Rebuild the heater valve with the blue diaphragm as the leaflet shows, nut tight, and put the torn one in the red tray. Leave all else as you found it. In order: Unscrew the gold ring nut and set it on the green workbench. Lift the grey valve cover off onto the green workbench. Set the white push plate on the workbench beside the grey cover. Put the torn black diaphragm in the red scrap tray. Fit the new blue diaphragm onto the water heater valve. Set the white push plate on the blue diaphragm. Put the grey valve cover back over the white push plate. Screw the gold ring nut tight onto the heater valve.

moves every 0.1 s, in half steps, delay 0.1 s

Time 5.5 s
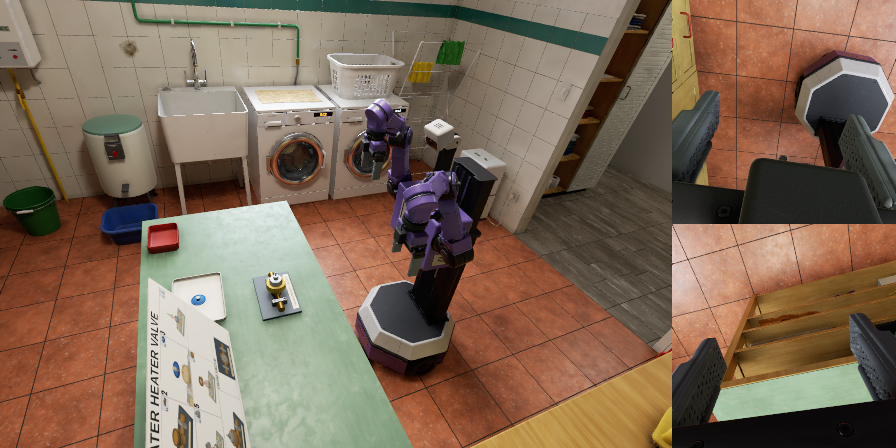C538 R545659537500600500530500405094e581647600 L564678438500600500470500595094e604651506

hold
R500498500 L500498500
R500490500e500492500 L500490500e500492500
R500482500e500480500 L500482500e500482500
R500470500e502468501 L500470500e500468500
R502460501e502458501 L500460500e499458502
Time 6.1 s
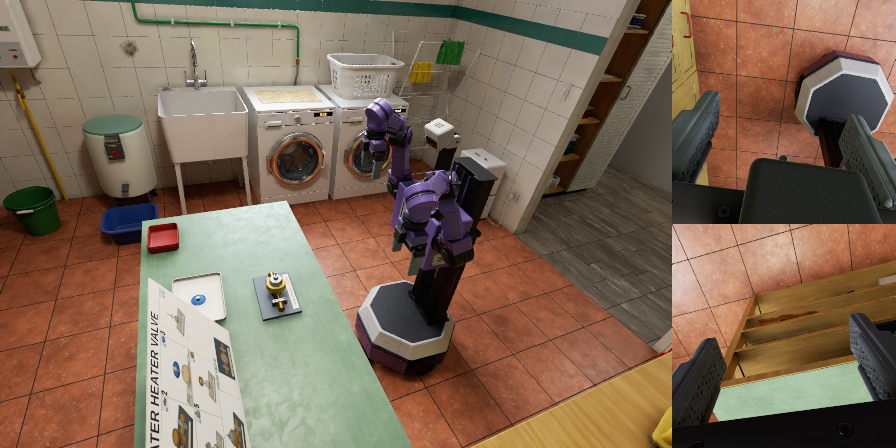C538 R545657537500600500530500405094e581645599 L564677438500600500470500595094e604648506

R502448501e498452499 L500448500e500450500
R500438500e498450493 L500440500e502446497
R500432500e496450489 L500434500e505444494
R500438500e498448493 L500438500e504444495
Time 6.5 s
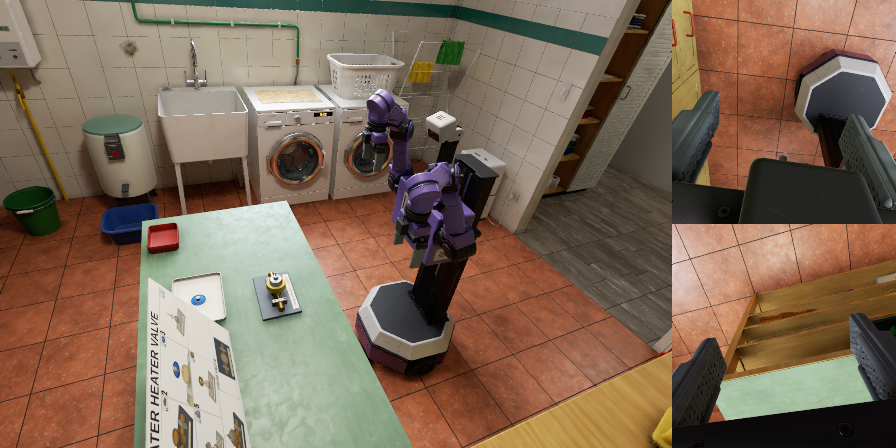C538 R545649537500600500530500405094e581637599 L564668438500600500470500595094e604640505

R500444500e500448497 L502442501e501446498
R500446500e498448499 L502446501e500446500
R500448500e500446500 L500448500e499448502
R500446500e500446500 L500448500e500446500
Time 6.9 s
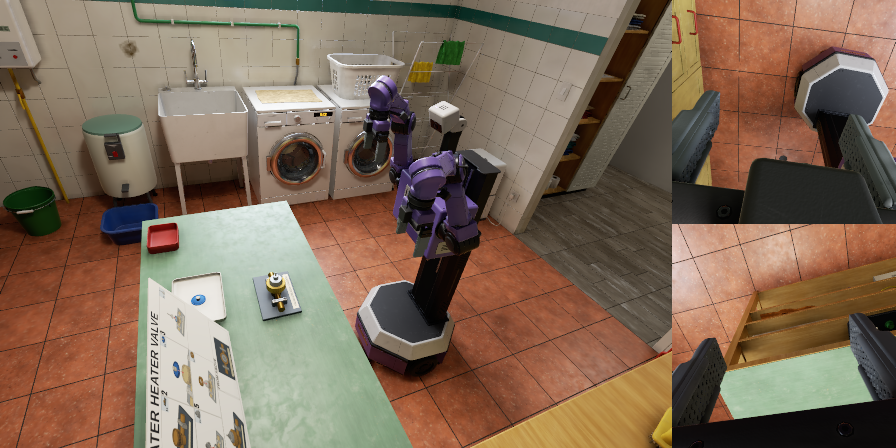C538 R545639537500600500530500405094e581628598 L564658438500600500470500595094e605631505

R500446500e500446500 L500446500e500446500
R500446500e500446500 L500446500e500446500
R500444500e500446497 L500444500e500446500
R500446500e500446500 L500446500e500446500
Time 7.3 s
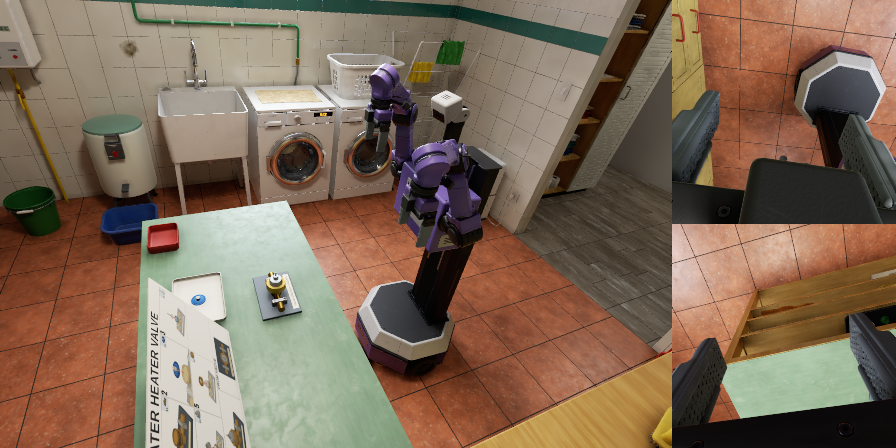C538 R545630537500600500530500405094e581619598 L564649438500600500470500595094e605622505

R500448500e502446501 L500448500e499446502
R500446500e500446500 L500446500e500446500
R500446500e500446500 L500446500e499446502
R500444500e500446500 L500444500e500446500
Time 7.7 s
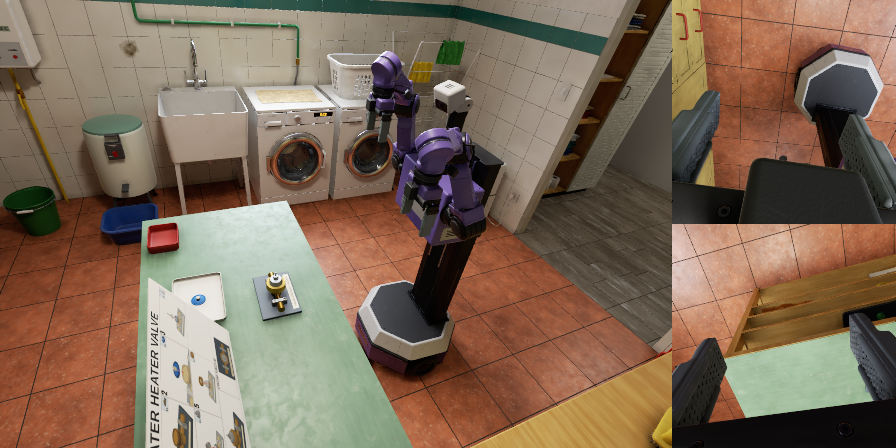C538 R545621537500600500530500405094e581610598 L564640437500600500470500595094e604613505

R500444500e500446500 L500444500e500446500
R500446500e502446501 L500446500e502446501
R500448500e500446500 L500448500e502446501
R500448500e500446503 L500448500e502446501
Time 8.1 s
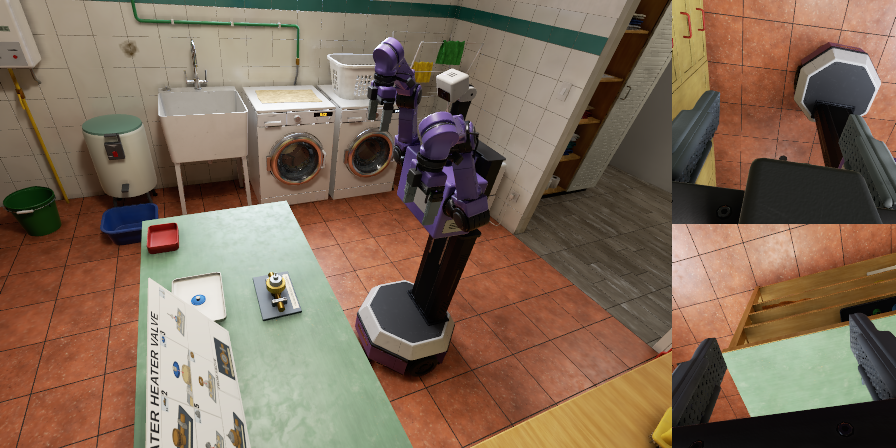C538 R545612537500600500530500405094e581601598 L564631437500600500470500595094e605603505

R500444500e500446500 L502446501e500446500
R500444500e500446500 L502444501e500446500
R500446500e500446500 L502446501e499446502
R500446500e500446500 L500446500e500446500
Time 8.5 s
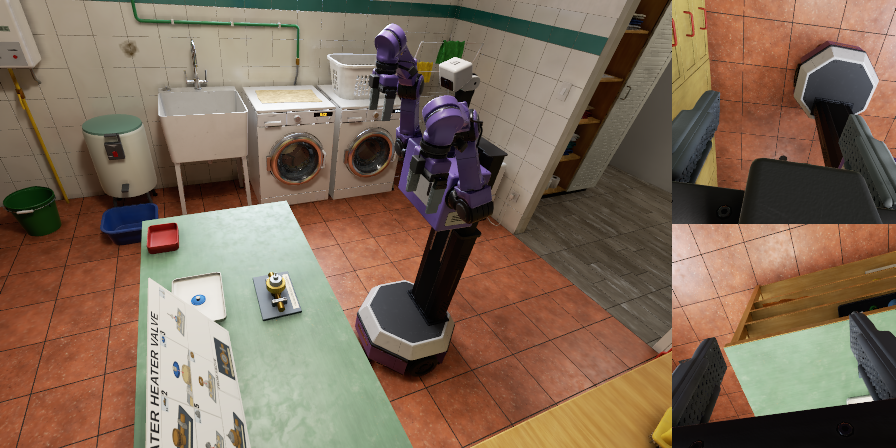C538 R545603537500600500530500405094e581592598 L564622438500600500470500595094e605594505

R500446500e500446503 L499446502e500446500
R500448500e500444503 L499448502e499446502
R500454500e502442507 L500452500e496446505
R502462501e503446510 L500462500e495452506
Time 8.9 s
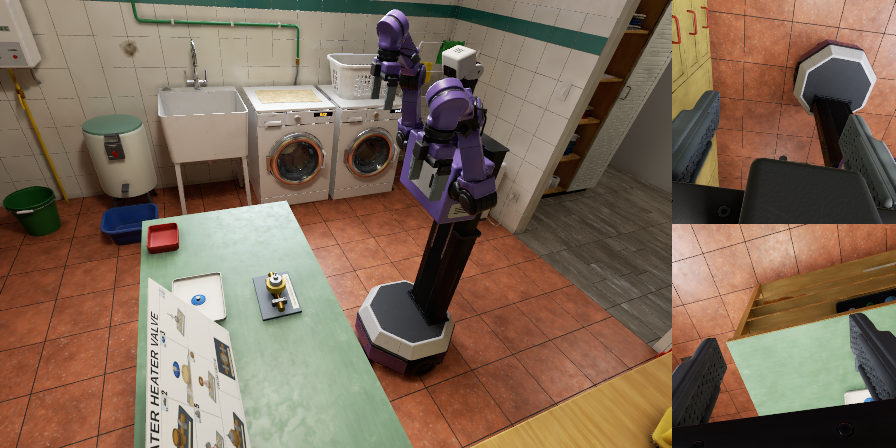C538 R545594537500600500530500405094e581583599 L564613438500600500470500595094e604585506

R502472501e502460507 L500472500e496464505
R500482500e502478504 L500484500
hold
hold
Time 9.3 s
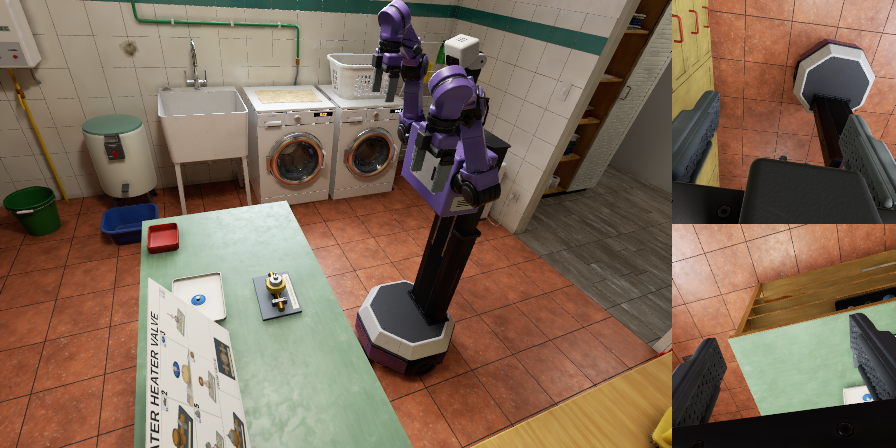C538 R545590537500600500530500405094e581578599 L564609438500600500470500595094e604581506

hold
hold
hold
Le509496495
Le522490492
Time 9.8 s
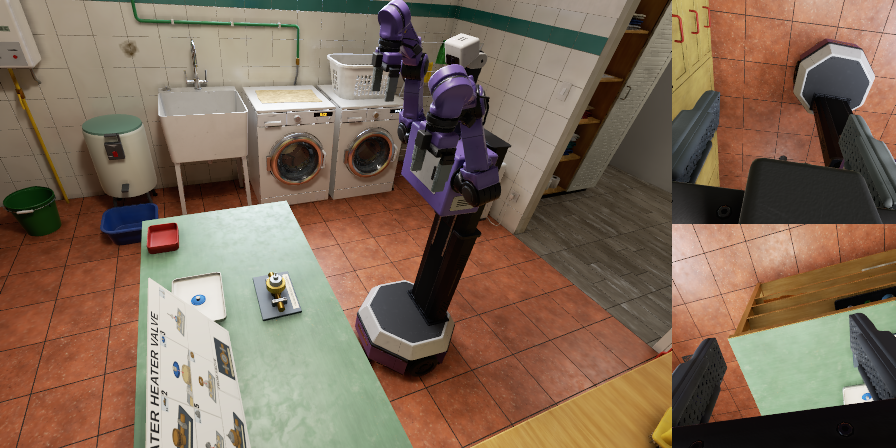C538 R545589537500600500530500405094e581578599 L564609438500600500470500595094e604581506

Le530488488
R502500501
hold
hold
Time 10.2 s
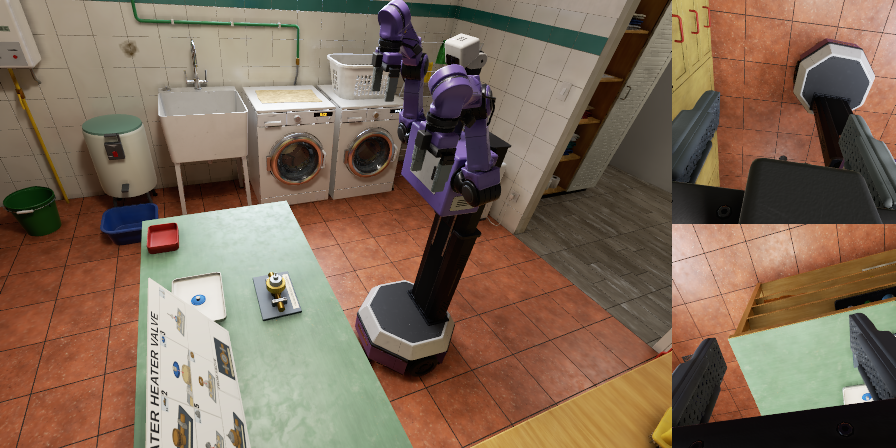C538 R545589537500600500530500405094e581578600 L564609437500600500470500595094e608579504

hold
hold
hold
hold
B502500504
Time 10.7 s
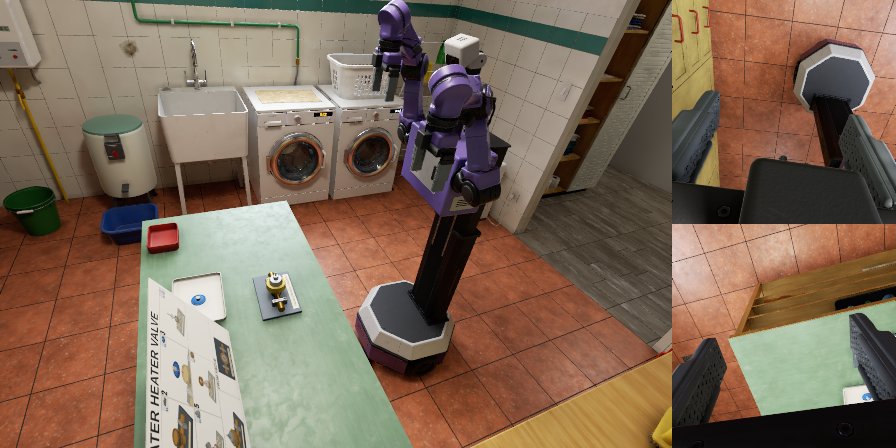C538 R545589537500600500530500405094e581578600 L564609438500600500470500595094e608579504

B507500512
B514500524
B520501536
R493502492 L496504495 B526501546
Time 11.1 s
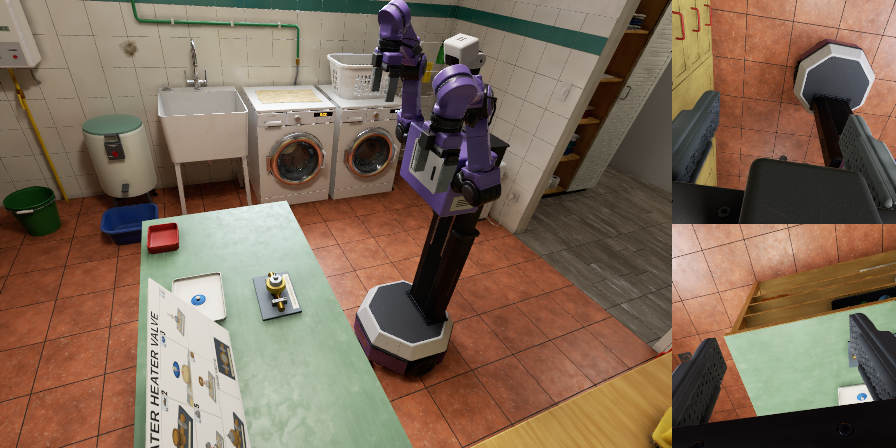C538 R543589533500600500535500406094e574578595 L567608434500600500466500594094e607579501

B531502554
B536502562
L502500497 B540503569
B543503574
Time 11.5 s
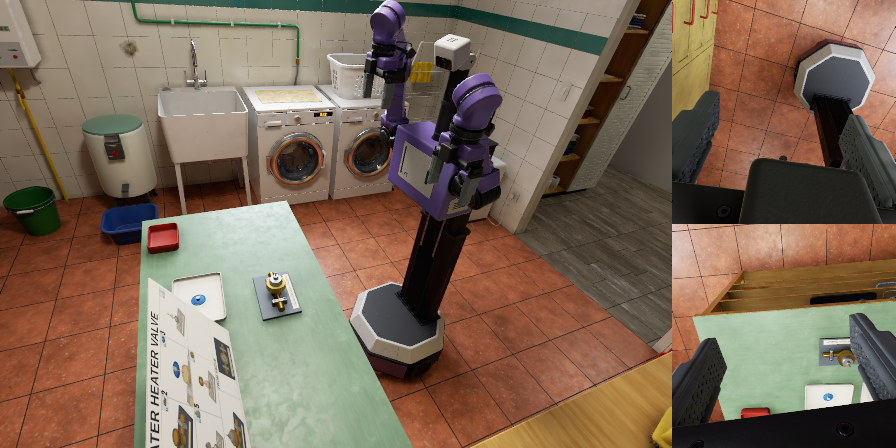C538 R536589512500600500550500413094e555578578 L576609419500600500450500587094e604579492

B544503578
B545503579
R504500498 L503500500 B546504580
B545504579
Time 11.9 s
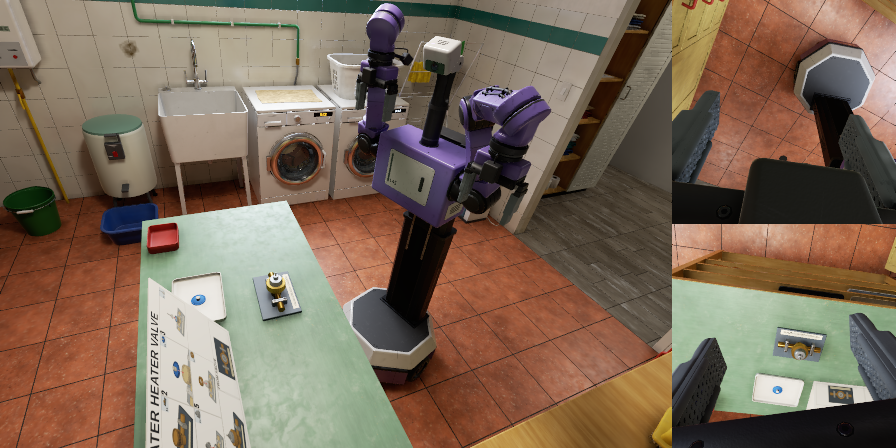C538 R533589484500600500569500427094e536578552 L594609402500600500432500573094e604579480

B543503575
B540503568
B537503563
L500498503 B532502556
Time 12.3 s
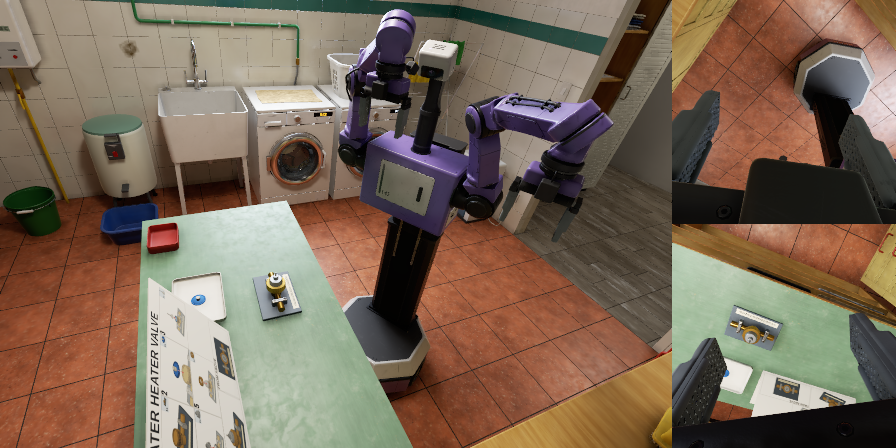C538 R536590457500600500583500444094e525578525 L613609391500600500417500556094e606579470

R500498503 B527502545
B521501536
L499498504 B515501525
B508501514
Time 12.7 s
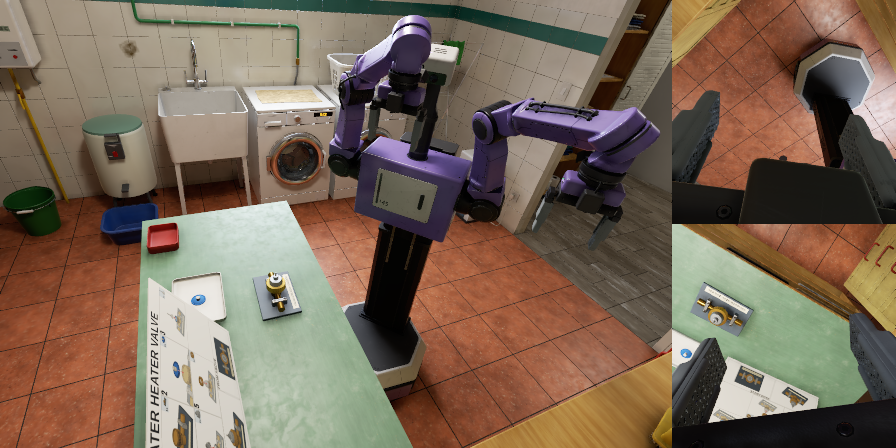C538 R541590441500600500589500455094e521578510 L626609385500600500411500545094e608579464

R497498508 L496498505
hold
hold
hold
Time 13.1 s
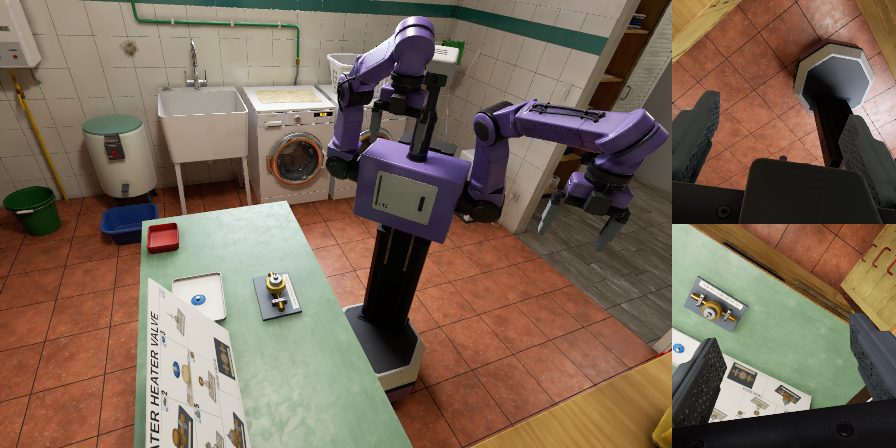C538 R541589440500600500590500456094e520578509 L626609386500600500410500544094e608579463

hold
hold
hold
hold
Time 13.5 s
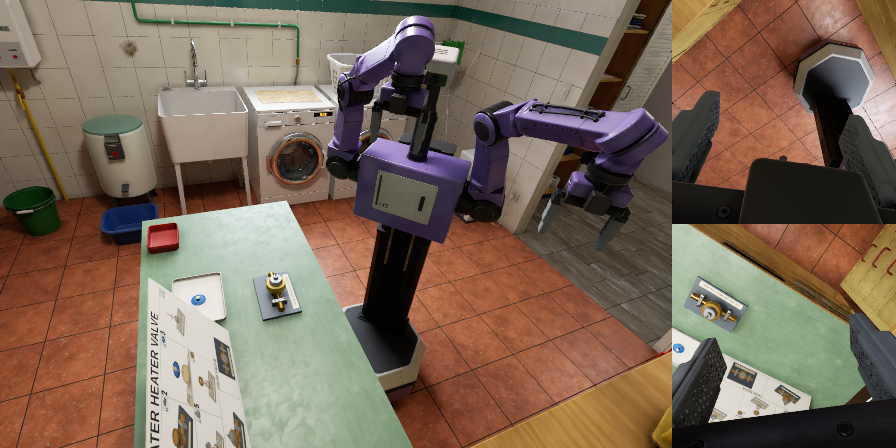C538 R541589440500600500590500457094e521578509 L627609385500600500410500544094e608579463

R485522503500510500482
R469546501500522500500e458492528
R444578500500538500500e428492541
R429598501500548500500e410498541
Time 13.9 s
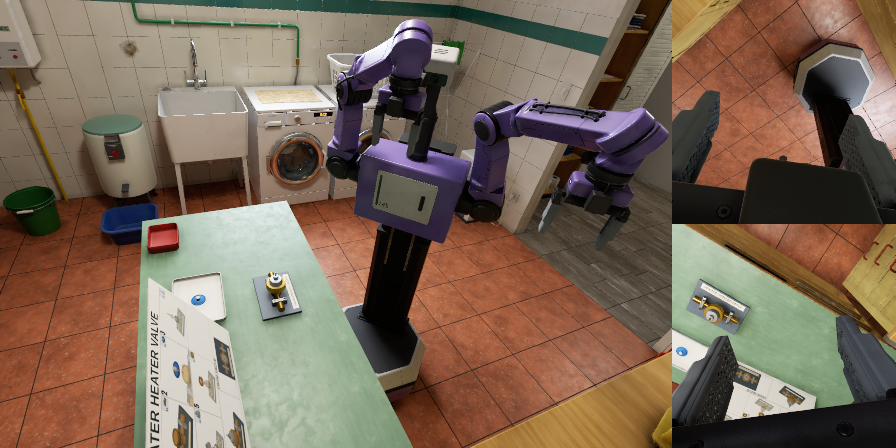C538 R538594440500600500587500450076e515577513 L627609386500600500410500544094e608579463

R420610502500552500500e396506536
R419614503499554502500e389518526
R420616502499556502500e382530515
R420616502499556502500e383542508
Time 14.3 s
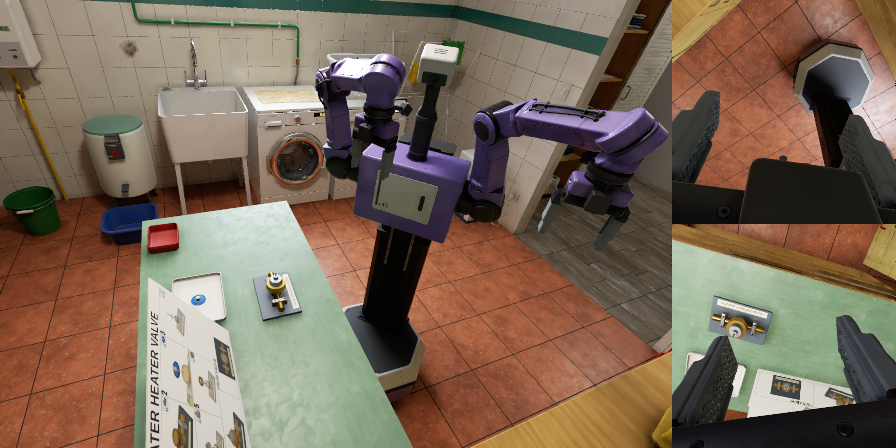C538 R525612441500600500568500426076e497579518 L627609386500600500410500544094e608579463

R420616502500556500500e394544509
R419616500500556500500e416538514
R420616502500556500500e435532518
R419616503499556502500e450528519
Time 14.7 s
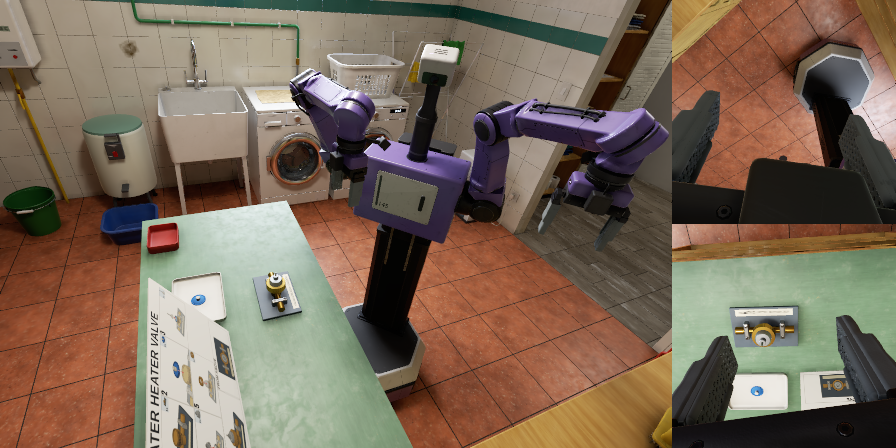C538 R512632441500600500540500408076e482585519 L626609386500600500410500544094e608579463

R421616504499556502500e457526517
R420616502500556500500e462524513
R420618502500556500500e464524507
R419618503500556500500e466526504
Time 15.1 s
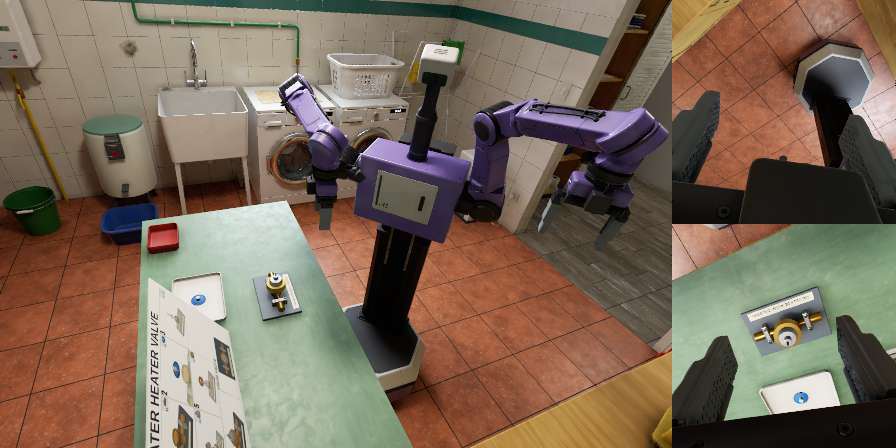C538 R499651441500600500508500400076e475590521 L627609386500600500410500544094e608579463

R419616503499556502500e470526500
R419616503499556502500e472526494
R420614502499556502500e474524488
R423610501500554500500e477524484
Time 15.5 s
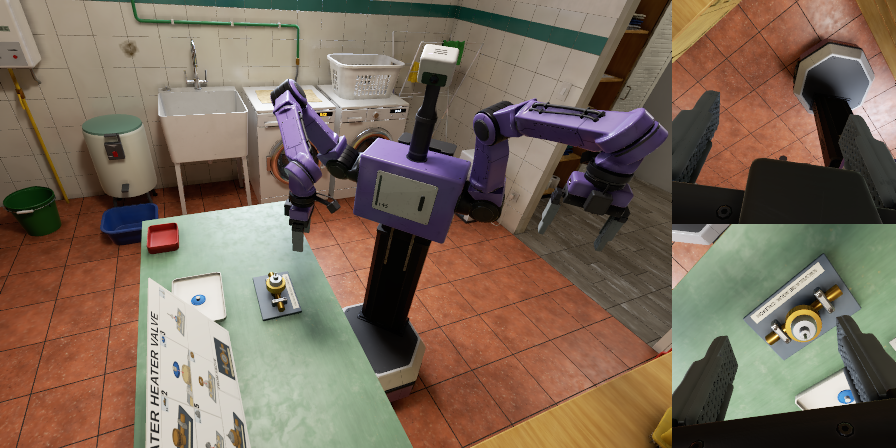C538 R485671442500600500476500403076e470594521 L627609386500600500410500544094e608579463

R435594503500546500500e481522483
R450572502499536502500e485518486
R470542500499522502500e492510491
hold
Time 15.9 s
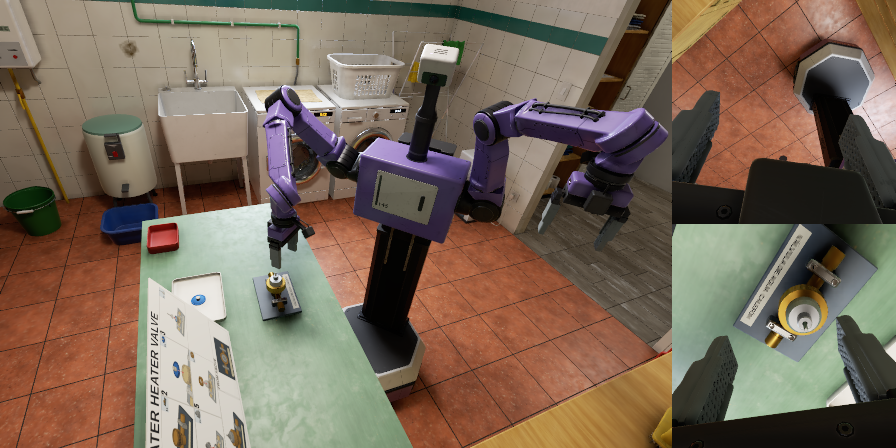C538 R475686442500600501452501412076e467598518 L626609385500600500410500544094e608579463

hold
hold
hold
hold
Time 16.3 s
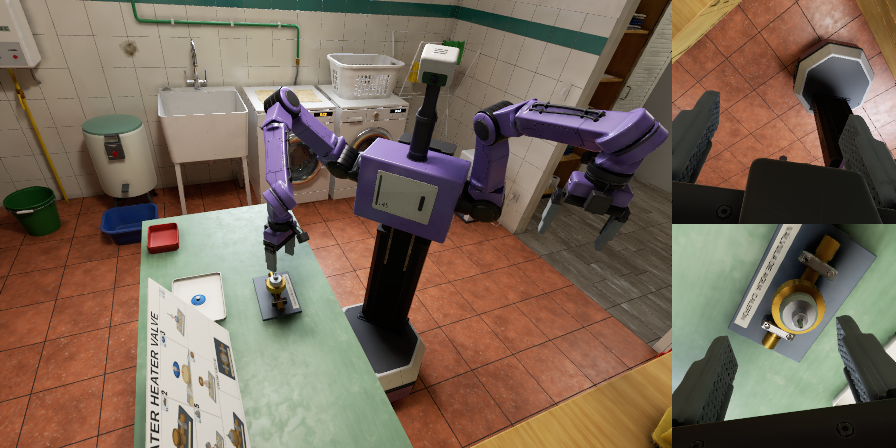C538 R474688442500600500449500414076e467598518 L627609386500600500410500544094e608579463

R488520496500506500500
R477542490500512500500
R476564489500516500500
R480574490500518500500e491524465
R489580494499516502500e491526465
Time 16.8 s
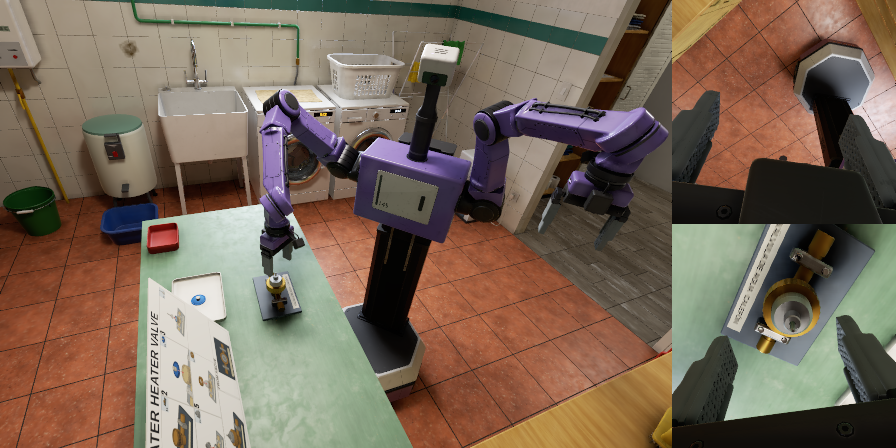C538 R471695440500600500444500417076e466600513 L627609386500600500410500544094e608579463

R496580499499516502500e491526465
R500572500499512502500
R502562501498510499500
R502542501498508499500
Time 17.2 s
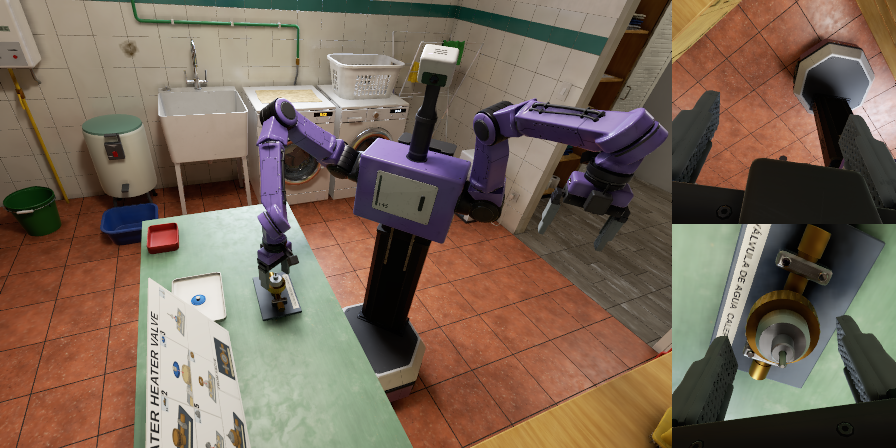C538 R470706440500600500438500422076e465603509 L627609386500600500410500544094e608579463

hold
R500506500
hold
hold
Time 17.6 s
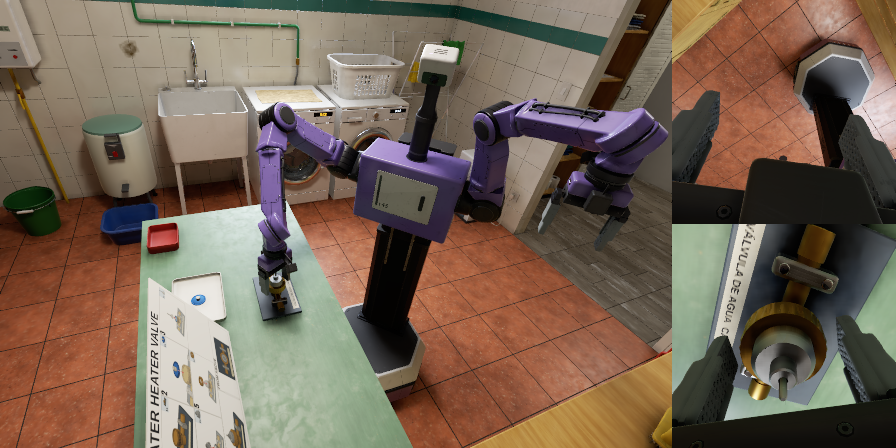C538 R470712440500600500435500424076e465605506 L627609386500600500410500544094e608579463

R500500500500500500476
hold
hold
hold
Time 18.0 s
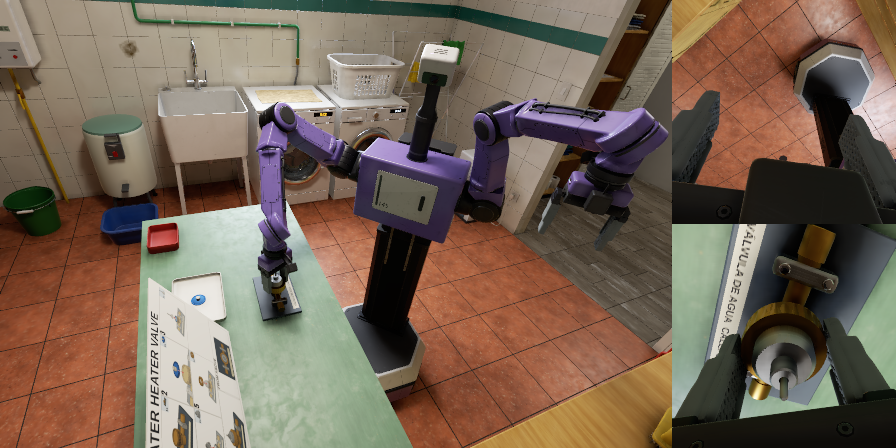C538 R470712440500600500435500424059e465605506 L627609386500600500410500544094e608579463

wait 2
R500500500500456500500e484516511
R500500500500412500500
R500500500500376500500e460542525
R500500500500364500500
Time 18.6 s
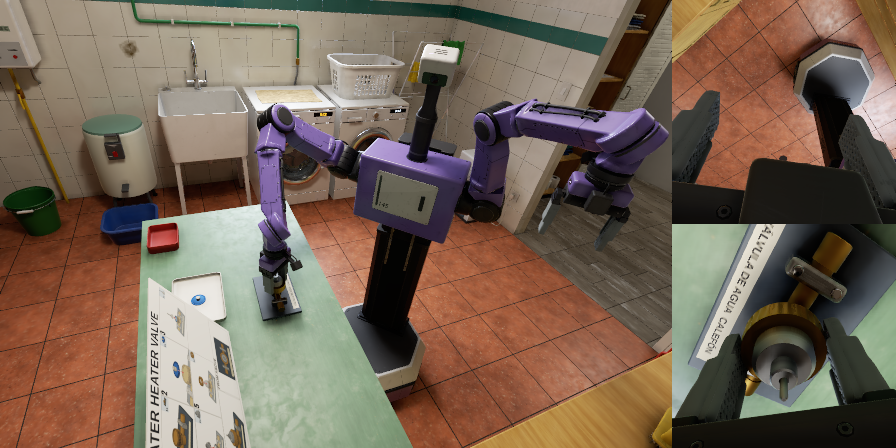C538 R470712440500600500459500409059e463607507 L627609386500600500410500544094e608579463

R500500500500362500500e460548525
R500500500500362500500
R500500500500362500500e468546521
R500500500500362500500
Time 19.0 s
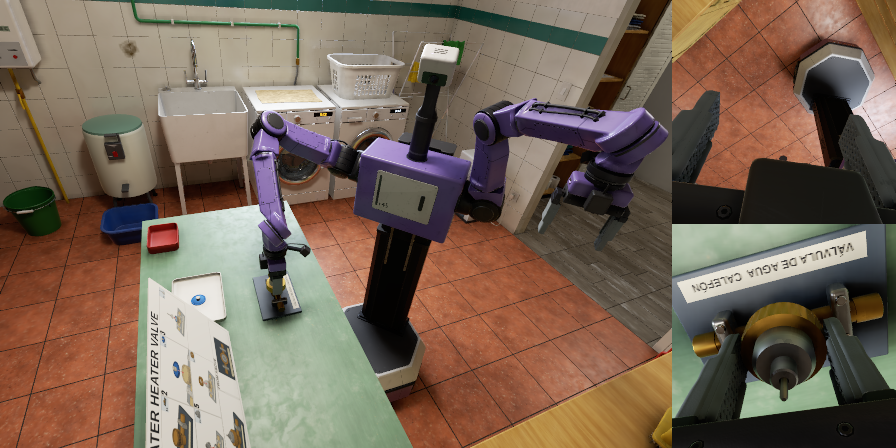C538 R470711440500600500545500411058e456616512 L627609386500600500410500544094e608579463

R500500500500362500500e477542517
R500500500501364498500
R500500500501364498500e482538514
R500500500501364498500
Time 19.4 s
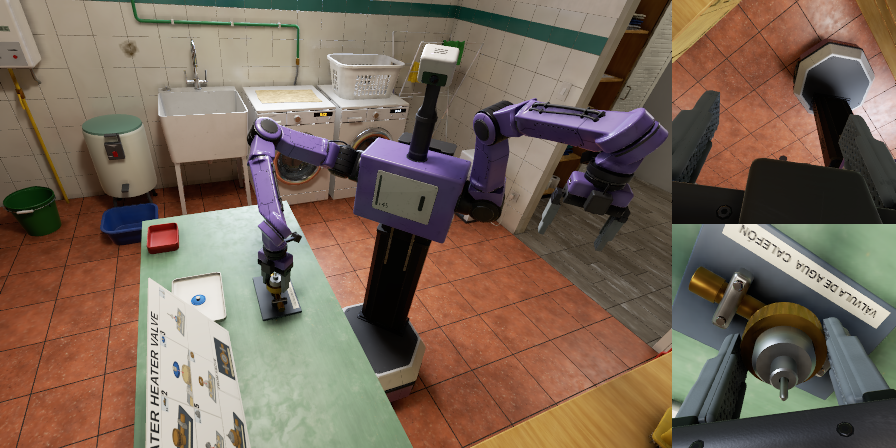C538 R470711440500600500595500470059e453622515 L627609386500600500410500544094e608579463

R500500500500362500500
R499500502500362500500e487532510
R499500502500362500500
R499500502500362500500
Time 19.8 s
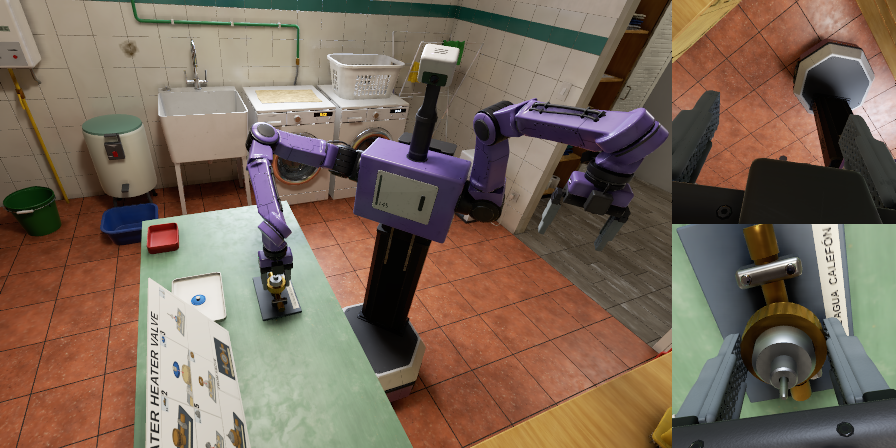C538 R470711440500600500588500547058e450627516 L627609386500600500410500544094e608579463

R499500502500362500500e491528508
R499500502500362500500
R499500502500364500500
R499500502500362500500e495524504
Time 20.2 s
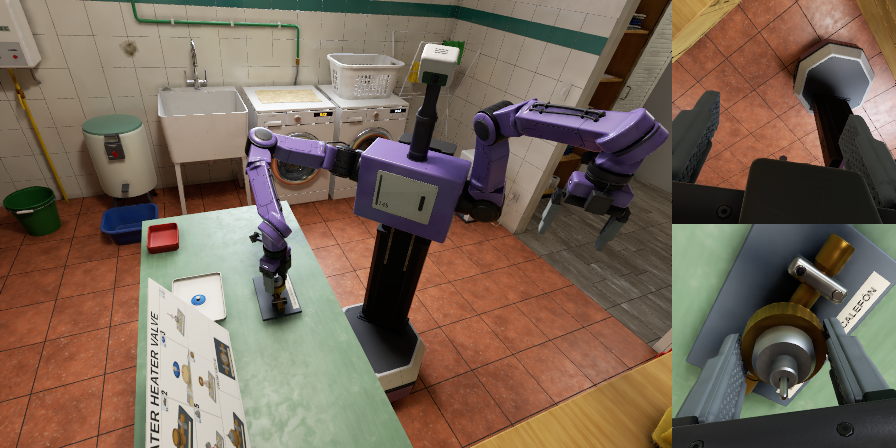C538 R470711440500600500538500593058e449630517 L627609386500600500410500544094e608579463

R500500500500362500500
R500500500500362500500e495526504
R500500500500362500500
R500500500500362500500
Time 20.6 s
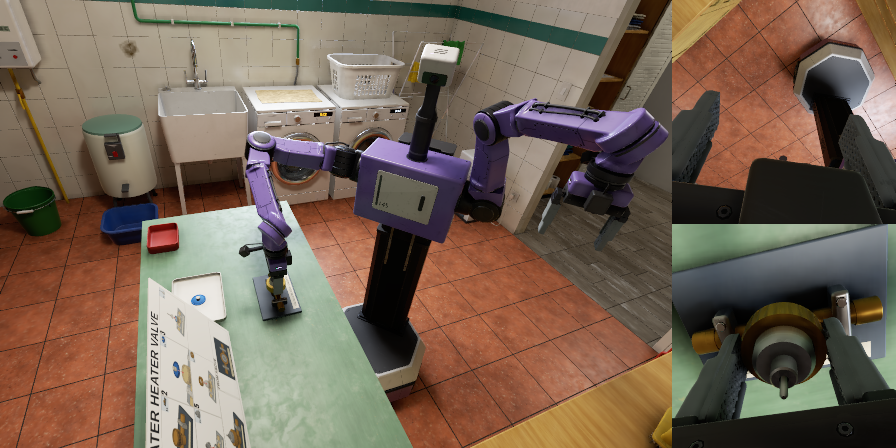C538 R470711440500600500451500587058e448635518 L627609386500600500410500544094e608579463

R500500500500362500500e496520505
R500500500500364500500
R500500500500364500500
R500500500500370500500e496520505
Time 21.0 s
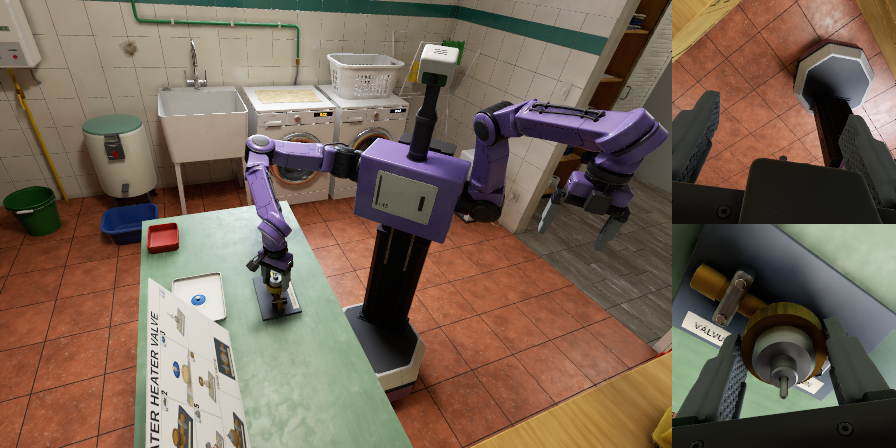C538 R470711440500600500404500527058e448638519 L627609386500600500410500544094e608579463

R500500500500406500500
R500500500500448500500
hold
hold
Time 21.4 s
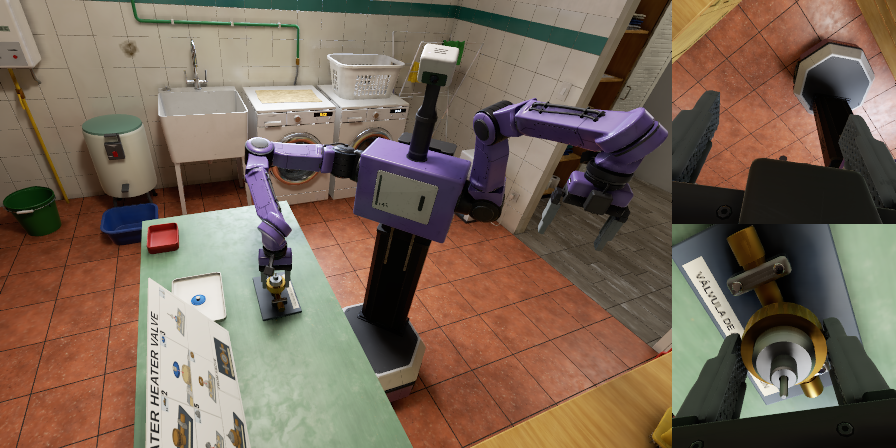C538 R470711440500600500401500486058e447640519 L627609386500600500410500544094e608579463

hold
hold
R500500500500504500512
R500500500500514500500
R500500500500552500500
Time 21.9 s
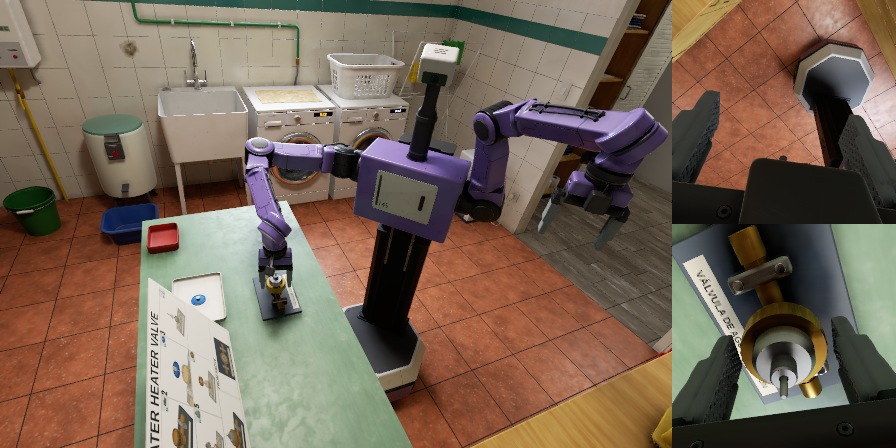C538 R470711440500600500401500488070e447640519 L627609386500600500410500544094e608579463

R500500500500592500500
R500500500500622500500
R500500500500634500500e502486497
R500498500500638500500
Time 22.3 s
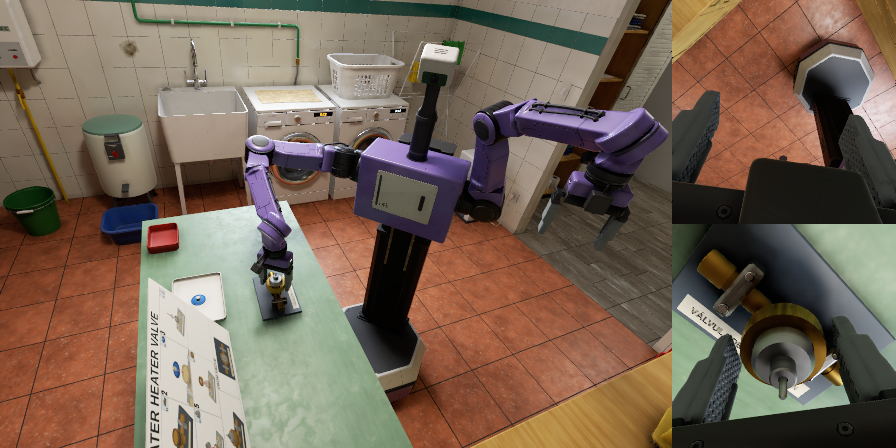C538 R470711440500600500411500546070e448637519 L627609386500600500410500544094e608579463

R500498500500638500500
R500500500500640500500
R500500500500640500500e505480494
R500500500500640500500
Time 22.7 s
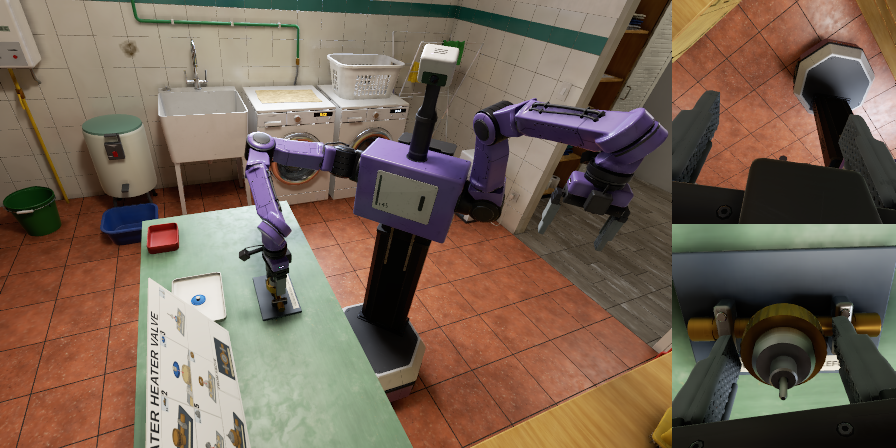C538 R470711440500600500471500596070e448634518 L627609386500600500410500544094e608579463

R500500500501638498500
R500498500500638500500e506480492
R500498500500638500500
R502500501500640500500
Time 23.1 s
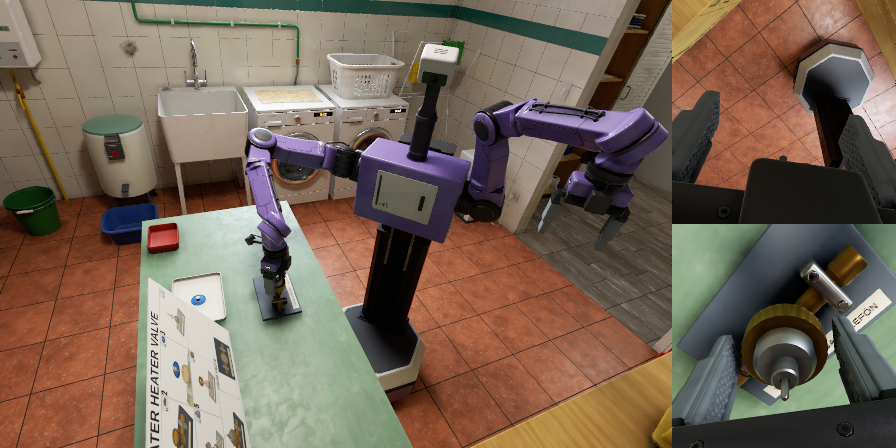C538 R470711440500600500549500587070e449630517 L627609386500600500410500544094e608579463

R502500501501640498500e508476493
R500500500501640498500
R498500499500638500500e509476492
R500500500500638500500
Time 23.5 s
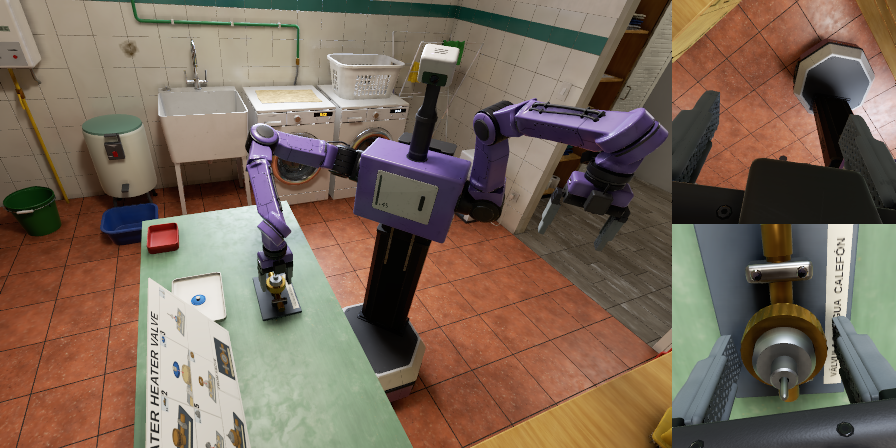C538 R470711440500600500597500525070e451626516 L627609386500600500410500544094e608579463

R500498500500638500500
R500498500500640500500e516466489
R500498500500640500500
R500500500500640500500e517468488
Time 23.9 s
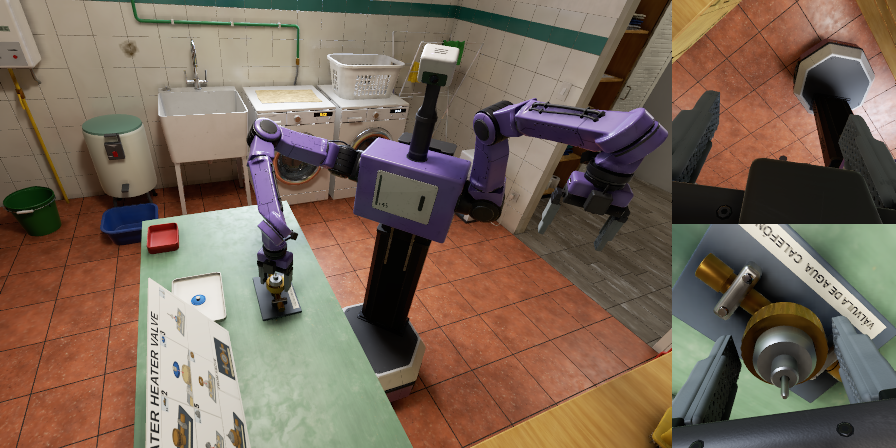C538 R470711440500600500585500448070e453620514 L627609386500600500410500544094e608579463

R500500500500638500500
R500500500500638500500e522462484
R500500500500638500500
R499500502500638500500e530458480
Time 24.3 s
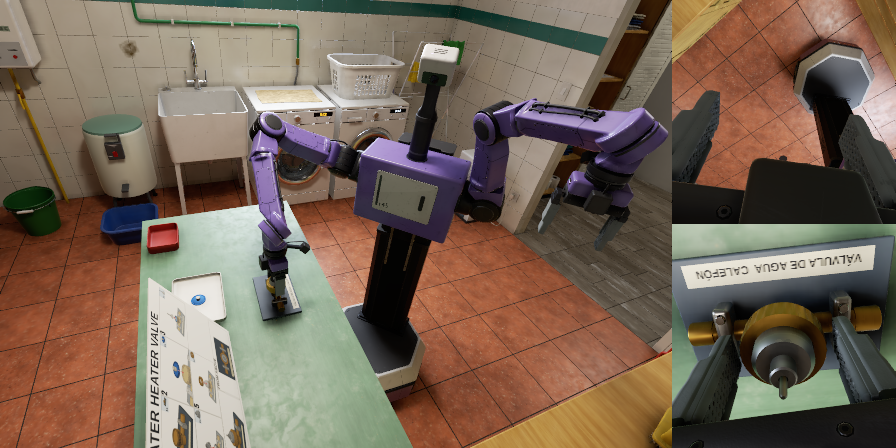C538 R470711440500600500522500402070e457614511 L627609386500600500410500544094e608579463

R499498502500632500500
R500498500500598500500
R500498500500558500482
R500500500500522500500
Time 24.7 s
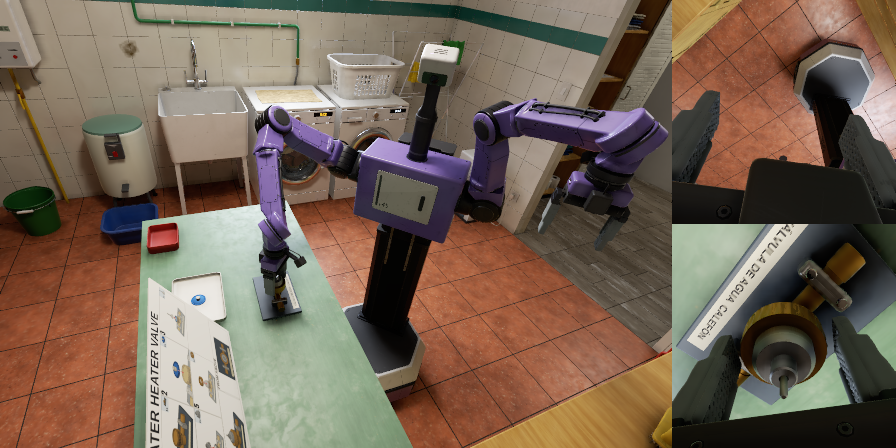C538 R470711440500600500461500408059e462608508 L627609386500600500410500544094e608579463

R500500500500494500500e494506505
R500500500500450500500e480522513
R500500500500406500500
R500500500500376500504e467542523
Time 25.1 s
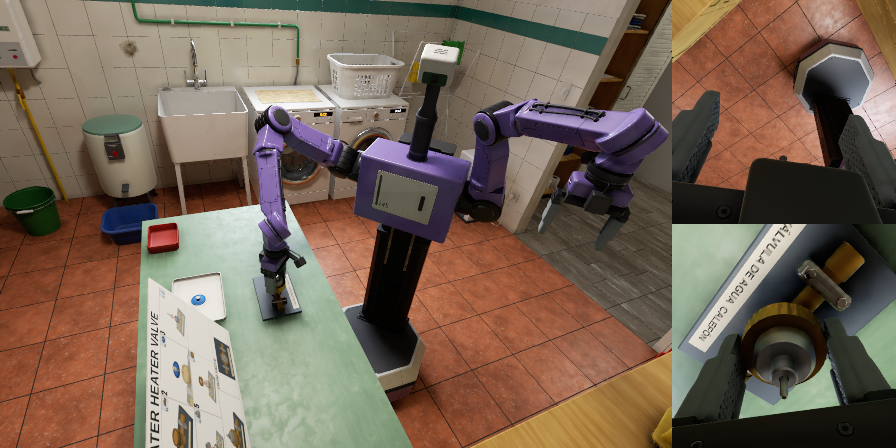C538 R470711440500600500481500402059e460610509 L627609386500600500410500544094e608579463

R500500500500364500500
R500500500500360500500e467548523
R500500500501358498500
R500500500501358498500
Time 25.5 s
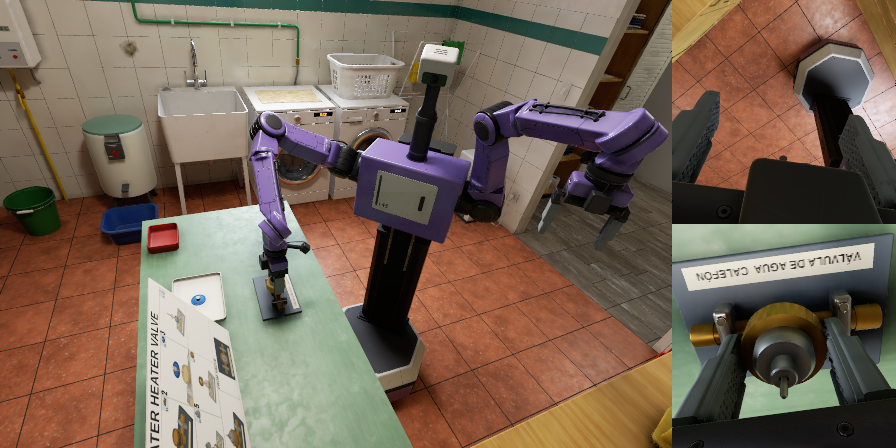C538 R470711440500600500557500418059e455617513 L627609386500600500410500544094e608579463

R500500500501358498500e479540514
R500500500500360500500
R500500500500360500500
R500500500500358500500e486536512
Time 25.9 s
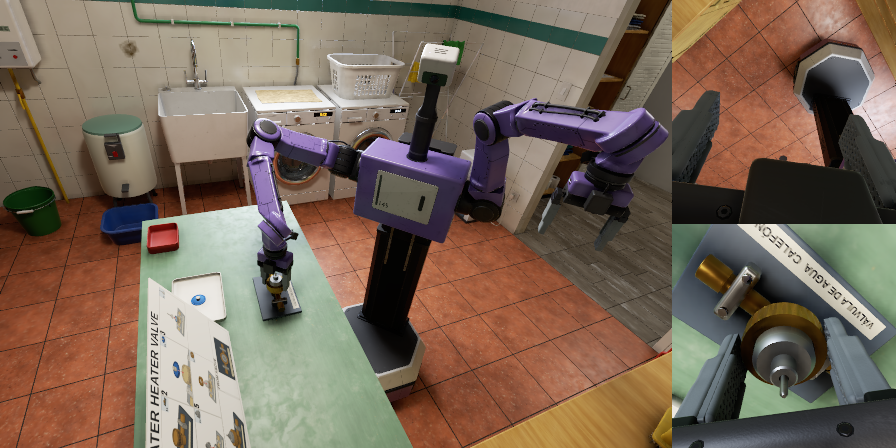C538 R470711440500600500599500485059e452623515 L627609386500600500410500544094e608579463

R500500500500358500500
R500500500500358500500
R500500500500358500500e489530511
R500500500500358500500
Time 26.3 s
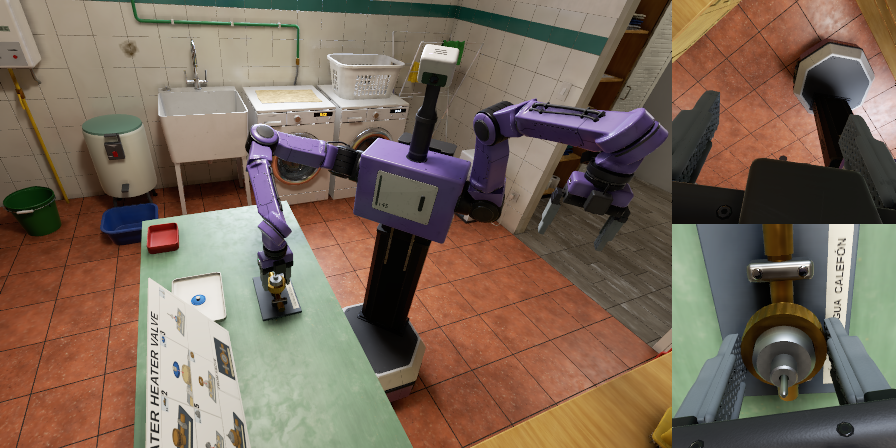C538 R470711440500600500578500562059e450628517 L627609386500600500410500544094e608579463

R500500500500358500500
R500500500500358500500e492526507
R500500500501360498500
R500500500501360498500
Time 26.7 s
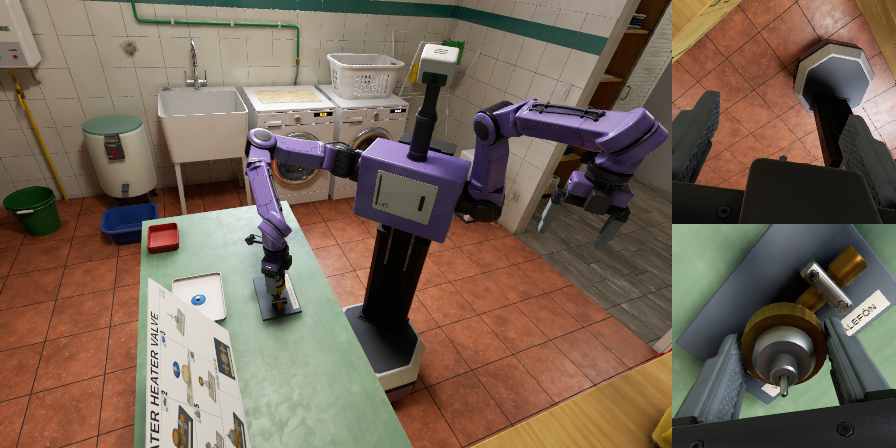C538 R470711440500600500508500600059e449633518 L627609386500600500410500544094e608579463

R500500500500358500500
R500500500500358500500e495522506
R500500500500358500500
R500500500500358500500
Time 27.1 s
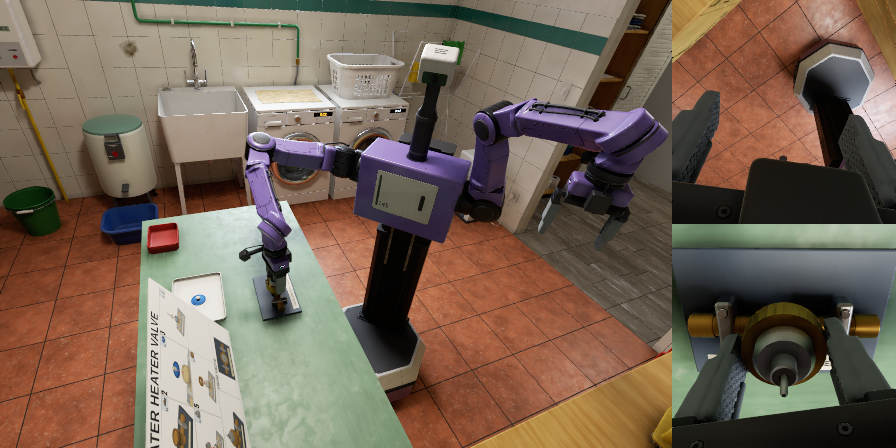C538 R470711440500600500433500574059e448636519 L627609386500600500410500544094e608579463

R500500500500358500500e496520505
R500500500500358500500
R500500500500358500500
R500500500500358500500e498518503
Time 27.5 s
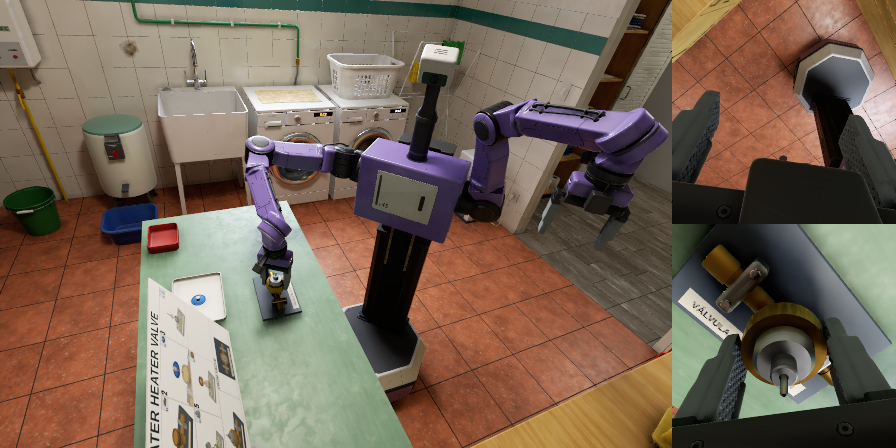C538 R470711440500600500400500502059e448639519 L627609386500600500410500544094e608579463

R500500500500366500500
R500500500500404500500
hold
hold
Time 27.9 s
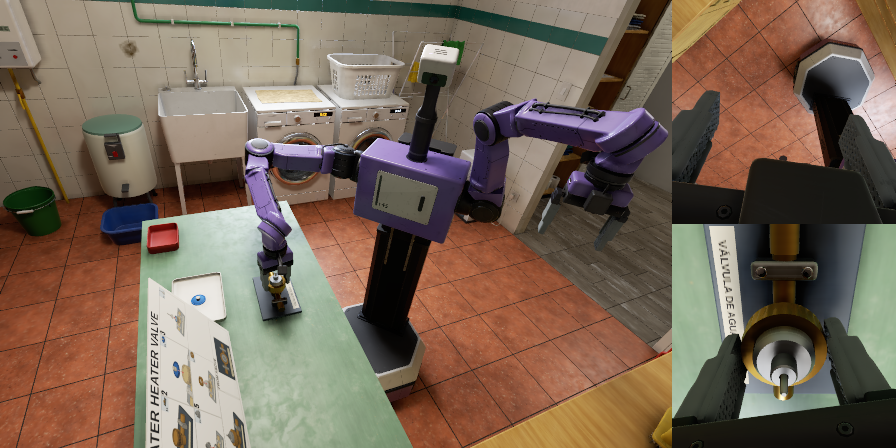C538 R470711440500600500417500444059e447641519 L627609386500600500410500544094e608579463

hold
hold
hold
R500500500500502500511
R500500500500514500500
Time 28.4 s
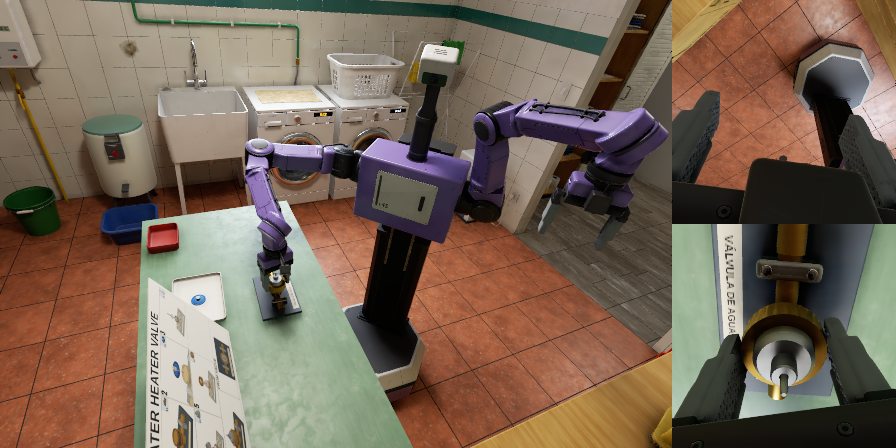C538 R470711440500600500418500443067e447641519 L627609386500600500410500544094e608579463

R500500500500552500500
R500500500500592500500e500496500
R500500500500622500500
R500500500500636500500
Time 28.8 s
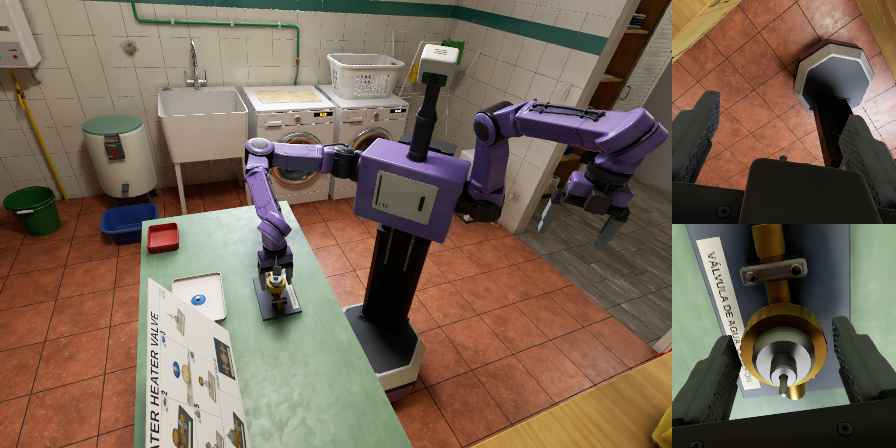C538 R470711440500600500402500481070e447640519 L627609386500600500410500544094e608579463

R500500500500640500500
R500500500500640500500e504480495
R500500500500640500500
R502500501502640501500e502484497
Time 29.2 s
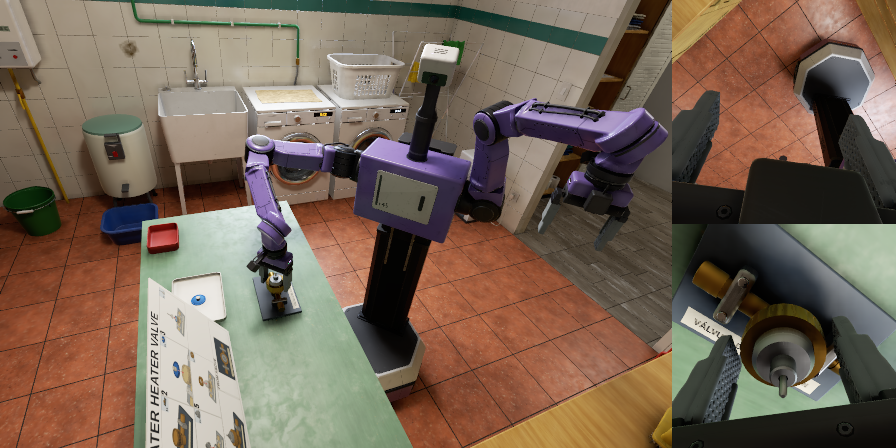C538 R470711440500600500413500550070e448638519 L627609386500600500410500544094e608579463

R500498500502640501500
R500498500500640500500
R500500500500640500500e504480498
R500500500500640500500
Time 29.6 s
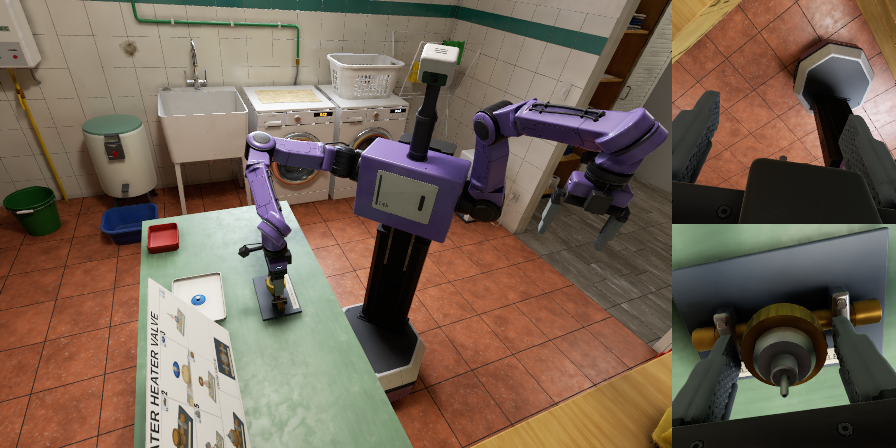C538 R470711440500600500486500599070e448633518 L627609386500600500410500544094e608579464

R500500500500640500500
R500500500500640500500e506478495
R500498500500640500500
R502500501500640500500e508478493
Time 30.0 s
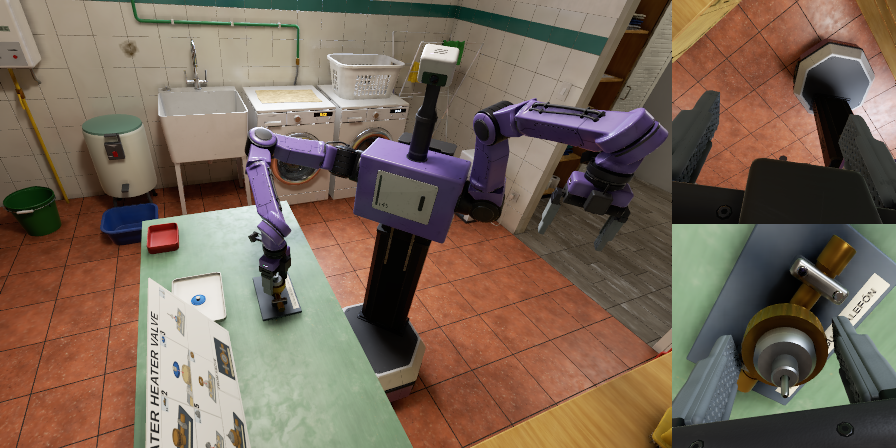C538 R470711440500600500562500578070e450630517 L627609386500600500410500544094e608579463

R500498500500640500500
R500500500500640500500e509474492
R500500500501640498500
R500500500501640498500e511472493
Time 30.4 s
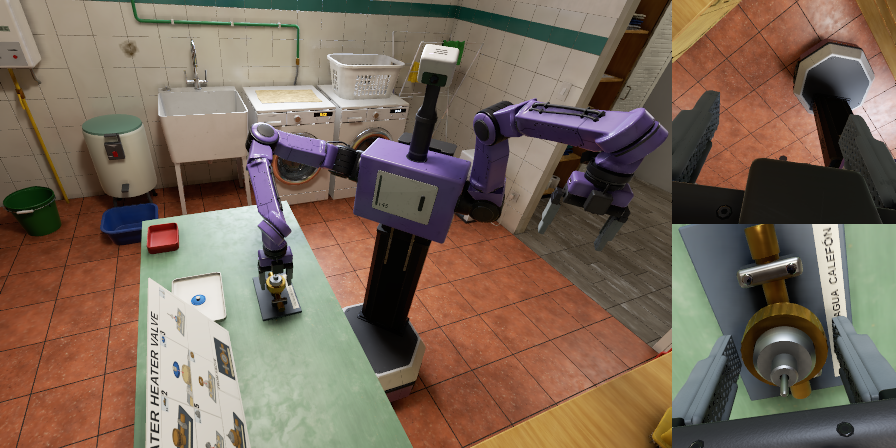C538 R470711440500600500600500509070e451625516 L627609386500600500410500544094e608579463

R500500500500640500500
R500500500500640500500e516466489
R500498500500640500500
R500498500500640500500e520464487
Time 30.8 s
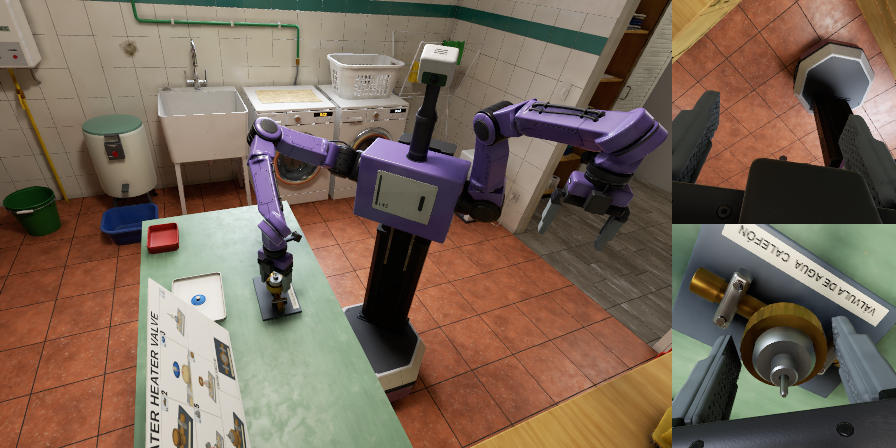C538 R470711440500600500575500434070e454619514 L627609386500600500410500544094e608579463

R500498500500640500500
R499500502500640500500e525460484
R500500500500640500500
R500500500500634500500e530460480
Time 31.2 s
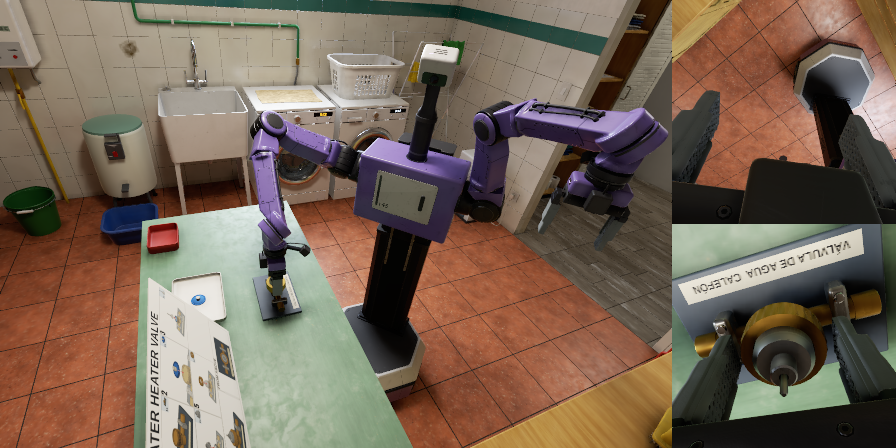C538 R470711440500600500504500400070e458612511 L627609386500600500410500544094e608579463

R500498500500600500500
R500498500500558500482
R500500500500522500500
R499500502500494500500
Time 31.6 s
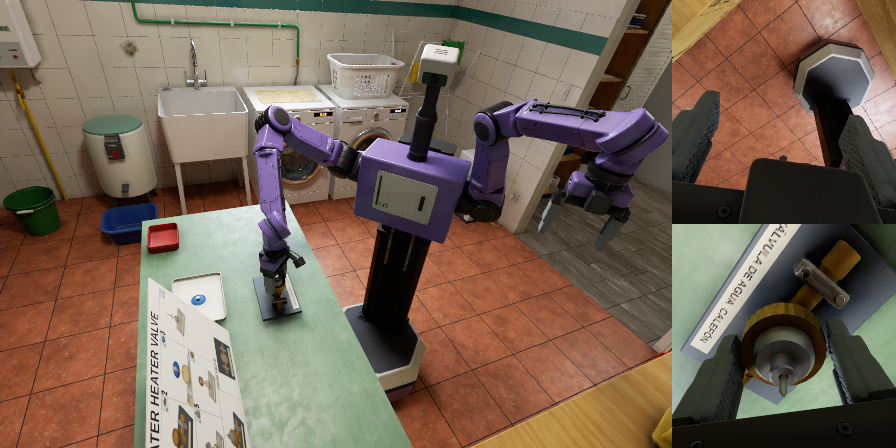C538 R470711440500600500461500408058e461609509 L627609386500600500410500544094e608579463

R500500500500450500500
R500500500500406500500e474532518
R500500500500374500500
R500500500500362500500e466548522
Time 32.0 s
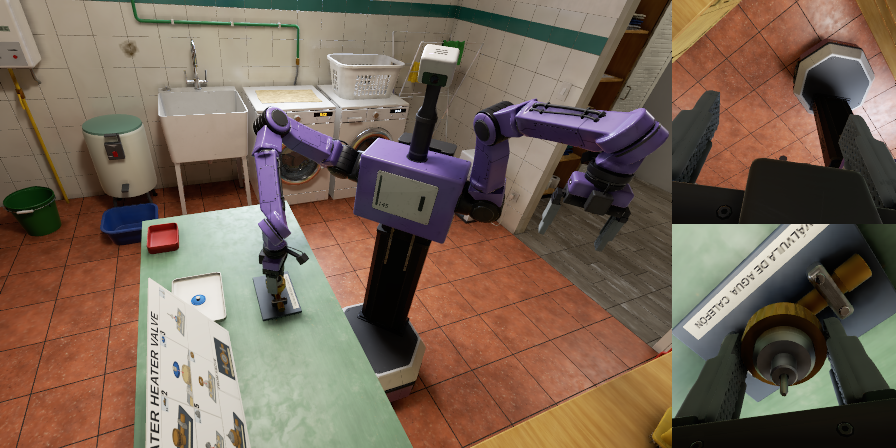C538 R470711440500600500501500400059e458612511 L627609386500600500410500544094e608579463

R500500500500360500500
R500500500500360500500e473546519
R500500500500358500500
R500500500500358500500
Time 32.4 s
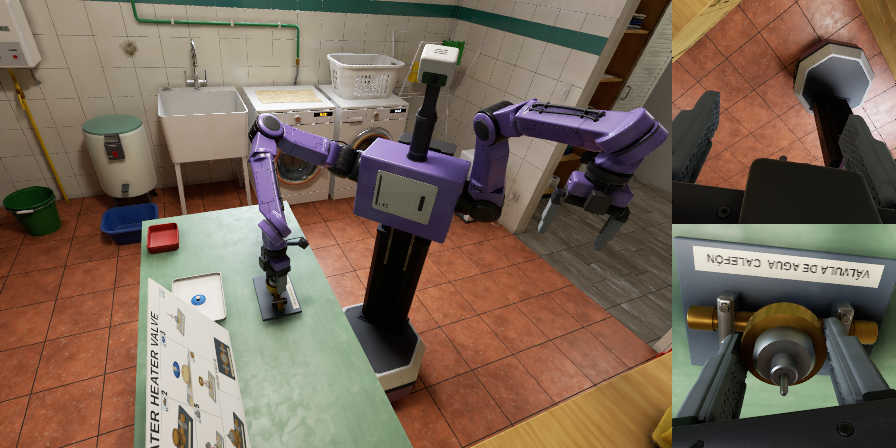C538 R470711440500600500574500432059e454619514 L627609386500600500410500544094e608579463

R500500500500358500500e482538514
R500500500500358500500
R500500500500360500500
R500500500500360500500e488532509
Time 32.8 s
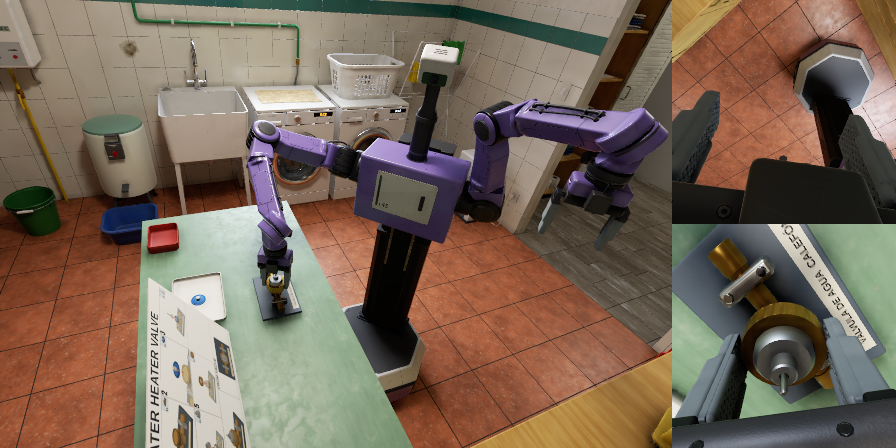C538 R470710440500600500600500508059e451625516 L627609386500600500410500544094e608579463

R500500500500358500500
R500500500500358500500
R500500500500358500500e492528504
R500500500500358500500
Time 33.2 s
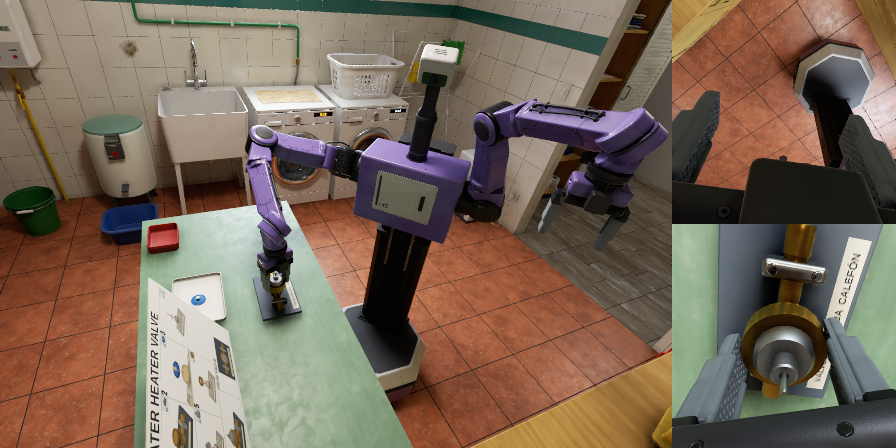C538 R470710440500600500563500578059e450630517 L627609386500600500410500544094e608579463

R500500500500358500500
R500500500500358500500e494526505
R500500500500358500500
R500500500500358500500
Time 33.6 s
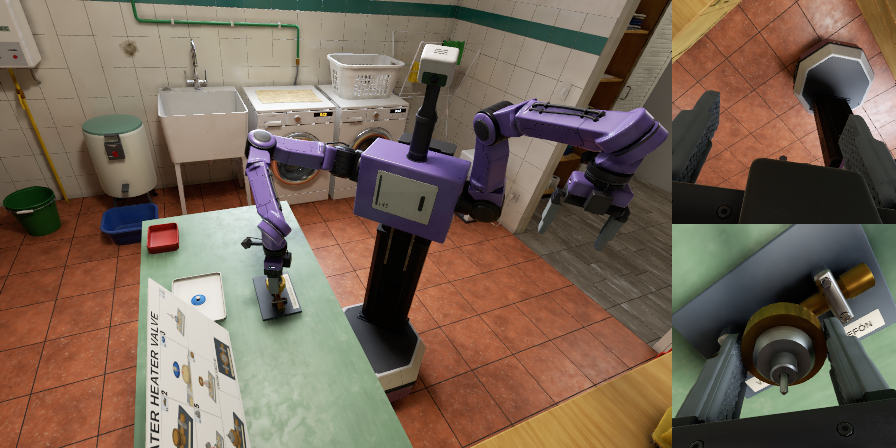C538 R470710440500600500486500599059e448634518 L627609386500600500410500544094e608579463

R500500500500360500500
R500500500500360500500e495520506
R500500500500358500500
R500500500500358500500
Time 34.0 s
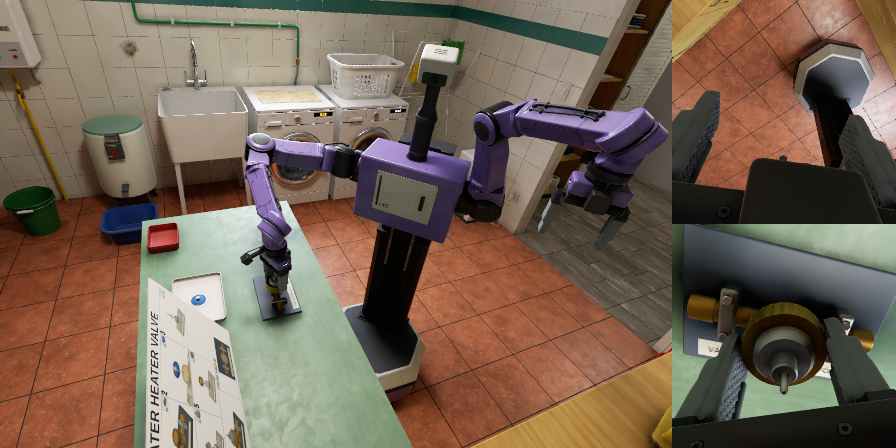C538 R470710440500600500418500558059e448637519 L627609386500600500410500544094e608579463

R500500500500358500500e496522505
R500500500500358500500
R500500500500358500500
R500500500500366500500
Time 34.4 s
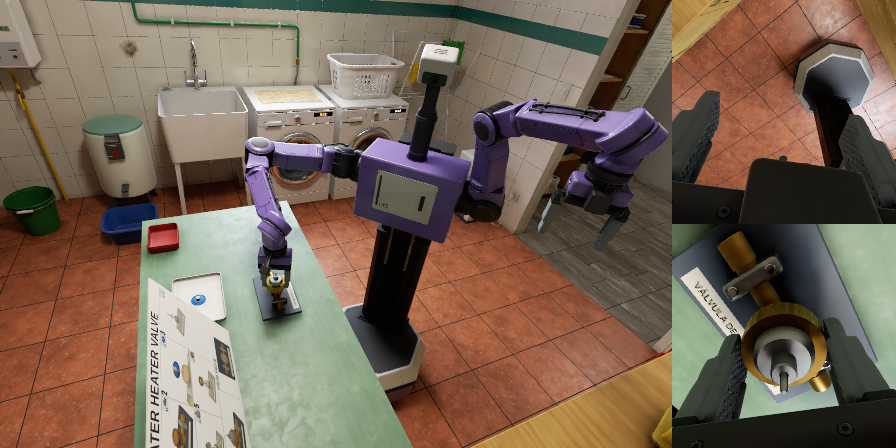C538 R470710440500600500401500490059e447639519 L627609386500600500410500544094e608579463

R500500500500404500500
R500500500500448500500
hold
hold
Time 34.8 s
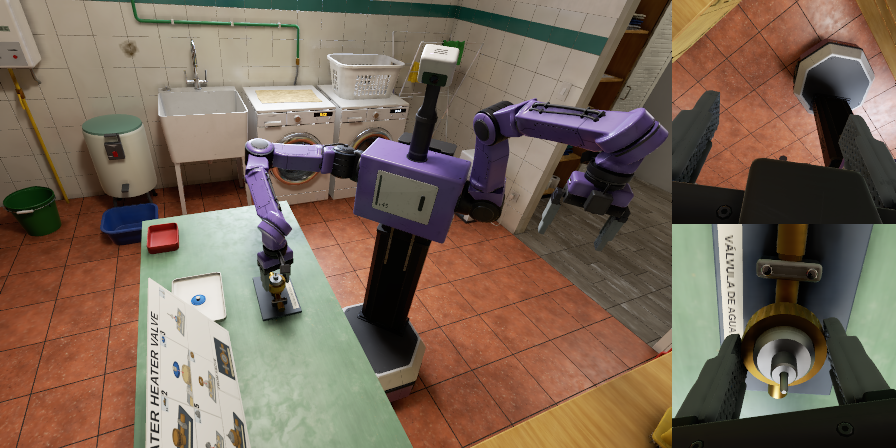C538 R470710440500600500419500441059e447641519 L627609386500600500410500544094e608579463

hold
hold
R500500500500504500512
R500500500500514500500
R500500500500550500500e500500500
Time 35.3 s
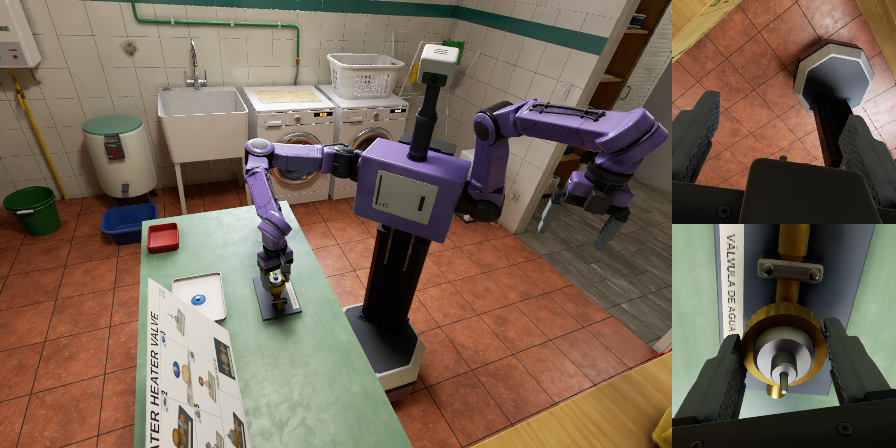C538 R470710440500600500418500442071e447641519 L627609386500600500410500544094e608579463

R500500500500588500500
R500500500500618500500
R500500500500630500500e501488498
R500500500500634500500
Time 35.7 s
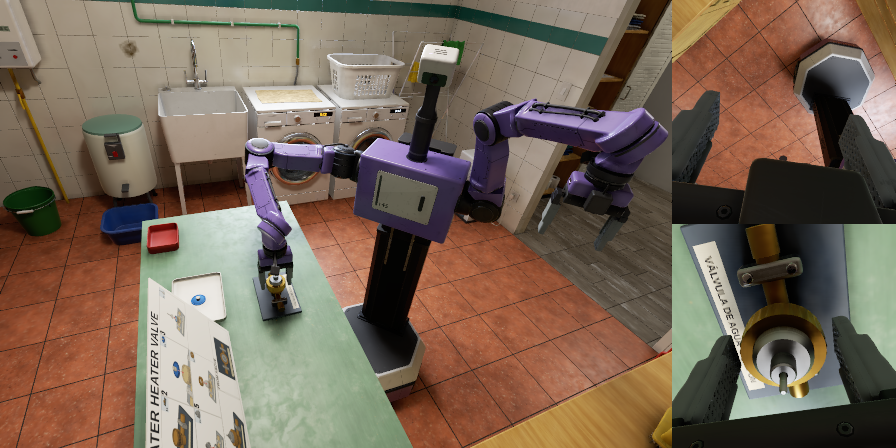C538 R470710440500600500401500488071e447639519 L627609386500600500410500544094e608579463

R502500501500634500500
R500500500500634500500
R500500500500634500500e504482495
R500500500500634500500
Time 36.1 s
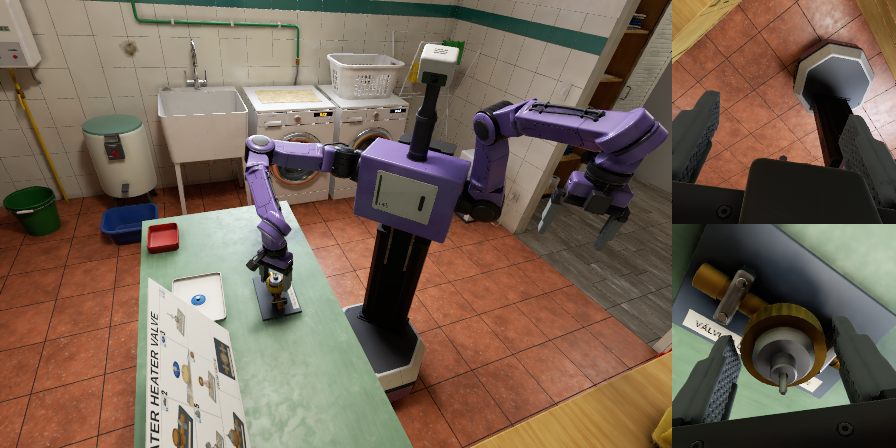C538 R470710440500600500420500561071e448636519 L627609386500600500410500544094e608579463

R500500500502634501500e502486497
R500498500500634500500
R500498500500634500500
R500500500500634500500
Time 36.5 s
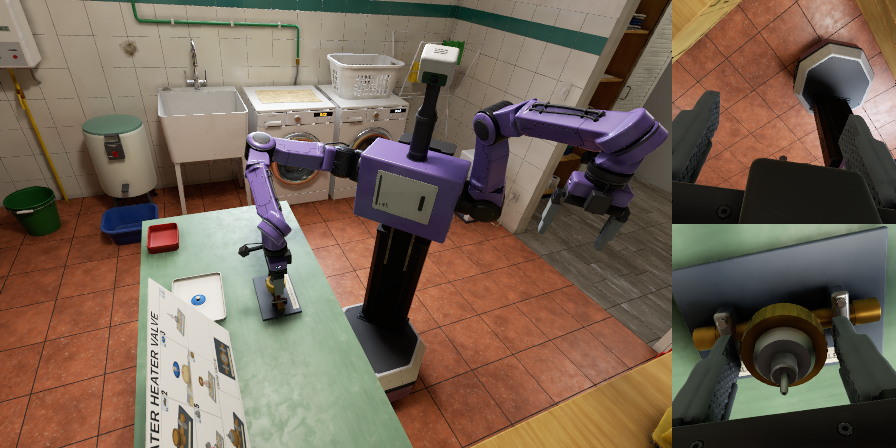C538 R470710440500600500476500597071e448634518 L627609386500600500410500544094e608579463

R500500500500634500500e505480496
R500500500500636500500
R502500501500628500500
R500498500500596500500
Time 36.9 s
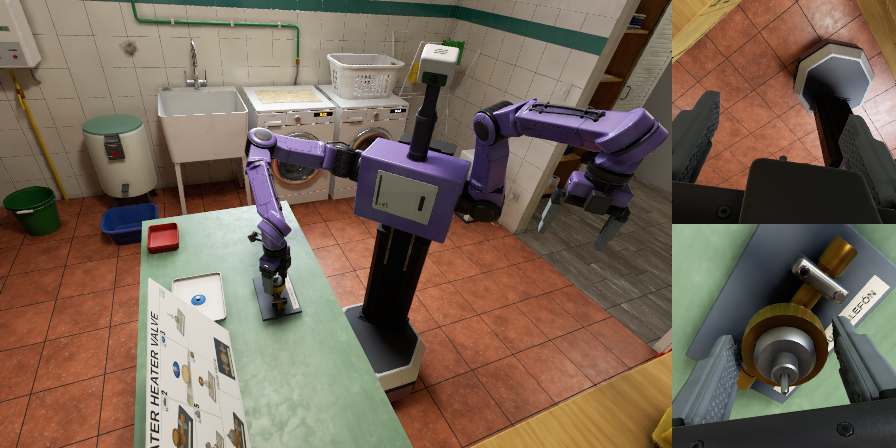C538 R470710440500600500559500581071e450630517 L627609386500600500410500544094e608579463

R500498500500556500482
R500500500501520498500
R500500500501494498500e497508500
R500500500500452500500e495516504
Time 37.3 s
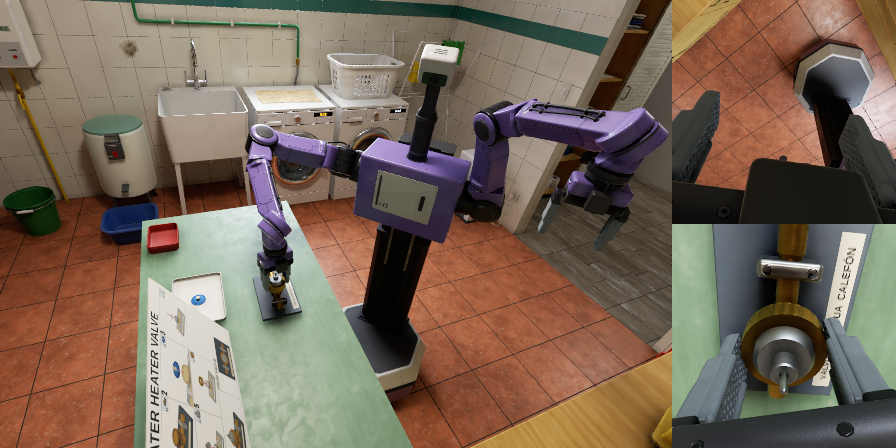C538 R470710440500600500582500557058e450628517 L627609386500600500410500544094e608579463

R500500500500410500500
R500500500500380500500
R500500500500368500500e494524505
R500500500500366500500
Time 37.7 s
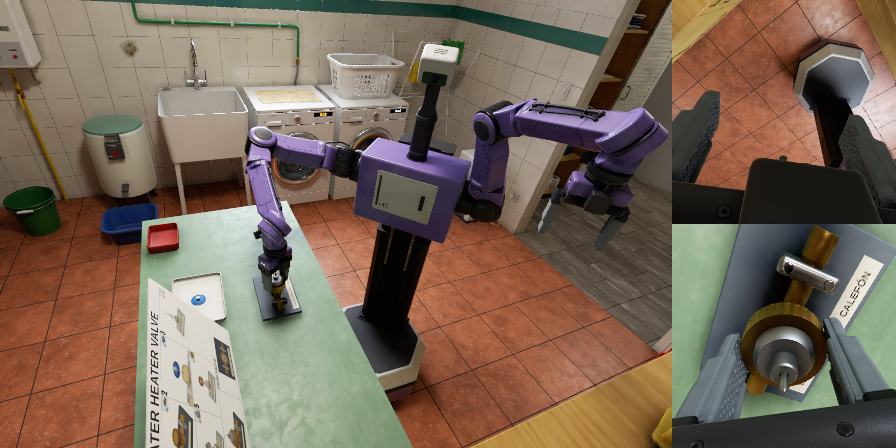C538 R470710440500600500545500589059e449631518 L627609386500600500410500544094e608579463

R500500500502364501500
R500500500502364501500e495522504
R500500500500364500500
R500498500500364500500
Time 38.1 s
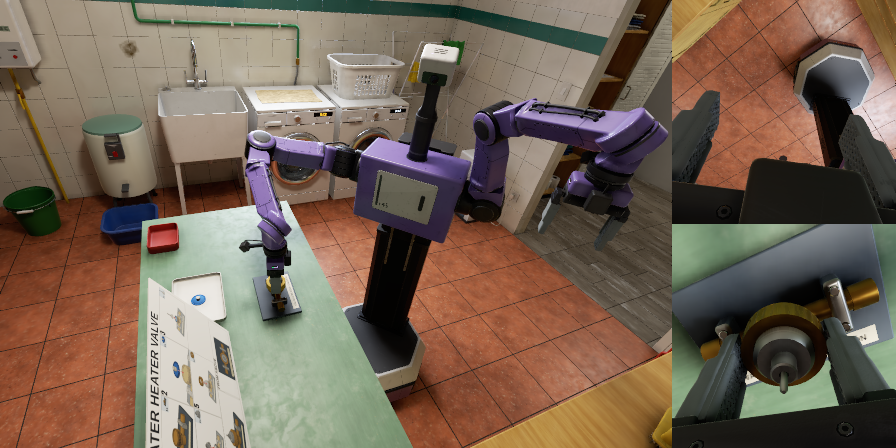C538 R470710440500600500478500598059e448634518 L627609386500600500410500544094e608579463

R500498500500364500500
R500498500500364500500e496522505
R500496500500364500500
R500496500500364500500
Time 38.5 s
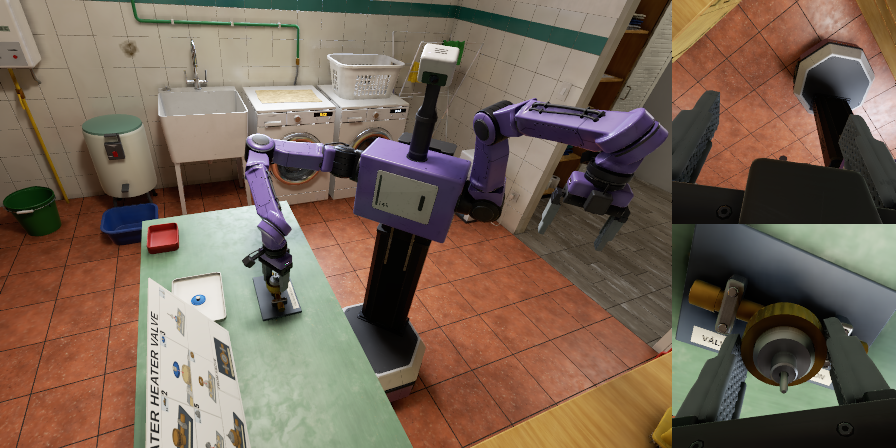C538 R470710440500600500416500554059e448637519 L627609386500600500410500544094e608579463

R500496500500364500500
R500498500500364500500
R499500502500372500500e498518503
R500498500500408500500
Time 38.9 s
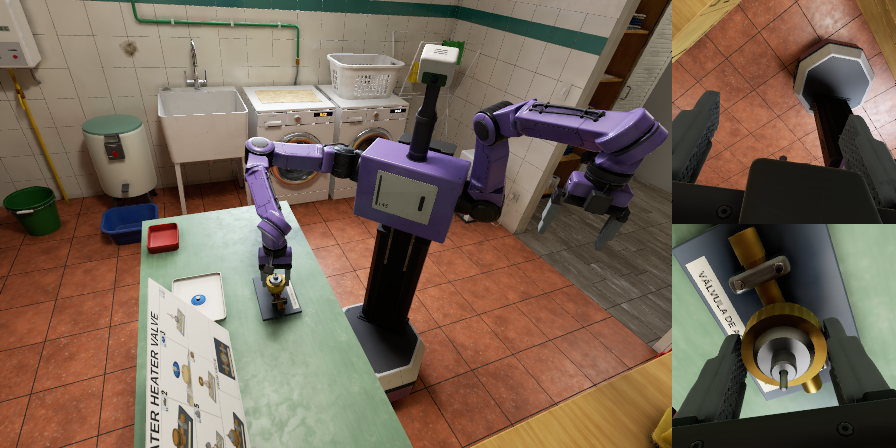C538 R470710440500600500405500469059e447640519 L627609386500600500410500544094e608579463

R500500500500450500500
hold
hold
R500498500
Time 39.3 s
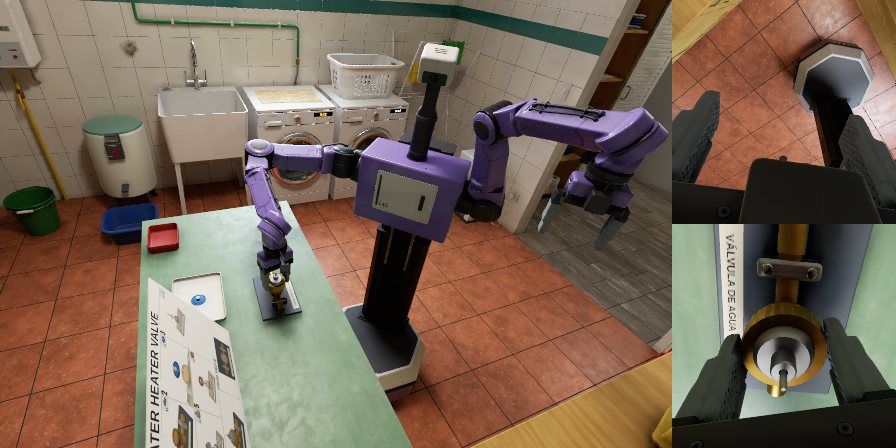C538 R470710440500600500419500441059e447642520 L627609386500600500410500544094e608579463

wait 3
R500498500
hold
hold
R500476500500508500500
R500452500500518500500
R502426501500528500500
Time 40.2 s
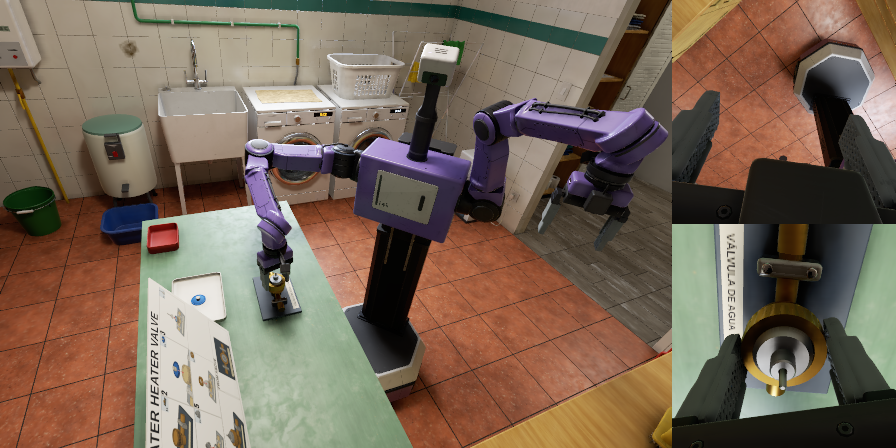C538 R470708440500600500418500443059e447640520 L627609386500600500410500544094e608579463

R500414503500534500500
R495414509500538500500
R490428520500540500500
R475468549500542500500
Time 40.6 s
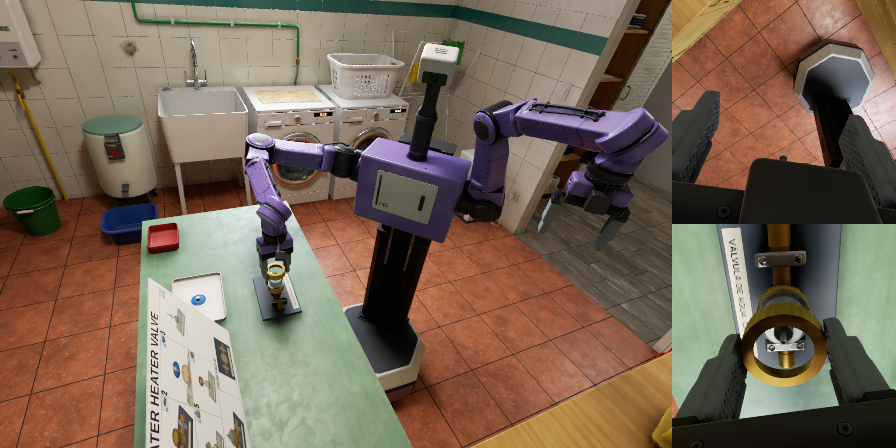C538 R469694441500600500408500460059e448635523 L627609386500600500410500544094e608579463

R460510578500542500500
R447542601501542498500
R442556612501542498500
R442562614503542500500
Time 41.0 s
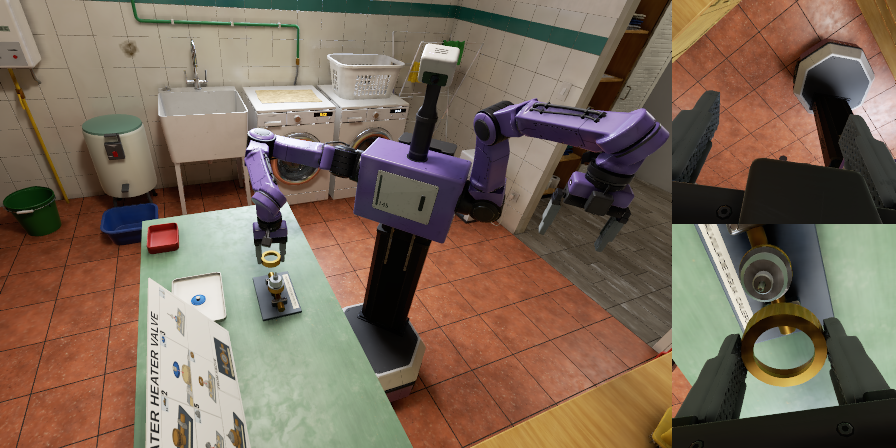C538 R463695453500600499401500483059e447639539 L627609386500600500410500544094e608579463

R444566611502540501500
R453570593502534501500
R465572572502526501500
R477576546
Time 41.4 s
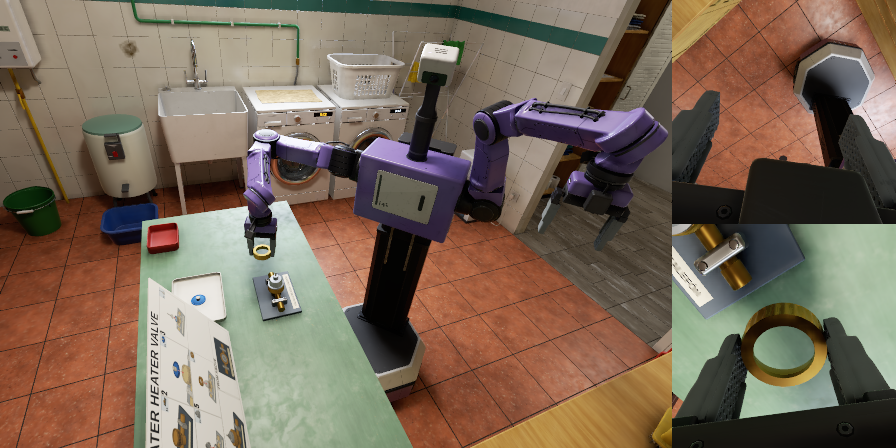C538 R455705469500600499400500504059e449646553 L627609386500600500410500544094e608579463

R488574526500508500500
R494570511
R499560504
R500540500
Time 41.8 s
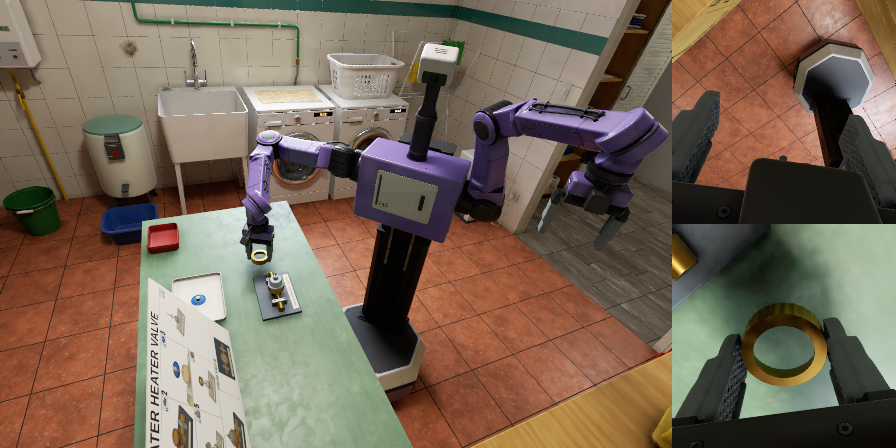C538 R452719475500600500401500511059e451649557 L627609386500600500410500544094e608579463

R500520500
hold
hold
hold
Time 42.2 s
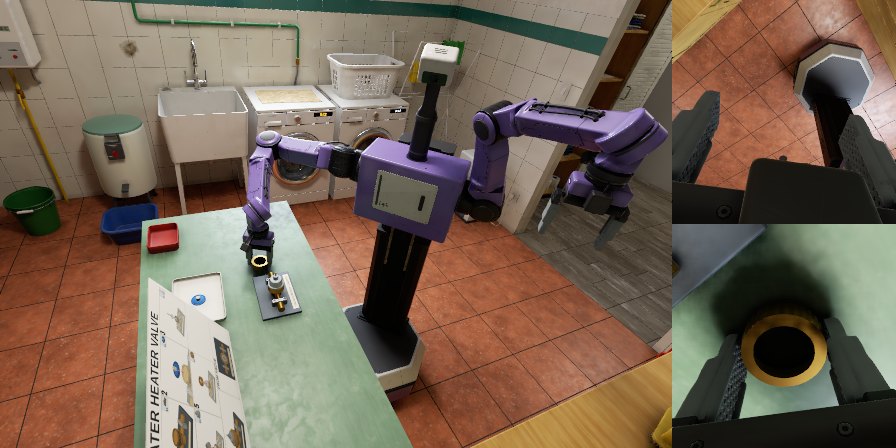C538 R452723475500600500401500511059e451649557 L627609386500600500410500544094e608579463

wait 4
R503500500
hold
hold
hold
R500500500500500500518
hold
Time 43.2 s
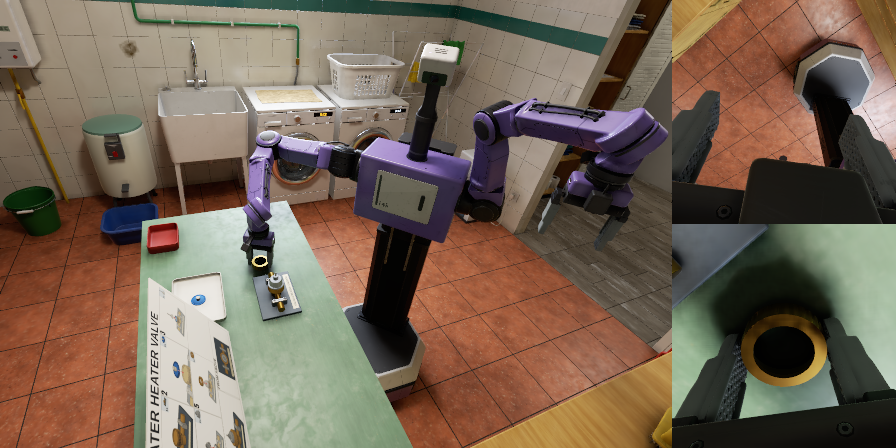C538 R452723475500600500401500511059e451649557 L627609386500600500410500544094e608579463

hold
hold
R500496500
R500472500
R501446498500500500480
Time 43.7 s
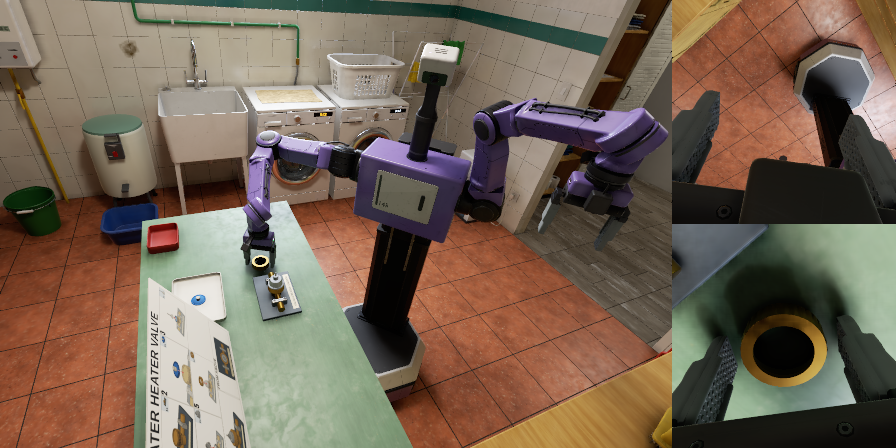C538 R452723475500600500401500511077e451649557 L627609386500600500410500544094e608579463

R503418492
R510402480
R524400453
R540408425
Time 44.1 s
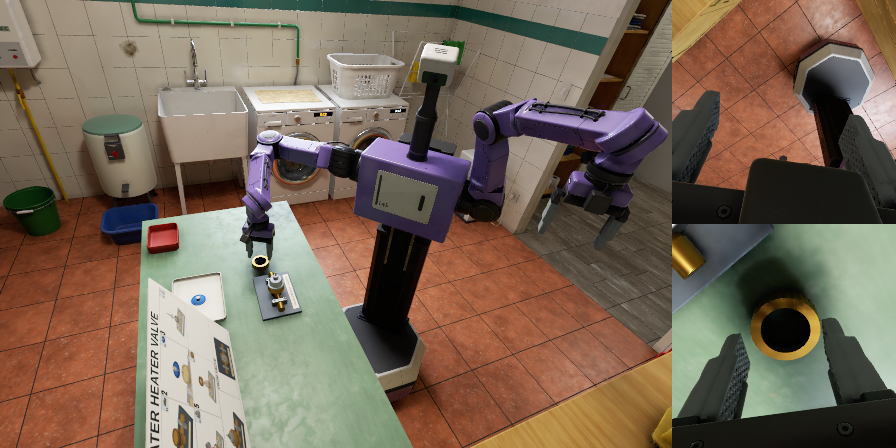C538 R452712474500600499401500511057e451649558 L627609386500600500410500544094e608579463

R550420402e475452392
R557432390
R562450386
R562464386500500500500
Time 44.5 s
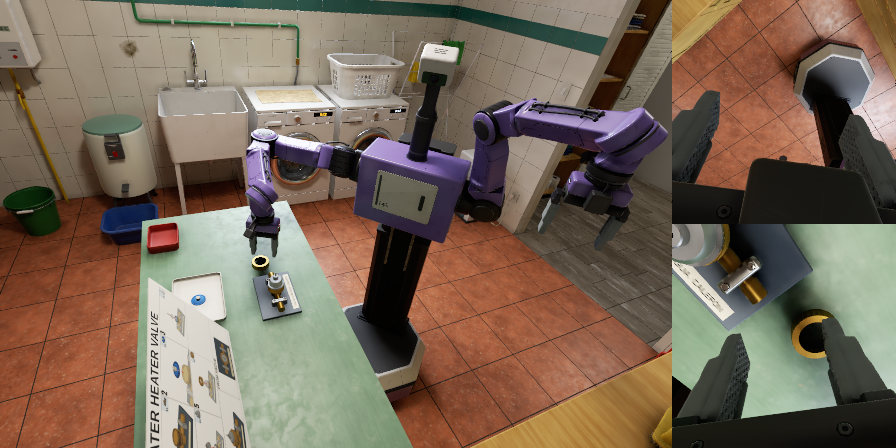C538 R461696457500600500401500511057e447639537 L627609386500600500410500544094e608579463

R553482402
R542494423
R525500454
hold
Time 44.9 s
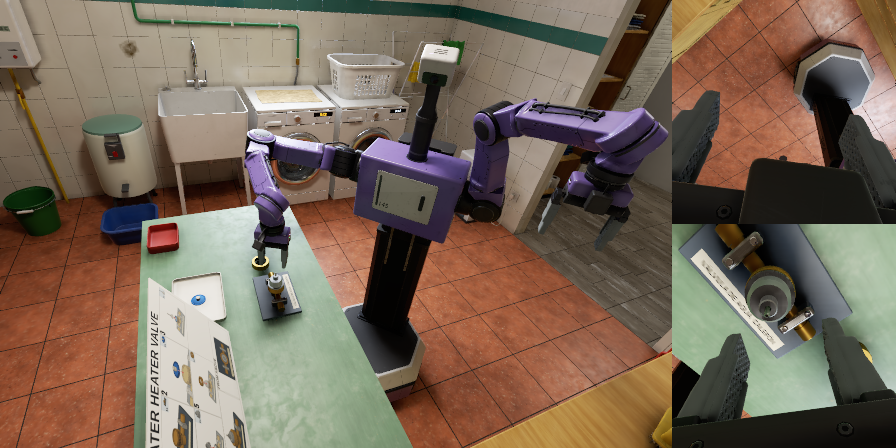C538 R468693443500600501401500511057e448634524 L627609386500600500410500544094e608579463

R502500494
hold
hold
hold
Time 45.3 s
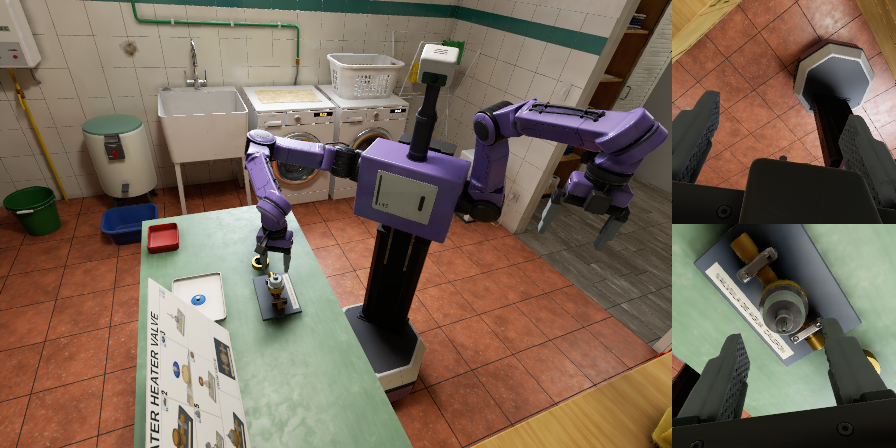C538 R470693440500600500401500511057e448633521 L627609386500600500410500544094e608579463

hold
R500520500
R500540500
R500558500
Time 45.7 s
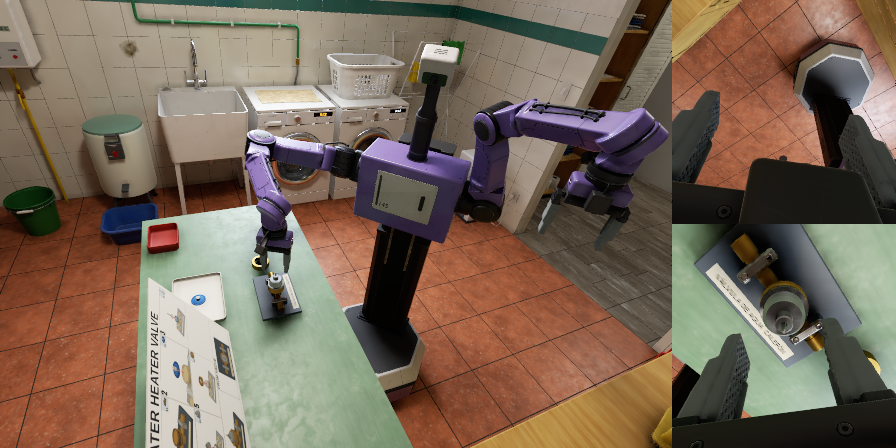C538 R470694440500600500401500511057e448634521 L627609386500600500410500544094e608579463

R500564500e496528495
R500562500
R500556500
R500536500
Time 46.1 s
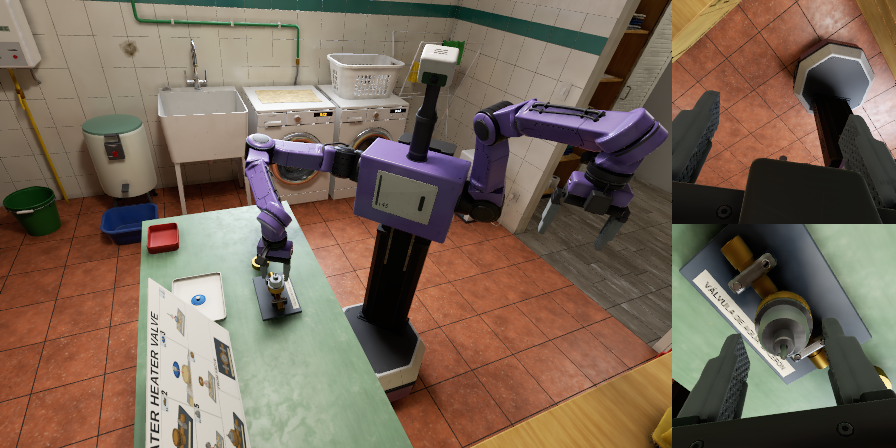C538 R470705440500600500401500511057e448638520 L627609386500600500410500544094e608579463

hold
hold
hold
R500500500
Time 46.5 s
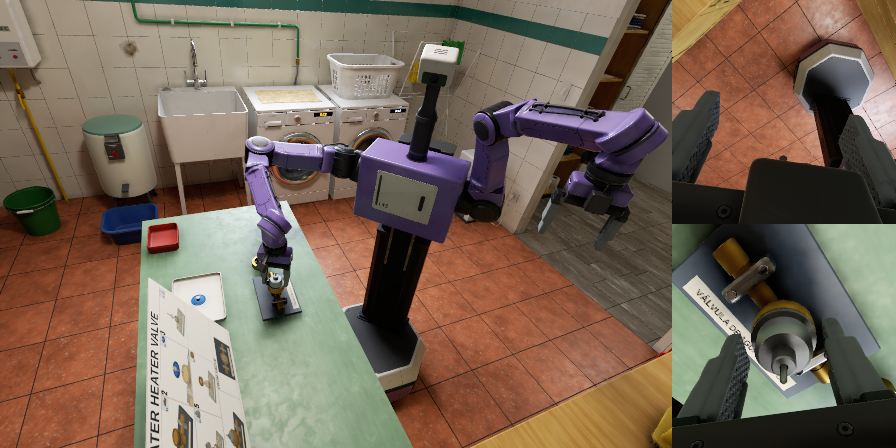C538 R470708440500600500401500511057e447639519 L627609386500600500410500544094e608579463

R500500500500500500477
hold
hold
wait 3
R500476500
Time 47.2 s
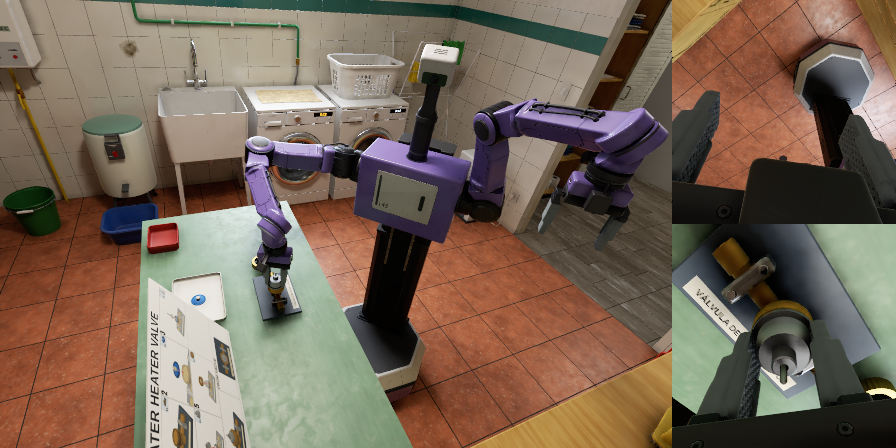C538 R470708440500600500401500511040e447639519 L627609386500600500410500544094e608579463

R500448500
R500418500
R505408504
R527428518500500500500
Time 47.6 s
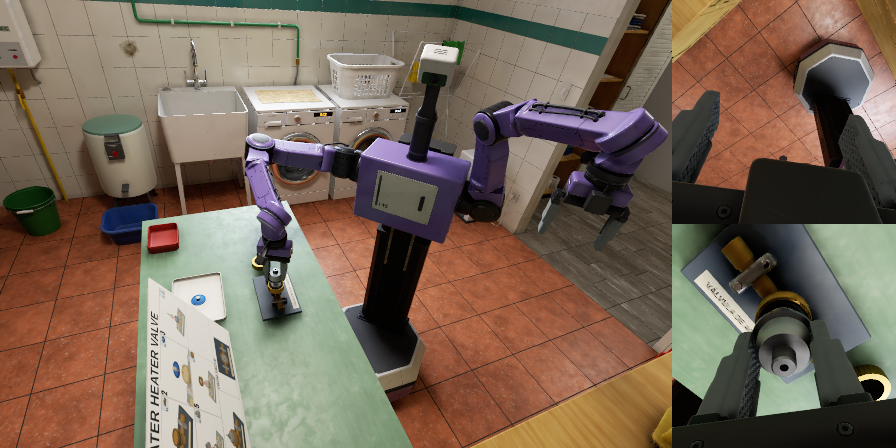C538 R470698440500600500401500511040e448635521 L627609386500600500410500544094e608579463

R553464533e499490517
R575510547e497506518
R586544556
R590566560
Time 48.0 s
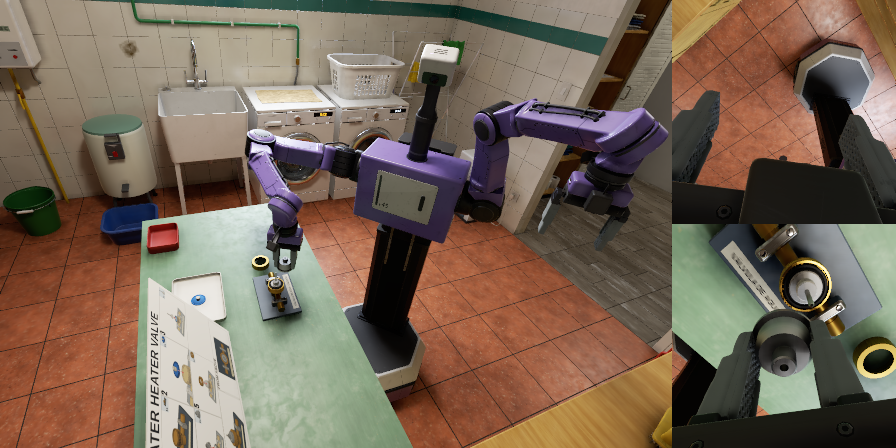C538 R480696446499600500401499511040e448634524 L627609386500600500410500544094e608579463

R587574557
R573576546
R553574533
R530572520
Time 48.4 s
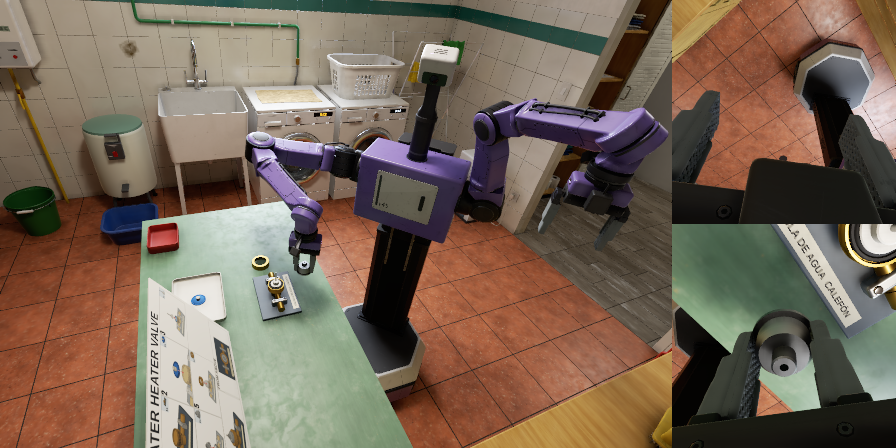C538 R493708454499600500401499511040e447637523 L627609386500600500410500544094e608579463

R516572512
R506566505e499528489
R503558502e498530493
R502538501e499518494
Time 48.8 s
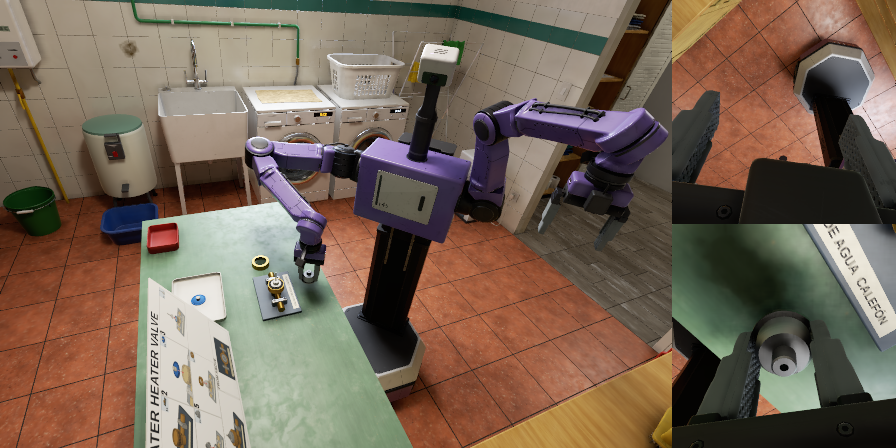C538 R495720456500600500401500511040e447642521 L627609386500600500410500544094e608579463

Re501508496
hold
hold
hold
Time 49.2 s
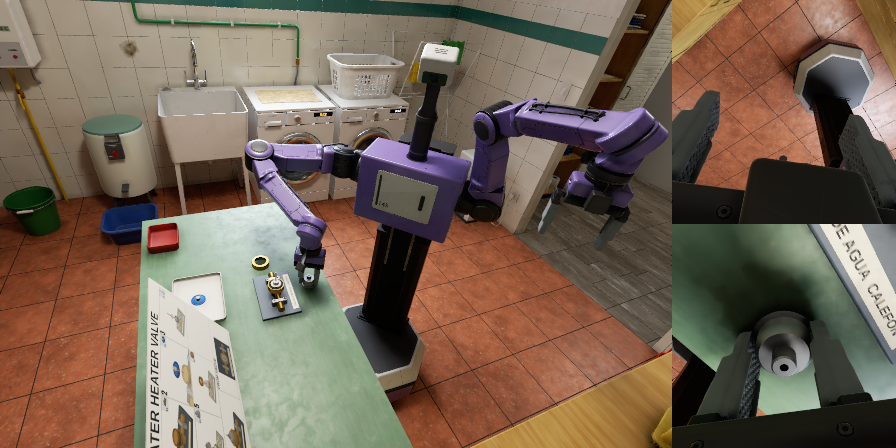C538 R495722456500600500401500511040e447643520 L627609386500600500410500544094e608579464

hold
R498500499500500500517
hold
hold
hold
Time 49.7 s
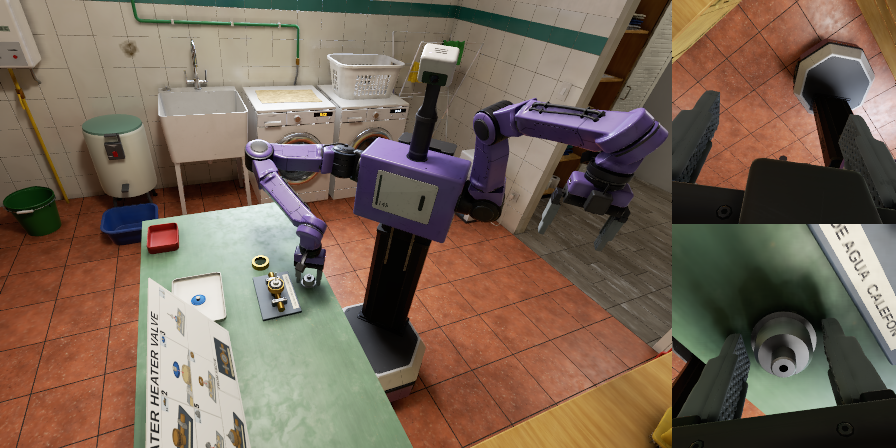C538 R495722456500600500401500511057e447643520 L627609386500600500410500544094e608579463

R500488500
R500466500
R500440500
R498418499
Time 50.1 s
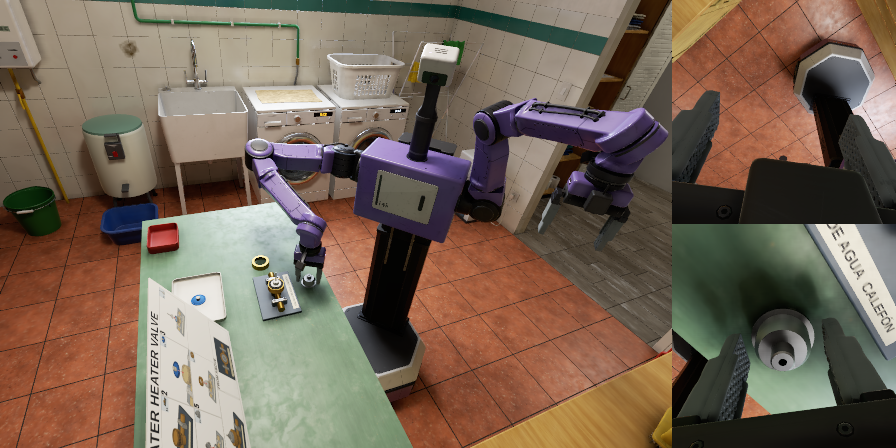C538 R495718456500600500401500511057e447641521 L627609386500600500410500544094e608579464

R486406492500500500480e502474517
R467402480
R447408464
R430418453
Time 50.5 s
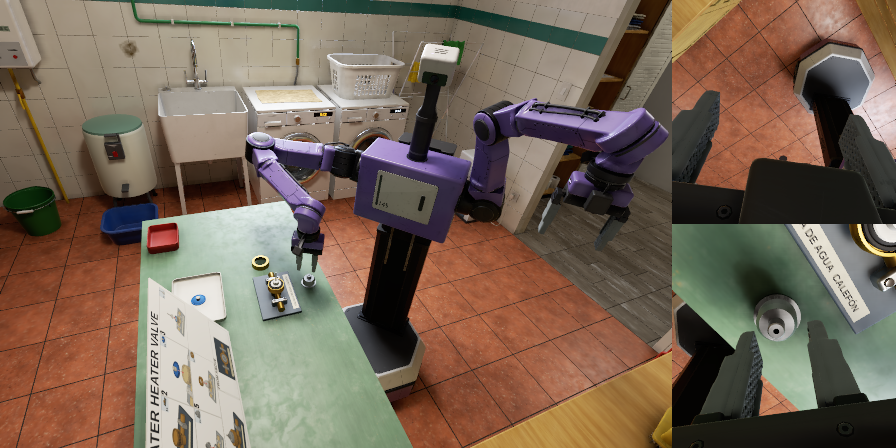C538 R490702453500600499401500511037e447636524 L627609386500600500410500544094e608579463

R416436445
R410456440
R414476444
R429492455
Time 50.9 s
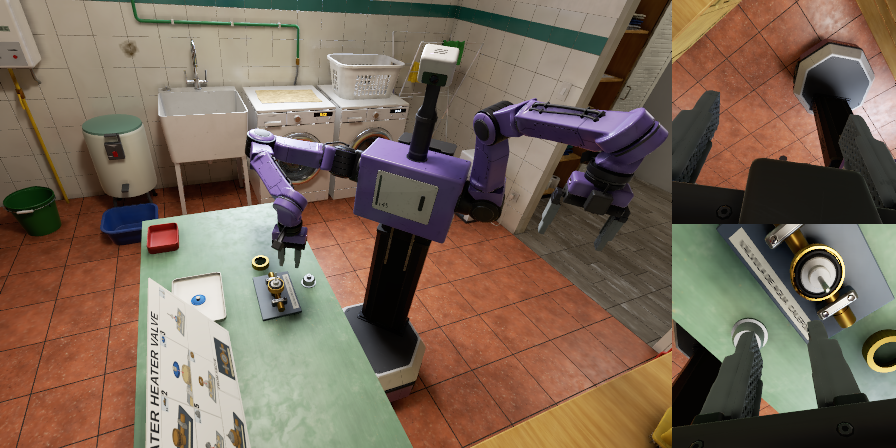C538 R478694445500600500401500511037e448634524 L627609386500600500410500544094e608579463

R450500469
R472502484
hold
hold
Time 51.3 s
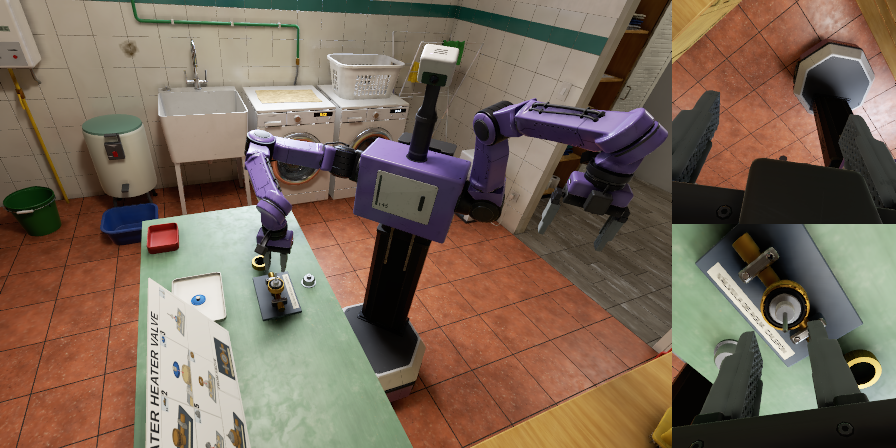C538 R470693440500600500401500511037e448633521 L627609386500600500410500544094e608579463

hold
hold
R502520501
R503542502
R503560502e496528495
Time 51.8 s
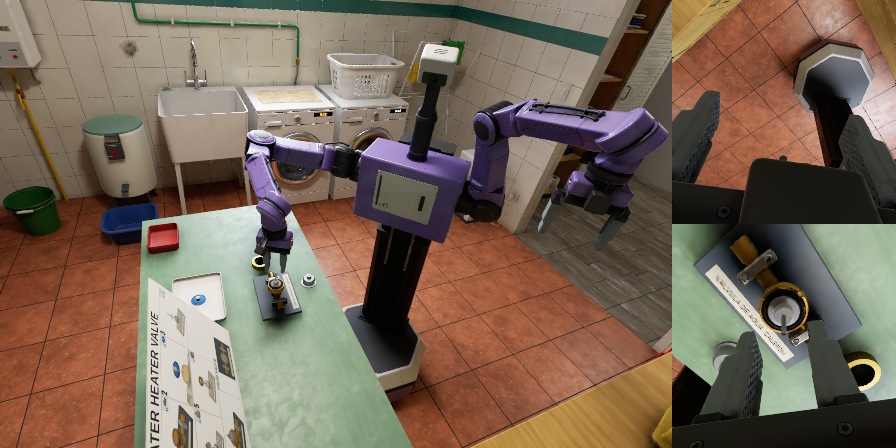C538 R470696440500600500401500511037e448634521 L627609386500600500410500544094e608579463

R502566501
R500564500
R499556502
R499538502
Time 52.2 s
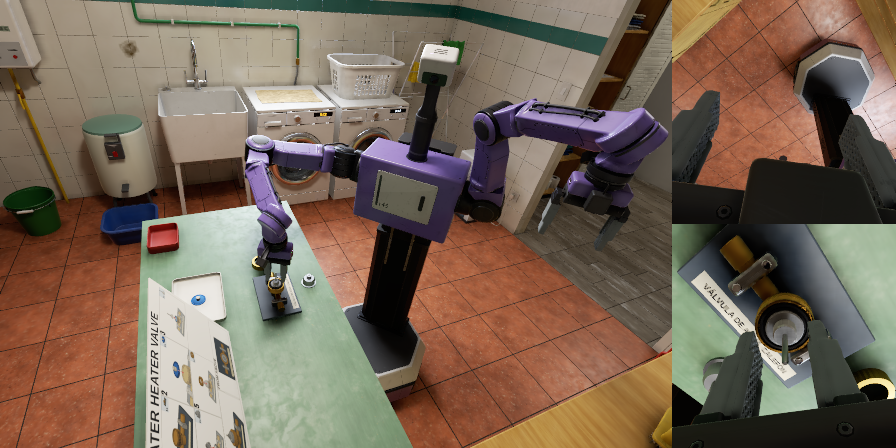C538 R470705440500600500401500511037e448638520 L627609386500600500410500544094e608579463

hold
hold
hold
hold
R502500501500500500476
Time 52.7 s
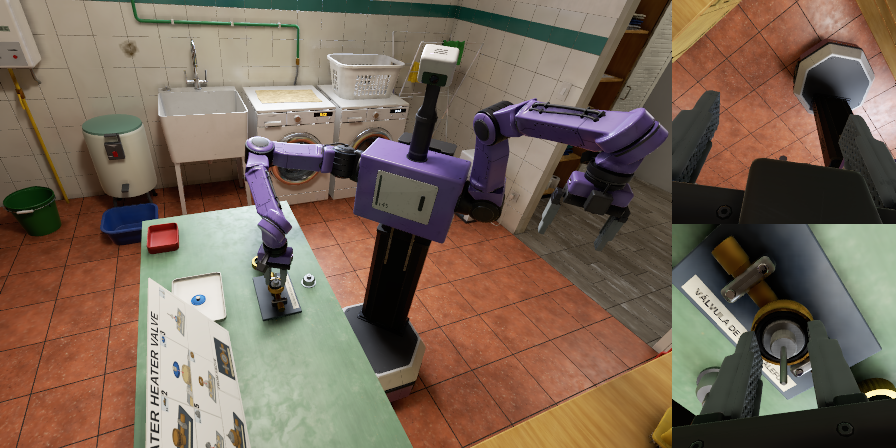C538 R470709440500600500401500511037e447639520 L627609386500600500410500544094e608579463

hold
hold
hold
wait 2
R501476498
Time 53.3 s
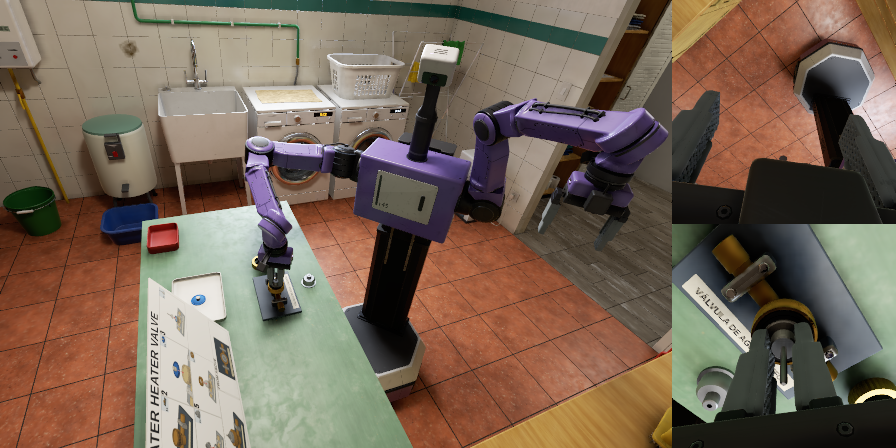C538 R470709440500600500401500511018e447639520 L627609386500600500410500544094e608579463

R506456499
R530448498
R561460496
R590486494
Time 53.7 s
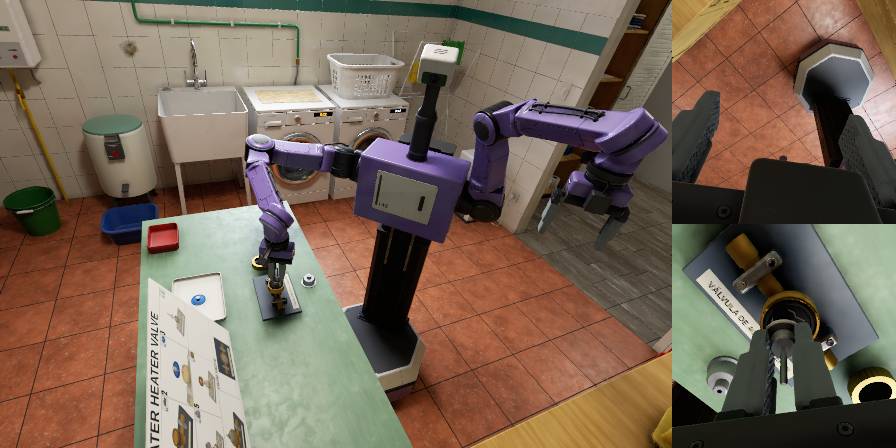C538 R474702440500600500401500511018e448636519 L627609386500600500410500544094e608579463

R609512493e513492447
R615532492e514498443
R610542494e518504438
R589550496e516510447
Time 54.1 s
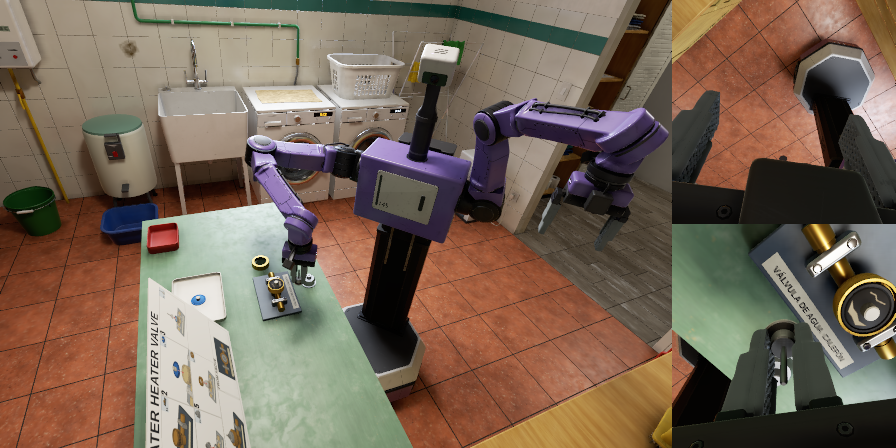C538 R492705439499600500401499511018e450635510 L627609386500600500410500544094e608579463

R564556499e513516457
R537564498e508524471
R518566499e506532476
R507564501
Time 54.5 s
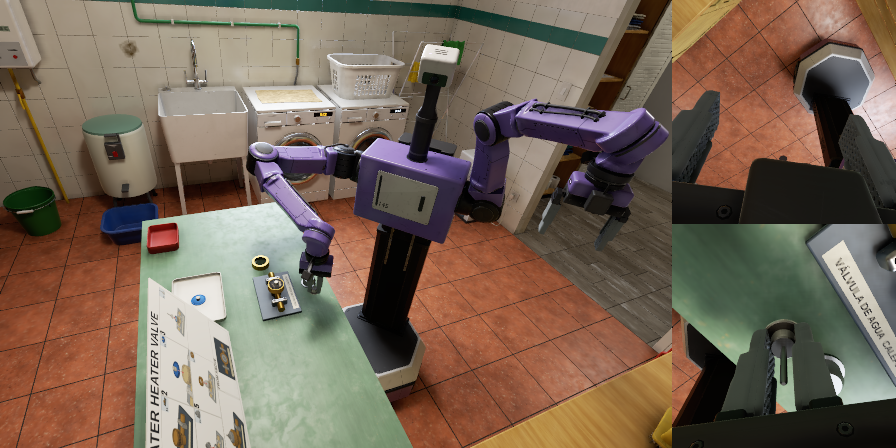C538 R500714438500600500401500511018e452637504 L627609386500600500410500544094e608579463

R503554500
R502536501
hold
hold
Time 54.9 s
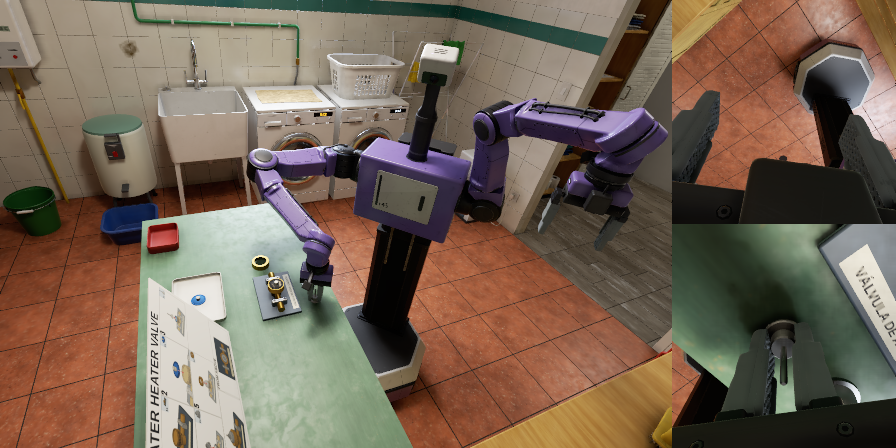C538 R501723438500600500401500511018e452642502 L627609386500600500410500544094e608579463

hold
hold
R500500500500500500518
hold
hold
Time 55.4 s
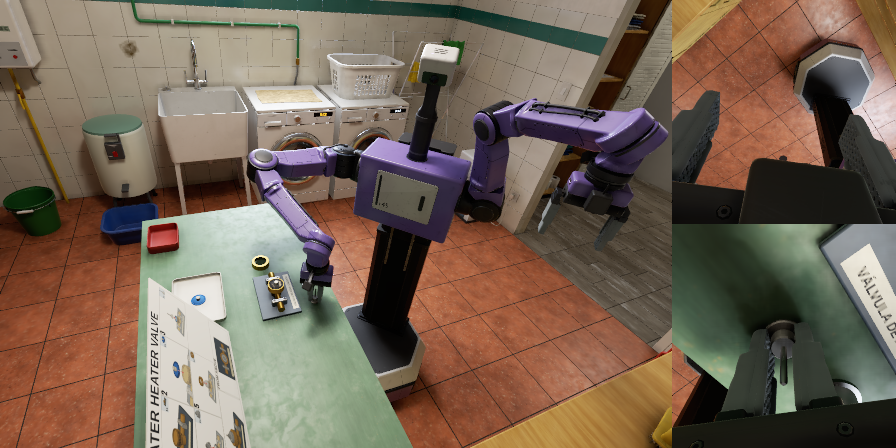C538 R501723438500600500401500511036e452642502 L627609386500600500410500544094e608579463

hold
R500488500
R500466500
R500438500
R500416500
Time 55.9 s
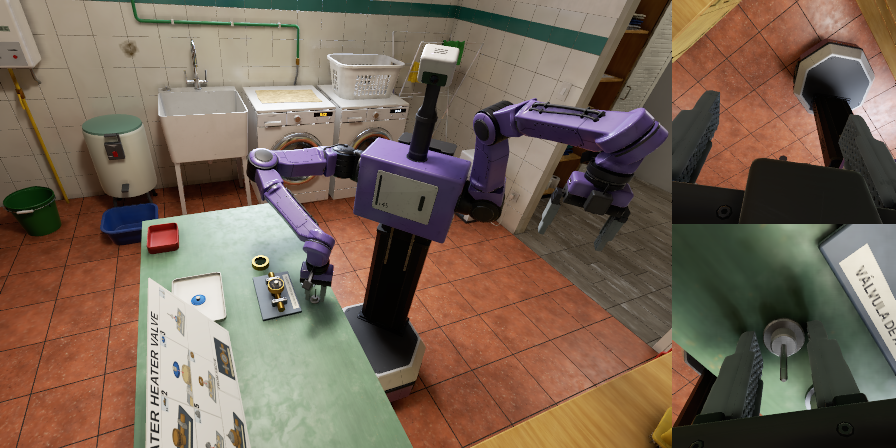C538 R501720438500600500401500511036e452639502 L627609386500600500410500544094e608579463

R487406500500500500494e496460525
R466408502e493466535
R436426504e486484547
R407448506
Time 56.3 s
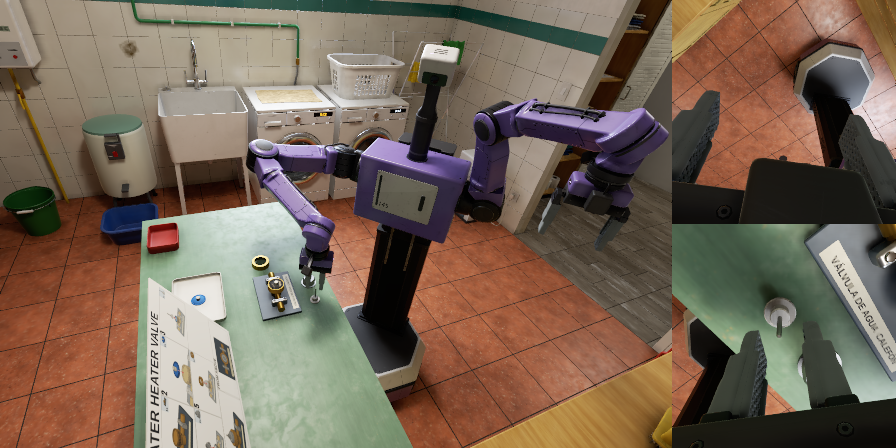C538 R498705438500600499401500511030e451634508 L627609386500600500410500544094e608579463

R387470506
R378488507
R391496507
R412502506
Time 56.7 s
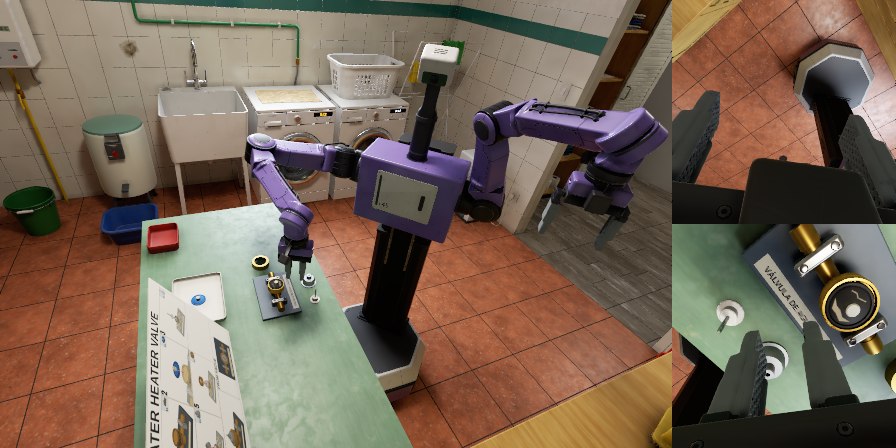C538 R480700439500600500401500511030e448635518 L627609386500600500410500544094e608579463

R442502503
R469502501
hold
hold
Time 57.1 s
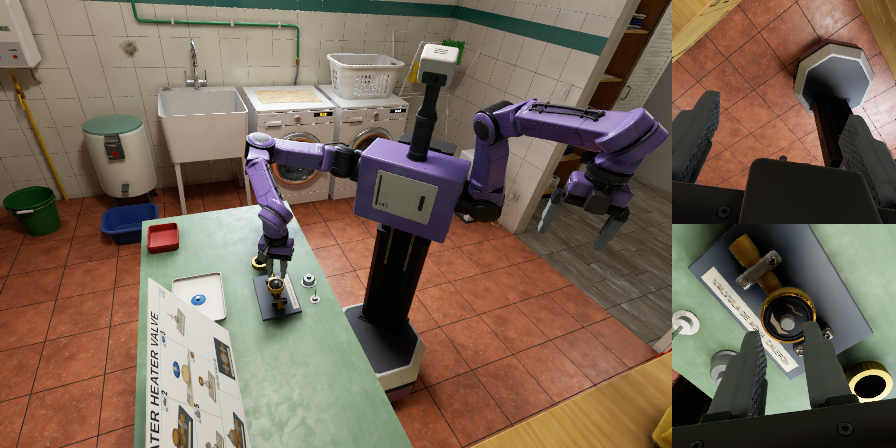C538 R470700440500600500401500511030e448636520 L627609386500600500410500544094e608579463

hold
R499518502
R499538502
R499552502e497526498
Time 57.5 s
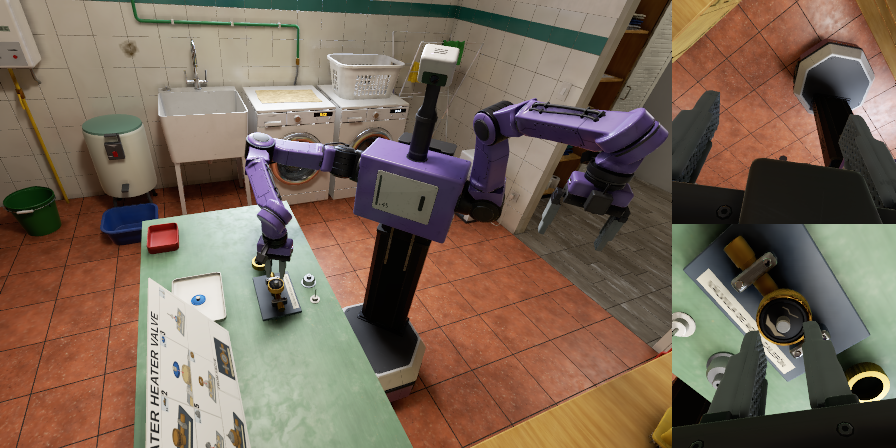C538 R470702440500600500401500511030e448637520 L627609386500600500410500544094e608579463

R499550502e499524492
R500534500
R500518500500500500500
hold
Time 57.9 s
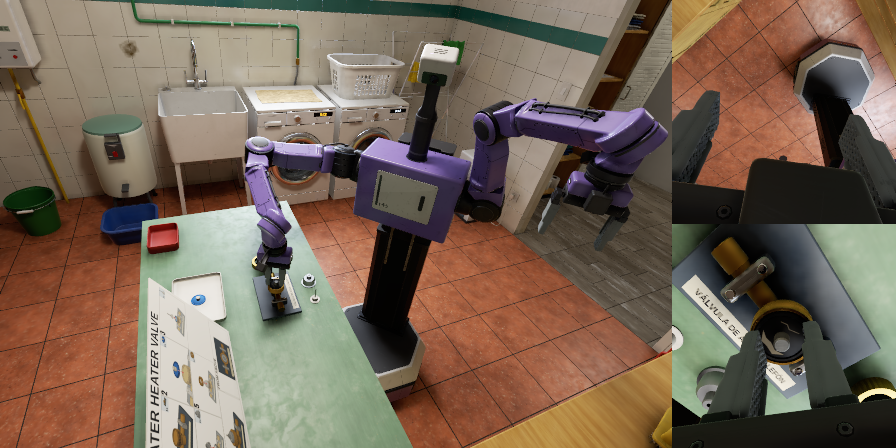C538 R470709440500600500401500511030e447639520 L627609386500600500410500544094e608579463

hold
hold
R500498500500500500478
hold
hold
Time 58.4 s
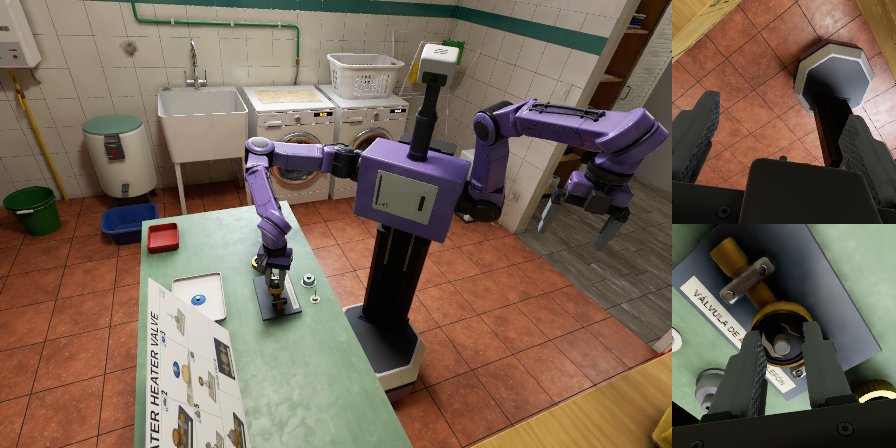C538 R470709440500600500401500511013e447640520 L627609386500600500410500544094e608579463

hold
hold
R500500500500500500497
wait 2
R500490500500508500500
R500480500500518500500
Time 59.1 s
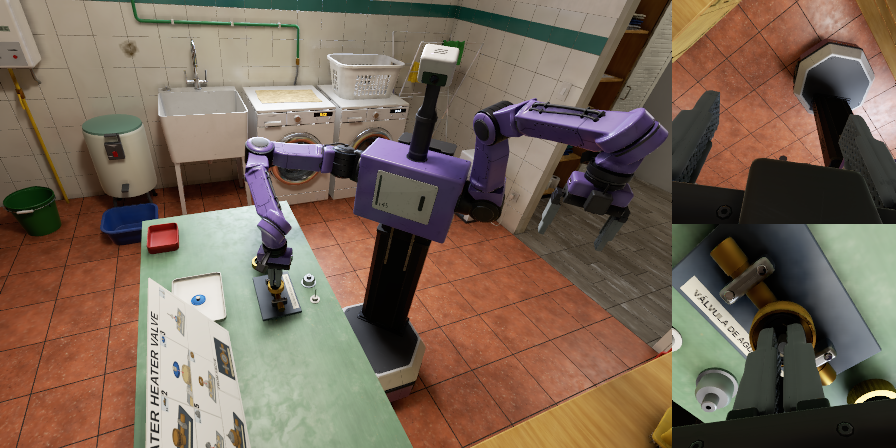C538 R470709440500600500401500511008e447639520 L627609386500600500410500544094e608579463

R500470500500528500500
R499464502500534500500
R492460507500538500500
R477464513500538500500
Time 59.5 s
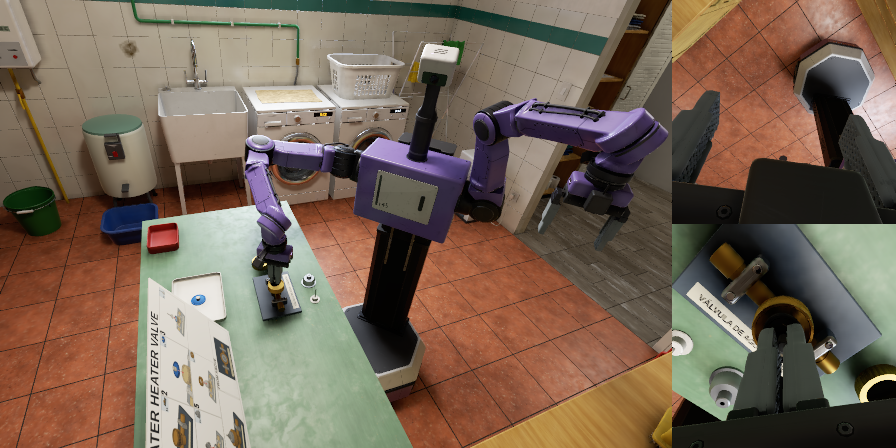C538 R470704440500600500404500526008e448637521 L627609386500600500410500544094e608579463

R447472530500536503500
R412482546499534507500
R388490560498532509500
R377496567498530509500
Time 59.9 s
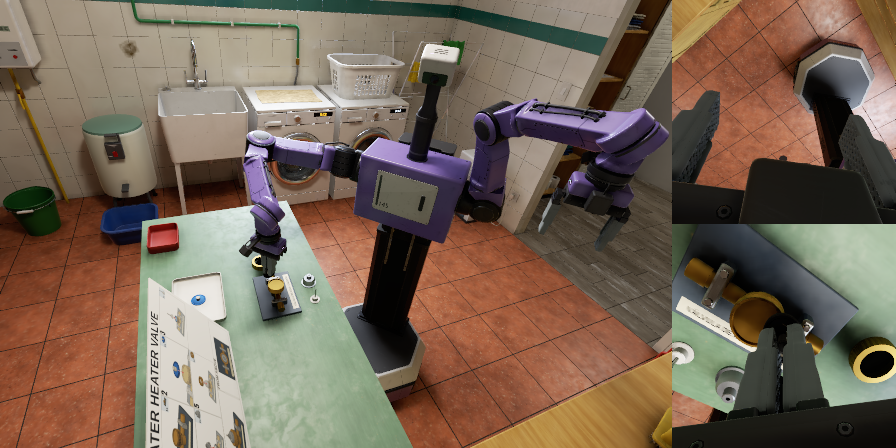C538 R460700445498600500411498546008e447637530 L627609386500600500410500544094e608579463

R376498566497528508500
R375498567497528508500
R374496565495528509500
R375498567497528510500
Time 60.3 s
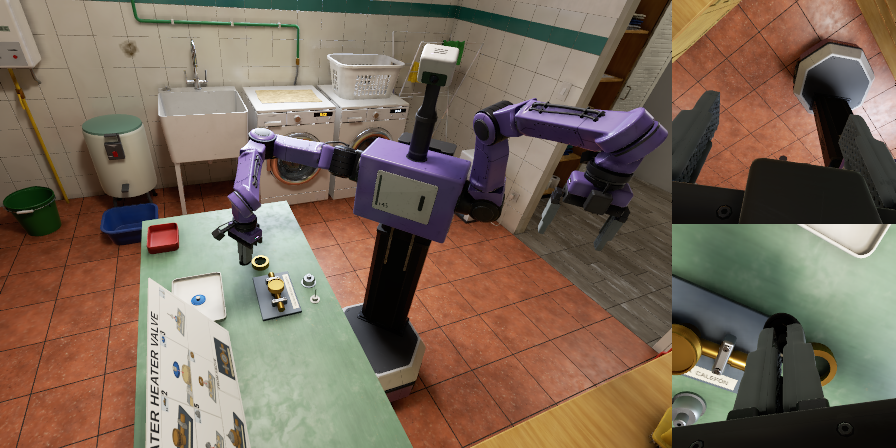C538 R439699456494600498420496560008e447641542 L627609386500600500410500544094e608579463

R375498567497528510500
R375498567497530508500
R376496566495530509500
R376496566495528509500
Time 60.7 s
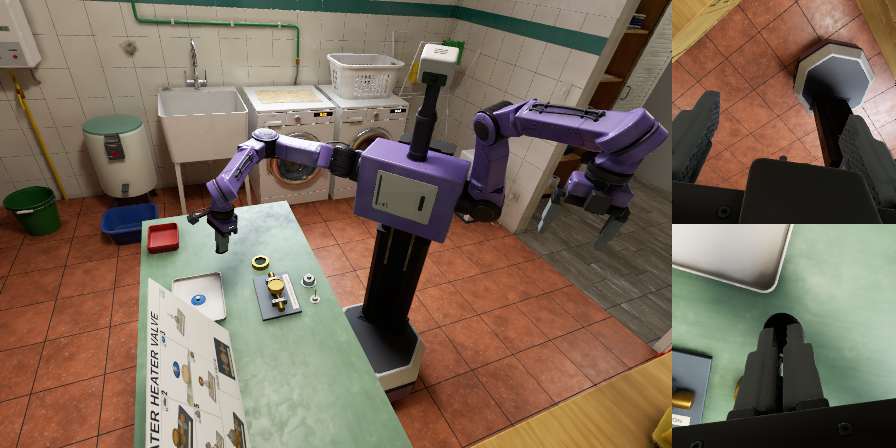C538 R418699467489599497432494573008e449644550 L627609386500600500410500544094e608579463

R376496566495528509500
R375496567495528509500
R373496566493528509500
R373496566493528509500
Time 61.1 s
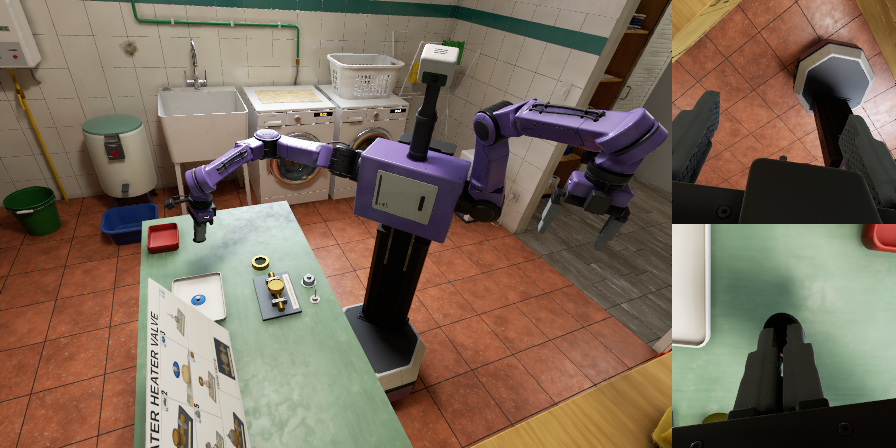C538 R398698479484599497445494583008e449645553 L627609386500600500410500544094e608579463

R374496565493528509500
R376496566493528509500
R377494564493528509500
R381494562493526509500e489492461
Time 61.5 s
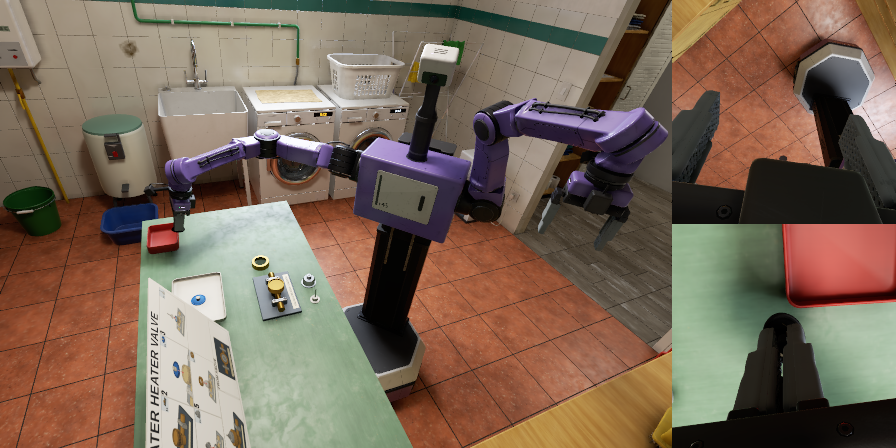C538 R377698490479598496459495591008e449644550 L627609386500600500410500544094e608579463

R400494551494522508500e491494455
R422496538495516506500
R453498522496510505500
hold
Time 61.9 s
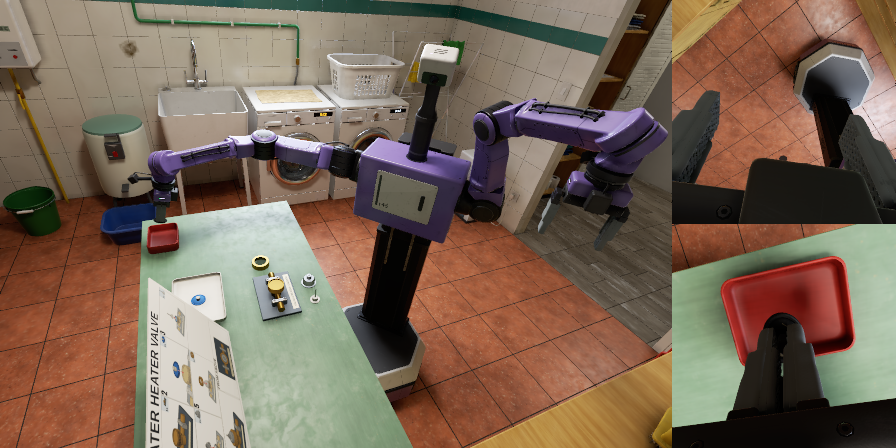C538 R361697499476597495471498596008e447643543 L626609386500600500410500544094e608579463

hold
R498498499
hold
hold
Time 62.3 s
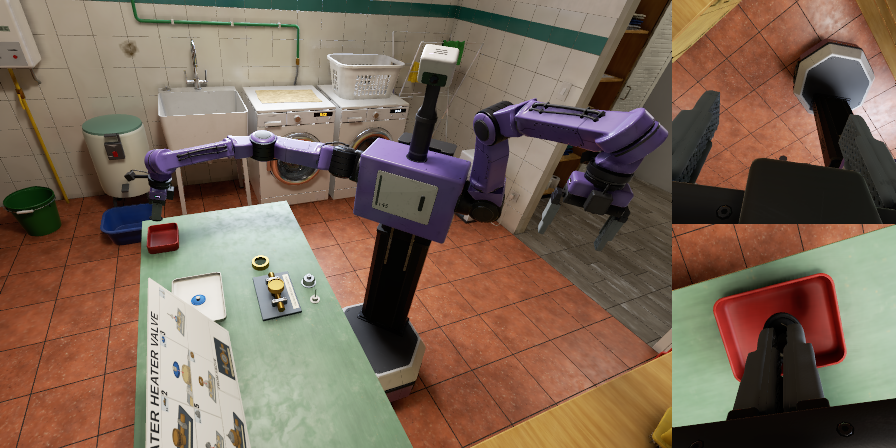C538 R359697499474597495472498596008e447643542 L627609386500600500410500544094e608579463

R505520496
R509542495500500497500
R514566495501500496500
R512578497502500494500
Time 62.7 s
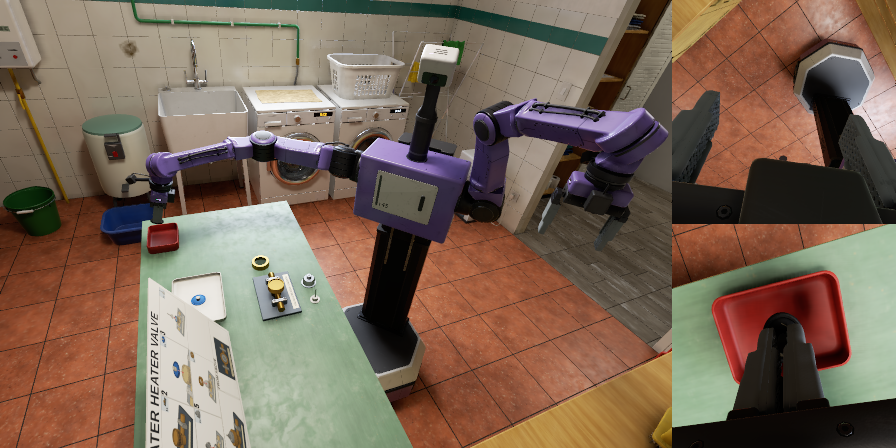C538 R360703499475597495472498596008e447644542 L627609386500600500410500544094e608579463

R510580497
R507574498500500497500
R504562498
R503552500
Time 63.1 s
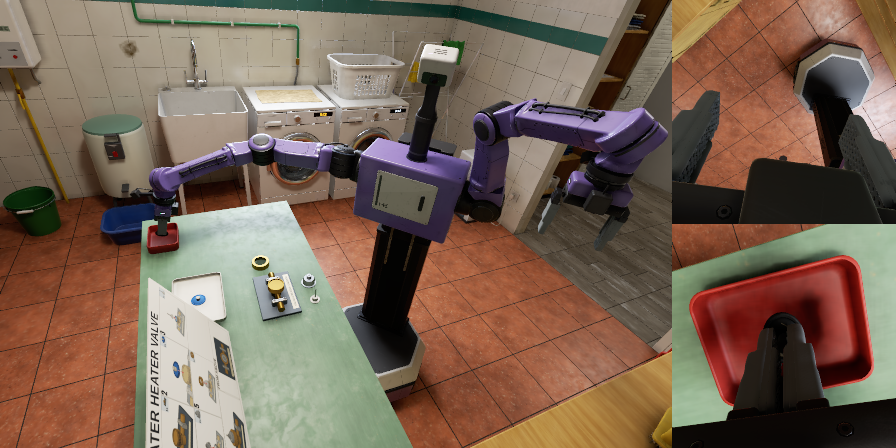C538 R362715498478597496472498596008e447646540 L627609386500600500410500544094e608579463

R500532500
R500518500
hold
hold
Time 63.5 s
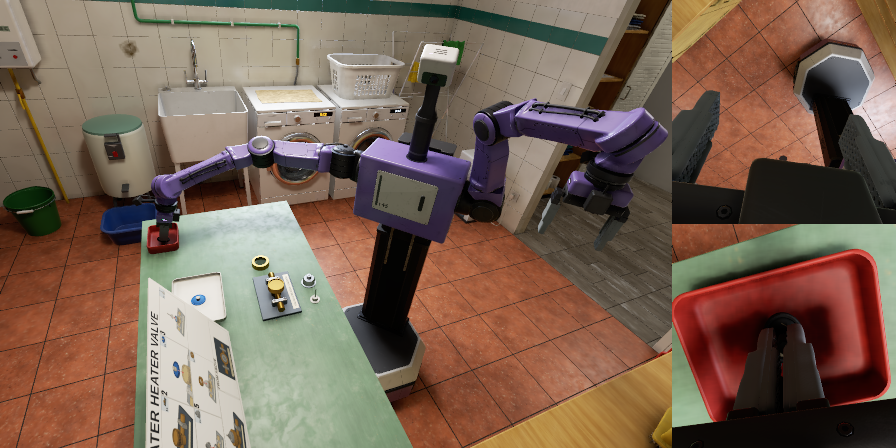C538 R362720498477597495472498596008e446647539 L627609386500600500410500544094e608579463

hold
R500498500500500500516
hold
hold
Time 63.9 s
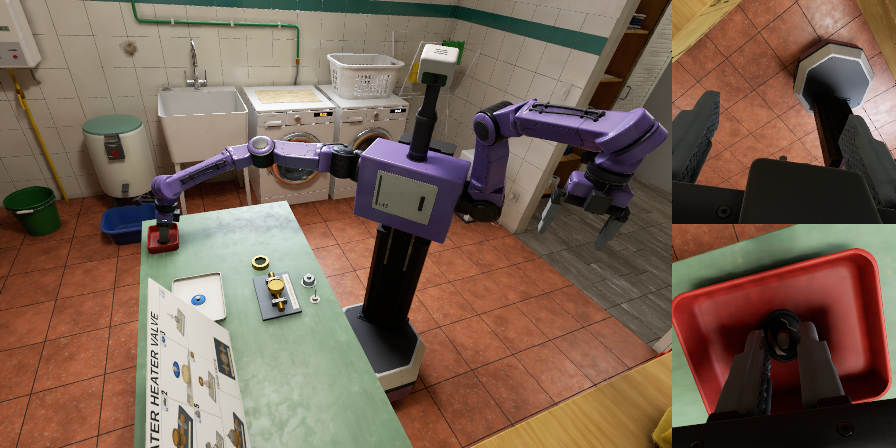C538 R362720498477597495472498596024e446647539 L627609386500600500410500544094e608579463

hold
R500496500
R502476501503494500500
R503452500503486500506
R507426491506480499500
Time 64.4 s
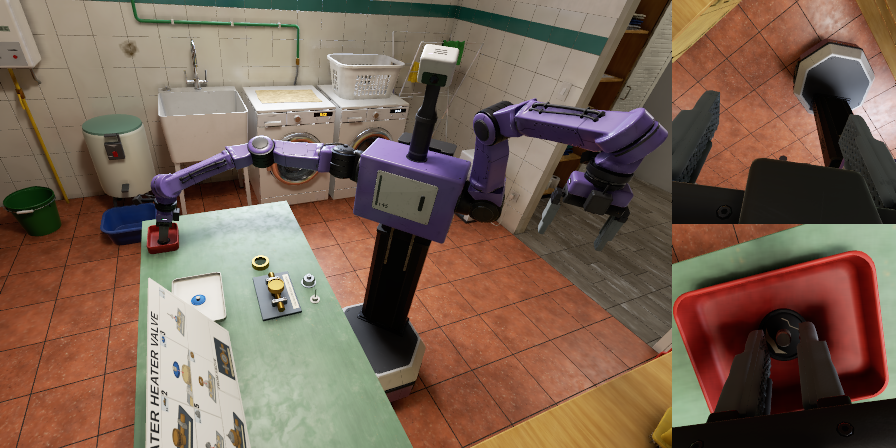C538 R362716498478597495470497595030e447646540 L626609386500600500410500544094e608579463

R518418476506478499500
R539436449505482496500
R560462422503490492500
R573486402503496490500e497494478
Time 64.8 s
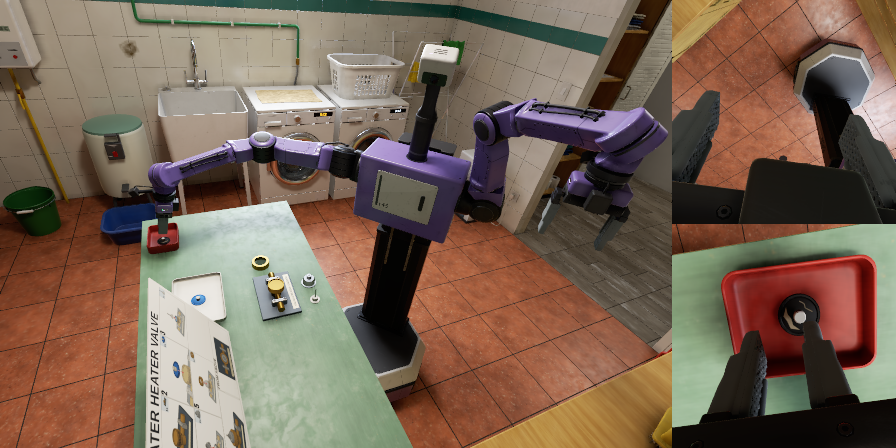C538 R367705491480598496460496591030e447643541 L627609386500600500410500544094e608579463

R579498394503500490500
R580502393503500490500
R580502393503500490500
R582502394501500488500
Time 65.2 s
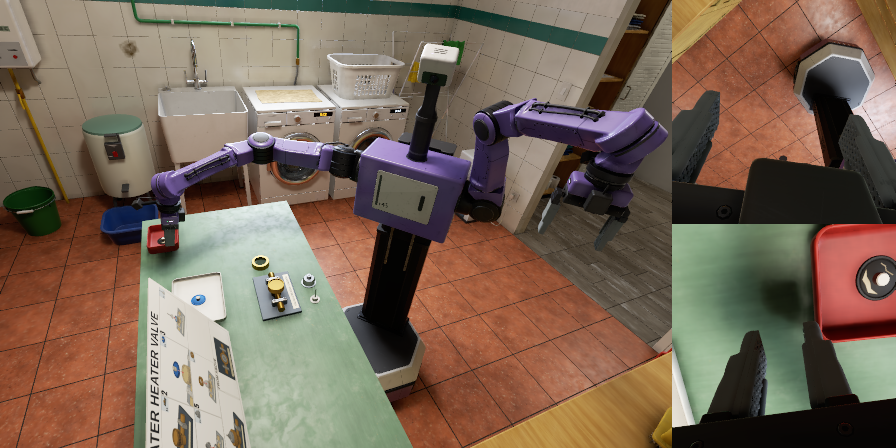C538 R380705473485599497459496591030e446642535 L627609386500600500410500544094e608579463

R583502392501500488500
R583502392500500490500
R582502394502500491500
R582502394503500490500
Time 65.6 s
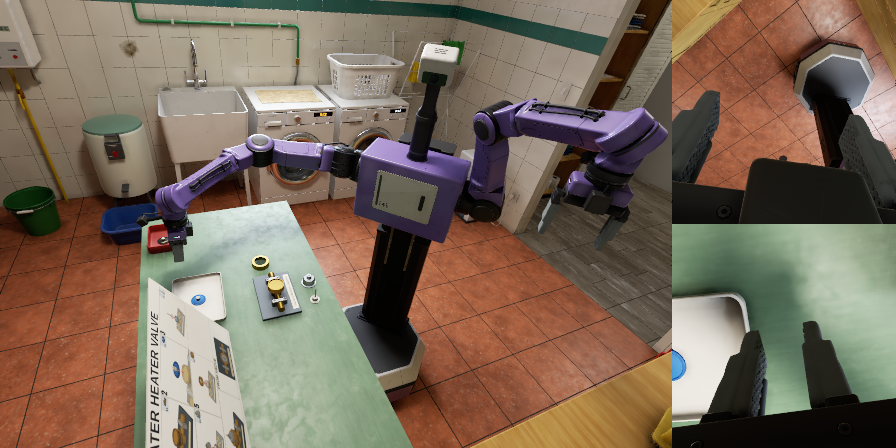C538 R393706456491600498459498591030e447640524 L627609386500600500410500544094e608579463

R582502394503500490500e514502420
R579502394503500490500e521502417
R575502399500500490500e522502419
R563502415501500493500e522502429
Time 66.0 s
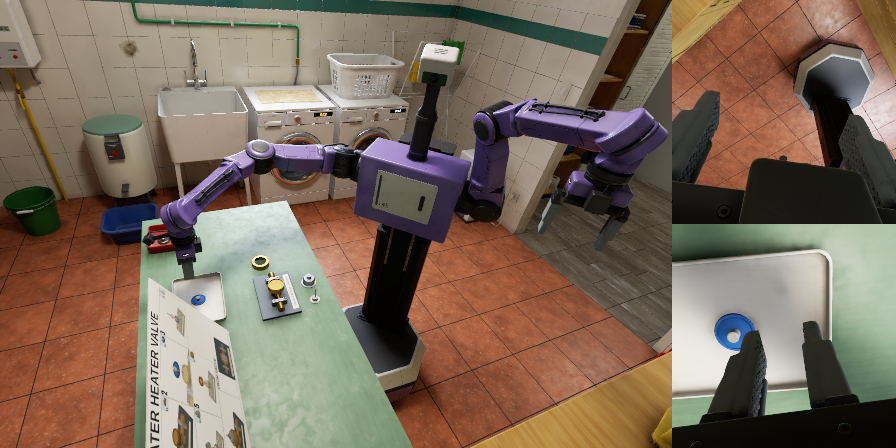C538 R406706438497600500459499591030e449640510 L627609386500600500410500544094e608579463

R549500437499500494500
R529500462
hold
hold
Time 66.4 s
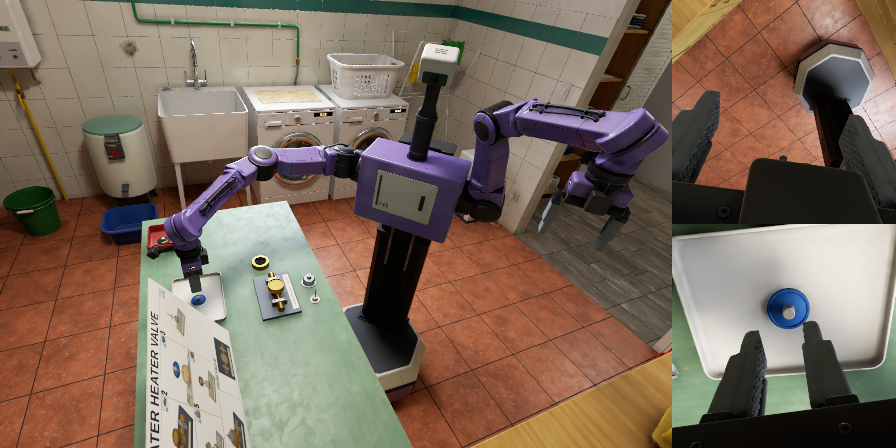C538 R413706430499600500459500591030e452640503 L627609386500600500410500544094e608579464

hold
hold
hold
R499518504501500498500
R495538509
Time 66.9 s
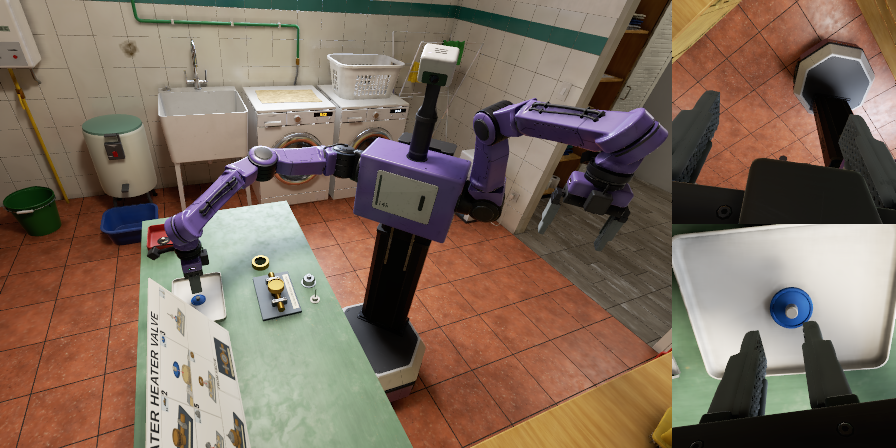C538 R413707429499600500459500591030e452640503 L627609386500600500410500544094e608579463

R494558511
R494564508
R496560505
R498550503
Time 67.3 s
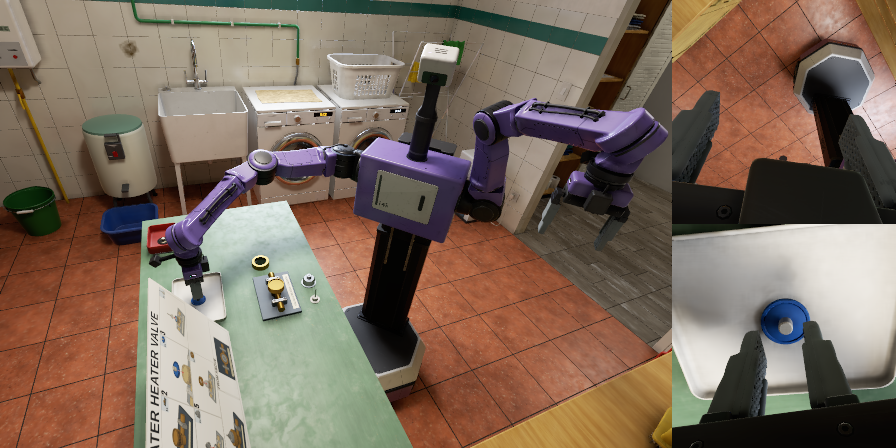C538 R412717431500600500459500591030e452644502 L627609386500600500410500544094e608579463

R500532500
hold
hold
hold
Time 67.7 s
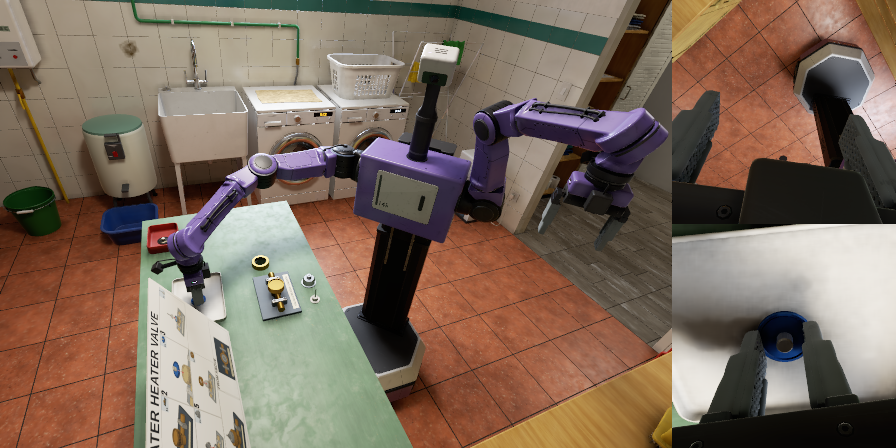C538 R412721431500600500459500591030e452646502 L627609386500600500410500544094e608579463

R499500502500500500478
hold
hold
R500500500
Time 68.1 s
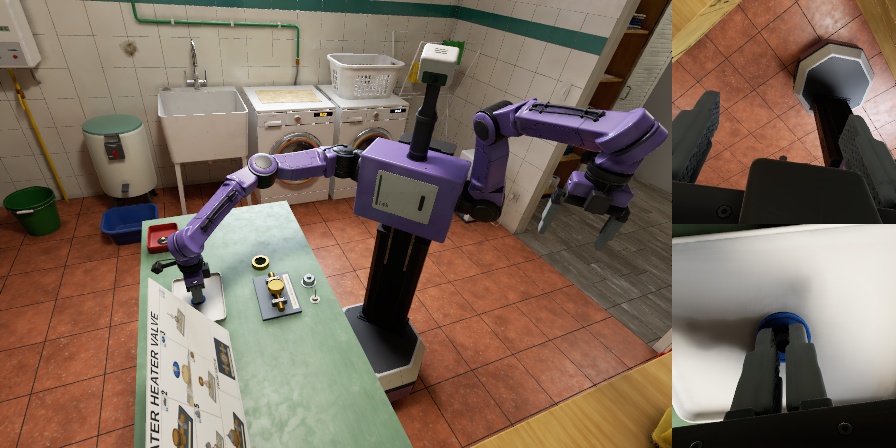C538 R412721431500600500459500591010e452646502 L627609386500600500410500544094e608579463

hold
R500500500500500500497
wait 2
R500478500
R503452500
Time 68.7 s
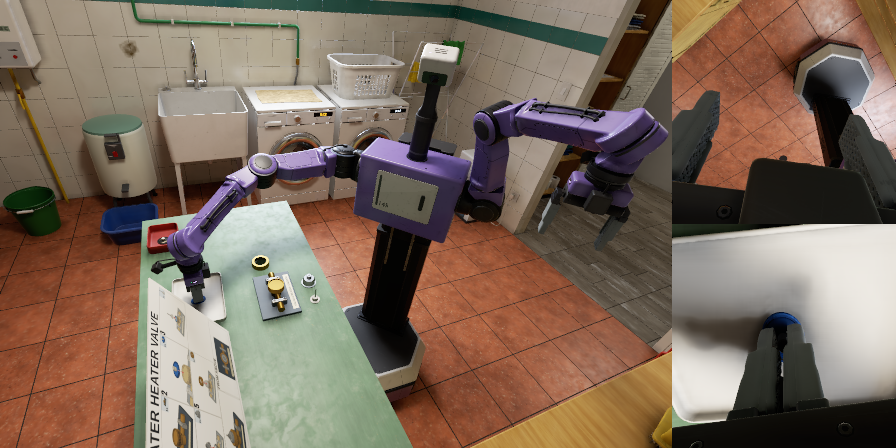C538 R412721431500600500459500591008e452646502 L627609386500600500410500544094e608579463

R509426502
R525416504
R558428510e486462547
R589448516e484470561
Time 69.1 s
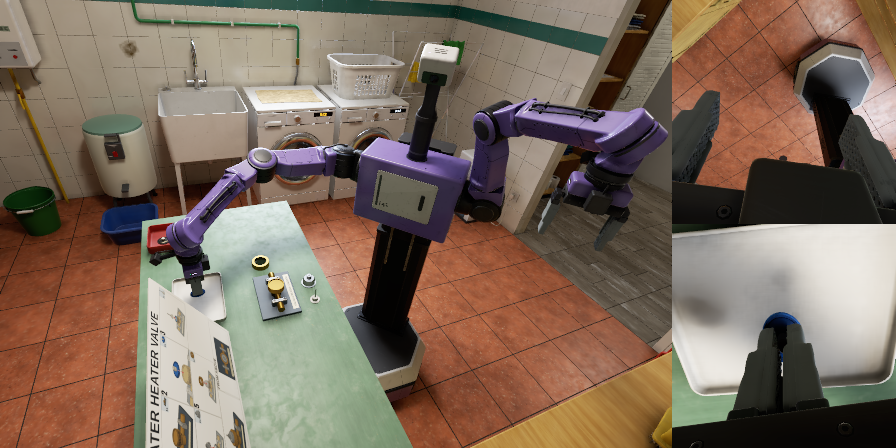C538 R413711431500600500459500591008e451641504 L627609386500600500410500544094e608579463

R614468520
R623478521
R628484521
R628486521
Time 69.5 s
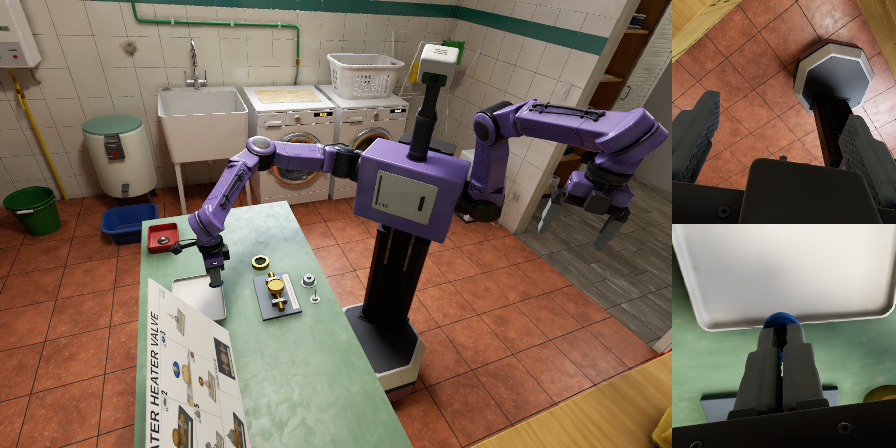C538 R432703434499600500459500591008e449635516 L627609386500600500410500544094e608579463

R631486520
R628486521e499488517
R625486521e501488508
R618490521e501490506
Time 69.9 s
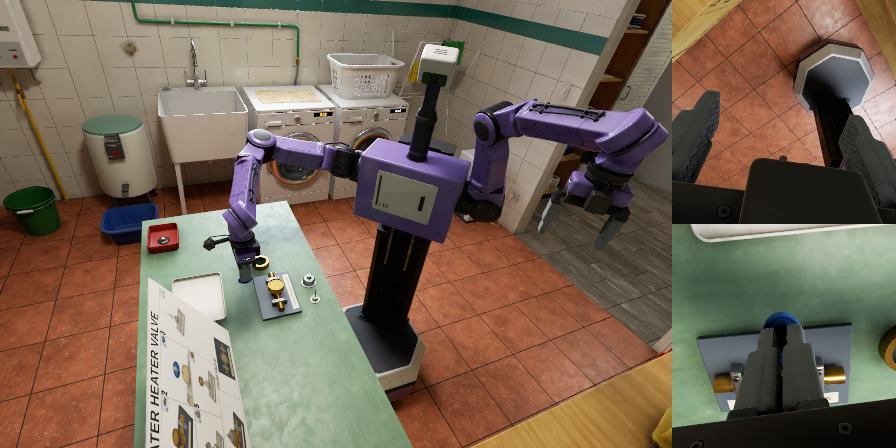C538 R453701437499600500459500591008e448632520 L627609386500600500410500544094e608579463

R599504516
R573522511
R544536506
R520540503
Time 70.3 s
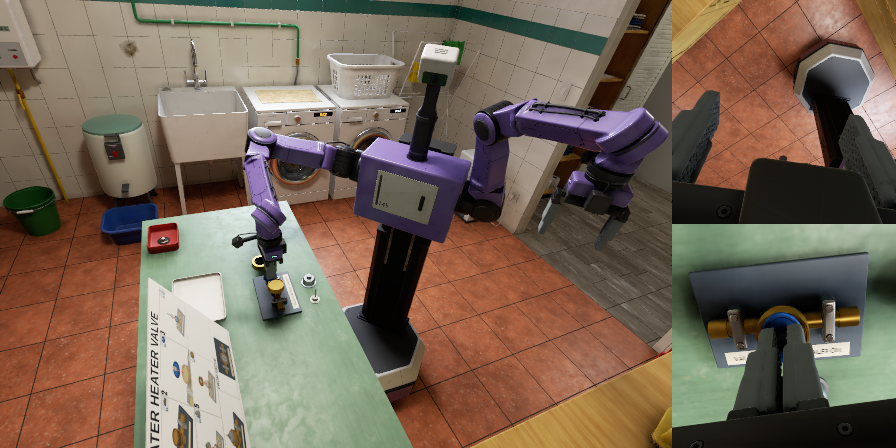C538 R467701439499600500459500591008e449631520 L627609386500600500410500544094e608579463

R508530503
hold
hold
hold
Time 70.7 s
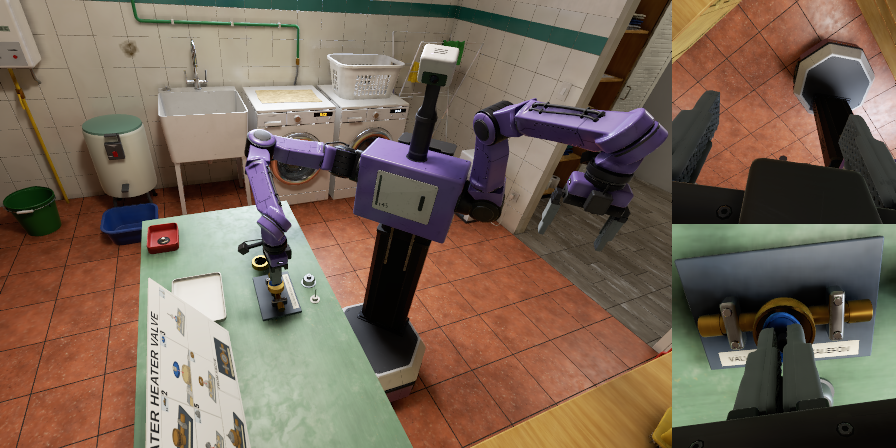C538 R470707440500600500459500591008e449633519 L626609386500600500410500544094e608579463

hold
hold
R500502500
R503504500
R503506500
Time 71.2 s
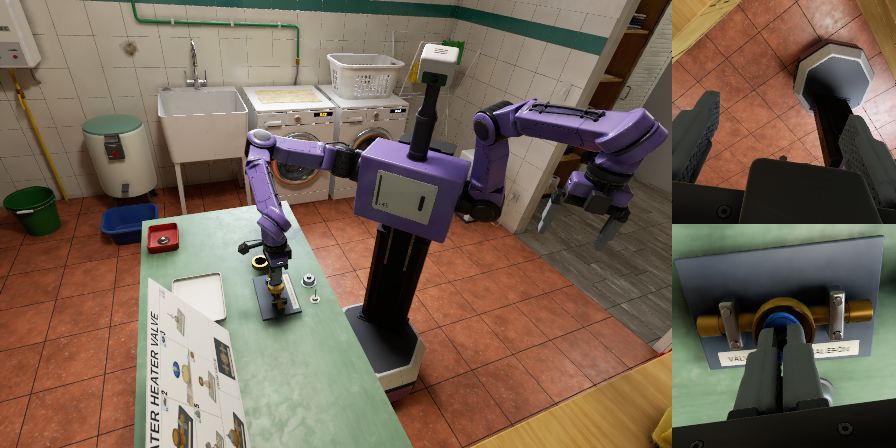C538 R470707440500600500459500591008e449633519 L627609386500600500410500544094e608579463

R503508500
R500510500
R500512500
R500510500
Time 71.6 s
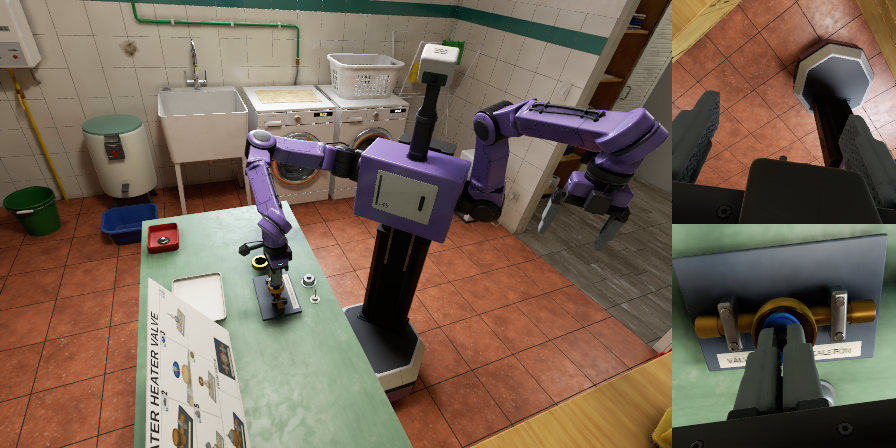C538 R470708440500600500459500591008e449633518 L627609386500600500410500544094e608579463

hold
hold
hold
R500500500500500500522
hold
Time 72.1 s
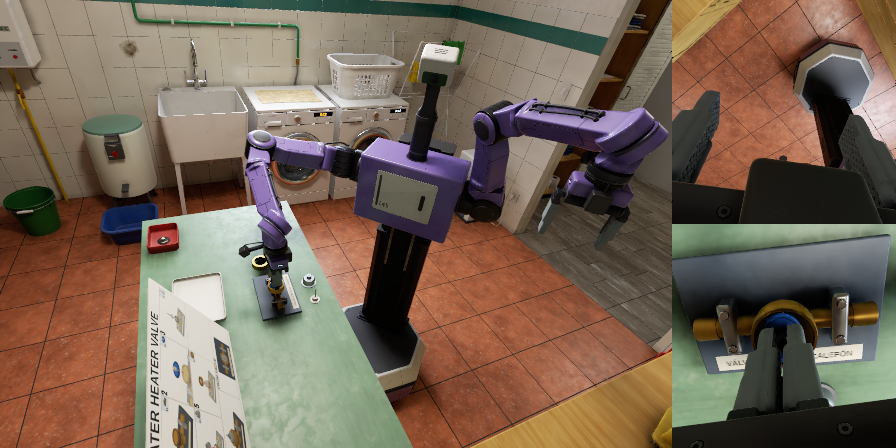C538 R470709440500600500459500591008e448633518 L627609386500600500410500544094e608579463

hold
hold
R502488501
R502468501
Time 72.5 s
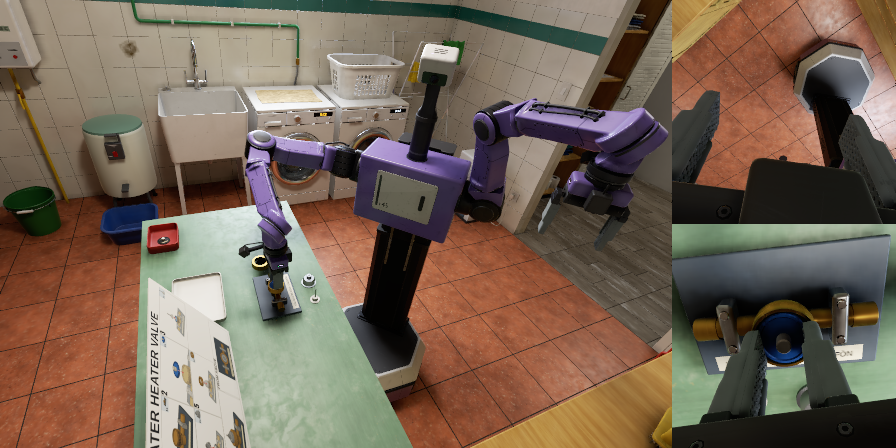C538 R470709440500600500459500591030e449633518 L627609386500600500410500544094e608579463

R517456501500500500506
R545454497
R575470495e511480473
R599494493e514486455
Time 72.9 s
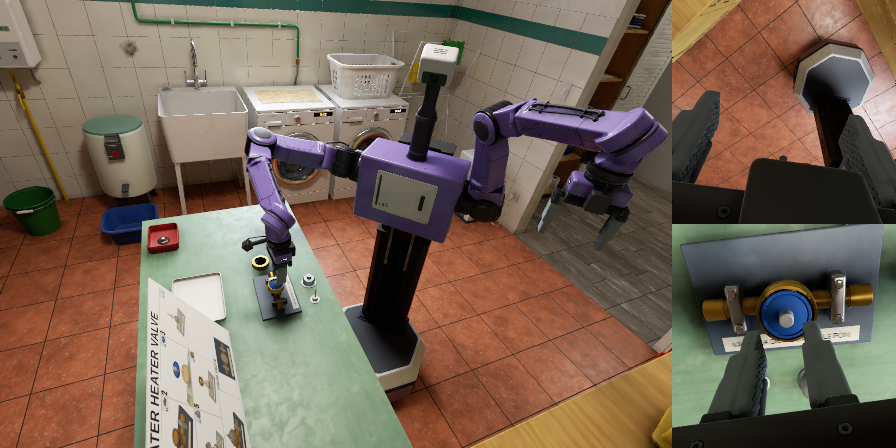C538 R476702440500600500459500591030e449630517 L627609386500600500410500544094e608579463

R610514492
R615522492
R600522494
R581518497
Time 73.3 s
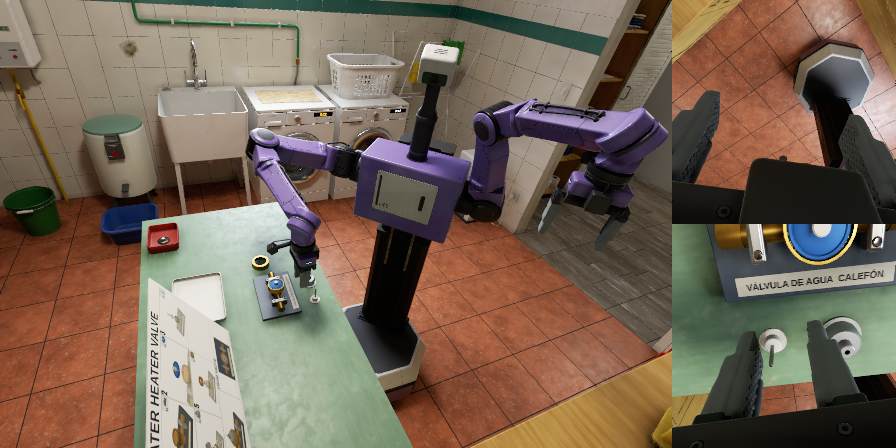C538 R494705438500600500459499591036e453627508 L627609386500600500410500544094e608579463

R555512497
hold
R513502500
hold
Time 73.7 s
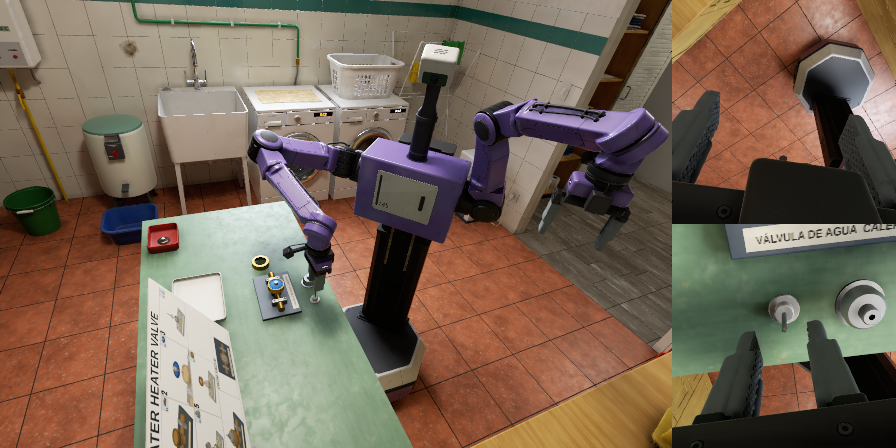C538 R501706438500600500459500591036e455626503 L627609386500600500410500544094e608579463

hold
R500500500
R500504500
R499522502
R499542502e495526494
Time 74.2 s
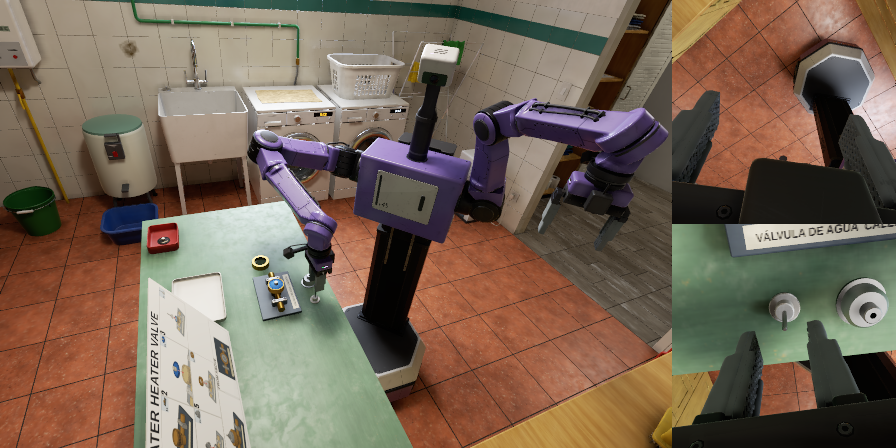C538 R501707438500600500459500591036e455627503 L627609386500600500410500544094e608579463

R499560502
R499568502
R500566500
R500558500
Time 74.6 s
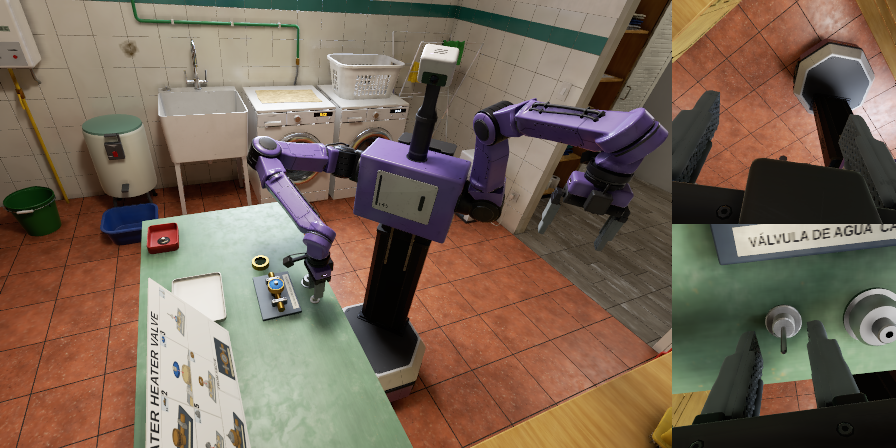C538 R501718438500600501459500591036e454632501 L627609386500600500410500544094e608579463

R502538501
hold
hold
hold
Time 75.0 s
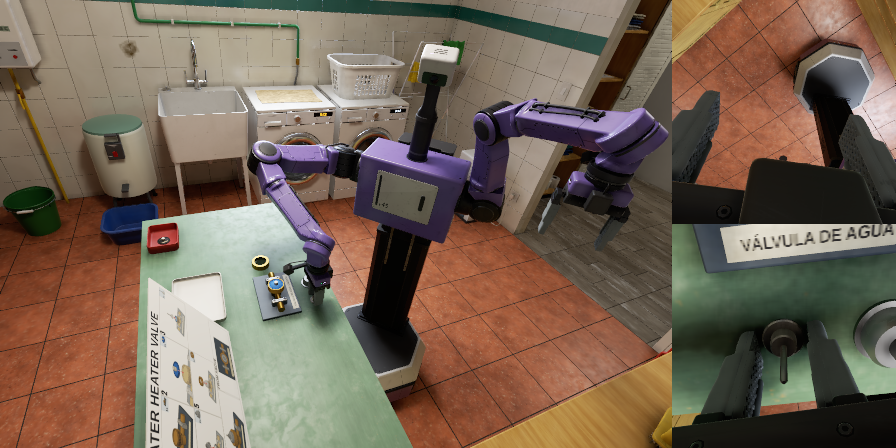C538 R501722438500600500459500591036e455634499 L627609386500600500410500544094e608579463

hold
R500500500500500500477
hold
hold
hold
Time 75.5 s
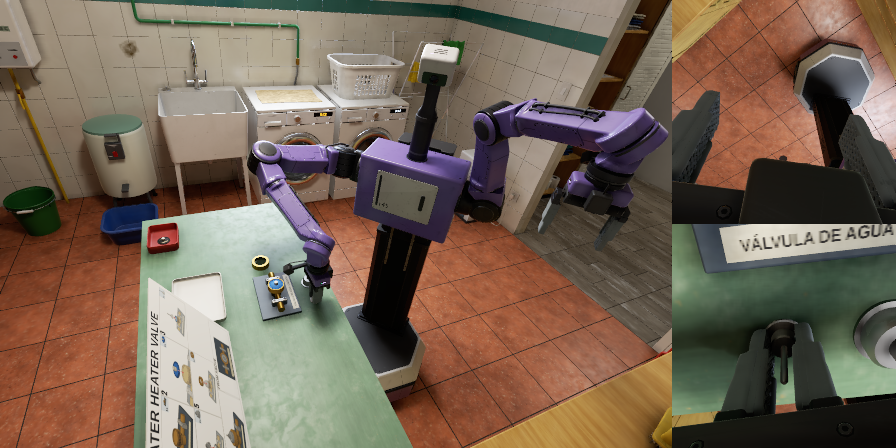C538 R501722438500600500459500591018e455634499 L627609386500600500410500544094e608579463

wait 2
R500474500
R497446500e497478518
R490416500e494466531
R476404502e491464541
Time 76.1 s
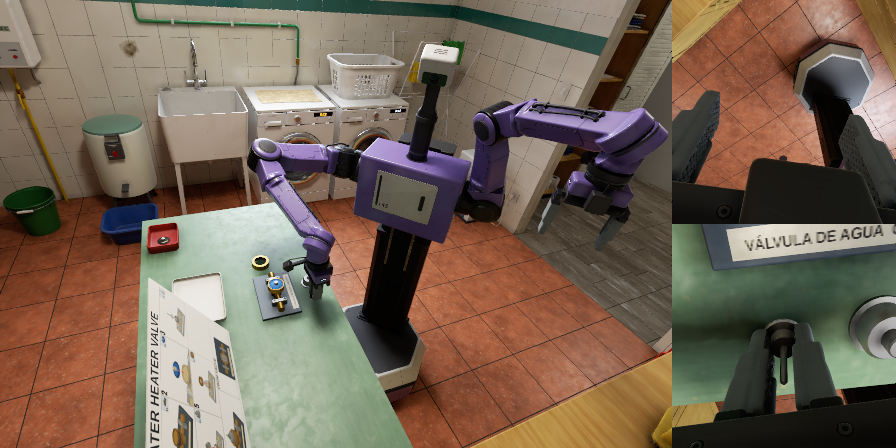C538 R500715438500600500459500591018e454631502 L627609386500600500410500544094e608579463

R441412505e483474558
R407430506e477492568
R380448508
R371462509
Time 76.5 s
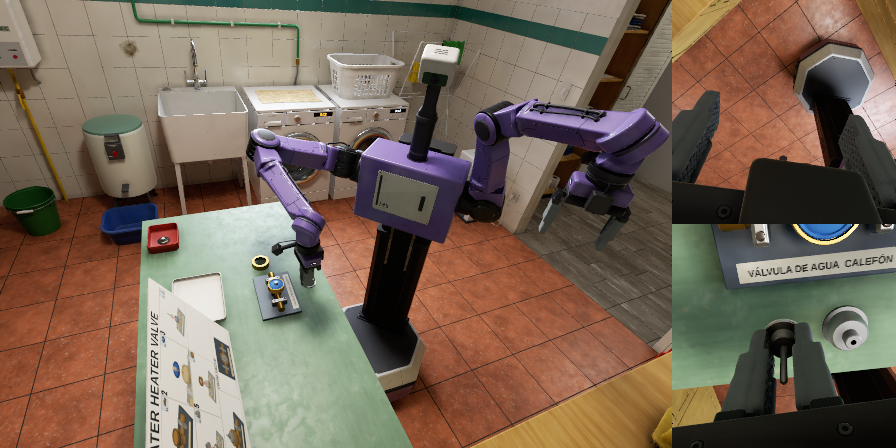C538 R491703439500600500459500591018e452628509 L627609386500600500410500544094e608579463

R384482509
R408502507
R442522503
R469534501
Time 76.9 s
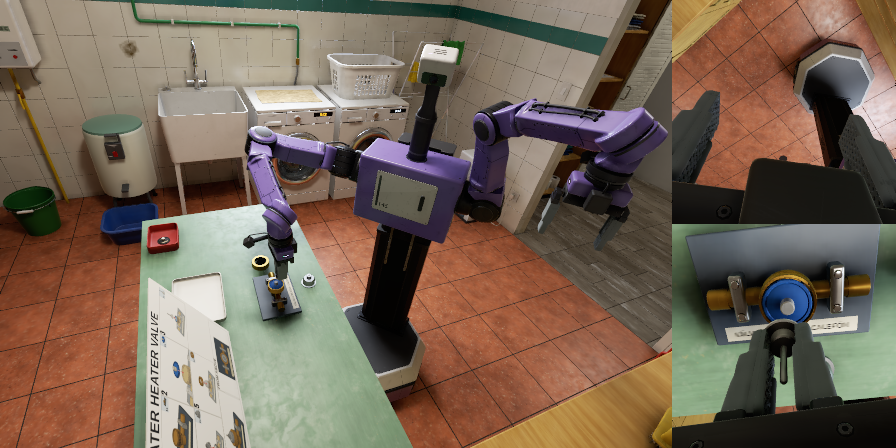C538 R471701440501600500459500591018e449631519 L627609386500600500410500544094e608579463

R489530501
hold
R500506500
hold
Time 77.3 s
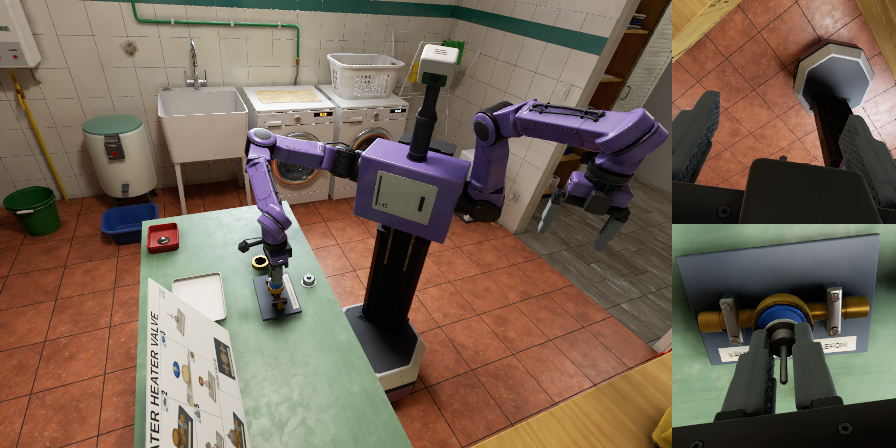C538 R470705440500600500459500591018e449632519 L627609386500600500410500544094e608579463

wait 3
R501502498
R502506497
R501508498
R501510498500490500500
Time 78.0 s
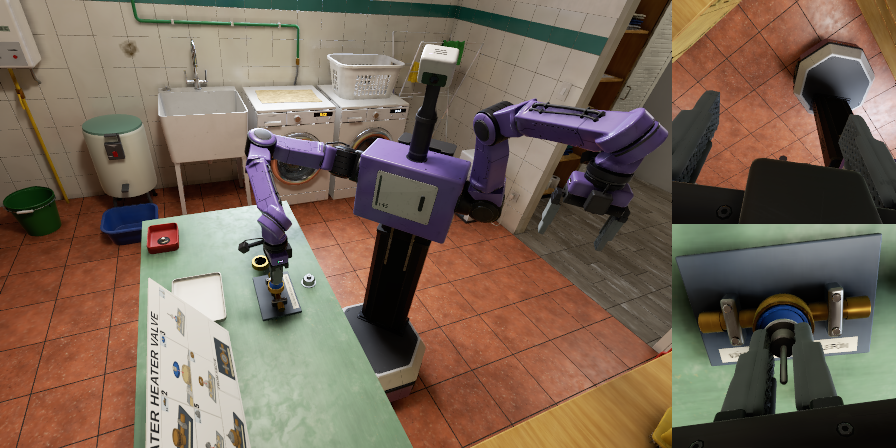C538 R470706440500600500459500591018e449632519 L627609386500600500410500544094e608579463

R500510500500476500500
R500510500498462499500
R502510501498456499500e496516502
R500512500500452500500e496518502
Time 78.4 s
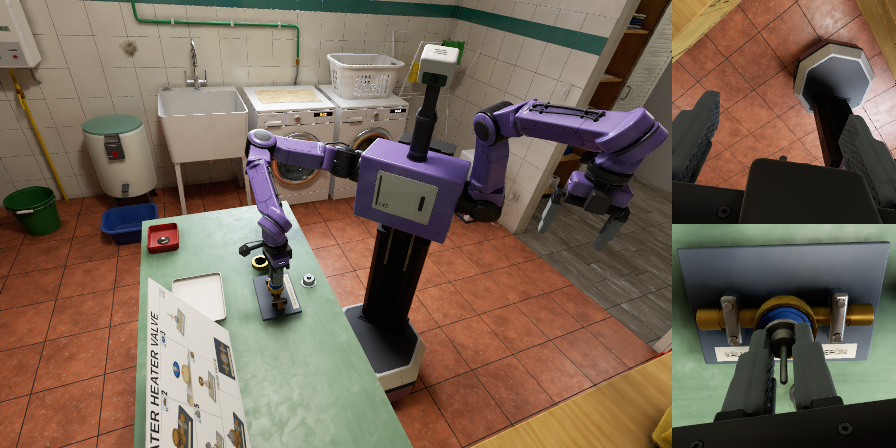C538 R470707440500600500447500585018e448633519 L627609386500600500410500544094e608579463

R500510500500452500500
R500506500500460500500
hold
hold
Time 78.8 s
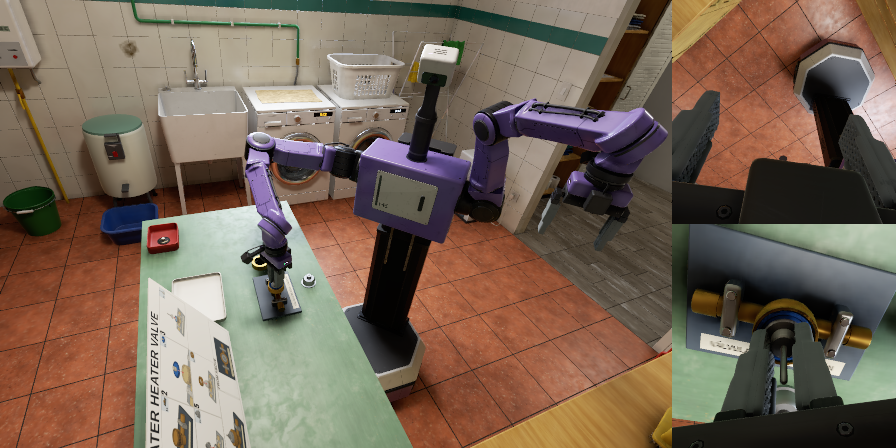C538 R470709440500600500427500568018e448635519 L627609386500600500410500544094e608579463

R500500500
hold
hold
R500500500500500500518
hold
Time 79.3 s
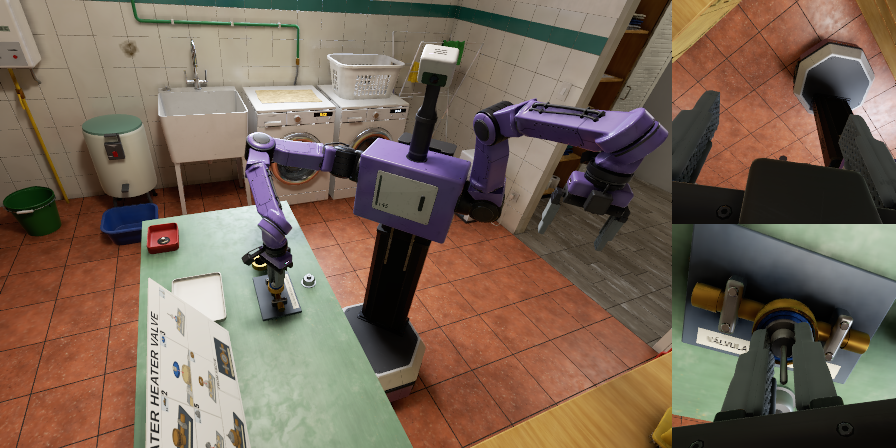C538 R470709440500600500426500567018e448635519 L627609386500600500410500544094e608579463

hold
hold
R500488500
R500466500
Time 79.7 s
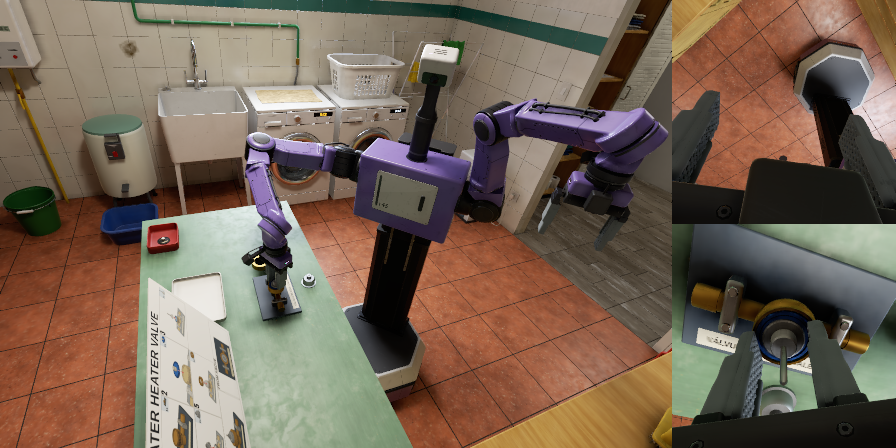C538 R470709440500600500426500567036e448635519 L627609386500600500410500544094e608579463

R500438500
R500416500
R515420509500500500520
R539444525
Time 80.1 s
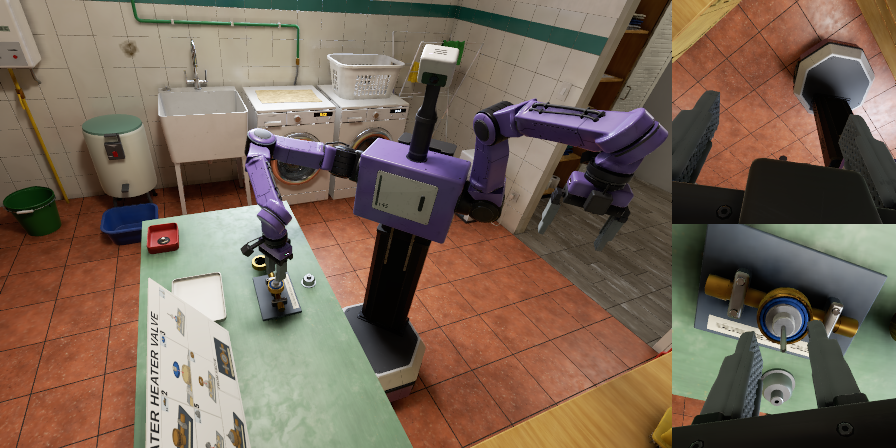C538 R471697440500600500426500567054e449631521 L627609386500600500410500544094e608579463

R562484541e498496519
R578522553e494510521
R586546559
R588558560
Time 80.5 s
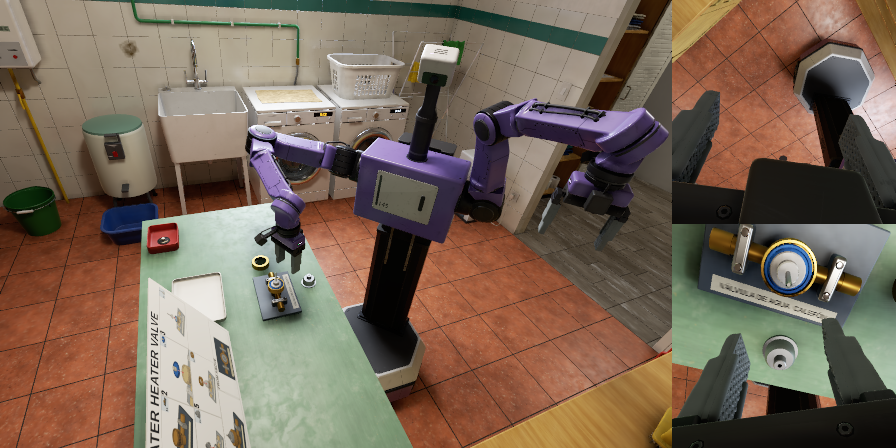C538 R482698448500600500426500567056e448631524 L627609386500600500410500544094e608579463

R581554552
R565544543
R545530530
hold
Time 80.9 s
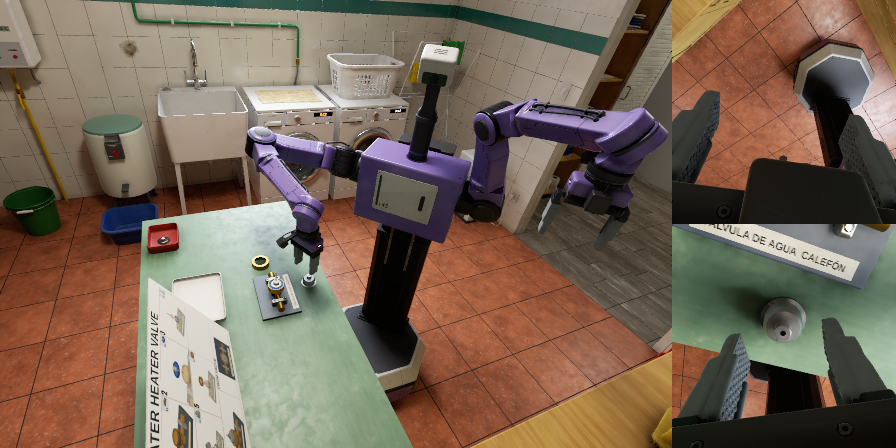C538 R494705455500600500426500567056e448632523 L627609386500600500410500544094e608579463

hold
hold
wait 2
R500520500
R500542500499500502500
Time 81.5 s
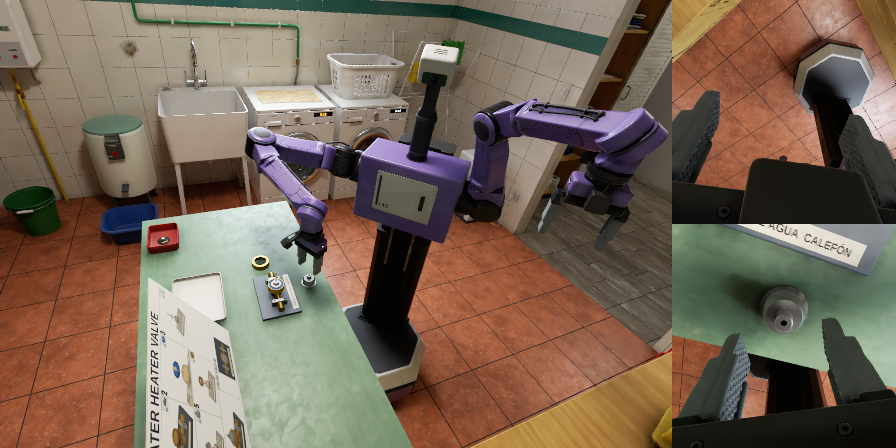C538 R495706456500600500426500567056e448633523 L627609386500600500410500544094e608579463

R502562501
R502568501
R500564500e496530489
R499556502
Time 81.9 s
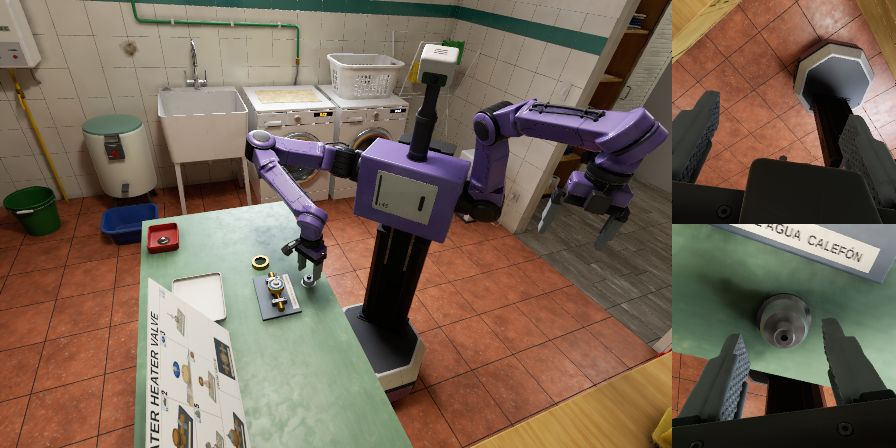C538 R495716456500600500426500567056e448636520 L627609386500600500410500544094e608579463

R499538502
hold
hold
hold
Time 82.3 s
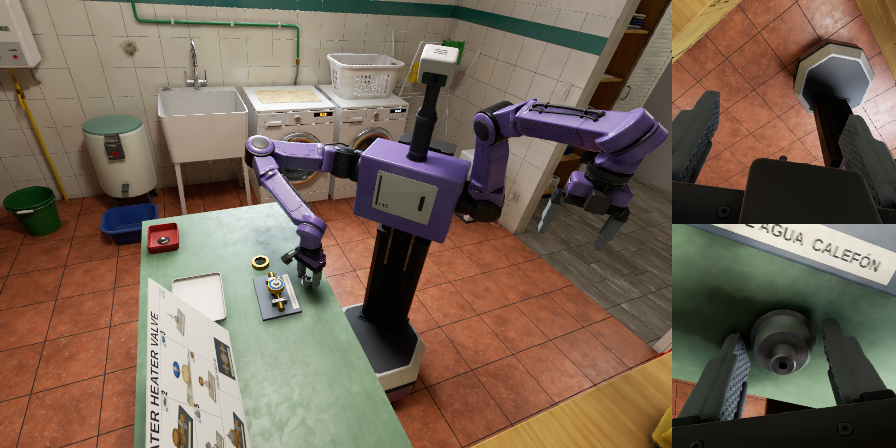C538 R495722456500600500426500567056e447639519 L627609386500600500410500544094e608579463

hold
R500500500500500500477
hold
hold
hold
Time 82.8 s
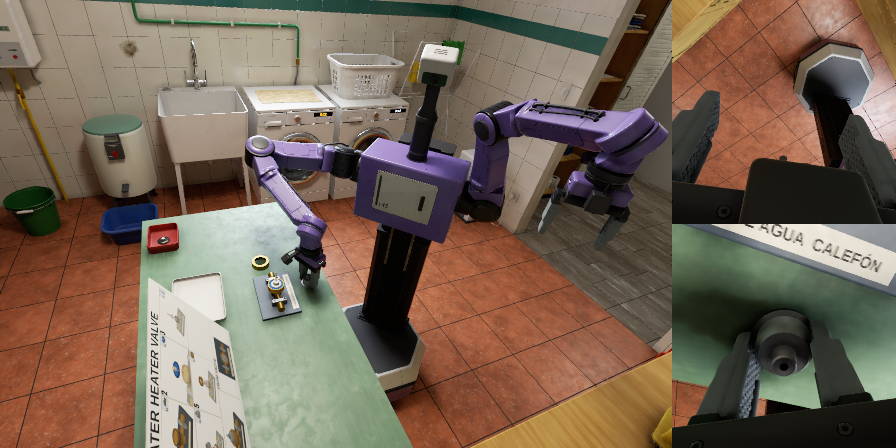C538 R495722456500600500426500567040e447639519 L627609386500600500410500544094e608579463

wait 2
R501476498
R500452500
R498424499
R494408495
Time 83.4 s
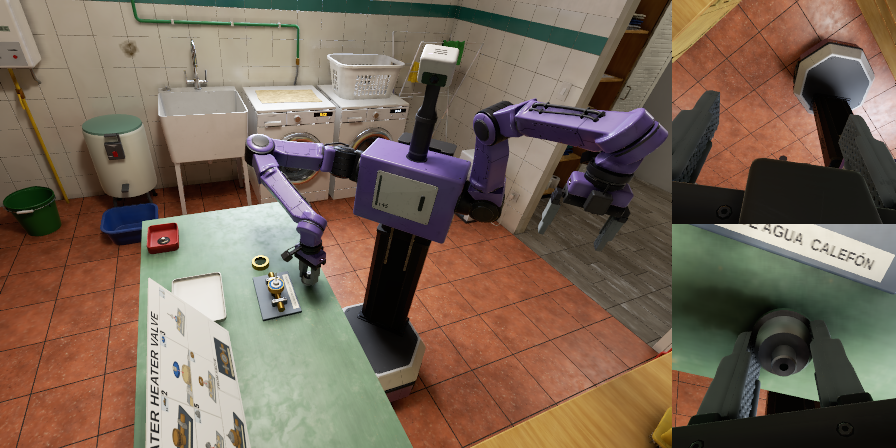C538 R495716456500600499426500567040e448636521 L627609386500600500410500544094e608579463

R478400486
R459400471
R439410458e502478514
R424422448e502486504
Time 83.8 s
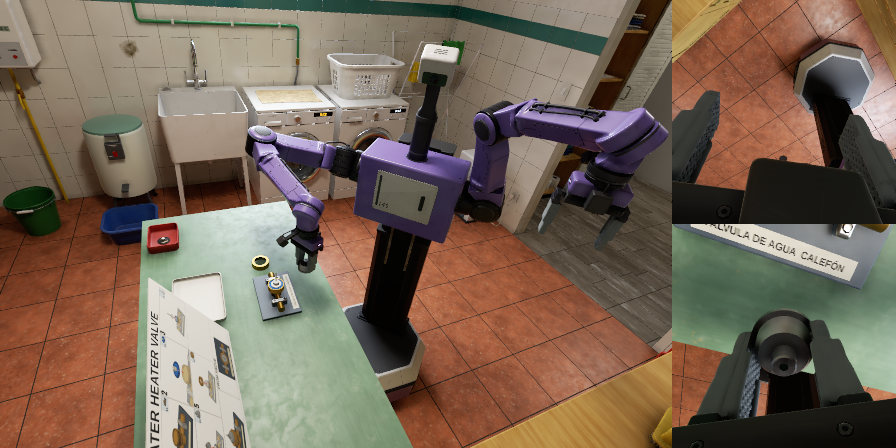C538 R489700452500600499426500567040e448631524 L627609386500600500410500544094e608579463

R413444443
R410464440
R422484447
R438496459
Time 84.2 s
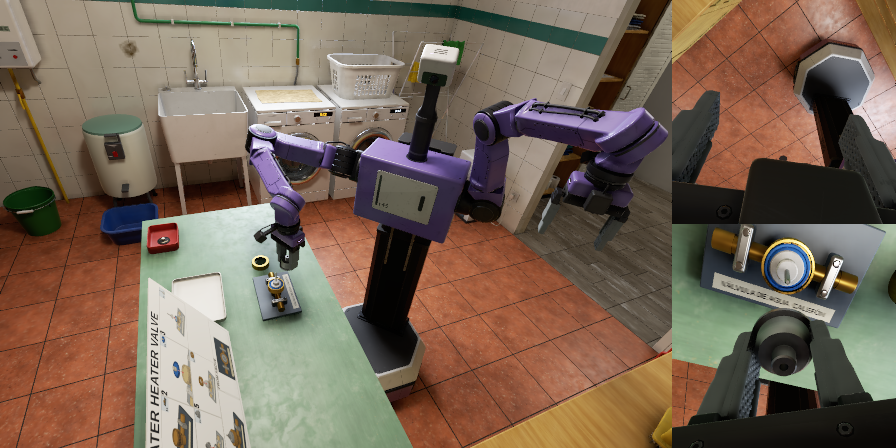C538 R475692443500600500426500567040e449629522 L627609386500600500410500544094e608579463

R463502476
hold
hold
hold
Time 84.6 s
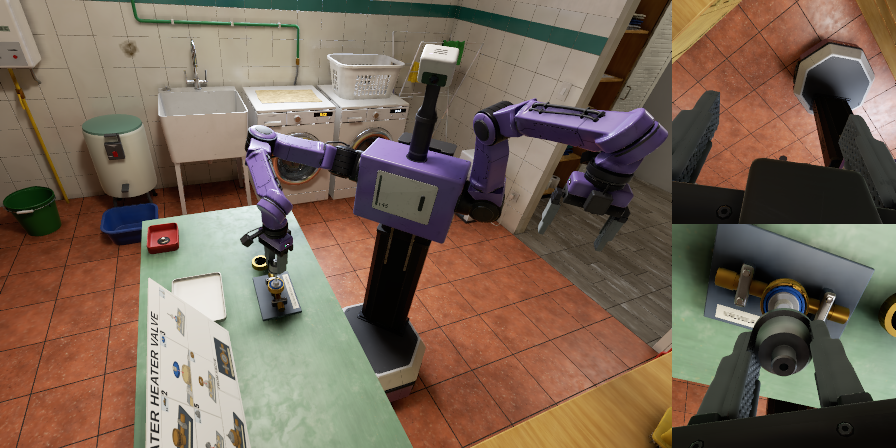C538 R470692440500600500426500567040e449630521 L627609386500600500410500544094e608579463

R500500500
hold
R500512500
R500532500
R499550502
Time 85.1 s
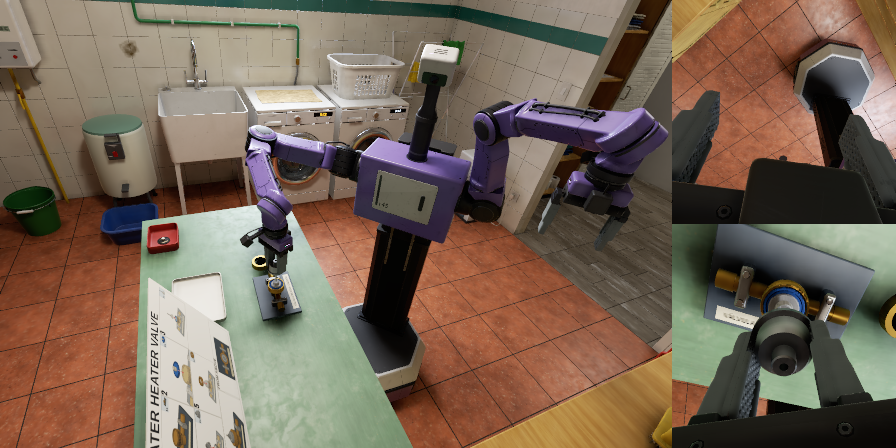C538 R470694440500600500426500567040e449630521 L627609386500600500410500544094e608579463

R499554502
R499552502
R500544500
R500540500
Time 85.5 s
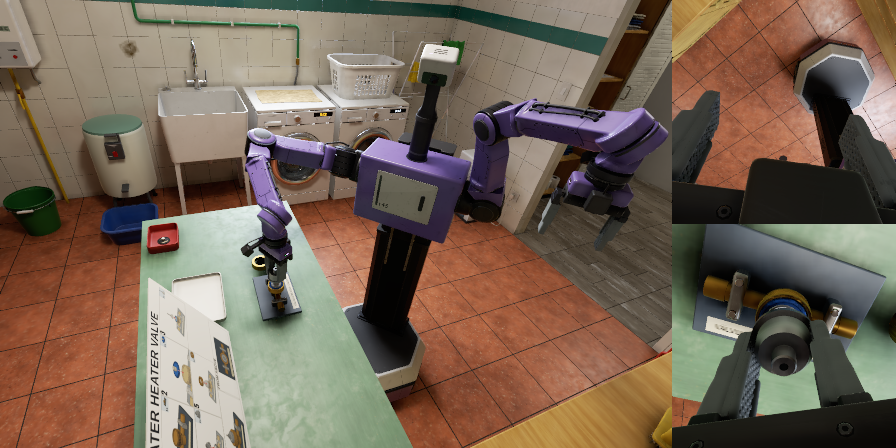C538 R470703440500600500426500567040e448633520 L627609386500600500410500544094e608579463

R500536500
R500530500e497518498
hold
R500508500
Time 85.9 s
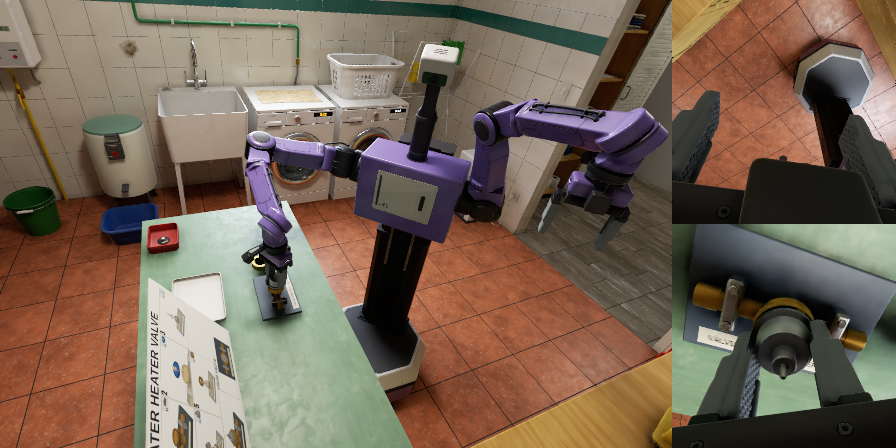C538 R470708440500600500426500567040e448635519 L627609386500600500410500544094e608579463

hold
hold
R502500501500498500517
hold
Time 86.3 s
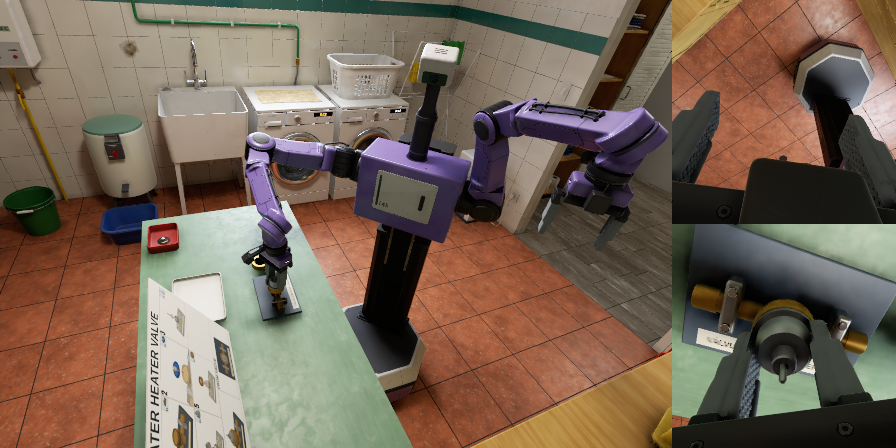C538 R470708440500600500426500567041e448636519 L627609386500600500410500544094e608579463

hold
R500500500
R500498500
R500482500
R500460500
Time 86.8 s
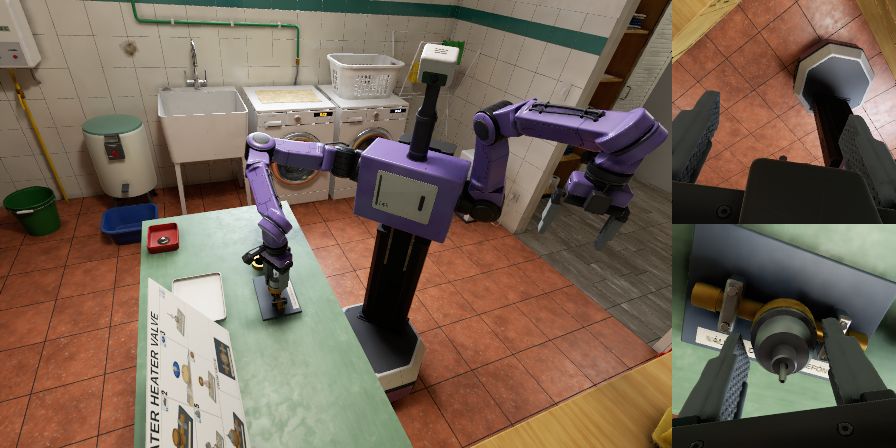C538 R470708440500600500425500566057e448635519 L627609386500600500410500544094e608579463

R500434500500498500500
R499416502500496500520
R490424520
R476446544500496500500
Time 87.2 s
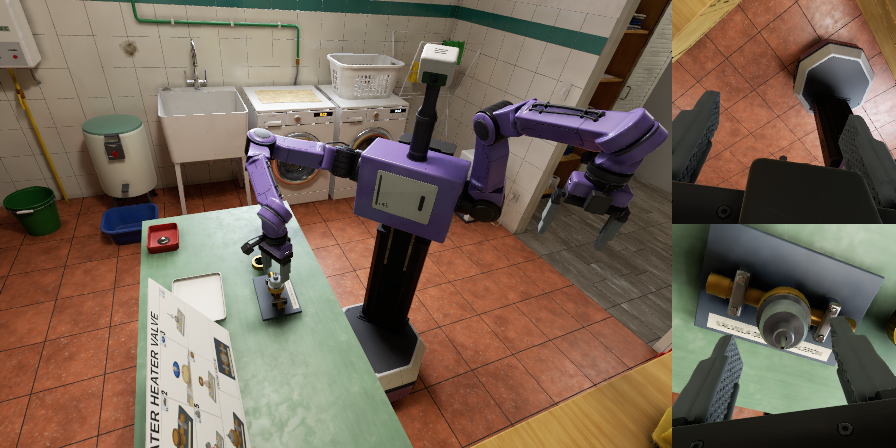C538 R470698440500600499424500565077e448632521 L627609386500600500410500544094e608579463

R462484572
R453516590
R449538599501500498500
R447548601
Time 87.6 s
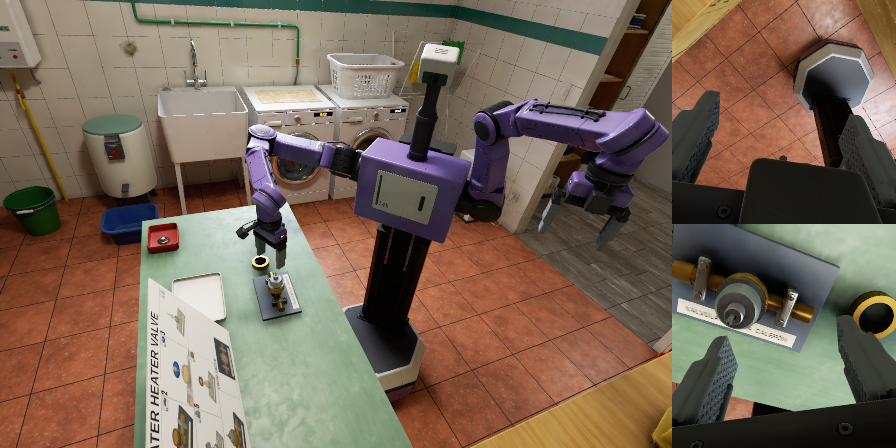C538 R463696454500600499423501564077e447636537 L627609386500600500410500544094e608579463

R449550599
R451548596
R458542584
R467532566
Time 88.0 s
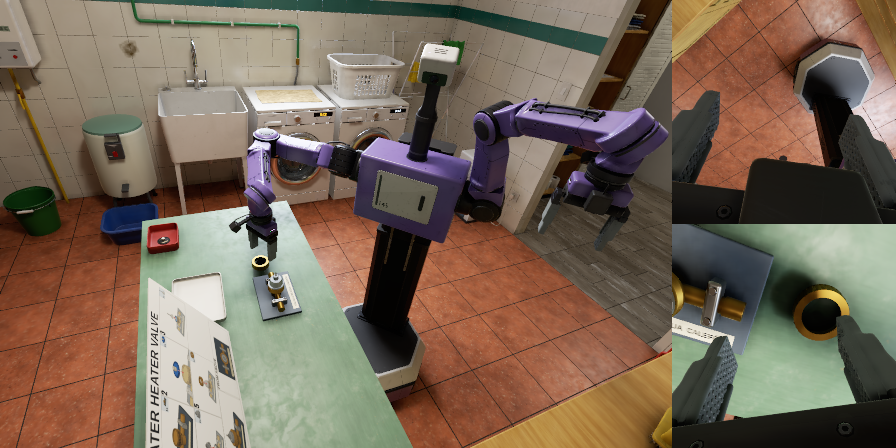C538 R455703468501600499424501564077e449644550 L627609386500600500410500544094e608579463

R478522541
hold
hold
hold
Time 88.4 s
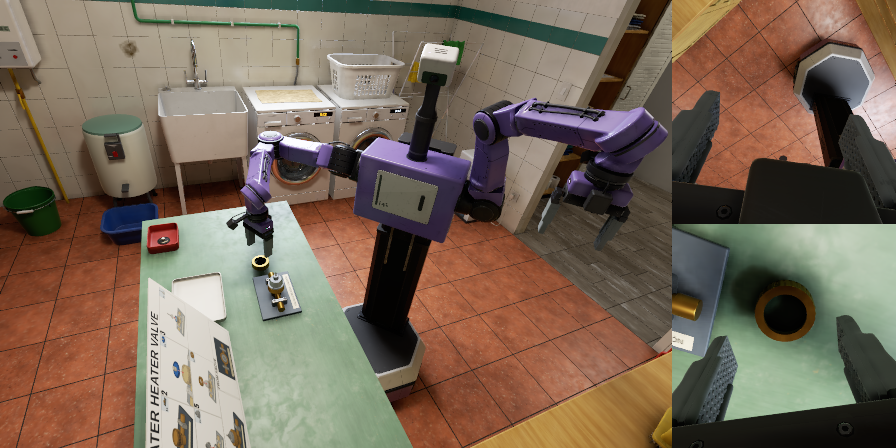C538 R452706475501600499424501564077e452649559 L627609386500600500410500544094e608579463

hold
hold
R502520501
R502544501502500501500
R502564501
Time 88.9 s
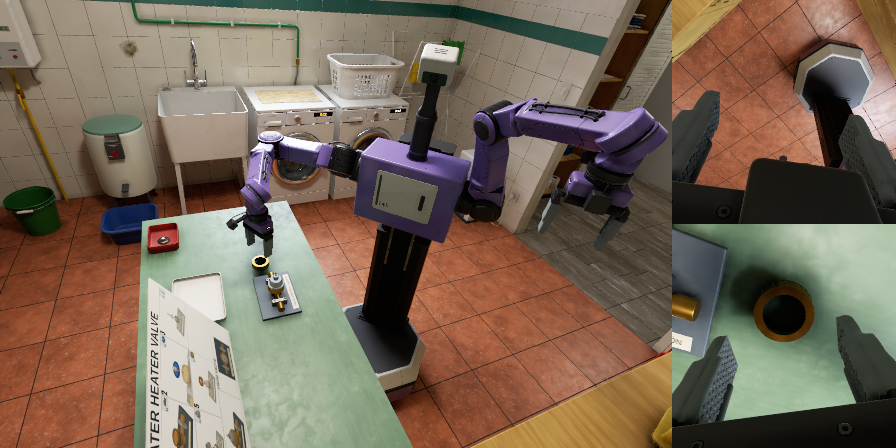C538 R452708475500600500424500564077e452649559 L627609386500600500410500544094e608579463

R500570500
R500566500
R502558501
R500540503
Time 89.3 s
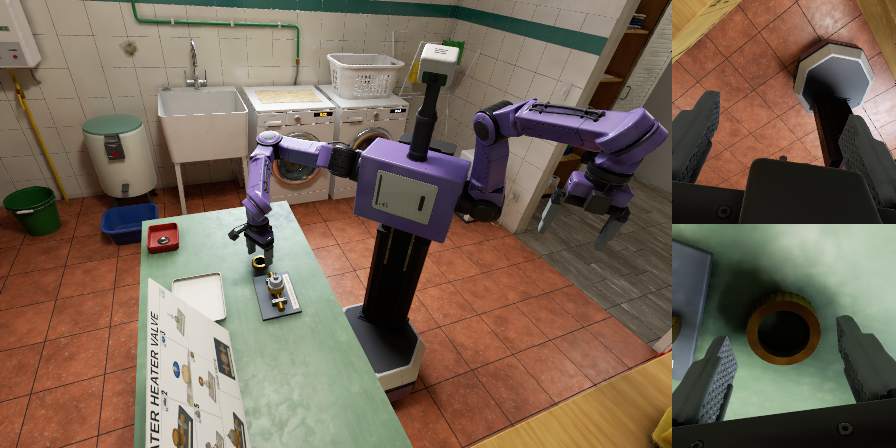C538 R452718475500600501424500565077e451649557 L627609386500600500410500544094e608579463

hold
hold
hold
hold
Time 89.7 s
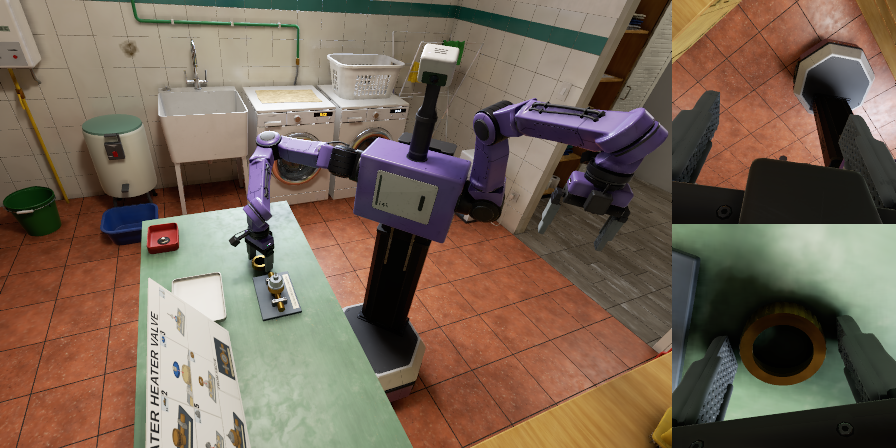C538 R452723475500600500424500564077e451649557 L627609386500600500410500544094e608579463

R501500498500500500476
hold
hold
hold
hold
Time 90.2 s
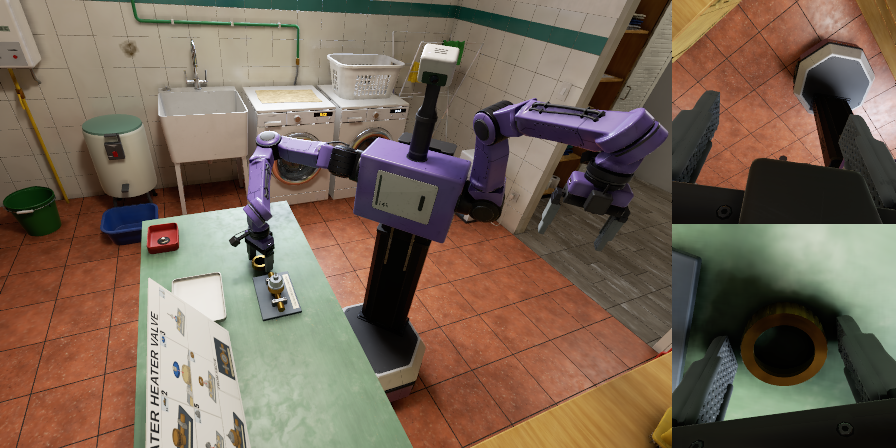C538 R452723475500600500424500564059e451649557 L627609386500600500410500544094e608579463

hold
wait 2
R500482500500492500504
R500464500500482500500
R500444500500472500500
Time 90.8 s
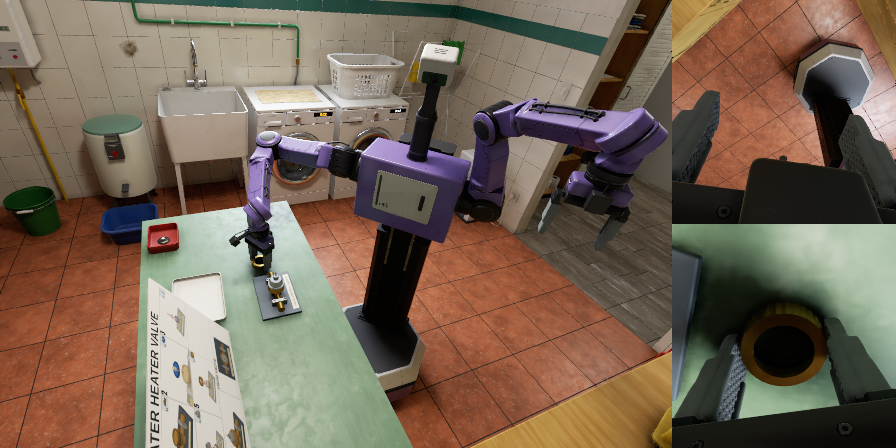C538 R452722475500600500422500563059e451649557 L627609386500600500410500544094e608579463

R500434500500466500500
R501430498500464500500
R503430492500462500500
R512438479500460500500
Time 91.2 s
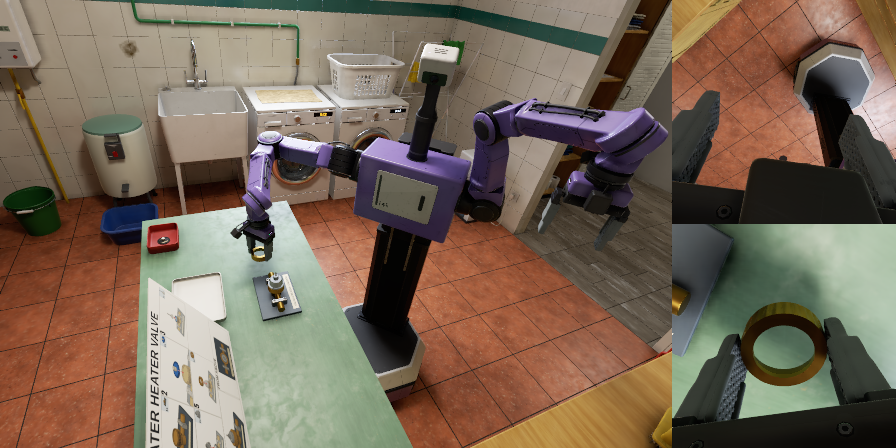C538 R452710475500600500410500544059e452649559 L627609386500600500410500544094e608579463

R519444462500458500500
R526452450501456498500
R531454443500454500500
R534456440500454500500
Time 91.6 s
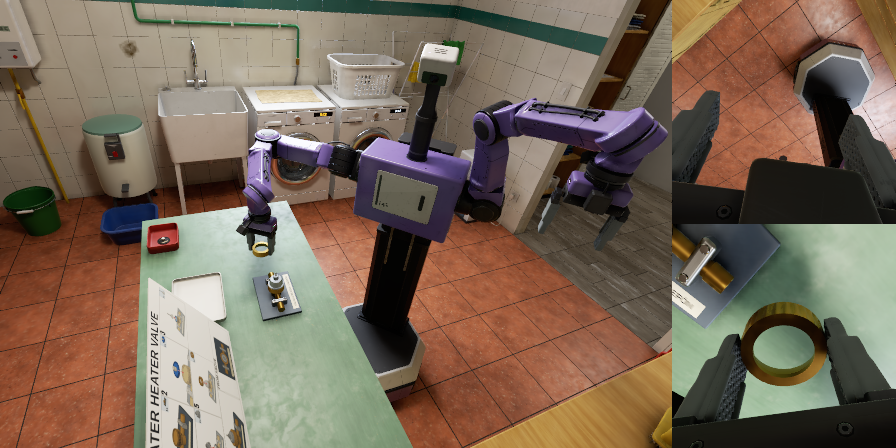C538 R456701468500600500402500521059e449644551 L627609386500600500410500544094e608579463

R535458438500454500500e488464430
R533460437500456500500
R533466437500456500500
R535474436498454499500
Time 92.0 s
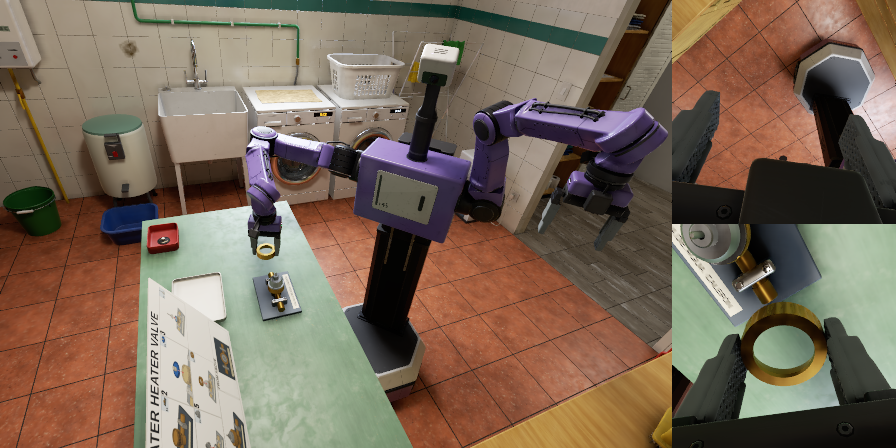C538 R461695459500600501400500498059e447639542 L627609386500600500410500544094e608579463

R536482434498454499500
R537492433498454499500
R536500434500458500500
R530502445499464502500
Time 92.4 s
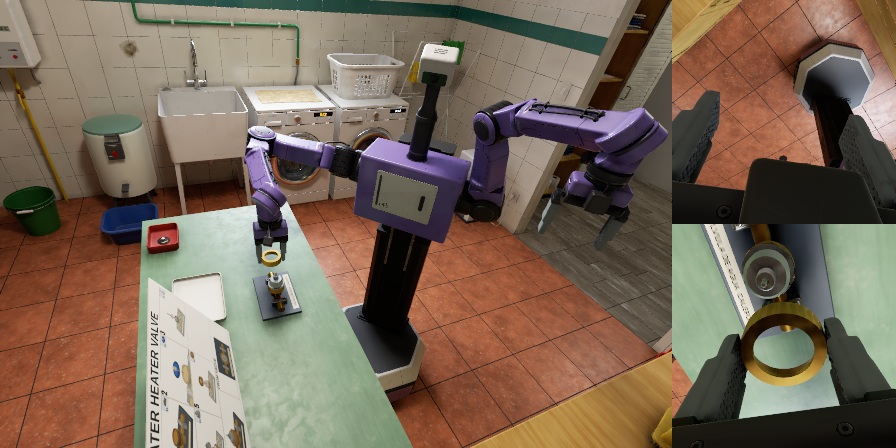C538 R467693446500600501405500468059e448633527 L627609386500600500410500544094e608579463

R523504457497472500500
R514502475
hold
R502500497500498500500
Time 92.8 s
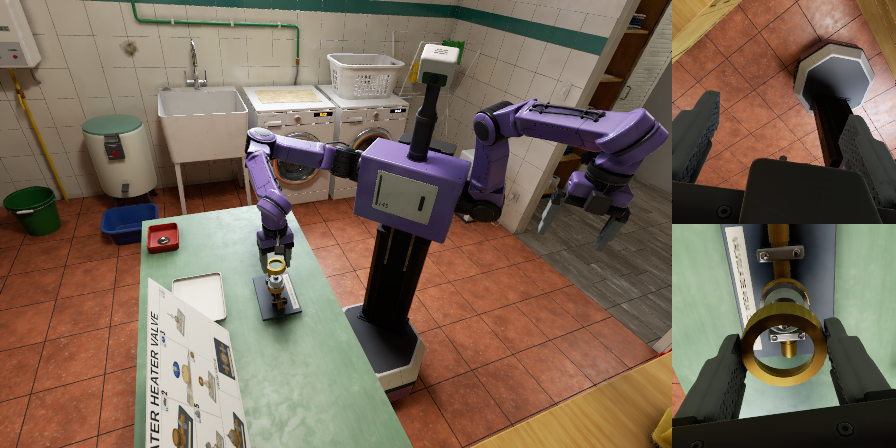C538 R470693440500600500410500457059e448632522 L627609386500600500410500544094e608579463

hold
hold
hold
R498516499
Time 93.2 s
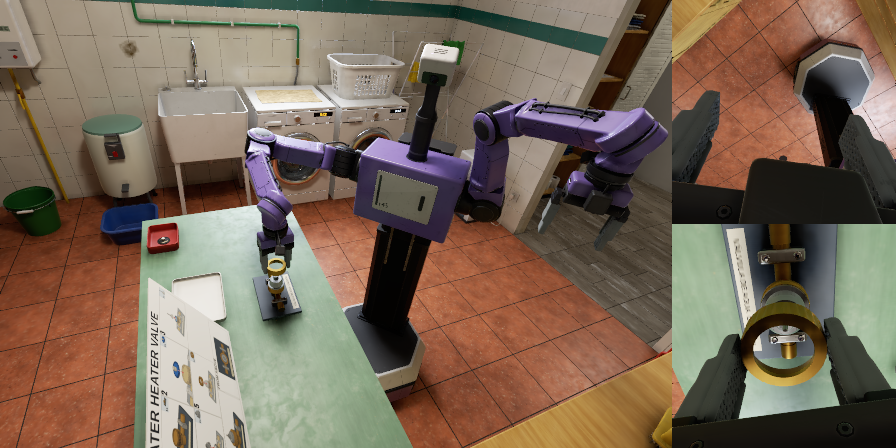C538 R470693440500600500410500457059e448632521 L627609386500600500410500544094e608579463

R498534499
R498550499
R498554499
R500548500
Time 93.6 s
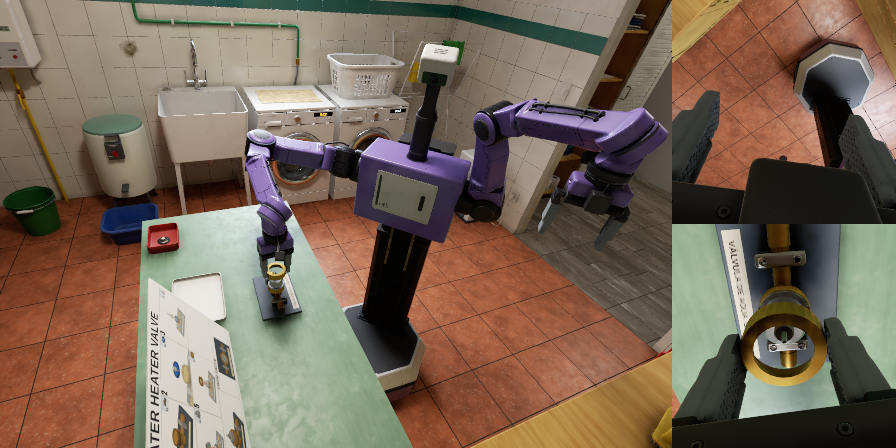C538 R470700440500600500410500457059e448634520 L627609386500600500410500544094e608579463

R500540500
R502534501
R500530500
R502530501
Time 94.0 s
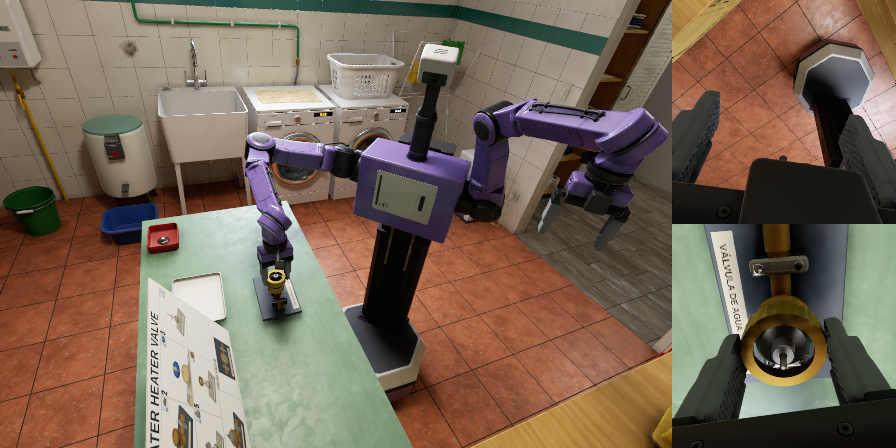C538 R470707440500600500410500457059e448636519 L627609386500600500410500544094e608579463

R500528500
R500520500
hold
hold
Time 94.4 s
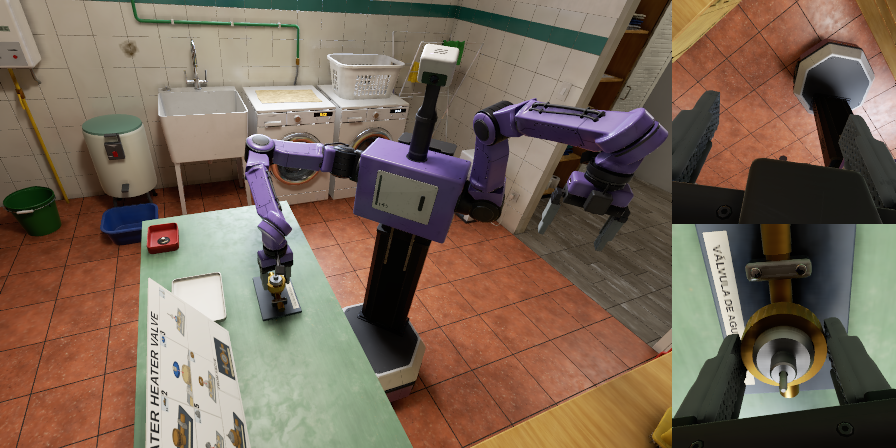C538 R470710440500600500410500457060e448637519 L627609386500600500410500544094e608579463

hold
hold
R500502500500544500500e500500500
R500502500500590500500
R500502500500624500500
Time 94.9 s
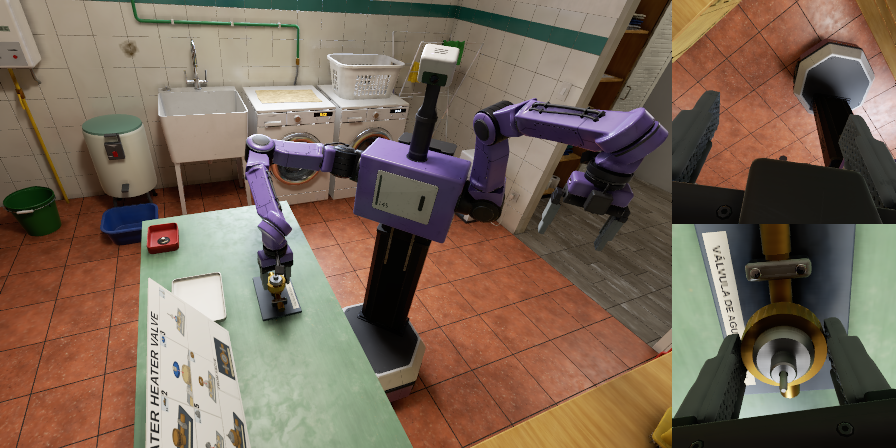C538 R470710440500600500405500467059e448637519 L627609386500600500410500544094e608579463

R500502500500636500500e502486497
R500502500500638500500
R500502500500638500500
R500502500500638500500e504482498
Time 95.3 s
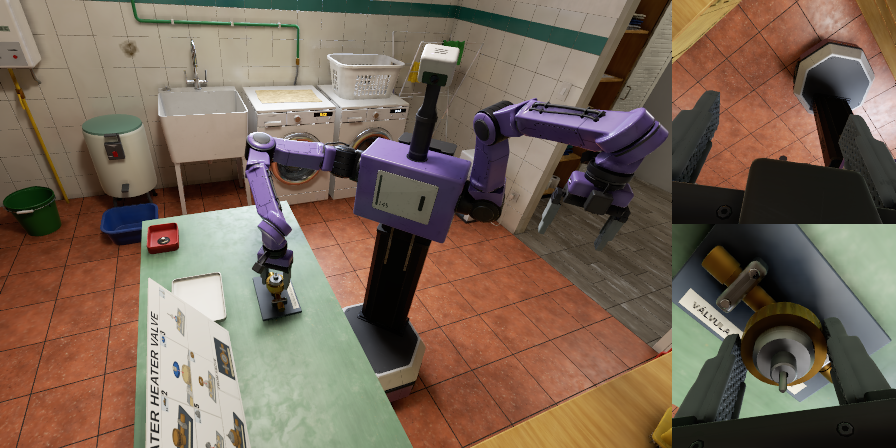C538 R470710440500600500409500542059e448634518 L627609386500600500410500544094e608579463

R500502500499638502500
R500502500499640502500
R500502500500640500500e505478496
R500502500498640499500
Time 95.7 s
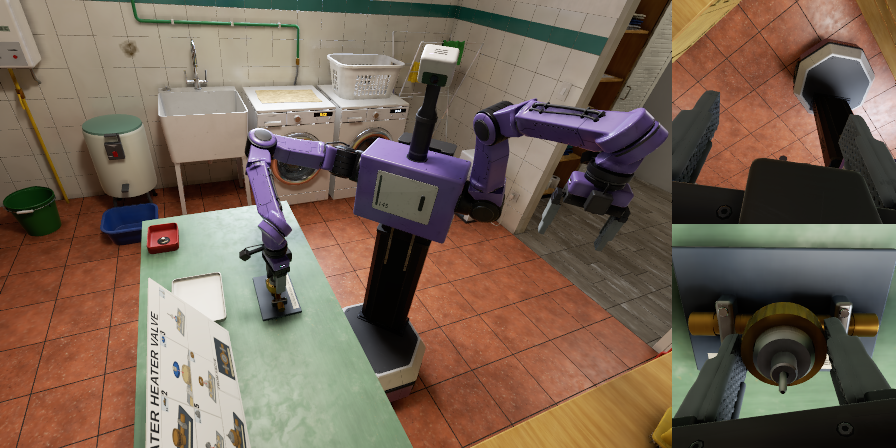C538 R470710440500600500467500595059e450630517 L627609386500600500410500544094e608579463

R500502500498638499500
R500502500498638499500e508476496
R500502500498638499500
R500502500499638502500
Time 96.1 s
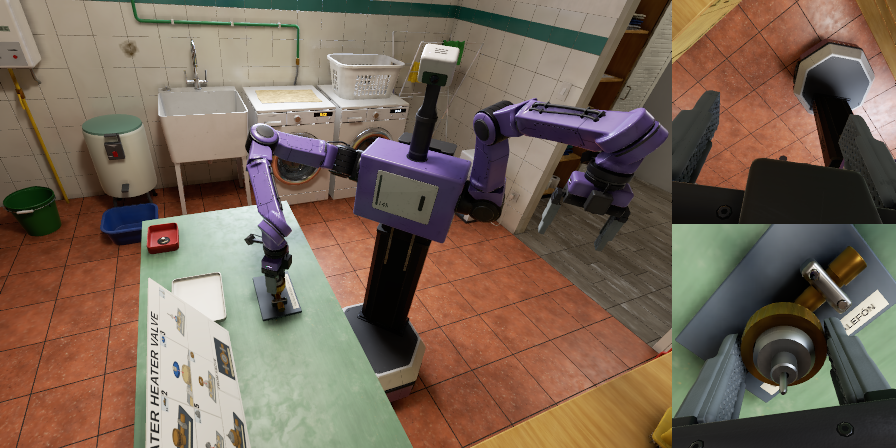C538 R470710440500600500545500589059e451626516 L627609386500600500410500544094e608579463

R499502502499638502500e512470491
R499502502500640500500
R499502502500640500500e514472488
R499502502500638500500
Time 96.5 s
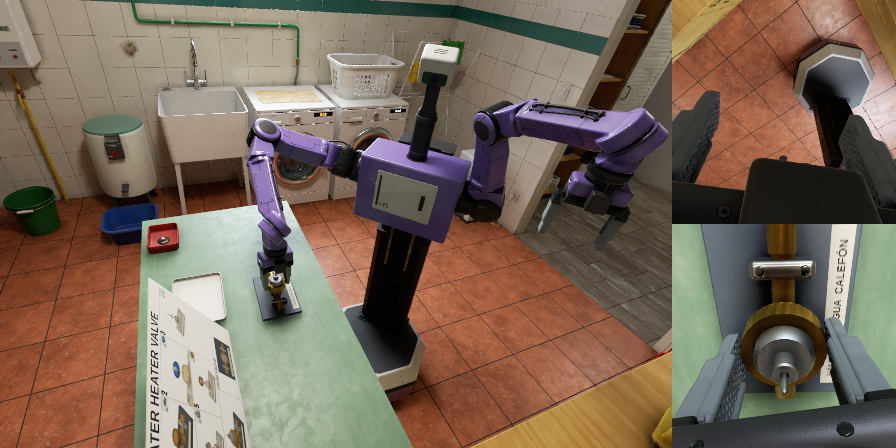C538 R470710440500600500596500529059e453620515 L627609386500600500410500544094e608579463

R499502502500638500500
R499502502500638500500e525460481
R500502500500638500500
R500502500500640500500e530458480
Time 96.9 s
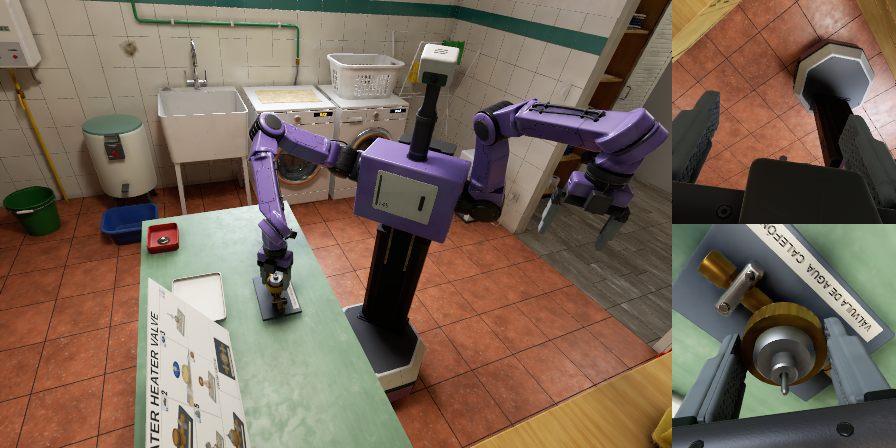C538 R470710440500600500592500461059e456615513 L627609386500600500410500544094e608579463

R500502500500640500500
R502502501500638500500e538458477
R502502501500638500500
R502502501500638500500e545458471
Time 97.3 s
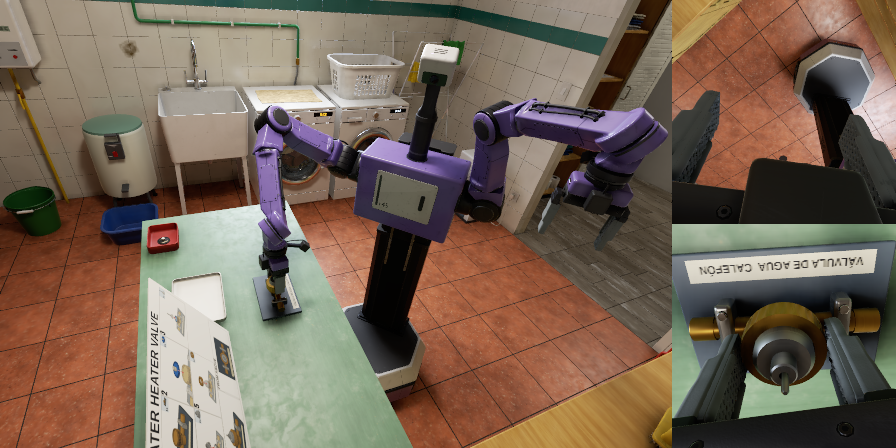C538 R470711440500600500526500404059e463606508 L627609386500600500410500544094e608579463

R500502500500632500500
R500502500500594500500
R500500500500552500500
hold
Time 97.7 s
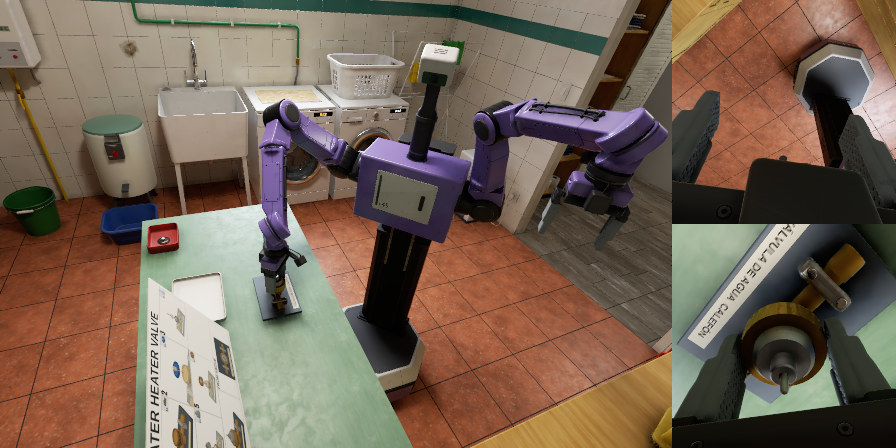C538 R470711440500600500460500408059e470601504 L627609386500600500410500544094e608579463

hold
hold
hold
R500502500500496500511
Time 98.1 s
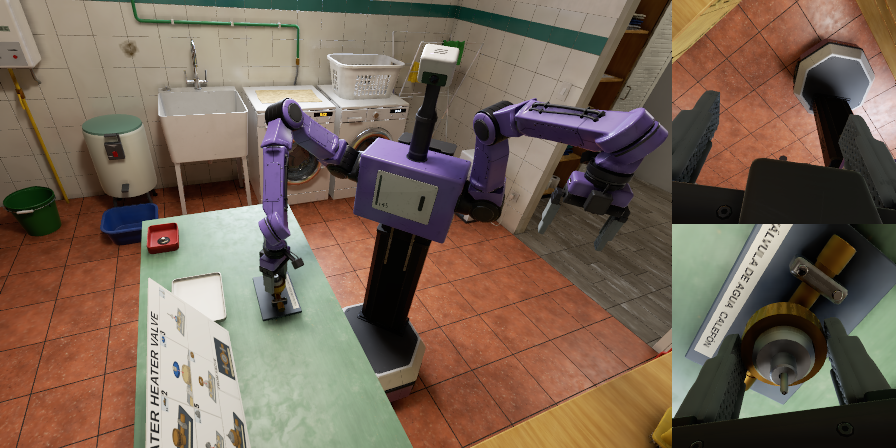C538 R470711440500600500456500410059e470601503 L627609386500600500410500544094e608579463

R500502500500484500500
R500502500500448500500e477518513
R500500500500410500500e462530523
R500498500500380500500
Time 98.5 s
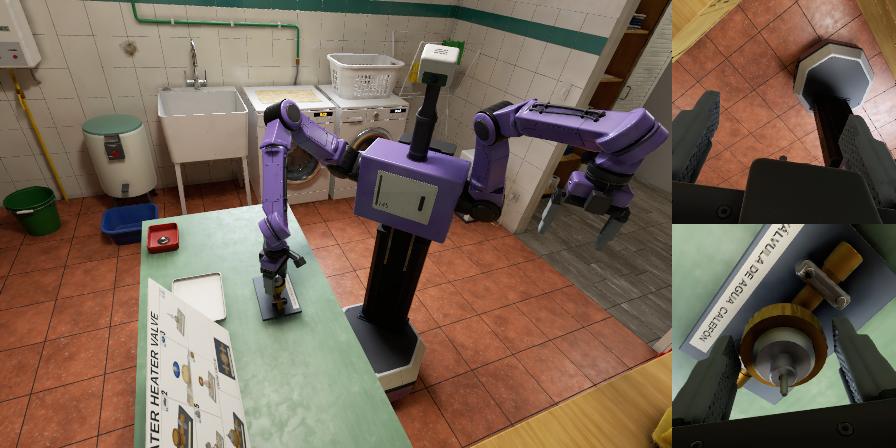C538 R470711440500600500479500402070e467603505 L627609386500600500410500544094e608579463

R500498500500368500500e452544529
R500498500500364500500
R500500500500364500500e459548527
R500500500499364502500
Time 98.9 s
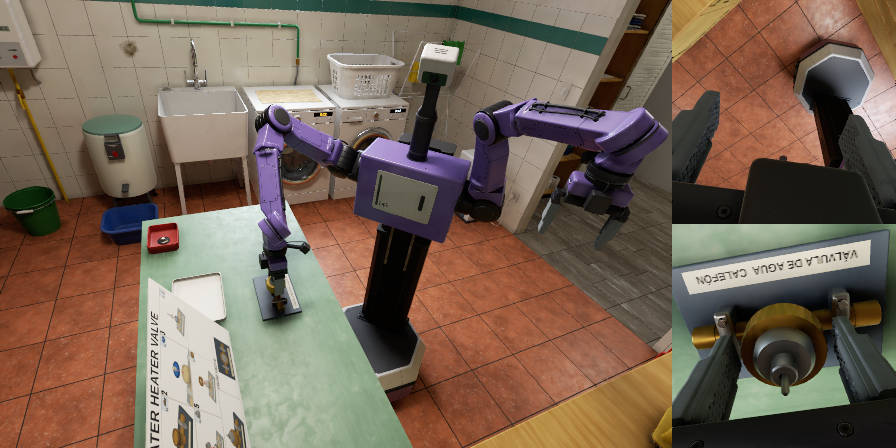C538 R470711440500600500553500415070e460610510 L627609386500600500410500544094e608579463

R500500500499364502500e467546523
R500500500502364501500
R500500500502364501500e473546515
R500500500502364501500
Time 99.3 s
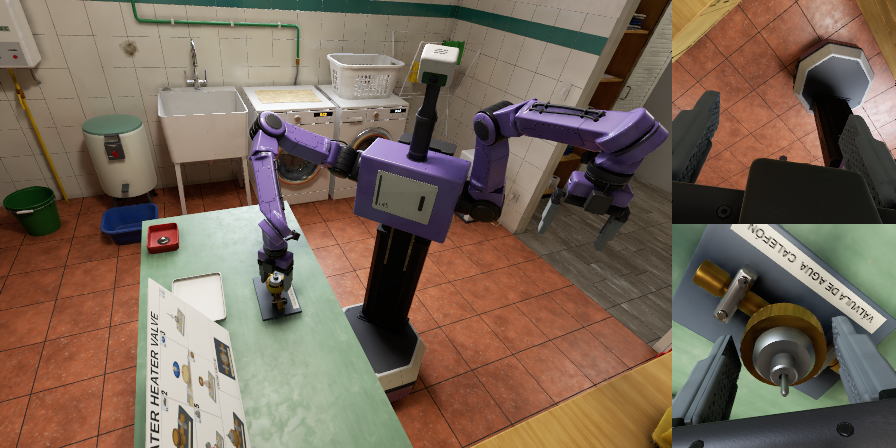C538 R470711440500600500598500478070e455617513 L627609386500600500410500544094e608579463

R499500502500364500500
R499500502500364500500
R500500500500362500500e483536512
R500500500500362500500
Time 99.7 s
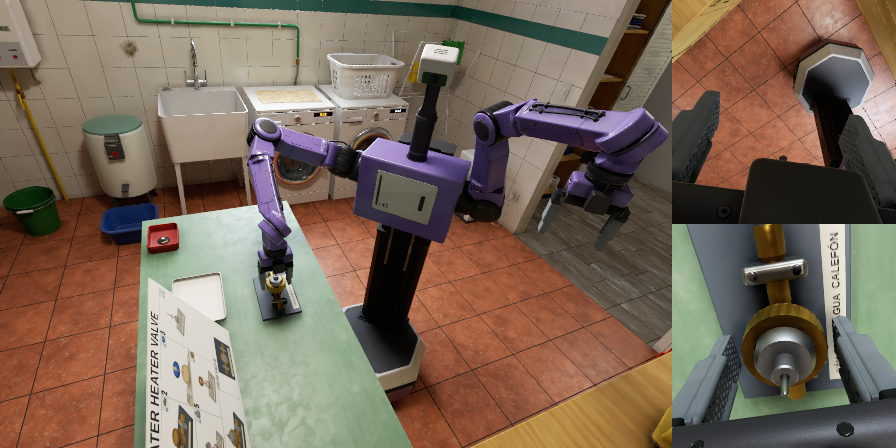C538 R470711440500600500589500545070e453622515 L627609386500600500410500544094e608579463

R500500500500364500500
R500500500500364500500e489530511
R500500500500364500500
R500500500500362500500
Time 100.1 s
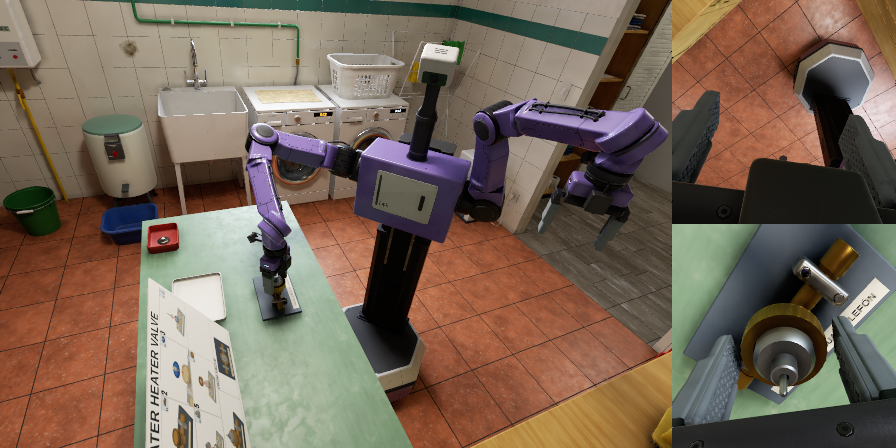C538 R470711440500600500521500598070e450628517 L627609386500600500410500544094e608579463

R500500500500364500500
R500500500500364500500e492526507
R500500500500364500500
R500500500500362500500
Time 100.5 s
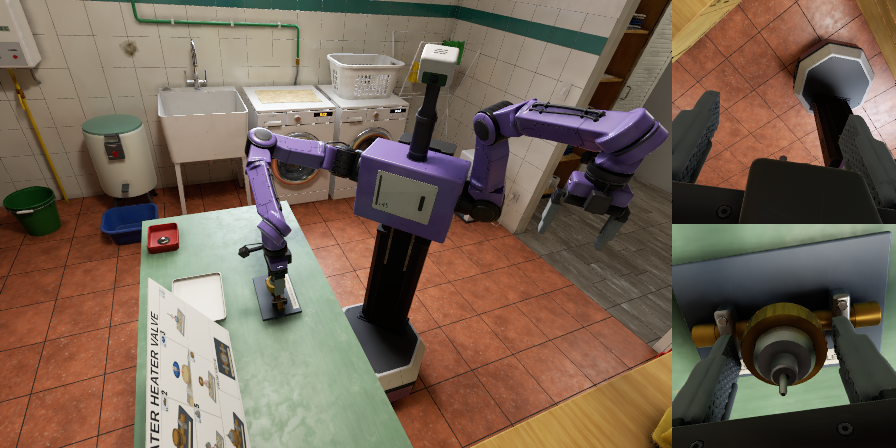C538 R470710440500600500445500584070e449632518 L627609386500600500410500544094e608579463

R500500500500362500500
R500500500500362500500e494524508
R502500501500370500500
R500500500500404500500
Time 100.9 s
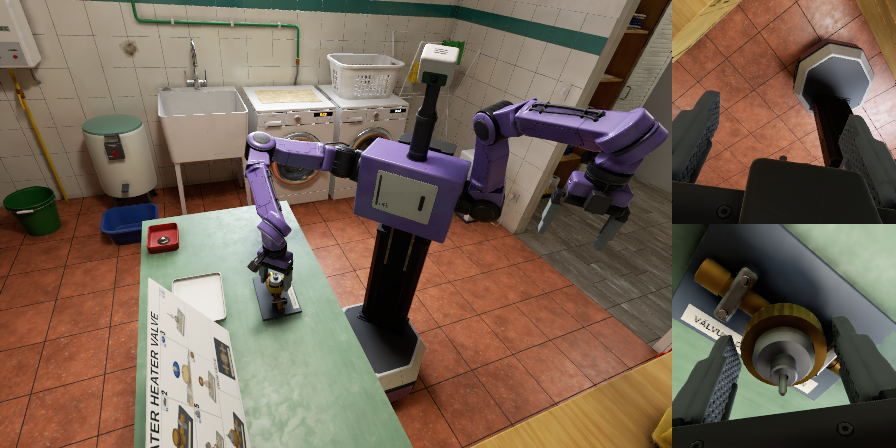C538 R470710440500600500404500529070e448634518 L627609386500600500410500544094e608579463

R500500500500444500482
R500500500500480500500
R500500500500506500500
R500500500500550500500
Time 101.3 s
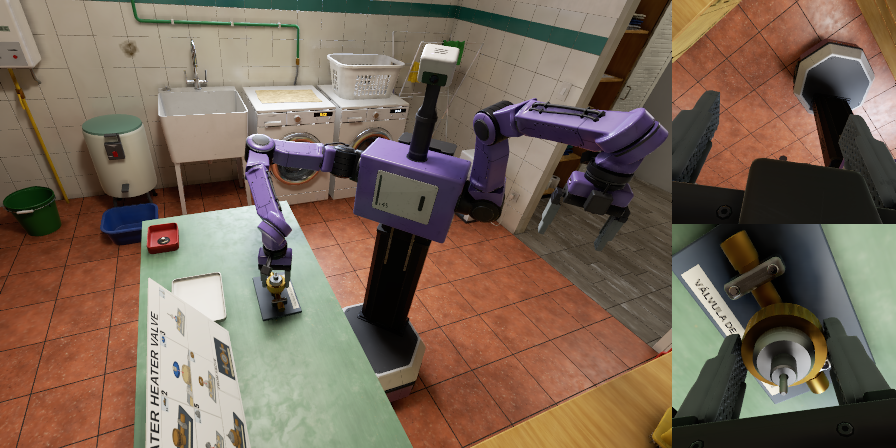C538 R470710440500600500400500498059e448637519 L627609386500600500410500544094e608579463

R500500500500594500500
R500502500500624500500e502488501
R500502500500638500500
R500502500499640502500
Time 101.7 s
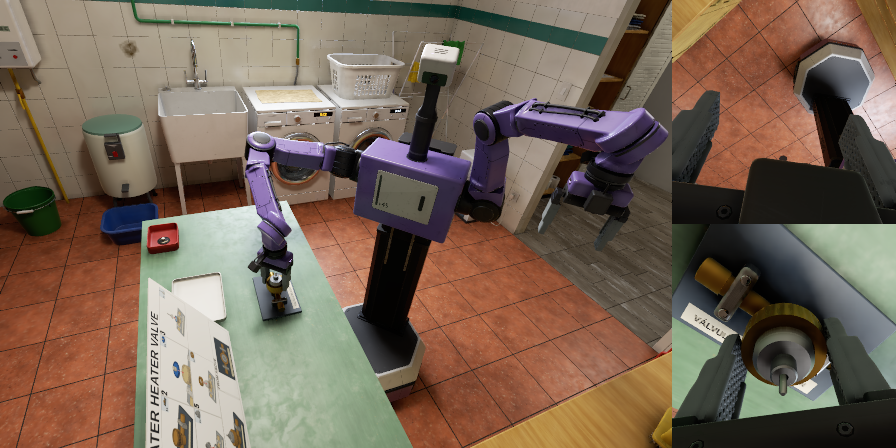C538 R470711440500600500417500555059e448634518 L627609386500600500410500544094e608579463

R500502500499642502500
R500502500500642500500e505478496
R500502500500642500500
R500502500498640499500
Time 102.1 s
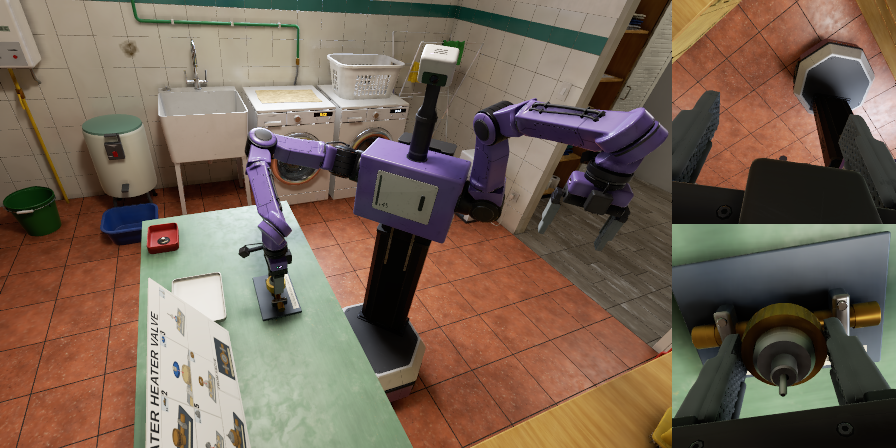C538 R470711440500600500483500599059e449630517 L627609386500600500410500544094e608579463

R500502500498640499500e508478493
R500502500498642499500
R500502500500642500500
R500502500500642500500e512470491
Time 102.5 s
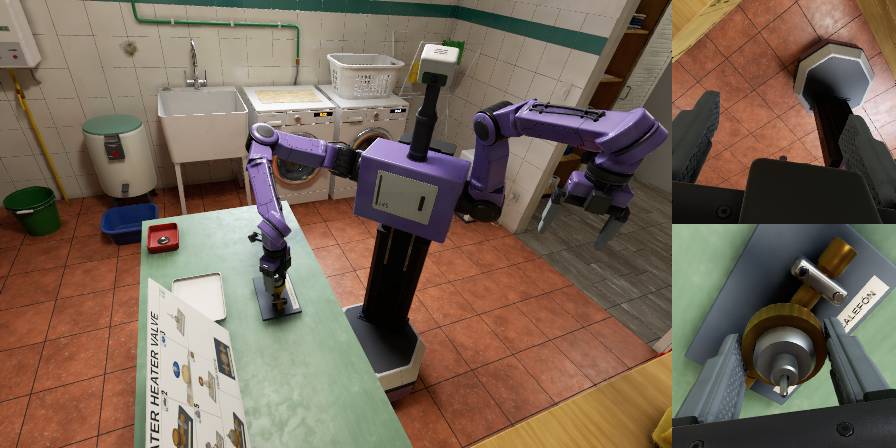C538 R470711440500600500552500586059e450627516 L627609386500600500410500544094e608579463

R500502500500642500500
R500500500500642500500e513470490
R500500500500642500500
R500502500500642500500e518464486
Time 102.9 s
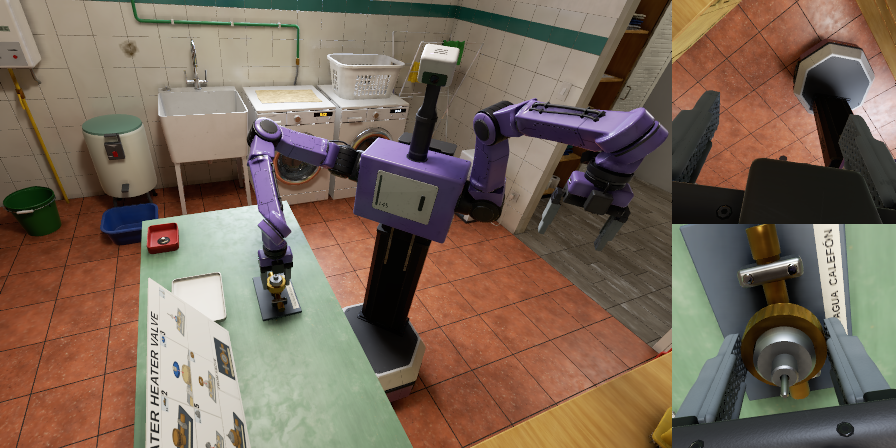C538 R470711440500600500599500511059e453620514 L627609386500600500410500544094e608579463

R500502500500642500500
R500502500500642500500e525460484
R500502500500640500500
R500502500500640500500e532458479
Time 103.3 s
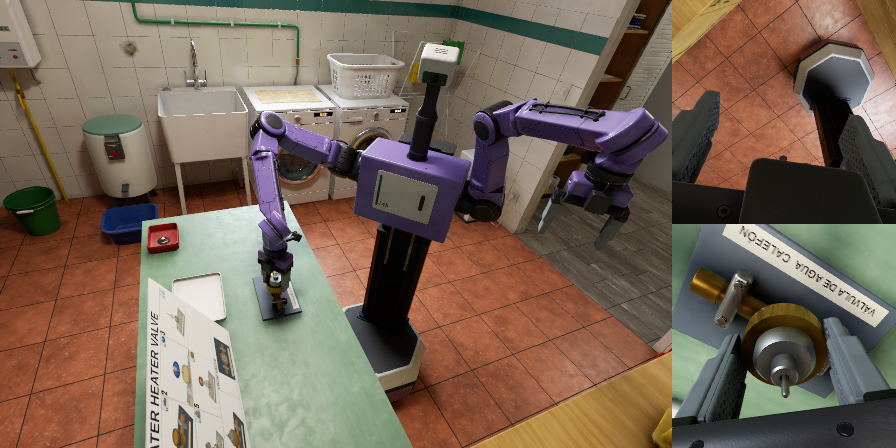C538 R470711440500600500576500435059e457613511 L627609386500600500410500544094e608579463

R500502500500640500500
R500502500500642500500e540456475
R500502500500642500500
R500502500500642500500e548458471
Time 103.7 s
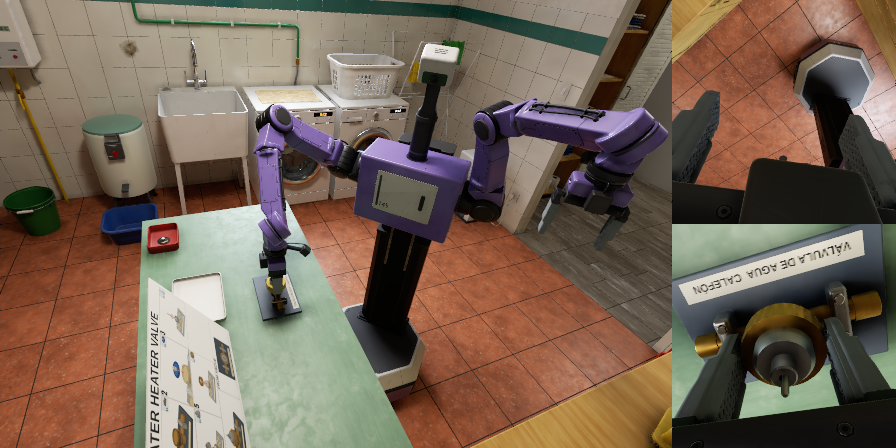C538 R470711440500600500504500400059e464606507 L627609386500600500410500544094e608579463

R500502500500642500500
R499502502500642500500e554462466
R499502502502634501500e567458459
R499500502502596501500
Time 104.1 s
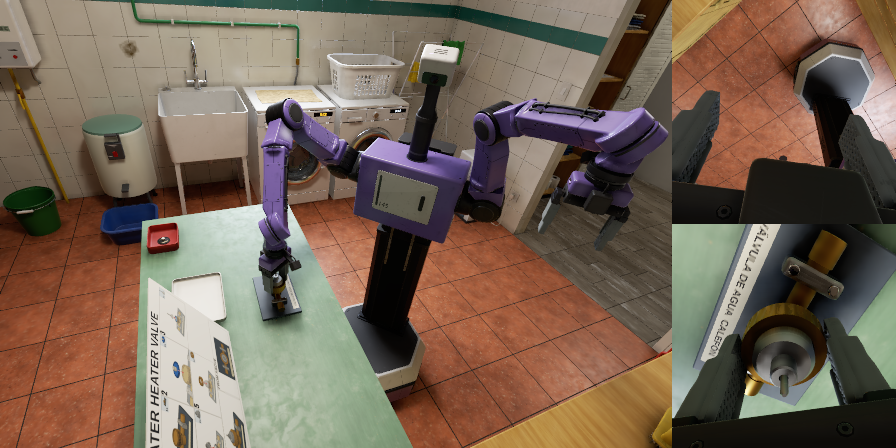C538 R470711440500600500430500428059e473599502 L627609386500600500410500544094e608579463

R499500502502552501500
hold
hold
hold
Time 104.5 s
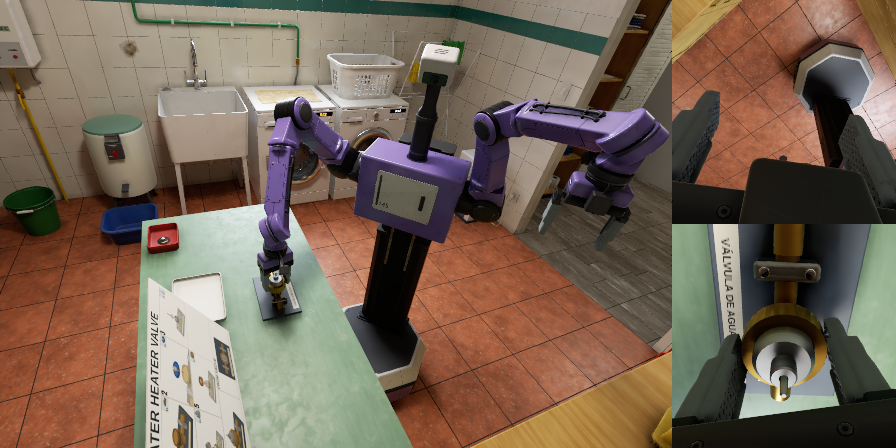C538 R470711440500600500416500446059e477597499 L627609386500600500410500544094e608579463

hold
R500500500500494500511e508498496
R500500500500484500500e511496493
R500500500500448500500
R500500500500410500500
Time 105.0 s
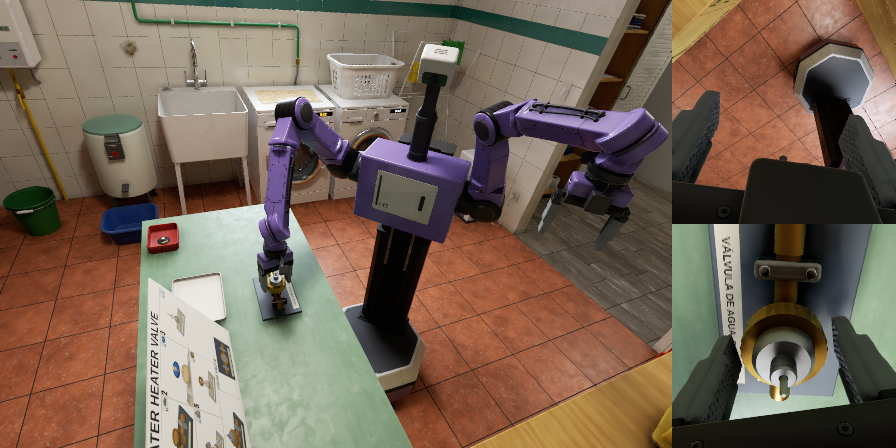C538 R470711440500600500419500442070e478596499 L627609386500600500410500544094e608579463

R500500500500380500500
R500500500500368500500e447532532
R499500502500364500500
R499500502500364500500e443542534
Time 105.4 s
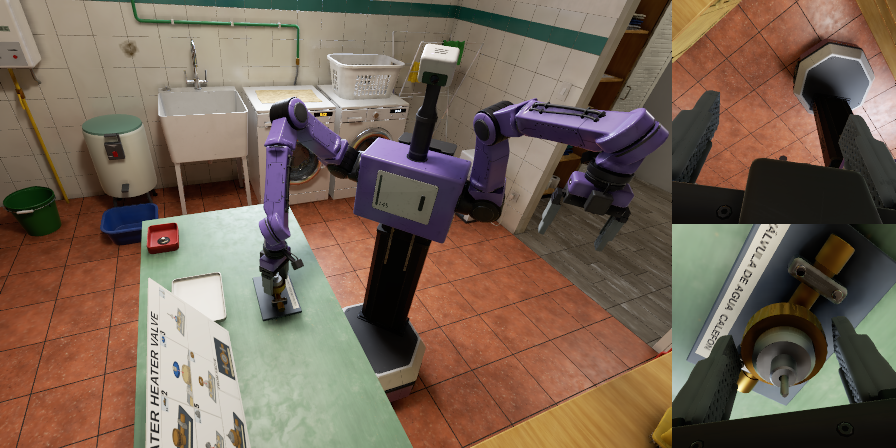C538 R470711440500600500472500404070e470601503 L627609386500600500410500544094e608579463

R500500500500364500500
R500500500500364500500e450546529
R498500499500364500500
R500500500500364500500e459548527
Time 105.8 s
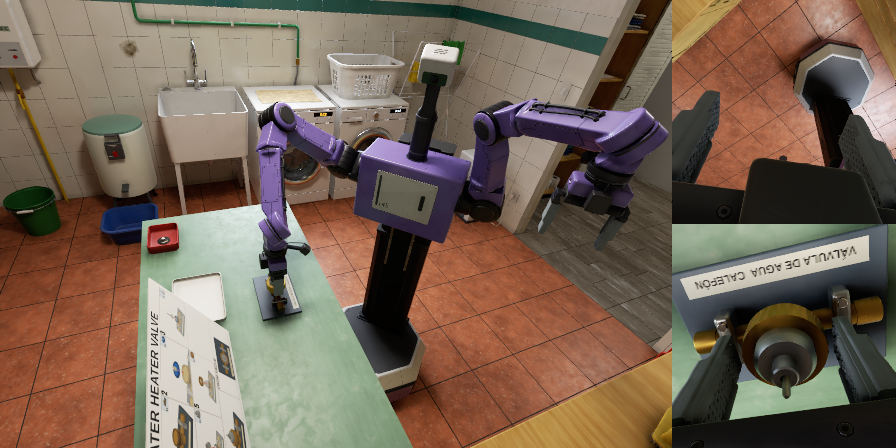C538 R470711440500600500549500413070e462608508 L627609386500600500410500544094e608579463

R500500500500364500500
R500500500500364500500e467544523
R500500500500364500500
R500500500500364500500e474542518
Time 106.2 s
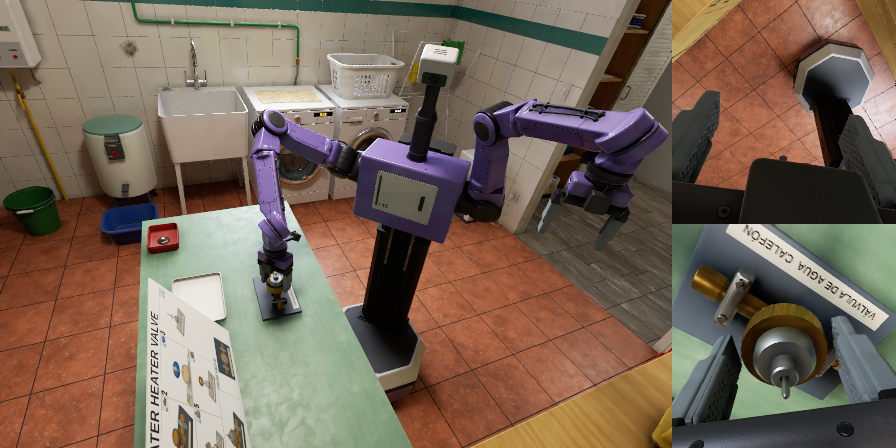C538 R470711440500600500596500473070e456615512 L627609386500600500410500544094e608579463

R500500500500364500500
R500500500500364500500e478540516
R500500500499364502500
R500500500499364502500
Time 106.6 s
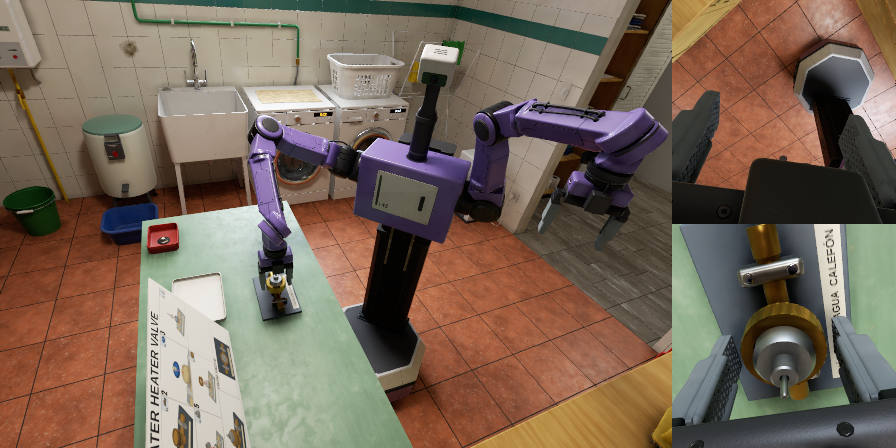C538 R470711440500600500587500549070e453622515 L627609386500600500410500544094e608579463

R500500500500364500500e486534512
R500500500500364500500
R500500500500364500500
R500500500500364500500e491528505
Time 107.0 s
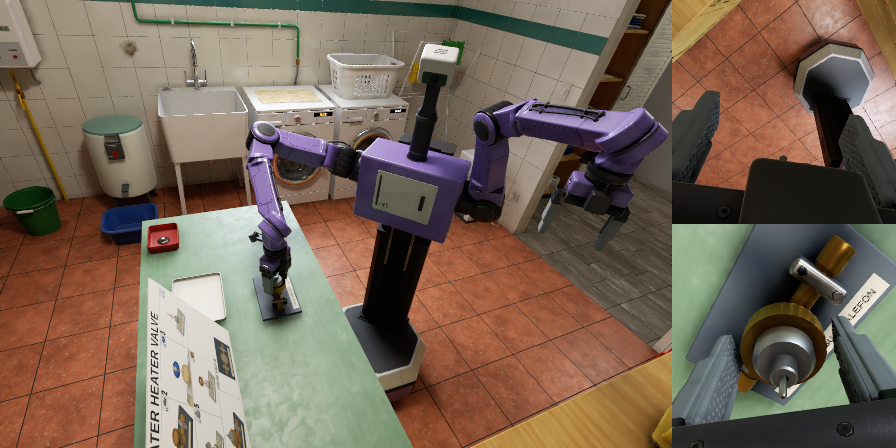C538 R470711440500600500536500593070e451626516 L627609386500600500410500544094e608579463

R500500500500364500500
R500500500500364500500
R500500500500364500500e492526507
R500500500500362500500
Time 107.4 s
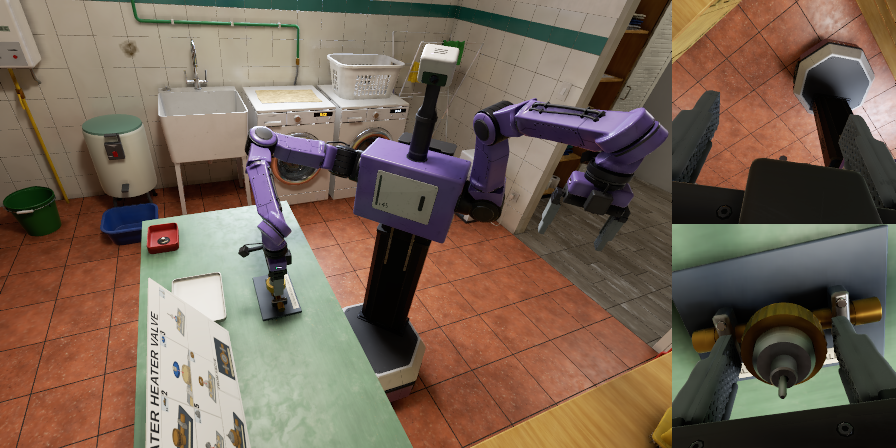C538 R470711440500600500450500587070e449631517 L627609386500600500410500544094e608579463

R500500500500364500500
R500500500500370500500
R500500500500404500500e495518506
R500500500500442500482
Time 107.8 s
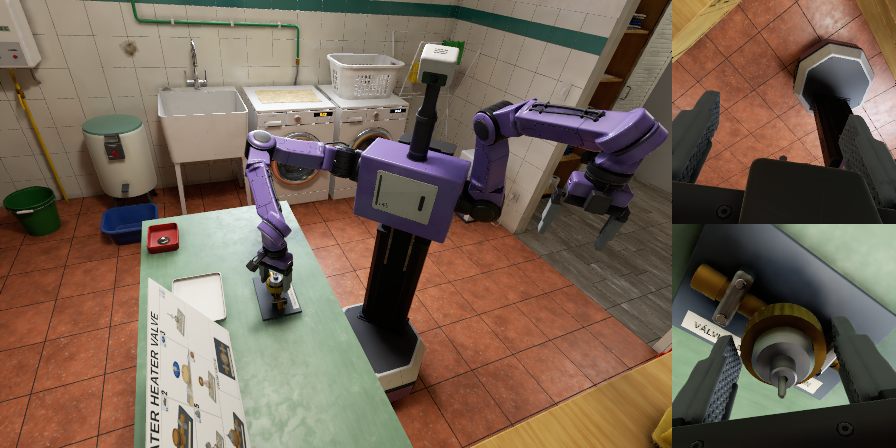C538 R470711440500600500404500528070e448634518 L627609386500600500410500544094e608579463

R500500500500478500500
R500500500500506500500
R500500500500550500500
R500500500500594500500
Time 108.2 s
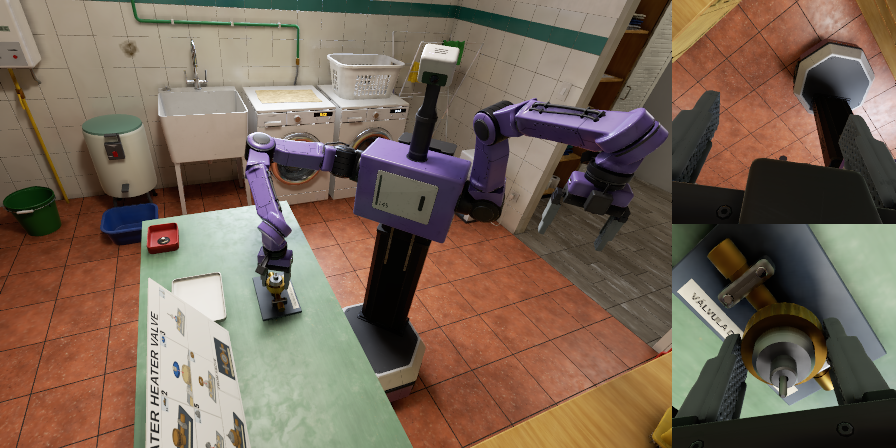C538 R470711440500600500401500515058e448635518 L627609386500600500410500544094e608579463

R500500500500624500500e504482498
R500500500499638502500
R500500500499640502500
R500500500500642500500e506476495
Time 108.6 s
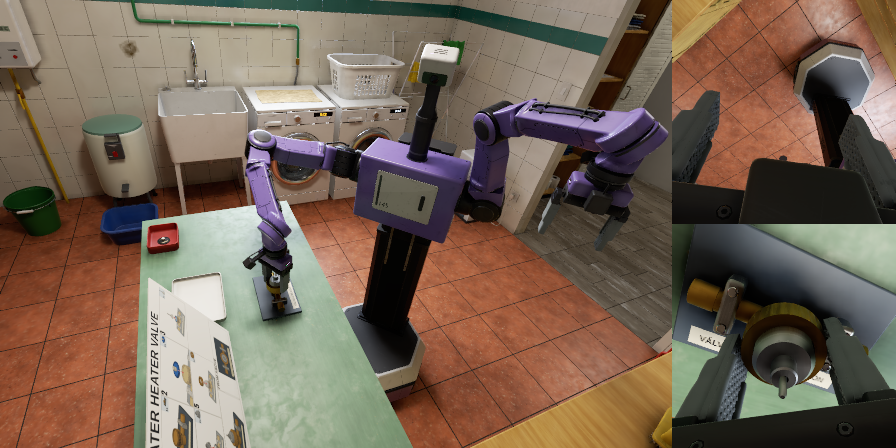C538 R470711440500600500433500575058e449631517 L627609386500600500410500544094e608579463

R500500500500642500500
R500500500500642500500
R500500500500642500500e508474496
R500500500500642500500
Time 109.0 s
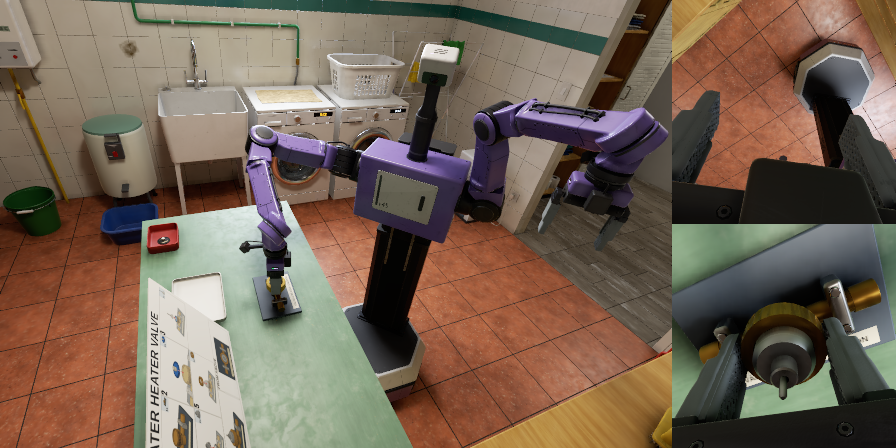C538 R470711440500600500509500600058e451627516 L627609386500600500410500544094e608579463

R500500500500642500500
R500500500500642500500e513468490
R500500500500640500500
R500500500500640500500e517466488
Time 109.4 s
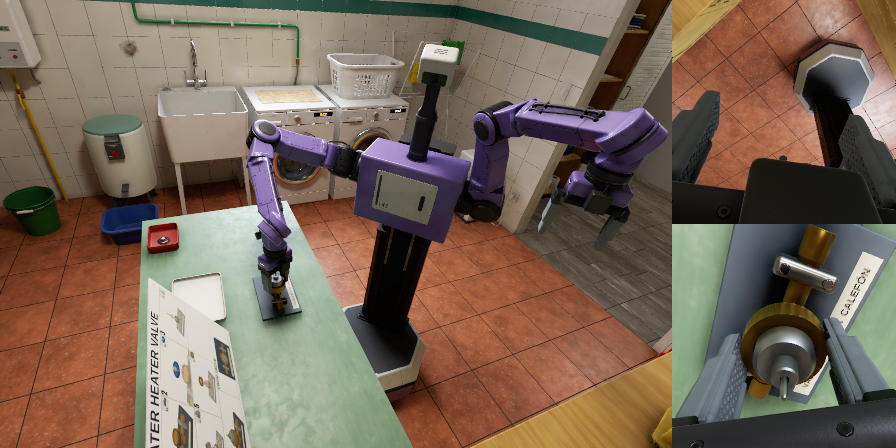C538 R470711440500600500572500569058e452623515 L627609386500600500410500544094e608579463

R500500500500642500500
R500500500500642500500e522462484
R500500500500642500500
R500500500500642500500e527460481
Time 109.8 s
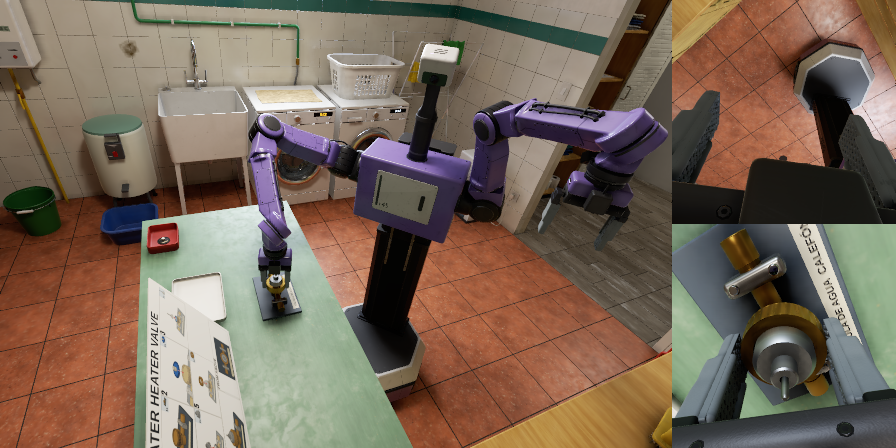C538 R470711440500600500599500485058e456615512 L627609386500600500410500544094e608579463

R500500500500642500500
R500500500500642500500e537456475
R500500500500642500500
R500500500500642500500e545456471
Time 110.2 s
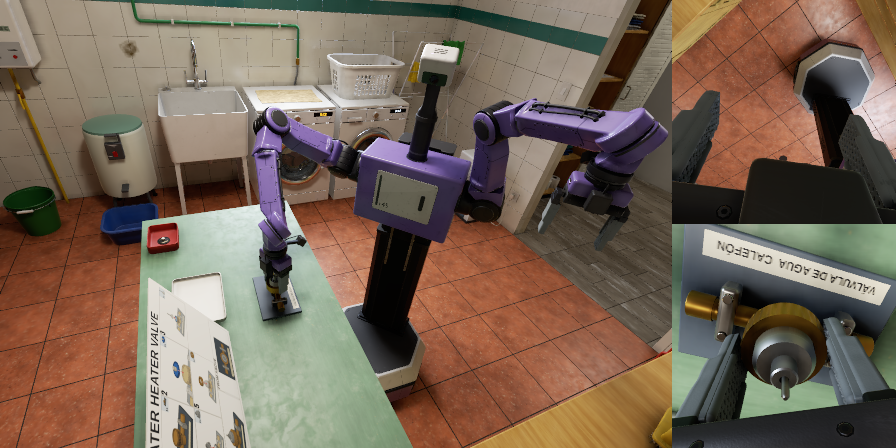C538 R470711440500600500556500417059e462607508 L627609386500600500410500544094e608579463

R500500500500640500500
R500500500500640500500e553460468
R500500500500640500500
R500500500502642501500e558464464
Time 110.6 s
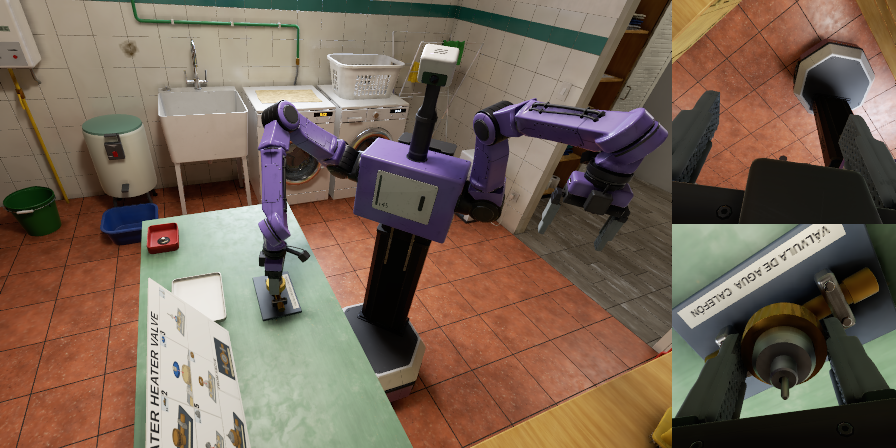C538 R470711440500600500489500401059e468602504 L627609386500600500410500544094e608579463

R500500500502642501500
R502500501502634501500e579466453
R500500500502596501500
R500500500502552501500
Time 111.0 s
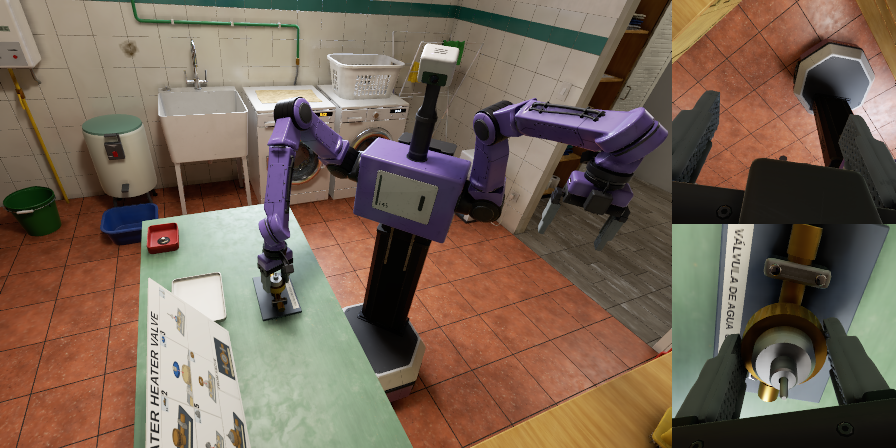C538 R470711440500600500415500447059e482595496 L627609386500600500410500544094e608579463

hold
hold
hold
hold
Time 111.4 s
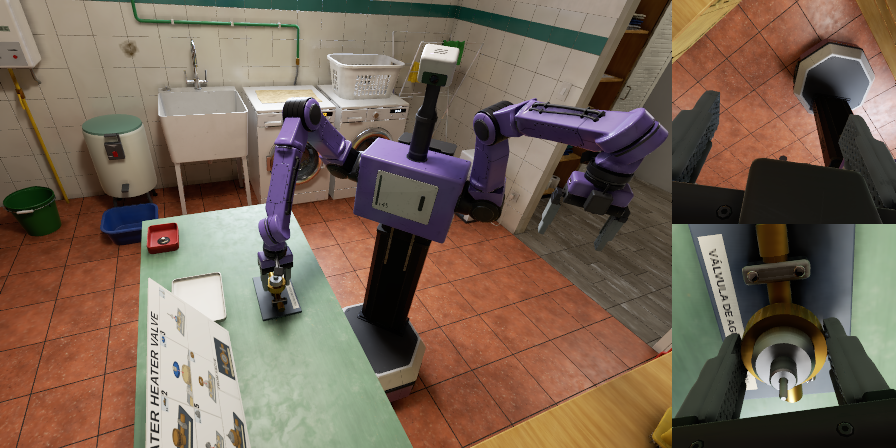C538 R470711440500600500408500460058e484595495 L627609386500600500410500544094e608579463

R500500500500496500512e509498495
R500500500500484500500e513496493
R500500500500448500500
R500500500500408500500
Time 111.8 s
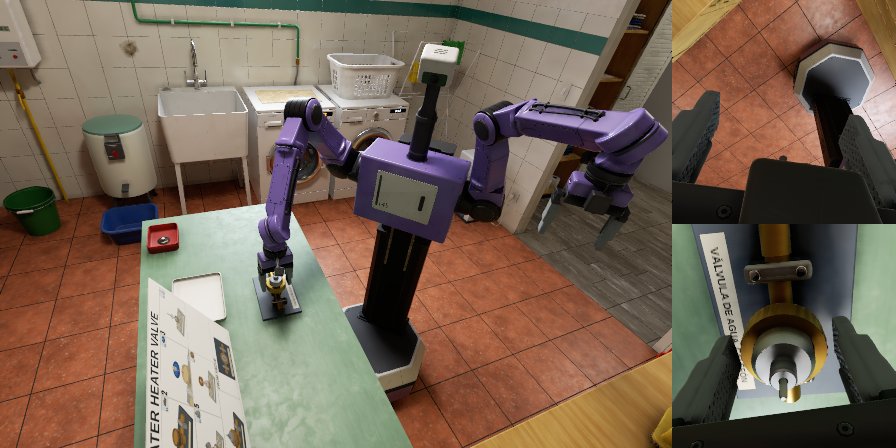C538 R470711440500600500413500451070e485594494 L627609386500600500410500544094e608579463

R500500500500380500500
R499500502500368500500e444520533
R499500502500366500500
R500500500500364500500e439532536
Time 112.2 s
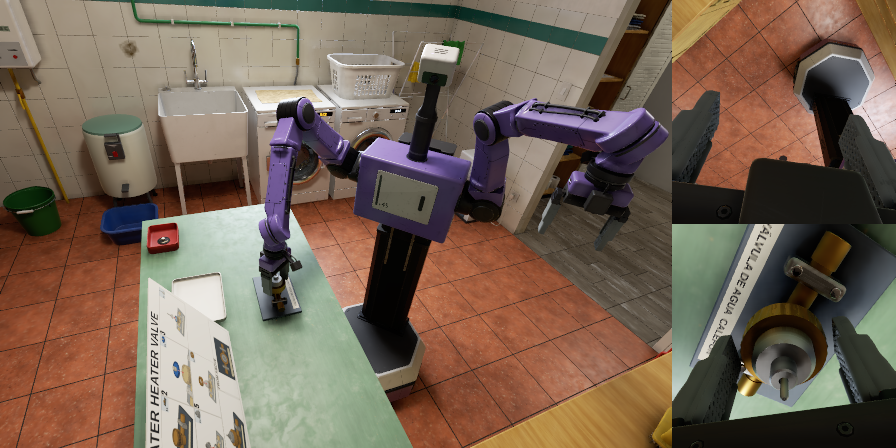C538 R470712440500600500466500406071e477597499 L627609386500600500410500544094e608579463

R500500500500364500500
R500500500500364500500e442540536
R500498500500364500500
R500500500500364500500e447544532
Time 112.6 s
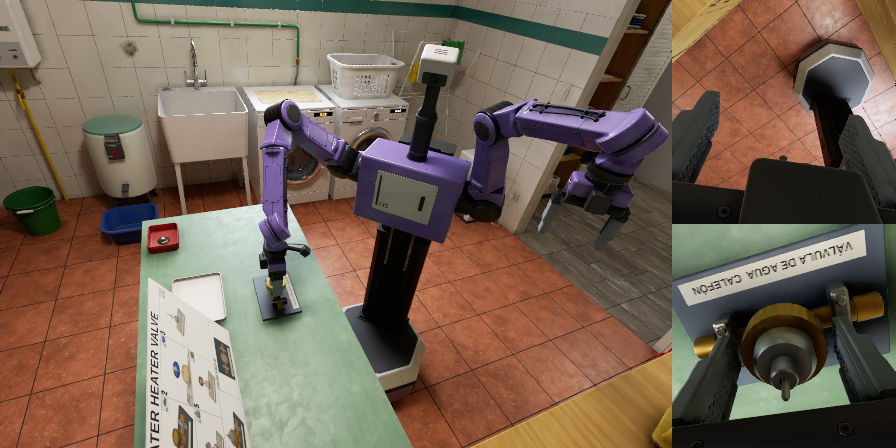C538 R470711440500600500543500410071e467603505 L627609386500600500410500544094e608579463

R500500500500364500500
R500500500500364500500e456546527
R498500499499364502500
R500500500500364500500e464546523
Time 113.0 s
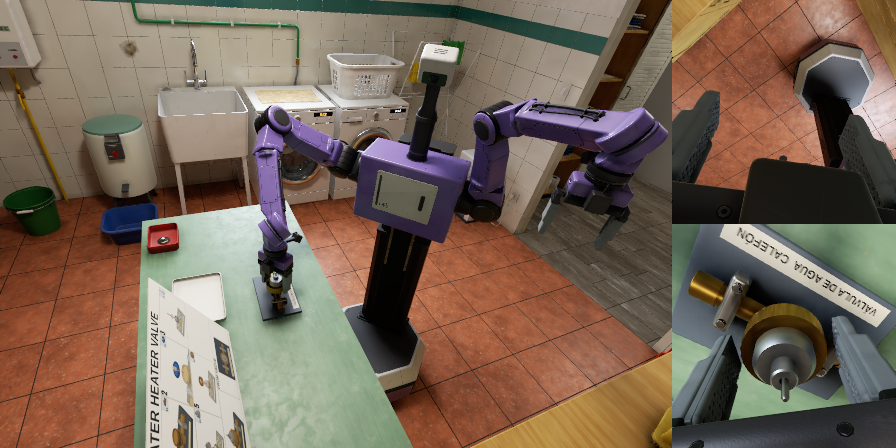C538 R470711440500600500594500467071e460611510 L627609386500600500410500544094e608579463

R500500500500364500500
R500500500500364500500e470544522
R500500500500364500500
R500500500500364500500
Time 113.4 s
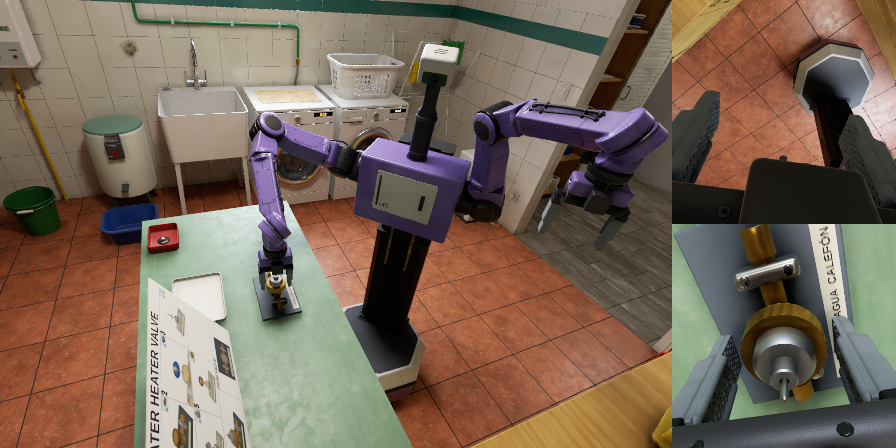C538 R470711440500600500590500544071e455618513 L627609386500600500410500544094e608579463

R500500500500364500500e481536515
R500500500500370500500
R500500500499402502500
R500500500499442502478
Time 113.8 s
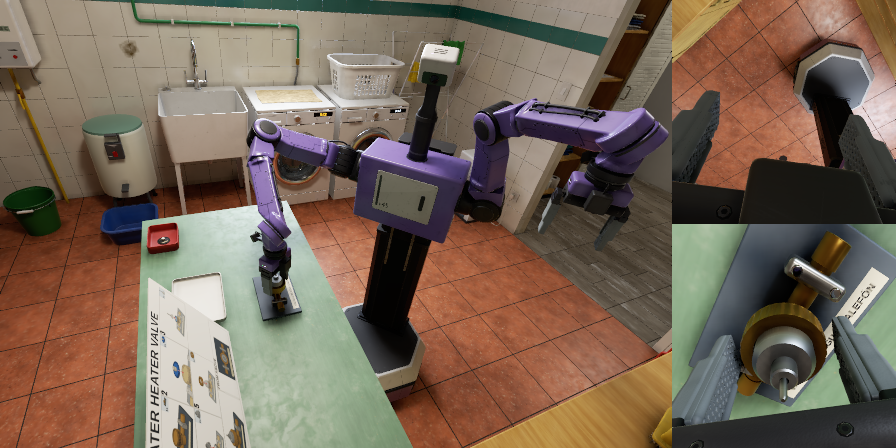C538 R470711440500600500537500593070e452623515 L627609386500600500410500544094e608579463

R500500500500480500500
R500500500500506500500
R500500500500550500500e503492500
R500500500500590500500
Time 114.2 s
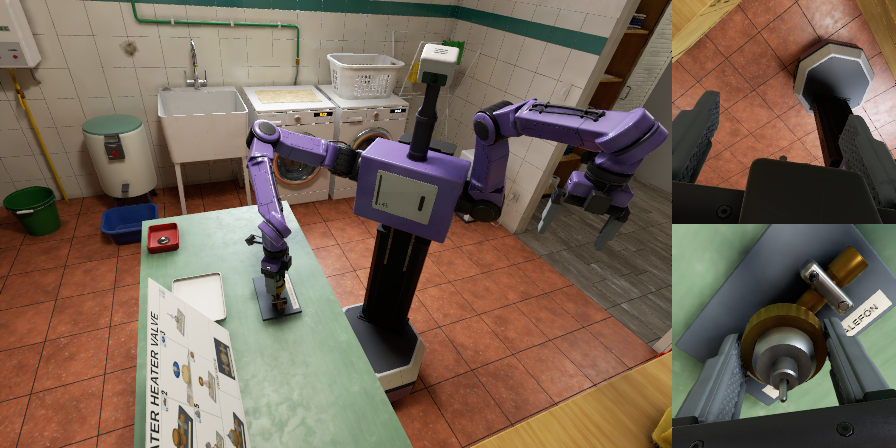C538 R470711440500600500535501594059e452623515 L627609386500600500410500544094e608579463

R500500500500620500500
R500500500500632500500e518466486
R500500500500636500500
R500500500500636500500e522464484
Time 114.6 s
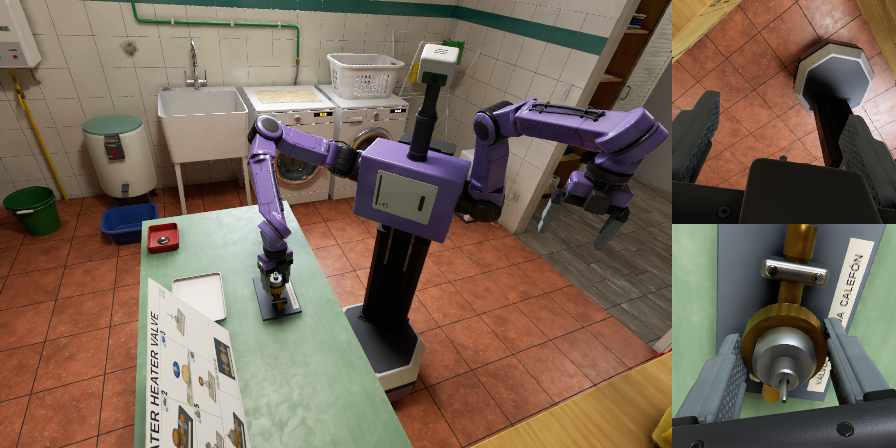C538 R470712440500600499588500547059e455618513 L627609386500600500410500544094e608579463

R500500500500636500500
R500500500500636500500e527460481
R500500500500636500500
R500500500500638500500e536458477
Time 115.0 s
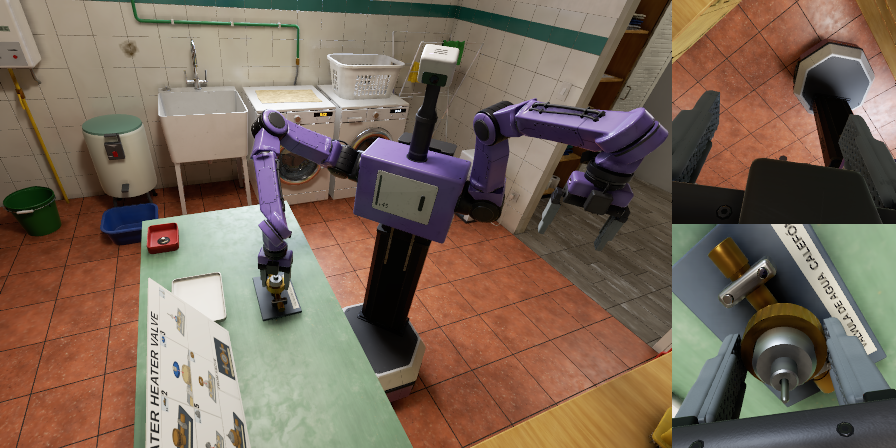C538 R470712440500600499596500471059e459611510 L627609386500600500410500544094e608579463

R500500500500638500500
R500500500500632500500
R500500500500608500500e536466477
R500500500500580500500
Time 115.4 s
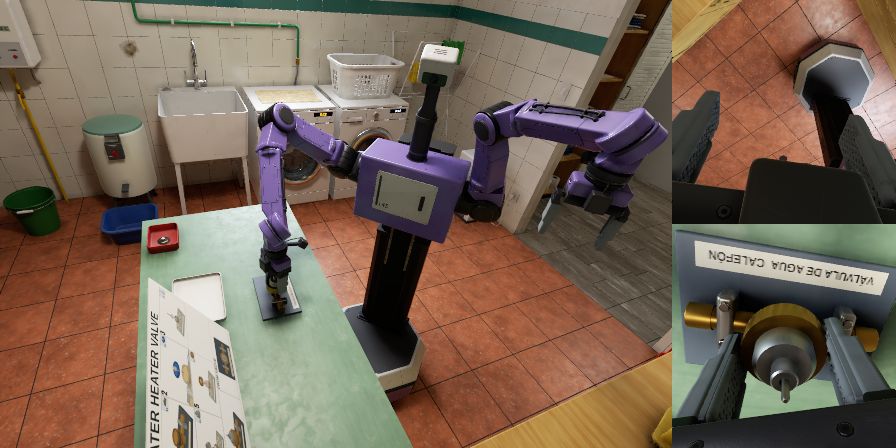C538 R470712440500600500550500413059e466604506 L627609386500600500410500544094e608579463

R500500500500558500500
R500500500500550500500
R500500500500548500500
R500500500500548500500
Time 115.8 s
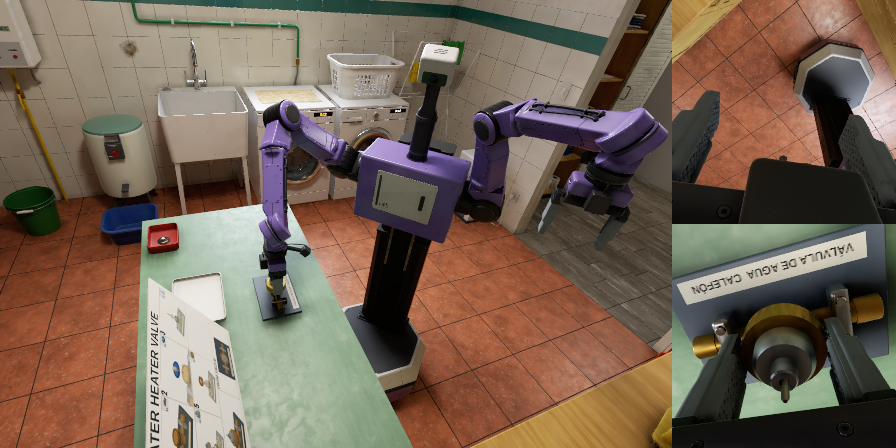C538 R470712440500600500519500402059e470601503 L627609386500600500410500544094e608579463

R500500500500546500500e517488491
R500500500500546500500
R500500500500548500500
R500500500500546500500
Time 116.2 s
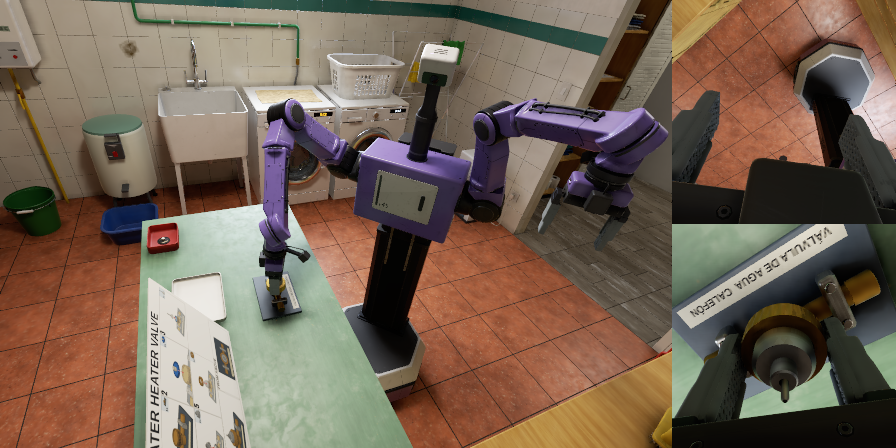C538 R470712440500600500497500400059e472600502 L627609386500600500410500544094e608579463

R500500500500538500500
R500500500500498500500 B500500500
hold
hold
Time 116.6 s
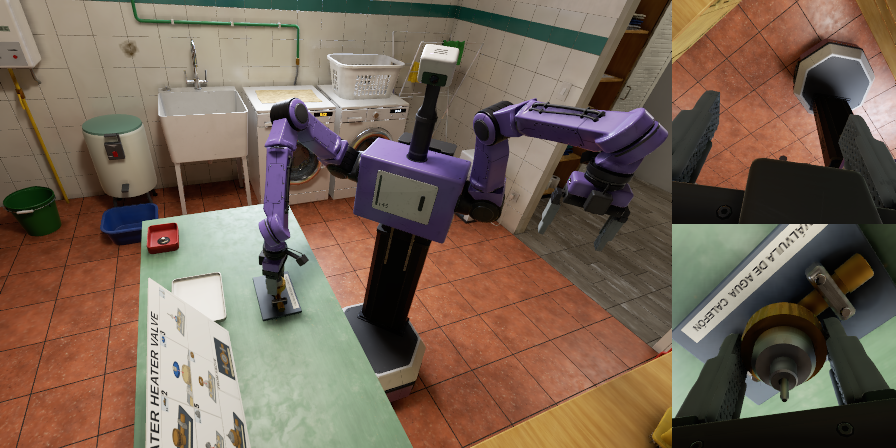C538 R470712440500600500484500401058e474599500 L627609386500600500410500544094e608579463

hold
hold
R500500500500504500500
R500500500500510500500
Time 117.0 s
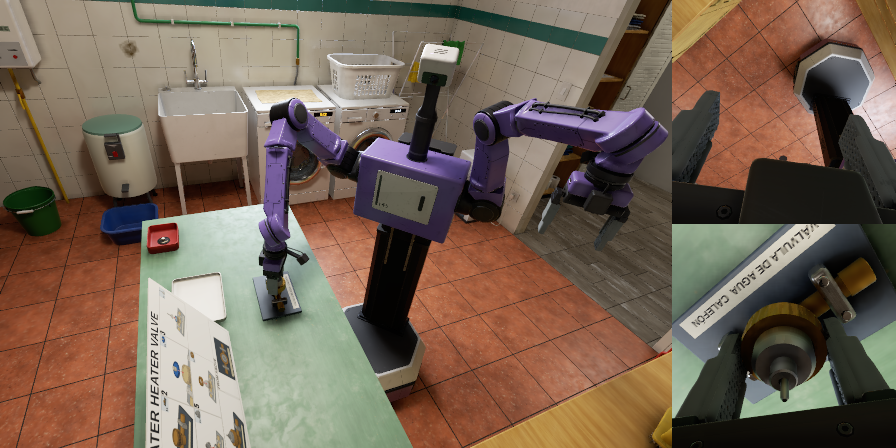C538 R470712440500600500487500401058e474599501 L627609386500600500410500544094e608579463

R500500500500518500500
R500500500500520500500
R501500498500518500500
hold
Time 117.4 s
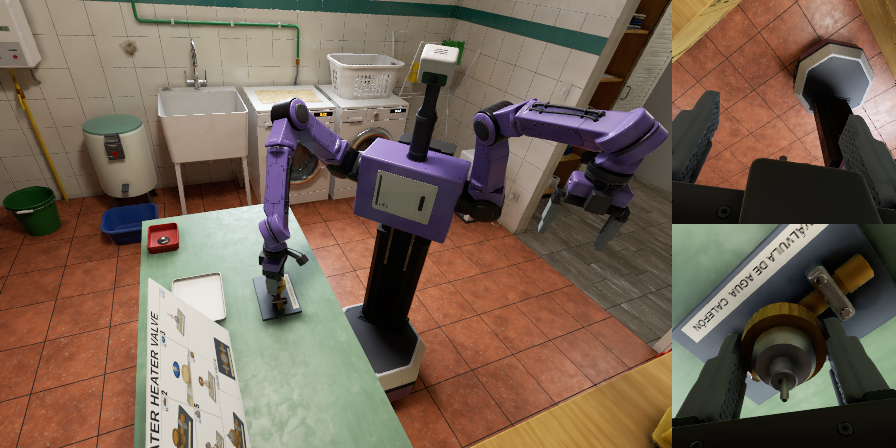C538 R470712440500600500480500402058e475598500 L627609386500600500410500544094e608579463

hold
hold
R500500500500506500522
hold
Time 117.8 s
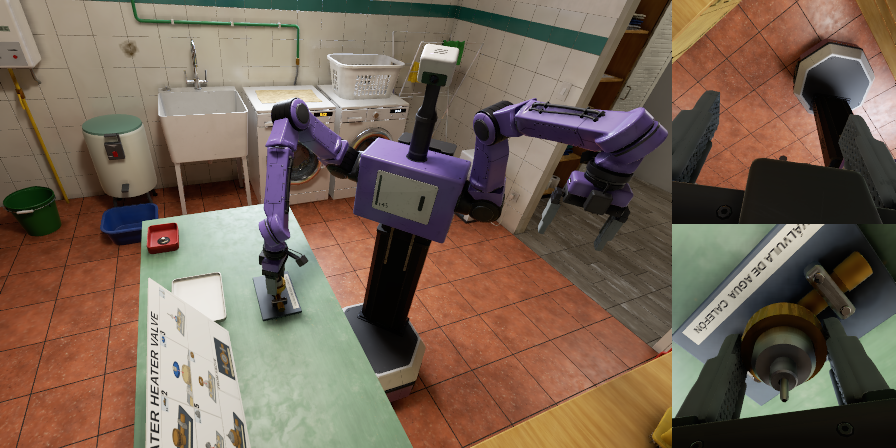C538 R470712440500600500478500402060e475598500 L627609386500600500410500544094e608579463

hold
hold
R500496500
R500476500e498492516
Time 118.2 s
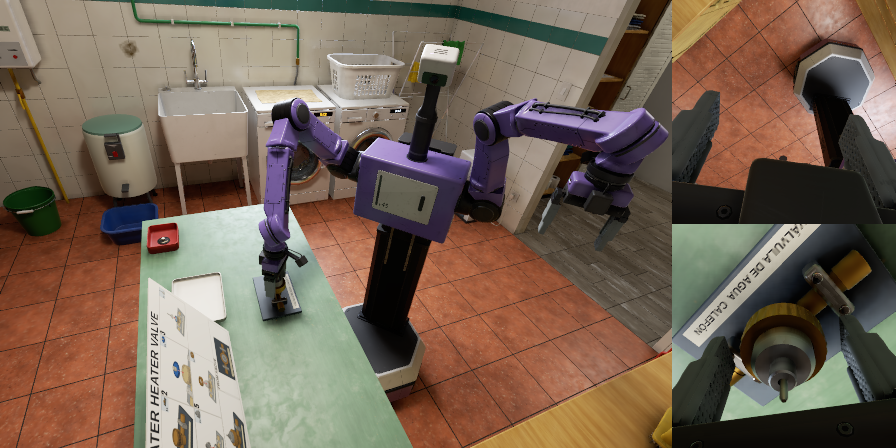C538 R470712440500600500476500403080e475598500 L627609386500600500410500544094e608579463

R500450500
R500422500
R502402501500500500514
R508392506e516462558
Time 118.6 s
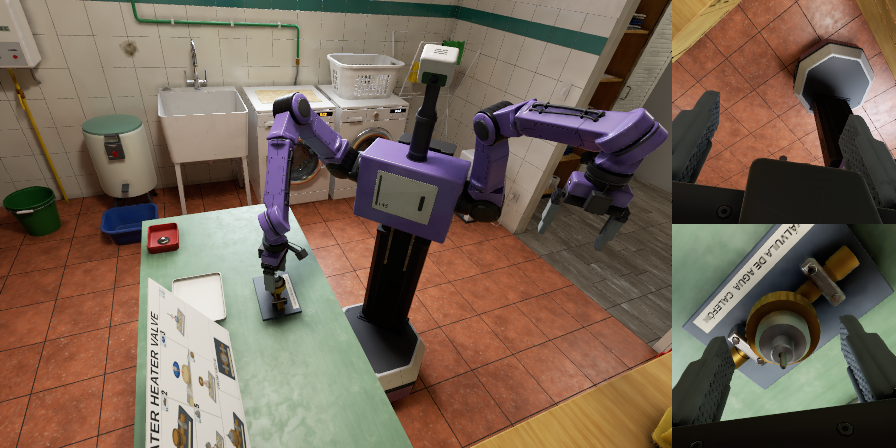C538 R470701440500600500476500403094e477594505 L627609386500600500410500544094e608579463

R517390513e519462563
R535396530
R551406542
R551424545
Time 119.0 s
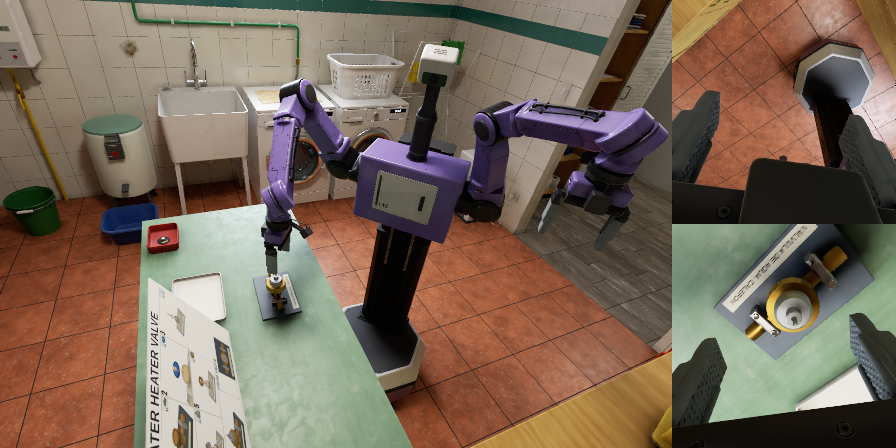C538 R474683444500600500476500403094e481587517 L627609386500600500410500544094e608579463

R545444537
R527468524
hold
hold
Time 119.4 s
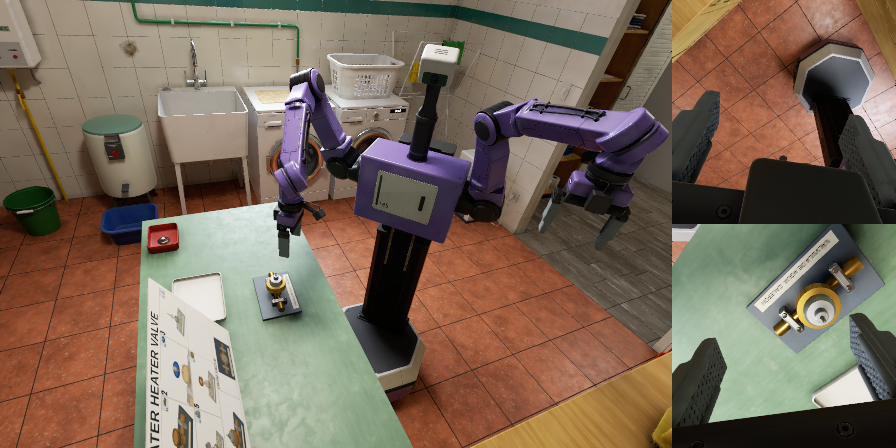C538 R480676448500600500476500403094e485583523 L627609386500600500410500544094e608579463

hold
hold
hold
hold
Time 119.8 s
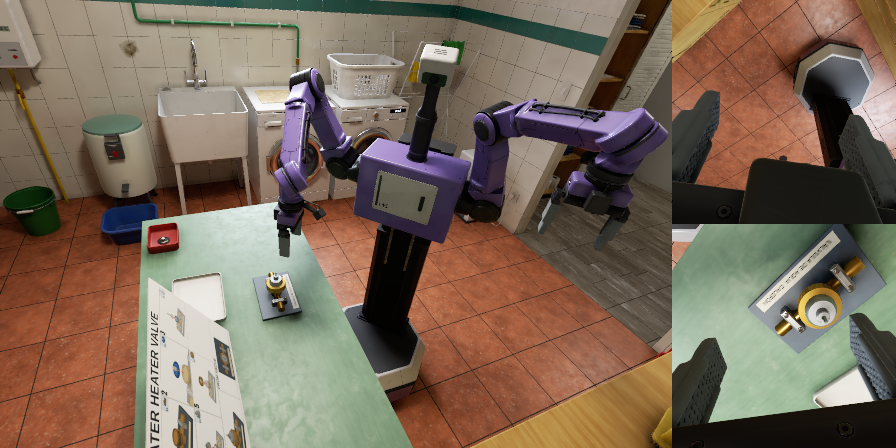C538 R480676449500600500476500403094e485583523 L627609386500600500410500544094e608579463

hold
hold
hold
hold
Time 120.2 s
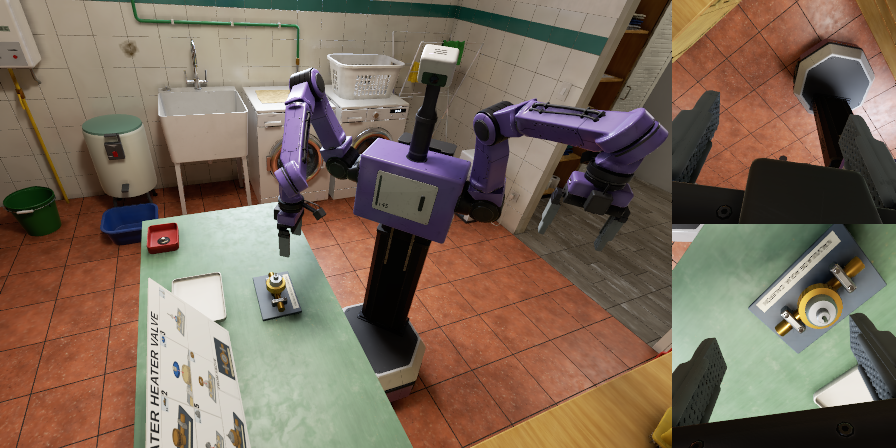C538 R480676448500600500476500403094e485583523 L627609386500600500410500544094e608579463

hold
hold
hold
hold
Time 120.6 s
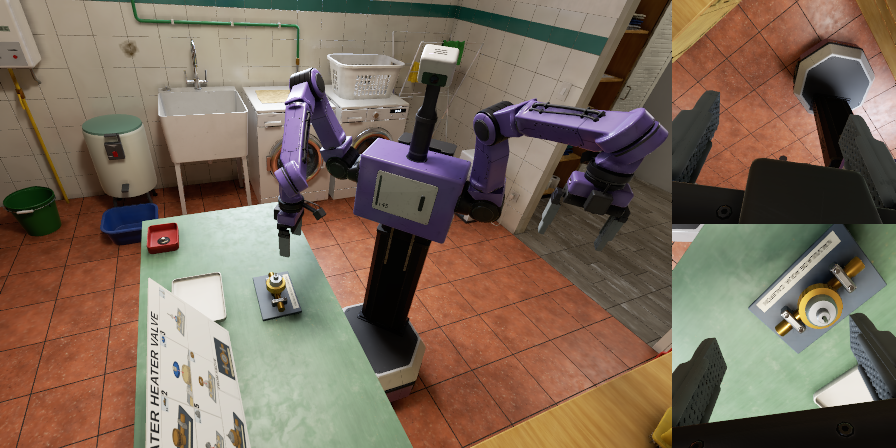C538 R480676449500600500476500403094e485583523 L627609386500600500410500544094e608579463

done
